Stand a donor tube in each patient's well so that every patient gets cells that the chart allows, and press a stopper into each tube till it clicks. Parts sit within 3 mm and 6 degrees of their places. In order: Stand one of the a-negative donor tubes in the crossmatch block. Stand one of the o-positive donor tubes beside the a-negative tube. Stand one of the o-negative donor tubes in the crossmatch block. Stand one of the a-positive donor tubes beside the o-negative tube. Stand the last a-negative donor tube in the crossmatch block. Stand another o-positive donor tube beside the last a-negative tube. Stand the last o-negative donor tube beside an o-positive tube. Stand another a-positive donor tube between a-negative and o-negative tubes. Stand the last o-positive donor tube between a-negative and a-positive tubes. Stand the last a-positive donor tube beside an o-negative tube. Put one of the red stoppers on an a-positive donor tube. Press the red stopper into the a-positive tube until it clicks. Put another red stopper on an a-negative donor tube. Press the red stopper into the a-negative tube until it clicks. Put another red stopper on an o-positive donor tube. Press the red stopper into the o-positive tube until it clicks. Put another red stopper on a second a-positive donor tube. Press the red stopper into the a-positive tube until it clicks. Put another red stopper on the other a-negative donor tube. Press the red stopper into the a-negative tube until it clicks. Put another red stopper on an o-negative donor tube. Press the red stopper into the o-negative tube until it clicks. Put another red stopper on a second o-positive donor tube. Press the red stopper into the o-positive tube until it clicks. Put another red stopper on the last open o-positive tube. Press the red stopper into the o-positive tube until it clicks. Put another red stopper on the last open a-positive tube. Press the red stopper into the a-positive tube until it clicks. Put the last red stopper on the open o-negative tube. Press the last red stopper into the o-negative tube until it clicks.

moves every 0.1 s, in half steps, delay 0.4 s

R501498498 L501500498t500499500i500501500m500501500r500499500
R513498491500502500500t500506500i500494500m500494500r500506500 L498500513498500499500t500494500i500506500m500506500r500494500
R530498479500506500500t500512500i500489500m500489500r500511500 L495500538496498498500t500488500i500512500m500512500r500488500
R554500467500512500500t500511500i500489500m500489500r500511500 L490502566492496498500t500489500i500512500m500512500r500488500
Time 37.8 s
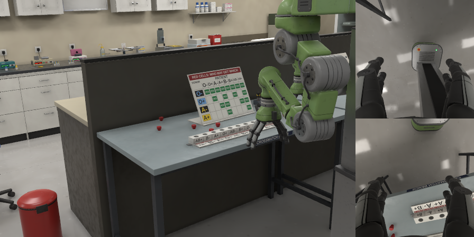C516 R650629703500600500405500470126t518426647i518574647m482574647r482426647e673581631 L585629592500600500595500530126t518574647i518426647m482426647r482574647e603591521

R574500454500516500500t500509499i500489499m500489499r500510499 L484502592490494497500t500491500i500511500m500511500r500489500
R588500448500518500500t500506500i500489500m500489500r500511500 L477500605490492497500t500494500i500511500m500511500r500489500
R593500443498520499500t500505500i500489500m500489500r500511500 L470498610491488496500t500495500i500511500m500511500r500489500
R590500444498520499500t500505500i500488500m500488500r500512500 L458494604493484496500t500495500i500511500m500511500r500489500
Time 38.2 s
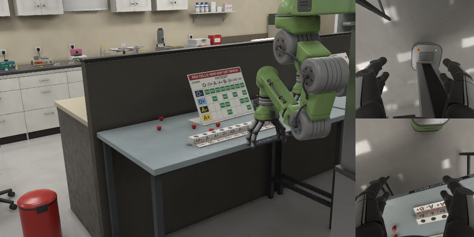C516 R655629700500600500403500474111t518437647i518564647m482564647r482437647e676583627 L584629599501600496595500531110t518563647i518437647m482437647r482563647e601590530

R586500447498520499500t500507500i500489500m500489500r500511500e519508469 L444490595495480497500t500493500i500511500m500511500r500489500e465470612
R573500456498516499500t500508500i500489500m500489500r500511500 L425486570498476499500t500492500i500511500m500511500r500489500
R555500465500512500500t500508500i500488500m500488500r500512500 L408480542504470502500t500491500i500512500m500512500r500488500
R534500477t500509500i500488500m500488500r500512500 L396478507509466504500t500491500i500512500m500512500r500488500
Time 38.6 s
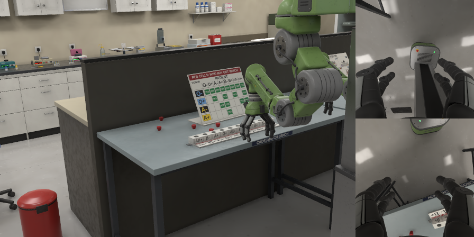C516 R674629689500600501401500488090t518444647i518550647m482550647r482449647e685587615 L578629621505599488592500539090t518556647i518450647m482450647r482550647e594586556

Rt500509500i500488500m500488500r500512500 L388474478510464507500t500491500i500512500m500512500r500488500
Rt500509500i500489500m500489500r500512500 L391474455510464507500t500492500i500511500m500511500r500488500
R499498497t500511500i500495500m500495500r500505500 L396474444509464509500t500490500i500506500m500506500r500494500
Rt500512500i500495500m500495500r500505500 L399476437508464511500t500488500i500505500m500505500r500495500
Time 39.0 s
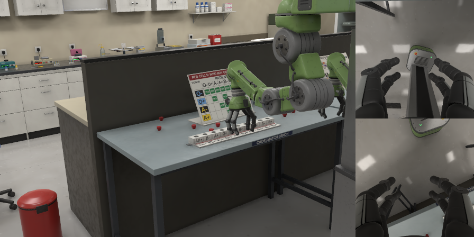C516 R686629682499600501400499496066t518454647i518536647m482536647r482463647e689589608 L561626631507599489583500556066t518545647i518464647m482464647r482537647e587582569

Rt500512500 L402476432506466510500t500488500
Rt500503499i500492498m500492498r500508498 L408476428505466509500t500497499i500508498m500508498r500493498
Rt500502500i500499500m500499500r500501500 L410478425503466508500t500498500i500501500m500501500r500499500
Rt500502500 L412480421502466505500t500498500i500499500m500499500r500501500
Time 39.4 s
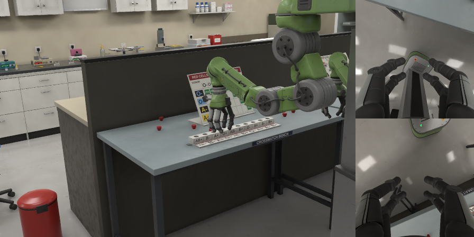C516 R686629682500600500400500496044t518467647i518527647m482527647r482473647e689589608 L538621621504600498565499576044t518533647i518473647m482473647r482527647e583582565

L413480419500468504500
L415480418500468504500
L416480416500468504500
L418480417499466502500
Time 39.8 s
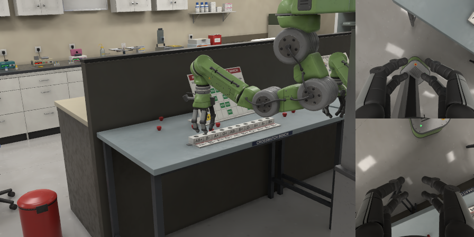C516 R686629682500600500400500496035t518473647i518524646m482524646r482476646e689589608 L519617606500600501545499589034t518527647i518477646m482477646r482523646e578581562

R501500498500502500500 L418480417499466502500
L418480417499468502500
L415480418499470502500
L416478421497470501500
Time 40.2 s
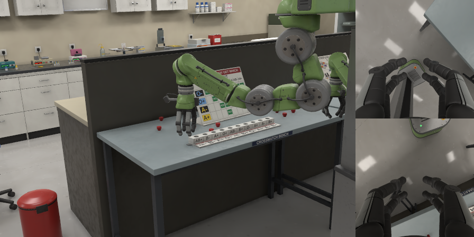C516 R686629682500600500400500496034t518475647i518525647m482525647r482475647e689589608 L502613589498600501523499597034t518525647i518475647m482475647r482525647e569578560

L415478423497468501500
L415478425500468500500
L413478428500470500500
L412476430499470502500
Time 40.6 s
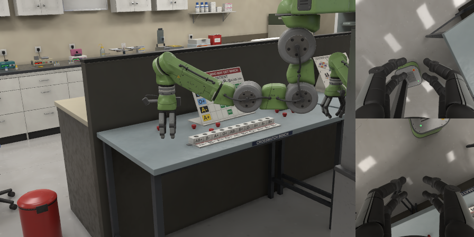C516 R686629682500600500400500497034t518475647i518525647m482525647r482475647e689589608 L484609573498600500500500600034t518525647i518475647m482475647r482525647e556573557

L412474430499470502500
L415474433502472501500
L417476437502472501500
L428478447499476502500
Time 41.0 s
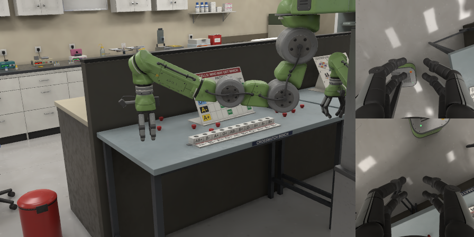C516 R685629682500600500400500497034t518475647i518525647m482525647r482475647e689589608 L466605557500600500478500598034t518525647i518475647m482475647r482525647e539566553

L446484460499482502500
L469488478498490504500
L488494492
L502498501501500503500
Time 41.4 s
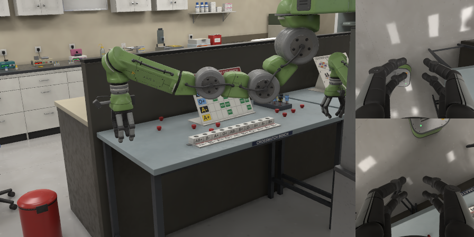C516 R685629682500600500400500497034t518475647i518525647m482525647r482475647e689589608 L449600544501600500459500591034t518525647i518475647m482475647r482525647e523556546

hold
hold
hold
hold
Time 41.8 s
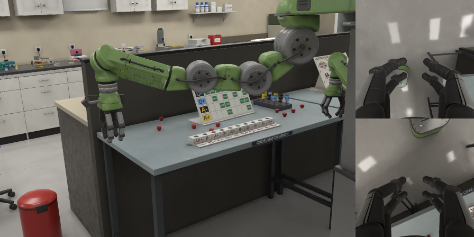C516 R686629682500600500400500497034t518475647i518525647m482525647r482475647e689589608 L444599541500600500455500589034t518525647i518475647m482475647r482525647e519553545

R504498497 L504496497
hold
hold
L504496500
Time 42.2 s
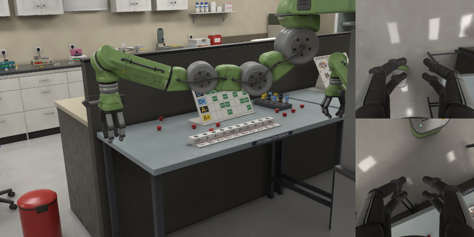C516 R685629682500600500400500497034t518475647i518525647m482525647r482475647e689589608 L444599541500600500455500589034t518525647i518475647m482475647r482525647e520553545

hold
hold
B503499501
B509497503
B516494506
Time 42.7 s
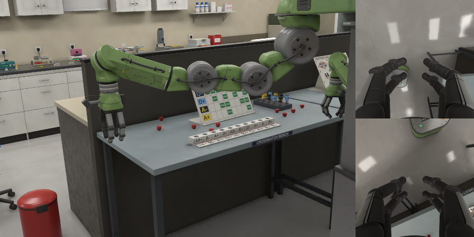C516 R686629681500600500400500497034t518475647i518525647m482525647r482475647e689589608 L444599541500600500455500589034t518525647i518475647m482475647r482525647e520553545

B523492508
R504504506 B529490509
B534488511
B539487513
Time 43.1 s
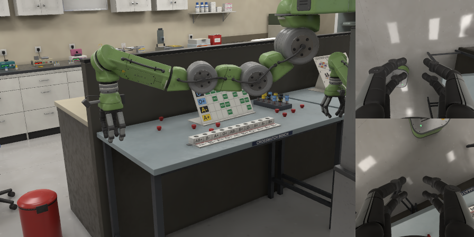C516 R685628683500600501400500497034t518475647i518525647m482525647r482475647e689589612 L444599541500600500455500589034t518525647i518475647m482475647r482525647e520553547

B545485515
B549484516
B552482518
B555482519
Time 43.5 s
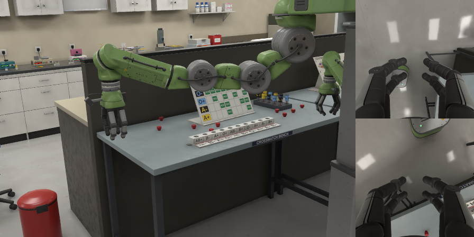C516 R682629698500600500400500494034t518475647i518525647m482525647r482475647e687589627 L445599550500600500452500588034t518525647i518475647m482475647r482525647e520553558

B559481519
B561480520
B562479520
B562479521
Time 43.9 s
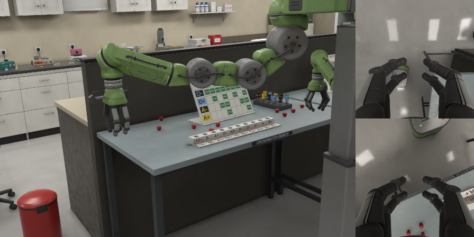C516 R674629721500600500401500489034t518475647i518525647m482525647r482475647e683589652 L445599561500600500448500585034t518525647i518475647m482475647r482525647e520553573

B562480521
B562480521
B561480520
B559480519
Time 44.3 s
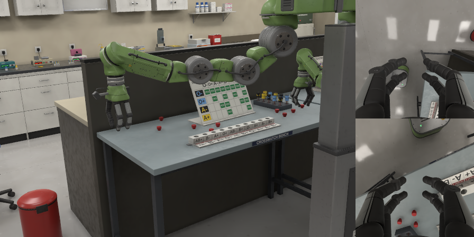C516 R664629749500600500401500483034t518475647i518525647m482525647r482475647e677589680 L445599576500600500443500582034t518525647i518475647m482475647r482525647e518553593

B556481519
B552482518
B548484516
B544485514
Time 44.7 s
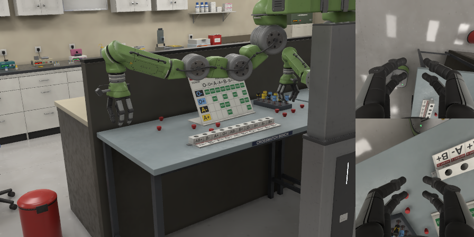C516 R652629776500600500403500477034t518475647i518525647m482525647r482475647e669589708 L443599591500600500438500579034t518525647i518475647m482475647r482525647e516553612

B539487513
B533489512
B527491510
B521493507
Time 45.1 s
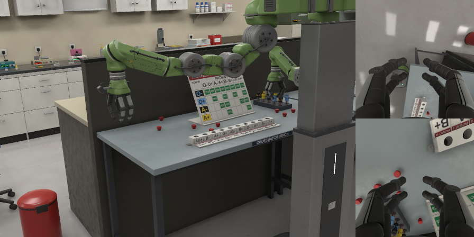C516 R641629799500600500404500473034t518475647i518525647m482525647r482475647e661589730 L442599603500600500435500576034t518525647i518475647m482475647r482525647e513553627

B516494505
B509497503
hold
hold
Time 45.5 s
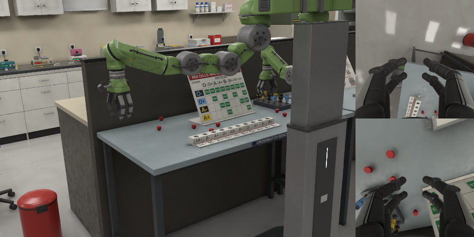C516 R633629812500600500405500470034t518475647i518525647m482525647r482475647e656589743 L440599611500600500432500574034t518525647i518475647m482475647r482525647e511553635

hold
hold
hold
hold
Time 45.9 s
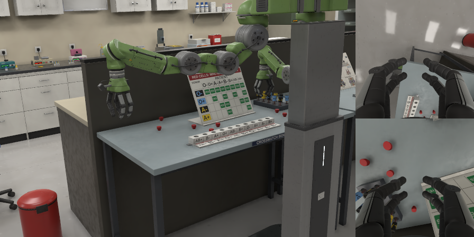C516 R631629816500600500405500469034t518475647i518525647m482525647r482475647e655589745 L440599612500600500432500573034t518525647i518475647m482475647r482525647e511553637

hold
hold
hold
R519492509500502500500
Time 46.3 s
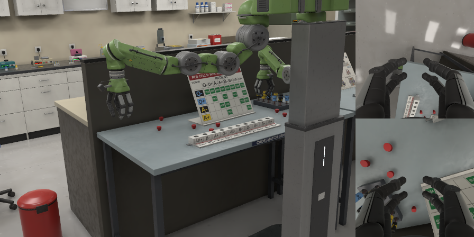C516 R631629815500600500405500469034t518475647i518525647m482525647r482475647e655589746 L440599612500600500432500573034t518525647i518475647m482475647r482525647e511553637

R536484523
R557476539500504500500
R570474548500508500500
R577474555500514500500
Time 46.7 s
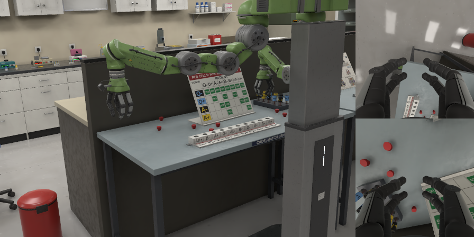C516 R631629815500600500405500469034t518475647i518525647m482525647r482475647e656589746 L440599612500600500432500573034t518525647i518475647m482475647r482525647e511553637

R580478558500518500500
R580488558501522499500
R576500556501526499500
R561520549503522500500 L503498500
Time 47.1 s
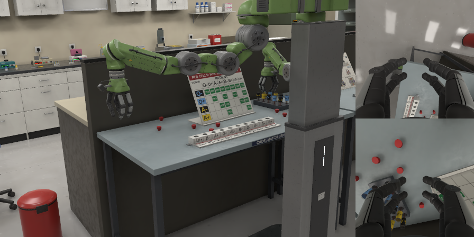C516 R643624824500600500404500473034t518475647i518525647m482525647r482475647e659584754 L440599612500600500432500573034t518525647i518475647m482475647r482525647e511553637

R547536538503514500500
R528542520
R512536505
R503522500
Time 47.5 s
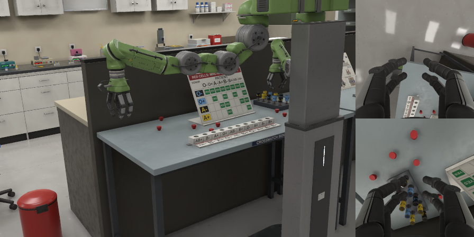C516 R659623836500600499401500489034t518475647i518525647m482525647r482475647e663582763 L440599612500600500432500573034t518525647i518475647m482475647r482525647e511553637

R501510499
hold
hold
hold
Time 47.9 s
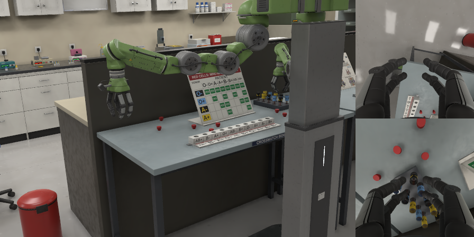C516 R663630840500600500400500493034t518475647i518525647m482525647r482475647e664586765 L440599612500600500432500573034t518525647i518475647m482475647r482525647e511553637

hold
R507506487
R509512476
R509522478
R505528491
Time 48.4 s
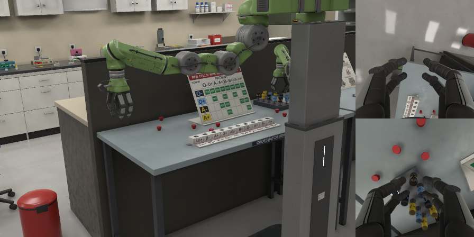C516 R663631840500600500400500493034t518475647i518525647m482525647r482475647e664586765 L440599612500600500432500573034t518525647i518475647m482475647r482525647e511553637

R504534498
R503538500t500503500i500497500m500497500r500503500
R503530500t500505500i500495500m500495500r500505500
R503520500t500505500i500495500m500495500r500506500
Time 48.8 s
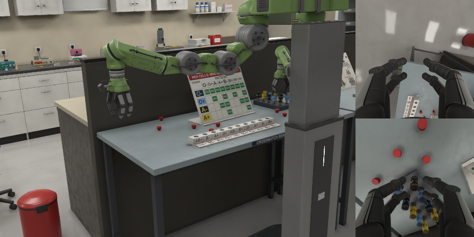C516 R664634836500600501400500493034t518475647i518525647m482525647r482475647e665589761 L440599612500600500432500573034t518525647i518475647m482475647r482525647e511553637

R503508500t500505500i500495500m500495500r500505500
Rt500503500i500495499m500495499r500505499
Rt500507497i500489496m500489496r500511496
R503498500t500511495i500484493m500483493r500517493
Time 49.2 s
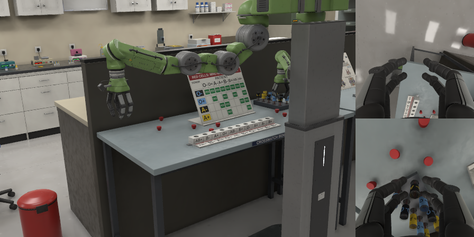C516 R664641837500600500400500493027t518479647i518522647m482522647r482478647e665591760 L440599612500600500432500573034t518525647i518475647m482475647r482525647e511553637

R503482500t500499501i500502501m500499500r500501500
R501462499m500499501
R500446497t500494503
R493436493r500502500
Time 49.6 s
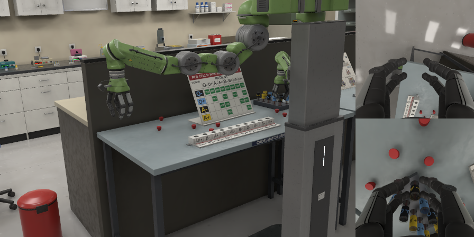C516 R664642836500600500400500493012t518485645i518513645m482518646r482482646e665592760 L440599612500600500432500573034t518525647i518475647m482475647r482525647e511553637

R472434477497498500500
R447438460497496500500m500497499r500503500
R426454445497494500500
R413472438497492500500
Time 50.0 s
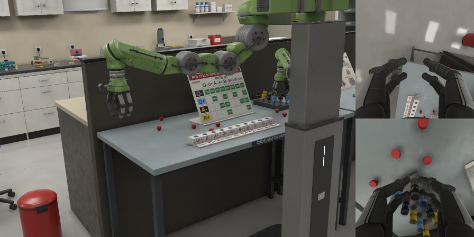C516 R664633836500600501400500493018t518483647i518517646m482519647r482481647e664587761 L440599612500600500432500573034t518525647i518475647m482475647r482525647e511553637

R407486439496490502500m500496499r500504499
R406490443496488502500
R406494443494486500500r500504498
R407496439494484500500m500496498
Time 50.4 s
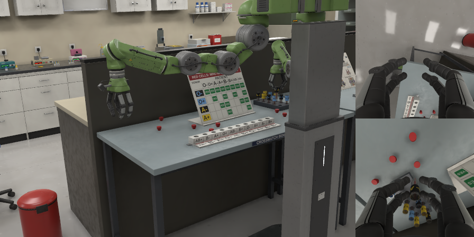C516 R652622828500600500401500490018t518483647i518517647m482519647r482481648e660582753 L440599612500600500432500573034t518525647i518475647m482475647r482525647e511553637

R414498428496480502500r500504498
R423500421497476500500
R438504410497472500500r500505498
R452506401499470501500m500495499e508514442 Le499498499
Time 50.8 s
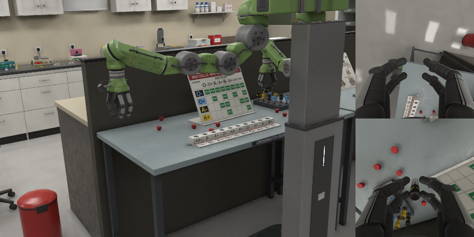C516 R632620815501600498402501481018t518483647i518517647m482518647r482482647e654579746 L440599612500600500432500573034t518525647i518475647m482475647r482525647e511553637

R470510394499468501500e521520433 Le499496501
R487514390499466501500
R501516387500464503500r500505499
R511518388500464503500m500494498
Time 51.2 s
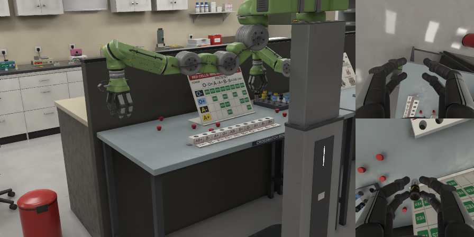C516 R616620799502600497407501464018t518483647i518517647m482518647r482482646e654580735 L440599612500600500432500573034t518525647i518475647m482475647r482525647e511553637

R517520390500466503500
R521522394500468503500
R522522411500472503500
R520524434499480501500m500494498r500506498
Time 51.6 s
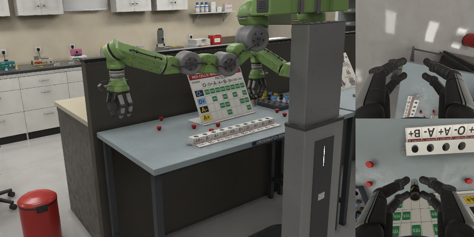C516 R614623776501600499418501443018t518483647i518517647m482518647r482482647e663584720 L440599612500600500432500573034t518525647i518475647m482475647r482525647e511553637

R513528463497488500500
R508530486
R503522497
R503510500500500500500r500507498
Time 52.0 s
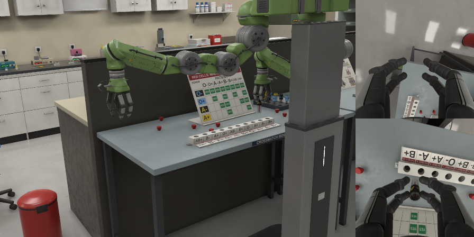C516 R617627756500600501432500427018t518483647i518517647m482518647r482482647e675587709 L440599612500600500432500573034t518525647i518475647m482475647r482525647e511553637

Rm500493498
R503500500
hold
hold
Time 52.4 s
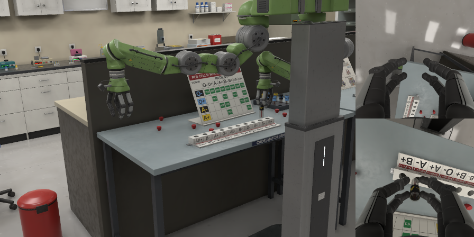C516 R618632753500600500434500425018t518483647i518517647m482518647r482482647e677590708 L440599612500600500432500573034t518525647i518475647m482475647r482525647e511553637

hold
hold
Rr500508498
hold
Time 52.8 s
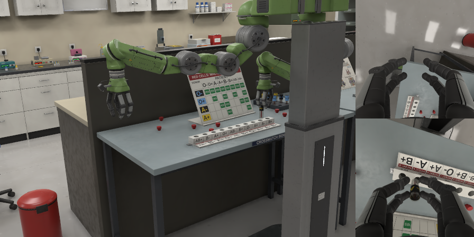C516 R618632753500600500434500424018t518483647i518517647m482518647r482482647e677590708 L440599612500600500432500573034t518525647i518475647m482475647r482525647e511553637

hold
R497500494m500492498
R492502488
hold
R498502496
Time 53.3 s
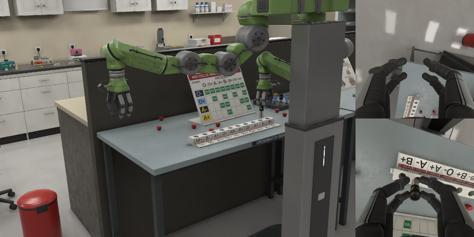C516 R618632753500600500434500425018t518483647i518517647m482518647r482482647e677590708 L440599612500600500432500573034t518525647i518475647m482475647r482525647e511553637

R500506500
R503510500
R503516500
R503518500
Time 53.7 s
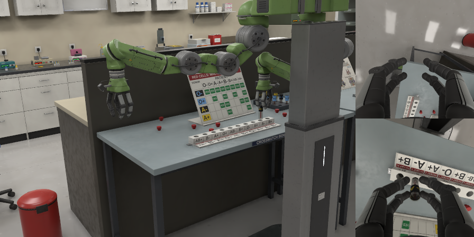C516 R617632751500600500434500424018t518483647i518517647m482518647r482482647e678590709 L440599612500600500432500573034t518525647i518475647m482475647r482525647e511553637

R503512500m500491497r500508497
hold
hold
R503510500
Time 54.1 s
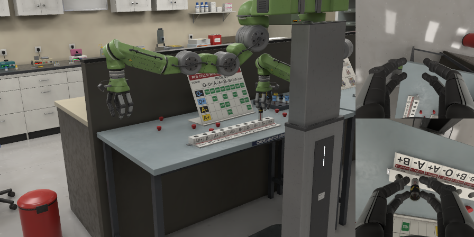C516 R617635751500600500434500424018t518483647i518517647m482518647r482482647e678591709 L440599612500600500432500573034t518525647i518475647m482475647r482525647e511553637

R503520500
R503526500
R501522501
R503516500
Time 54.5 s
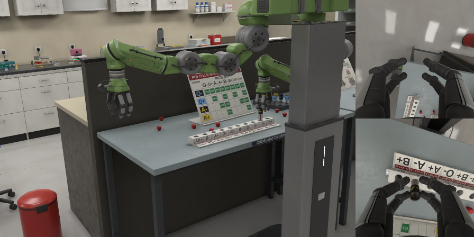C516 R617637752500600500434500425018t518483647i518517647m482518647r482482647e678592708 L440599612500600500432500573034t518525647i518475647m482475647r482525647e511553637

R503508500t500497500i500503500m500493497r500506497
R503502500t500492500i500508500m500500498r500500498
Rm500501498r500498498
Rm500502498r500498498
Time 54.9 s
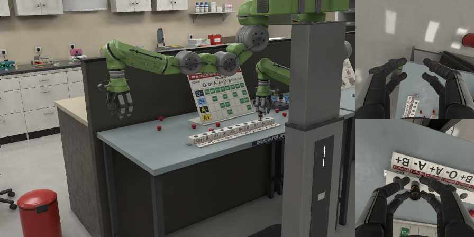C516 R617641752500600500434500424018t518483647i518517647m482518647r482482647e678594708 L440599612500600500432500573034t518525647i518475647m482475647r482525647e511553637

Rm500503499r500497499
Rm500504501r500496501
Rm500505502r500496502
Rr500497502
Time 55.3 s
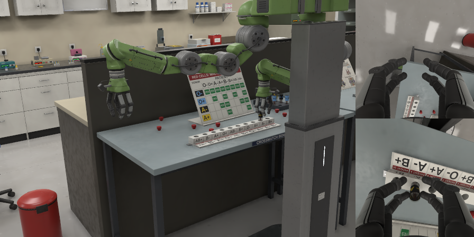C516 R617642752500600500434500424033t518475647i518524647m482519645r482480645e678594708 L440599612500600500432500573034t518525647i518475647m482475647r482525647e511553637

R503496500r500498501
R503478500
R500462503
R499460518499506499500
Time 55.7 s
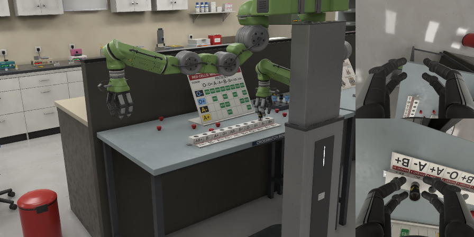C516 R617642752500600500434500425034t518475647i518525647m482524646r482476646e678594708 L440599612500600500432500573034t518525647i518475647m482475647r482525647e511553637

R497466538497514497500
R494468565496522496500e446492535 Le499498499
R492468588496528496500
R493468602496532496500
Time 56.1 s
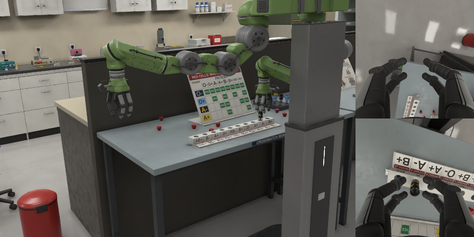C516 R616636753500600500433500425034t518475647i518525647m482524646r482475646e677591709 L440599612500600500432500573034t518525647i518475647m482475647r482525647e511553637

R497470603496534496500
R501472605497532497500
R508474603497530497500
R520478603500528500500
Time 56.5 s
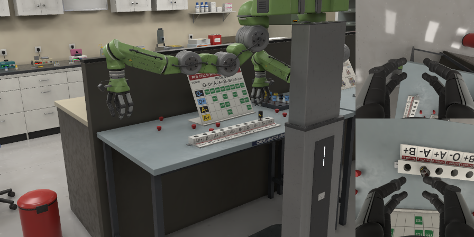C516 R615629769503600496421500439034t518475647i518525647m482524646r482475646e664588718 L440599612500600500432500573034t518525647i518475647m482475647r482525647e511553637

R531482602503524500500
R543490597507518501500
R556494593509512502500
R568498585510508504500
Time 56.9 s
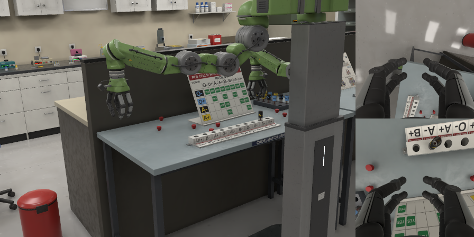C516 R616624791503600491409499458034t518475647i518525647m482524646r482475646e655581733 L440599612500600500432500573034t518525647i518475647m482475647r482525647e511553637

R577498579510506504500e514500535
R577494576509504502500e514490538
R575490578510506501500e514486543
R574488582508510500500e515488552
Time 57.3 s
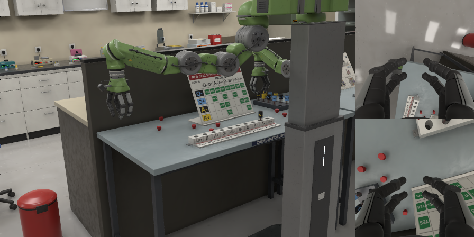C516 R626623810501600495405499467034t518475647i518525647m482524646r482475646e654581745 L440599612500600500432500573034t518525647i518475647m482475647r482525647e511553637

R570490584506512500500e515490563 Le499498501
R568500585503518500500
R564514581501524499500
R555530570501526499500
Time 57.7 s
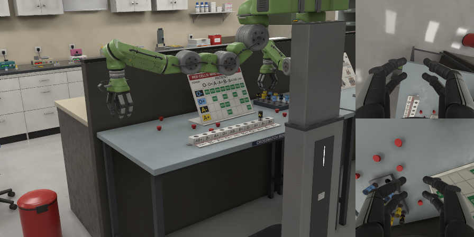C516 R641621827500600500404500473034t518475647i518525647m482524646r482475646e657578754 L440599612500600500432500573034t518525647i518475647m482475647r482525647e511553637

R543544553501524499500
R527546530503516500500e506506520 Le497508500
R512540511503508500500
R503526500
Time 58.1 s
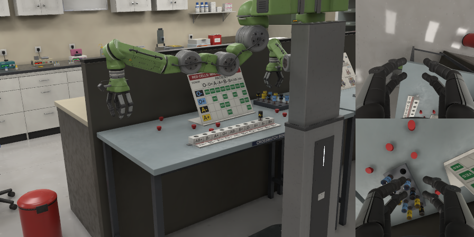C516 R654623843500600499401500488034t518475647i518525647m482524646r482475646e661575768 L440599612500600500432500573034t518525647i518475647m482475647r482525647e511552637

R500512497
hold
R501504501
hold
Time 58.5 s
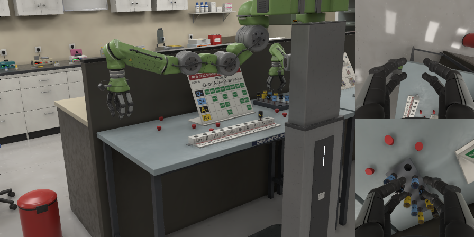C516 R657631847500600500400500496034t518475647i518525647m482524646r482475646e662577771 L440599612500600500432500573034t518525647i518475647m482475647r482525647e511553637

hold
hold
hold
hold
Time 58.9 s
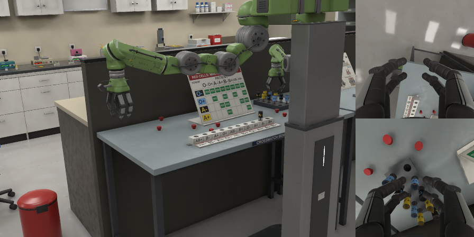C516 R657631847500600500400500495034t518475647i518525647m482524646r482475646e662577771 L440599612500600500432500573034t518525647i518475647m482475647r482525647e511553637

R503518497
R504534496
R504542496
R503538500t500503500i500497500m500498500r500503500
R503530500t500505500i500495500m500495500r500505500
R501518499t500505500i500495500
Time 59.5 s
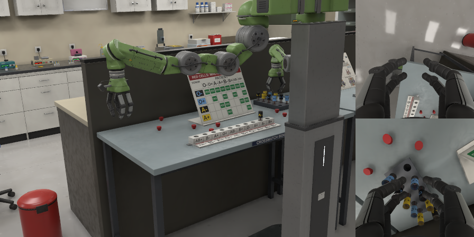C516 R657634847500600500400500495034t518475647i518525647m482524646r482475646e662579770 L440599612500600500432500573034t518525647i518475647m482475647r482525647e511553637

R501508499t500505500i500495500m500495500r500505500
R501504499t500502499i500497499m500498499r500502499
Rt500506498i500491497m500491497r500509497
R503498500t500510496i500485494m500485494r500516494
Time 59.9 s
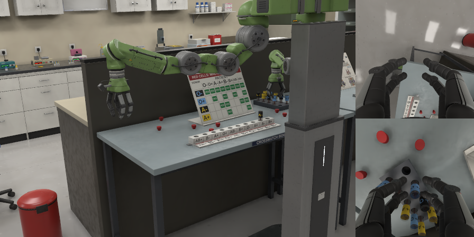C516 R657641847500600500400500495028t518479647i518522647m482522646r482478647e662581770 L440599612500600500432500573034t518525647i518475647m482475647r482525647e511553637

R503482500t500512496i500482493m500481493r500519493
R503464500i500488495
R503450497t500492503i500511505m500500501r500500501
R497444494500502500500t500491504
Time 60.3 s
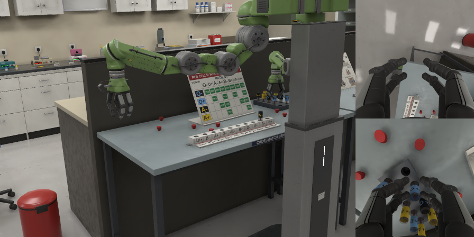C516 R657642847500600500400500495015t518484645i518515645m482518646r482482646e662582770 L440599612500600500432500573034t518525647i518475647m482475647r482525647e511553637

R478446477501510501500m500500501r500500501
R457454458503520500500
R438466440504528501500m500498500
R425476428506534500500r500502500
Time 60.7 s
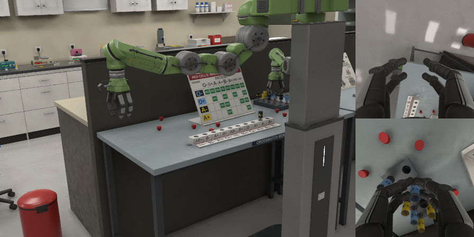C516 R657634847500600501400500495005t518488644i518509643m482518646r482482646e662578769 L440599612500600500432500573034t518525647i518475647m482475647r482525647e511553637

R422484420506536500500m500497500
R423488418506538500500
R426492418504536498500r500503499
R427496417503536500500m500497499
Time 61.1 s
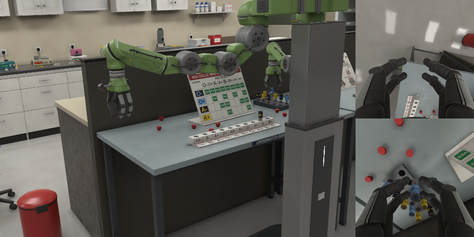C516 R647625838500600504401500511018t518483647i518517646m482519647r482481647e658577758 L440599612500600500432500573034t518525647i518475647m482475647r482525647e511553637

R433496413503536500500r500504499
R440498409503536500500
R451496403501534499500m500497498
R465496399500532500500r500504498
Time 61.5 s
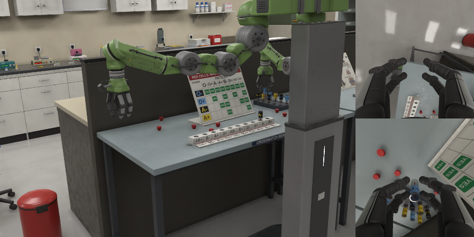C516 R631623821504600508407500536018t518483647i518517646m482518648r482481647e655577743 L440599612500600500432500573034t518525647i518475647m482475647r482525647e511553637

R482496396499528501500
R497498394494524503500m500496499
R511498393493524505500
R520500396492524506500r500504499
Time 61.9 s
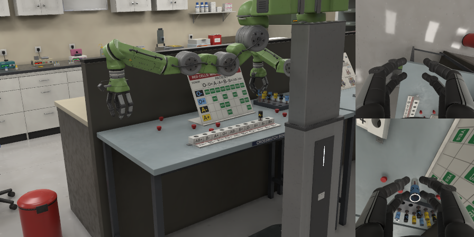C516 R619622802507599510418500557018t518483647i518517646m482518647r482482647e656580731 L440599612500600500432500573034t518525647i518475647m482475647r482525647e511553637

R521506397490526507500
R517514402490526507500
R512528419492524506500m500495498
R508540442493520505500
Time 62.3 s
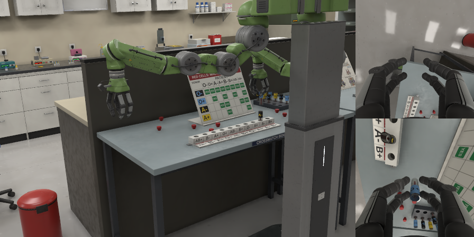C516 R618621780506600507430499571018t518483647i518517646m482518647r482482647e664583719 L440599612500600500432500573034t518525647i518475647m482475647r482525647e511553637

R504546469496512504500r500505499
R505542488497504503500
R504526498m500495499
R503510500
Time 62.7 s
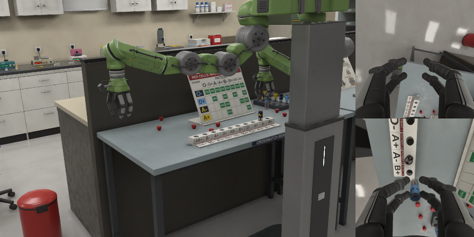C516 R621625762502600502443499582018t518483647i518517646m482518647r482482647e674583709 L440599612500600500432500573034t518525647i518475647m482475647r482525647e511553637

R501502501
Rr500506498
hold
hold
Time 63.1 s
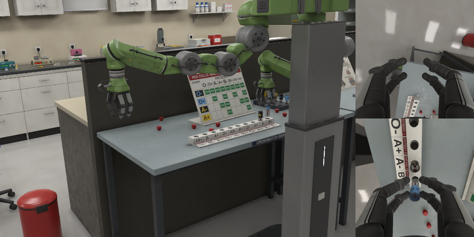C516 R621632759500600500446500584018t518483647i518517646m482518646r482482647e675586707 L440599612500600500432500573034t518525647i518475647m482475647r482525647e511553637

R501502499
R500504497
R500508497m500494498
R501512499
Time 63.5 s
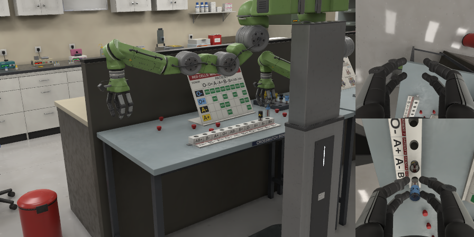C516 R621632760500600500446500584018t518483647i518517646m482518647r482482647e675586708 L440599612500600500432500573034t518525647i518475647m482475647r482525647e511553637

R501516499r500506498
R503518500
R503512500
hold
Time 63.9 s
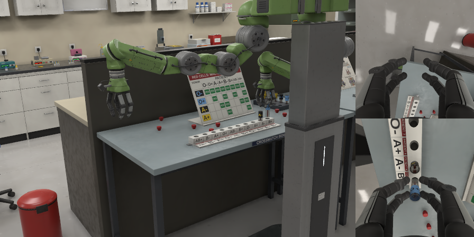C516 R621633759500600500446500584018t518483647i518517646m482518647r482482647e676587708 L440599612500600500432500573034t518525647i518475647m482475647r482525647e511553637

R503500500
hold
R503502500m500493498
R503510500r500507498
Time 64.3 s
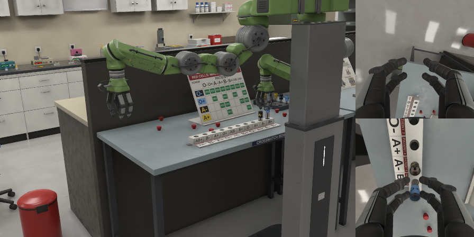C516 R620636759500600500446500584018t518483647i518517646m482518647r482482647e676588707 L440599612500600500432500573034t518525647i518475647m482475647r482525647e511553637

R503520500
R503524500
R503522500
R501516499
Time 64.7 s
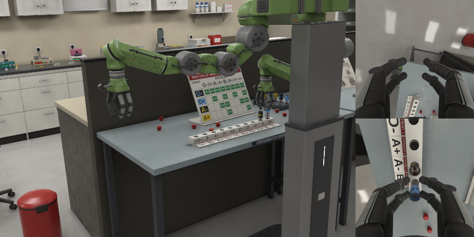C516 R621637759500600500446500584018t518483647i518517646m482518647r482482647e676589707 L440599612500600500432500573034t518525647i518475647m482475647r482525647e511553637

R503508500t500497500i500503500m500496498r500504498
R503504500t500492500i500508500m500502499r500498498
Rm500504499r500497498
Rm500504499r500496499
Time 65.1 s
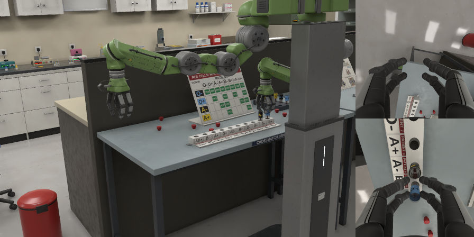C516 R621641759500600500446500584018t518483647i518517646m482518647r482482647e676590707 L440599612500600500432500573034t518525647i518475647m482475647r482525647e511553637

Rm500505500r500495500
Rm500504501r500495501
Rm500503501r500497502
hold
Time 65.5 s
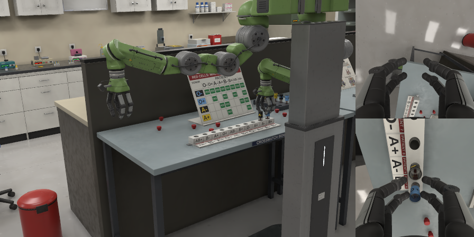C516 R621642759500600500445500584033t518475647i518524646m482521646r482480645e676591707 L440599612500600500432500573034t518525647i518475647m482475647r482525647e511553637

R503494500
R501472501e495504506
R502448504e490494510
R498436523503496497500e477484522 Le499500499
R495436547504490493500e460482537 Le499502499
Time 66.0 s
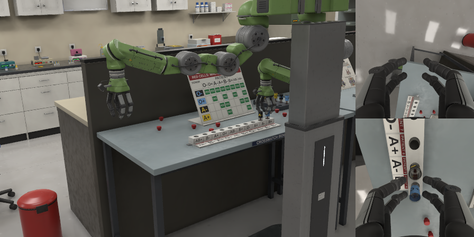C516 R621642759500600500446500584034t518475647i518525646m482524646r482475647e676591707 L440599612500600500432500573034t518525647i518475647m482475647r482525647e511553637

R492448574505484491500
R490460594507480490500
R493470605508478488500
R497478609510476490500
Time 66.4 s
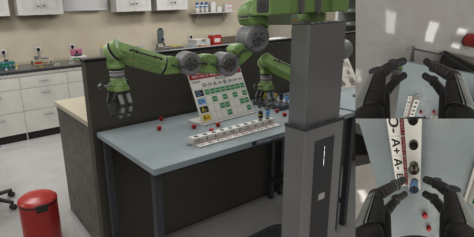C516 R620631762501600502444499583034t518475647i518525646m482524646r482475647e672589711 L440599612500600500432500573034t518525647i518475647m482475647r482525647e511554637

R504480610510474493500
R513482607507472495500e464498562 Le499502499
R523482605506470497500e473492562
R531484605503468500500e481488562 Le500494500
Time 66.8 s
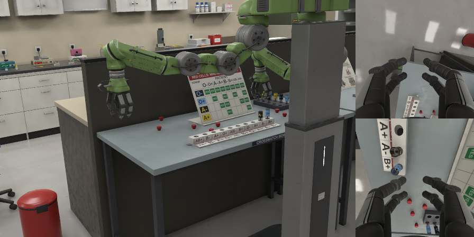C516 R618624782508599506433501574034t518475647i518525646m482525646r482475647e659587724 L440599612500600500432500573034t518525647i518475647m482475647r482525647e511554637

R541486606501466501500e488490566
R549486606500466503500
R556492601496464504500
R562494601493462505500
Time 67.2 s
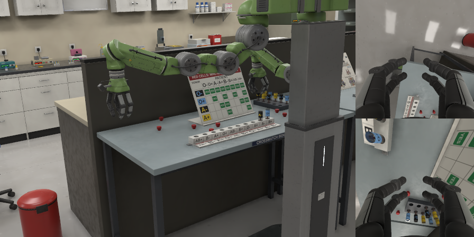C516 R621620804510599512419501559034t518475647i518525646m482525646r482475647e653585738 L440599612500600500432500573034t518525647i518475647m482475647r482525647e511554637

R566500599493462505500
R566506599492462503500
R565516598492462503500
R562524595493464502500
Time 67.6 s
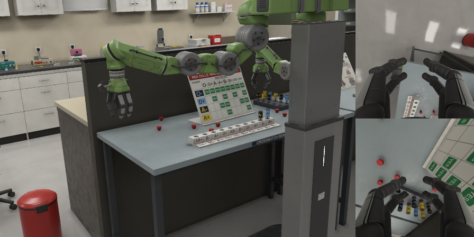C516 R630618825504599510407500537034t518475647i518525646m482525646r482475647e653582754 L440599612500600500432500573034t518525647i518475647m482475647r482525647e511554637

R554536583494468500500
R545546566497474500500
R527550539499484501500e510508534
R512544514e503520511 Le499502501
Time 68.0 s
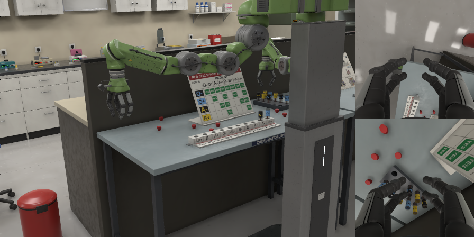C516 R643620846500600503401500511034t518475647i518525646m482525646r482475647e656577773 L440599612500600500432500573034t518525647i518475647m482475647r482525647e511554637

R504528501501498499500
R503510500
hold
R503504497
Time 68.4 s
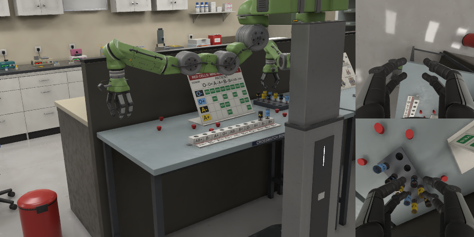C516 R650629857499600499400499496034t518475647i518525646m482525646r482475647e659577782 L440599612500600500432500573034t518525647i518475647m482475647r482525647e511554637

hold
R503502500
hold
hold
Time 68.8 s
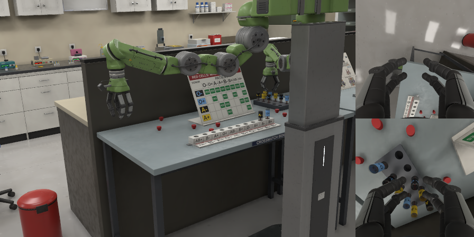C516 R650631857500600500400500495034t518475647i518525646m482525646r482475647e658578781 L440599612500600500432500573034t518525647i518475647m482475647r482525647e511554637

R503516500
R503534500
R504542498
R503540500t500503500i500498500m500498500r500504500
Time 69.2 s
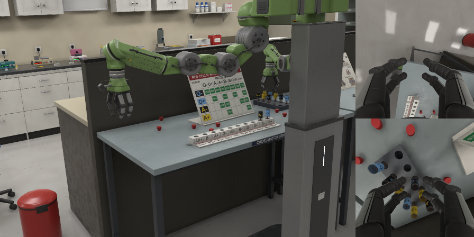C516 R650631858500600500400500495034t518475647i518525646m482525646r482475647e658578781 L440599612500600500432500573034t518525647i518475647m482475647r482525647e511554637

R503530500t500505500i500495500m500496500r500506500
R503518500t500505500m500496500
R501508499501500501500t500505500i500495500m500496500r500505500
Rt500501500i500499500m500498500r500501500
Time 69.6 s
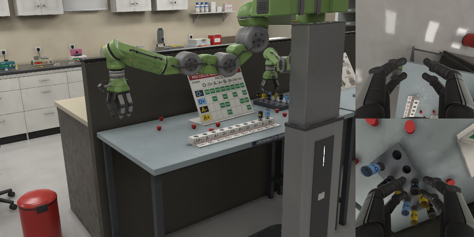C516 R650639858500600500400500495033t518476647i518525646m482524646r482476647e659581781 L440599612500600500432500573034t518525647i518475647m482475647r482525647e511554637

Rt500504499i500494499m500494499r500507498
R504496498t500508497i500488496m500488496r500514495
R504480498t500513495i500481493m500481493r500520492
R503460500r500519492
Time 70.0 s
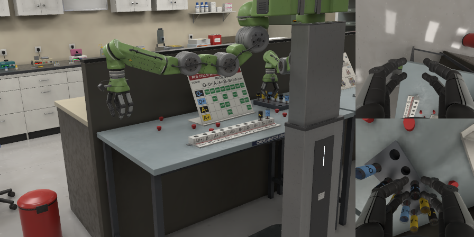C516 R650642858500600500400500495022t518482647i518520646m482520646r482481647e659582781 L440599612500600500432500573034t518525647i518475647m482475647r482525647e511554637

R498446496t500494503i500508504m500498501r500498501
R495442487500498500500t500491504
R477446463500492500500i500511504
R458452439500488500500i500505501
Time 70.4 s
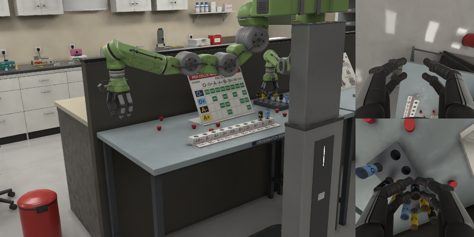C516 R650638858500600500400500495000t518492643i518505641m482518646r482484646e659581781 L440599612500600500432500573034t518525647i518475647m482475647r482525647e511554637

R443462420500484500500m500497499r500501499
R437470412500482500500
R434478406500480500500m500497499r500502499
R434482406499480501500r500503499e483496427 Le499502501
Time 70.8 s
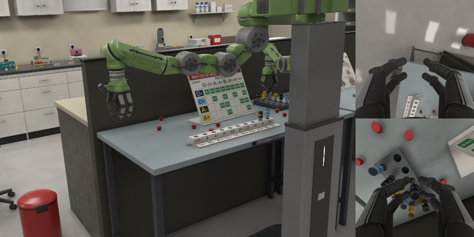C516 R645627851500600501400500491017t518483647i518516646m482519647r482481647e657580775 L440599612500600500432500573034t518525647i518475647m482475647r482525647e511554637

R434486406499480501500m500497499
R434488406499480501500
R433494405499480501500r500504499
R433490405499480501500
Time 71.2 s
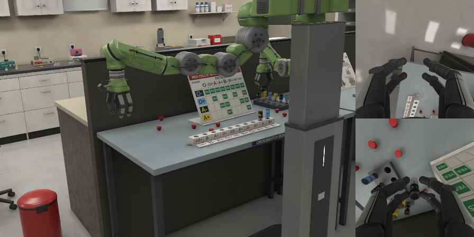C516 R632621832500600503403501478018t518483647i518517647m482518647r482481647e653582760 L440599612500600500432500573034t518525647i518475647m482475647r482525647e511554637

R433492405499480501500
R434492406499478501500m500497499r500505499
R434494406499478501500
R431494406499478501500
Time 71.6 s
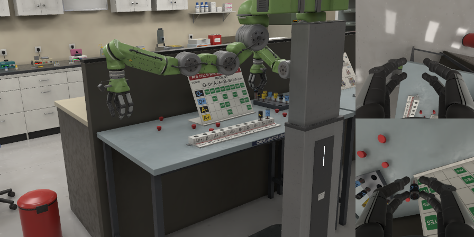C516 R618619813499600504407501464018t518483647i518517647m482518647r482481647e651582746 L440599612500600500432500573034t518525647i518475647m482475647r482525647e511554637

R431496406499478501500m500496498e494504465
R433496405499478501500r500505498e492508471 Le499496499
R434496406499478501500e491504475
R433492405500476503500e489496476
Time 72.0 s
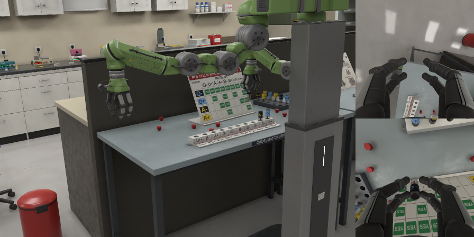C516 R604617794498600504413501451018t518483647i518517647m482518647r482482647e650581736 L440599612500600500432500573034t518525647i518475647m482475647r482525647e511554637

R433496405499474501500m500495499
R434496406499474501500
R434496406499474501500
R434494406499472501500r500505499
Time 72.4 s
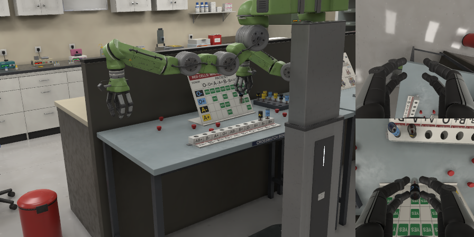C516 R589616775497600504422501437018t518483647i518517647m482518646r482482646e649582730 L440599612500600500432500573034t518525647i518475647m482475647r482525647e511554637

R436494408499470501500m500494498
R436496408499468501500
R436498408499466501500
R437498409497464500500
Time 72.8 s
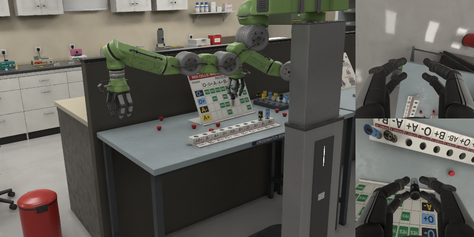C516 R575615756497600504435501424018t518483647i518517647m482518647r482482647e644580726 L440599612500600500432500573034t518525647i518475647m482475647r482525647e511554637

R437500409497462500500
R437504409497462500500m500494499r500506498
R437510409499462499500
R436512411499462499500
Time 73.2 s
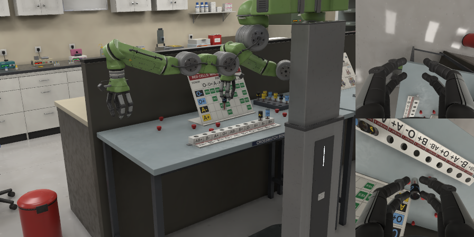C516 R561615737496600503455501410018t518483647i518517647m482518646r482482647e636579723 L440599612500600500432500573034t518525647i518475647m482475647r482525647e511554637

R436520411497462497500
R437528415497464497500m500493498
R448542427499470499500
R460552444500478500500
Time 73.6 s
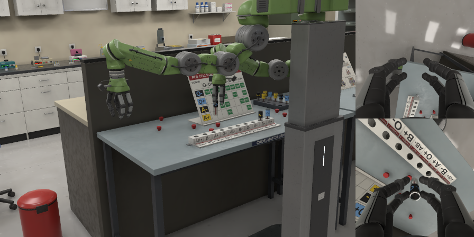C516 R548617718498600501481501402018t518483647i518517647m482518647r482482647e623577718 L440599612500600500432500573034t518525647i518475647m482475647r482525647e511554637

R478556468499486501500r500507498
R494548489
R503530500m500493497
R504512501
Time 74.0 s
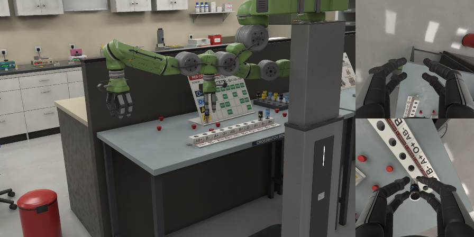C516 R536625703501600500503500400018t518483647i518517647m482518647r482482647e611577711 L439599612500600500432500573034t518525647i518475647m482475647r482525647e511554637

hold
hold
Rr500507497
hold
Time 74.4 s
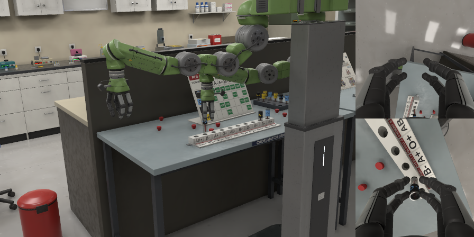C516 R535632701500600500505500400018t518483647i518517647m482517647r482482647e611580711 L440599612500600500432500573034t518525647i518475647m482475647r482525647e511554637

hold
Rr500508498
hold
hold
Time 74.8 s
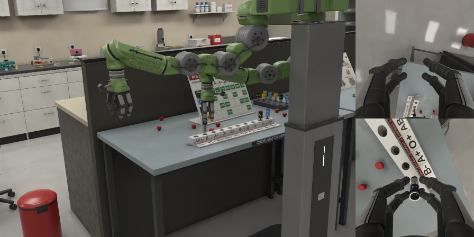C516 R535632701500600500505500400018t518483647i518517647m482517646r482482646e611580711 L439599612500600500432500573034t518525647i518475647m482475647r482525647e511554637

Rm500493498
R504498498
hold
Rr500508497
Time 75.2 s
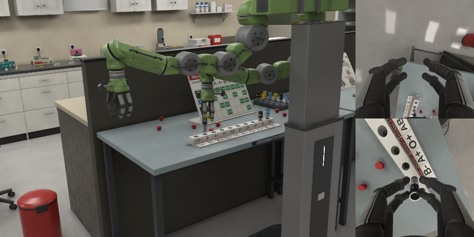C516 R535632701500600500505500400018t518483647i518517647m482518646r482482647e611581711 L440599612500600500432500573034t518525647i518475647m482475647r482525647e511554637

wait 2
R504500501
R504502501
R503506500
R503510500m500492498
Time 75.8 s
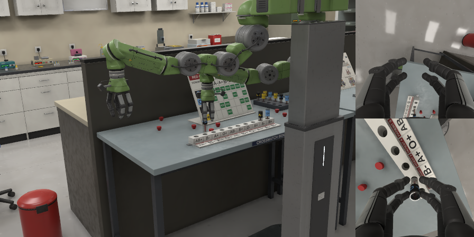C516 R535632701500600500505500400018t518483647i518517647m482518647r482483646e611581711 L440599612500600500432500573034t518525647i518475647m482475647r482525647e511554637

R503514500
R503516500
R503510500
hold
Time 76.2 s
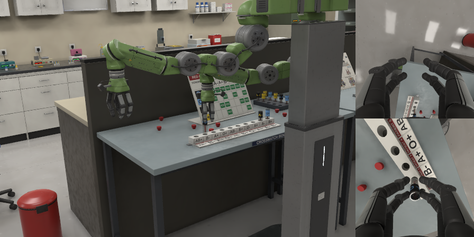C516 R535634701500600500505500400018t518483647i518517647m482518647r482483646e611581711 L440599612500600500432500573034t518525647i518475647m482475647r482525647e511554637

hold
R504510498m500491497
R504522498
R503526500
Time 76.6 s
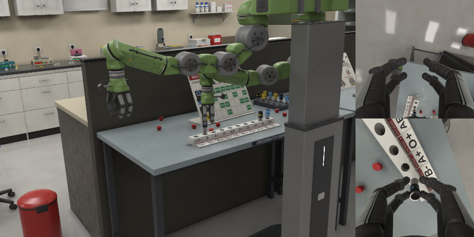C516 R535636702500600500505500400018t518483647i518517647m482518647r482483646e611582711 L440599612500600500432500573034t518525647i518475647m482475647r482525647e511554637

R503520500
R503514500
Rt500497500i500503500m500494497r500505498
R503502500t500492500i500508500m500500497r500499498
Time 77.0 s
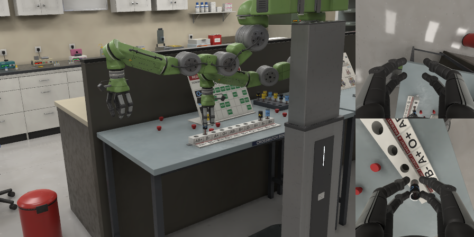C516 R535640701500600500505500400018t518483647i518517647m482518647r482483646e612584711 L440599612500600500432500573034t518525647i518475647m482475647r482525647e511554637

Rm500502498r500498499
Rm500503499r500497499
Rm500503500r500496500
Rm500505501r500496501
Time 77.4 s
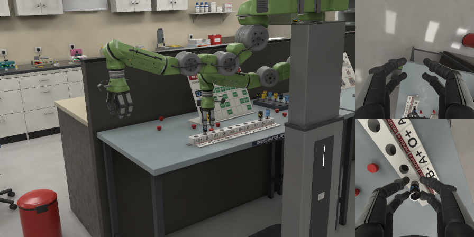C516 R535642702500600500505500400024t518480647i518520647m482518646r482482646e612584711 L440599612500600500432500573034t518525647i518475647m482475647r482525647e511554637

Rm500504502r500496501
Rm500504502
R504494498m500502501
R504474498
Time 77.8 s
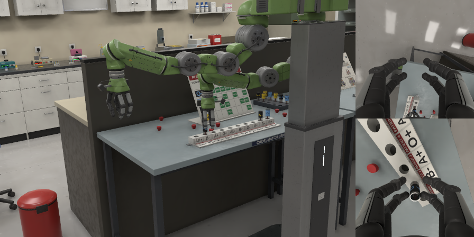C516 R535642702500600500505500400034t518475647i518525647m482521645r482478646e612585711 L440599612500600500432500573034t518525647i518475647m482475647r482525647e511554637

R506456503
R515456519500506500500
R531468540500510500500
R546474565500516500500
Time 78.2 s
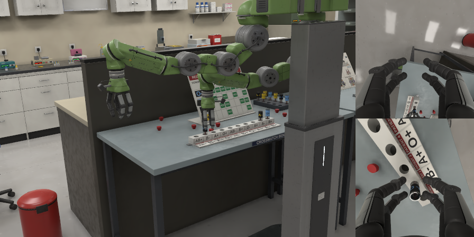C516 R535640701500600500505500400034t518475647i518525647m482525647r482476646e612584711 L440599612500600500432500573034t518525647i518475647m482475647r482525647e511554637

R559476584500520500500
R564480592500524500500
R566482594500524500500
R566484594501524499500
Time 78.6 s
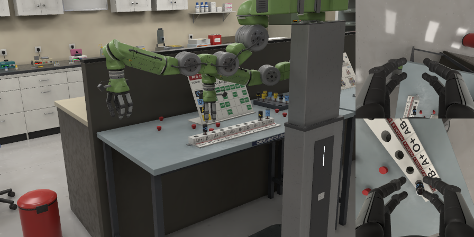C516 R540633709499600500499500400034t518475647i518525647m482525647r482475646e617583715 L439599612500600500432500573034t518525647i518475647m482475647r482525647e511554637

R564486592501524499500
R564486592501524499500
R566486594503522500500
R567488595503522500500
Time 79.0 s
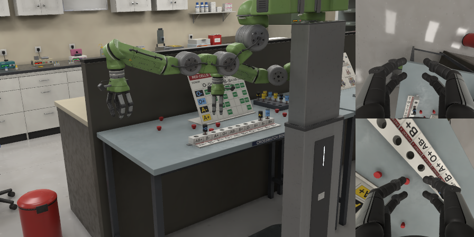C516 R553629728498600499482499402034t518475647i518525647m482525647r482475646e629585721 L440599612500600500432500573034t518525647i518475647m482475647r482525647e511554637

R566488594500524500500e531504520
R566488594500524500500
R563488594501524499500
R563488594503524500500
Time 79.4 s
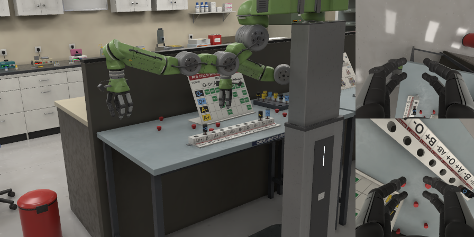C516 R566626747498600500466500406034t518475647i518525647m482525647r482475646e638585726 L440599612500600500432500573034t518525647i518475647m482475647r482525647e511554637

R564490592503524500500
R564490592503524500500
R564490592503524500500
R563488594501524501500
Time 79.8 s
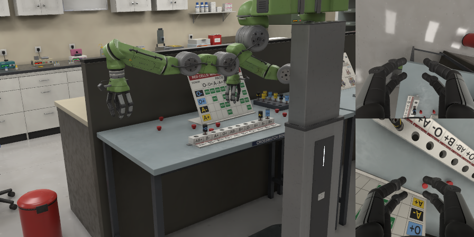C516 R578624767497600500450499413034t518475647i518525647m482525647r482475646e644585730 L440599612500600500432500573034t518525647i518475647m482475647r482525647e511554637

R562490592501524501500
R562490592503524500500
R564490592503524500500
R564488592503524500500
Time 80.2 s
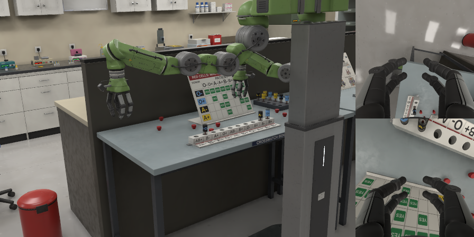C516 R591622786497600501436499423034t518475647i518525647m482525647r482475646e647583735 L440599612500600500432500573034t518525647i518475647m482475647r482525647e511554637

R564490592503524500500
R563490594503524500500
R563490594504526501500
R562490592504526501500
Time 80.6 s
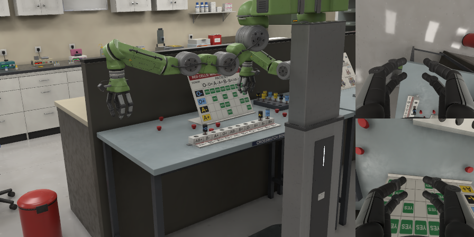C516 R604620806497600503424499435034t518475647i518525647m482525647r482475646e647581744 L440599612500600500432500573034t518525647i518475647m482475647r482525647e511554637

R562490592504526501500
R563490594504526501500
R563492594507528501500
R562496592509530502500
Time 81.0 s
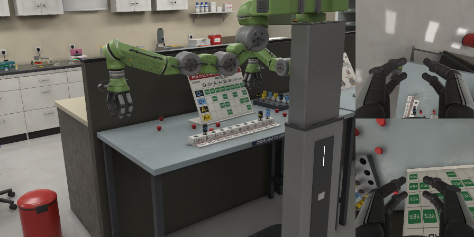C516 R616618825497600504414499450034t518475647i518525647m482525647r482475646e648579755 L440599612500600500432500573034t518525647i518475647m482475647r482525647e511554637

R563502591511532502500
R562512590514532502500
R559526587516532501500
R550544576516528501500
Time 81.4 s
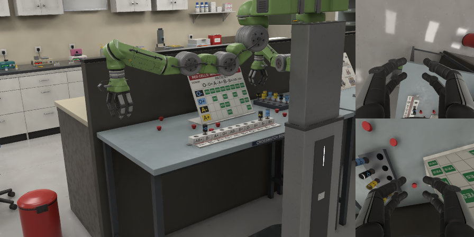C516 R629617845497600508405499468034t518475647i518525647m482525647r482475646e651575768 L440599612500600500432500573034t518525647i518475647m482475647r482525647e511554637

R539556561514522502500
R521558536510512501500
R508548515
R500530503
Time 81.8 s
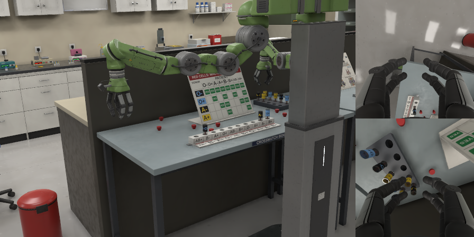C516 R641622863498599516401500490034t518475647i518525647m482525647r482475646e655574778 L440599612500600500432500573034t518525647i518475647m482475647r482525647e511554637

R500512497
hold
R501502499
hold
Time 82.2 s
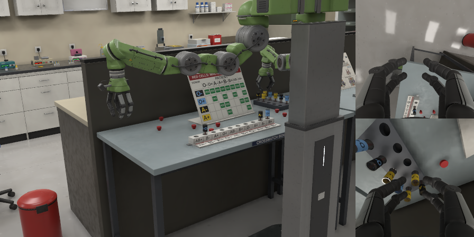C516 R644632868499598520400500495034t518475647i518525647m482525647r482475646e656577779 L440599612500600500432500573034t518525647i518475647m482475647r482525647e511554637

hold
hold
R501498499
hold
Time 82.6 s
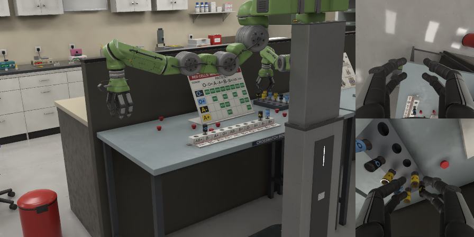C516 R644632868499598521400500495034t518475647i518525647m482525647r482475646e656578779 L440599612500600500432500573034t518525647i518475647m482475647r482525647e511554637

R500498497
hold
hold
hold
R503518500
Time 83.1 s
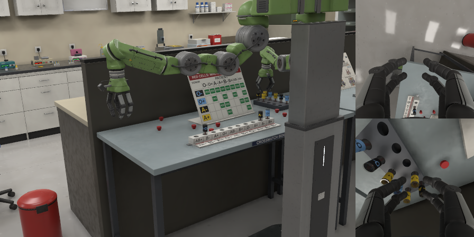C516 R644632868499598521400500495034t518475647i518525647m482525647r482475646e656578779 L440599612500600500432500573034t518525647i518475647m482475647r482525647e511554637

R504536498
R503544497
R503540500t500503500i500497500m500497500r500502500
R503530500t500505500i500495500m500495500r500504500
R504520498t500505500m500495500
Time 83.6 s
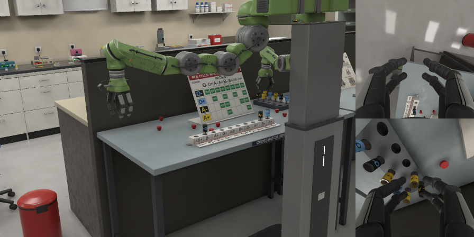C516 R643634868499598520400500495034t518475647i518525647m482525647r482475646e656579779 L440599612500600500432500573034t518525647i518475647m482475647r482525647e511554637

Rt500505500i500495500m500495500r500504500
R501504499i500496500m500496500r500504500
Rt500503499i500496499m500496499r500504499
R501498499t500507497i500490496m500490496r500510497
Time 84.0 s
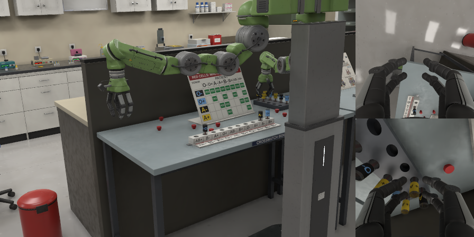C516 R644642868499598521400500495027t518479647i518522647m482522647r482478646e656581779 L440599612500600500432500573034t518525647i518475647m482475647r482525647e511554637

R503482497t500501500i500499500m500499500r500502500
R504462498t500498501m500499500r500502501
R501442499
R498434490i500502501m500498500r500503500e497488497
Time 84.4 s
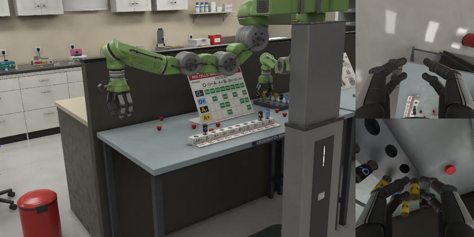C516 R643643868499598521400500495018t518483646i518517646m482518647r482481646e656581778 L440599612500600500432500573034t518525647i518475647m482475647r482525647e511554637

R485436467499498501500e491500483
R471446440496494502500r500504499
R459458421494490500500m500497499
R454470408493490499500
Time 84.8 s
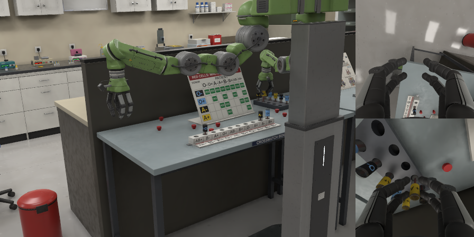C516 R643634867499598521400500495017t518483646i518516646m482519647r482481647e656579778 L440599612500600500432500573034t518525647i518475647m482475647r482525647e511554637

R448478403493488499500m500496499r500504499
R447484402493486499500
R447490402493484499500m500496499
R448492403494482500500r500504498
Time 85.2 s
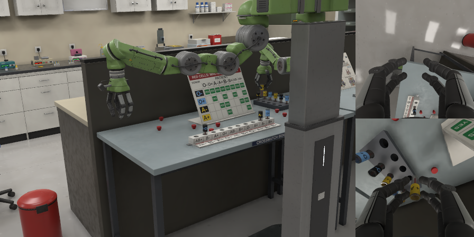C516 R636624855498598519400500490018t518483647i518517647m482519647r482482647e653581768 L440599612500600500432500573034t518525647i518475647m482475647r482525647e511554637

R448492403494480500500m500495498
R447494402494480500500
R447494402494478500500r500504498
R447494402494476500500
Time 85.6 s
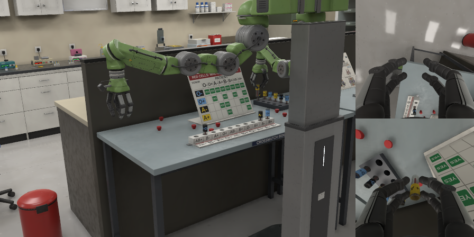C516 R625620835497599516402501480018t518483647i518517647m482519647r482482647e651584754 L440599612500600500432500573034t518525647i518475647m482475647r482525647e511554637

R445494403496476499500m500495499r500505499
R444494405496476499500
R445494406497474500500r500506499
R445496406497472500500m500494498
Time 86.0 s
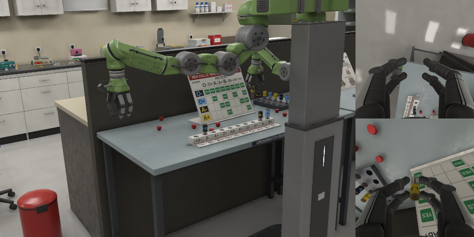C516 R614619815495599513406500466018t518483647i518517647m482518647r482482646e651584742 L440599612500600500432500573034t518525647i518475647m482475647r482525647e511554637

R445496403497470500500e500500467
R445496403497470500500e499502472
R444496405499470501500r500506498e495510479 Le499498499
R444496407499468501500e494506480
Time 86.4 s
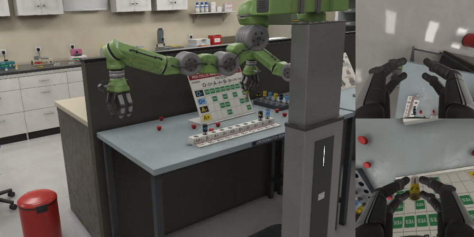C516 R602617795494599512413501450018t518483647i518517647m482518647r482482647e652584732 L440599612500600500432500573034t518525647i518475647m482475647r482525647e511554637

R444498407499466501500m500494498e491502483
R444496407499466501500r500507498e488500486 Le499496499
R445500406499468501500e485500486
R444500407499466501500m500493498e478502488 Le499496499
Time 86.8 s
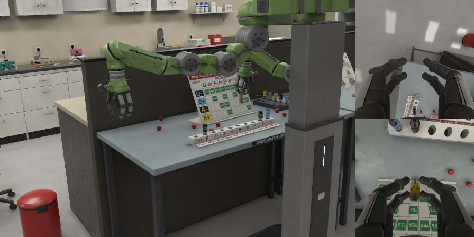C516 R590616776492599510426501433018t518483647i518517647m482518647r482482647e652585727 L440599612500600500432500573034t518525647i518475647m482475647r482525647e511554637

R444502407497466503500
R444502407499466504500
R445504409500466506500
R445508409499464504500
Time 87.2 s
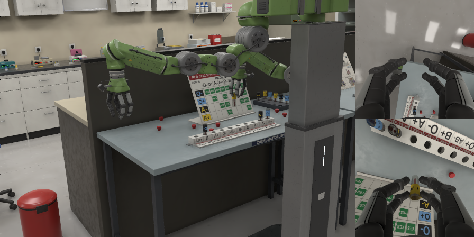C516 R578616757490599508444501417018t518483647i518517647m482518647r482482647e649585724 L440599612500600500432500573034t518525647i518475647m482475647r482525647e511553637

R445512409499464504500r500507497
R444514410500464506500
R446522412500464506500r500508497
R448528414499466507500
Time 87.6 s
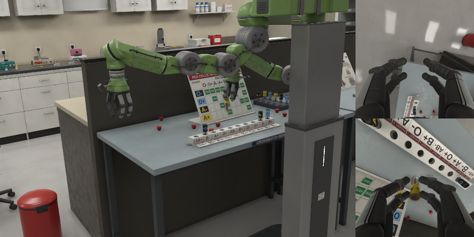C516 R566617738486599506466501406018t518483647i518517647m482518647r482482647e643586721 L440599612500600500432500573034t518525647i518475647m482475647r482525647e511553637

R458540428499470507500m500492497
R468548446499476507500
R483550468499486504500
R497542489r500508498
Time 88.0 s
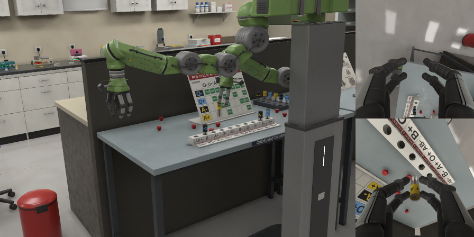C516 R554621719483599502491500400018t518483647i518517647m482518647r482482646e635589717 L440599612500600500432500573034t518525647i518475647m482475647r482525647e511553637

R503526500
R503510503500500503500
hold
R503500500m500492498
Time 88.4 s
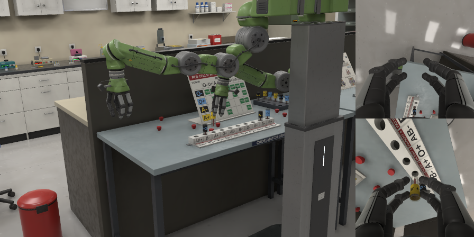C516 R547630709480598499505500400018t518483647i518517647m482518647r482482646e634593715 L439599612500600500432500573034t518525647i518475647m482475647r482525647e511553637

hold
hold
Rm500491497
hold
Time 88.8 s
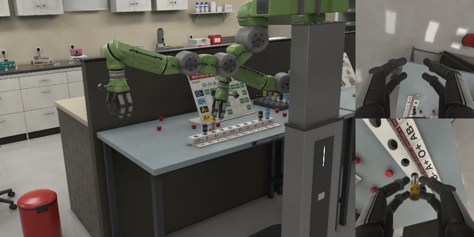C516 R547633709479598499505500400018t518483647i518517647m482518647r482482647e634594715 L440599612500600500432500573034t518525647i518475647m482475647r482525647e511553637

R504500501
hold
Rr500509497
hold
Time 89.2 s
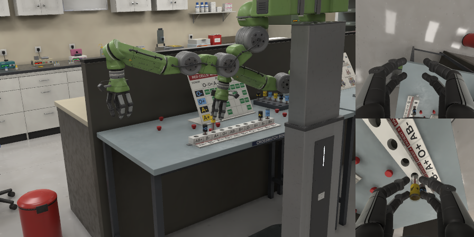C516 R547633709479598499505500400018t518483647i518517647m482518647r482482647e634594715 L440599612500600500432500573034t518525647i518475647m482475647r482525647e511553637

Rm500491497
hold
R507500501
R510502501
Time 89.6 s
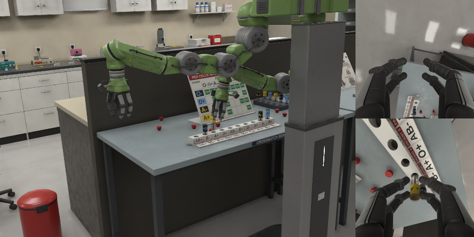C516 R547633709479598499505500400018t518483647i518517647m482518647r482482647e634594715 L440599612500600500432500573034t518525647i518475647m482475647r482525647e511553637

R507506501
R503508500
R503512500
R503516500m500490497r500510497
R503512500
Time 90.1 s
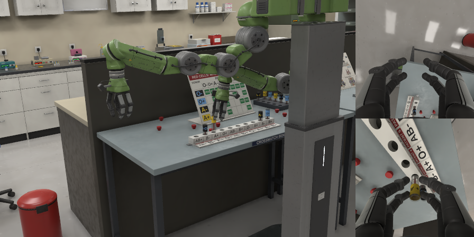C516 R548634710479598499505500400018t518483647i518517647m482518647r482482647e635595716 L440599612500600500432500573034t518525647i518475647m482475647r482525647e511553637

hold
hold
Rm500490496
R504500498
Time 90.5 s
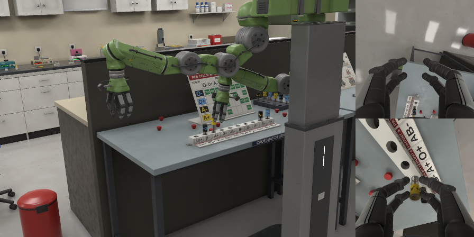C516 R548637710479598499505500400018t518483647i518517647m482518647r482482647e636596716 L440599612500600500432500573034t518525647i518475647m482475647r482525647e511553637

R503510500
R503520500
R503524500
R503522500
R503514500
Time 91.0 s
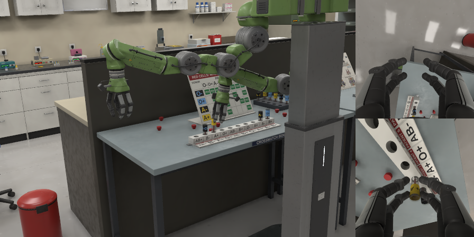C516 R548637710479598499505500400018t518483647i518517647m482517646r482482647e636596716 L440599612500600500432500573034t518525647i518475647m482475647r482525647e511553637

R504508498t500497500i500503500m500493497r500507497
Rt500492500i500508500m500499498r500502497
R503500500m500501498r500500497
Rm500502498r500499498
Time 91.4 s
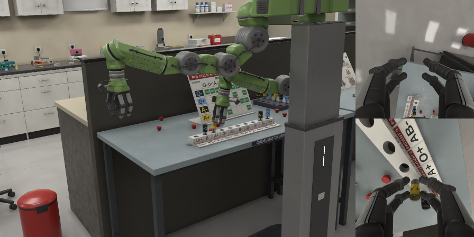C516 R548642710479598499505500400018t518483647i518517647m482517646r482482647e637598716 L440599612500600500432500573034t518525647i518475647m482475647r482525647e511553637

Rm500502499r500498499
Rm500503500r500497500
Rm500504501r500496501
Rm500504502r500495502
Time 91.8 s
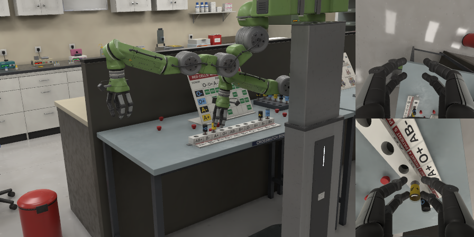C516 R548643710479598499505500400032t518476647i518523647m482519645r482481645e637598716 L440599612500600500432500573034t518525647i518475647m482475647r482525647e511553637

R503494500
R503472500m500502501
R507450504500502500500
R518440522500506500500
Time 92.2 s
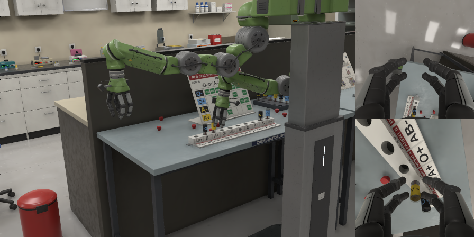C516 R548643710479598499505500400034t518475647i518525647m482522645r482478645e637598716 L440599612500600500432500573034t518525647i518475647m482475647r482525647e511553637

R530442547500510500500
R545450572500514500500
R556458587499518499500
R560468594500522497500
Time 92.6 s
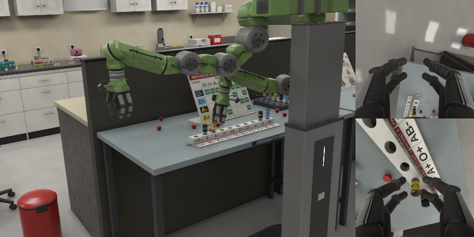C516 R549636710479598499504500400034t518475647i518525647m482525646r482475646e637595716 L440599612500600500432500573034t518525647i518475647m482475647r482525647e511553637

R560474597501522499500
R560478597501522499500
R560482597501522499500
R559484598500522497500
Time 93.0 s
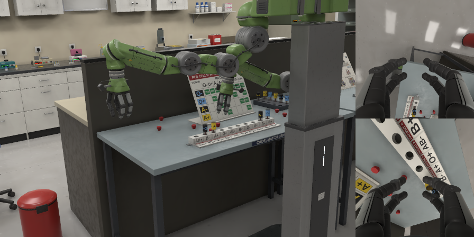C516 R558626725479598501493499400034t518475647i518525647m482525646r482475646e644593720 L440599612500600500432500573034t518525647i518475647m482475647r482525647e511553637

R559484598500522497500
R562486598501522499500
R562488598501522499500
R562488598501524499500
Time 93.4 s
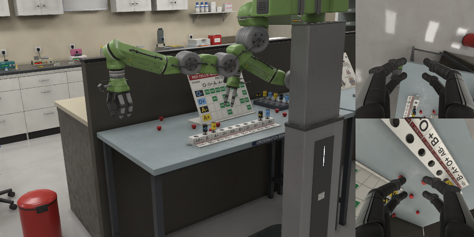C516 R570622746480598504478499402034t518475647i518525647m482525646r482475646e651591723 L440599612500600500432500573034t518525647i518475647m482475647r482525647e511553637

R559488598501524499500
R559488598501524499500
R559488598501524499500
R559488598500524497500
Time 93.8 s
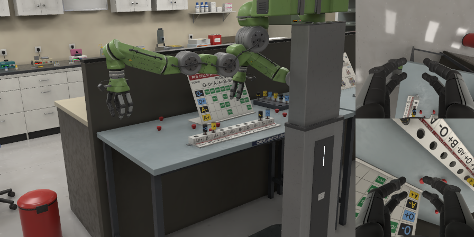C516 R582619766481598506463499407034t518475647i518525647m482525646r482475646e653589725 L440599612500600500432500573034t518525647i518475647m482475647r482525647e511553637

R559490598500524497500
R556490598501524499500
R556490598501524499500
R558490600501526499500
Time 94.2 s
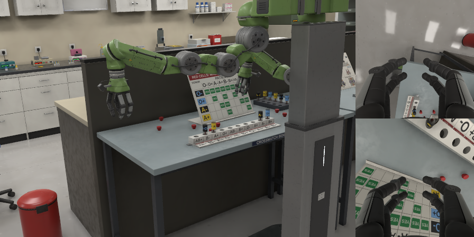C516 R594617787484598509448499415034t518475647i518525647m482525646r482475646e652587732 L440599612500600500432500573034t518525647i518475647m482475647r482525647e511553637

R558490600501526499500
R556492598501526499500
R555494600501528499500
R554498601501530499500
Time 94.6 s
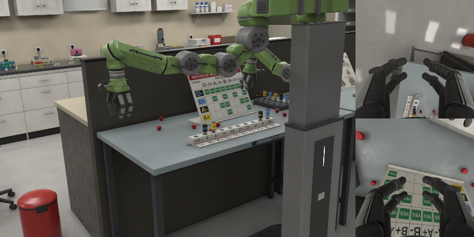C516 R605615807486599510434499425034t518475647i518525647m482525646r482475646e651584742 L440599612500600500432500573034t518525647i518475647m482475647r482525647e511553637

R554498601501530499500
R551502601501530499500
R549504603503532500500
R547510603503534500500
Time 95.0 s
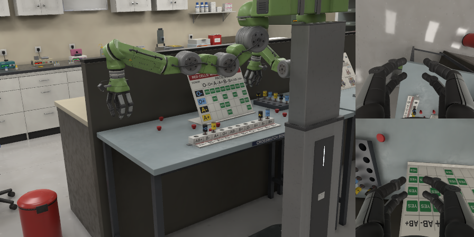C516 R617614828490599512421499439034t518475647i518525647m482525646r482475646e650580756 L440599612500600500432500573034t518525647i518475647m482475647r482525647e511553637

R545516602506536500500
R539526602507536501500
R535536601507538501500
R528548591508536500500
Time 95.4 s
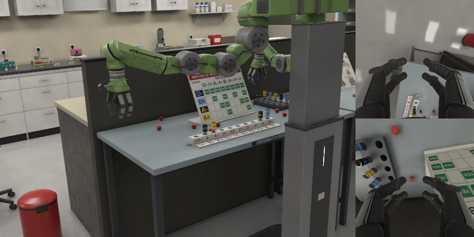C516 R627615849493599513409499458034t518475647i518525647m482525646r482475646e651574772 L440599612500600500432500573034t518525647i518475647m482475647r482525647e511553637

R521556574508532500500
R513556545507520501500
R504546520
R500528503506502500500
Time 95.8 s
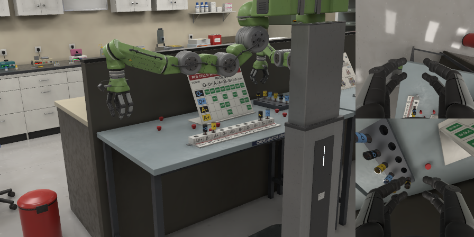C516 R635621870497599517401500483034t518475647i518525647m482525646r482475646e652568786 L440599612500600500432500573034t518525647i518475647m482475647r482525647e511553637

R499510499
hold
R500502500500500500500
hold
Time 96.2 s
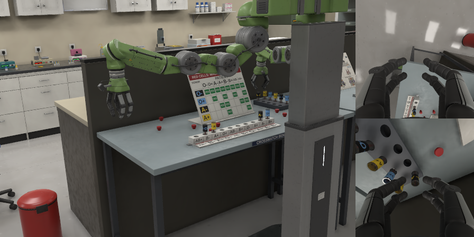C516 R637632878499598520400500495034t518475647i518525647m482525646r482475646e652568790 L440599612500600500432500573034t518525647i518475647m482475647r482525647e511553637

hold
hold
hold
hold
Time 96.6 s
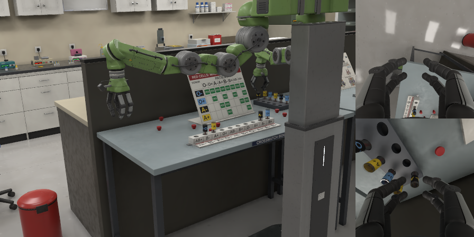C516 R637632878499598521400500495034t518475647i518525647m482525646r482475646e652568790 L440599612500600500432500573034t518525647i518475647m482475647r482525647e511553637

hold
R503498497
hold
R503500497
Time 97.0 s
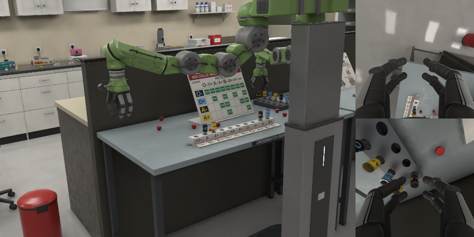C516 R637632878499598521400500495034t518475647i518525647m482525646r482475646e652568789 L440599612500600500432500573034t518525647i518475647m482475647r482525647e511553637

hold
hold
hold
R504516498
R504534498
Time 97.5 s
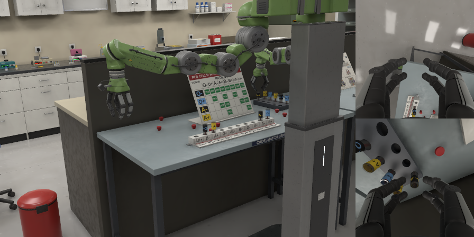C516 R637632878499598521400500495034t518475647i518525647m482525646r482475646e652568789 L440599612500600500432500573034t518525647i518475647m482475647r482525647e511553637

R504542498
R503538500t500503500i500497500m500498500r500502500
R503528500t500505500i500495500m500496500r500504500
R503518500i500495500m500496500
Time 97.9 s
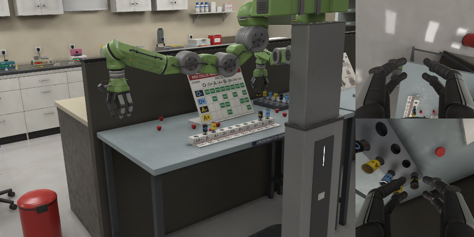C516 R637636878499598521400500495034t518475647i518525647m482525646r482475646e652569789 L440599612500600500432500573034t518525647i518475647m482475647r482525647e511553637

Rt500505500i500495500m500496500r500504500
R503504497m500496500r500504500
Rt500501500m500498500r500502500
R503498497t500506498i500491497m500491498r500508498
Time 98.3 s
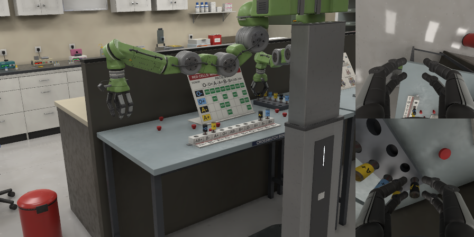C516 R637642879499598521400500495026t518479647i518521647m482522646r482478646e652570790 L440599612500600500432500573034t518525647i518475647m482475647r482525647e511553637

R503480497t500510496i500484494m500485495r500515495
R503460497t500513495i500481492m500481492r500519492
R501440496t500496502i500506503m500500501r500501501
R499432486m500500501
R491432459499498501500
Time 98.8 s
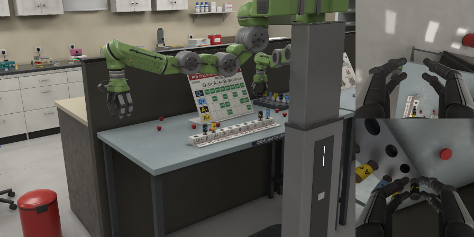C516 R637642878499598521400500495013t518485646i518514645m482518646r482482646e652570790 L440599612500600500432500573034t518525647i518475647m482475647r482525647e511553637

R483440430497496500500i500506501
R475450406497494500500m500498499r500503499
R472462395497494500500i500501500m500497499
R469472389497494500500
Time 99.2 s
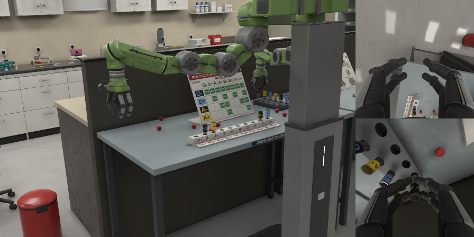C516 R636630876499598521400500495014t518484646i518514646m482519647r482481647e652570786 L440599612500600500432500573034t518525647i518475647m482475647r482525647e511553637

R467478391497494500500m500497499r500503499
R466484390496492499500m500496499
R463488390496490499500r500504499
R462490391496490502500
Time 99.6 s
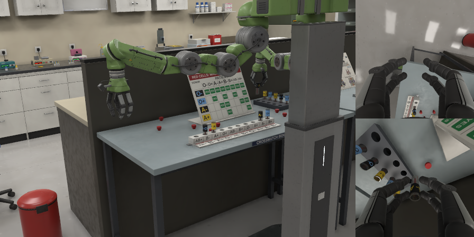C516 R631620857498598521400500491018t518483647i518517647m482519647r482481647e651577769 L440599612500600500432500573034t518525647i518475647m482475647r482525647e511553637

R459490391496488502500m500496499
R455494393497486500500m500495499
R452496396497482500500
R451500397497478500500m500495498r500505498
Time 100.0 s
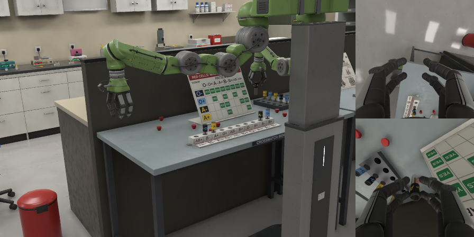C516 R623617835498598520401501486019t518483647i518517647m482519647r482482647e651581752 L440599612500600500432500573034t518525647i518475647m482475647r482525647e511553637

R448502397497474500500
R448506397499470501500m500495498
R451508400499468501500
R452508399499466501500r500505498
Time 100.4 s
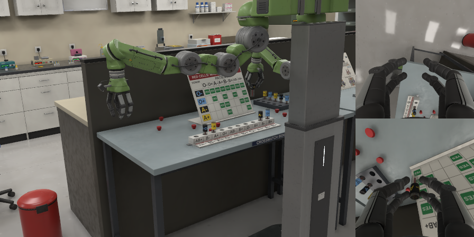C516 R613615813495598520403500475019t518483647i518517647m482518647r482481647e653582737 L440599612500600500432500573034t518525647i518475647m482475647r482525647e511553637

R453508397499464501500m500494498r500506498
R453510397499462501500
R455510396497462500500
R456510397497462500500
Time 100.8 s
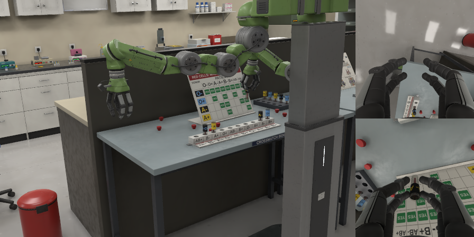C516 R602616792491598519411500455019t518483647i518517647m482518647r482482647e656584727 L440599612500600500432500573034t518525647i518475647m482475647r482525647e511553637

R458512398499462501500
R458514396499460501500
R458514396497460500500r500507498
R458514398497462500500m500493498
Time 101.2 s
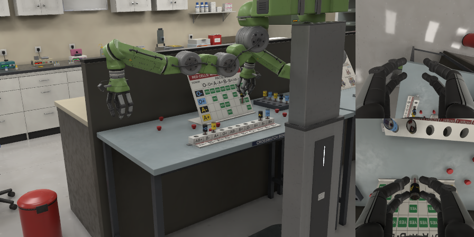C516 R592617771487598516425501434018t518483647i518517647m482518647r482482647e660585721 L440599612500600500432500573034t518525647i518475647m482475647r482525647e511553637

R458516398499462501500
R458522398499460501500
R459528403497462500500
R466532416499468501500
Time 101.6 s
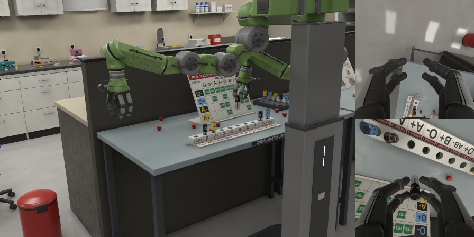C516 R583620750483598512446501416018t518483647i518517647m482518647r482482647e662586719 L440599612500600500432500573034t518525647i518475647m482475647r482525647e511553637

R473538435499474501500
R486540462r500508498
R498538485497494500500m500492498
R503526497499498501500
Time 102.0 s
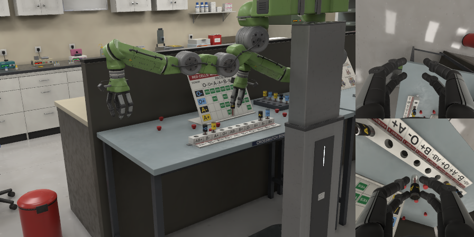C516 R574624730481598507470501405018t518483647i518517647m482518647r482482647e659588718 L440599612500600500432500573034t518525647i518475647m482475647r482525647e511553637

hold
R503502500
hold
hold
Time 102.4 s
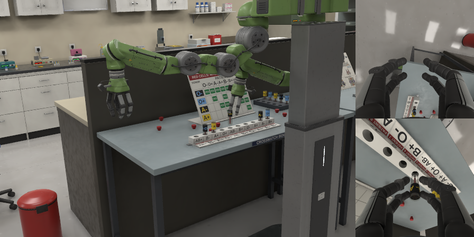C516 R571632723480598504479500402019t518483647i518517647m482518647r482482647e658591718 L440599612500600500432500573034t518525647i518475647m482475647r482525647e511553637

hold
R503500497
R503504497m500491497r500509497
R504508498
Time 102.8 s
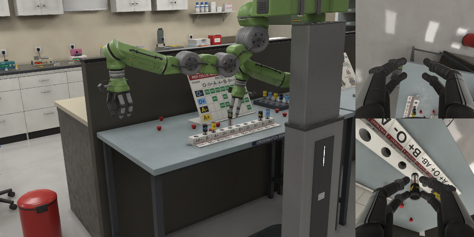C516 R571633723479598504479500402018t518483647i518517647m482518647r482482647e659591718 L440599612500600500432500573034t518525647i518475647m482475647r482525647e511553637

R503510500
R503514500
R503518500
hold
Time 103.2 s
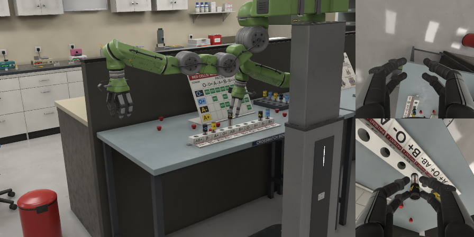C516 R571634723479598504479500402019t518483647i518517647m482518647r482482647e659592718 L440599612500600500432500573034t518525647i518475647m482475647r482525647e511553637

hold
hold
Rm500490497
R503500500r500510497
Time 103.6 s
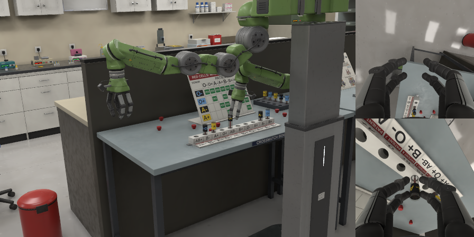C516 R571637723480598504479500402019t518483647i518517647m482518647r482482647e659593718 L440599612500600500432500573034t518525647i518475647m482475647r482525647e511553637

R503506500
R503516500
R503524500
R503524500
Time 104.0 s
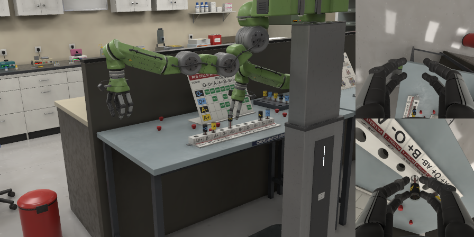C516 R571637723479598504479500402019t518483647i518517647m482518647r482482647e659593718 L440599612500600500432500573034t518525647i518475647m482475647r482525647e511553637

R504518498
R504510498m500490496
R503504500t500494500i500505500m500496497r500505497
R503502500t500492500i500508500m500500497r500501497
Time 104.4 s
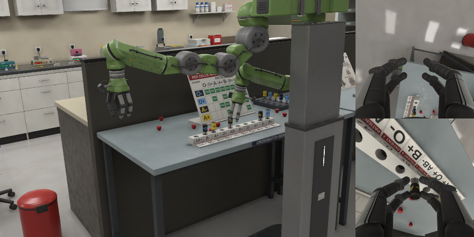C516 R571641723480598504479500402019t518483647i518517647m482518647r482482647e660594718 L440599612500600500432500573034t518525647i518475647m482475647r482525647e511553637

R503502500m500501498r500499498
Rm500501499r500498499
Rm500502500r500497500
Rm500503500r500497500
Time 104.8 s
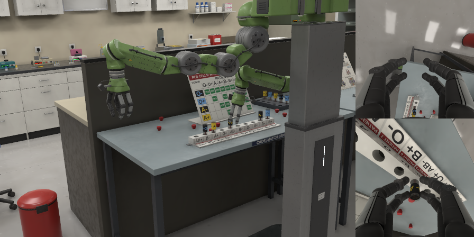C516 R571643723479598504479500402027t518478647i518521647m482519646r482482646e660595718 L440599612500600500432500573034t518525647i518475647m482475647r482525647e511553637

Rm500504501r500496501
Rm500504502r500496502
R503484500
R503460500
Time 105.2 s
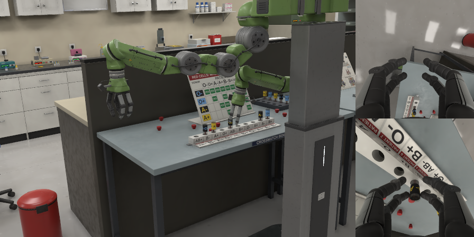C516 R571643723479598504479500402034t518475647i518525647m482521645r482479645e660595718 L440599612500600500432500573034t518525647i518475647m482475647r482525647e511553637

R509442514500502500500
R520436535500504503500
R535444559500508503500
R546454580502510504500
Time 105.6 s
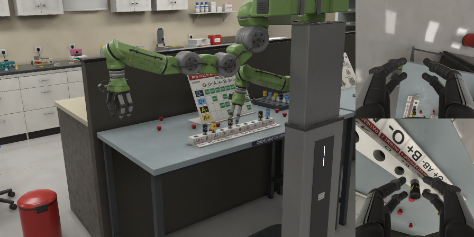C516 R571639723479598504479500402034t518475647i518525647m482525647r482475647e660594718 L440599612500600500432500573034t518525647i518475647m482475647r482525647e511553637

R552468594502512504500
R553476598501512501500
R553482598501510501500
R556486598501508499500
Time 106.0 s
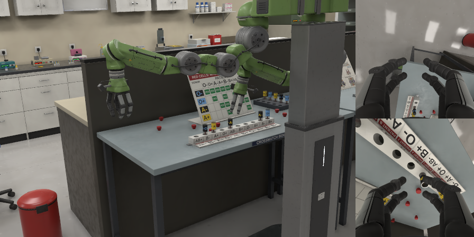C516 R577628734477597505474499403034t518475647i518525647m482525647r482475647e664590718 L440599612500600500432500573034t518525647i518475647m482475647r482525647e511553637

R561490600500506494500
R562494601498504490500
R559496601497502486500
R558498600493504478500
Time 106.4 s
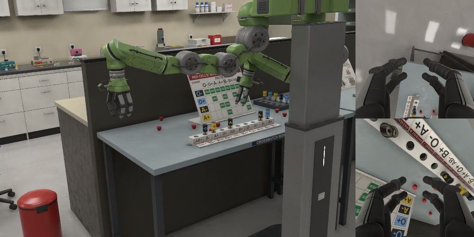C516 R587624755476597507468499405034t518475647i518525647m482525647r482475647e667589717 L440599612500600500432500573034t518525647i518475647m482475647r482525647e511553637

R558498600492510473500
R560498597492520473500
R566498591494528480500
R574498585497532486500
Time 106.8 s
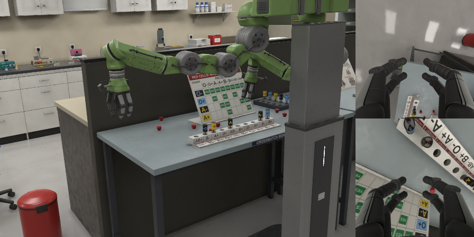C516 R600623775486599504465499406034t518475647i518525647m482525647r482475647e661586722 L440599612500600500432500573034t518525647i518475647m482475647r482525647e511553637

R581500577497532492500
R586502574500530494500
R589504571500530497500
R591504570501530499500
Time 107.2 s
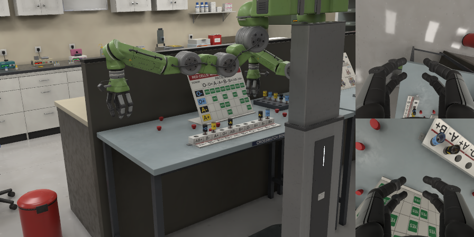C516 R613623794501600499450499413034t518475647i518525647m482525647r482475647e655580733 L439599612500600500432500573034t518525647i518475647m482475647r482525647e511553637

R589504569501530499500
R589506569501530499500
R589504569503528500500
R590504567503528500500
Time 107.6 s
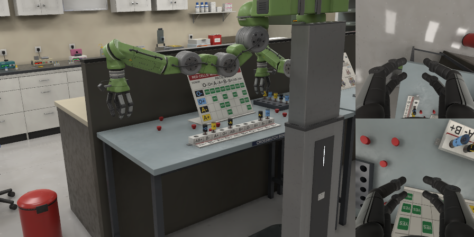C516 R631623809502600497433499426034t518475647i518525647m482525647r482475647e656579741 L440599612500600500432500573034t518525647i518475647m482475647r482525647e511553637

R592506566504528501500
R592506566506528500500
R590508567504528498500
R590508567503528500500
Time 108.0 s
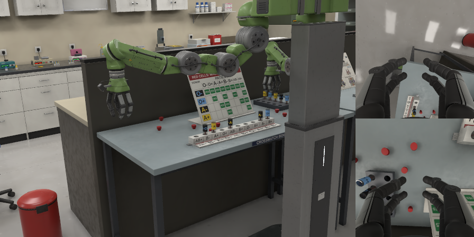C516 R649625823501600496419499441034t518475647i518525647m482525647r482475647e660578751 L440599612500600500432500573034t518525647i518475647m482475647r482525647e511553637

R582510562504526501500
R571510552506522500500
R551514536504516498500
R528520520504510498500
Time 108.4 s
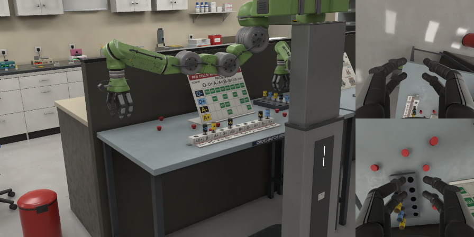C516 R667626837500600497409499458034t518475647i518525647m482525647r482475647e666577762 L440599612500600500432500573034t518525647i518475647m482475647r482525647e511553637

R509522508
R501514501
Re500522506
R503502500
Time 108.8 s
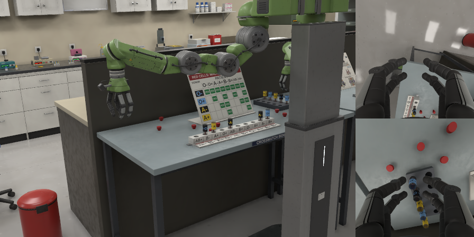C516 R678629845500600499405500470034t518475647i518525647m482525647r482475647e671576769 L440599612500600500432500573034t518525647i518475647m482475647r482525647e511553637

Re500514506 Le499498501
hold
hold
hold
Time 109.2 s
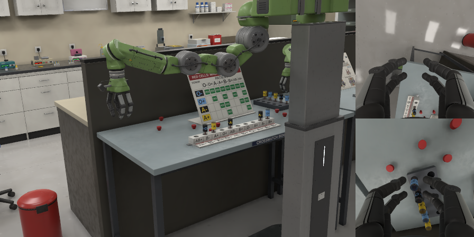C516 R678631845500600500405500470034t518475647i518525647m482525647r482475647e671579769 L440599612500600500432500573034t518525647i518475647m482475647r482525647e511553637

R501500499
hold
hold
hold
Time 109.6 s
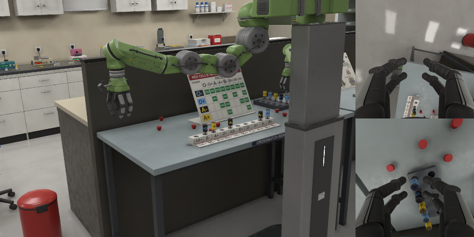C516 R679631845500600500405500470034t518475647i518525647m482525647r482475647e671580769 L440599612500600500432500573034t518525647i518475647m482475647r482525647e511553637

R503502500
hold
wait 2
R503518500
R503534500
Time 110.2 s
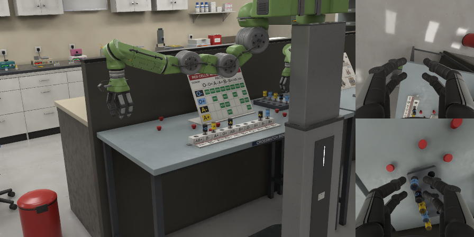C516 R678631845500600500405500470034t518475647i518525647m482525647r482475647e671580769 L440599612500600500432500573034t518525647i518475647m482475647r482525647e511553637

R503542500
R503538500t500503500i500497500m500497500r500503500
R503530500t500505500i500494500m500495500r500506500
R503518500t500505500m500495500
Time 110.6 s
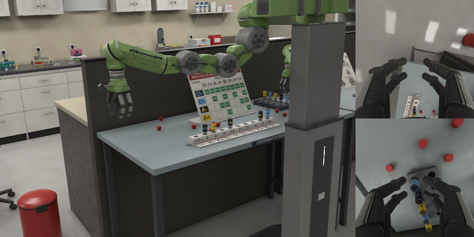C516 R678635845500600500405500470034t518475647i518525647m482525647r482475647e671582769 L440599612500600500432500573034t518525647i518475647m482475647r482525647e511553637

R503508500t500505500i500494500m500495500r500506500
R503504500t500504499i500494498m500494498r500506498
Rt500502500i500498500m500498500r500502500
R504498498t500503499i500495498m500494498r500506498
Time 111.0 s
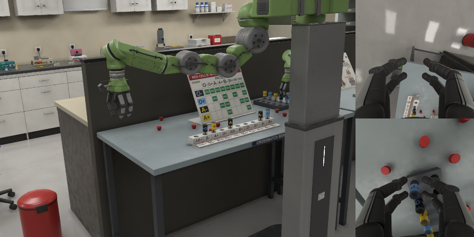C516 R678641845500600500405500470026t518479647i518521647m482521647r482479647e671584769 L440599612500600500432500573034t518525647i518475647m482475647r482525647e511553637

R504480498t500508497i500489496m500487495r500513495
R501460499t500499500i500501500m500499500r500501500
R498446496t500497501
R491442492499496501500i500507503m500499501
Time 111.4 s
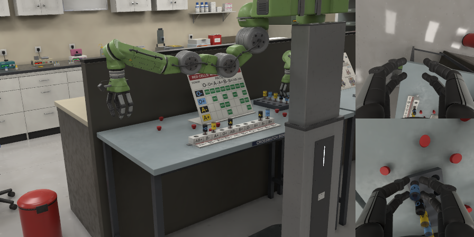C516 R679642845500600500405500470017t518483646i518516646m482519647r482482647e671584769 L440599612500600500432500573034t518525647i518475647m482475647r482525647e511553637

R471446476500488503500m500498500
R447450460501480501500
R427460446501474501500m500497499
R416466441501472501500r500502499
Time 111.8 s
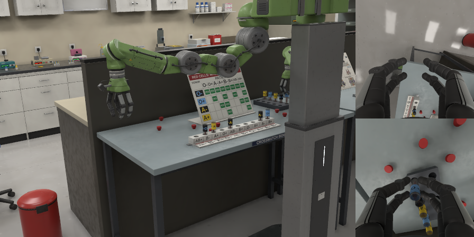C516 R678632845500600500405500469017t518483646i518516646m482519647r482482647e670580768 L440599612500600500432500573034t518525647i518475647m482475647r482525647e511553637

R413476438501470501500m500497499
R411480437500468503500m500497499r500503499
R411484440500466503500
R409486443500466503500m500496499
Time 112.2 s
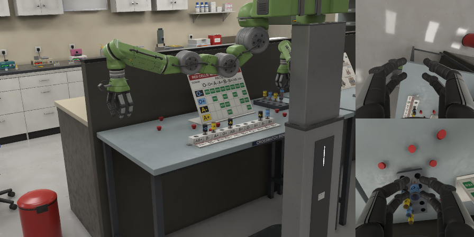C516 R664623835499600503411501454019t518483646i518517647m482518647r482481647e665580759 L440599612500600500432500573034t518525647i518475647m482475647r482525647e511553637

R407488444500464503500
R405490447499462504500r500504499
R403496446499462501500
R404502444497462500500
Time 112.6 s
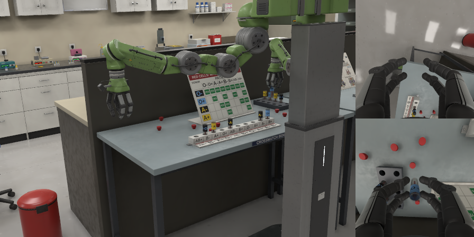C516 R645619823498600504424501435019t518483646i518517647m482518647r482482647e660580748 L440599612500600500432500573034t518525647i518475647m482475647r482525647e511553637

R415508433496466499500m500496499
R426510421496472499500
R438514408497478497500r500505499
R445512403499482499500
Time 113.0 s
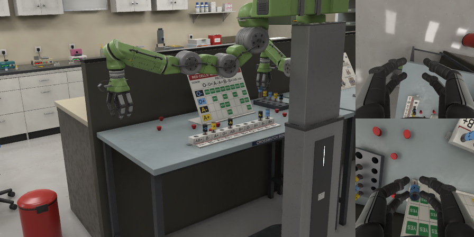C516 R625618811497600503444501417019t518483646i518517647m482518647r482482647e655579742 L440599612500600500432500573034t518525647i518475647m482475647r482525647e511553637

R451512400497486500500
R453512397497488500500
R453512397497490500500
R455512396497490500500m500495498
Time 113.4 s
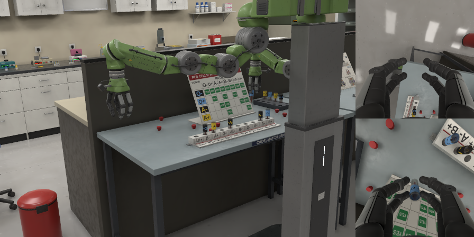C516 R610620794499600502459501409019t518483646i518517647m482518647r482482647e654581733 L440599612500600500432500573034t518525647i518475647m482475647r482525647e511553637

R455512396497490500500r500505498
R456512394497490500500
R456512394499492501500
R456512394499492501500
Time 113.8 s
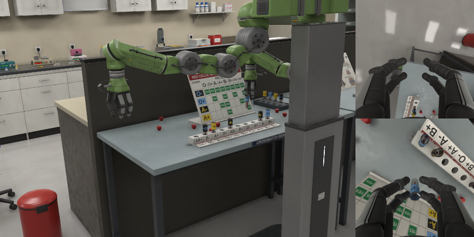C516 R600623772500600501467501406019t518483646i518517647m482518647r482482647e657583724 L440599612500600500432500573034t518525647i518475647m482475647r482525647e511553637

R458512396497492500500r500506499
R461512398497492500500
R465514414499494501500m500494498
R475516433499494501500r500506498
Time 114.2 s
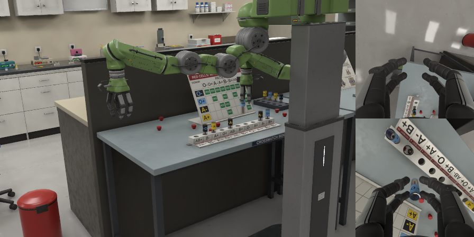C516 R591625751500600501473501404019t518483646i518517647m482518647r482482647e659584720 L440599612500600500432500573034t518525647i518475647m482475647r482525647e511553637

R486522460
R497526483
R503520497
R503508500
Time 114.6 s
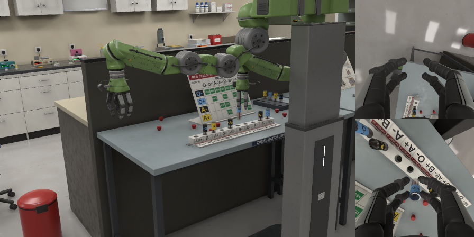C516 R583628733500600501479501402019t518483646i518517647m482518647r482482647e657584719 L440599612500600500432500573034t518525647i518475647m482475647r482525647e511553637

hold
Rr500506497
Rm500493498
hold
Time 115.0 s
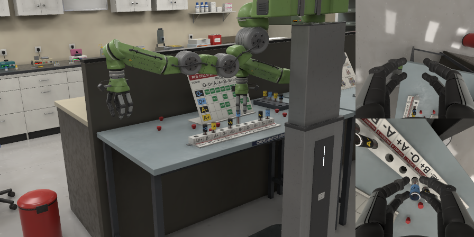C516 R582632731500600500479500402019t518483646i518517647m482518647r482482647e657586719 L440599612500600500432500573034t518525647i518475647m482475647r482525647e511553637

R503500500
hold
hold
hold
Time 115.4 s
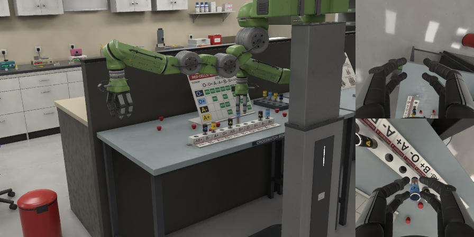C516 R582632731500600500479500402019t518483646i518517647m482518647r482482646e657586719 L440599612500600500432500573034t518525647i518475647m482475647r482525647e511553637

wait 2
Rr500507499
hold
Rm500493498
hold
Rm500492498
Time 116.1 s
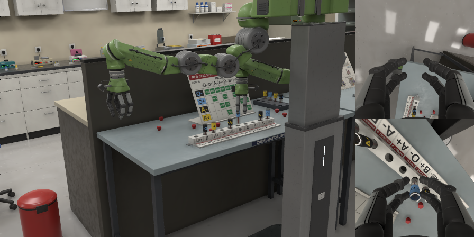C516 R582632731500600500479500402019t518483646i518517647m482518647r482482646e657586719 L440599612500600500432500573034t518525647i518475647m482475647r482525647e511553637

R504500498
R504502498
R503506497r500507497
R503510497
R504514498
R503516500
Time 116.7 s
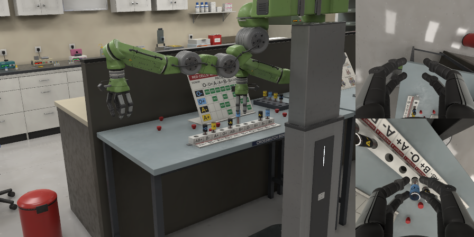C516 R582632731500600500479500402019t518483646i518517647m482517647r482482647e657587719 L440599612500600500432500573034t518525647i518475647m482475647r482525647e511553637

R503512500
Rr500508498
hold
hold
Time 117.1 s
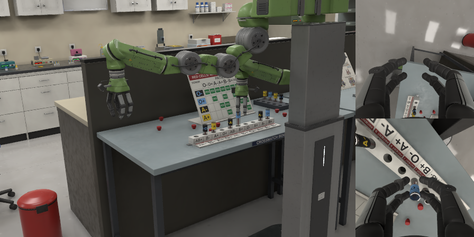C516 R582635730500600500479500402019t518483646i518517647m482517647r482482647e657588719 L440599612500600500432500573034t518525647i518475647m482475647r482525647e511553637

R503510500r500508497
R503522500
R503526500
R503522500m500492497
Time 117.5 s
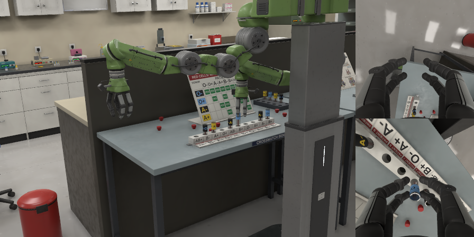C516 R582636730500600500479500402019t518483646i518517647m482517647r482482647e658588719 L440599612500600500432500573034t518525647i518475647m482475647r482525647e511553637

R503514500
R503506500t500497501i500503500m500495498r500505498
R503502500t500492501i500508500m500501498r500499498
Rt500493500m500503498r500498498
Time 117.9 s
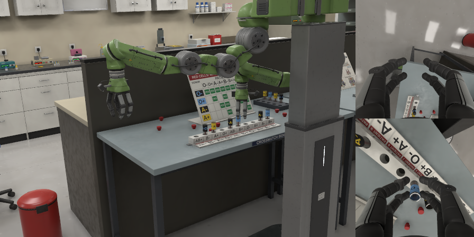C516 R582640730500600500479500402019t518483646i518517647m482518647r482483647e658591719 L440599612500600500432500573034t518525647i518475647m482475647r482525647e511553637

Rm500504498r500497498
R503500500m500504500r500496500
Rm500504501r500495501
Rm500504502r500496502
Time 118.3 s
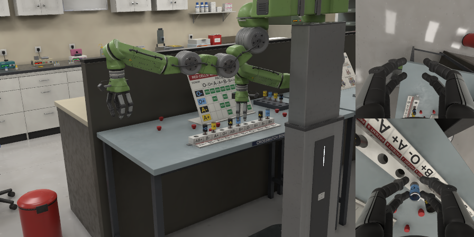C516 R582642730500600500479500402028t518478647i518522647m482518646r482481646e658591719 L440599612500600500432500573034t518525647i518475647m482475647r482525647e511553637

hold
R503494500
R503474500
R504452504e490488502
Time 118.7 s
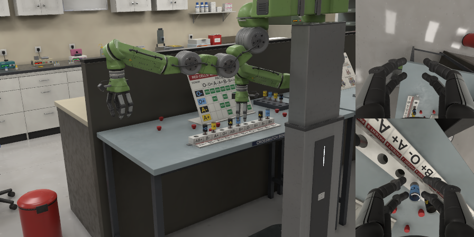C516 R582642731500600500479500402034t518475646i518525647m482523646r482476646e658591719 L440599612500600500432500573034t518525647i518475647m482475647r482525647e511553637

R514446524500504500500e493490505
R525452547499506499500e497492506
R538460574500508497500e503490506
R549470591500510497500e505494507
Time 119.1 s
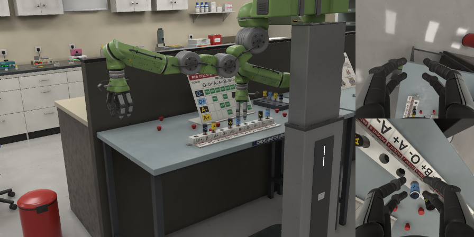C516 R582637731500600500479500402034t518475646i518525647m482525647r482475646e658590719 L440599612500600500432500573034t518525647i518475647m482475647r482525647e511553637

R554478601500512497500e502498510
R554484601500514497500e496498513
R554486601500514497500e492496517
R555488603501514496500
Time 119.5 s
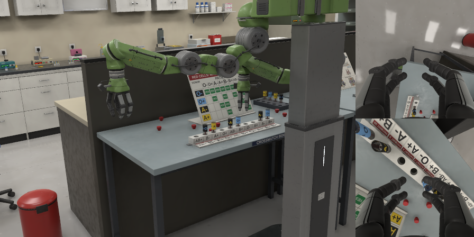C516 R589629745500600499473499404034t518475646i518525647m482525647r482475646e659588720 L440599612500600500432500573034t518525647i518475647m482475647r482525647e511553637

R556490604503514497500
R558490602501514499500
R559492601501514499500
R559492601501514499500
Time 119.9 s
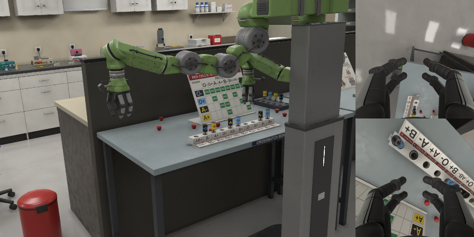C516 R600626766502600498464499407034t518475646i518525647m482525647r482475646e658587723 L440599612500600500432500573034t518525647i518475647m482475647r482525647e511553637

R561492600501516499500
R563492599501516499500
R565490595501516499500
R569490594501518499500
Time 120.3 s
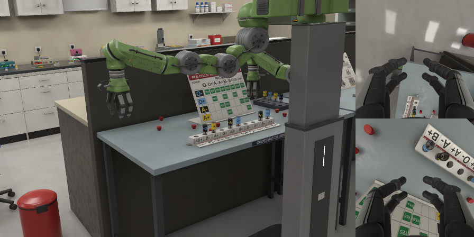C516 R611624787502600498455499411034t518475646i518525647m482525647r482475646e655586731 L440599612500600500432500573034t518525647i518475647m482475647r482525647e511553637

R571488591501520499500e502480557 Le499502499
R576488589503522500500e508476556
R578486583503524500500
R584488580503526500500
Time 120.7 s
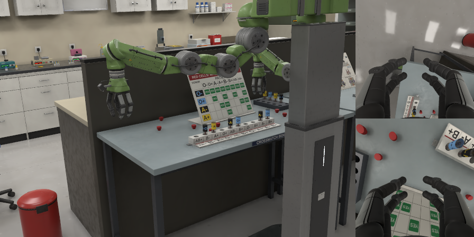C516 R624622807503600497445499417034t518475646i518525647m482525647r482475646e654584742 L440599612500600500432500573034t518525647i518475647m482475647r482525647e511553637

R585488576504528501500
R586490574504530501500
R586492574504534501500
R585498576504536501500
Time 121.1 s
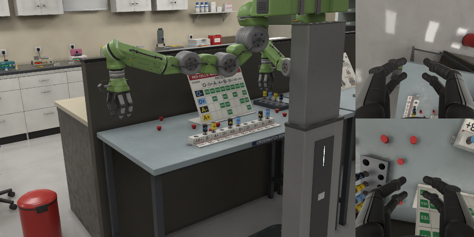C516 R640620824502600496431499427034t518475646i518525647m482525647r482475646e656579755 L440599612500600500432500573034t518525647i518475647m482475647r482525647e511553637

R582506579506538500500
R575516578506538500500
R564532570504534498500
R550546557503528500500
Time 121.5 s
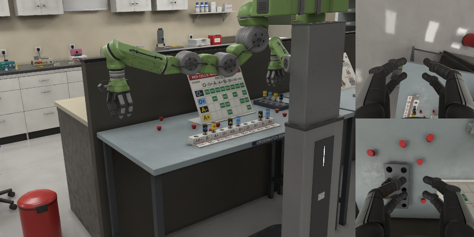C516 R658618840500600498416499445034t518475646i518525647m482525647r482475646e662575767 L440599612500600500432500573034t518525647i518475647m482475647r482525647e511553637

R528552534503516500500
R512546514
R503530503504502498500
R501512499
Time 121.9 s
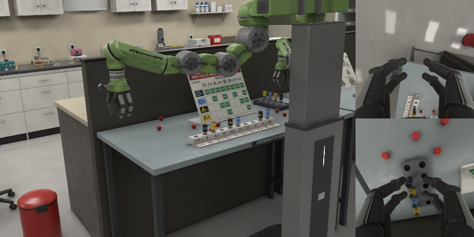C516 R671624854500600498406499466034t518475646i518525647m482525647r482475646e668574779 L440599612500600500432500573034t518525647i518475647m482475647r482525647e511553637

R500502500
hold
hold
R503502500
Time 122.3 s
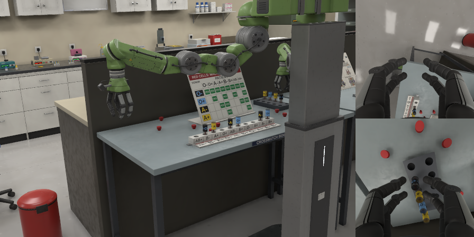C516 R672631856500600500405500469034t518475646i518525647m482525647r482475646e668576779 L440599612500600500432500573034t518525647i518475647m482475647r482525647e511553637

hold
hold
R503518497
R503534497
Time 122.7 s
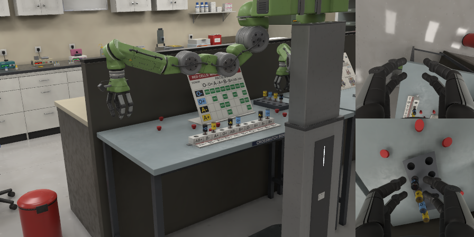C516 R672631856500600500405500469034t518475646i518525647m482525647r482475646e668576779 L440599612500600500432500573034t518525647i518475647m482475647r482525647e511553637

R501544499
R501538501t500502500i500497500m500497500r500503500
R501532499t500505500i500494500m500495500r500505500
R501518499m500495500
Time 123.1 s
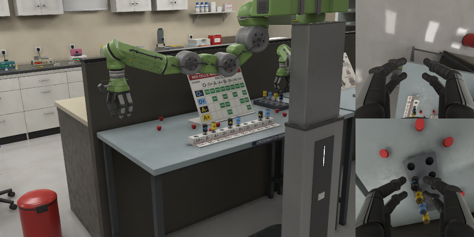C516 R672635856500600500405500469034t518475646i518525647m482525647r482475646e668578779 L440599612500600500432500573034t518525647i518475647m482475647r482525647e511553637

R504508498t500505500i500494500m500495500r500505500
Rt500502499i500496499m500497499r500503499
R501502499t500506498i500490497m500490497r500510497
R501498499t500501500i500498499m500498499r500502499
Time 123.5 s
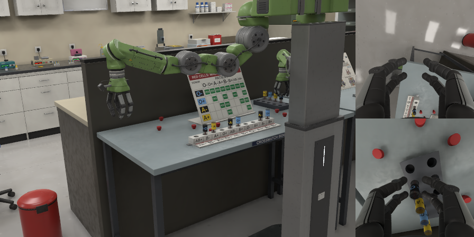C516 R672641856500600500405500469026t518479646i518521647m482521647r482479646e668580779 L440599612500600500432500573034t518525647i518475647m482475647r482525647e511553637

R501480499t500505499i500492498m500491498r500508498
R503462500t500508497i500488495m500484494r500515494
R500452497t500511495i500484493m500480492r500519492
R493454490t500496502i500508503m500500501r500500501
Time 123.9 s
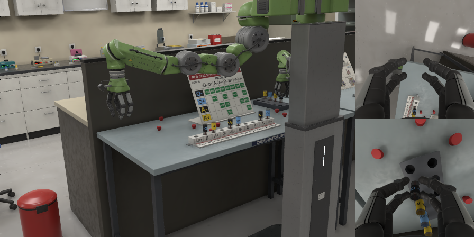C516 R672642856500600500405500469013t518484645i518513645m482518646r482482646e668581779 L440599612500600500432500573034t518525647i518475647m482475647r482525647e511553637

R472460471t500492504
R450468454499498501500
R430472438r500502500
R419472428499496501500
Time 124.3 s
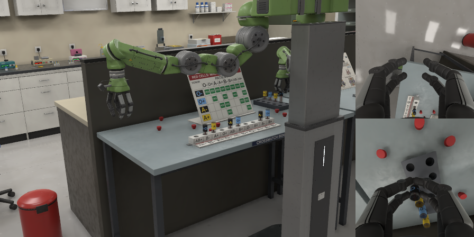C516 R671633855500600501405500469000t518490643i518505642m482517646r482482646e668578778 L440599612500600500432500573034t518525647i518475647m482475647r482525647e511553637

R416474423r500503500
R416476423499496501500m500498499
R416478423499492501500
R416482423499490501500m500497499r500503499
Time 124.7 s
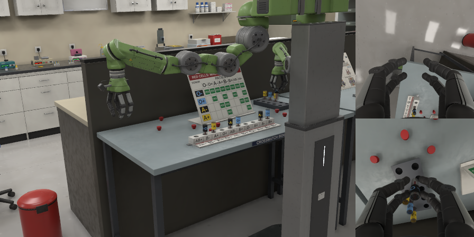C516 R658627844500600501405500468018t518483647i518517647m482519647r482481647e662579768 L440599612500600500432500573034t518525647i518475647m482475647r482525647e511553637

R416486423499486501500m500497499
R416490423501482501500
R419494423500474503500e485510451
R422500420499466501500m500496499e486514457
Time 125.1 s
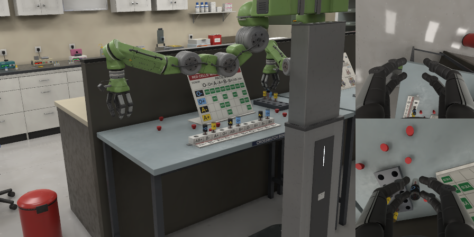C516 R640622828500600502407500463018t518483647i518517647m482519647r482482648e657579754 L440599612500600500432500573034t518525647i518475647m482475647r482525647e511553637

R430502414496464499500r500503498e491514456
R440504406496466499500m500496498r500504498e498510452
R451506400494466500500e504514449 Le499498499
R458506396494466500500
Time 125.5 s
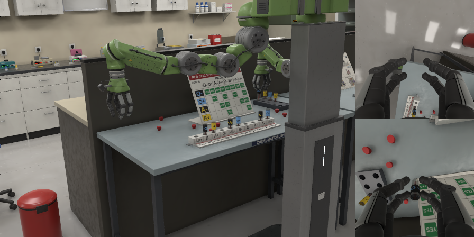C516 R623621812499600503415501448018t518483647i518517647m482518647r482482647e654581743 L440599612500600500432500573034t518525647i518475647m482475647r482525647e511554637

R462508394497466500500m500496499
R463510392497466500500
R466512392497468500500m500495499
R466512392497468500500
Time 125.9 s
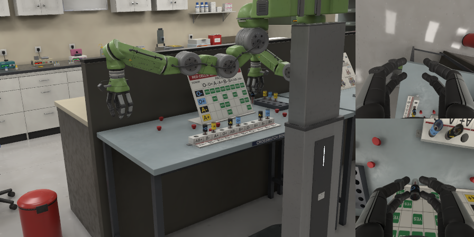C516 R612622792500600501430501429018t518483647i518517647m482518646r482482647e655584732 L440599612500600500432500573034t518525647i518475647m482475647r482525647e511554637

R467512391497466500500
R469514392497466500500r500505499
R469514392499468501500
R470516396499470501500
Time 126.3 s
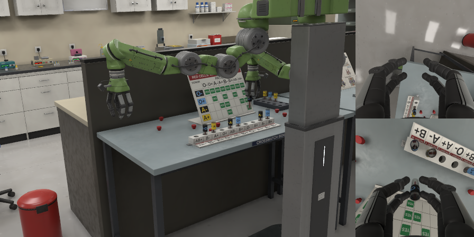C516 R604623770500600501448501415018t518483647i518517647m482518647r482482647e660585722 L440599612500600500432500573034t518525647i518475647m482475647r482525647e511553637

R475516409497472500500m500495499r500505498
R480518430497478500500
R490524458
R497528483499494501500m500494498
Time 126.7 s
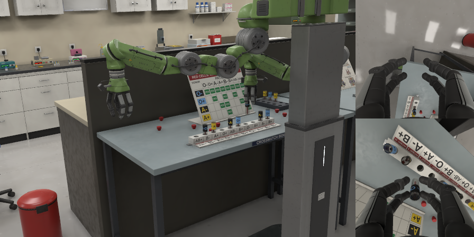C516 R597626748500600501469501405018t518483647i518517647m482518647r482482647e665586718 L440599612500600500432500573034t518525647i518475647m482475647r482525647e511553637

R501520496499498501500
R503510500
Rm500494498
Rr500505499
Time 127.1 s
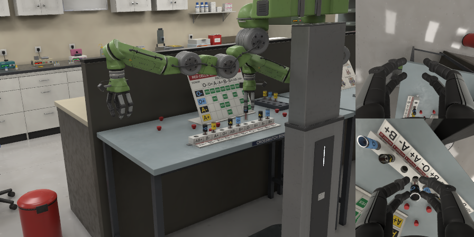C516 R594631738501600501479501402018t518483647i518517647m482518647r482482646e665589717 L440599612500600500432500573034t518525647i518475647m482475647r482525647e511553637

R501500499
Rm500494498r500506499
hold
Rr500506498
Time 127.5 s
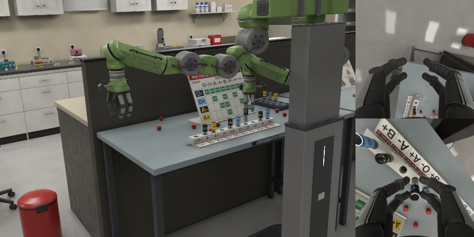C516 R594632738500600500479500402018t518483647i518517647m482518647r482482647e666589717 L440599612500600500432500573034t518525647i518475647m482475647r482525647e511553637

hold
Rm500493498
R503502500r500506498
R503506500
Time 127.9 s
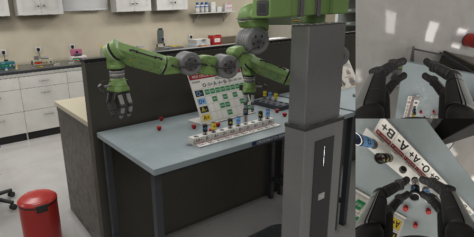C516 R594632738500600500479500402018t518483647i518517647m482518647r482482647e666589717 L440599612500600500432500573034t518525647i518475647m482475647r482525647e511553637

R503510500
R503516500r500507498
R503518500
R503512500
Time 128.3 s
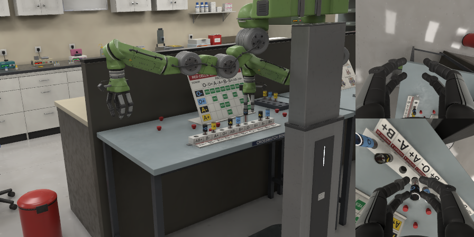C516 R594633738500600500479500402018t518483647i518517647m482518647r482482647e666590717 L440599612500600500432500573034t518525647i518475647m482475647r482525647e511553637

hold
hold
Rr500507497
R503500500
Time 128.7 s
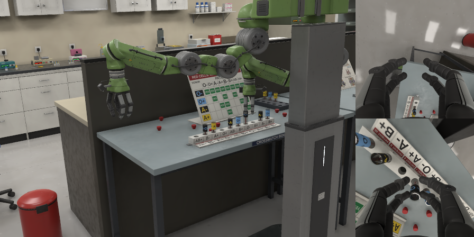C516 R594636738500600500479500402018t518483647i518517647m482518647r482482647e666592717 L440599612500600500432500573034t518525647i518475647m482475647r482525647e511553637

R503510500
R503520500
R501526499r500507498
R501522499
R504516498
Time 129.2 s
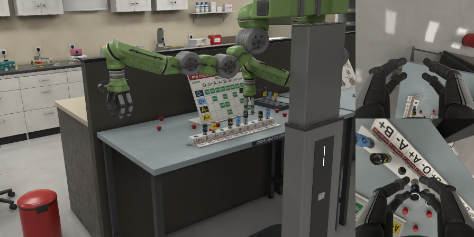C516 R594636738500600500479500402018t518483647i518517647m482518647r482482646e666592717 L440599612500600500432500573034t518525647i518475647m482475647r482525647e511553637

R504508498t500497500i500503500m500495498r500505498
Rt500492500i500508500m500501499r500498499
Rm500503499r500497499
Rm500504499r500496499
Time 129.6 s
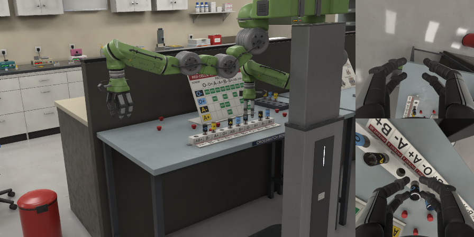C516 R594641738500600500479500402018t518483647i518517647m482518647r482482646e667594717 L440599612500600500432500573034t518525647i518475647m482475647r482525647e511553637

Rm500505500r500496500
Rm500505501r500496501
Rr500497501
Rr500498501
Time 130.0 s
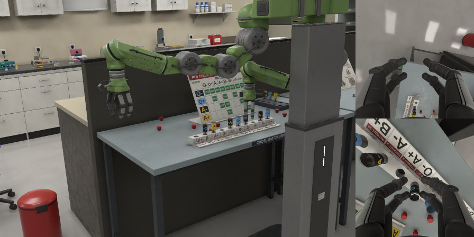C516 R594642738500600500479500402032t518476647i518524647m482519646r482480645e667595717 L440599612500600500432500573034t518525647i518475647m482475647r482525647e511553637

R503494500
R503474500
R504454504
R509446522500504500500
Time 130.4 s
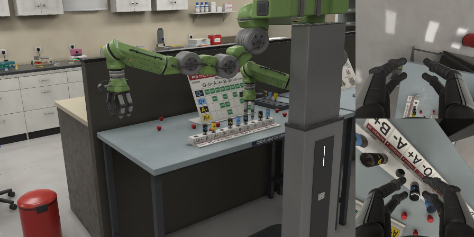C516 R594642738500600500479500402034t518475647i518525647m482524646r482476646e667595717 L440599612500600500432500573034t518525647i518475647m482475647r482525647e511553637

R517450546500508500500
R524458571500514500500
R530466591499518499500
R535474601500520497500
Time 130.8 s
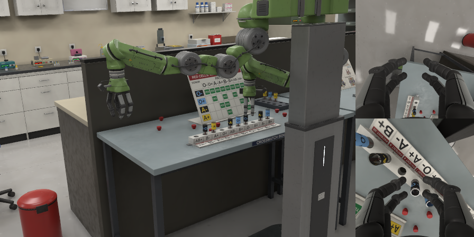C516 R594634740500600500478500402034t518475647i518525647m482525647r482475646e666591717 L440599612500600500432500573034t518525647i518475647m482475647r482525647e511553637

R537478602501520499500
R538482603501520499500
R539486605501520499500
R541488603501520499500
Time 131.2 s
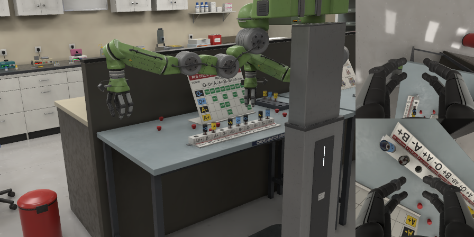C516 R600627757501600499467499406034t518475647i518525647m482525647r482475646e663586719 L440599612500600500432500573034t518525647i518475647m482475647r482525647e511553637

R542488602503520500500
R544488600503520500500
R546488600501522499500
R551490598501520499500
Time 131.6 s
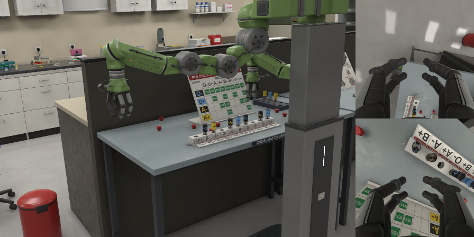C516 R607624779501600498454499411034t518475647i518525647m482525647r482475646e657584726 L440599612500600500432500573034t518525647i518475647m482475647r482525647e511553637

R553490598503520500500
R557490594503520500500
R562488592503520500500
R566490588503520500500
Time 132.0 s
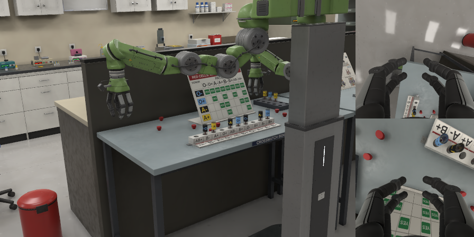C516 R617622799501600498441499419034t518475647i518525647m482525647r482475646e654581737 L440599612500600500432500573034t518525647i518475647m482475647r482525647e511553637

R570490586503522500500
R573492583503522500500
R573494583503522500500
R571496585503524500500
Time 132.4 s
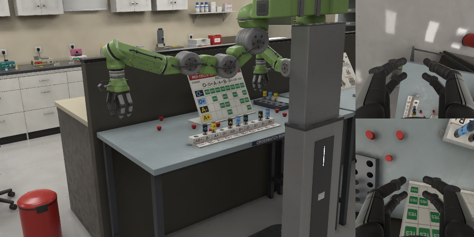C516 R629620818501600498430499428034t518475647i518525647m482525647r482475646e654579750 L440599612500600500432500573034t518525647i518475647m482475647r482525647e511553637

R570498586503524500500
R567500587503526500500
R567504587503526500500
R566510588504528498500
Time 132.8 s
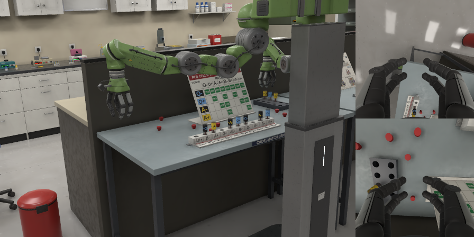C516 R643619836500600498420499441034t518475647i518525647m482525647r482475646e657576764 L440599612500600500432500573034t518525647i518475647m482475647r482525647e511553637

R560520585506526500500
R551532574504522501500
R541542559503518500500
R523546534504512498500
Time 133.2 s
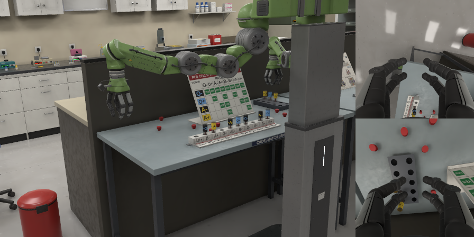C516 R657620854500600498410499457034t518475647i518525647m482525647r482475646e662571779 L440599612500600500432500573034t518525647i518475647m482475647r482525647e511553637

R508544515
R500528503
R499510499
R499502499
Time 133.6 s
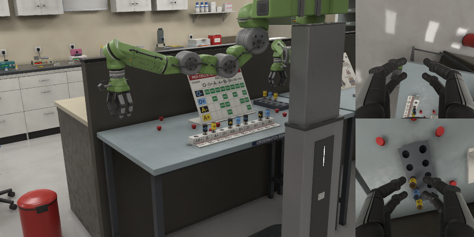C516 R665627866500600499405499469034t518475647i518525647m482525647r482475646e666567789 L440599612500600500432500573034t518525647i518475647m482475647r482525647e511553637

hold
hold
R503500500
hold
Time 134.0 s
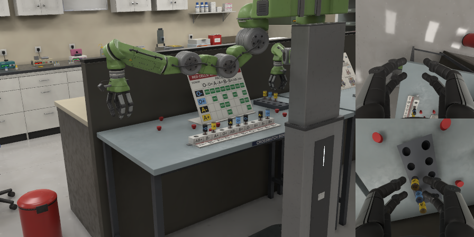C516 R665631866500600500405500469034t518475647i518525647m482525647r482475646e665569789 L440599612500600500432500573034t518525647i518475647m482475647r482525647e511553637

hold
R504516498
R504534498
R503544497
R501538499t500503500i500497500m500497500r500503500
R501530499t500505500i500495500m500495500r500505500
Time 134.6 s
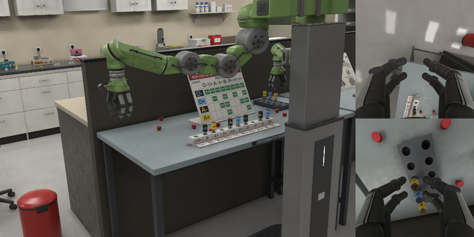C516 R665632867500600501405500469034t518475647i518525647m482525647r482475646e665570789 L440599612500600500432500573034t518525647i518475647m482475647r482525647e511553637

R503518500t500505500i500495500
R503508500t500505500i500495500m500495500r500505500
Rt500503499i500495499m500496499r500504499
R501500499t500508498i500489497m500489497r500511497
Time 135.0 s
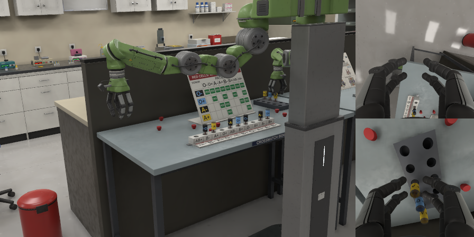C516 R665640866500600500405500469029t518478647i518523647m482522647r482478647e665573789 L440599612500600500432500573034t518525647i518475647m482475647r482525647e511553637

R501498499t500502499i500497499m500497499r500503499
R501482499t500505498i500492497m500491497r500509497
R504462498t500497501i500504501m500499500r500501500
R503452497m500499501r500501501
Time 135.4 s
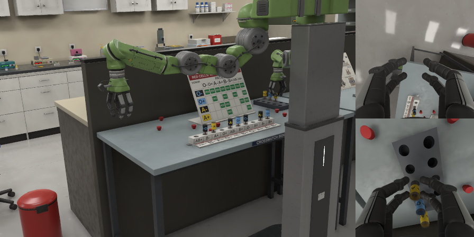C516 R665642866500600500405500469016t518484646i518516646m482518646r482482646e665573789 L440599612500600500432500573034t518525647i518475647m482475647r482525647e511553637

R497454492499496501500
R482460475499488501500i500503501m500498500
R466466457500478500500
R451468441499470499500r500502499
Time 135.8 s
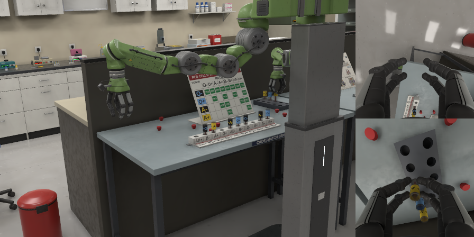C516 R665636866500600501405500469014t518484646i518514645m482519647r482481647e665571789 L440599612500600500432500573034t518525647i518475647m482475647r482525647e511553637

R441466432497464500500m500497499r500503499
R436468427497462500500
R433472428499462501500r500503499
R432476429499460501500
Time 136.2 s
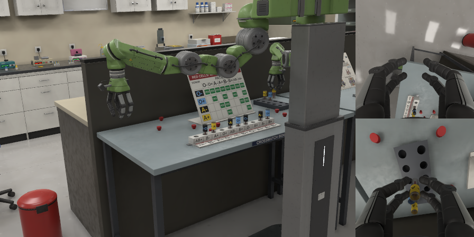C516 R659628859500600501410501456018t518483646i518517646m482519647r482481647e662574782 L440599612500600500432500573034t518525647i518475647m482475647r482525647e511553637

R432478429499460501500
R431484431499462501500m500496498
R428490431500462503500r500504498
R426498429500460506500
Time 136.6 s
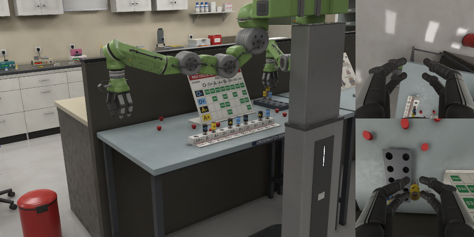C516 R645622844500600501425501434018t518483646i518517646m482518647r482482647e657577769 L440599612500600500432500573034t518525647i518475647m482475647r482525647e511553637

R425502428500460506500
R432502423500462506500
R442502419499462504500m500496499r500504499
R451502414499460504500
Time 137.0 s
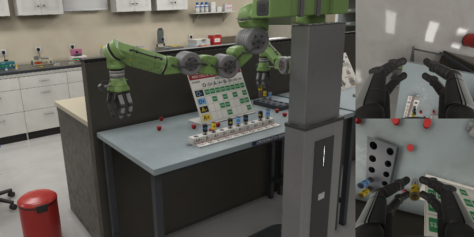C516 R630619830498600502446501416018t518483646i518517646m482518646r482482647e653579758 L440599612500600500432500573034t518525647i518475647m482475647r482525647e511553637

R461504412499460501500
R469506406497460500500m500495499r500505499
R475508403497462500500
R481510400497462500500
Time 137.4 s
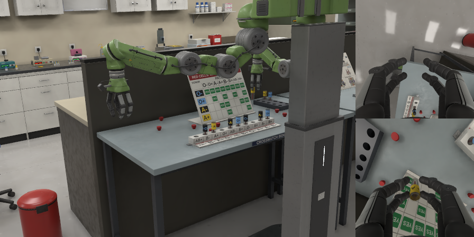C516 R617620814495600502471501404018t518483646i518517646m482518646r482482646e651582746 L440599612500600500432500573034t518525647i518475647m482475647r482525647e511553637

R483510400499462499500
R486512397497460497500
R488514399497460497500
R489516397497460497500
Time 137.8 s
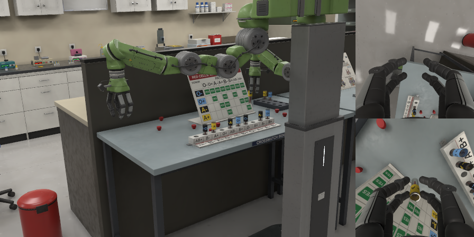C516 R610621794495600501498501400018t518483646i518517646m482518647r482482647e654584733 L440599612500600500432500573034t518525647i518475647m482475647r482525647e511553637

R490518396500462497500
R492518397500462497500m500494498r500506498
R493518401500464497500
R495520417497470497500
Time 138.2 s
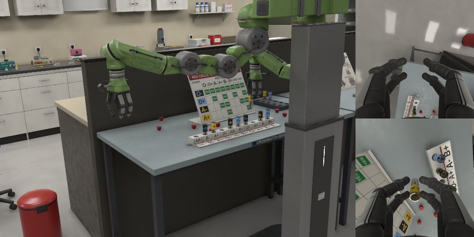C516 R607623773497600500526500403018t518483646i518517646m482518647r482482647e661586722 L440599612500600500432500573034t518525647i518475647m482475647r482525647e511553637

R497520435499476499500
R499526463499486499500
R501528484
R503520497
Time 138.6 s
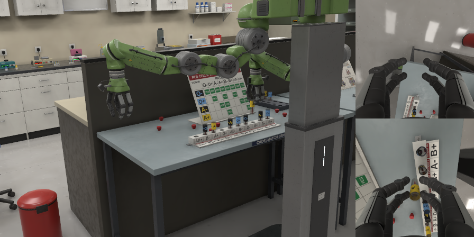C516 R605627754500600501549501413018t518483646i518517646m482518647r482482647e668588715 L440599612500600500432500573034t518525647i518475647m482475647r482525647e511553637

R503510500499500501500
hold
hold
Rm500493498
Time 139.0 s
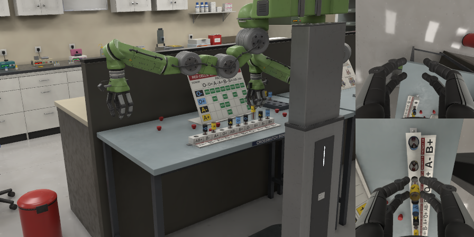C516 R605632749501600500554500416018t518483646i518517646m482518647r482482647e671590715 L440599612500600500432500573034t518525647i518475647m482475647r482525647e511553637

R503500500r500507498
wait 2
R504502501
R504504501
R504506501
R501510501
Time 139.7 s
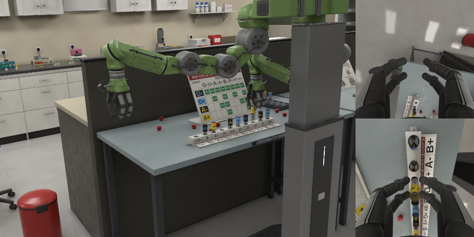C516 R605632749500600500554500416018t518483646i518517646m482518647r482482647e671591715 L440599612500600500432500573034t518525647i518475647m482475647r482525647e511553637

R501516501
R503518500
R503512500m500493498
hold
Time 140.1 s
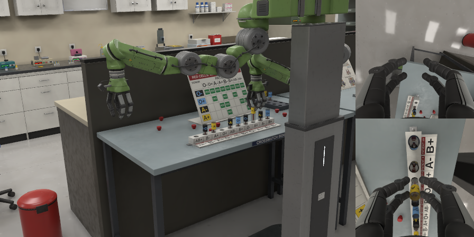C516 R605633750500600500554500416018t518483646i518517646m482518647r482482647e671592714 L440599612500600500432500573034t518525647i518475647m482475647r482525647e511553637

hold
hold
R504510498r500508498
R503522500
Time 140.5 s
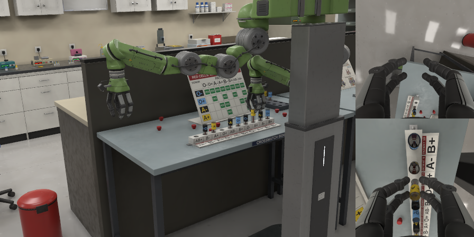C516 R605636750500600500554500416018t518483646i518517646m482518647r482482647e671593714 L440599612500600500432500573034t518525647i518475647m482475647r482525647e511553637

R503526500m500492498
R503522500
R503514500
R501508499t500497501i500503501m500495498r500504498
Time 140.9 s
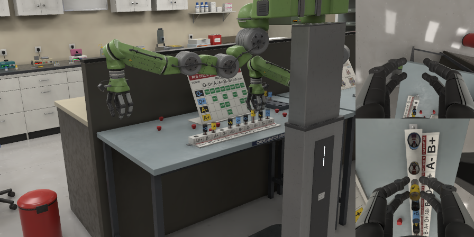C516 R605638749500600500554500416018t518483646i518517646m482518647r482483647e671594714 L440599612500600500432500573034t518525647i518475647m482475647r482525647e511553637

Rt500492500i500508500m500501498r500499498
Rm500503498r500497498
Rm500504499r500496499
Rm500504499r500496499
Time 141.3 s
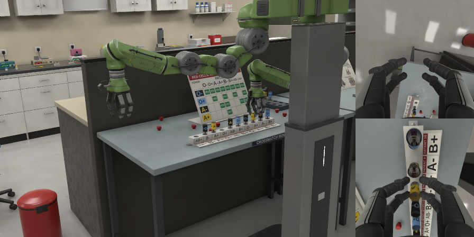C516 R605642750500600500554500416019t518482646i518518646m482518647r482483647e671596714 L440599612500600500432500573034t518525647i518475647m482475647r482525647e511553637

Rm500504501r500495501
Rm500504501
hold
R503494500r500499501
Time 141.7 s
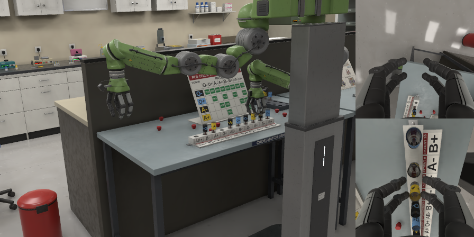C516 R605642749500600500554500416034t518475646i518525646m482521645r482479645e672596714 L440599612500600500432500573034t518525647i518475647m482475647r482525647e511553637

R503474500
R504452504500502500500e490484505
R505442524499508501500
R505444551499518501500
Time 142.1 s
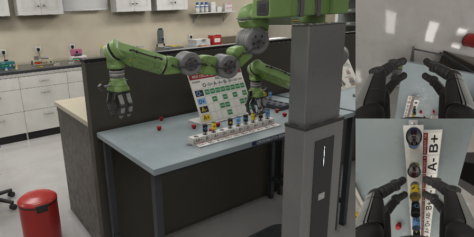C516 R605642749500600500554500416034t518475646i518525646m482525646r482475646e671596714 L440599612500600500432500573034t518525647i518475647m482475647r482525647e511553637

R506454576499528501500
R508462595500534503500
R513470604499536504500
R514474606499538504500
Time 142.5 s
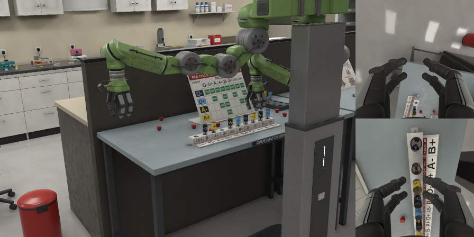C516 R605631754499600499549500413034t518475646i518525646m482525646r482475647e668591715 L440599612500600500432500573034t518525647i518475647m482475647r482525647e511553637

R514478606502540504500
R517480605502540504500
R521482604502540504500
R524480604502540504500
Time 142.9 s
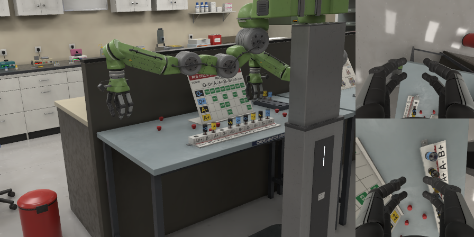C516 R607625775497600498525499403034t518475646i518525646m482525646r482475647e660587723 L440599612500600500432500573034t518525647i518475647m482475647r482525647e511553637

R528480605502540504500
R532478603504540504500
R539478599504540504500
R545476596504540504500
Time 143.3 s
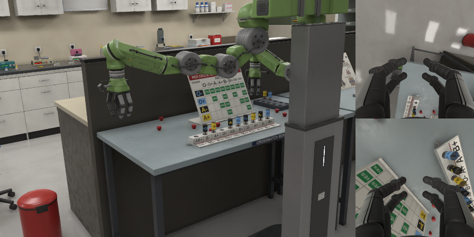C516 R611621796494600499497499400034t518475646i518525646m482525646r482475647e654583736 L440599612500600500432500573034t518525647i518475647m482475647r482525647e511553637

R550476593504538504500
R556478590504538504500
R563480588504538504500
R568482585504538504500
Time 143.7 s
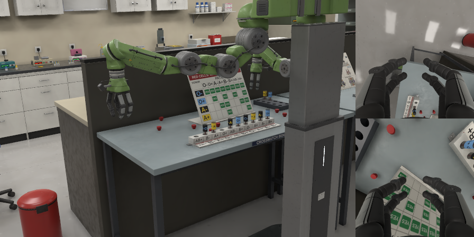C516 R618616817491600502469499405034t518475646i518525646m482525646r482475647e652579749 L440599612500600500432500573034t518525647i518475647m482475647r482525647e511553637

R571486582504538504500
R571494582504538504500
R571504582506538503500
R568516582506538503500
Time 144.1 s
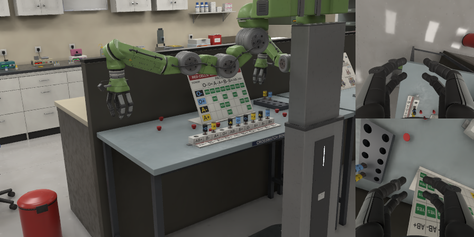C516 R630612836489599506445499416034t518475646i518525646m482525646r482475647e655574761 L440599612500600500432500573034t518525647i518475647m482475647r482525647e511553637

R563528580506540503500
R558540581506540503500
R551550580507540501500
R546556577507538501500
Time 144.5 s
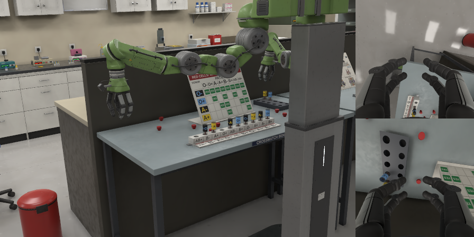C516 R644612853489599511425499434034t518475646i518525646m482525646r482475647e659571772 L440599612500600500432500573034t518525647i518475647m482475647r482525647e511553637

R537558566507532501500
R527554550506526500500
R515546528506516500500
R506536511
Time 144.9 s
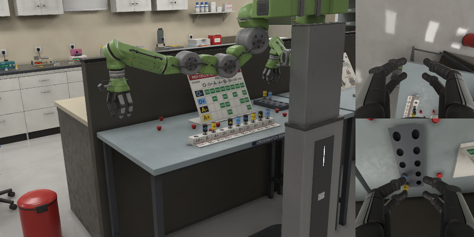C516 R655621869491598516409499458034t518475646i518525646m482525646r482475647e663570783 L440599612500600500432500573034t518525647i518475647m482475647r482525647e511553637

R501522501
R500510500
hold
hold
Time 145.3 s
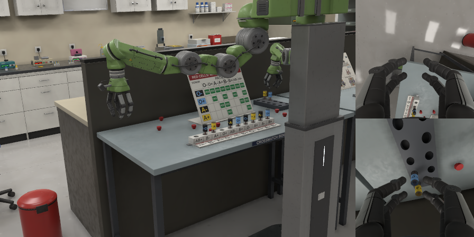C516 R659631877493598519405499469034t518475646i518525646m482525646r482475647e664570787 L440599612500600500432500573034t518525647i518475647m482475647r482525647e511553637

hold
hold
hold
R503518497
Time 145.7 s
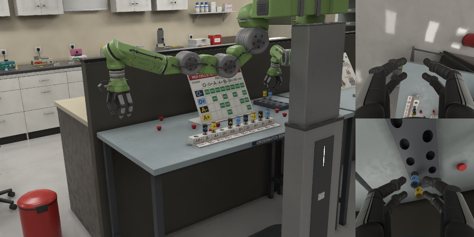C516 R658632877493598520405500469034t518475646i518525646m482525646r482475647e664571787 L440599612500600500432500573034t518525647i518475647m482475647r482525647e511553637

R503536497
R503546497
R501538501t500502500i500498500m500498500r500503500
R501530499t500504500i500496500m500496500r500505500
R503518500t500504500r500505500
R504508498t500504501i500496501m500496501r500505500
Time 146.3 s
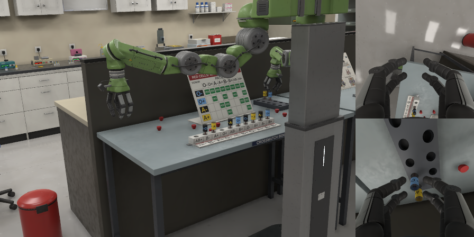C516 R658637877493598520405500469034t518475646i518525646m482525646r482475647e664573787 L440599612500600500432500573034t518525647i518475647m482475647r482525647e511553637

R503502500t500504501i500496501m500496501r500504500
R501500499t500501500i500499500m500499500r500501500
R501496499t500505498i500493498m500493498r500508498
R501480499t500501500i500498500m500497500r500501500
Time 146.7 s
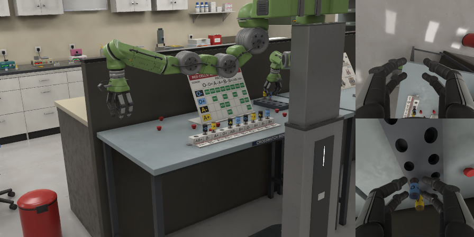C516 R658643877493598520405500469027t518479646i518522646m482522646r482479647e664574787 L440599612500600500432500573034t518525647i518475647m482475647r482525647e511553637

R501460499t500501500i500499500r500501500e500496500 Le499498501
R501444496e499490499
R497436489499498499500e497490494
R480436468499494499500m500497499
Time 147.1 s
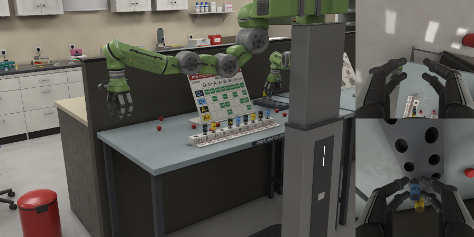C516 R658642877493598520405500469018t518483646i518517646m482519646r482483646e664574787 L440599612500600500432500573034t518525647i518475647m482475647r482525647e511553637

R462446441497488500500
R447456421497482500500r500502499
R441466413496480499500m500497499
R438476410494478500500r500503499
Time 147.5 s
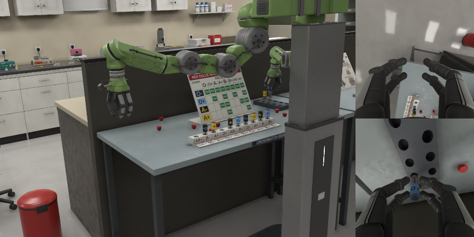C516 R657630875494598520405500468018t518483646i518517646m482519647r482482647e663574784 L440599612500600500432500573034t518525647i518475647m482475647r482525647e511553637

R437482409494478500500
R437488409496476499500m500496498
R437492409496476499500
R437492409494476500500r500504499
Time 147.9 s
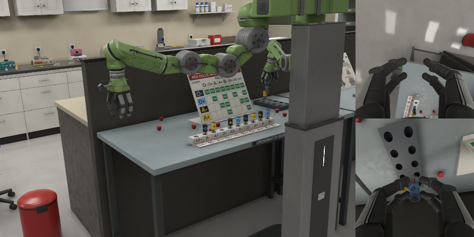C516 R646622859492598518410501457019t518483646i518517646m482518647r482481647e659579772 L440599612500600500432500573034t518525647i518475647m482475647r482525647e511553637

R437492409494474500500
R436494408496472499500
R434496409497472500500m500496499
R434496409497472500500r500505499
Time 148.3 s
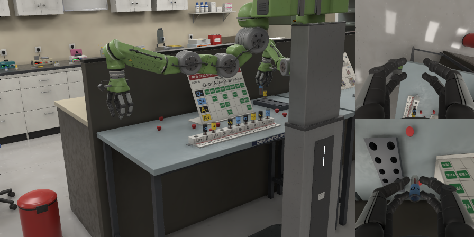C516 R633619841491598515418501443019t518483646i518517646m482518646r482481647e655582758 L440599612500600500432500573034t518525647i518475647m482475647r482525647e511553637

R436496411497470500500
R436498411497468500500
R433498411497466500500
R434498412497466500500m500496499e494504465
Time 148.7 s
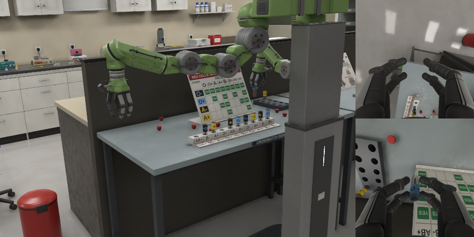C516 R619618822489599512430501428019t518483646i518517646m482518646r482481647e653583746 L440599612500600500432500573034t518525647i518475647m482475647r482525647e511553637

R434496412497466503500r500505498
R436498411497464503500
R434498409499464501500m500495499
R437500409499464501500
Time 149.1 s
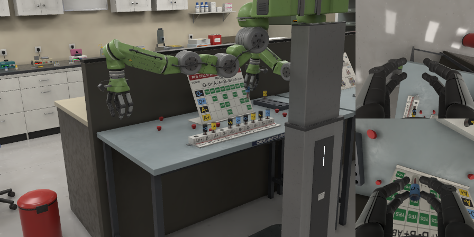C516 R605617804487599509448501415019t518483646i518517646m482518646r482482647e652584737 L440599612500600500432500573034t518525647i518475647m482475647r482525647e511553637

R437500409499462501500r500505498
R438500408497462503500r500505499
R440500409497462503500m500494499
R444500407497462503500
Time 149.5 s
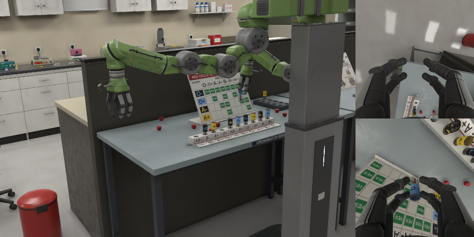C516 R591616786485599506470501404019t518483646i518517646m482518647r482482647e651584731 L440599612500600500432500573034t518525647i518475647m482475647r482525647e511553637

R447502404499460501500
R451504403500462503500r500506498
R452504401499462504500
R456506400497462503500m500494498
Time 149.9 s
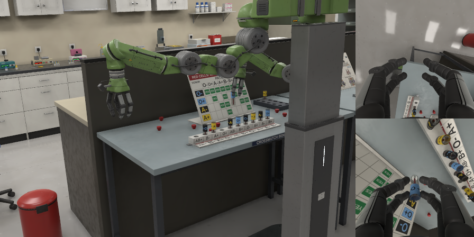C516 R578616767483599501497500400019t518483646i518517646m482518647r482482647e649584727 L440599612500600500432500573034t518525647i518475647m482475647r482525647e511553637

R461510398497462503500
R466520398497464503500
R469528401496466504500
R478540417497472503500
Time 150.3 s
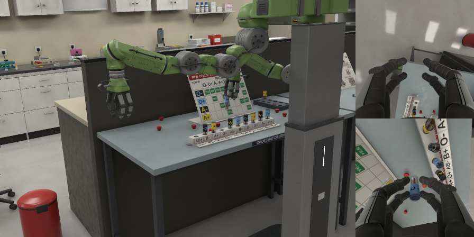C516 R567617746482598496524501403019t518483646i518517646m482518647r482482647e645585724 L440599612500600500432500573034t518525647i518475647m482475647r482525647e511553637

R486552438497480503500m500494497r500507498
R496554463497488503500
R501546487
R503528500
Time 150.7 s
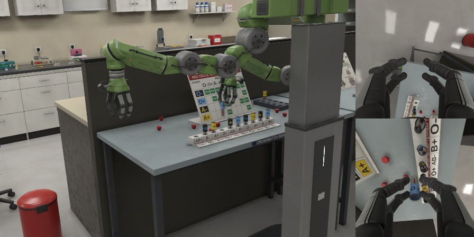C516 R560622725483598490548500412019t518483646i518517646m482518647r482482647e642588721 L440599612500600500432500573034t518525647i518475647m482475647r482525647e511553637

R504512501
Rm500493498
R503500500
hold
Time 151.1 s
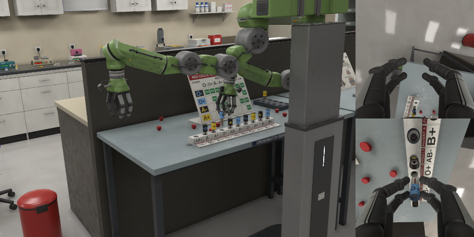C516 R558632719483598488555500416019t518483646i518517646m482518646r482482647e644593720 L440599612500600500432500573034t518525647i518475647m482475647r482525647e511553637

hold
hold
R503500503
R503502506r500507497
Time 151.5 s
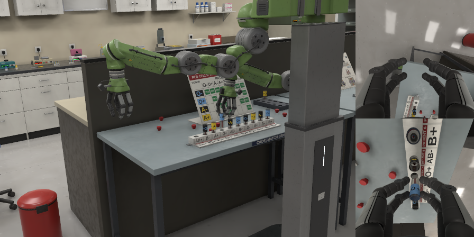C516 R558633719482598488554500416019t518483646i518517646m482518646r482482647e644593720 L440599612500600500432500573034t518525647i518475647m482475647r482525647e511553637

R503506503
R503510500
R503514500r500507498
R503516500
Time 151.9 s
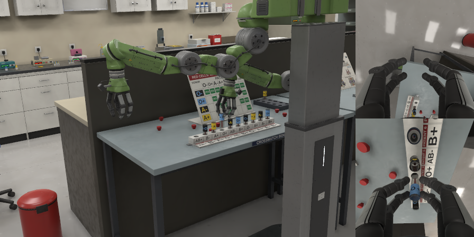C516 R558633720482598488554500416019t518483646i518517646m482518646r482482647e644593720 L440599612500600500432500573034t518525647i518475647m482475647r482525647e511553637

R503512500m500492498
hold
hold
Rr500508498
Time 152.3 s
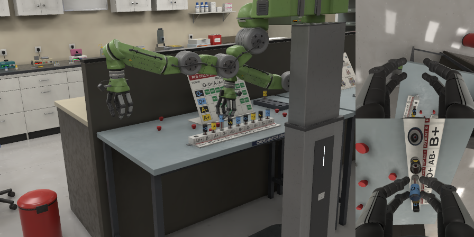C516 R558636720482598488554500416019t518483646i518517646m482518646r482482646e644594720 L440599612500600500432500573034t518525647i518475647m482475647r482525647e511553637

R504504498m500492498
R504516498
R503524500
R503524500
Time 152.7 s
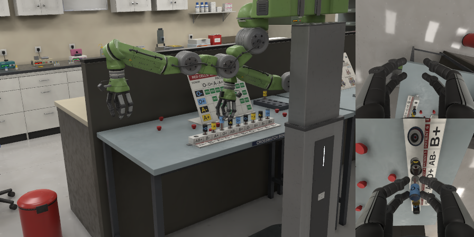C516 R558637720482598488554500416019t518483646i518517646m482517647r482482647e644594720 L440599612500600500432500573034t518525647i518475647m482475647r482525647e511553637

R503518500
R503512500
Rt500494500i500505500m500498498r500502498
Rt500492500i500508500m500502498r500499498
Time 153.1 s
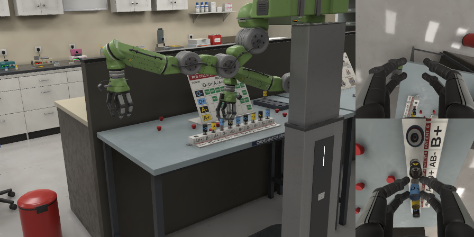C516 R558641720482598488554500416019t518483646i518517646m482517647r482482647e645596720 L440599612500600500432500573034t518525647i518475647m482475647r482525647e511553637

Ri500507500m500503498r500497498
Rm500504499r500497498
Rm500504500r500496500
Rm500504501r500495501
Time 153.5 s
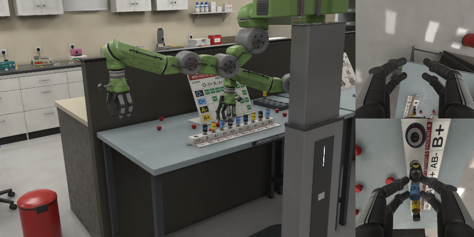C516 R558643720482598488554500416027t518478646i518521646m482518646r482482646e645597720 L440599612500600500432500573034t518525647i518475647m482475647r482525647e511553637

Rm500503501r500496502
hold
R504484498
R503460500
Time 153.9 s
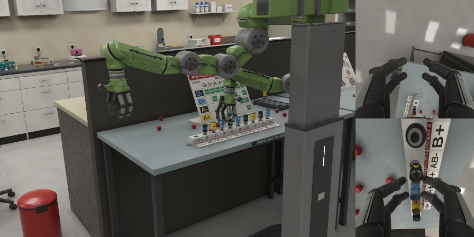C516 R558643720482598488554500416034t518475646i518525647m482523645r482478645e645597720 L440599612500600500432500573034t518525647i518475647m482475647r482525647e511553637

R507442510500504500500
R517438526501508499500
R530442550501516499500
R541454573500522500500
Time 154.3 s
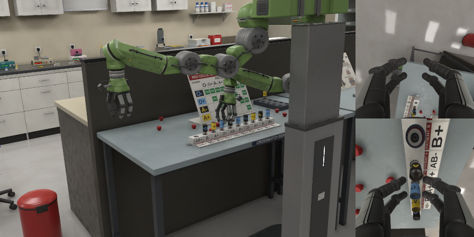C516 R558639720482598488554500416034t518475646i518525647m482524646r482475646e645595720 L440599612500600500432500573034t518525647i518475647m482475647r482525647e511553637

R549466589500528500500
R552476594501530499500
R553482596501532499500
R553488596501532499500
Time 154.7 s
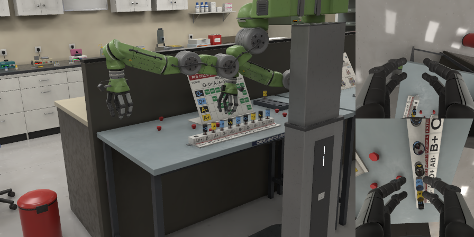C516 R563628729481598490545500411034t518475646i518525647m482524646r482475646e647591721 L440599612500600500432500573034t518525647i518475647m482475647r482525647e511553637

R553492596501532499500
R553494596501532499500
R553492596500532500500
R553494596500532500500
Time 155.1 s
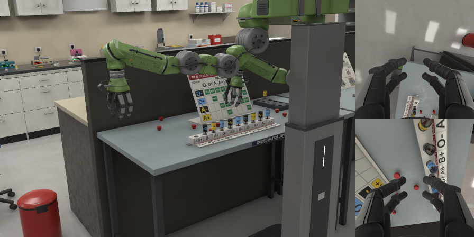C516 R574624749480598495524500403034t518475646i518525647m482524646r482475646e653589723 L440599612500600500432500573034t518525647i518475647m482475647r482525647e511553637

R555494594501532499500
R555494594501534499500
R555494594503534500500
R553494593503534500500
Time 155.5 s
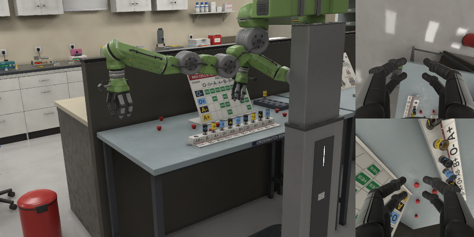C516 R584623769479598498502499400034t518475646i518525647m482524646r482475646e654588726 L440599612500600500432500573034t518525647i518475647m482475647r482525647e511553637

R556492593503536500500
R556492593501536501500
R555492591501536501500
R555492591501536501500
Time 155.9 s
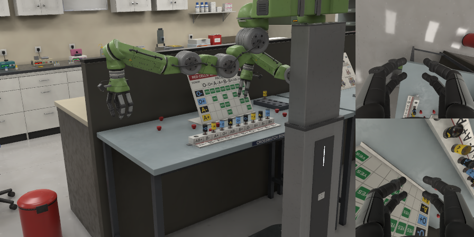C516 R595622789480598504478499402034t518475646i518525647m482524646r482475646e654587731 L440599612500600500432500573034t518525647i518475647m482475647r482525647e511553637

R555492591503536500500
R556492590504536501500
R556494590504538501500
R556494593504538501500
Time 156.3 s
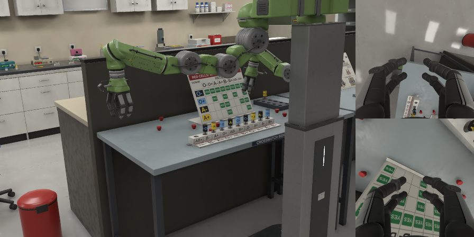C516 R606620808481598509454499411034t518475646i518525647m482524646r482475646e653585739 L440599612500600500432500573034t518525647i518475647m482475647r482525647e511553637

R556492593506538503500
R555494591506538503500
R555496591506538503500
R555496591506536503500
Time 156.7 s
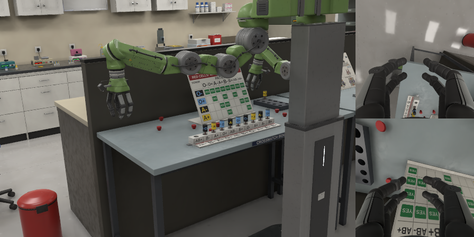C516 R617619827483597515432499426034t518475646i518525647m482524646r482475646e653583750 L440599612500600500432500573034t518525647i518475647m482475647r482525647e511553637

R553498593507536504500
R553500593509536502500
R553504593509536502500
R553506593509536502500
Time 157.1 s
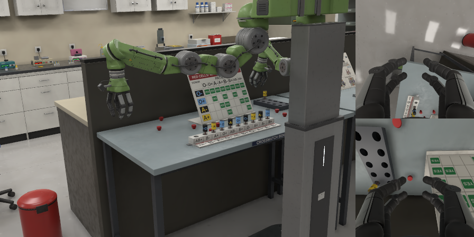C516 R628618847486597521415499447034t518475646i518525647m482524646r482475646e655579761 L440599612500600500432500573034t518525647i518475647m482475647r482525647e511553637

R552512594511534502500
R550520593513534501500
R547532584510532501500
R537544569510526501500
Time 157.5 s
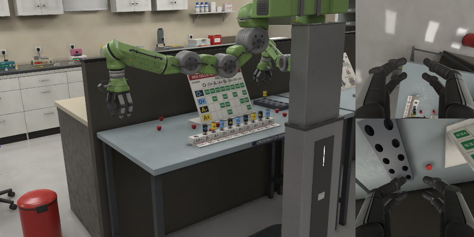C516 R639619866490595528405499470034t518475646i518525647m482524646r482475646e657575774 L440599612500600500432500573034t518525647i518475647m482475647r482525647e511553637

R524552547508516500500
R512552522506508500500
R502536507
R499520499
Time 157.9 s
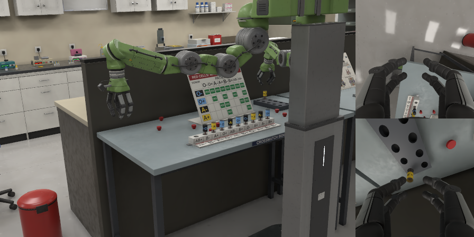C516 R649625884496594535400499491034t518475646i518525647m482524646r482475646e659571785 L440599612500600500432500573034t518525647i518475647m482475647r482525647e511553637

hold
hold
hold
hold
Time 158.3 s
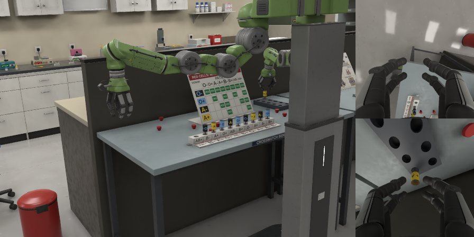C516 R651633887498593537400500495034t518475646i518525647m482524646r482475646e659572787 L440599612500600500432500573034t518525647i518475647m482475647r482525647e511553637

R503518500
R500536500
R501546499
R501540499t500502500i500497500m500498500r500503500
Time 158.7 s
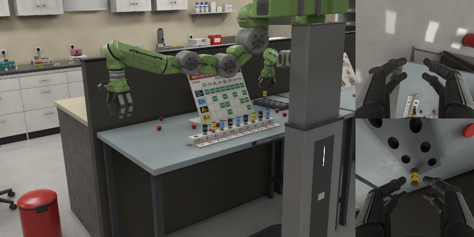C516 R650633887498593537400500495034t518475646i518525647m482524646r482475646e659572787 L440599612500600500432500573034t518525647i518475647m482475647r482525647e511553637

R504528498t500505500i500495500m500496500r500505500
R503518500
Rt500505500i500495500m500496500r500505500
R501502499t500504500i500496500m500496500r500504500
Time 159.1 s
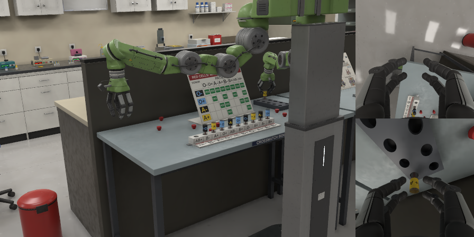C516 R650641887498593537400500495033t518475646i518525647m482524646r482475646e659574787 L440599612500600500432500573034t518525647i518475647m482475647r482525647e511553637

Rt500502499i500497499m500498499r500503499
R503498497t500505498i500491497m500492498r500509497
R503482497t500509496i500485494m500485495r500516494
R503460500t500511496i500483493m500481493r500519492
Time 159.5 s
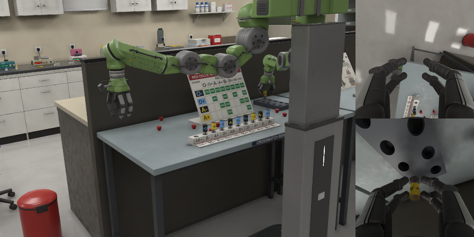C516 R650644887498593538400500495021t518482646i518519647m482520646r482481647e659575787 L440599612500600500432500573034t518525647i518475647m482475647r482525647e511553637

R503440497
R500432489500498500500t500492504i500512505m500499501r500500501
R490432461497494500500r500499501
R482436434494488500500m500499501
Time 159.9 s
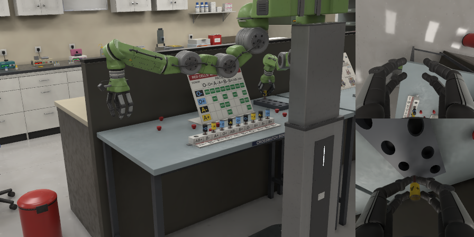C516 R650640887498593538400500495000t518490643i518506641m482518646r482483646e659574787 L440599612500600500432500573034t518525647i518475647m482475647r482525647e511553637

R472450412493484499500r500501500
R466460404493482499500m500497500
R459472400493480499500r500502500
R455478398493480499500m500497499
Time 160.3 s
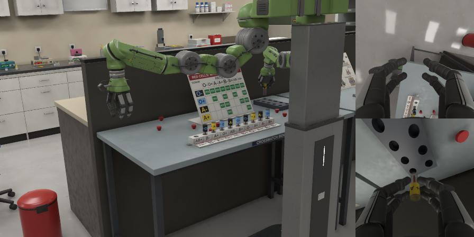C516 R648626880497593536400500491016t518483647i518516646m482519647r482481647e658575780 L440599612500600500432500573034t518525647i518475647m482475647r482525647e511553637

R451484400493478499500m500497499r500503500
R449486401494478500500
R447488404494478500500m500497499r500504499
R443490406493476499500
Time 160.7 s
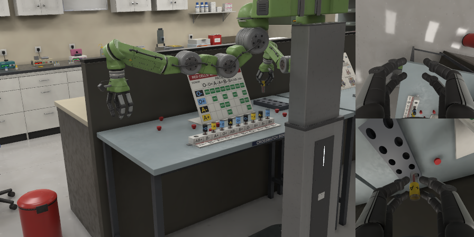C516 R639620860493594533403501478019t518483647i518517646m482518648r482481647e657580766 L440599612500600500432500573034t518525647i518475647m482475647r482525647e511553637

R438492408493476499500r500505498
R436494411494476500500m500496498
R433494413497474500500
R430494414497474500500
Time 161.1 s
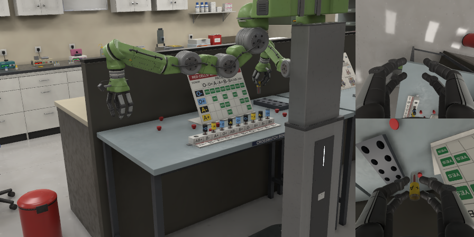C516 R628617840489595529407501463019t518483647i518517646m482518647r482481648e655582752 L440599612500600500432500573034t518525647i518475647m482475647r482525647e511553637

R429494415496474499500r500505498
R426496418496474499500
R425496419497472500500
R422498420499472501500m500495498
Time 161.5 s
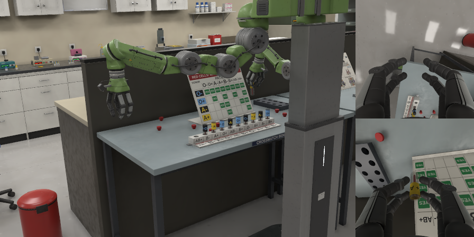C516 R613615822485596525415501447019t518483647i518517646m482518647r482482647e654583741 L440599612500600500432500573034t518525647i518475647m482475647r482525647e511553637

R423498421499472501500
R425498422497472500500r500505498
R423496421497472500500m500494499
R422498422499472501500
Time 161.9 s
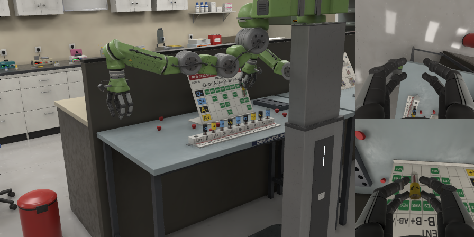C516 R597614805482596521427501432019t518483647i518517646m482518647r482482647e652582734 L440599612500600500432500573034t518525647i518475647m482475647r482525647e511553637

R423498424499472501500
R425498422499470501500r500506499
R425500422497470503500
R425500422499470504500
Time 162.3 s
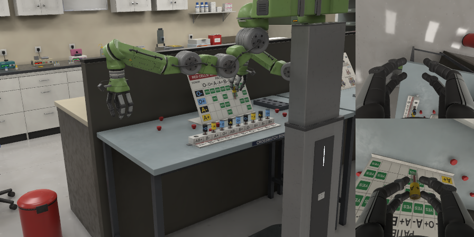C516 R581614789479596517441501419019t518483647i518517646m482518647r482482646e649582731 L440599612500600500432500573034t518525647i518475647m482475647r482525647e511553637

R426502421500470503500m500493498
R427502419500468503500
R429504418500468503500
R432502418499468504500r500507498
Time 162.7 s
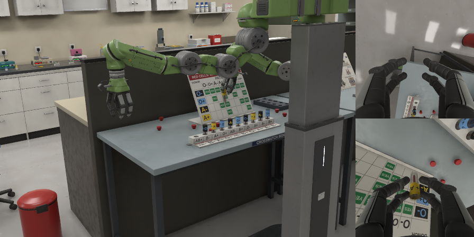C516 R564614772475596511460500408019t518483647i518517646m482518647r482482647e643581730 L440599612500600500432500573034t518525647i518475647m482475647r482525647e511553637

R436504416499468504500
R439506413499466504500m500493497
R443508412499464504500r500507497
R445510409500464506500
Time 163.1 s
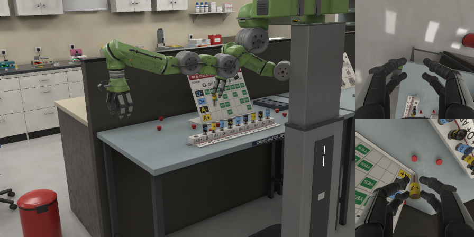C516 R549615755472596506481500402019t518483647i518517646m482518647r482482647e636581728 L440599612500600500432500573034t518525647i518475647m482475647r482525647e511553637

R451514406500464506500
R455514401497464506500
R461516401497462506500m500492498
R468520402497462506500
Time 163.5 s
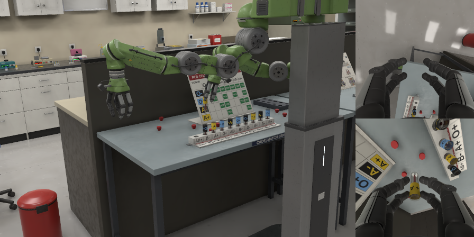C516 R536617737470595498506500400019t518483647i518517646m482518646r482482647e628580725 L440599612500600500432500573034t518525647i518475647m482475647r482525647e511553637

R473528399497462506500r500508498
R479532402497464506500
R487538417497470506500
R493542437497476506500
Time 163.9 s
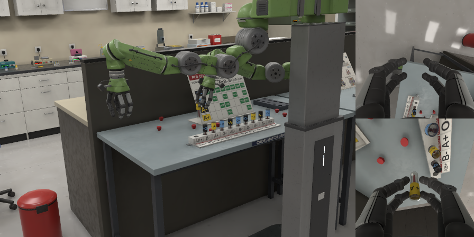C516 R527620716468594489532500405019t518483647i518517646m482518647r482482646e622581720 L440599612500600500432500573034t518525647i518475647m482475647r482525647e511553637

R500544465497486503500
R502538486
R504524498
Re496544499
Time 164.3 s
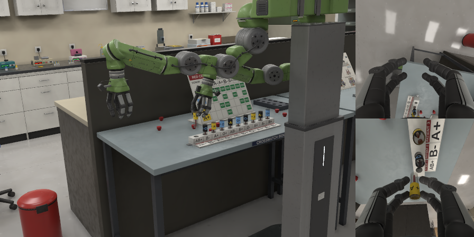C516 R523628698469593481552500415019t518483647i518517646m482518647r482482647e619584715 L440599612500600500432500573034t518525647i518475647m482475647r482525647e511553637

R504500501
R503500500m500491497
R503500500r500509497
Re493540499
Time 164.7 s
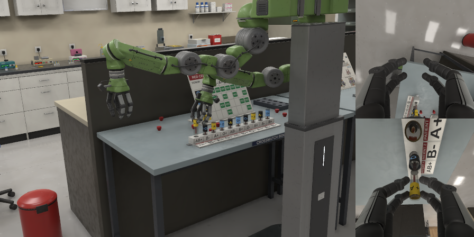C516 R523634696469593479554500416019t518483647i518517646m482518647r482482647e619586715 L440599612500600500432500573034t518525647i518475647m482475647r482525647e511553637

hold
hold
R506500500
R507502498
R506504497
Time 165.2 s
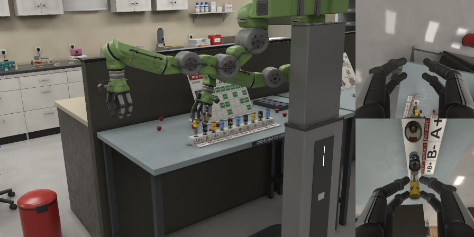C516 R523634697469593479554500416019t518483647i518517646m482518647r482482647e619586715 L440599612500600500432500573034t518525647i518475647m482475647r482525647e511553637

R504506498
R503512500
R503516500
R503510500
R503502500r500510497
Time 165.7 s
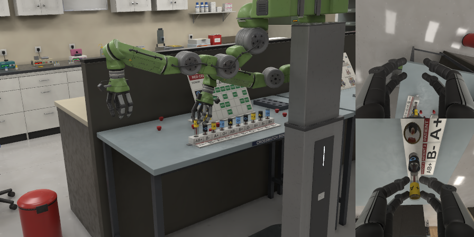C516 R523635696469593479554500416019t518483647i518517646m482518647r482482647e620587715 L440599612500600500432500573034t518525647i518475647m482475647r482525647e511553637

Rm500490497
hold
R503500500
R503510500
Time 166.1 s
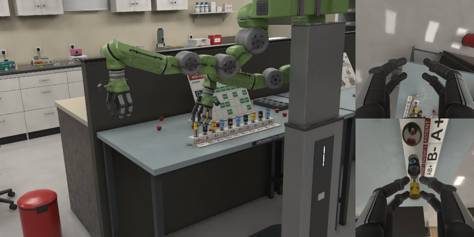C516 R523638696469593479554500416019t518483647i518517646m482518647r482482647e620587715 L440599612500600500432500573034t518525647i518475647m482475647r482525647e511553637

R503520500
R504524498
R503522500
R503516500
R503508500t500497500i500503500m500493497r500507497
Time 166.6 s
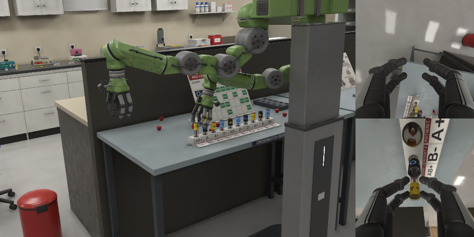C516 R523640696469593479554500416019t518483647i518517646m482518647r482482647e620588715 L440599612500600500432500573034t518525647i518475647m482475647r482525647e511553637

Rt500492500i500508500m500499497r500501497
Rm500500497r500500497
Rm500501498r500499498
Rm500502499r500498499
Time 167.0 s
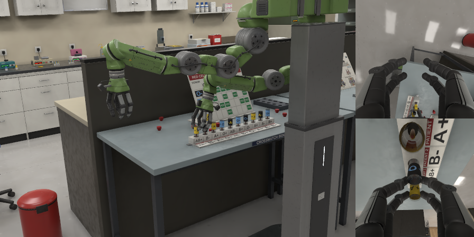C516 R523643696469593479554500416020t518482647i518518646m482518647r482482647e620589715 L440599612500600500432500573034t518525647i518475647m482475647r482525647e511553637

Rm500503500r500497500
Rm500504501r500496501
Rm500504502r500496502
R503494500t500499500i500501500m500505502r500495502
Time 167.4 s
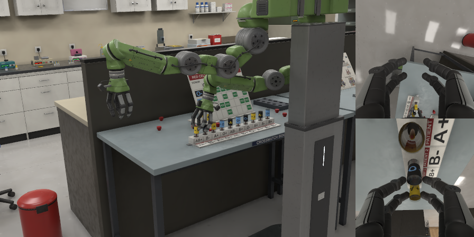C516 R523644696469593479554500416034t518475647i518525646m482519644r482480644e620589715 L440599612500600500432500573034t518525647i518475647m482475647r482525647e511553637

R503474500
R504452504i500501500
R502440524505500494500
R502438548509500487500
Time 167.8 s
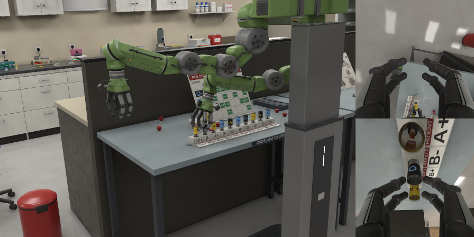C516 R523643696469593479554500416035t518475647i518525646m482524646r482476646e620589715 L440599612500600500432500573034t518525647i518475647m482475647r482525647e511553637

R500448579511502483500
R501466602511502483500
R502486613511502483500
R503498615511502483500
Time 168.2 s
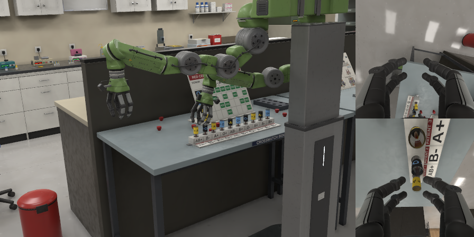C516 R523633701473595483554500416036t518474647i518526646m482526646r482474646e618584716 L440599612500600500432500573034t518525647i518475647m482475647r482525647e511553637

R503510615511500485500
R502520613509500487500
R500530612509500487500
R500536606511498485500
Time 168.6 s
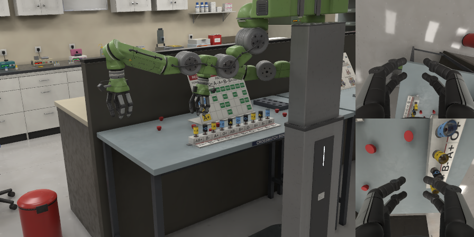C516 R523629724485598490553499415036t518474647i518526646m482526646r482474646e610577723 L439599612500600500432500573034t518525647i518475647m482475647r482525647e511553637

R498548593511498488500
R500556576510498490500
R502556545
R501544517
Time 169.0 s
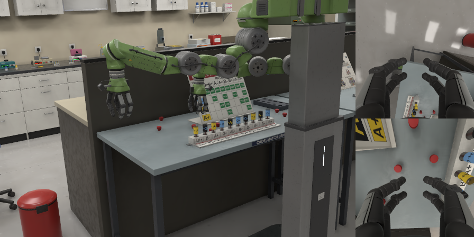C516 R523635747495600495554499416036t518474647i518526646m482526646r482474646e602572733 L440599612500600500432500573034t518525647i518475647m482475647r482525647e511553637

R503528503
R504510498
hold
R503500497
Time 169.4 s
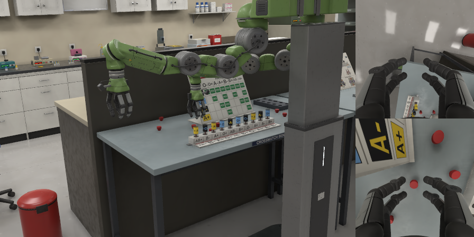C516 R523646758501600499554499416036t518474647i518526646m482526646r482474646e597571738 L439599612500600500432500573034t518525647i518475647m482475647r482525647e511553637

hold
hold
hold
hold
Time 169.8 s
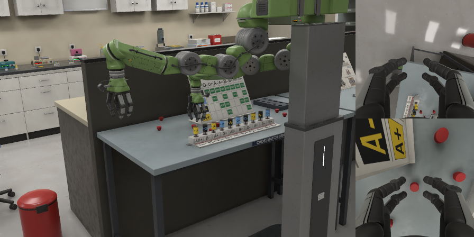C516 R523648758500600500554500416036t518474647i518526646m482526646r482474646e597572738 L440599612500600500432500573034t518525647i518475647m482475647r482525647e511553637

hold
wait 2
R506498500
hold
hold
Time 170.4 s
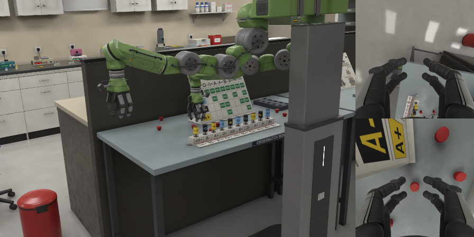C516 R523648758500600500554500416036t518474647i518526646m482526646r482474646e597572737 L440599612500600500432500573034t518525647i518475647m482475647r482525647e511553637

R504496498
hold
R503506497
R501522499
R501534499
R501536499
R503528500t500506500i500495500m500496500r500505500
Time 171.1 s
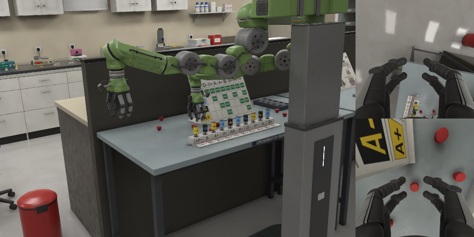C516 R523648758500600500554500416036t518474647i518526646m482526646r482474646e597573737 L440599612500600500432500573034t518525647i518475647m482475647r482525647e511553637

R504520498
R504510498t500506500m500495500
R504504498t500501500i500499500m500499500r500501500
R506500500t500505499i500494499m500494499r500506499
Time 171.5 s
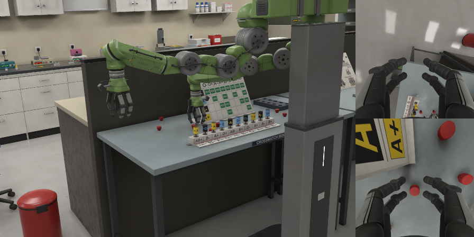C516 R522655758500600499554500416036t518474647i518526646m482526646r482474646e595573738 L439599612500600500432500573034t518525647i518475647m482475647r482525647e511553637

Rt500501500i500498500m500498500r500502500
R504490498t500504499i500496499m500495499r500504499
R506476497t500498500i500501500m500499500r500501500
R511462485
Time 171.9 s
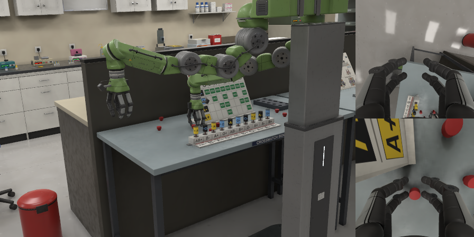C516 R522657758500600499554500416026t518480647i518522646m482522646r482478646e594573738 L440599612500600500432500573034t518525647i518475647m482475647r482525647e511553637

R517450467i500501501m500499501r500501501
R526440445500498500500
R534430428
R539426419
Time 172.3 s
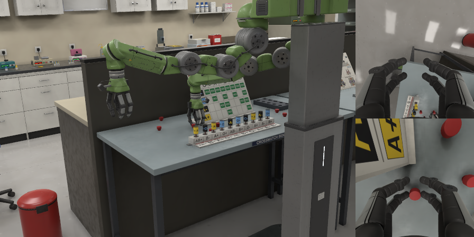C516 R522654758500600500554500416021t518482646i518519646m482520646r482480646e596574737 L439599612500600500432500573034t518525647i518475647m482475647r482525647e511553637

R539428416500498497500m500498499r500502499
R541432415
R545436413
R550446410500500497500m500498499
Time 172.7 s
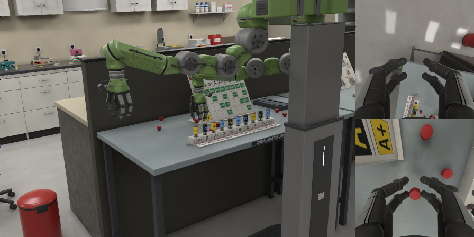C516 R527642746499600500555501416023t518480646i518519647m482520647r482480647e606576729 L440599612500600500432500573034t518525647i518475647m482475647r482525647e511553637

R554460409r500502499
R553486416500502497500
R548514430499504499500e534518475 Le499498499
R535534453
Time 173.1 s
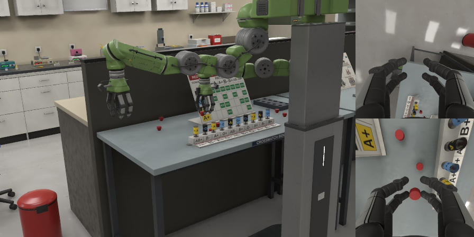C516 R536628729499600500556501417023t518480646i518519647m482520647r482480647e615574721 L440599612500600500432500573034t518525647i518475647m482475647r482525647e511553637

R518540478m500497499
R505532494
R503518497
Rr500503499
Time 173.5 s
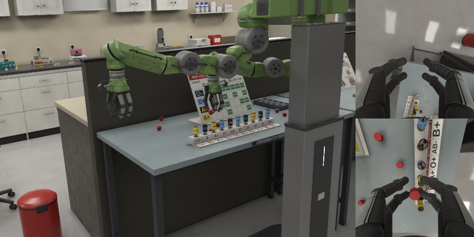C516 R546627713499600501554501416023t518480646i518519647m482520647r482480647e623577716 L440599612500600500432500573034t518525647i518475647m482475647r482525647e511553637

R504500498
hold
hold
hold
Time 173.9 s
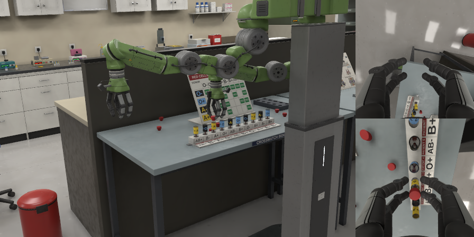C516 R546633712500600500554500416023t518480646i518519647m482520647r482480647e623579715 L439599612500600500432500573034t518525647i518475647m482475647r482525647e511553637

hold
hold
hold
R501500499
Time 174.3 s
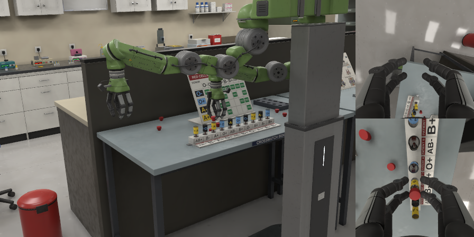C516 R547633712500600500554500416023t518480646i518519647m482520647r482480646e624579716 L440599612500600500432500573034t518525647i518475647m482475647r482525647e511553637

hold
Rr500503499
R503498500
hold
Rr500504500
R503500500
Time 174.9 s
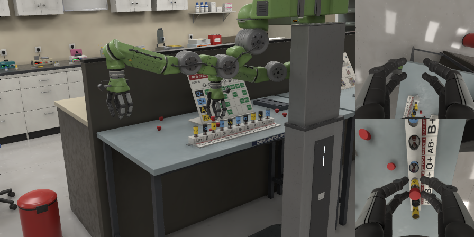C516 R546633712500600500554500416023t518480646i518519647m482520647r482480646e623579715 L440599612500600500432500573034t518525647i518475647m482475647r482525647e511553637

R503502500
R504504498
R504506498
R503510500m500496500r500503499
R503510500r500503498
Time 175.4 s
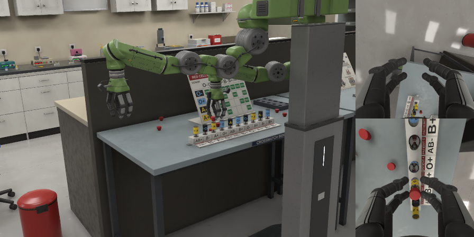C516 R546633712500600500554500416023t518480646i518519647m482520647r482481647e623579716 L440599612500600500432500573034t518525647i518475647m482475647r482525647e511553637

R503506500
Rm500496499
hold
Rm500496498
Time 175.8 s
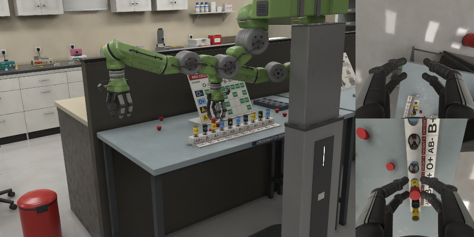C516 R546635712500600500554500416023t518480646i518519647m482520647r482481647e623580716 L440599612500600500432500573034t518525647i518475647m482475647r482525647e511553637

R503500500
R503504500
R503506500t500497500i500503500m500500499r500500499
R504504498t500495500i500506500m500504499r500497499
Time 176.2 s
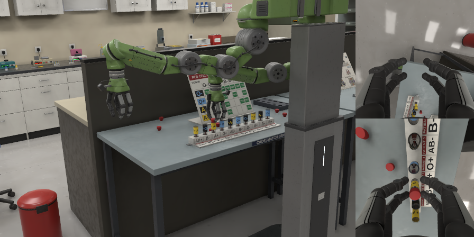C516 R546636712500600500554500416023t518480646i518519647m482519647r482480646e623580715 L440599612500600500432500573034t518525647i518475647m482475647r482525647e511553637

Rt500495500m500504499r500496500
Rm500505500r500496500
R503498500r500497501
R503490500m500502501
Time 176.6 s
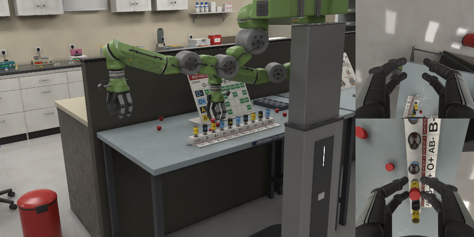C516 R546637712500600500554500416028t518478646i518522647m482520646r482479646e623581716 L440599612500600500432500573034t518525647i518475647m482475647r482525647e511553637

R503480500
R503472500
R506474500
R504482498
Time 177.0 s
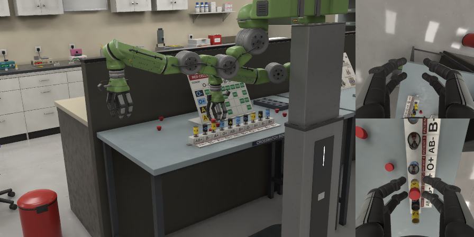C516 R546636711500600500554500416034t518475646i518525647m482525646r482475646e624580715 L440599612500600500432500573034t518525647i518475647m482475647r482525647e511553637

R504492498
hold
Rt500502500i500497500m500497500r500503500
Rt500504500i500495500m500495500r500505500
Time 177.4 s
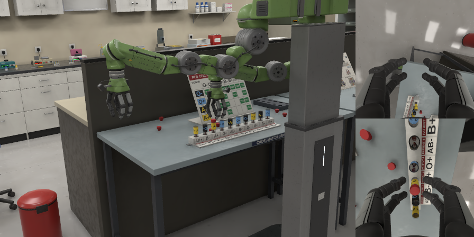C516 R546632711500600500554500416034t518475646i518525647m482525647r482475647e624578715 L440599612500600500432500573034t518525647i518475647m482475647r482525647e511553637

Rt500504500i500495500m500495500r500505500
R503498500t500504500i500495500m500495500r500505500
Rt500504500i500495500m500495500r500505500
Rt500504500i500495500m500495500r500505500
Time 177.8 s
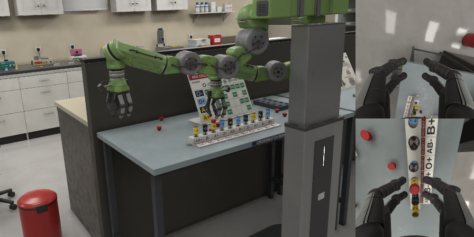C516 R546631711500600500554500416031t518477646i518523647m482523647r482477647e623578715 L440599612500600500432500573034t518525647i518475647m482475647r482525647e511553637

Rt500504500i500494500m500495500r500505500
Rt500504500i500494500m500495500r500505500
Rt500504500i500494500m500495500r500505500
Rt500504500i500494500m500495500r500505500
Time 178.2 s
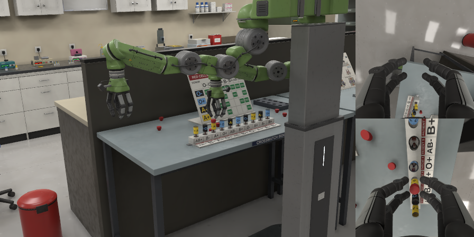C516 R546631711500600500554500416019t518482646i518517647m482517647r482483647e623578715 L440599612500600500432500573034t518525647i518475647m482475647r482525647e511553637

Rt500504500i500494500m500495500r500505500
Rt500504500i500494500m500495500r500505500
Rt500504501m500495500r500505500
Rt500504501m500495500r500505500
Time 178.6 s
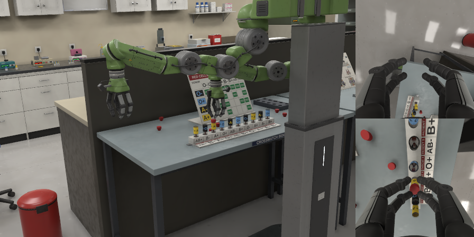C516 R546631711500600500554500416008t518487646i518511647m482511647r482489647e623578715 L440599612500600500432500573034t518525647i518475647m482475647r482525647e511553637

Rt500505500
R503500500t500504498i500495498m500495498r500505498
R503502500t500508496i500488494m500488494r500512494
R503506500t500504498i500493497m500492497r500507497
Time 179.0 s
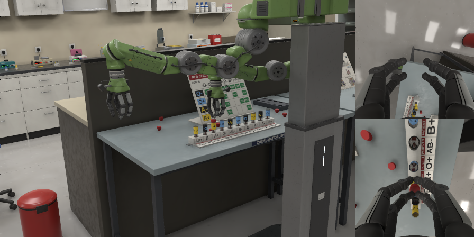C516 R546631711500600500554500416000t518491647i518506647m482507647r482493647e623578715 L440599612500600500432500573034t518525647i518475647m482475647r482525647e511553637

R504510498i500493497r500507497
R504516498m500493497
R504522498i500494497m500493497
R506528500m500494497r500507497
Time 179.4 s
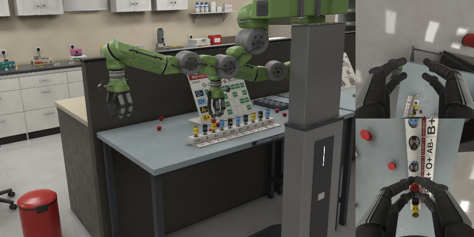C516 R546632712500600500554500416000t518493647i518505647m482506647r482494647e623578715 L440599612500600500432500573034t518525647i518475647m482475647r482525647e511553637

R506534500r500506497
R504536501r500506498
R504538501t500503498
R506538503500500494500i500495498m500494499r500505499
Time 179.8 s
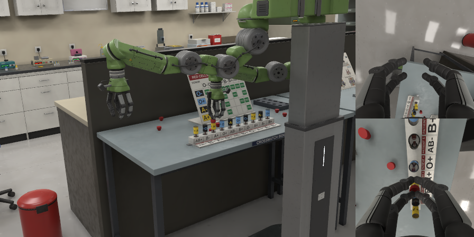C516 R546633711498600500554501416000t518493647i518505647m482506646r482494646e624579716 L440599612500600500432500573034t518525647i518475647m482475647r482525647e511553637

Rm500494499
R506536500
hold
R506534500m500495500
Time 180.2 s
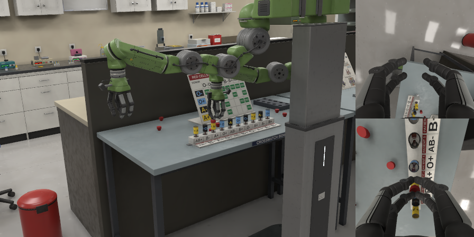C516 R546634711497600499554501416000t518493646i518505647m482506645r482494645e624580716 L441598612500600500432500573034t518525647i518475647m482475647r482525647e511553637

R507520501
R507504501t500503499r500504500
R504490501t500499499i500500498m500500501r500499500
R506476503t500497499i500503499m500504500r500496500
R509460511500504500500t500490500i500512500m500512500r500488500
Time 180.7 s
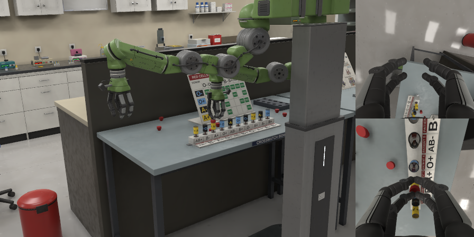C516 R546634711498600499554500416000t518493646i518505647m482506645r482494645e624580716 L440599612500600500432500573034t518525647i518475647m482475647r482525647e511553637

R514452524500510500500t500485501i500517501m500517501r500483501
R519458553499518501500t500483501i500519501m500519501r500482501
R524470580500526503500t500489500
R528492597500530503500t500495500m500506500r500494500
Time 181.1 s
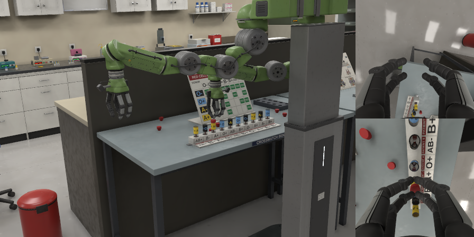C516 R546630712500600499554500416004t518489646i518509646m482510646r482490646e624577716 L439599612500600500432500573034t518525647i518475647m482475647r482525647e511553637

R529510601500528503500
R529528601500528500500
R528536597500528500500
R526546592501528499500t500501500i500499500r500501500
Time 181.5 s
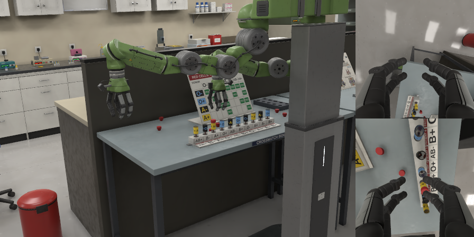C516 R550623727498600499539500408038t518473647i518527647m482528647r482473647e628575721 L440599612500600500432500573034t518525647i518475647m482475647r482525647e511553637

R525552588503526497500m500499500
R520560578503524497500
R515564563501520499500
R511560538501512499500
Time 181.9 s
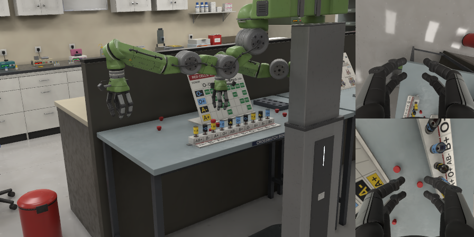C516 R556631747498600499520499402039t518473647i518527647m482528647r482472647e631579727 L440599612500600500432500573034t518525647i518475647m482475647r482525647e511553637

R506548514
R503528500
hold
R503500497501502501500
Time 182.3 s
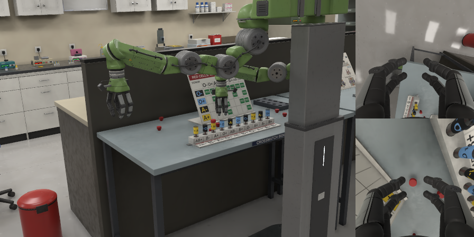C516 R559644761500600499506499400037t518473647i518527647m482527647r482473647e630583732 L440599612500600500432500573034t518525647i518475647m482475647r482525647e511553637

R503500500
R503500500500500500500
hold
hold
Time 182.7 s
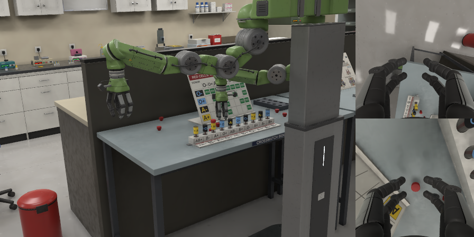C516 R559647761500600500505500400037t518473647i518527647m482527647r482473647e631585732 L440599612500600500432500573034t518525647i518475647m482475647r482525647e511553637

hold
R500516497
R497532494
R498540496
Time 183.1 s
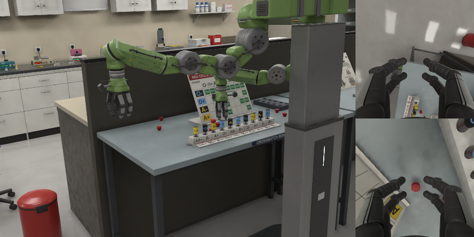C516 R559647761500600500505500400037t518473647i518527647m482527647r482473647e631585732 L440599612500600500432500573034t518525647i518475647m482475647r482525647e511553637

R500534497t500503500i500497500m500497500r500503500
R503528500t500505500i500494500m500494500r500505500
R503518500t500505500r500505500
R503508500t500505500i500495500m500495500r500505500
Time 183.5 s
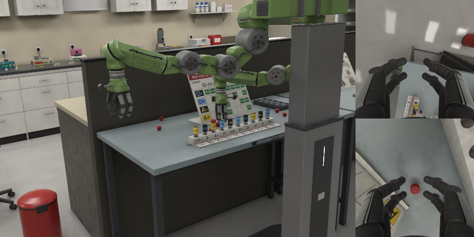C516 R558653760500600500505500400037t518473647i518527647m482527647r482473647e630587732 L440599612500600500432500573034t518525647i518475647m482475647r482525647e511553637

Rt500503499i500495499m500495499r500504499
Rt500507498i500489497m500489497r500511497
Rt500501500i500499500m500499500r500502500
R504484498t500499501i500502501
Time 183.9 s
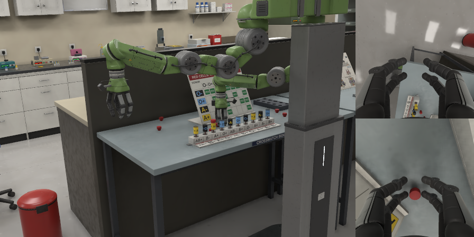C516 R558657760500600500505500400026t518479647i518521647m482521647r482478647e630589732 L440599612500600500432500573034t518525647i518475647m482475647r482525647e511553637

R504466496500502500500
R508444480500510500500
R513430463500520500500r500502500e512486484 Le497498500
R518416446500528500500i500501500
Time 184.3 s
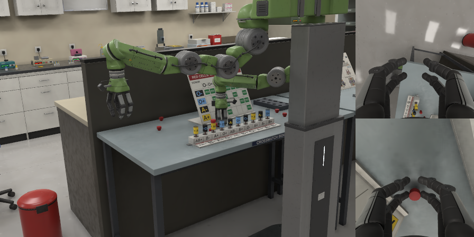C516 R558656760500600500505500400019t518482646i518517646m482520647r482480647e630589732 L440599612500600500432500573034t518525647i518475647m482475647r482525647e511553637

R523410434499532499500m500499499
R528412422499536499500e523468472
R531424414498536496500r500502499e523480472
R533440405498534496500e523492472
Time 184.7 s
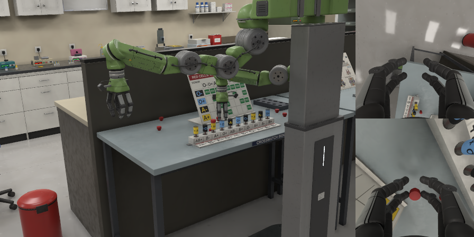C516 R560643754499600500493500400022t518481647i518519647m482520647r482480647e633585728 L440599612500600500432500573034t518525647i518475647m482475647r482525647e511553637

R533460405499530499500m500498500r500503499
R531494417499526499500
R526522434499522501500
R518538460m500497499
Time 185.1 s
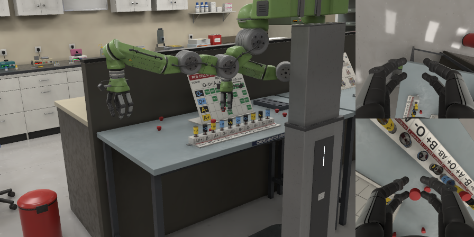C516 R565627736500600500469500405023t518481647i518519647m482521647r482480647e640581722 L440599612500600500432500573034t518525647i518475647m482475647r482525647e511552637

R509538484500504500500
R503524497499502499500
R503510500m500497499
R503502500
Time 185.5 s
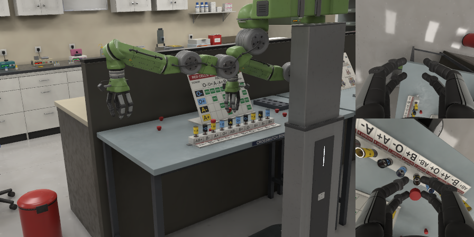C516 R570629723499600500455500411023t518481647i518519647m482521647r482481647e646583719 L440599612500600500432500573034t518525647i518475647m482475647r482525647e511553637

Rm500496499
hold
hold
hold
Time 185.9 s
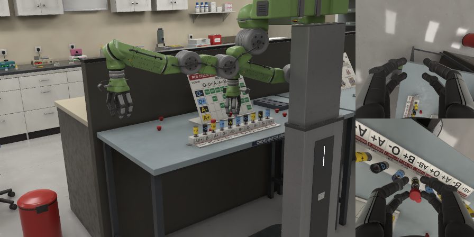C516 R570633722500600500454500411023t518481647i518519647m482520647r482481647e646584719 L440599612500600500432500573034t518525647i518475647m482475647r482525647e511553637

hold
R503502497
R504502496
R506504497
R504508498
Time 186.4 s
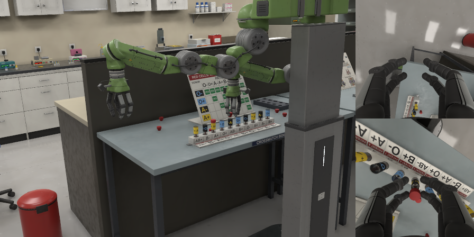C516 R570633722500600500454500411023t518481647i518519647m482520647r482480647e646584719 L440599612500600500432500573034t518525647i518475647m482475647r482525647e511553637

R503512500
R503512500
Rr500503499
Rm500496500
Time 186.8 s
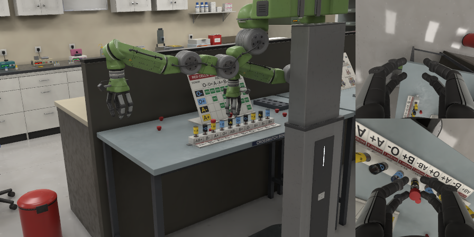C516 R570634722500600500454500411023t518481647i518519647m482520647r482480647e647585719 L440599612500600500432500573034t518525647i518475647m482475647r482525647e511553637

hold
hold
Rm500496499
R503500500
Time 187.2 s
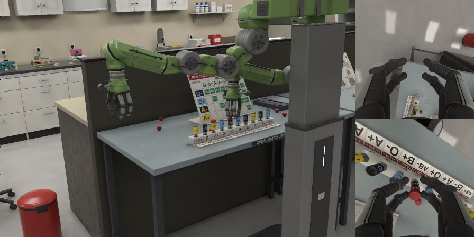C516 R570636722500600500454500411023t518481647i518519647m482520647r482480647e647585719 L440599612500600500432500573034t518525647i518475647m482475647r482525647e511553637

R503504500m500496498
R503506500t500498500i500502500m500497498r500502499
R503504500t500494500i500506500m500503499r500497499
R503502500m500504499r500496499
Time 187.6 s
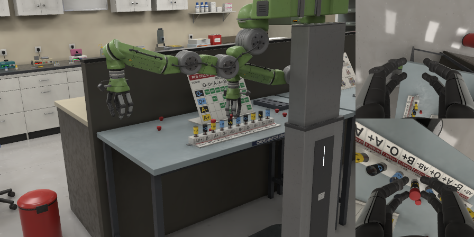C516 R570636722500600500454500411023t518481647i518519647m482519647r482480647e647585718 L440599612500600500432500573034t518525647i518475647m482475647r482525647e511553637

Rm500504499r500496499
Rm500504500r500497500
Rr500498501
R501498499m500502501
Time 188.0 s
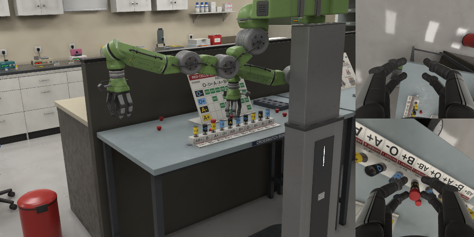C516 R570637722500600500454500411032t518476647i518524647m482521646r482478646e647586719 L440599612500600500432500573034t518525647i518475647m482475647r482525647e511553637

R501490499
R503480500
R503472500
R504470498
R504480498
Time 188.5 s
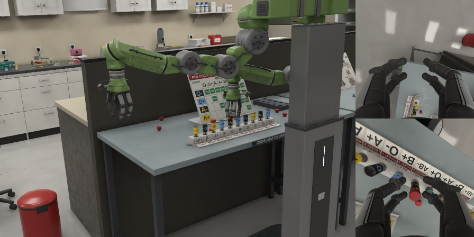C516 R570637722500600500454500411034t518475647i518525647m482525646r482475647e647586718 L440599612500600500432500573034t518525647i518475647m482475647r482525647e511553637

R503492500
Re490536499
Rt500502500i500497500m500498500r500502500e492536500
Rt500505500i500494500m500495500r500505500e493536499
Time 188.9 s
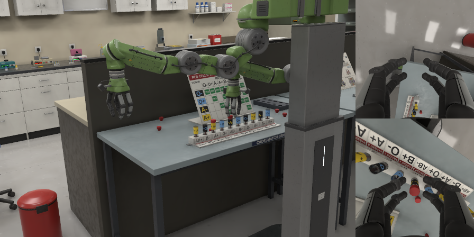C516 R570631722500600500454500411034t518475647i518525647m482525647r482475647e646583718 L440599612500600500432500573034t518525647i518475647m482475647r482525647e511553637

Rt500505500r500505500
Rt500505500i500494500m500495500r500505500
Rt500505500i500494500m500495500r500505500
Rt500505500i500494500m500495500r500505500
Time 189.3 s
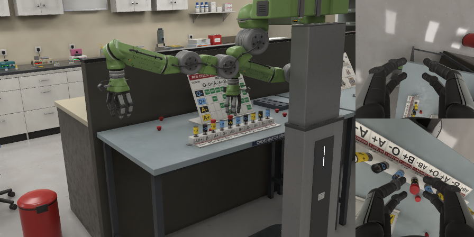C516 R570631722500600500454500411032t518476647i518524647m482525647r482476647e646584719 L440599612500600500432500573034t518525647i518475647m482475647r482525647e511553637

Rt500505500i500494500m500495500r500505500
Rt500505500i500494500m500495500r500505500
Rt500505500i500494500m500495500r500505500
Rt500505500i500494500m500495500r500505500
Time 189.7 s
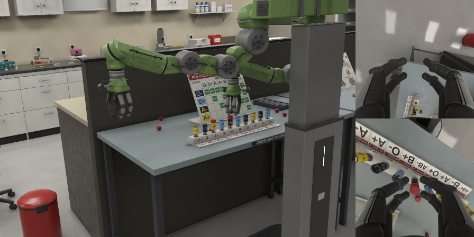C516 R570631722500600500454500411018t518483647i518517647m482518647r482482647e646584719 L440599612500600500432500573034t518525647i518475647m482475647r482525647e511553637

Rt500505500i500494500m500495500r500505500
Rt500505500i500495500m500495500r500505500
Rt500505500m500495500r500505500
Rm500495500r500505500
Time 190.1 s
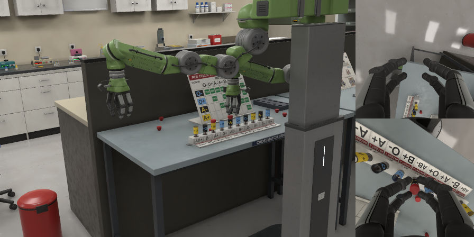C516 R570631722500600500454500411005t518489647i518510647m482513647r482487647e646584719 L440599612500600500432500573034t518525647i518475647m482475647r482525647e511553637

R503502500t500505498i500492497m500495498r500506498
R503506500t500505498m500495498
R504510498i500493497
R504514498i500493497m500495498r500505498
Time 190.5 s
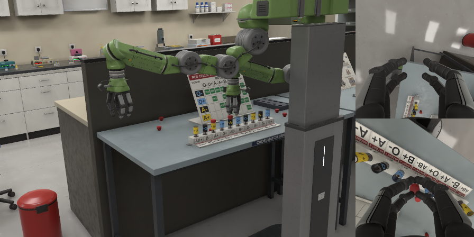C516 R570631722500600500454500411000t518494647i518507648m482507647r482493647e646584719 L440599612500600500432500573034t518525647i518475647m482475647r482525647e511553637

R503520500
R503526500
R506532500r500505498
R506534500
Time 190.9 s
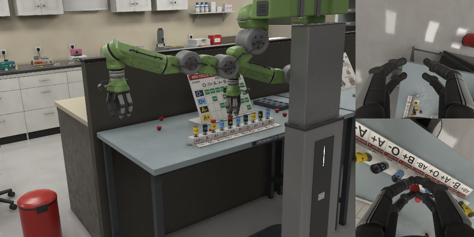C516 R570633722500600500454500411000t518494647i518506648m482507647r482494647e646585719 L440599612500600500432500573034t518525647i518475647m482475647r482525647e511553637

R507536501t500504498
R507536501m500495499
R507536501
Ri500494497
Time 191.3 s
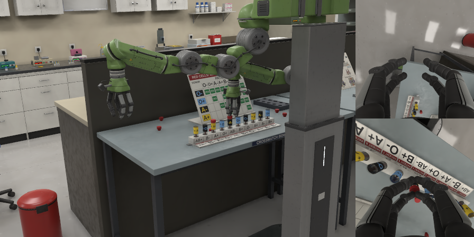C516 R570634722498600500454499411000t518494647i518506648m482506646r482494645e646586718 L440599612500600500432500573034t518525647i518475647m482475647r482525647e511553637

hold
R507534501t500504498
R507520501t500503498
R507504501i500495497
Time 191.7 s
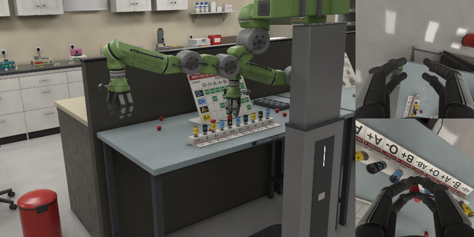C516 R570634721497600501454499411000t518494647i518506648m482506645r482493645e647586718 L440599612500600500432500573034t518525647i518475647m482475647r482525647e511553637

R506490503t500499498i500499498m500499500r500502500
R504480501t500498499i500501499m500501500r500500501
R501468501499496499500t500490500i500510500m500508501r500492501
R500464503500490497500t500485501i500516501m500513501r500486501
R493464507498480496500t500482500i500519500m500518500r500482500
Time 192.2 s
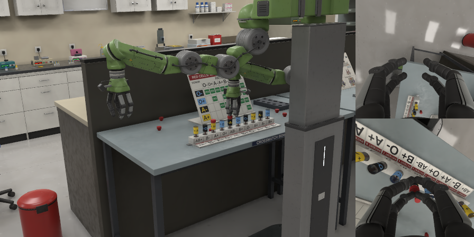C516 R570633722500600500454500411000t518493646i518506647m482506646r482494646e646585718 L439599612500600500432500573034t518525647i518475647m482475647r482525647e511553637

R485466513497470492500t500488500i500514500m500514500r500486500
R474470519497466489500
R463474523498464490500i500503500r500496500
R451486526497466492500
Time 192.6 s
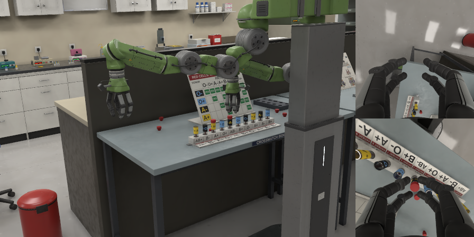C516 R569627722501600499461500408026t518478647i518520647m482518647r482482647e643581719 L440599612500600500432500573034t518525647i518475647m482475647r482525647e511553637

R442502531498468493500
R445520530500468492500t500501500i500499500
R454536526501464493500
R468542520501462493500
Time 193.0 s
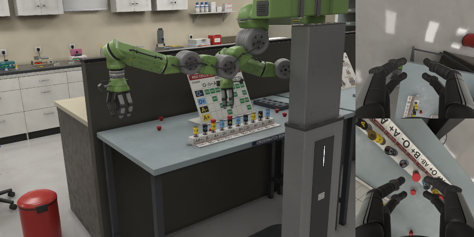C516 R561622727509600498485500401039t518473646i518527647m482526647r482474647e631576721 L439599612500600500432500573034t518525647i518475647m482475647r482525647e511553637

R479542514503462494500e465516500
R486540509503462494500
R490540507503462494500
R490538507503462494500
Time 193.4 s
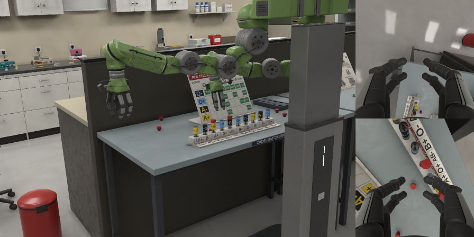C516 R551628733516599501510499401037t518473646i518527647m482527647r482473647e618577723 L439599612500600500432500573034t518525647i518475647m482475647r482525647e511553637

R492538506503464494500
R494534503504468496500
R496532502504474496500
R500532500503484497500
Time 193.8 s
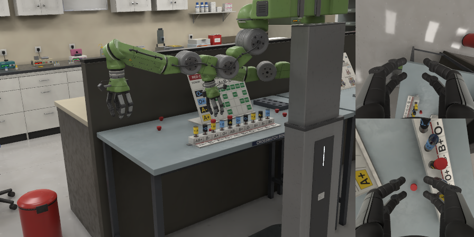C516 R548636735521598507536499407037t518473646i518526647m482527647r482473647e612580723 L440599612500600500432500573034t518525647i518475647m482475647r482525647e511553637

R503530500501492501500
R506520500
R503508500
hold
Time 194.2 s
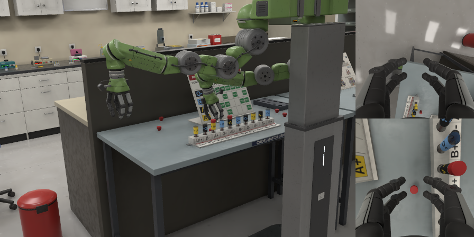C516 R546643736523596513553499415037t518473646i518526647m482527647r482473647e610584722 L439599612500600500432500573034t518525647i518475647m482475647r482525647e511553637

R503500500500500500500
hold
hold
hold
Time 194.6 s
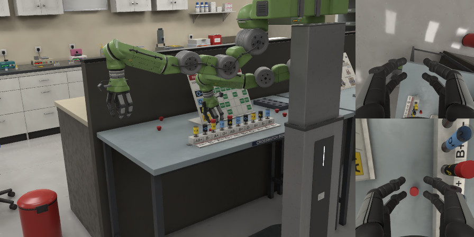C516 R547646736521597514554500416037t518473646i518526647m482527647r482473647e611586722 L440599612500600500432500573034t518525647i518475647m482475647r482525647e511553637

R497504497
R493512496
R494518497
R499524499
R501530499
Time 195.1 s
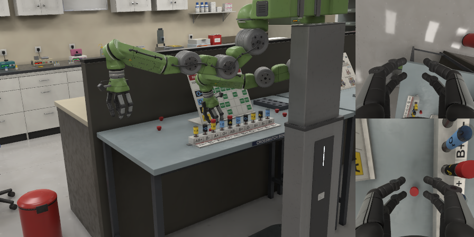C516 R546646736522597514554500416037t518473646i518526647m482527647r482473647e610586722 L440599612500600500432500573034t518525647i518475647m482475647r482525647e511553637

R503532500t500502500i500497500m500497500r500503500
R504526498t500505500i500495500m500495500r500505500
R504516498i500495500m500495500r500506500
R503508500t500504500i500495500m500495500r500505500
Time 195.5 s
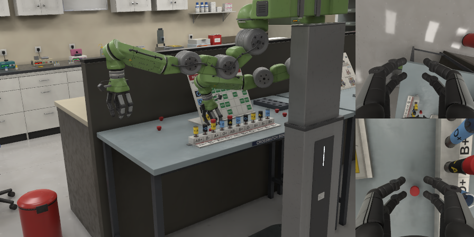C516 R545651735522597514554500416037t518473646i518526647m482527647r482473647e609588722 L439599612500600500432500573034t518525647i518475647m482475647r482525647e511553637

Ri500496499m500496499r500504499
Rt500507498i500490497m500490497r500510497
R504496498t500501500i500498499m500498499r500503499
R504480498t500505499i500493498m500491498r500509498
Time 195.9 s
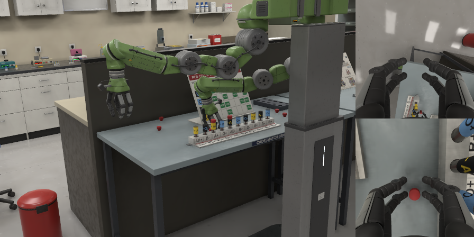C516 R545656735522597514554500416028t518478646i518522647m482522647r482478647e609589721 L440599612500600500432500573034t518525647i518475647m482475647r482525647e511553637

R504456498t500498501i500504501m500500501r500500501
R507426493i500504502
R514406485499500501500i500505502
R522396474
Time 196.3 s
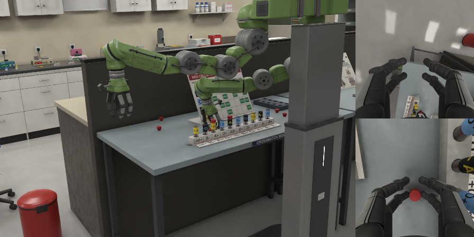C516 R545656735522597514554500416018t518482646i518516645m482520646r482481646e609589721 L440599612500600500432500573034t518525647i518475647m482475647r482525647e511553637

R530400462m500498499r500501499
R541418450
R549442441501500496500
R546478444
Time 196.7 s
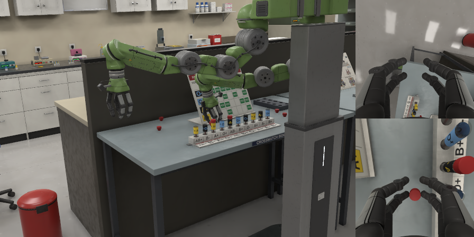C516 R546640733520597514554500416022t518481646i518519647m482521647r482480647e612582720 L439599612500600500432500573034t518525647i518475647m482475647r482525647e511553637

R538508456r500502499
R524530474m500498500e514504491
R511534488e504508496
R503524497
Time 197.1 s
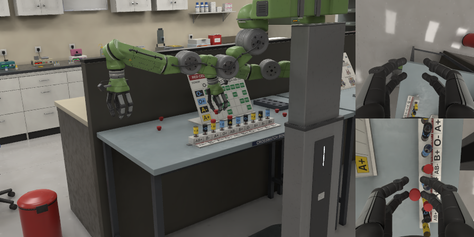C516 R554625723521597514555501416022t518481646i518519647m482520647r482480647e619574716 L440599612500600500432500573034t518525647i518475647m482475647r482525647e511553637

R503512500
Rr500502500
Rm500498499
hold
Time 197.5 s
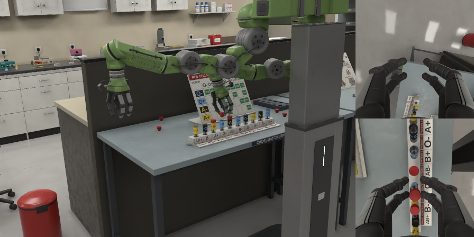C516 R558631718522597514554500416022t518481646i518519647m482520647r482480646e621576715 L440599612500600500432500573034t518525647i518475647m482475647r482525647e511553637

Rr500503499
R503500500m500498499
hold
Rm500497499
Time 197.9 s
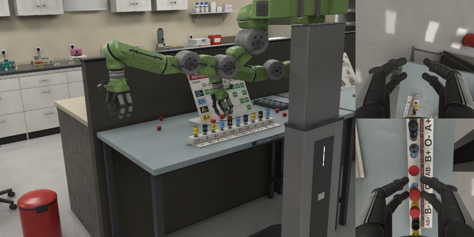C516 R558632718522597514554500416022t518481646i518519647m482520647r482480647e621577715 L440599612500600500432500573034t518525647i518475647m482475647r482525647e511553637

hold
hold
R503500503
R503502506
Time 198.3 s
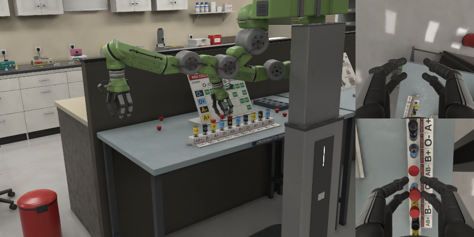C516 R558632718522597514554500416022t518481646i518519647m482520646r482480646e621577715 L440599612500600500432500573034t518525647i518475647m482475647r482525647e511553637

R503504503r500503500e497492500 Le499502499
R503506500e497494500
R503510500e497500500
R504512498
hold
Rm500496500
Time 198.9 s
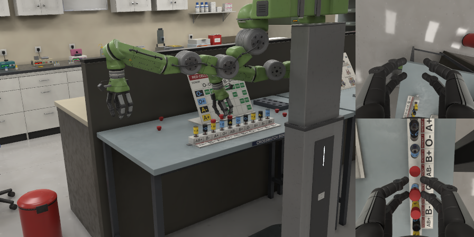C516 R558633719522597514554500416022t518481646i518519647m482520646r482480647e621576715 L440599612500600500432500573034t518525647i518475647m482475647r482525647e511553637

Rr500503499
hold
R503500500
Rr500504498
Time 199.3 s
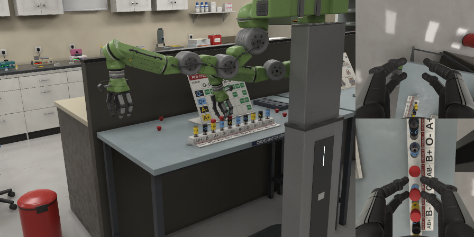C516 R558635719522597514554500416022t518481646i518519647m482520646r482480647e622577715 L440599612500600500432500573034t518525647i518475647m482475647r482525647e511553637

R503502500
R503506500t500498500i500502500m500498498r500502498
R503508500t500494500i500506500m500503498r500497499
Rm500504498r500496499
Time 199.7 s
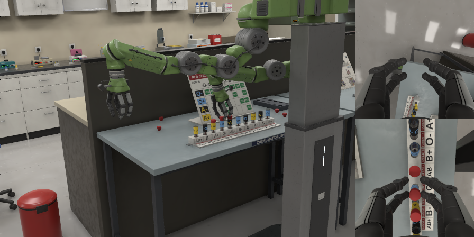C516 R558635719522597514554500416022t518481646i518519647m482519647r482480647e622577715 L440599612500600500432500573034t518525647i518475647m482475647r482525647e511553637

Rm500504499r500496500
Rm500504501r500497501
R503490500r500498501
R503480500
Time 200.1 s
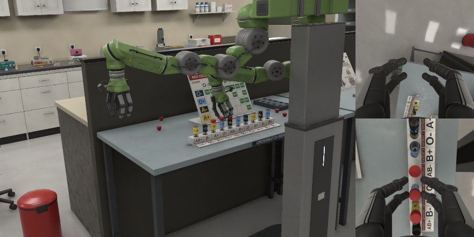C516 R558636719522597514554500416029t518477646i518522647m482521646r482479646e621578715 L440599612500600500432500573034t518525647i518475647m482475647r482525647e511553637

R503472500
R503468500
R503476500
hold
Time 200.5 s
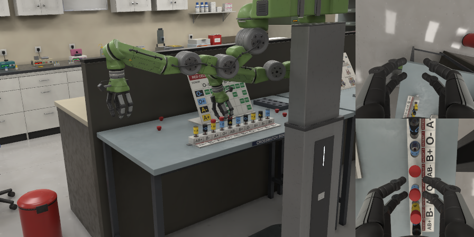C516 R558635719522597514554500416034t518475646i518525647m482525646r482476646e621577715 L440599612500600500432500573034t518525647i518475647m482475647r482525647e511553637

hold
Rt500501500i500498500m500499500r500501500
Rt500504500i500495500m500495500r500504500
Ri500495500
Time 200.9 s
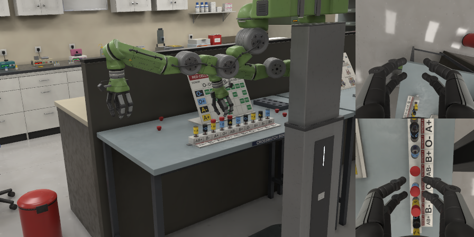C516 R558630719522597514554500416034t518475646i518525647m482525646r482475646e621574715 L440599612500600500432500573034t518525647i518475647m482475647r482525647e511553637

Rt500504500i500495500m500495500r500504500
Rt500504500i500495500m500495500r500504500
Rt500504500i500495500m500495500r500504500
R503498500t500504500i500495500m500495500r500504500
Rt500504500i500495500m500495500r500504500
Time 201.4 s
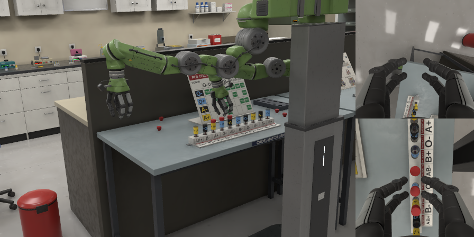C516 R557630719522597514554500416025t518479646i518520647m482521646r482479646e621574715 L440599612500600500432500573034t518525647i518475647m482475647r482525647e511553637

Rt500504500i500495500m500495500r500504500
Rt500504500i500495500m500495500r500504500
Rt500504500i500495500m500495500r500504500
Rt500504500i500495500m500495500r500504500
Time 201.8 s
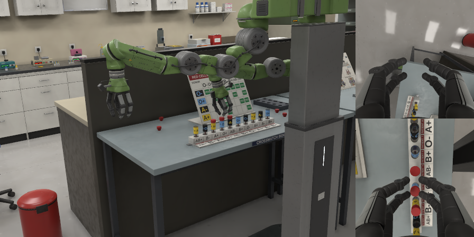C516 R557630719522597514554500416015t518484646i518514647m482515647r482484646e621574715 L440599612500600500432500573034t518525647i518475647m482475647r482525647e511553637

Rt500504500i500494500m500495500r500505500
Rt500504500m500495500r500505500
Rt500504500m500496500r500505500
Rt500504500r500505500
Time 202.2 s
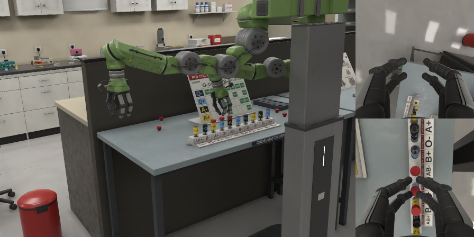C516 R557630719522597514554500416004t518489646i518509647m482509647r482488646e621574715 L440599612500600500432500573034t518525647i518475647m482475647r482525647e511553637

R504502498t500503499i500494497m500495498r500505498
R504506498t500504498i500492497m500493497r500506497
R503508500
R504514501i500493497m500493497
R504520501
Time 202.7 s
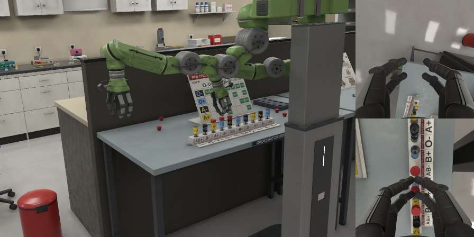C516 R557630719522597514554500416000t518493647i518506648m482506647r482493647e621574715 L440599612500600500432500573034t518525647i518475647m482475647r482525647e511553637

R507524501
R511530502r500506498
R511532502i500494498m500495499r500505499
R510536504i500495497m500495499r500505499
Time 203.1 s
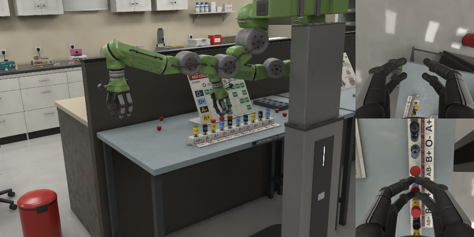C516 R557632719522597514554500416000t518493647i518505647m482505646r482493646e621575715 L440599612500600500432500573034t518525647i518475647m482475647r482525647e511553637

R510536504t500503498
hold
Rm500496500r500504500
Rt500503499i500495498
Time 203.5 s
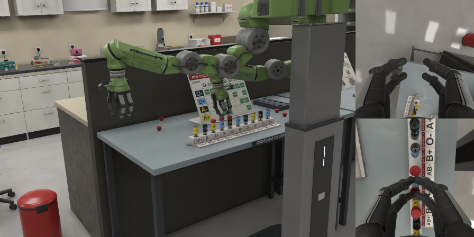C516 R557632719519597514555501416000t518493647i518505647m482504645r482493645e622577715 L440599612500600500432500573034t518525647i518475647m482475647r482525647e511553637

hold
R509522502m500496500r500504500
R506506500
R503492500t500500499i500499498m500499500r500501500
R503480500t500499500i500502500m500503501r500499501
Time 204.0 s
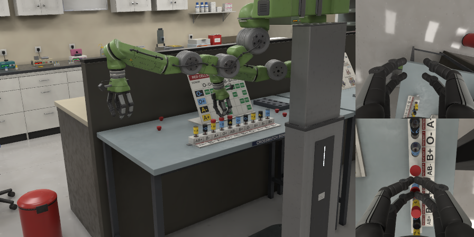C516 R557633719518597513555501416000t518492646i518505647m482505645r482493645e623577715 L440599612500600500432500573034t518525647i518475647m482475647r482525647e511553637

R509472511501504499500t500492500i500511500m500511501r500491501
R516474523500510500500t500486501i500516501m500517501r500485501
R530482550499520501500t500482500i500520500m500520500r500481500
R541488573497530503500i500514500m500514500r500487500
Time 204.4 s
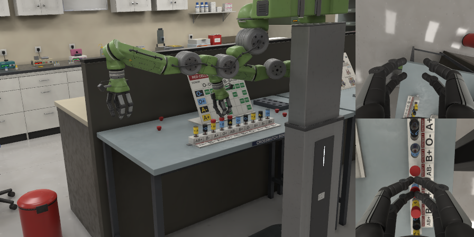C516 R557631720521597514554500416000t518492646i518506646m482506646r482492646e622574715 L439599612500600500432500573034t518525647i518475647m482475647r482525647e511553637

R547490590499536504500t500494500e534510534 Le496498499
R549492597499538504500e533516536
R552494597500538503500
R552494594500538503500
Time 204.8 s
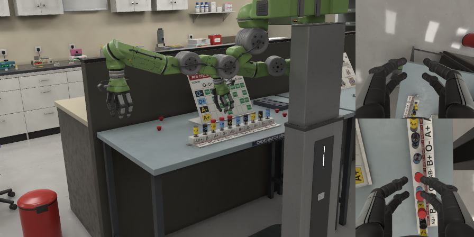C516 R562627729522597510543500410034t518474646i518524647m482525647r482475647e626572719 L440599612500600500432500573034t518525647i518475647m482475647r482525647e511553637

R553496593500540503500t500501500i500499500m500499500r500501500
R553496593502540504500
R555496591502538504500
R556496593502538504500
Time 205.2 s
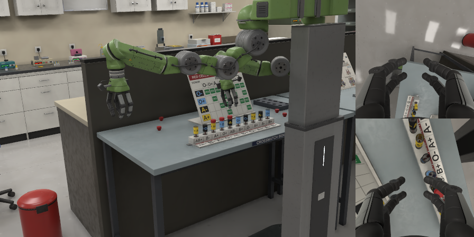C516 R572626748520598503517499401039t518473647i518527647m482528647r482473647e634574726 L440599612500600500432500573034t518525647i518475647m482475647r482525647e511553637

R556496590502538504500
R557498588501538501500
R559498587501538501500
R561496587503538503500
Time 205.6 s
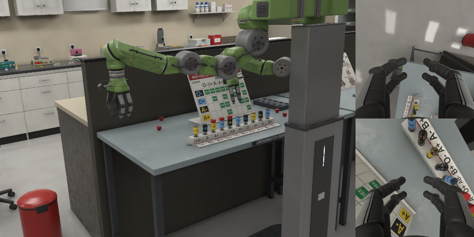C516 R583625768517598497488499401037t518474647i518527647m482527647r482474647e639576732 L440599612500600500432500573034t518525647i518475647m482475647r482525647e511553637

R563496585504538504500
R567496581503538503500
R573496581503538503500
R577498576503538503500
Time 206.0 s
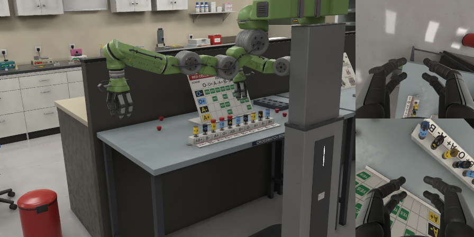C516 R594624786514599493462499408037t518474647i518526647m482527647r482474647e642576739 L440599612500600500432500573034t518525647i518475647m482475647r482525647e511553637

R582498570504538501500
R586500563503538500500
R593502556501538499500
R597506549500538497500
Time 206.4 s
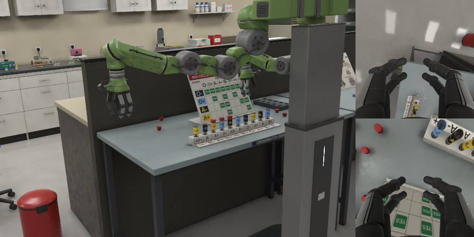C516 R608624803509599491438499422037t518474647i518526647m482527647r482474647e646575746 L440599612500600500432500573034t518525647i518475647m482475647r482525647e511553637

R596512540499538499500
R593518529497538497500
R587524521496538496500
R577528517493538496500
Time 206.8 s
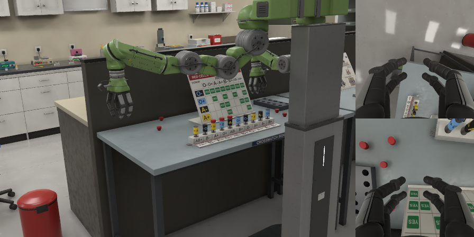C516 R627624815507599489419500442037t518474647i518526647m482527647r482474647e651575751 L440599612500600500432500573034t518525647i518475647m482475647r482525647e511553637

R566536512491538495500
R556540511490538496500
R544548508491534498500
R536554509493530499500
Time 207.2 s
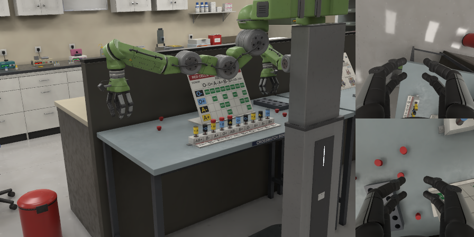C516 R644629820505598483406499466037t518474647i518526647m482527647r482474647e657575755 L440599612500600500432500573034t518525647i518475647m482475647r482525647e511553637

R523554505496520499500
R511548500497510500500
R504530498
R501514499
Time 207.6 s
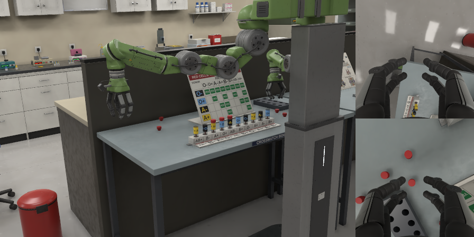C516 R653639822502597476400500491037t518474647i518526647m482527647r482474647e661577761 L440599612500600500432500573034t518525647i518475647m482475647r482525647e511553637

hold
hold
R503500500
hold
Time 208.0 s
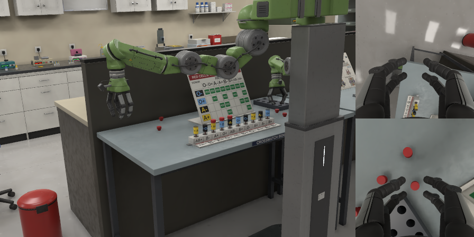C516 R655646822501597474400500495037t518474647i518526647m482527647r482474647e661580762 L440599612500600500432500573034t518525647i518475647m482475647r482525647e511553637

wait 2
R502506489
R504512481
R504520484
R503526494
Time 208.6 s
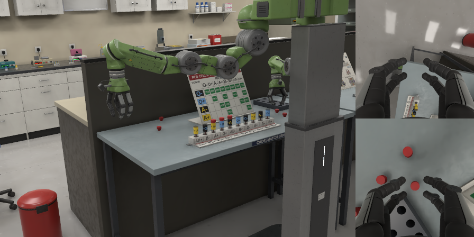C516 R655646822501597474400500495037t518474647i518526647m482527647r482474647e661580762 L440599612500600500432500573034t518525647i518475647m482475647r482525647e511553637

R501532499
R503534500t500503500i500497500m500497500r500503500
R503528500t500505500i500495500m500495500r500505500
R503518500t500505500i500495500m500495500r500505500
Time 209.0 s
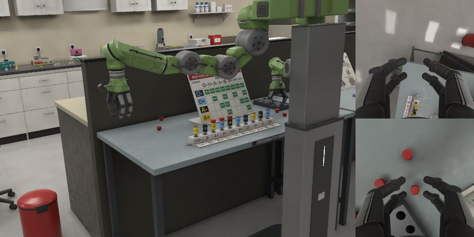C516 R655650819501597474400500495037t518474647i518526647m482527647r482474647e661583759 L440599612500600500432500573034t518525647i518475647m482475647r482525647e511553637

R503508500t500504500i500495500m500495500r500505500
Rt500504499i500495499m500495499r500505499
R501500499t500502500i500498500m500498500r500502500
R501498499t500504499i500495499m500495499r500505499
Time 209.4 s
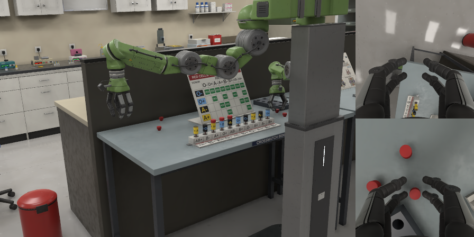C516 R655656820501597474400500495029t518478647i518523647m482523647r482478647e661585760 L440599612500600500432500573034t518525647i518475647m482475647r482525647e511553637

R501488499t500499500i500500501m500499500r500501500
R498476496500502500500
R480470484497506500500t500498501m500499500
R459470470496510499500i500501500
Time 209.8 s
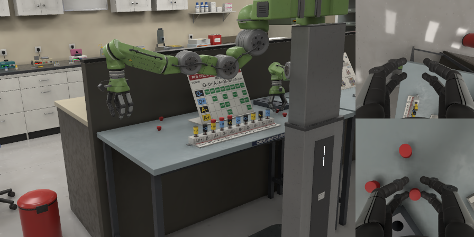C516 R655656819501597474400500495021t518482646i518518646m482520647r482480647e661585760 L440599612500600500432500573034t518525647i518475647m482475647r482525647e511553637

R437470453494514500500e482488472
R423466442492516500500e480488468
R417466437490518502500m500498500
R417468437492520503500e482486467
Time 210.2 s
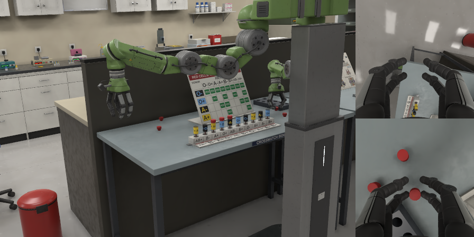C516 R650651817501596473400500499022t518480647i518519647m482520647r482480647e660582757 L440599612500600500432500573034t518525647i518475647m482475647r482525647e511553637

R418470435492522503500r500502500e486498462
R420468434493522502500m500498499e487504464
R421468432493524502500e490504461
R422468428494524503500m500497499e494504459
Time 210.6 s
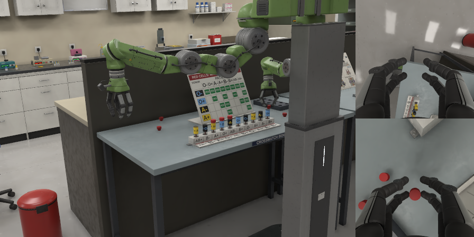C516 R633644804497595469401500511023t518480647i518519647m482520647r482480647e656580749 L440599612500600500432500573034t518525647i518475647m482475647r482525647e511553637

R426466424496526502500r500502499e498506455
R433464419499528501500
R441462413503530500500
R451460409506530500500r500503499
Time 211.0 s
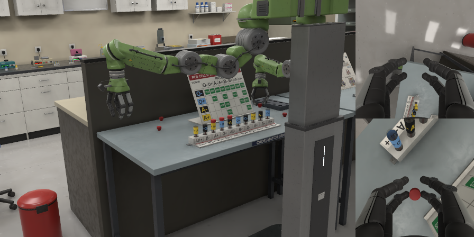C516 R616637790491594467404500527023t518480647i518519647m482520647r482480647e654580741 L440599612500600500432500573034t518525647i518475647m482475647r482525647e511553637

R465462402508532497500
R476464399510532493500
R486472397508530494500
R493482401505524494500
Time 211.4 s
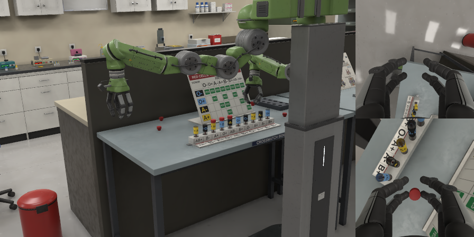C516 R603630773485595472411500546023t518480647i518519647m482520647r482480647e657584729 L440599612500600500432500573034t518525647i518475647m482475647r482525647e511553637

R498506419500516500500
R500526441496510502500
R503540467494506503500
R502536489
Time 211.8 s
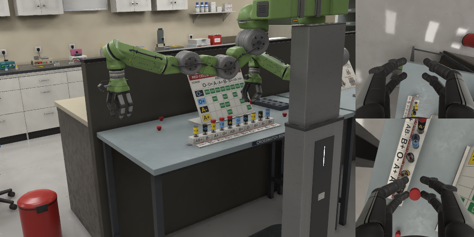C516 R599624752485597482423500564023t518480647i518519647m482520647r482480647e665586717 L440599612500600500432500573034t518525647i518475647m482475647r482525647e511553637

R501524499r500504499
R503510500
Rm500497499
R504500498
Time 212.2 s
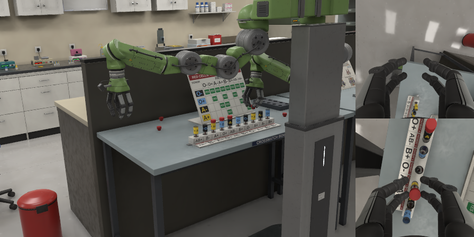C516 R599630744483597481426500567023t518480647i518519647m482520647r482480647e670591714 L440599612500600500432500573034t518525647i518475647m482475647r482525647e511553637

R503500500
hold
hold
hold
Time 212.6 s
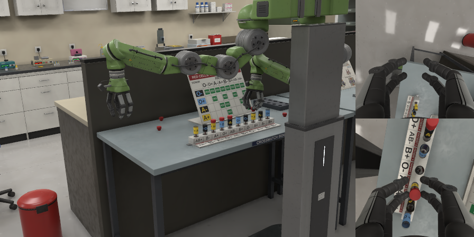C516 R599632744483597481426500567023t518480647i518519647m482520647r482480647e671591713 L440599612500600500432500573034t518525647i518475647m482475647r482525647e511553637

R501500499
R501502499
R503506500
R503508500
R503510500
R503512500
R503508500
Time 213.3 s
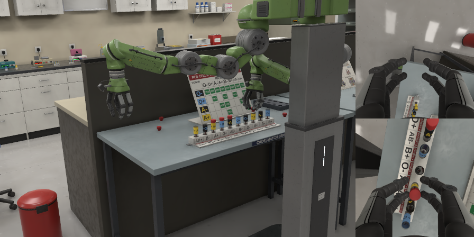C516 R599632744483597481426500567023t518480647i518519647m482520647r482480647e671592714 L440599612500600500432500573034t518525647i518475647m482475647r482525647e511553637

hold
hold
R503504500r500504499
R503506500t500498500i500503500m500499499r500501499
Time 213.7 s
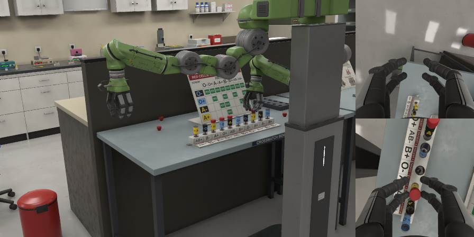C516 R599635744483597481426500567023t518480647i518519647m482520647r482480647e671593713 L440599612500600500432500573034t518525647i518475647m482475647r482525647e511553637

R503506500t500495500i500506500m500503499r500497499
Rt500495500m500504499r500496499
Rm500504500r500496500
Rr500497501
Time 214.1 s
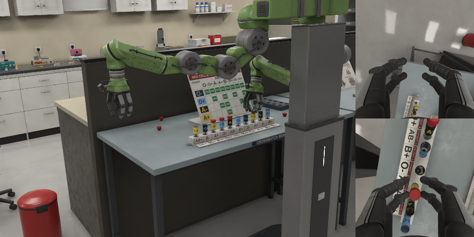C516 R599636744483597481426500567024t518480647i518520647m482520647r482480647e671593713 L440599612500600500432500573034t518525647i518475647m482475647r482525647e511553637

Rm500502501r500498501
R503498500
R503490500
R501480499
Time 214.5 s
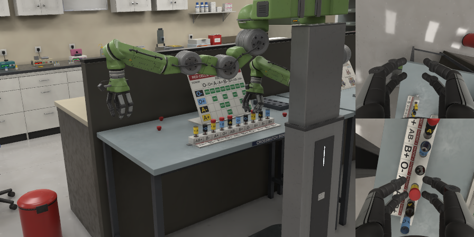C516 R599636744483597481426500567034t518475647i518525647m482524646r482476646e671593713 L440599612500600500432500573034t518525647i518475647m482475647r482525647e511553637

R503472497
R503470497
R503480500
hold
hold
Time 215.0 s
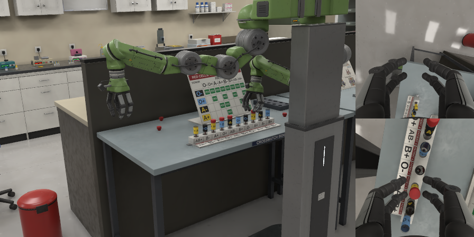C516 R598633744483597481426500567034t518475647i518525647m482525647r482475647e671591713 L440599612500600500432500573034t518525647i518475647m482475647r482525647e511553637

Rt500504500i500497500m500497500r500503500
R503498500t500506500i500495500m500495500r500505500
Rt500506500i500495500m500495500r500505500
Rt500506500i500495500m500495500r500505500
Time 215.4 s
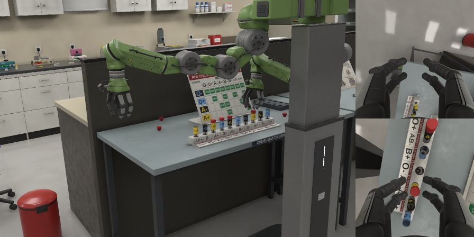C516 R598630744483597481426500567034t518475647i518525647m482525647r482475647e671590714 L440599612500600500432500573034t518525647i518475647m482475647r482525647e511553637

Rt500506500i500495500m500495500r500505500
Rt500506500i500495500m500495500r500505500
Rt500506500i500494500m500495500r500505500
Rt500506500i500494500m500495500r500505500
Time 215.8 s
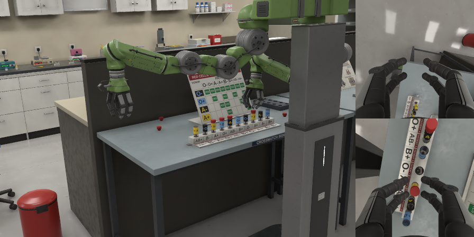C516 R598630744483597481426500567022t518482647i518520647m482520647r482480647e671590714 L440599612500600500432500573034t518525647i518475647m482475647r482525647e511553637

Rt500506500i500494500m500495500r500505500
Rt500506500i500494500m500495500r500505500
Ri500494500m500495500r500505500
Ri500494500m500494500r500506500
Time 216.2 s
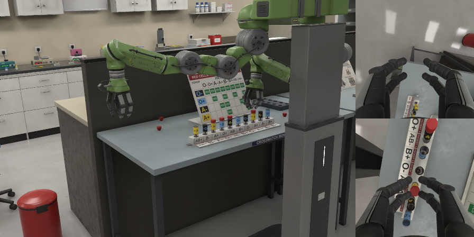C516 R598630744483597481426500567008t518490647i518514647m482514647r482486647e671590714 L440599612500600500432500573034t518525647i518475647m482475647r482525647e511553637

Rm500494500r500506500
R503500500t500504498i500494497m500496498r500504498
R503502500i500494497m500496498r500504498
R503506500
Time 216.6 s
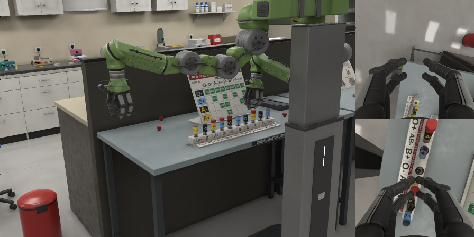C516 R599630744483597481426500567000t518494647i518508648m482508647r482492647e671590714 L440599612500600500432500573034t518525647i518475647m482475647r482525647e511553637

R503510500t500505498i500493497m500495498r500505498
R501518499
R500522497
R501526496
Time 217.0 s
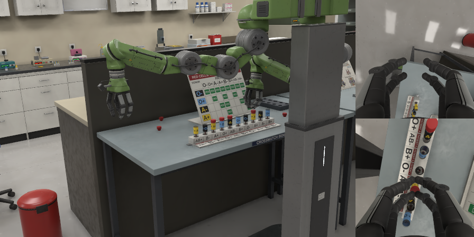C516 R599630744483597481426500567000t518495647i518507647m482507647r482494647e671590714 L440599612500600500432500573034t518525647i518475647m482475647r482525647e511553637

R503532494t500504498
R503536494i500494497
R503536494
hold
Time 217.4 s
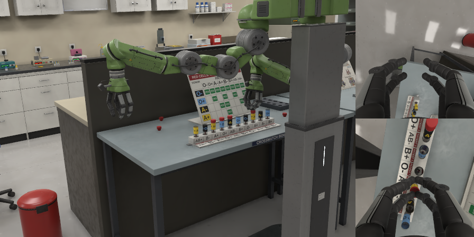C516 R598632744482597482426499567000t518495647i518507647m482507646r482494645e671591714 L440599612500600500432500573034t518525647i518475647m482475647r482525647e511553637

R504536496t500503498
Rr500504500
R504536496
R504532496i500495498m500496500
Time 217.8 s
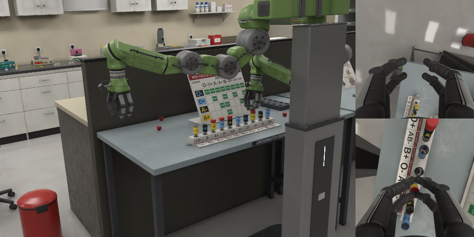C516 R598633744482597484426498567000t518495647i518507647m482507645r482494644e671592714 L440599612500600500432500573034t518525647i518475647m482475647r482525647e511553637

R507518498m500496500
R510502501t500503498e499508499
R506490503t500499499i500500499m500500501r500500501e496508502
R504476504t500496500i500502500m500502501r500498501e493502505
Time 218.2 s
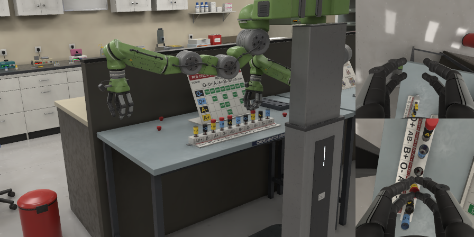C516 R598633744483597484426498567000t518495646i518507647m482506644r482493644e671592714 L440599612500600500432500573034t518525647i518475647m482475647r482525647e511553637

R503460508t500489500i500510500m500509501r500490501e488492508
R505456518499498501500t500484501i500516501m500514501r500485501e479488514
R506466544497496503500t500482500i500518500m500518500r500482500
R507482572496492504500t500489500m500513500r500487500
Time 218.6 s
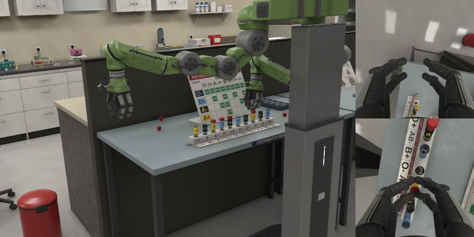C516 R598630744483597481426500567000t518493646i518508646m482508646r482493646e670593714 L439599612500600500432500573034t518525647i518475647m482475647r482525647e511553637

R509504593493486505500
R511520603493480505500
R520532603495474506500
R531538596495468506500t500501500i500499500
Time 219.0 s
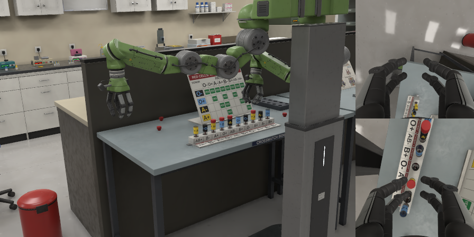C516 R599624753482596479424500565035t518474647i518525647m482524647r482476646e665590718 L440599612500600500432500573034t518525647i518475647m482475647r482525647e511553637

R550540587496466504500i500499500
R569538575499468501500
R584532559503474500500
R597526549504478498500
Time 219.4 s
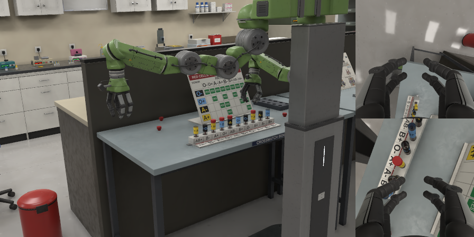C516 R602629773483594470414500551038t518473647i518527646m482527647r482473647e656588730 L440599612500600500432500573034t518525647i518475647m482475647r482525647e511553637

R602522540507484498500
R606518533507486498500
R607516528507488495500
R607514528507490495500
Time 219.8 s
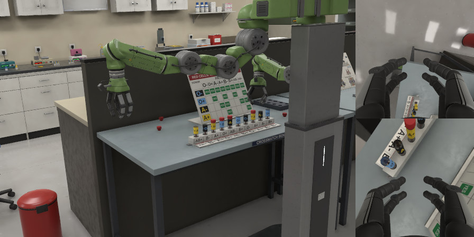C516 R618636787488593467406500533037t518474646i518526646m482527647r482473647e657587737 L440599612500600500432500573034t518525647i518475647m482475647r482525647e511553637

R607516526508492497500
R604516523508494497500
R588514516507496495500e515512498
R567514513506496497500e511506500
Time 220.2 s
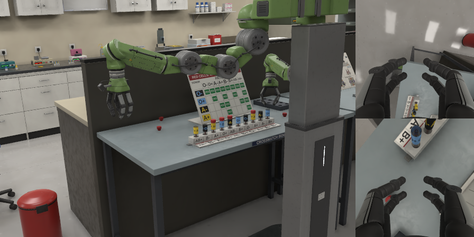C516 R640639794492595470403499525037t518474646i518526646m482527647r482473647e661587738 L440599612500600500432500573034t518525647i518475647m482475647r482525647e511553637

R540520507e507506498
R519526504e503508497
R507518501e500504497
R503508500501500499500e498500496
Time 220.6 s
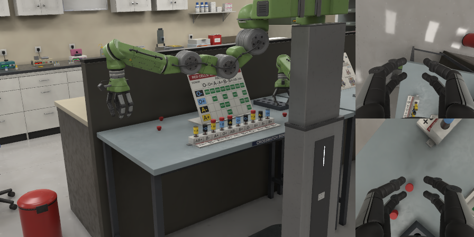C516 R658642798493596474402499521037t518474646i518526646m482527647r482473647e664589738 L440599612500600500432500573034t518525647i518475647m482475647r482525647e511553637

Re498498496
R501502499
hold
hold
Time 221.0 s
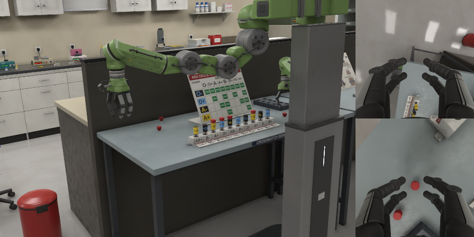C516 R660646798494597474402500521037t518474646i518526646m482527647r482473647e665590738 L440599612500600500432500573034t518525647i518475647m482475647r482525647e511553637

R503500500
hold
R503502497
R501506490
R498512482
R498520485
R501526493
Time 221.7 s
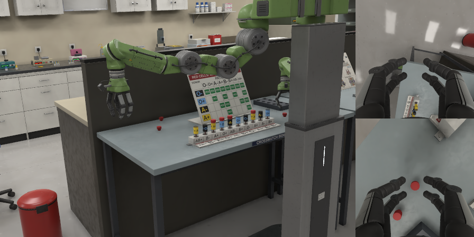C516 R660646798495597475402500521037t518474646i518526646m482527647r482473647e665590737 L440599612500600500432500573034t518525647i518475647m482475647r482525647e511553637

R501532499
R503534500t500503500i500497500m500497500r500503500
R503528500t500505500i500495500m500495500r500505500
R503518500m500495500
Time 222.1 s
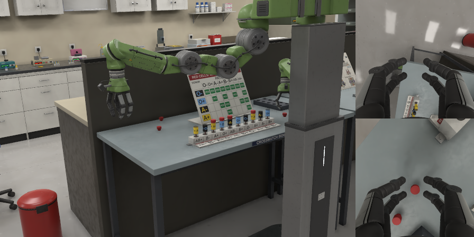C516 R659649796495597475402500521037t518474646i518526646m482527647r482473647e665593735 L440599612500600500432500573034t518525647i518475647m482475647r482525647e511553637

R503508500t500504500i500495500m500495500r500505500
Rt500503499i500496499m500496499r500504499
R503502500t500507498i500490497m500490497r500510497
R503498500t500501499i500498499m500497499r500503499
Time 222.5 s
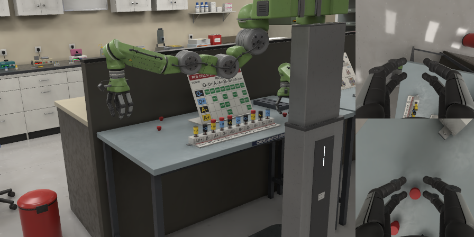C516 R659656796495597474402500521030t518477646i518523646m482524647r482476647e665596735 L440599612500600500432500573034t518525647i518475647m482475647r482525647e511553637

R501484499t500505499i500492498m500491497r500509497
R496466499t500497502i500504502m500500501r500500501
R472450498500504500500
R446442496500508500500
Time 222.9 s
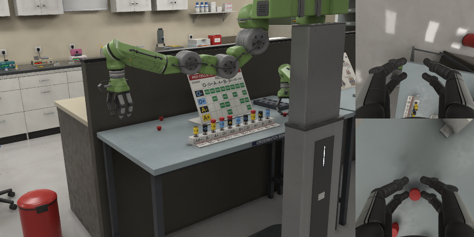C516 R659656796495597475402500521017t518483645i518516645m482519646r482481646e665596735 L440599612500600500432500573034t518525647i518475647m482475647r482525647e511553637

R421444495500512500500t500499500
R405450494500514500500e483476503
R399458491499514501500r500502500e480490506
R396464491500516503500e478494509
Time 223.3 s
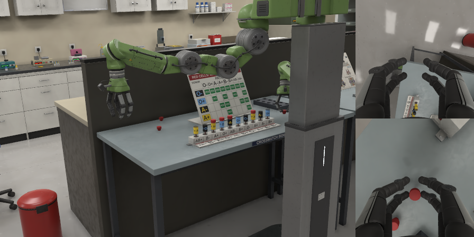C516 R655649795494597475403500523021t518481647i518518646m482520647r482480647e664590734 L440599612500600500432500573034t518525647i518475647m482475647r482525647e511553637

R393468489501518501500m500498500e476492511
R393470483501520501500m500498499e475492507
R397472473501524501500r500502499e476496500
R405470458503528500500m500498499e481504491 Le499498499
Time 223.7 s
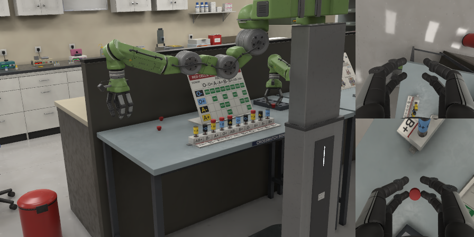C516 R635639794493597476405501532022t518481647i518519647m482520647r482480647e660586735 L440599612500600500432500573034t518525647i518475647m482475647r482525647e511553637

R424464438503532500500e493508472 Le499496499
R447458421501534501500
R475458409500538503500
R499464401497538503500m500497499
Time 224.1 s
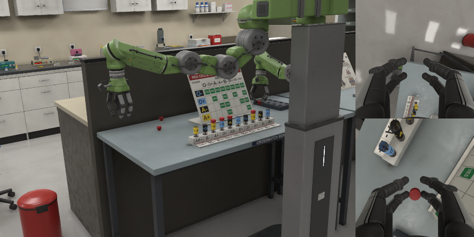C516 R613633790490597479411501546022t518481647i518519647m482520647r482480647e655586735 L440599612500600500432500573034t518525647i518475647m482475647r482525647e511553637

R520478399496538504500r500502499
R532494404496536504500
R534516419494530503500
R530534441496520502500
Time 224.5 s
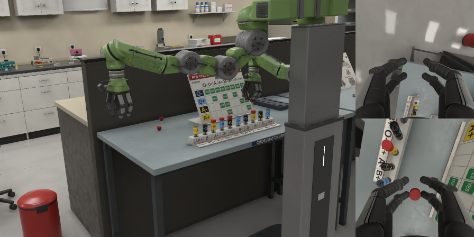C516 R603625773485598484426500567022t518481647i518519647m482520647r482480647e660587724 L440599612500600500432500573034t518525647i518475647m482475647r482525647e511553637

R519542468497510500500r500503499
R510540490499504501500
R503528500
hold
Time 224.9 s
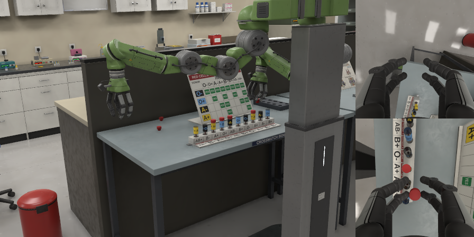C516 R608625755479597486443499582022t518481647i518519647m482520647r482480647e672590710 L440599612500600500432500573034t518525647i518475647m482475647r482525647e511553637

R503502500
hold
hold
R506502500m500497500r500503500
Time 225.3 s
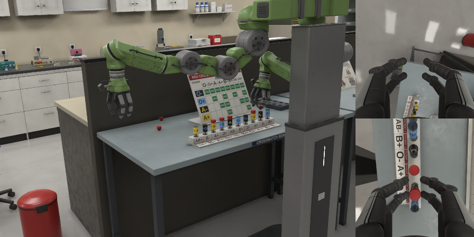C516 R609632752478597486446500584022t518481647i518519647m482520647r482480646e674593708 L440599612500600500432500573034t518525647i518475647m482475647r482525647e511553637

R504504501
R504506501e497512503 Le499498499
R503508500
R503510500
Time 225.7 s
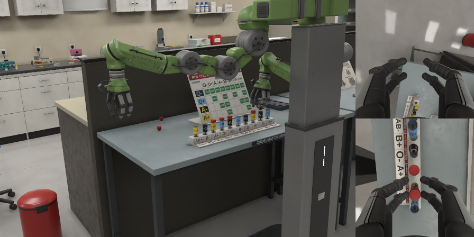C516 R609632752478597486446500584022t518481647i518519647m482520647r482480646e674593707 L440599612500600500432500573034t518525647i518475647m482475647r482525647e511553637

R503512500m500496499
hold
Rr500503499
R503500500m500497498
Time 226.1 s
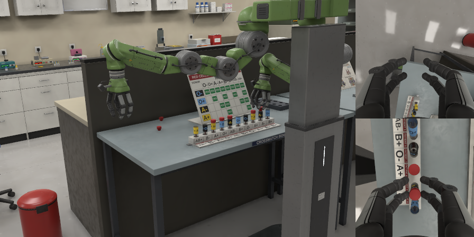C516 R610634753478597486446499584022t518481647i518519647m482520647r482480647e674595707 L440599612500600500432500573034t518525647i518475647m482475647r482525647e511552637

hold
Rr500504498
hold
R503500500
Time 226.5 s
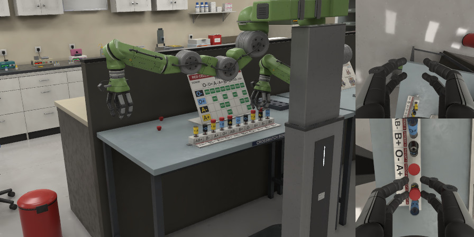C516 R610635753478597486446500584022t518481647i518519647m482519647r482480647e674595707 L440599612500600500432500573034t518525647i518475647m482475647r482525647e511552637

R503504500m500496499
R503506500t500497500i500503500m500499499r500500499
R503504500t500494500i500506500m500503499r500496499
Rm500504500r500496500
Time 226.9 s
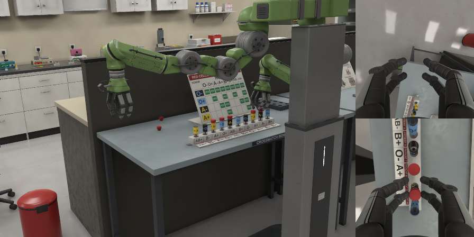C516 R610635753478597486446500584022t518481647i518519647m482520646r482481646e674595707 L440599612500600500432500573034t518525647i518475647m482475647r482525647e511552637

R503500500m500504500r500496500
Rm500503501r500497501
R501490501
R501480501
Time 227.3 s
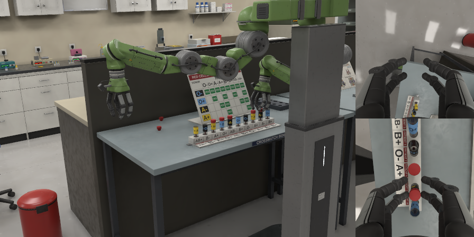C516 R610636753478597486446500584032t518476647i518524647m482522646r482478645e675596707 L440599612500600500432500573034t518525647i518475647m482475647r482525647e511552637

R500472500
R501472499
R503480500
hold
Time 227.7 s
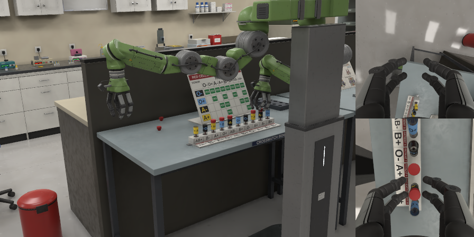C516 R610634753478597487446499584034t518475647i518525647m482525646r482475646e674595708 L440599612500600500432500573034t518525647i518475647m482475647r482525647e511552637

hold
Rt500503500i500497500m500497500r500502500
Rt500505500i500495500m500495500r500505500
Rt500505500i500495500
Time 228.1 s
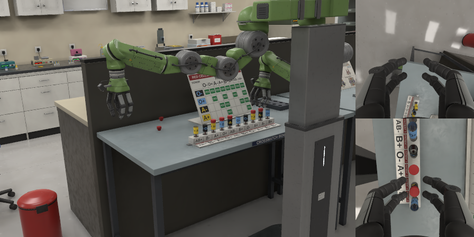C516 R609630753478597487446499584034t518475647i518525647m482525646r482475646e674593708 L440599612500600500432500573034t518525647i518475647m482475647r482525647e511552637

Rt500505500i500495500m500495500r500505500
Rt500505500i500495500m500495500r500505500
Rt500505500i500495500m500495500r500505500
Rt500505500i500495500m500495500r500505500
Rt500505500i500495500m500495500r500505500
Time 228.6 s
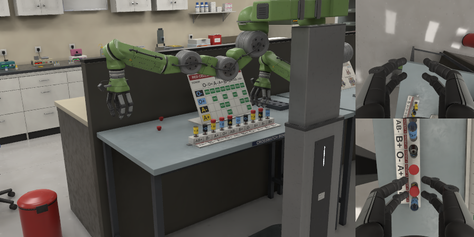C516 R609630753478597486446500584025t518480647i518521647m482520646r482479646e674593708 L440599612500600500432500573034t518525647i518475647m482475647r482525647e511552637

Rt500505500i500495500m500495500r500505500
Rt500505500i500495500m500495500r500505500
Rt500505500i500495500m500495500r500505500
Rt500505500i500495500m500495500r500505500
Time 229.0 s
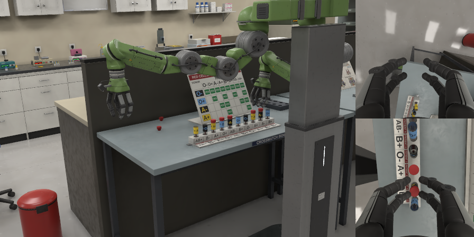C516 R609630753478597486446500584013t518486647i518515647m482515647r482485646e674593708 L440599612500600500432500573034t518525647i518475647m482475647r482525647e511552637

Rt500504500i500495500m500495500r500505500
Rt500501500i500498500m500499500r500501500
R503502500t500505498i500492497m500493497r500507497
R503506500t500510495i500485493m500486493r500514493
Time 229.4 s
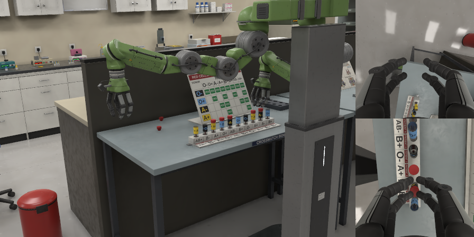C516 R609630753478597486446500584001t518492647i518509647m482509647r482491647e674593708 L440599612500600500432500573034t518525647i518475647m482475647r482525647e511552637

R503510500
R501516499t500504498i500494497m500495498r500505498
R500522497i500495498
R500526497t500503499m500496499r500504499
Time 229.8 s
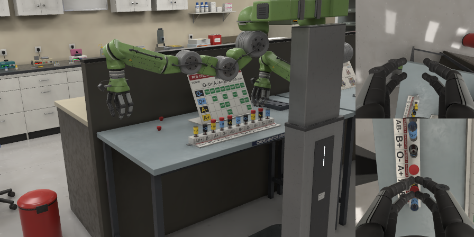C516 R610631753478597486446500584000t518495647i518506647m482506646r482494646e674593708 L440599612500600500432500573034t518525647i518475647m482475647r482525647e511552637

R500532497i500495498
R500534497m500497499r500503499
R501538496496500499500t500503498
hold
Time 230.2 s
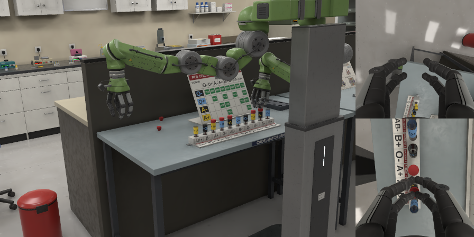C516 R609632753478597487446498584000t518495646i518507647m482506645r482494645e674594708 L440599612500600500432500573034t518525647i518475647m482475647r482525647e511552637

Rm500498501r500502501
hold
Ri500496498
R503530497
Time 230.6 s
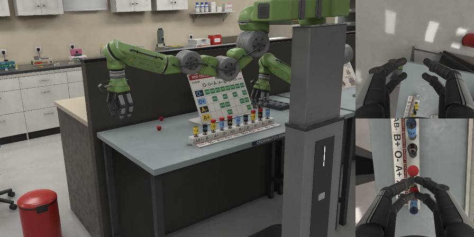C516 R609633753479597489446498584000t518494646i518507647m482506643r482494643e674595708 L440599611500600500432500573034t518525647i518475647m482475647r482525647e511553637

R507518498t500503499r500502502
R510502501t500502499m500499502r500501502
R509488502t500498499i500500499m500503502r500497502
R504478504t500496500i500503500m500506502r500494502
R499472513499496501500t500489500i500511500m500513501r500488501
R495476526501490499500t500484501i500516501m500517501r500484501
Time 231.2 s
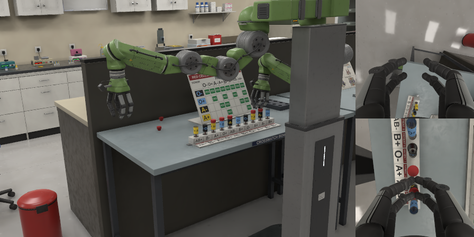C516 R609633753479597488446499584000t518494646i518507647m482506644r482494644e674594708 L440599612500600500432500573034t518525647i518475647m482475647r482525647e511553637

R488482557505482494500t500483500i500518500m500517500r500483500
R485490584507474493500t500489500i500512500m500511500r500489500
R487496602508468491500
R493500608508466491500t500499500
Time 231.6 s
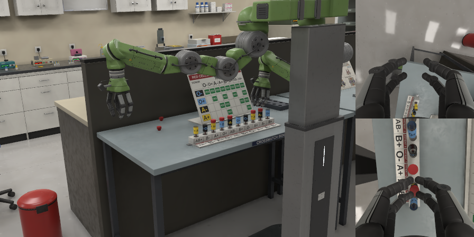C516 R609629755479597486444500583010t518486646i518512646m482514646r482486646e671591710 L440599612500600500432500573034t518525647i518475647m482475647r482525647e511552637

R510504607510464493500m500500501
R527506604510464495500m500499500r500501500
R552512594508466497500m500499500
R574516582504470498500t500501500i500499500m500499500
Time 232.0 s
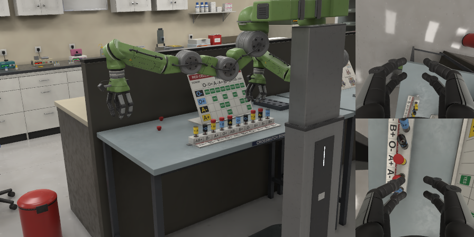C516 R606627772488598487429500571038t518473646i518527647m482528646r482472646e659588725 L440599612500600500432500573034t518525647i518475647m482475647r482525647e511552637

R593520564503474500500e512506525
R603520551499476501500e520500516
R611518542496476502500e521496519
R612518541494476503500e522492523 Le500502500
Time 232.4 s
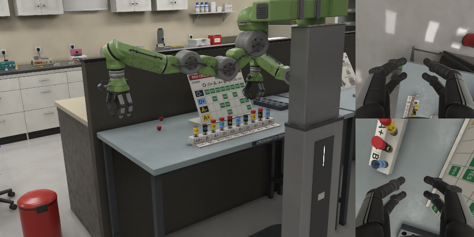C516 R613629792494599489414500551039t518473646i518527647m482527647r482473646e655589737 L440599612500600500432500573034t518525647i518475647m482475647r482525647e511552637

R611518540496480502500
R609520538494486500500
R610522537494492500500
R610522537493492502500
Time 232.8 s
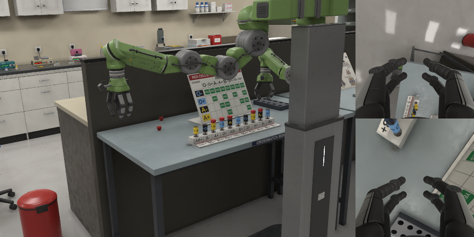C516 R634633803494599485406500535037t518474646i518526647m482527647r482473646e659588741 L440599612500600500432500573034t518525647i518475647m482475647r482525647e511552637

R609524535493492502500
R605524534494494500500
R590524529496496499500
R569524523497496500500
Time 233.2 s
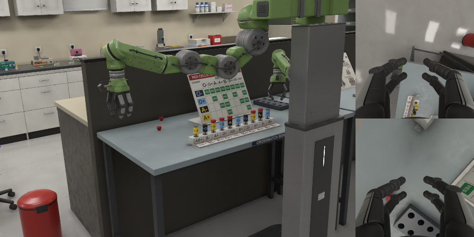C516 R656637811494598480404499527037t518474646i518526647m482527647r482473646e664588749 L440599612500600500432500573034t518525647i518475647m482475647r482525647e511552637

R540526513499496499500
R519526504
R506520500
R503508500
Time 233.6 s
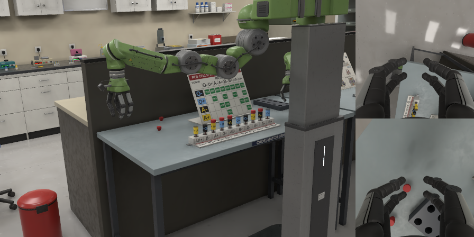C516 R675642818494597475403499522037t518474646i518526647m482527647r482473646e671589758 L440599612500600500432500573034t518525647i518475647m482475647r482525647e511552637

R503502500
hold
hold
hold
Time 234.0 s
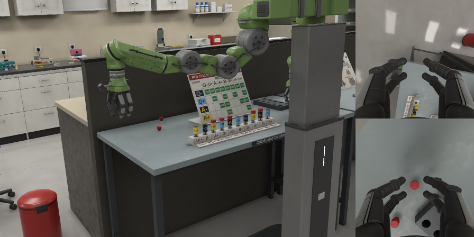C516 R679646819494597474402500521037t518474646i518526647m482527647r482473646e671592759 L440599612500600500432500573034t518525647i518475647m482475647r482525647e511552637

hold
R501506487
R499512477e496504478 Le500502500
R499520480e498506482
R502526491e498510493
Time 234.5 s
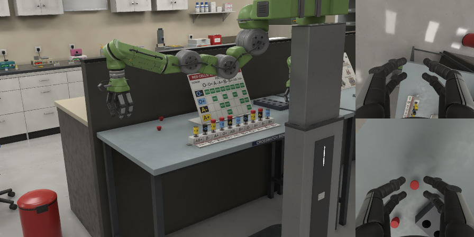C516 R679646819495597475402500521037t518474646i518526647m482527647r482473646e671592759 L440599612500600500432500573034t518525647i518475647m482475647r482525647e511552637

R503534497e499512499
R504534501t500502500i500497500m500497500r500502500
R503528503t500505500i500495500m500495500r500504500
R503520500i500495500m500495500
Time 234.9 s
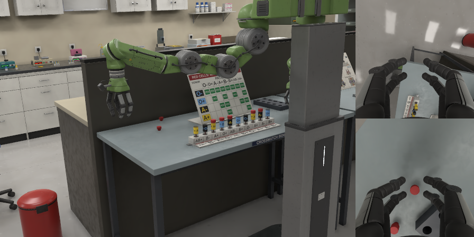C516 R678650815495597475402500521037t518474646i518526647m482527647r482473646e671594755 L440599612500600500432500573034t518525647i518475647m482475647r482525647e511553637

R501508499t500504500i500495500m500495500r500504500
Rt500503500r500504500
R501500499t500501500m500498499r500501500
R503498500t500506498i500492497m500491497r500508498
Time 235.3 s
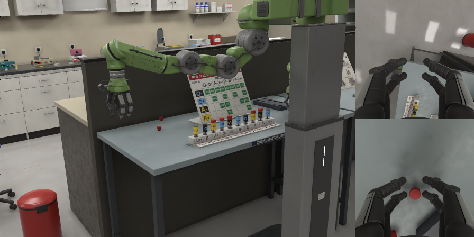C516 R678656816495597474402500521029t518478646i518522647m482523647r482476646e671596756 L440599612500600500432500573034t518525647i518475647m482475647r482525647e511553637

R503484500t500501500i500499500m500498500r500501500
R497464497t500505499i500493498m500492498r500508498
R474450490499502501500t500498501i500504501m500501500r500501500
R448448479496504502500m500501500r500502500
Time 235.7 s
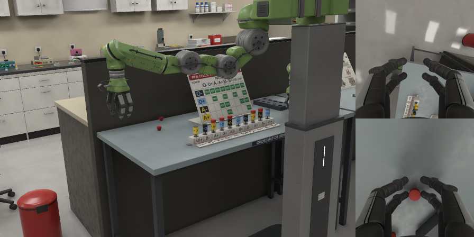C516 R678656816495597475402500521021t518481646i518518646m482519646r482479646e671596755 L440599612500600500432500573034t518525647i518475647m482475647r482525647e511553637

R424454468493508502500
R408462461492508503500i500502501r500502501
R399472459492508503500
R396478459492508503500m500499500r500502500
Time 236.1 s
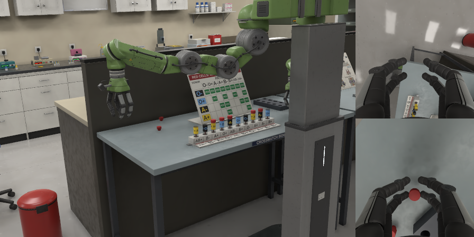C516 R673647814494596474402500522019t518482646i518517646m482520646r482479646e669591753 L440599612500600500432500573034t518525647i518475647m482475647r482525647e511553637

R396484456492510503500
R396486456492510503500m500498500r500502499
R398486454493510505500
R398486454496510504500r500502499
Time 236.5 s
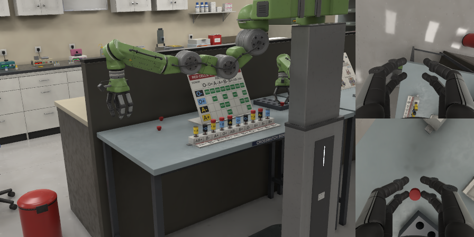C516 R652641805492595470404500528022t518481646i518519647m482521647r482480647e663584747 L440599612500600500432500573034t518525647i518475647m482475647r482525647e511553637

R399486450497512503500m500497500
R399484447499512501500
R404480442501512501500m500497499
R408476434506512500500
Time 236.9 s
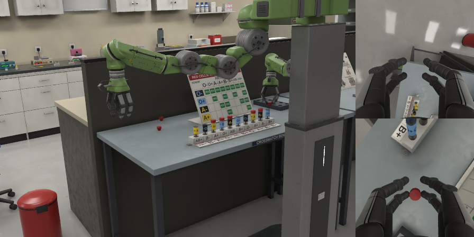C516 R631638796488594467406500534022t518481646i518519647m482521647r482480647e658579742 L440599612500600500432500573034t518525647i518475647m482475647r482525647e511553637

R416474425507512498500m500497499
R427472417508510497500m500497499
R440470406508508497500
R451472397506504497500
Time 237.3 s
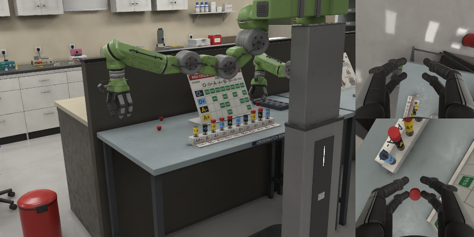C516 R611634785487595470409500542022t518481646i518519647m482520647r482480647e655582736 L440599612500600500432500573034t518525647i518475647m482475647r482525647e511553637

R459476394503502500500r500503499
R463480395m500497499
R466486392499500501500
R469494395497498500500
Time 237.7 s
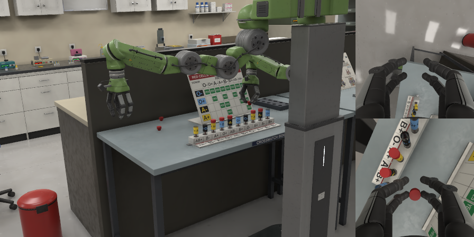C516 R597628766488597477412500547022t518481646i518519647m482520647r482480647e657585726 L440599612500600500432500573034t518525647i518475647m482475647r482525647e511553637

R477508413
R485520434497498500500
R493532463
R498536485m500496498
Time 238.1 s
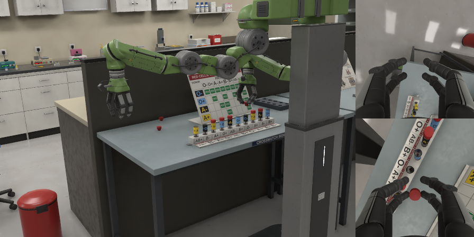C516 R590625745488597478412500547022t518481646i518519647m482520647r482480647e661586720 L440599612500600500432500573034t518525647i518475647m482475647r482525647e511553637

R503524497
R503510500
Rm500497499e494534503
R503502500r500504499
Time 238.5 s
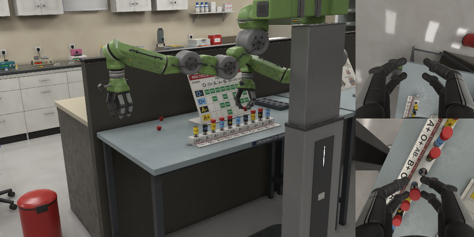C516 R587630736489597477411500546022t518481646i518519647m482520647r482480647e662589719 L440599612500600500432500573034t518525647i518475647m482475647r482525647e511553637

Re494534503
hold
Rm500497500e494532503
Re494532503
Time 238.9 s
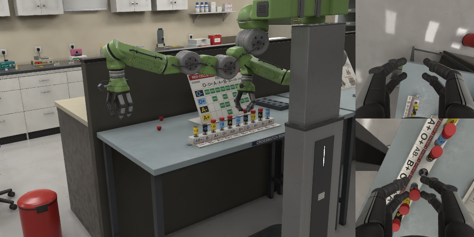C516 R587632736489597477411500546022t518481646i518519647m482519646r482480647e662590719 L440599612500600500432500573034t518525647i518475647m482475647r482525647e511553637

hold
Rr500504499
hold
R506500497
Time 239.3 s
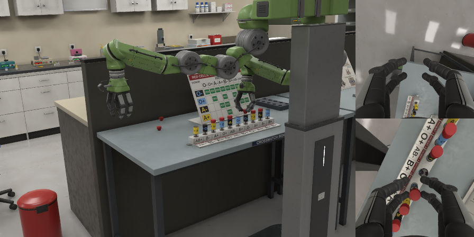C516 R587632736489597477411500546022t518481646i518519647m482520647r482480647e662590719 L440599612500600500432500573034t518525647i518475647m482475647r482525647e511553637

R506502497m500496499r500504499
R506504497
R504504498
R503508500
R503510500
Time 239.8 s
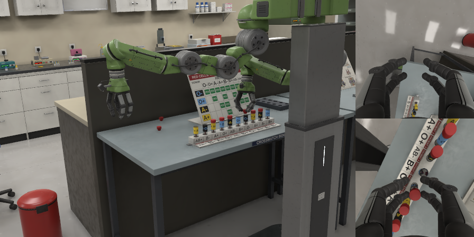C516 R587632736489597477411500546022t518481646i518519647m482520647r482480647e663590719 L440599612500600500432500573034t518525647i518475647m482475647r482525647e511553637

R503508500
hold
hold
hold
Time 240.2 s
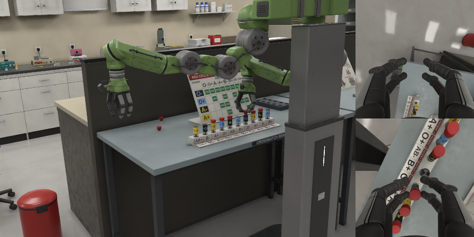C516 R588634736489597477411500546022t518481646i518519647m482520647r482481647e663591718 L440599612500600500432500573034t518525647i518475647m482475647r482525647e511553637

R503504500
R503508500t500497500i500503500m500498498r500501499
R503506500t500494500i500506500m500502499r500498499
Rm500503499r500497499
Rm500504499r500496499
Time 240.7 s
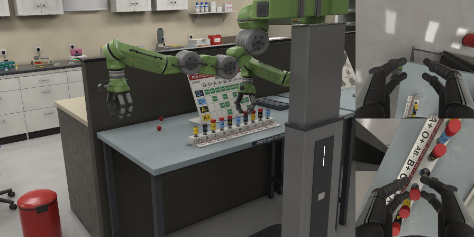C516 R588635736488597477411500546022t518481646i518519647m482520647r482481647e663592718 L440599612500600500432500573034t518525647i518475647m482475647r482525647e511553637

R503498500m500503500r500496500
R503490500m500503501r500497501
R503480500
R503474500
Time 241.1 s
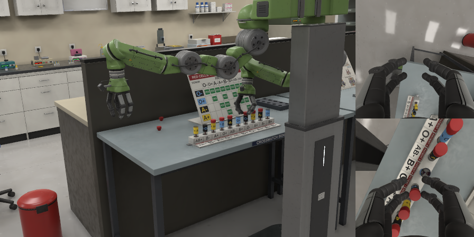C516 R588636736489597477411500546033t518476646i518524647m482522646r482478646e663592718 L440599612500600500432500573034t518525647i518475647m482475647r482525647e511553637

R503474500
R503482500
hold
hold
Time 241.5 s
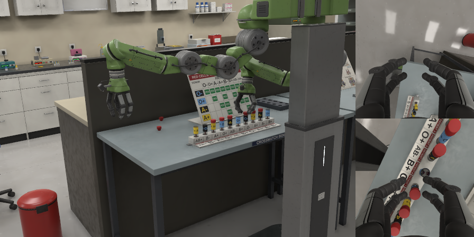C516 R588633736488597477411500546034t518475646i518525647m482525646r482475646e663590718 L440599612500600500432500573034t518525647i518475647m482475647r482525647e511553637

Rt500502500i500497500m500497500r500503500
Rt500504500i500495500m500495500r500505500
Rt500504500i500495500r500505500
Rt500504500i500495500m500495500r500505500
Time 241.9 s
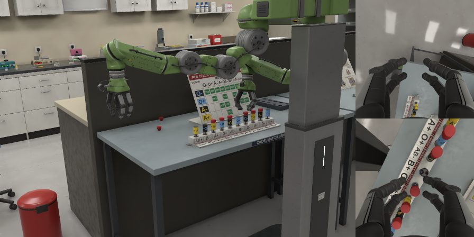C516 R588630736489597477411500546034t518475646i518525647m482525647r482475647e663589719 L440599612500600500432500573034t518525647i518475647m482475647r482525647e511553637

R503498500t500504500i500495500m500495500r500505500
Rt500504500i500495500m500495500r500505500
Rt500504500i500495500m500495500r500505500
Rt500504500i500495500m500495500r500505500
Rt500504500i500495500m500495500r500505500
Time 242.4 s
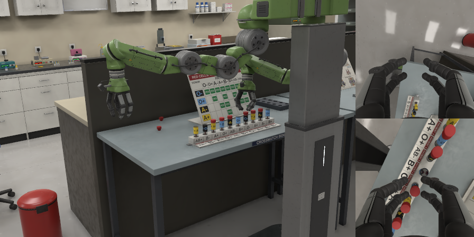C516 R588630736489597477411500546024t518480646i518520647m482520647r482481647e663589719 L440599612500600500432500573034t518525647i518475647m482475647r482525647e511553637

Rt500504500i500495500m500495500r500505500
Rt500504500i500495500m500495500r500505500
Rt500504500i500495500m500495500r500505500
Rt500504500i500494500m500495500r500505500
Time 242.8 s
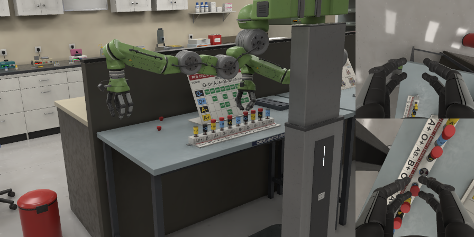C516 R588630736489597477411500546013t518485646i518514647m482514647r482486647e663589719 L440599612500600500432500573034t518525647i518475647m482475647r482525647e511553637

Rt500504501m500495500r500505500
Rt500504501
R503500500t500501500i500497499m500497499r500503499
R503502500t500506497i500491496m500490496r500510496
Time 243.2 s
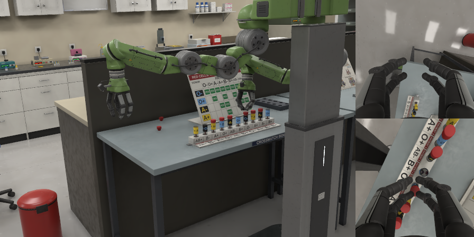C516 R588630736489597477411500546002t518490646i518508647m482508647r482492647e663589719 L440599612500600500432500573034t518525647i518475647m482475647r482525647e511553637

R503506500t500504498i500493497m500493497r500507497
R501510499t500505498i500493497m500492497r500508497
R503516497
R503522497
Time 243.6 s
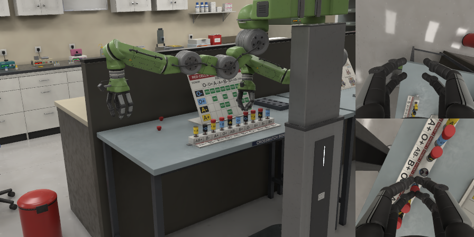C516 R588630736489597477411500546000t518493647i518506647m482507647r482493647e663589719 L440599612500600500432500573034t518525647i518475647m482475647r482525647e511553637

R503532494t500504498m500493497r500507497
R503538494i500494497
R503540494m500494498r500506498
R504540496t500503498m500495499r500506499
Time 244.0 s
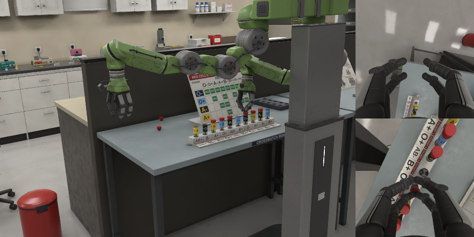C516 R587632736488597478411500546000t518493647i518505647m482506647r482494647e663590719 L440599612500600500432500573034t518525647i518475647m482475647r482525647e511553637

R504540496
Rm500496499e504536498
Ri500495498r500506500e503534500 Le499496499
Rm500496500
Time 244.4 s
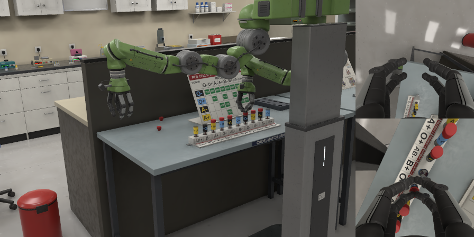C516 R587633735488597480411498546000t518493647i518505647m482505645r482493645e663591719 L440599612500600500432500573034t518525647i518475647m482475647r482525647e511553637

Rm500496500r500505500
R506536497
R506522500
R509506502t500503499i500496498m500497501
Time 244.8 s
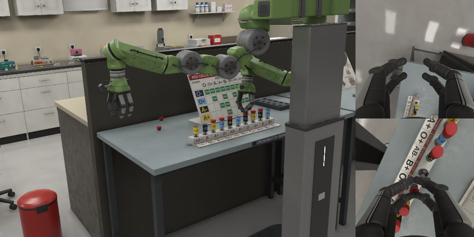C516 R587633735488597480411498546000t518493646i518505647m482506644r482493644e662593719 L440599611500600500432500573034t518525647i518475647m482475647r482525647e511553637

R507492504t500499499i500500499m500501501r500500501
R507482504t500497499i500504499m500505501r500496501
R509474514499504501500t500490500i500512500m500513501r500487501
R515474528501510501500t500485501i500517501m500517501r500483501
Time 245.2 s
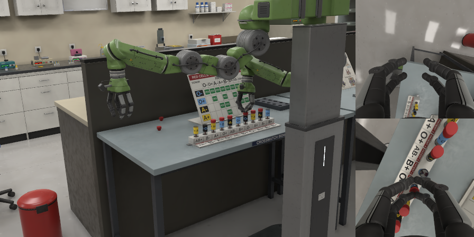C516 R587633735488597479411499546000t518493646i518505647m482506645r482494644e662592719 L440599612500600500432500573034t518525647i518475647m482475647r482525647e511553637

R523478551504520498500t500483501i500519501m500518501r500482501
R531482575507528495500t500489500i500513500
R536484593508534494500t500495500i500507500m500506500r500494500
R538486598508536494500t500499500i500502500
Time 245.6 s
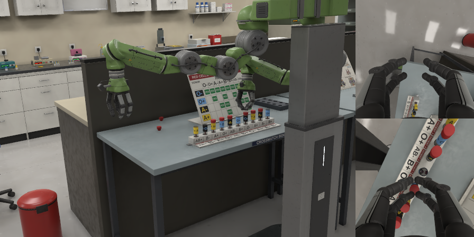C516 R588629738488597478412500548010t518486646i518512646m482514646r482487646e662590719 L439599612500600500432500573034t518525647i518475647m482475647r482525647e511552637

R538488600507538493500
R541488600507538493500m500499500r500501500
R541488600507536493500t500501500
R541490600508536491500i500499500
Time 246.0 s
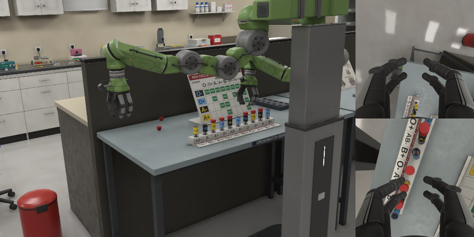C516 R594625754487598485424500565039t518473647i518527647m482528647r482472647e661587720 L440599612500600500432500573034t518525647i518475647m482475647r482525647e511552637

R541490603508536491500
R541490603507538493500
R541492603505538494500
R542492604505538494500
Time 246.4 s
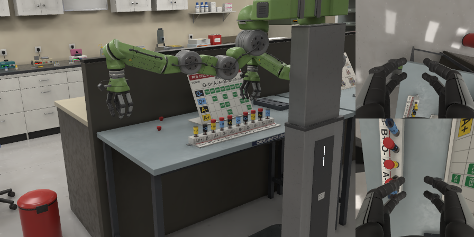C516 R602623775489599491443501582038t518473647i518527647m482527647r482473647e657585727 L440599612500600500432500573034t518525647i518475647m482475647r482525647e511552637

R544494606504536493500
R545494607503538494500
R547498606503538497500
R547500606504538498500
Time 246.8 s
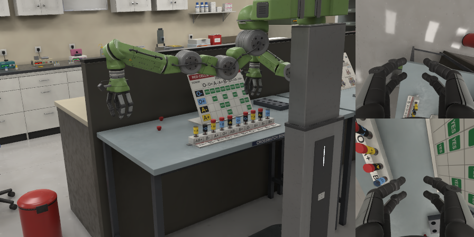C516 R610622796493600497467501594037t518473647i518526647m482527647r482473647e653583738 L440599612500600500432500573034t518525647i518475647m482475647r482525647e511552637

R544502606503538500500
R542504604504538501500
R538510600504536504500
R531514596505536507500
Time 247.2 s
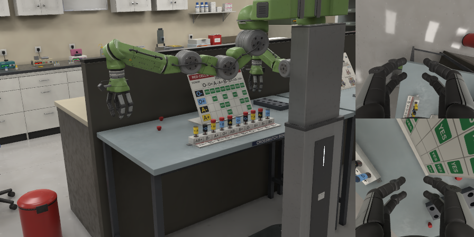C516 R619621818496600498493501600037t518473647i518526647m482527647r482473647e651579753 L440599612500600500432500573034t518525647i518475647m482475647r482525647e511552637

R516520591505536510500
R503526585506538511500
R487532576509536511500
R472534569510536512500
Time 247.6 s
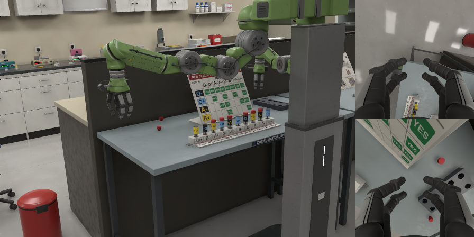C516 R627623840494600500520501598037t518473647i518526647m482527647r482473647e652576769 L440599612500600500432500573034t518525647i518475647m482475647r482525647e511552637

R454540561510536512500
R446546556510534512500
R444556543512530511500
R449558535510524510500
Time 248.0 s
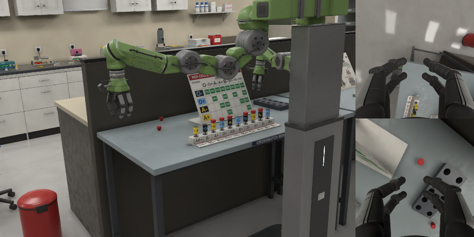C516 R627629857487599505544501590037t518473647i518526647m482527647r482473647e651574779 L440599612500600500432500573034t518525647i518475647m482475647r482525647e511552637

R467554518506514505500
R485542508504506504500
R494526500
hold
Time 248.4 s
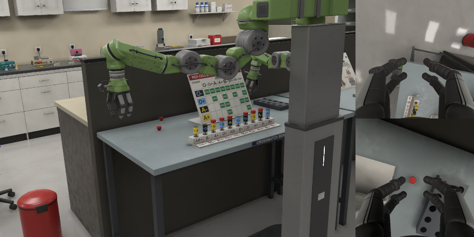C516 R616639867482597514564500577037t518473647i518526647m482527647r482473647e647574784 L440599612500600500432500573034t518525647i518475647m482475647r482525647e511552637

R501500499
hold
R501500499
hold
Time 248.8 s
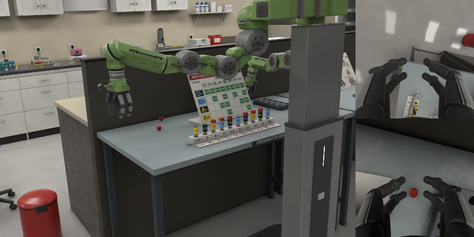C516 R613646870481597517567500574037t518473647i518526647m482527647r482473647e646576785 L440599612500600500432500573034t518525647i518475647m482475647r482525647e511552637

hold
hold
R509504487
R515512478
R513520482
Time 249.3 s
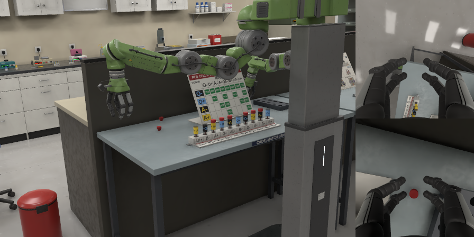C516 R613647870481597517567500574037t518473647i518526647m482527647r482473647e646576785 L440599612500600500432500573034t518525647i518475647m482475647r482525647e511552637

R507522493
R503530497
R503534500t500503500i500497500m500497500r500503500
R503528500t500505500i500495500m500494500r500505500
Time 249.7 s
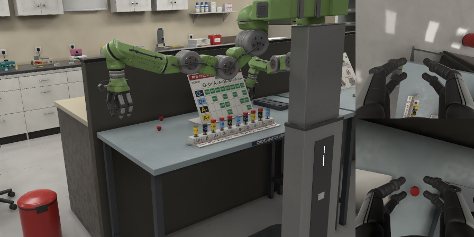C516 R614649867481597518567500574037t518473647i518526647m482527647r482473647e647579782 L440599612500600500432500573034t518525647i518475647m482475647r482525647e511552637

R503516500t500505500i500495500r500505500
R503508497t500505500i500495500m500495500r500505500
Rt500504499i500494498m500494498r500506498
Rt500502500i500498500m500498500r500502500
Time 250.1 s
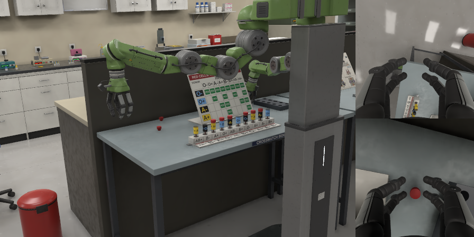C516 R614655867481597517567500574032t518476647i518524647m482525647r482475647e647580783 L440599612500600500432500573034t518525647i518475647m482475647r482525647e511552637

R503496500m500499500r500501500
R503480500
R508458497
R525436485497494497500r500502500e511500483
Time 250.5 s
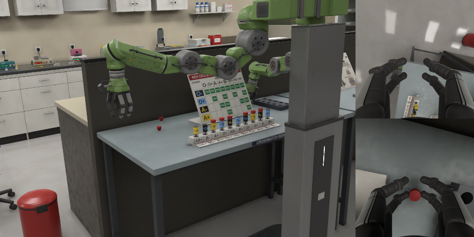C516 R614656867481597517567500574021t518481646i518518646m482520646r482480646e647581783 L440599612500600500432500573034t518525647i518475647m482475647r482525647e511552637

R544424470497488494500e518506478
R558424452495482493500m500498500
R561432434493476493500
R549442417491468492500m500498499r500502499
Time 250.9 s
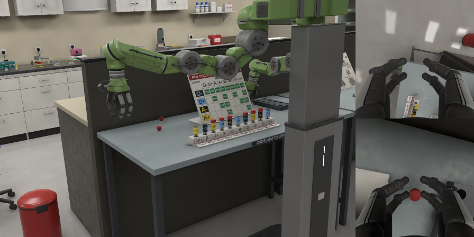C516 R616649866481597517566500575022t518481647i518519647m482520647r482480647e648581781 L440599612500600500432500573034t518525647i518475647m482475647r482525647e511552637

R528446408494464492500m500498499
R497456400494462492500
R472462395494462495500
R453470394496464496500r500502500
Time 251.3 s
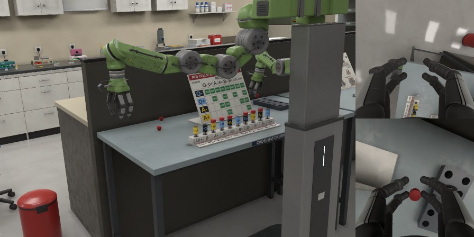C516 R627634853484598511553499585022t518481647i518519647m482520647r482480647e654583771 L440599612500600500432500573034t518525647i518475647m482475647r482525647e511552637

R446476396497466497500m500497499
R444482396496468499500r500503500
R444486396496468499500r500503499
R444492396496470502500e496506442
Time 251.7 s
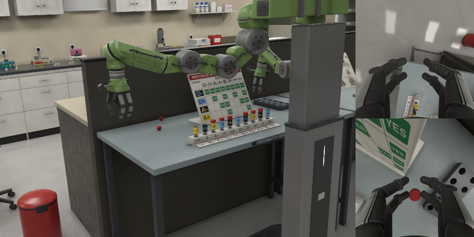C516 R622626832486599506529498596022t518481647i518519647m482520647r482480647e653584757 L440599612500600500432500573034t518525647i518475647m482475647r482525647e511552637

R444494396497472503500e499510445
R445498395497472503500r500503499e504514446
R446498393497472503500e505514450 Le497498500
R448502392496474504500
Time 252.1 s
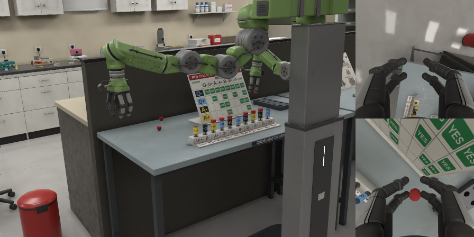C516 R610623811486599502508499600022t518481647i518519647m482520647r482480647e652584744 L440599612500600500432500573034t518525647i518475647m482475647r482525647e511552637

R450504392496474504500
R453506391496474504500
R455506390497474506500
R456508389497476506500
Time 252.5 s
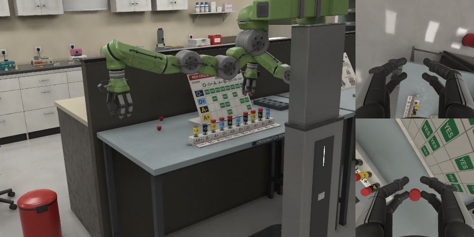C516 R599622789484599499489499599022t518481647i518519647m482520647r482480647e654587732 L440599612500600500432500573034t518525647i518475647m482475647r482525647e511552637

R457508390496476504500m500497500
R459510388496476504500
R459510388495476506500
R460512390495476506500m500496499
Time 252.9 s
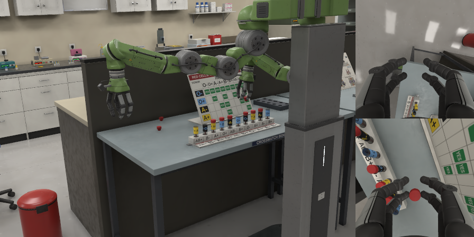C516 R589623767481598496471499596022t518481647i518519647m482520647r482480647e657588724 L440599612500600500432500573034t518525647i518475647m482475647r482525647e511552637

R462514394495476506500r500504499
R468516411497480506500
R477516430496486504500
R488522459497492503500
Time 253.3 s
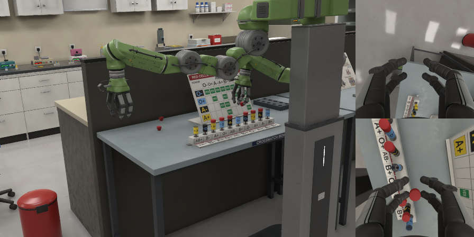C516 R580625744480597490456500590022t518481647i518519647m482520647r482480647e659589720 L440599612500600500432500573034t518525647i518475647m482475647r482525647e511552637

R498528482m500496498
R501520496499498501500
R503510497
hold
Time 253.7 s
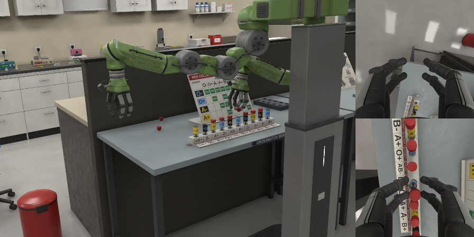C516 R575629730479597487446500584022t518481647i518519647m482520647r482481647e660591719 L440599612500600500432500573034t518525647i518475647m482475647r482525647e511552637

hold
hold
R500502500
R497502500m500496499
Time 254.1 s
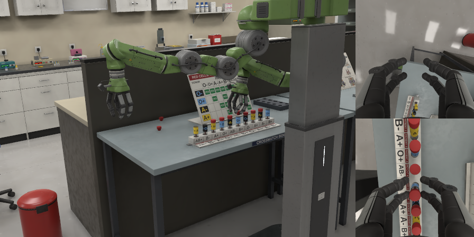C516 R575632729478597486446500584022t518481647i518519647m482519646r482480647e660593719 L440599612500600500432500573034t518525647i518475647m482475647r482525647e511552637

R499504499
R501508499
R503512500r500504498
R503510500
R503506500
Rr500504499
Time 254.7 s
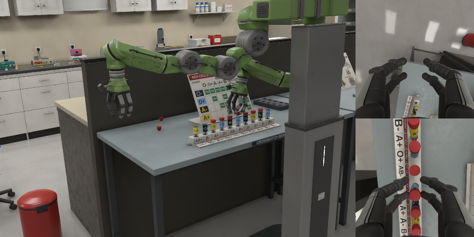C516 R574633729479597486446500584022t518481647i518519647m482519646r482480647e660593719 L440599612500600500432500573034t518525647i518475647m482475647r482525647e511552637

hold
hold
R503504500
R503508500t500497500i500503500m500499500r500501500
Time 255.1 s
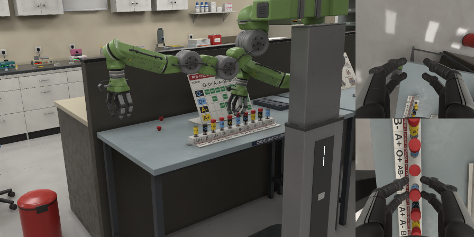C516 R574635729478597486446500584022t518481647i518519647m482520646r482481646e660594719 L440599612500600500432500573034t518525647i518475647m482475647r482525647e511552637

R503506500t500494500i500506500m500503500r500497500
Rm500504500r500496500
Rm500504500r500496500
R504500498m500503500r500497500
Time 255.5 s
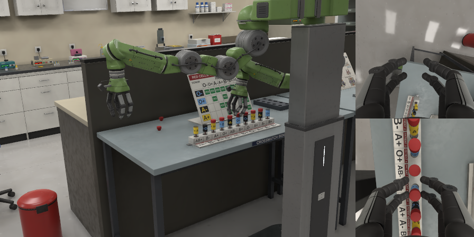C516 R574635729479597486446500584022t518481647i518519647m482520646r482480646e660594719 L440599612500600500432500573034t518525647i518475647m482475647r482525647e511552637

Rm500502500
R503498500
R503488500
R503478500
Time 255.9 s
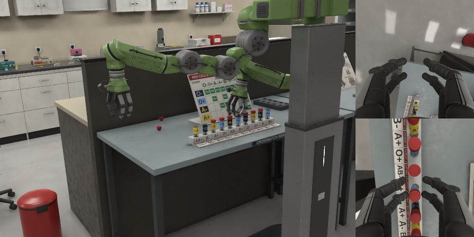C516 R574636729478597486446500584034t518475647i518525647m482523647r482477646e660594719 L440599612500600500432500573034t518525647i518475647m482475647r482525647e511552637

R504472498e493494502
R504472498
R503480500
hold
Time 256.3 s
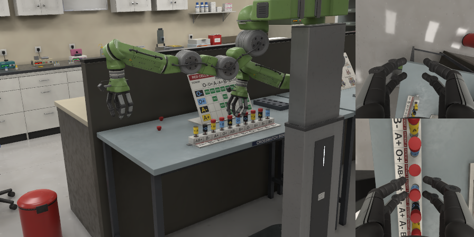C516 R574635729478597486446500584034t518475647i518525647m482525647r482475646e660594719 L440599612500600500432500573034t518525647i518475647m482475647r482525647e511552637

hold
Rt500503500i500497500m500497500r500502500
R503498500t500505500i500495500m500495500r500504500
Rt500505500i500495500r500504500
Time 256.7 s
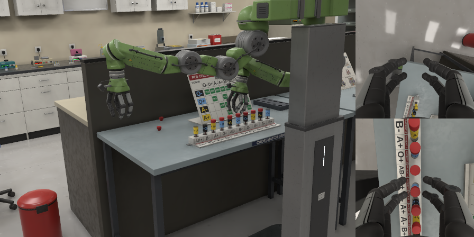C516 R574630729478597486446500584034t518475647i518525647m482525647r482475646e659593719 L440599612500600500432500573034t518525647i518475647m482475647r482525647e511552637

Rt500505500i500495500m500495500r500504500
Rt500505500i500495500m500495500r500504500
Rt500505500i500495500m500495500r500504500
Rt500505500i500494500m500495500r500504500
Rt500505500i500494500m500495500r500504500
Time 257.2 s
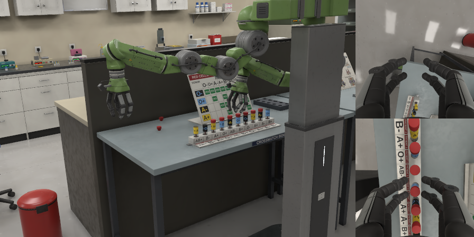C516 R574630729478597486446500584025t518480647i518521647m482520647r482479646e659593719 L440599612500600500432500573034t518525647i518475647m482475647r482525647e511552637

Rt500505500i500494500m500495500r500504500
Rt500505500i500494500m500495500r500504500
Rt500505500i500494500m500495500r500504500
Rt500505500i500494500m500495500r500504500
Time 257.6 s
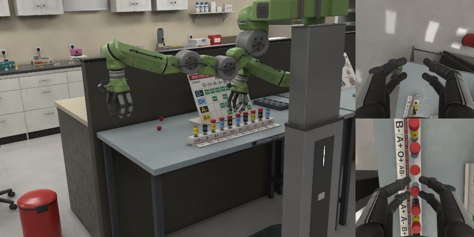C516 R574630729478597486446500584012t518486647i518515647m482515647r482483646e659593719 L440599612500600500432500573034t518525647i518475647m482475647r482525647e511552637

Rt500504500m500495500r500505500
R503500500m500496500r500505500
R503502500i500497499m500497500r500505500
R503506500r500505500
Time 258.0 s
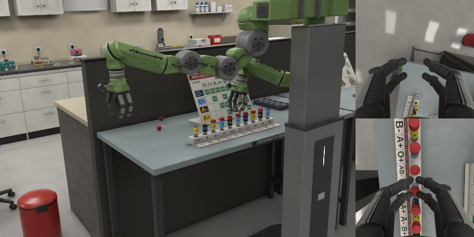C516 R574630729478597486446500584000t518493647i518508647m482509647r482488646e659593719 L440599612500600500432500573034t518525647i518475647m482475647r482525647e511552637

R503510500t500505498i500492497m500494498r500505498
R501516499m500494497
R500522497
R501528496t500505498i500492497m500494498
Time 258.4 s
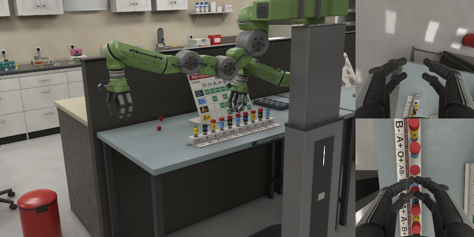C516 R574631729479597486446500584000t518494647i518507648m482506647r482492647e659593719 L440599612500600500432500573034t518525647i518475647m482475647r482525647e511552637

R501534496
R501538496r500505499
R503540497i500493497m500495499r500505499
hold
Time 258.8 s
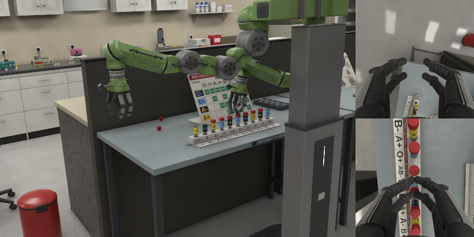C516 R574632729478597487446499584000t518494647i518506648m482505646r482492646e659594719 L440599612500600500432500573034t518525647i518475647m482475647r482525647e511552637

Rt500504498
Rr500505500e510528498
Ri500494497
hold
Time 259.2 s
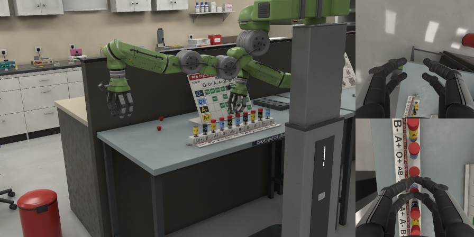C516 R573632729478597488446498584000t518494647i518506648m482504645r482491645e658594719 L440599612500600500432500573034t518525647i518475647m482475647r482525647e511552637

R506536497
R508522500i500494497
R511506502t500503498m500496500
R509492502t500499498i500499498m500500501r500501500
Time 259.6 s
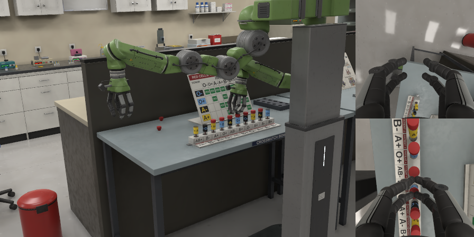C516 R573633729478597488446498584000t518494647i518506648m482504645r482491644e658594719 L440599612500600500432500573034t518525647i518475647m482475647r482525647e511552637

R507480501t500497499i500502499m500502501r500500501
R507462507499498501500t500490500i500510500m500510501r500493501e496490502
R515454516500492500500t500485500i500516500m500515500r500488500e487490505
R524458542501482499500t500482500i500519500m500519500r500483500e483490509
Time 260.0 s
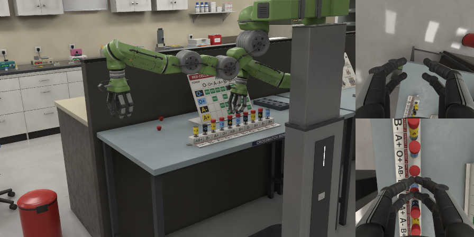C516 R574632729479597487446500584000t518494647i518506647m482505646r482492646e659594719 L440599612500600500432500573034t518525647i518475647m482475647r482525647e511552637

R534472567503474497500t500488500i500514500e485492513
R542490585504468496500e487494518
R549504591504464496500i500503500
R552512594504462496500
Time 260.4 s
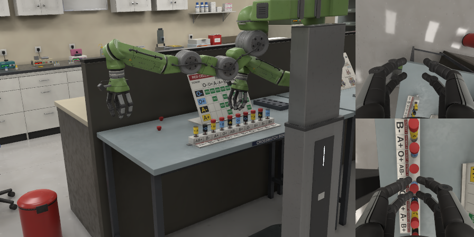C516 R576625732479597486443500582020t518481646i518517647m482515647r482484646e657592720 L440599612500600500432500573034t518525647i518475647m482475647r482525647e511552637

R553516593504462496500i500499500
R555520591506462497500t500501500
R556524590506464497500
R561526587504464498500
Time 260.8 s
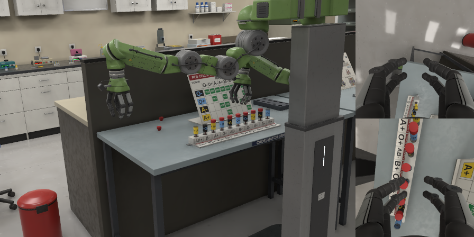C516 R584623749485598484425500566039t518473646i518528647m482526647r482474646e655590724 L440599612500600500432500573034t518525647i518475647m482475647r482525647e511552637

R567526584501464499500
R575524581500464500500
R582522573500464500500
R590518567500464500500
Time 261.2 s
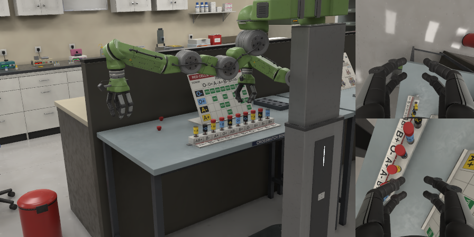C516 R595628768492598483410500544038t518473646i518527647m482526647r482474646e654591729 L440599612500600500432500573034t518525647i518475647m482475647r482525647e511552637

R594516563499464499500
R594512563497462500500
R594512563499462499500
R597510563499464499500
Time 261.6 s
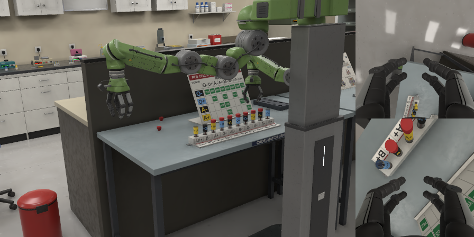C516 R611633784496598480402499519037t518473646i518527647m482526647r482474646e655589734 L440599612500600500432500573034t518525647i518475647m482475647r482525647e511552637

R597510563499464499500
R597508563500462497500
R597508563500462497500
R596508564500462497500
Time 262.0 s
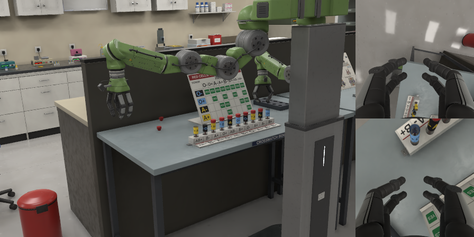C516 R630635797501597478400499493037t518473646i518527647m482526647r482474646e657586741 L440599612500600500432500573034t518525647i518475647m482475647r482525647e511552637

R594508563501462499500e516504547
R594508563501462499500e519500547
R596508564501462499500
R595506566501462499500e523500551
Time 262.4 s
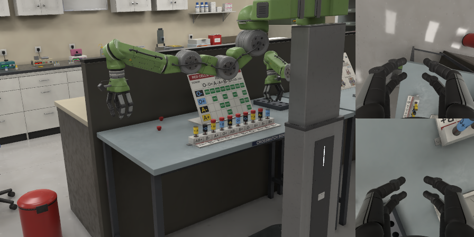C516 R650637810507597477406499467037t518473646i518527647m482526647r482474646e660587751 L440599612500600500432500573034t518525647i518475647m482475647r482525647e511552637

R593506567503462497500
R593508567503462497500
R595510566503462497500
R592508566503462497500
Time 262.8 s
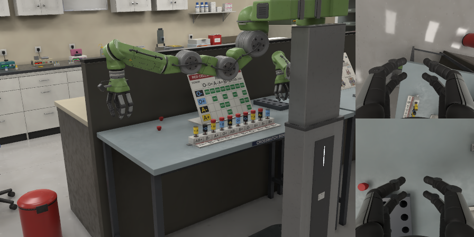C516 R670639824513597479418498443037t518473646i518527647m482526647r482474646e665587762 L440599612500600500432500573034t518525647i518475647m482475647r482525647e511552637

R589510563503464497500
R576510556503468497500
R558512543504476498500
R534518526504484498500
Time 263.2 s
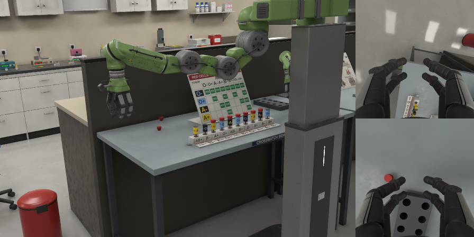C516 R689641837519597482436498423037t518473646i518527647m482526647r482474646e671588773 L440599612500600500432500573034t518525647i518475647m482475647r482525647e511552637

R515522511
R504516504
R501508501
hold
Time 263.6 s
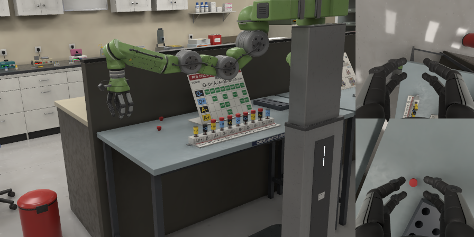C516 R703643847522597487453499412037t518473646i518527647m482526647r482474646e676586780 L440599612500600500432500573034t518525647i518475647m482475647r482525647e511552637

R500502500500500500500
hold
hold
hold
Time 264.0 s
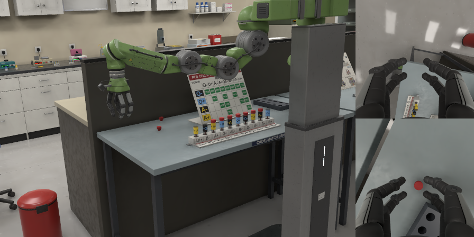C516 R704646848523597488454500411037t518474646i518527647m482526647r482474646e676587780 L440599612500600500432500573034t518525647i518475647m482475647r482525647e511552637

R508506483
R512512470
R510520474
R505524491
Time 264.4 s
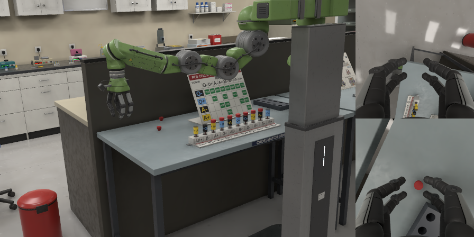C516 R704646849523597488454500411037t518474646i518527647m482526647r482474646e676587780 L440599612500600500432500573034t518525647i518475647m482475647r482525647e511552637

R503532500
R501534501t500502500i500497500m500497500r500502500
R501528499t500504500i500495500m500495500r500505500
R501518499m500495500
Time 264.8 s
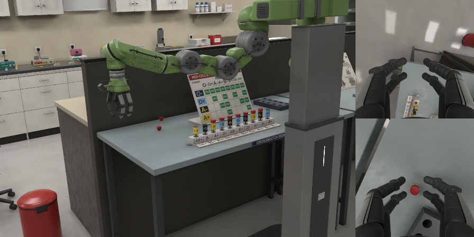C516 R706650844523597488454500411037t518473646i518527647m482526647r482474646e677591776 L440599612500600500432500573034t518525647i518475647m482475647r482525647e511552637

R501508499t500504500i500495500m500495500r500504500
R501504499t500500501i500499500m500499500r500501500
Rt500504499i500494498m500494498r500506498
R503498500t500502500i500498500m500499500r500502500
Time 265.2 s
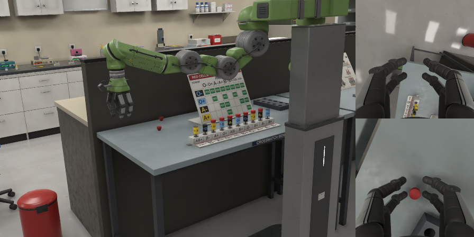C516 R705656845523597488454500411030t518477646i518523647m482523647r482477646e677592776 L440599612500600500432500573034t518525647i518475647m482475647r482525647e511552637

R504486498t500503499i500496499m500495499r500504499
R505472491t500507498i500490497m500488496r500511497
R512464470500500503500t500512495i500483493m500481492r500518493
R519464444502500504500i500485494m500481493r500519493
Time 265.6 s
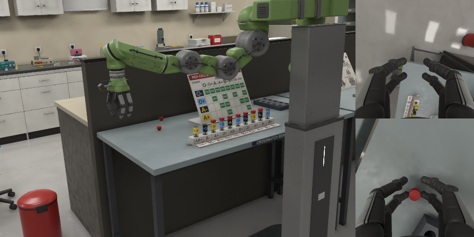C516 R705656844523597488454500411022t518480646i518518646m482520646r482480646e677592776 L440599612500600500432500573034t518525647i518475647m482475647r482525647e511552637

R529462421503500506500t500494503i500509504m500502501r500500501
R536462405503500508500
R536460400503500508500m500502501
R537462398502500510500t500497501
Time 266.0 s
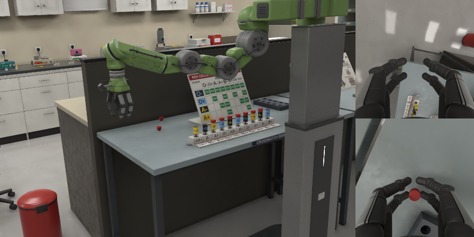C516 R707650839522597489455500411000t518490642i518505641m482518645r482481646e677594771 L440599612500600500432500573034t518525647i518475647m482475647r482525647e511552637

R537462398502500510500
R539464399502500510500i500501500e500486426
R538466399502498510500m500499500r500502500
R539466399503496511500
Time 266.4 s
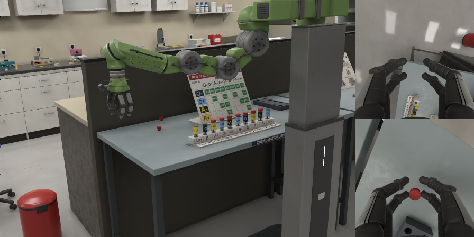C516 R714641819517598493455501411021t518481647i518518647m482521647r482480647e678599754 L440599612500600500432500573034t518525647i518475647m482475647r482525647e511552637

R536472400503492514500
R533472408505490515500m500498500
R528480425503492514500m500498499r500501499
R521488448502494510500
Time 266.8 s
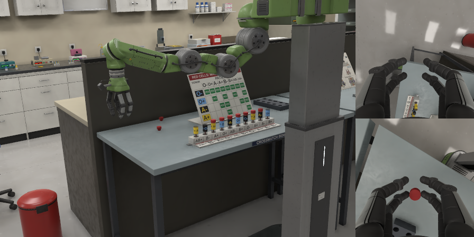C516 R721634799510599496456501410022t518481647i518519647m482521647r482480647e678597739 L440599612500600500432500573034t518525647i518475647m482475647r482525647e511552637

R512494473500498506500m500497499
Rr500502499
hold
hold
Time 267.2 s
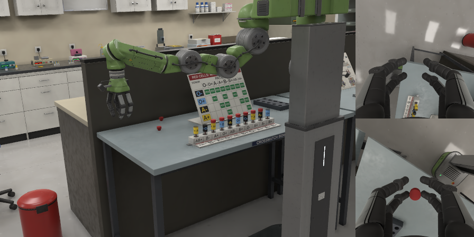C516 R726629783501600500462501408023t518481647i518519647m482520647r482480647e677594730 L440599612500600500432500573034t518525647i518475647m482475647r482525647e511552637

R503500500
hold
R504502498m500497499
hold
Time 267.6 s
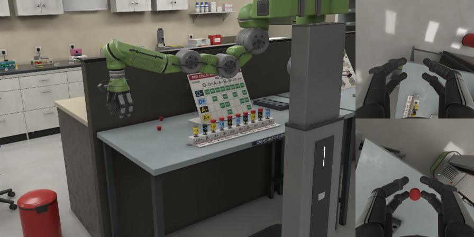C516 R726629782500600500462500408023t518481647i518519647m482520647r482480646e677593730 L440599612500600500432500573034t518525647i518475647m482475647r482525647e511552637

hold
hold
B500501501
Rr500503500 B502505508
B506512520
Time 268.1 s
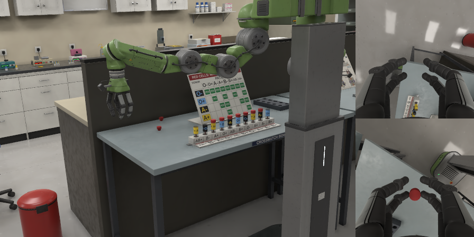C516 R726629782500600500462500408023t518481647i518519647m482520647r482480647e677593730 L440599612500600500432500573034t518525647i518475647m482475647r482525647e511552637

Rm500497499 B510522536
Rr500503499 B513531550
B515538561
B518544569
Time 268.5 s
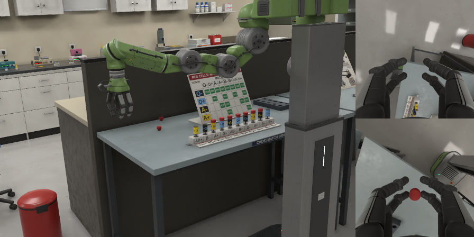C516 R722630784500600500464500407023t518481647i518519647m482520647r482480647e673593731 L440598607500600500430500571034t518525647i518475647m482475647r482525647e510552634

Rr500503499 B519547575
B519548577
B518547575
B517544570
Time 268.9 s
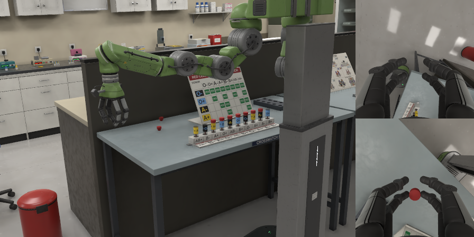C516 R686629793500600500480500402023t518481647i518519647m482520646r482480647e648593732 L437599573500600500419500559034t518525647i518475647m482475647r482525647e502552610

B515539562
B512531551
Rr500504499 B510523538
B506514524
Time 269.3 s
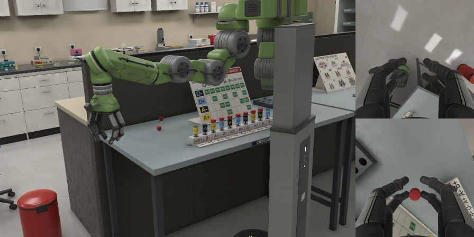C516 R639629796500600500501500400023t518481647i518519647m482520647r482480647e614593728 L443599526500600500408500540034t518525647i518475647m482475647r482525647e499552578

hold
hold
hold
hold
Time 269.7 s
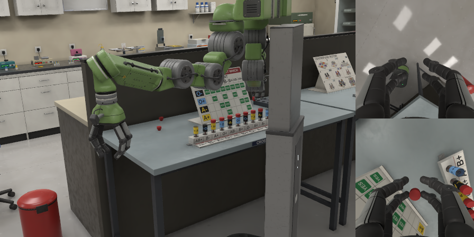C516 R613629793501600500513500401023t518481647i518519647m482520647r482480647e597593724 L451599502500600501404500529034t518525647i518475647m482475647r482525647e501552560

hold
Rm500496499r500504498
hold
hold
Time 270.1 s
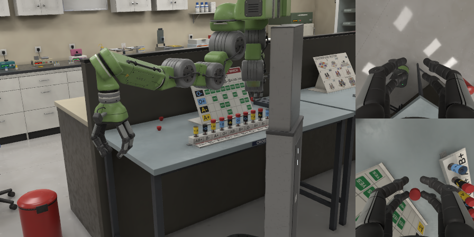C516 R614630794500600500513500401023t518481647i518519647m482520647r482481647e597593724 L452598503500600500404500529034t518525647i518475647m482475647r482525647e501552560

Rr500503499
hold
hold
hold
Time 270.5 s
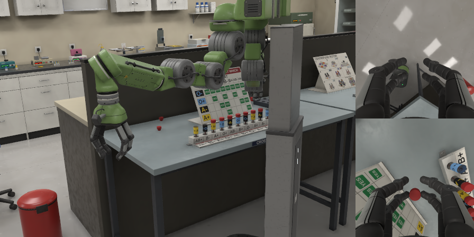C516 R613629793500600500513500401023t518481647i518519647m482520647r482481646e597593723 L451599502500600500404500529034t518525647i518475647m482475647r482525647e500552560

E489505
Rm500496500 E465516
E431531
E397546
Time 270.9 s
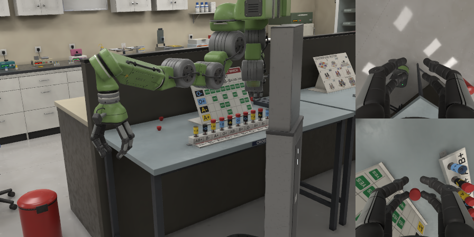C516 R614629793500600500513500401023t518481647i518519647m482520647r482481646e597593723 L451599503500600500404500529034t518525647i518475647m482475647r482525647e500552560

Rm500496499r500503500 E372557
E361562
Rm500496498 E366560
E386552
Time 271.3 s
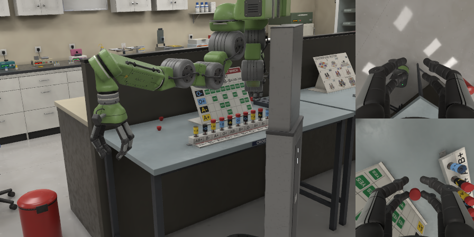C516 R614629793500600500513500401023t518481647i518519647m482520647r482481646e597593723 L451599502500600500404500529034t518525647i518475647m482475647r482525647e500552560

Rr500504499 E418537
hold
hold
hold
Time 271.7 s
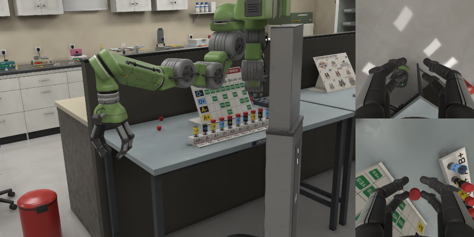C516 R614629793500600500513500401023t518481647i518519647m482519647r482480647e597593723 L451599502500600500404500529034t518525647i518475647m482475647r482525647e500552560

hold
Rr500505499
hold
hold
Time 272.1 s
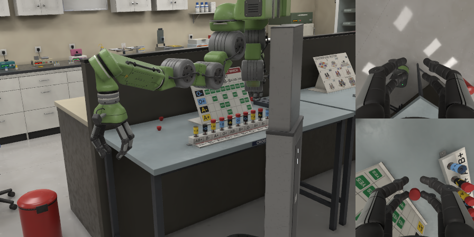C516 R614629793500600500513500401023t518481647i518519647m482519647r482480647e597593723 L451599502500600500404500529034t518525647i518475647m482475647r482525647e500552560

R510492484499506496500r500505498
R521482463501512492500
R535472436501520485500
R544470414500526481500
R548476402499528478500r500504499
R550492403497528478500
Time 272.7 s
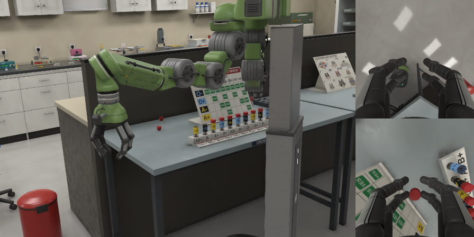C516 R615628791502600500510500401023t518481647i518519647m482520647r482481647e596592720 L451599503500600500404500529034t518525647i518475647m482475647r482525647e500552560

R544518420495526479500e479510438
R535540440495520484500
R522546467496512488500
R510540489
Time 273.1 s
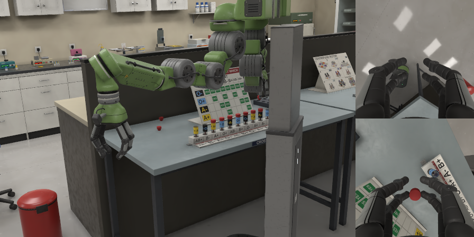C516 R624622773515599500493501400023t518481647i518519647m482520647r482481646e593592705 L451599502500600500404500529034t518525647i518475647m482475647r482525647e500552560

R503526499
R502512501r500503499
R502504501
hold
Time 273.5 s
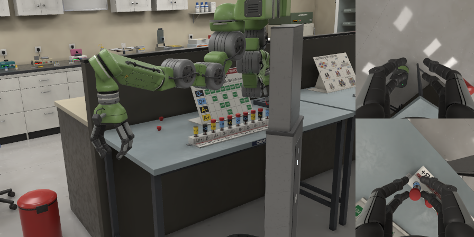C516 R630629762525597495480500402023t518481647i518519647m482520647r482481647e590597698 L451599502500600500404500529034t518525647i518475647m482475647r482525647e500552560

hold
hold
hold
hold
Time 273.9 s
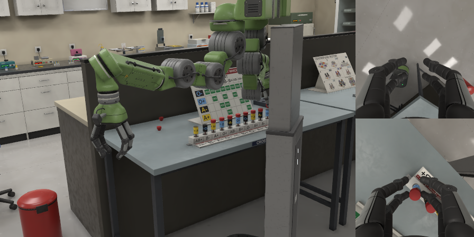C516 R630632762526597495480500402023t518481647i518519647m482520647r482481647e590598698 L451599502500600500404500529034t518525647i518475647m482475647r482525647e500552560

R499502502
Rm500495499
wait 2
R499500497r500504499
R495502496
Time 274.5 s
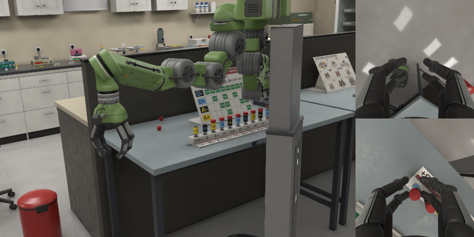C516 R629632762525597495481500402023t518481647i518519647m482519647r482480647e590598698 L451599502500600500404500529034t518525647i518475647m482475647r482525647e500552560

R497502497
R500502500
R502504501m500496499
R502506501
R502510501
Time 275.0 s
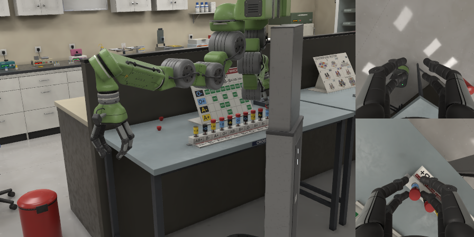C516 R628632761525597495481500402023t518481647i518519647m482519647r482480647e590598697 L451599502500600500404500529034t518525647i518475647m482475647r482525647e500552560

R502512501
hold
R501504503r500505499
hold
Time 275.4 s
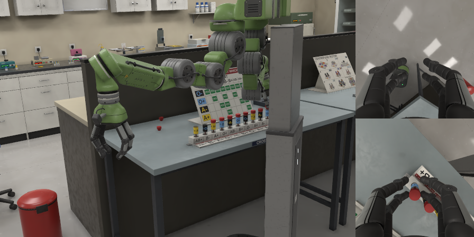C516 R628633761525597495480500402023t518481647i518519647m482519647r482480647e590599696 L451599502500600500404500529034t518525647i518475647m482475647r482525647e500552560

hold
R502506501
R502510501t500498500i500503500m500499499r500502499
Rt500494500i500506500m500503499r500498499
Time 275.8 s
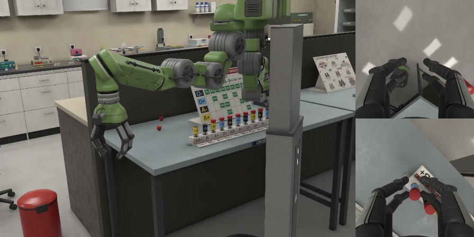C516 R628635761526597495480500402023t518481647i518519647m482519647r482480647e590599696 L451599502500600500404500529034t518525647i518475647m482475647r482525647e500552560

Rm500504499r500497499
Rm500504499r500496499
Rt500499500m500503500r500496500
Rm500502501r500497501
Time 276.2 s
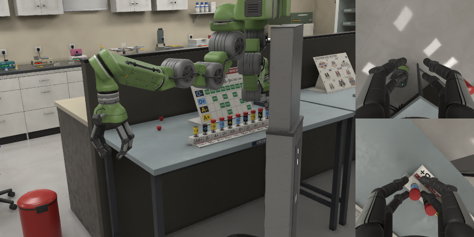C516 R628636761525597495481500402027t518478647i518521647m482520646r482480646e589600696 L451599502500600500404500529034t518525647i518475647m482475647r482525647e500552560

hold
R504492501
R504482501
R502474501
R501474503
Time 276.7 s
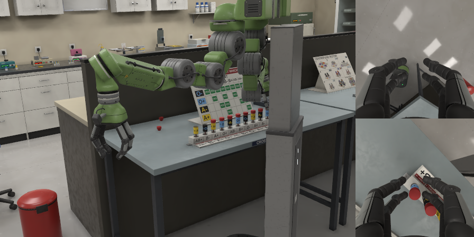C516 R628636761525597495481500402034t518475647i518525647m482525646r482476646e589600696 L451599502500600500404500529034t518525647i518475647m482475647r482525647e500552560

R504482501
hold
R502500501
Rt500503500i500497500m500497500r500503500
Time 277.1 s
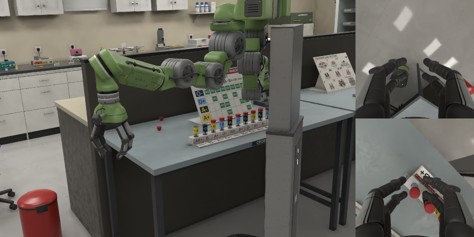C516 R628632761526597495481500402034t518475647i518525647m482525647r482475647e590597697 L451599502500600500404500529034t518525647i518475647m482475647r482525647e500552560

Rt500506500i500494500m500495500r500505500
Rm500495500r500505500
Rt500506500i500494500m500495500r500505500
Rt500506500i500494500m500495500r500505500
Rt500505500i500494500m500495500r500505500
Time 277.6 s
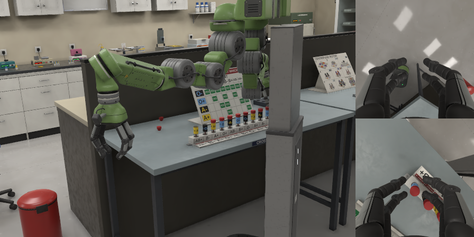C516 R629630761525597495481500402032t518476647i518524647m482524647r482476647e590597697 L451599502500600500404500529034t518525647i518475647m482475647r482525647e500552560

Rt500505500i500494500m500495500r500505500
Rt500505500i500494500m500495500r500505500
Rt500505500i500494500m500495500r500505500
Rt500505500i500494500m500495500r500505500
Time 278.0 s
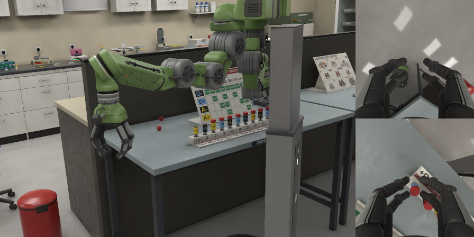C516 R629630761525597495481500402016t518484647i518516647m482518647r482482647e590597697 L451599502500600500404500529034t518525647i518475647m482475647r482525647e500552560

Rt500505500i500494500m500495500r500505500
Rt500505500m500494500r500505500
Rm500494500r500506500
Rt500504498i500494497m500496498r500504498
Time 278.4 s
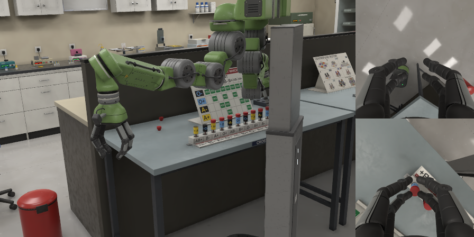C516 R629630761525597495481500402004t518490647i518510647m482512647r482488647e590597697 L451599502500600500404500529034t518525647i518475647m482475647r482525647e500552560

R501504503t500505497i500492496m500495497r500506497
R501508503t500505498i500492497
R502512501t500506498m500494498
R504518499
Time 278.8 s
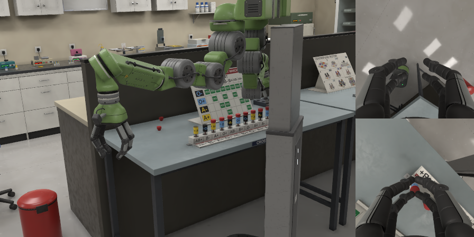C516 R629630761525597495481500402000t518494647i518507648m482507647r482493647e590597697 L451599502500600500404500529034t518525647i518475647m482475647r482525647e500552560

R506522500t500505498i500493497
R504528499t500504498
R506536500m500495499
R508538501m500496499
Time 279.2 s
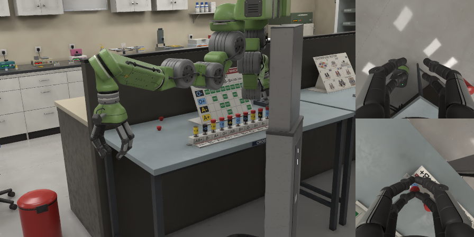C516 R629632761526597495481500402000t518495647i518507648m482506646r482494646e590598697 L451599502500600500404500529034t518525647i518475647m482475647r482525647e500552560

R506540500t500504498m500497500
Ri500494497r500504500
hold
Rt500504498m500497501r500503501
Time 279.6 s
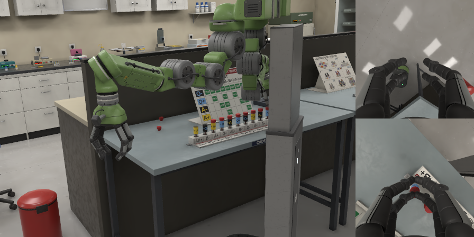C516 R629633761525597497481502402000t518494647i518506647m482505644r482494644e590599697 L451600501500600500404500529034t518525647i518475647m482475647r482525647e501552560

Rt500503498m500498501r500502501
R503534499
R498518499r500501502
R496502499t500503498i500495498m500498502
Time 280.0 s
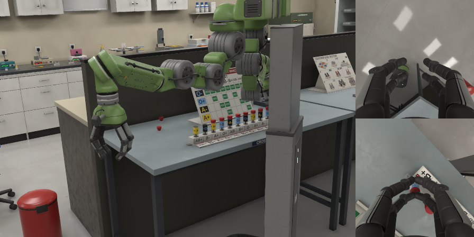C516 R629633761524597497481502402000t518494647i518506647m482506643r482495643e590599697 L451599502500600500404500529034t518525647i518475647m482475647r482525647e501552560

R496490501t500499499i500500498m500503502r500497502
R499478502t500496499i500503499m500506502r500494502
R505468510499502497500t500488500i500512500m500513501r500487501
R513466524500504500500t500484501i500517501m500517502r500483502
R525464551501506503500t500483501i500519501m500517501r500483501
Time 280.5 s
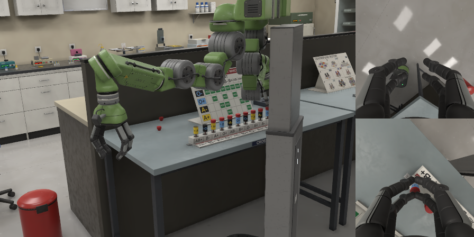C516 R629633761524597495481500402000t518494646i518506647m482506645r482494645e590598697 L451599503500600500404500529034t518525647i518475647m482475647r482525647e500552560

R535462577501508503500i500512500
R535462596501510503500t500495500m500505500r500495500
R530462603501510503500t500499500
R523460605502508505500
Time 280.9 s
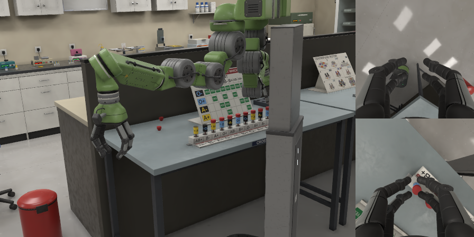C516 R630626765525597494479500402023t518480647i518519647m482520647r482480647e592593703 L451599502500600500404500529034t518525647i518475647m482475647r482525647e500552560

R517458605502508505500t500501500
R508456604504506506500m500499500
R502456606504506506500i500499500r500501500
R495456608506504508500
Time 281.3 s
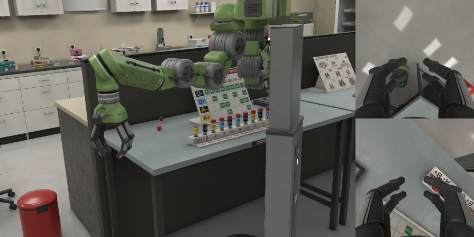C516 R636618784522597493472499404039t518472647i518527647m482528647r482472647e599584724 L451599503500600500404500529034t518525647i518475647m482475647r482525647e500552560

R486456607506504508500
R479456605506504508500
R471456602506502508500
R464454598507502511500
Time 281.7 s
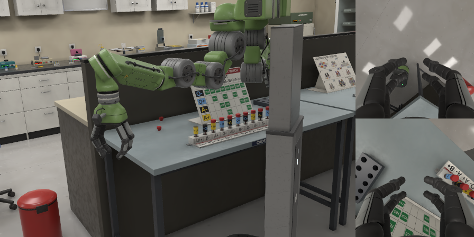C516 R637609805517598493467499405038t518473647i518527647m482527647r482473647e605572744 L451599502500600500404500529034t518525647i518475647m482475647r482525647e500551560

R455454593507500511500
R447454587507500511500
R440452583507500511500
R430452573507498511500
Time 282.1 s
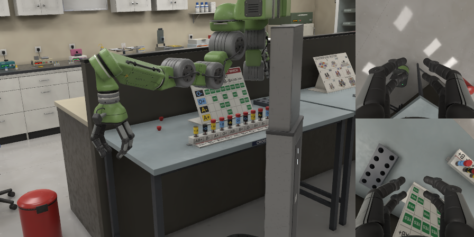C516 R632600826511599494465498406038t518473647i518526647m482527647r482473647e607560761 L451599503500600500404500529034t518525647i518475647m482475647r482525647e500551560

R421454564507496511500e474460544
R410458552508496509500e466468537
R405458537506496508500e461476527
R399462518504494508500e458476511 Le500502500
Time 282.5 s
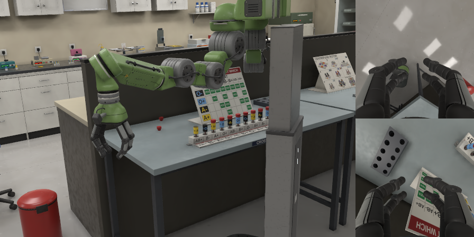C516 R620590844503600497465499406037t518473647i518526647m482527647r482473647e605547774 L451599503500600500404500529034t518525647i518475647m482475647r482525647e500552560

R396468502504492508500e455488501
R394470487504492508500e453496490
R395476474502494505500
R396480464501494504500
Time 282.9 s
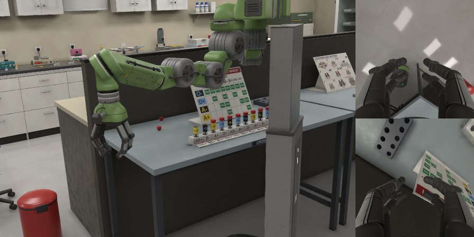C516 R601582854497600500468499405037t518473647i518526647m482527647r482473647e597541780 L451599503500600500404500529034t518525647i518475647m482475647r482525647e500552560

R399486457499494504500e453500469
R400490453499494502500e454504467
R401494449499494502500e455502464
R402498447e455508465 Le500496500
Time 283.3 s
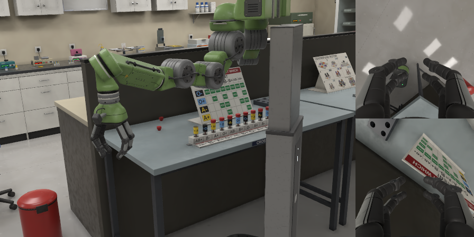C516 R579576851494600502473501404037t518473647i518526647m482527647r482473647e587540776 L451599503500600500404500529034t518525647i518475647m482475647r482525647e500552560

R403502443499496502500
R404506442
R406510442
R408516441
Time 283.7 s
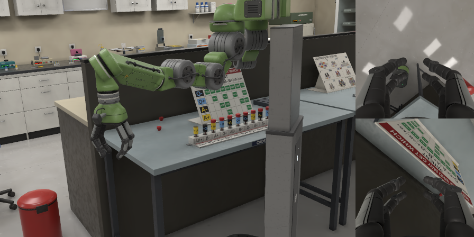C516 R557574841492600502477501403037t518473647i518526647m482527647r482473647e578541769 L451599503500600500404500529034t518525647i518475647m482475647r482525647e500552560

R408520441497502501500
R410526442499504502500
R409532443499506504500
R411540444499510504500
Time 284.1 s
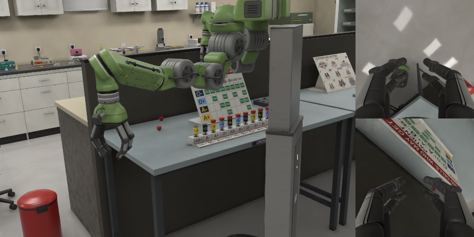C516 R537576829492600503478501402037t518473647i518526647m482527647r482473647e569544761 L451599502500600500404500529034t518525647i518475647m482475647r482525647e500552560

R413546447499512502500
R415556452499516502500
R420564456501518504500
R424574461501522504500
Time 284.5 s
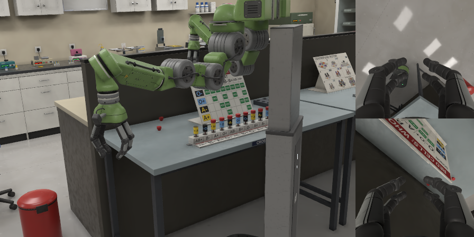C516 R517582816491600503475500403037t518473647i518526647m482527647r482473647e561548754 L451599502500600500404500529034t518525647i518475647m482475647r482525647e500552560

R429580467501526504500
R433588475501530504500
R438594479502532505500
R442598484503534503500
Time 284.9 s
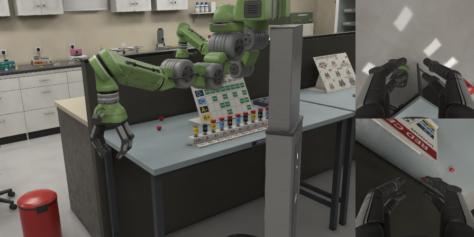C516 R499594806490599504463500407037t518473647i518526647m482527647r482473647e554557749 L451599502500600500404500529034t518525647i518475647m482475647r482525647e500552560

R447600488503536503500
R451604494504536506500
R456604498504536506500
R463600502504534506500
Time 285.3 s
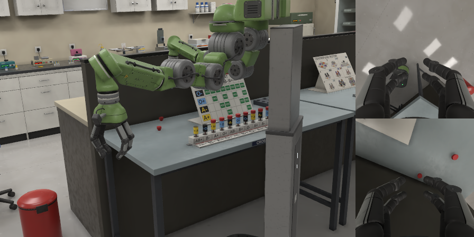C516 R485613801490599507444500417037t518473647i518526647m482527647r482473647e548566746 L451599502500600500404500529034t518525647i518475647m482475647r482525647e501552560

R471590505505530504500
R484572505503520503500
R492550504501512503500
R501526504
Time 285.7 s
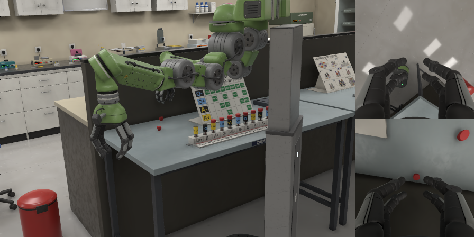C516 R474634799490599511425500434037t518473647i518526647m482527647r482473647e542572746 L451599502500600500404500529034t518525647i518475647m482475647r482525647e501552560

R504510501
hold
hold
hold
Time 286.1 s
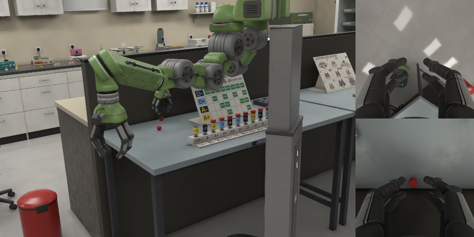C516 R470648800491599514417500445037t518473647i518526647m482527647r482473647e538575746 L451599502500600500404500529034t518525647i518475647m482475647r482525647e501552560

hold
hold
hold
hold
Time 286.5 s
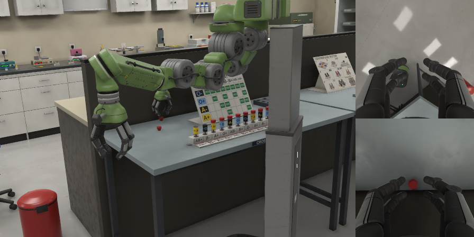C516 R471649800490598514417500445037t518473647i518526647m482527647r482473647e539575746 L451599502500600500404500529034t518525647i518475647m482475647r482525647e501552560

R504498499
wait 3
R508504503
R511510504
R511518504
R506522502
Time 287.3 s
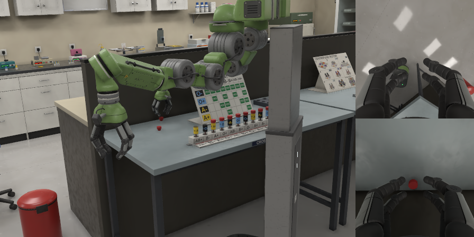C516 R471648800490598514417500445037t518473647i518526647m482527647r482473647e539575746 L451599502500600500404500529034t518525647i518475647m482475647r482525647e501552560

R502528501
R502530501t500503500i500497500m500497500r500503500
R502526501t500505500i500495500m500495500r500506500
R502518501t500505500i500495500m500495500
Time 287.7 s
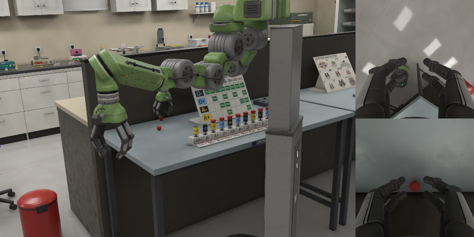C516 R472652800490599514417500445037t518473647i518526647m482527647r482473647e540577746 L451599502500600500404500529034t518525647i518475647m482475647r482525647e501552560

R504508501t500505500i500495500m500495500r500505500
Rt500504499i500495499m500494499r500506499
R504500499t500502500i500498500m500498500r500502500
R503496499m500499500
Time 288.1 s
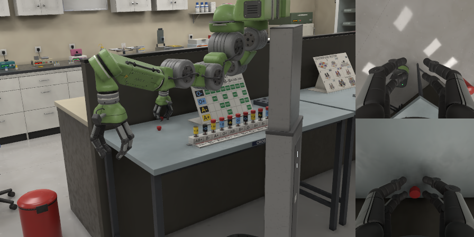C516 R472657801491599514417500445029t518478647i518523647m482523647r482478647e538578747 L451599502500600500404500529034t518525647i518475647m482475647r482525647e501552560

R503482499m500499500
R506464496498498499500
R515446475495492496500m500498500e513500486
R526436454491488495500
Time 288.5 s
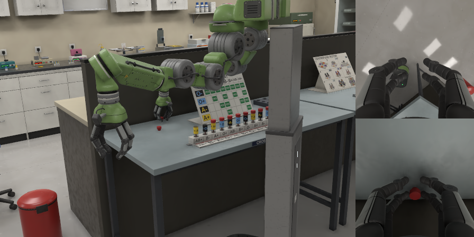C516 R472658800490598514417500445023t518481647i518519646m482520647r482480647e539578747 L451599502500600500404500529034t518525647i518475647m482475647r482525647e501552560

R537444430496486499500r500501499
R544460416503486503500m500498499
R551474401505488504500
R552480397502492501500m500498499r500502499
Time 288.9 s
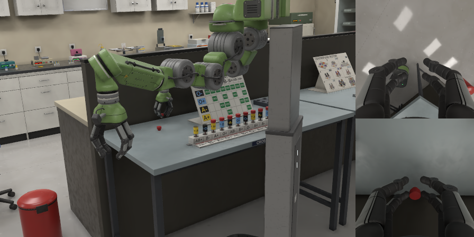C516 R474648796492599511419500441023t518481647i518519646m482520647r482480647e542578744 L451599502500600500404500529034t518525647i518475647m482475647r482525647e501552560

R551484395498494499500
R549486394498496499500r500502500
R551486395498496499500r500502500
R551486395499496497500
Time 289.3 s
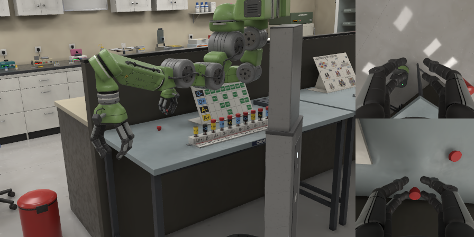C516 R483641777488598513425500434023t518481647i518519646m482520647r482480646e557586729 L451599502500600500404500529034t518525647i518475647m482475647r482525647e501552560

R552484393499494497500
R552486393498494499500
R552486393498496499500r500503499
R551486395498496499500m500498499
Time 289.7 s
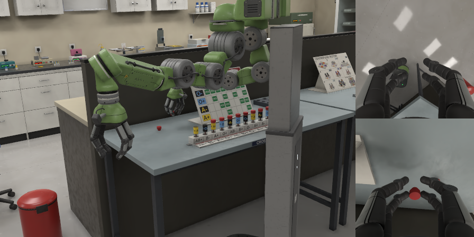C516 R493638755488598513427500432023t518481647i518519646m482520647r482480647e571588716 L451599502500600500404500529034t518525647i518475647m482475647r482525647e500552560

R551486395498496499500
R552486393498494499500
R552488393m500497500r500503500
R552488393496496499500
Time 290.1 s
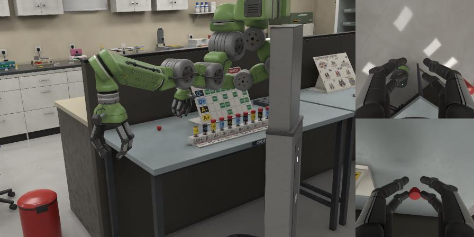C516 R503634733487598513429500430023t518481647i518519646m482520647r482480646e586587708 L451599502500600500404500529034t518525647i518475647m482475647r482525647e500552560

R553488396497494497500
R552488397499494497500
R545492407498496499500r500503499
R537498424498498499500m500497499
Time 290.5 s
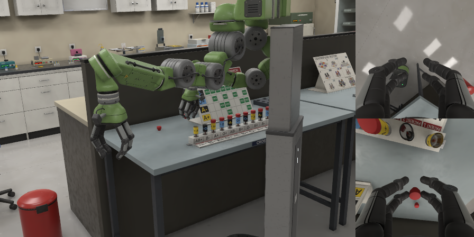C516 R513632711486598513431500427023t518481647i518519646m482520647r482480647e597585707 L451599502500600500404500529034t518525647i518475647m482475647r482525647e500552560

R525510452498498499500
R514524477
R506522494
R503512499
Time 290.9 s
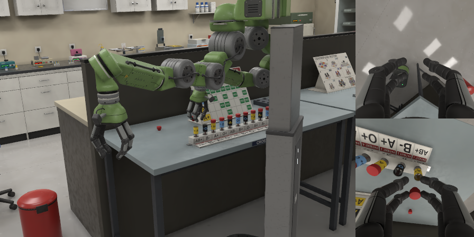C516 R522630692486598512433500425023t518481647i518519646m482520647r482481647e602585710 L451599502500600500404500529034t518525647i518475647m482475647r482525647e500552560

hold
hold
hold
R499502508r500503498
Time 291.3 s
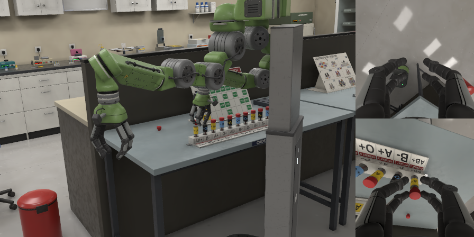C516 R523633689487598512434500425023t518481647i518519646m482520647r482480647e602586710 L451599502500600500404500529034t518525647i518475647m482475647r482525647e500552560

R496502511m500497498e495508496
R497502509
R499502504
R502504501
R502510501r500503500
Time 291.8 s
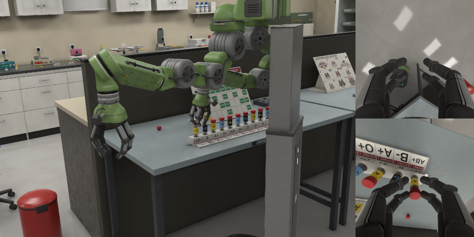C516 R523634690487598512434500425023t518481647i518519646m482520647r482481646e602587710 L451599502500600500404500529034t518525647i518475647m482475647r482525647e500552560

R502512501m500497500
R502512501
R504508501r500504499
hold
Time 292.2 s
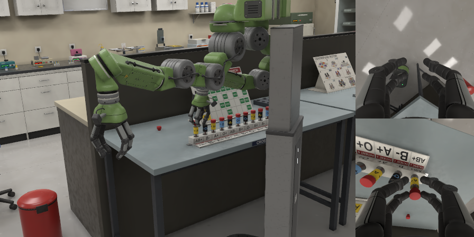C516 R522635690487598512434500425023t518481647i518519646m482520646r482480646e602587710 L451599502500600500404500529034t518525647i518475647m482475647r482525647e500552560

Rm500496499
hold
R502500501
R502504501
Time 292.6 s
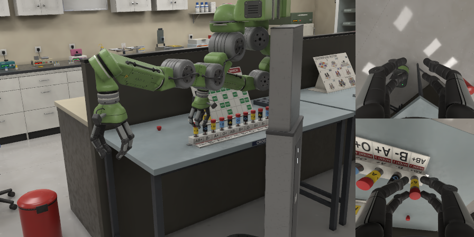C516 R522637690487598512434500425023t518481647i518519646m482520647r482481647e602588710 L451599502500600500404500529034t518525647i518475647m482475647r482525647e500552560

R502506501t500497500i500503500m500499499r500501499
R502506501t500494500i500506500m500503500r500497500
Ri500505500m500504500r500496500
Rm500504500r500495500
Rm500503500
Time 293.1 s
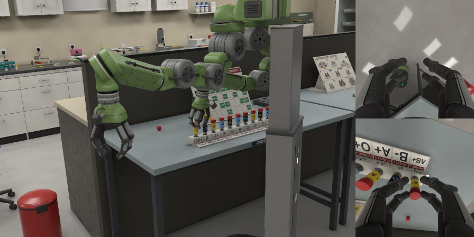C516 R522638690487598512434500425024t518480647i518520647m482520646r482480646e602588710 L451599502500600500404500529034t518525647i518475647m482475647r482525647e500552560

Rm500502500r500498500
R501496503
R501488503
R502480501
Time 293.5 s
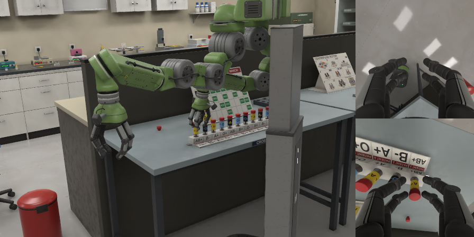C516 R522638690487598512434500425034t518475647i518525647m482524646r482476646e602589710 L451599502500600500404500529034t518525647i518475647m482475647r482525647e500552560

R502474501
R504474501
R502482501
R502492501
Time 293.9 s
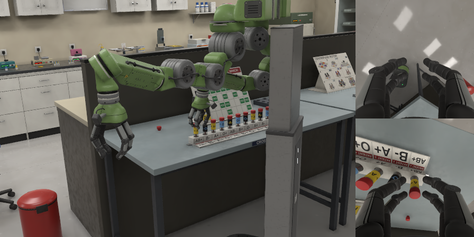C516 R522636690486598512434500425034t518475647i518525647m482525646r482475646e602588710 L451599502500600500404500529034t518525647i518475647m482475647r482525647e500552560

hold
Rt500503500i500497500m500498500r500502500
Rt500505500i500495500m500495500r500504500
Rt500505500r500504500
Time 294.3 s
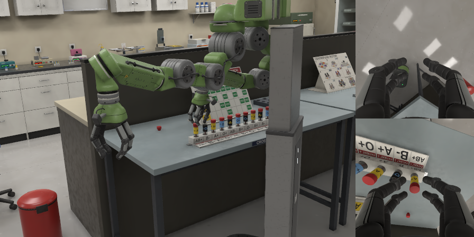C516 R522632690487598512434500425034t518475647i518525647m482525646r482475646e602586710 L451599502500600500404500529034t518525647i518475647m482475647r482525647e500552560

Rt500505500i500495500m500495500r500504500
Rt500505500i500495500m500495500r500504500
Rt500505500i500495500m500495500r500504500
Rt500505500i500495500m500495500r500504500
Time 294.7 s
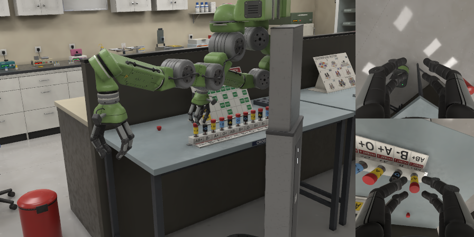C516 R522632690487598512434500425026t518479647i518521647m482521646r482478646e601586710 L451599502500600500404500529034t518525647i518475647m482475647r482525647e500552560

Rt500505500i500495500m500495500r500504500
Rt500505500i500495500m500495500r500504500
Rt500505500i500495500m500495500r500504500
Rt500505500i500495500m500495500r500504500
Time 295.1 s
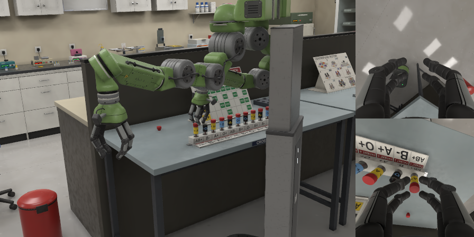C516 R522632690487598512434500425014t518485647i518515647m482516646r482483646e601586710 L451599502500600500404500529034t518525647i518475647m482475647r482525647e500552560

Rt500505500i500495500m500495500r500504500
Rt500504500i500495500m500495500r500504500
Rt500503500i500496500m500495500r500505500
Rm500497500r500505500
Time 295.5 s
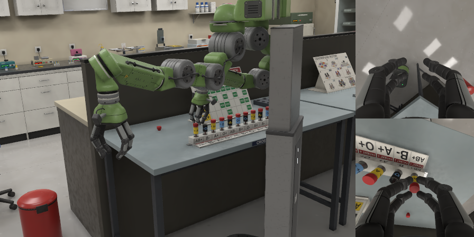C516 R522632690487598512434500425002t518492647i518510647m482510647r482487646e601586710 L451599502500600500404500529034t518525647i518475647m482475647r482525647e500552560

Rr500505500
R502502501t500504499i500495498m500496499r500503499
R502506501t500505498i500492497m500494498r500504498
R504512501i500493497
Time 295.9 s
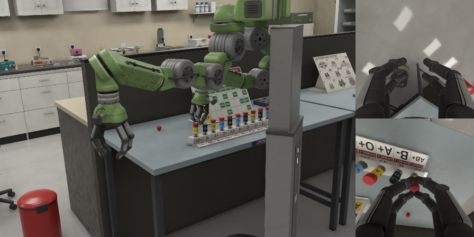C516 R522632690487598512434500425000t518494647i518507648m482506647r482491647e601586710 L451599502500600500404500529034t518525647i518475647m482475647r482525647e500552560

R501516503t500504498m500495498
R501520504
R502528505i500493497r500505498
R502536505t500505498i500492497m500495498r500506498
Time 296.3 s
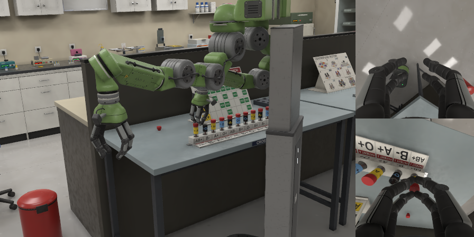C516 R522634690487598512434500425000t518495647i518507648m482505647r482492647e602587710 L451599502500600500404500529034t518525647i518475647m482475647r482525647e500552560

R502536505t500504498
R502538507i500493497
R502538507
hold
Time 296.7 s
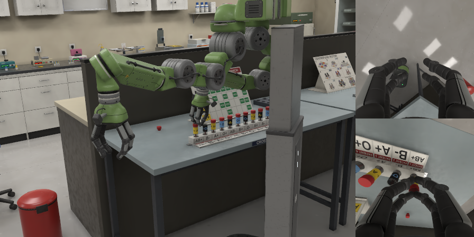C516 R522634690485598512434499425000t518495647i518507647m482503645r482491645e602588710 L452599502500600500404500529034t518525647i518475647m482475647r482525647e500552560

hold
Rt500504498i500494497
R504534506
R505520504t500503498e498508499
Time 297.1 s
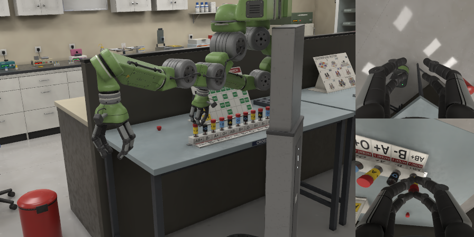C516 R522635690484598513434499425000t518494647i518506647m482503645r482490645e602588710 L452599502500600500404500529034t518525647i518475647m482475647r482525647e500552560

R507504504r500507500e496510499
R505492504t500499498i500499498m500501500r500503500e494512498 Le499498497
R502480505t500497499i500502499m500503500r500501500
R494472513t500490500i500511500m500511501r500493501
R485474525t500485501i500516501m500515501r500488501
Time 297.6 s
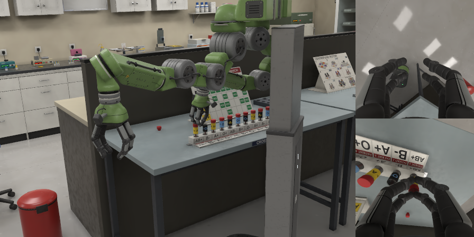C516 R522634690485598513434500425000t518494647i518506647m482504646r482491646e602589710 L452599502500600500404500529034t518525647i518475647m482475647r482525647e500552560

R465480547498500499500t500482501i500519501m500519501r500483501
R445486568t500488500m500514500r500487500
R433488583499500497500i500507500
R430492588
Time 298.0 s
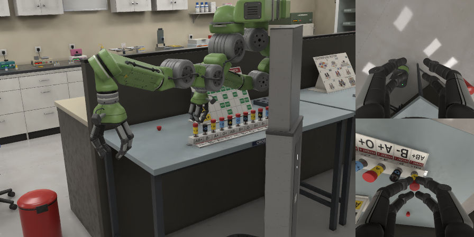C516 R520630693486598512434500425014t518484647i518515647m482513647r482486647e600589709 L451599502500600500404500529034t518525647i518475647m482475647r482525647e500552560

R429494590498498499500
R430496588498498499500
R430498588497500497500t500501500i500499500
R430502588496500494500
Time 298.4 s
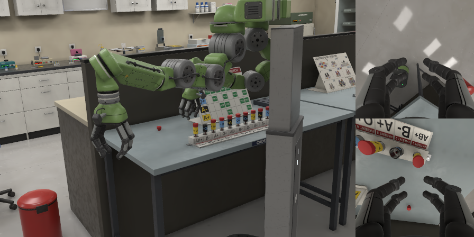C516 R507628708489599510434500425039t518472647i518527647m482526647r482474647e588588706 L451599502500600500404500529034t518525647i518475647m482475647r482525647e500552560

R430514588490500486500
R431524589482498479500
R435532585479500476500
R439536580478500478500
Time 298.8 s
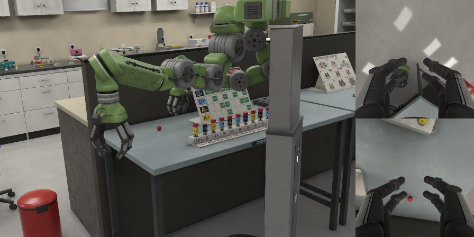C516 R493628726492599507435500424038t518473647i518527647m482527647r482474647e571586710 L451599502500600500404500529034t518525647i518475647m482475647r482525647e500552560

R447546567480500478500
R458554553483502481500
R476554532489502488500
R491544514495502496500
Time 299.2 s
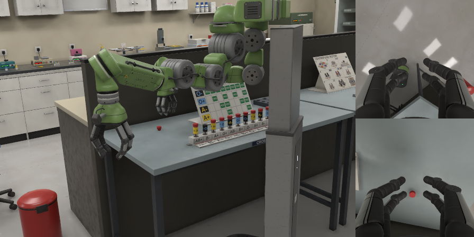C516 R479634743509599492435500424037t518473647i518526647m482527647r482473647e546578723 L451599502500600500404500529034t518525647i518475647m482475647r482525647e500552560

R500528500
R503512499
hold
R502502501
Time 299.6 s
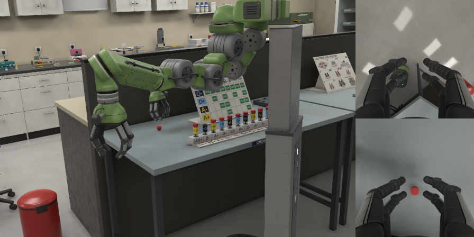C516 R473644751520596482434500425037t518473647i518526647m482527647r482473647e532574732 L451599503500600500404500529034t518525647i518475647m482475647r482525647e501552560

hold
hold
hold
hold
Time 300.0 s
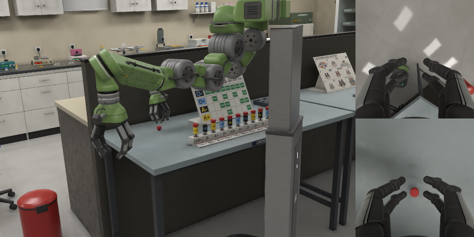C516 R473646750519597483434500425037t518473647i518526647m482527647r482473647e532575732 L451599502500600500404500529034t518525647i518475647m482475647r482525647e501552560

R498504506
R494512513
R495520513
R500524506
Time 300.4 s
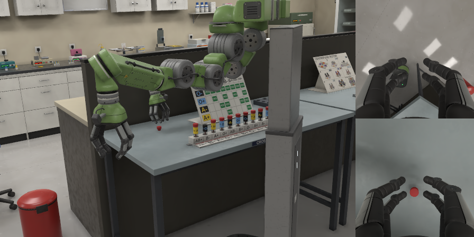C516 R473646750519597483434500425037t518473647i518526647m482527647r482473647e532575732 L451599502500600500404500529034t518525647i518475647m482475647r482525647e501552560

R504530501
R504532499t500503500i500496500m500497500r500503500
R504526499t500505500i500494500m500495500r500505500
R502516501t500505500m500495500r500505500
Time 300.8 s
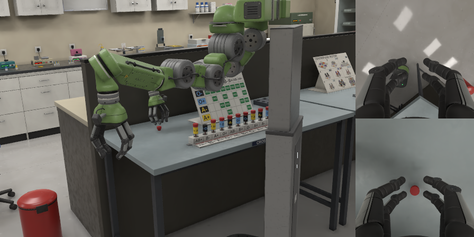C516 R471650752519597482434500425037t518473647i518526647m482527647r482473647e530575734 L451599502500600500404500529034t518525647i518475647m482475647r482525647e501552560

R502508501t500505500i500496500m500495500r500505500
Rt500503499i500494498m500495498r500505498
Rt500502500i500499500m500498500r500502500
R504496501t500503499i500494498m500494498r500506498
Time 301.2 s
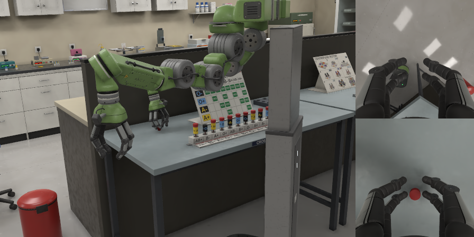C516 R472656752519597483434500425028t518478646i518522647m482523647r482477647e529577734 L451599502500600500404500529034t518525647i518475647m482475647r482525647e501552560

R504484501500498500500t500508497i500488496m500487496r500513496
R504470499500496500500t500499500i500501500m500499500r500501500
R505464498500488500500i500505502m500500501r500500501
R506466494500478500500t500495502
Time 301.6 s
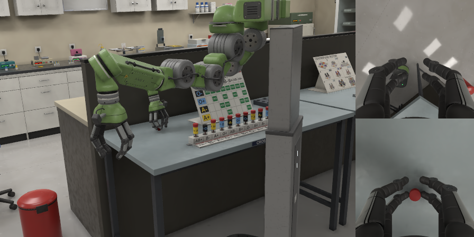C516 R471656752519597483434500425021t518481646i518518646m482520646r482480646e529578734 L451599502500600500404500529034t518525647i518475647m482475647r482525647e501552560

R507468492500468500500
R510468489500464500500
R511466487500462500500
R512466485500462500500m500498500
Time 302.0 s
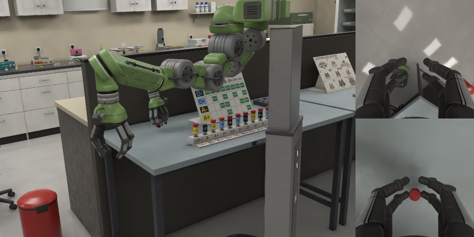C516 R472650752520597485440500420021t518481646i518518646m482521647r482480647e530576733 L451599502500600500404500529034t518525647i518475647m482475647r482525647e501552560

R510466482500462500500m500498499
R512468479500462500500r500502499
R513468475500462500500m500498499
R515468467500460500500
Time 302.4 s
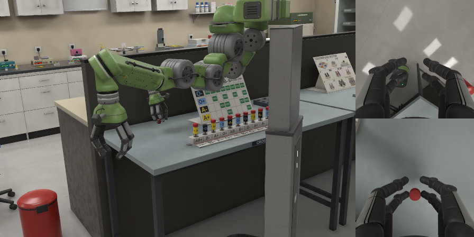C516 R473643749523597491464500407023t518480646i518519647m482520647r482480647e532575729 L451599502500600500404500529034t518525647i518475647m482475647r482525647e501552560

R517466457500462500500e515504469
R519466445501462498500m500497499r500502499e519496464 Le498502499
R523468432499462497500
R527472421499462497500
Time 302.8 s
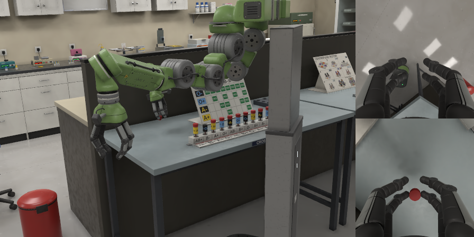C516 R475637744524597498491500400023t518480646i518519647m482520647r482480647e535576724 L451599502500600500404500529034t518525647i518475647m482475647r482525647e501552560

R530480413499462497500
R529482410499462497500r500503500
R527488414499462497500
R525494422500462500500
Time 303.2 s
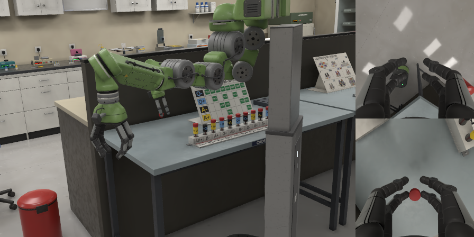C516 R480630731524597505519500402023t518480646i518519647m482520647r482480646e541575715 L451599502500600500404500529034t518525647i518475647m482475647r482525647e501552560

R525498428500464500500r500503499
R522500436499466497500
R517500451499472497500
R512500466498480499500r500503499
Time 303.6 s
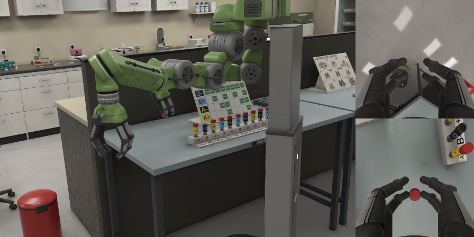C516 R484628713522597512545501411023t518480646i518519647m482520647r482480647e548576706 L451599502500600500404500529034t518525647i518475647m482475647r482525647e500552560

R508500482
hold
R504500501500500500500m500497500
Rr500504499
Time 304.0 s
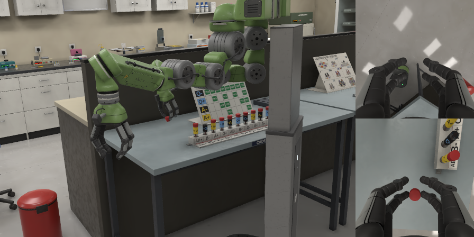C516 R488628702520597516562500422023t518480646i518519647m482520647r482480647e551577702 L451599502500600500404500529034t518525647i518475647m482475647r482525647e500552560

hold
B499500497
Rm500496499 B497498486
B494495471
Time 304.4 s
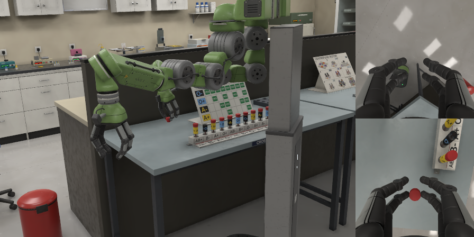C516 R488628701520597516563500423023t518480646i518519647m482520647r482480647e552577701 L451599502500600500404500529034t518525647i518475647m482475647r482525647e500552560

B490492455
B487490443
Rm500496498 B485488433
B484487427
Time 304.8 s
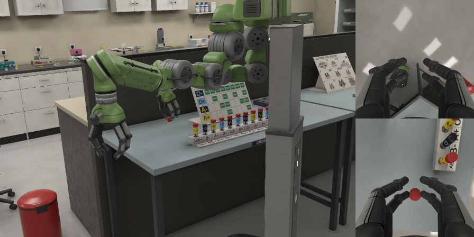C516 R491628705521597516560500420023t518480646i518519647m482520647r482481647e555577703 L446599507500600500405500533034t518525647i518475647m482475647r482525647e498552564

Rm500496498 B484488425
B484488425
B485489430
B486490439
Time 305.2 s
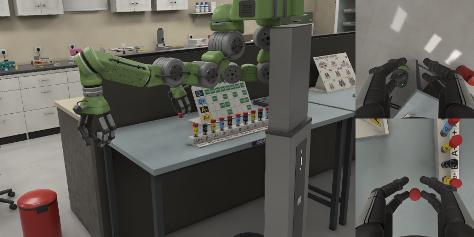C516 R510628724523597511545500410023t518480646i518519647m482520647r482481647e572577710 L430599538500600500413500549034t518525647i518475647m482475647r482525647e491552583

B488492450
B492493464
B496496479
hold
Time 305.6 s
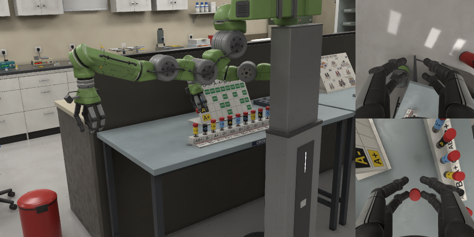C516 R533628740525597506526500403023t518480646i518519647m482520646r482481647e591577713 L418599574500600500425500566034t518525647i518475647m482475647r482525647e486552606

Rm500495499r500503498
hold
hold
Rr500504499
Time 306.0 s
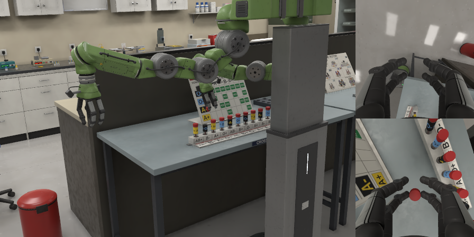C516 R543628744525597505519500402023t518480646i518519647m482520646r482481647e599577714 L416598587500600500430500571034t518525647i518475647m482475647r482525647e486552614

hold
hold
Rm500496499
hold
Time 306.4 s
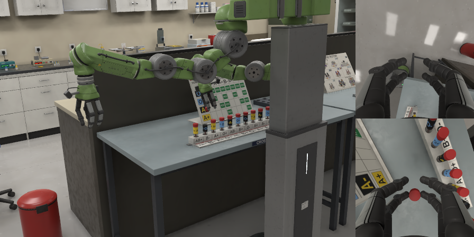C516 R542628744525597505519500402023t518480646i518519647m482519646r482480646e598577714 L415599586500600500430500571034t518525647i518475647m482475647r482525647e486552614

Rr500505500
hold
hold
Rm500497500
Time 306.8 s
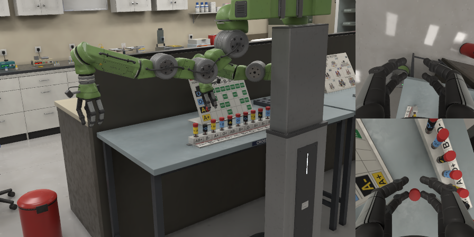C516 R542628744525597505519500402023t518480646i518519647m482519646r482480646e598577714 L415599586500600500430500571034t518525647i518475647m482475647r482525647e486552614

hold
Rm500496499r500505498
hold
R501498494
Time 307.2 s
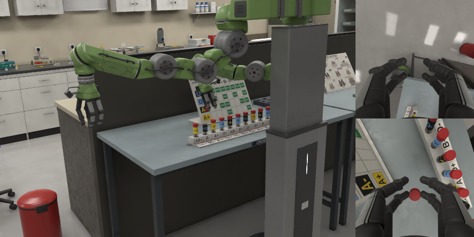C516 R542628744525597505519500402023t518480646i518519647m482519647r482480647e598577714 L415599586500600500430500571034t518525647i518475647m482475647r482525647e486552614

R498492478500496500500
R495486456500490500500
R488480429500484500500
R483476410500478500500
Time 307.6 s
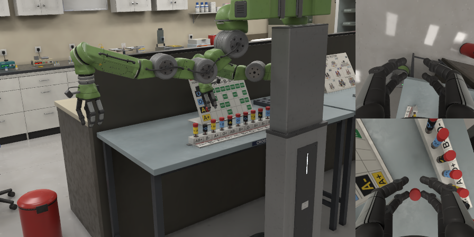C516 R542628744525597505519500402023t518480646i518519647m482520647r482481647e598577713 L415599586500600500430500571034t518525647i518475647m482475647r482525647e486552614

R479474400500474500500m500495498r500504499
R479480396500470498500
R481490396500468498500
R482506402500470498500
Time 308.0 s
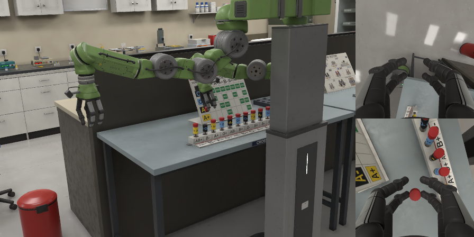C516 R539624731525597508529500404023t518480646i518519647m482520647r482481647e599574708 L415599586500600500430500571034t518525647i518475647m482475647r482525647e486552614

R487528421498476500500
R493540444498482502500e496524478
R499544472498490502500e502520489
R501534492e502510498
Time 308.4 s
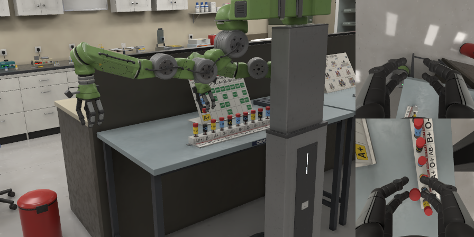C516 R535622710524596514549500413023t518480646i518519647m482519647r482481647e597572700 L415599586500600500430500571034t518525647i518475647m482475647r482525647e486552614

R502520500r500504498e500504500
R502506502
R504502499
hold
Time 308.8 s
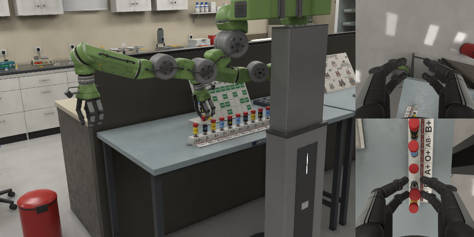C516 R533631702522596515557500418023t518480646i518519647m482519647r482481647e597576697 L415599586500600500430500571034t518525647i518475647m482475647r482525647e486552614

Rr500504499
hold
hold
R507500505
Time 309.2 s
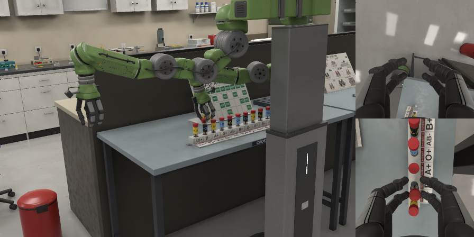C516 R533632702522596515556500417023t518480646i518519647m482519646r482480646e597576697 L415599586500600500430500571034t518525647i518475647m482475647r482525647e486552614

R511500508
hold
R507500503
R504504499
R502508500
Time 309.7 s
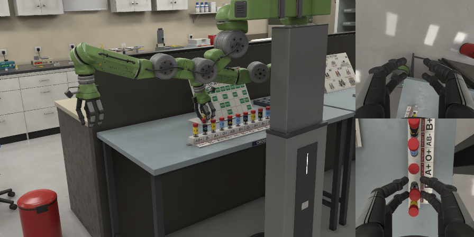C516 R534632703522597515556500417023t518480646i518519647m482519646r482480646e598576697 L415599586500600500430500571034t518525647i518475647m482475647r482525647e486552614

R502510500r500505500
R504512499
R504508499
hold
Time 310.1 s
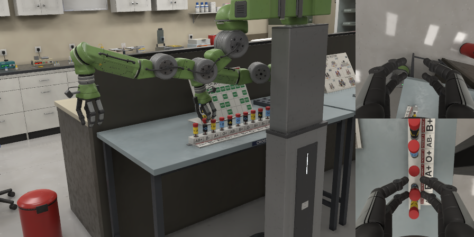C516 R534633703522596515556500417023t518480646i518519647m482519646r482480646e598577697 L415599586500600500430500571034t518525647i518475647m482475647r482525647e486552614

Rr500505498
hold
hold
R502502500
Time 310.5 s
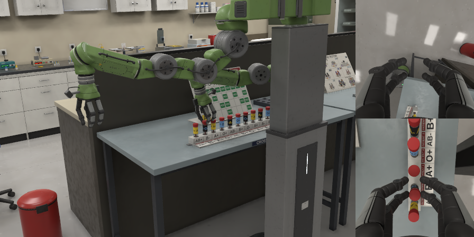C516 R534635703522596515556500417023t518480646i518519647m482519646r482480647e598578697 L415599586500600500430500571034t518525647i518475647m482475647r482525647e486552614

R502506500t500497500i500504500m500499499r500501498
Rt500495500i500506500m500503499r500498498
Rm500503499r500497499
Rm500504500r500496500
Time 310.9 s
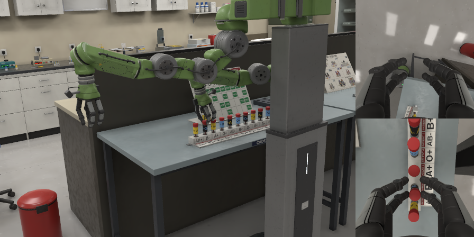C516 R534635703522596515556500417023t518480646i518519647m482519646r482481647e598578697 L415599586500600500430500571034t518525647i518475647m482475647r482525647e486552614

R504498499r500496501
R504490499m500503501
R504480499
R504472499
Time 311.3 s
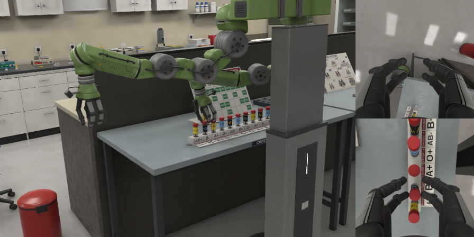C516 R534636703522596515556500417033t518476646i518524647m482522646r482478645e598578697 L415599586500600500430500571034t518525647i518475647m482475647r482525647e486552614

R502472500
R502482500
hold
hold
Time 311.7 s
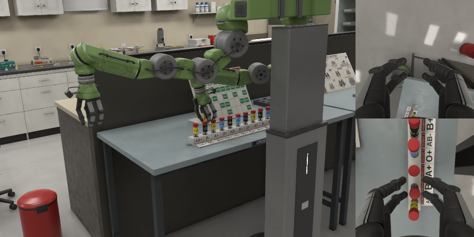C516 R534632703521597515556500417033t518475646i518525647m482525646r482475646e598576697 L415599586500600500430500571034t518525647i518475647m482475647r482525647e486552614

Rt500502500i500497500m500497500r500502500
R504498501t500504500i500494500m500495500r500504500
Rt500504500
R504498499t500504500i500494500m500495500r500504500
Rt500504500i500494500m500495500r500504500
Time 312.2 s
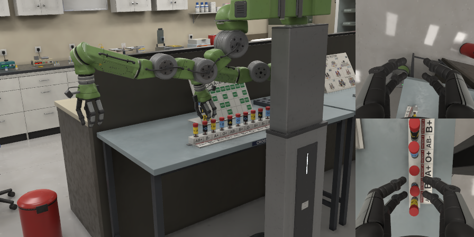C516 R534630703522596515556500417033t518476646i518524647m482525647r482476646e598575697 L415599586500600500430500571034t518525647i518475647m482475647r482525647e486552614

Rt500504500i500494500m500495500r500504500
Rt500504500i500494500m500495500r500504500
Rt500504500i500494500m500495500r500504500
Rt500504500i500494499m500495500r500504500
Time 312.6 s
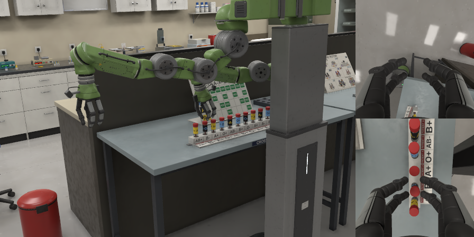C516 R534630703522596515556500417020t518481646i518517647m482519647r482480646e598575697 L415599586500600500430500571034t518525647i518475647m482475647r482525647e486552614

Rt500504500i500494499m500495500r500504500
Rt500504500i500495500m500495500r500504500
Rt500504500i500495500m500495500r500504500
Rt500504500i500497500m500495500r500504500
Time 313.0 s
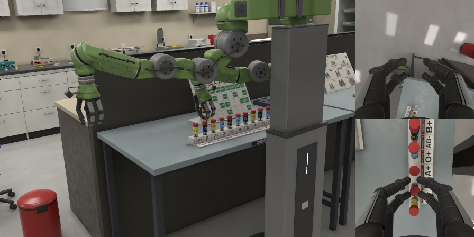C516 R534630703522596515556500417008t518486646i518510647m482513647r482485646e598575697 L415599586500600500430500571034t518525647i518475647m482475647r482525647e486552614

Rt500504500m500495500r500504500
Rt500505500r500504500
R502500500r500504500
R502502500t500502500r500503500
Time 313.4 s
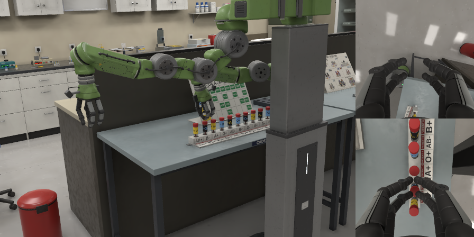C516 R534630703522596515556500417000t518491646i518505647m482507647r482489646e598575697 L415599586500600500430500571034t518525647i518475647m482475647r482525647e486552614

R504506499t500504498i500492497m500493497r500506498
R504510499t500505498
R504516501
R506520501i500493497
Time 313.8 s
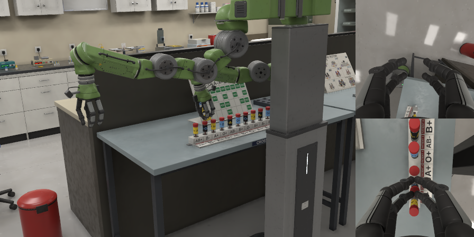C516 R534630703522596515556500417000t518493647i518507647m482506647r482492647e598575697 L415599586500600500430500571034t518525647i518475647m482475647r482525647e486552614

R509528503
R511532504
R511536504t500504498i500494497m500495498
R511538504m500496499r500504499
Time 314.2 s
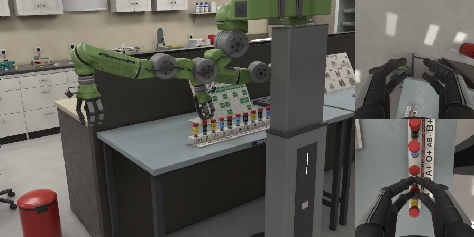C516 R534632703521597515556501417000t518494647i518506647m482504646r482492646e598576697 L415599586500600500430500571034t518525647i518475647m482475647r482525647e486552614

hold
Rt500503498m500496500r500503500
Rm500497500
hold
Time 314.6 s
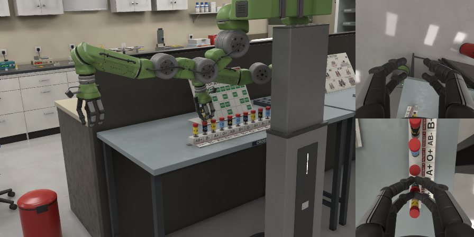C516 R534633704518597515556502417000t518494647i518506647m482504644r482493645e599578697 L416599586500600500430500571034t518525647i518475647m482475647r482525647e486552614

R512532502
R510518500i500495498m500498501r500503501
R506502499r500502501
R504490499501500494500t500499499i500500499m500503501r500498501
R504476497t500497499i500503499m500506501r500496501
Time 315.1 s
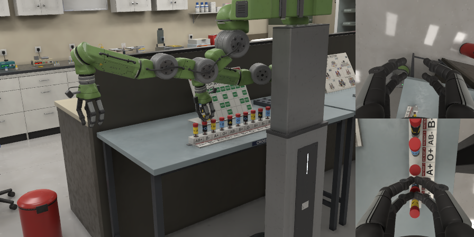C516 R534633704518597514556502417000t518493647i518505647m482504644r482492644e599578697 L416599586500600500430500571034t518525647i518475647m482475647r482525647e486552614

R505454491497498505500t500490500i500512500m500514501r500490501
R505438479492496511500t500495500i500507500m500508501r500495501e516478497
R505434457485492521500t500492501i500510501m500510501r500492501
R504438437482490525500t500490500i500511500m500510500r500490500
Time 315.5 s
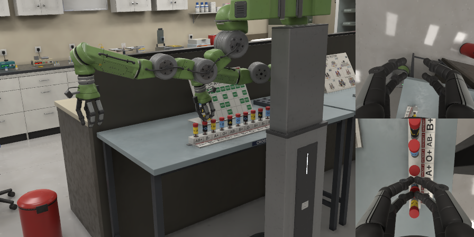C516 R534631703521597514556500417000t518491646i518506646m482506645r482490645e599575697 L415599586500600500430500571034t518525647i518475647m482475647r482525647e486552614

R506452436483492521500t500486500i500515500m500514500r500486500
R506468450486494514500t500484500i500517500m500517500r500484500
R504486473491498508500t500483500i500518500m500518500r500483500
R503496491496500503500t500487500i500514500m500514500r500486500
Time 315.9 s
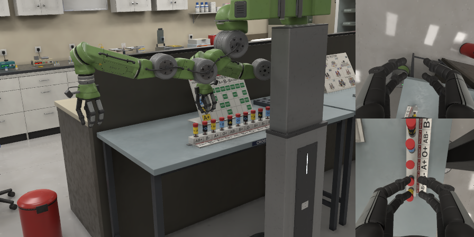C516 R534618695507600506560501420021t518481647i518518647m482519646r482481646e605573696 L416599586500600500430500571034t518525647i518475647m482475647r482525647e486552614

hold
Rt500498500m500503500r500497500
R504500499
hold
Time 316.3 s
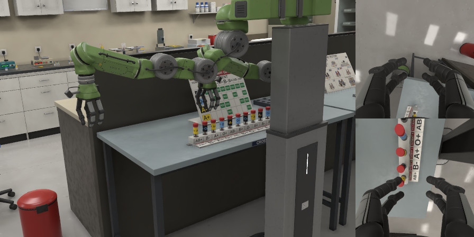C516 R534614688500600500562500422060t518461647i518537647m482538646r482462647e607575696 L415599586500600500430500571034t518525647i518475647m482475647r482525647e486552614

hold
R504502499
hold
hold
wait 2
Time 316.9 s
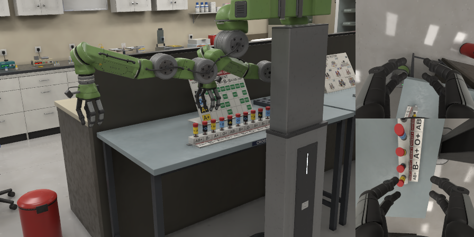C516 R534614688500600500562500422066t518459647i518541647m482541646r482459647e607575696 L415599586500600500430500571034t518525647i518475647m482475647r482525647e486552614

hold
hold
hold
hold
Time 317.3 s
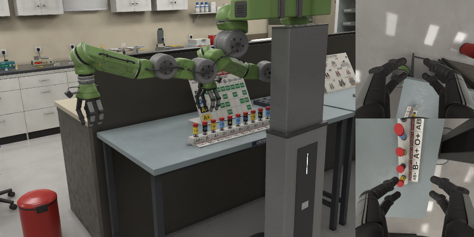C516 R534614688500600500562500422066t518459647i518541647m482541646r482459647e608575696 L415599586500600500430500571034t518525647i518475647m482475647r482525647e486552614

hold
hold
hold
hold
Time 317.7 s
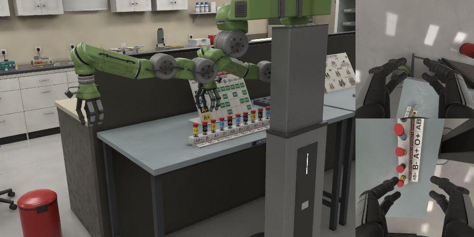C516 R534614688500600500562500422066t518459647i518541647m482541646r482459647e608575696 L415599586500600500430500571034t518525647i518475647m482475647r482525647e486552614

hold
hold
hold
hold
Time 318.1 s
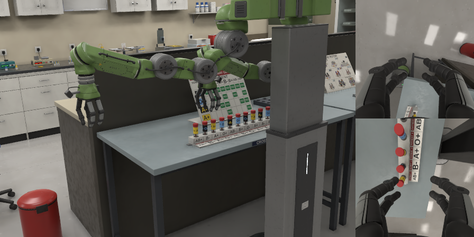C516 R534614688500600500562500422066t518459647i518541647m482541646r482459647e608575696 L415599586500600500430500571034t518525647i518475647m482475647r482525647e486552614

done
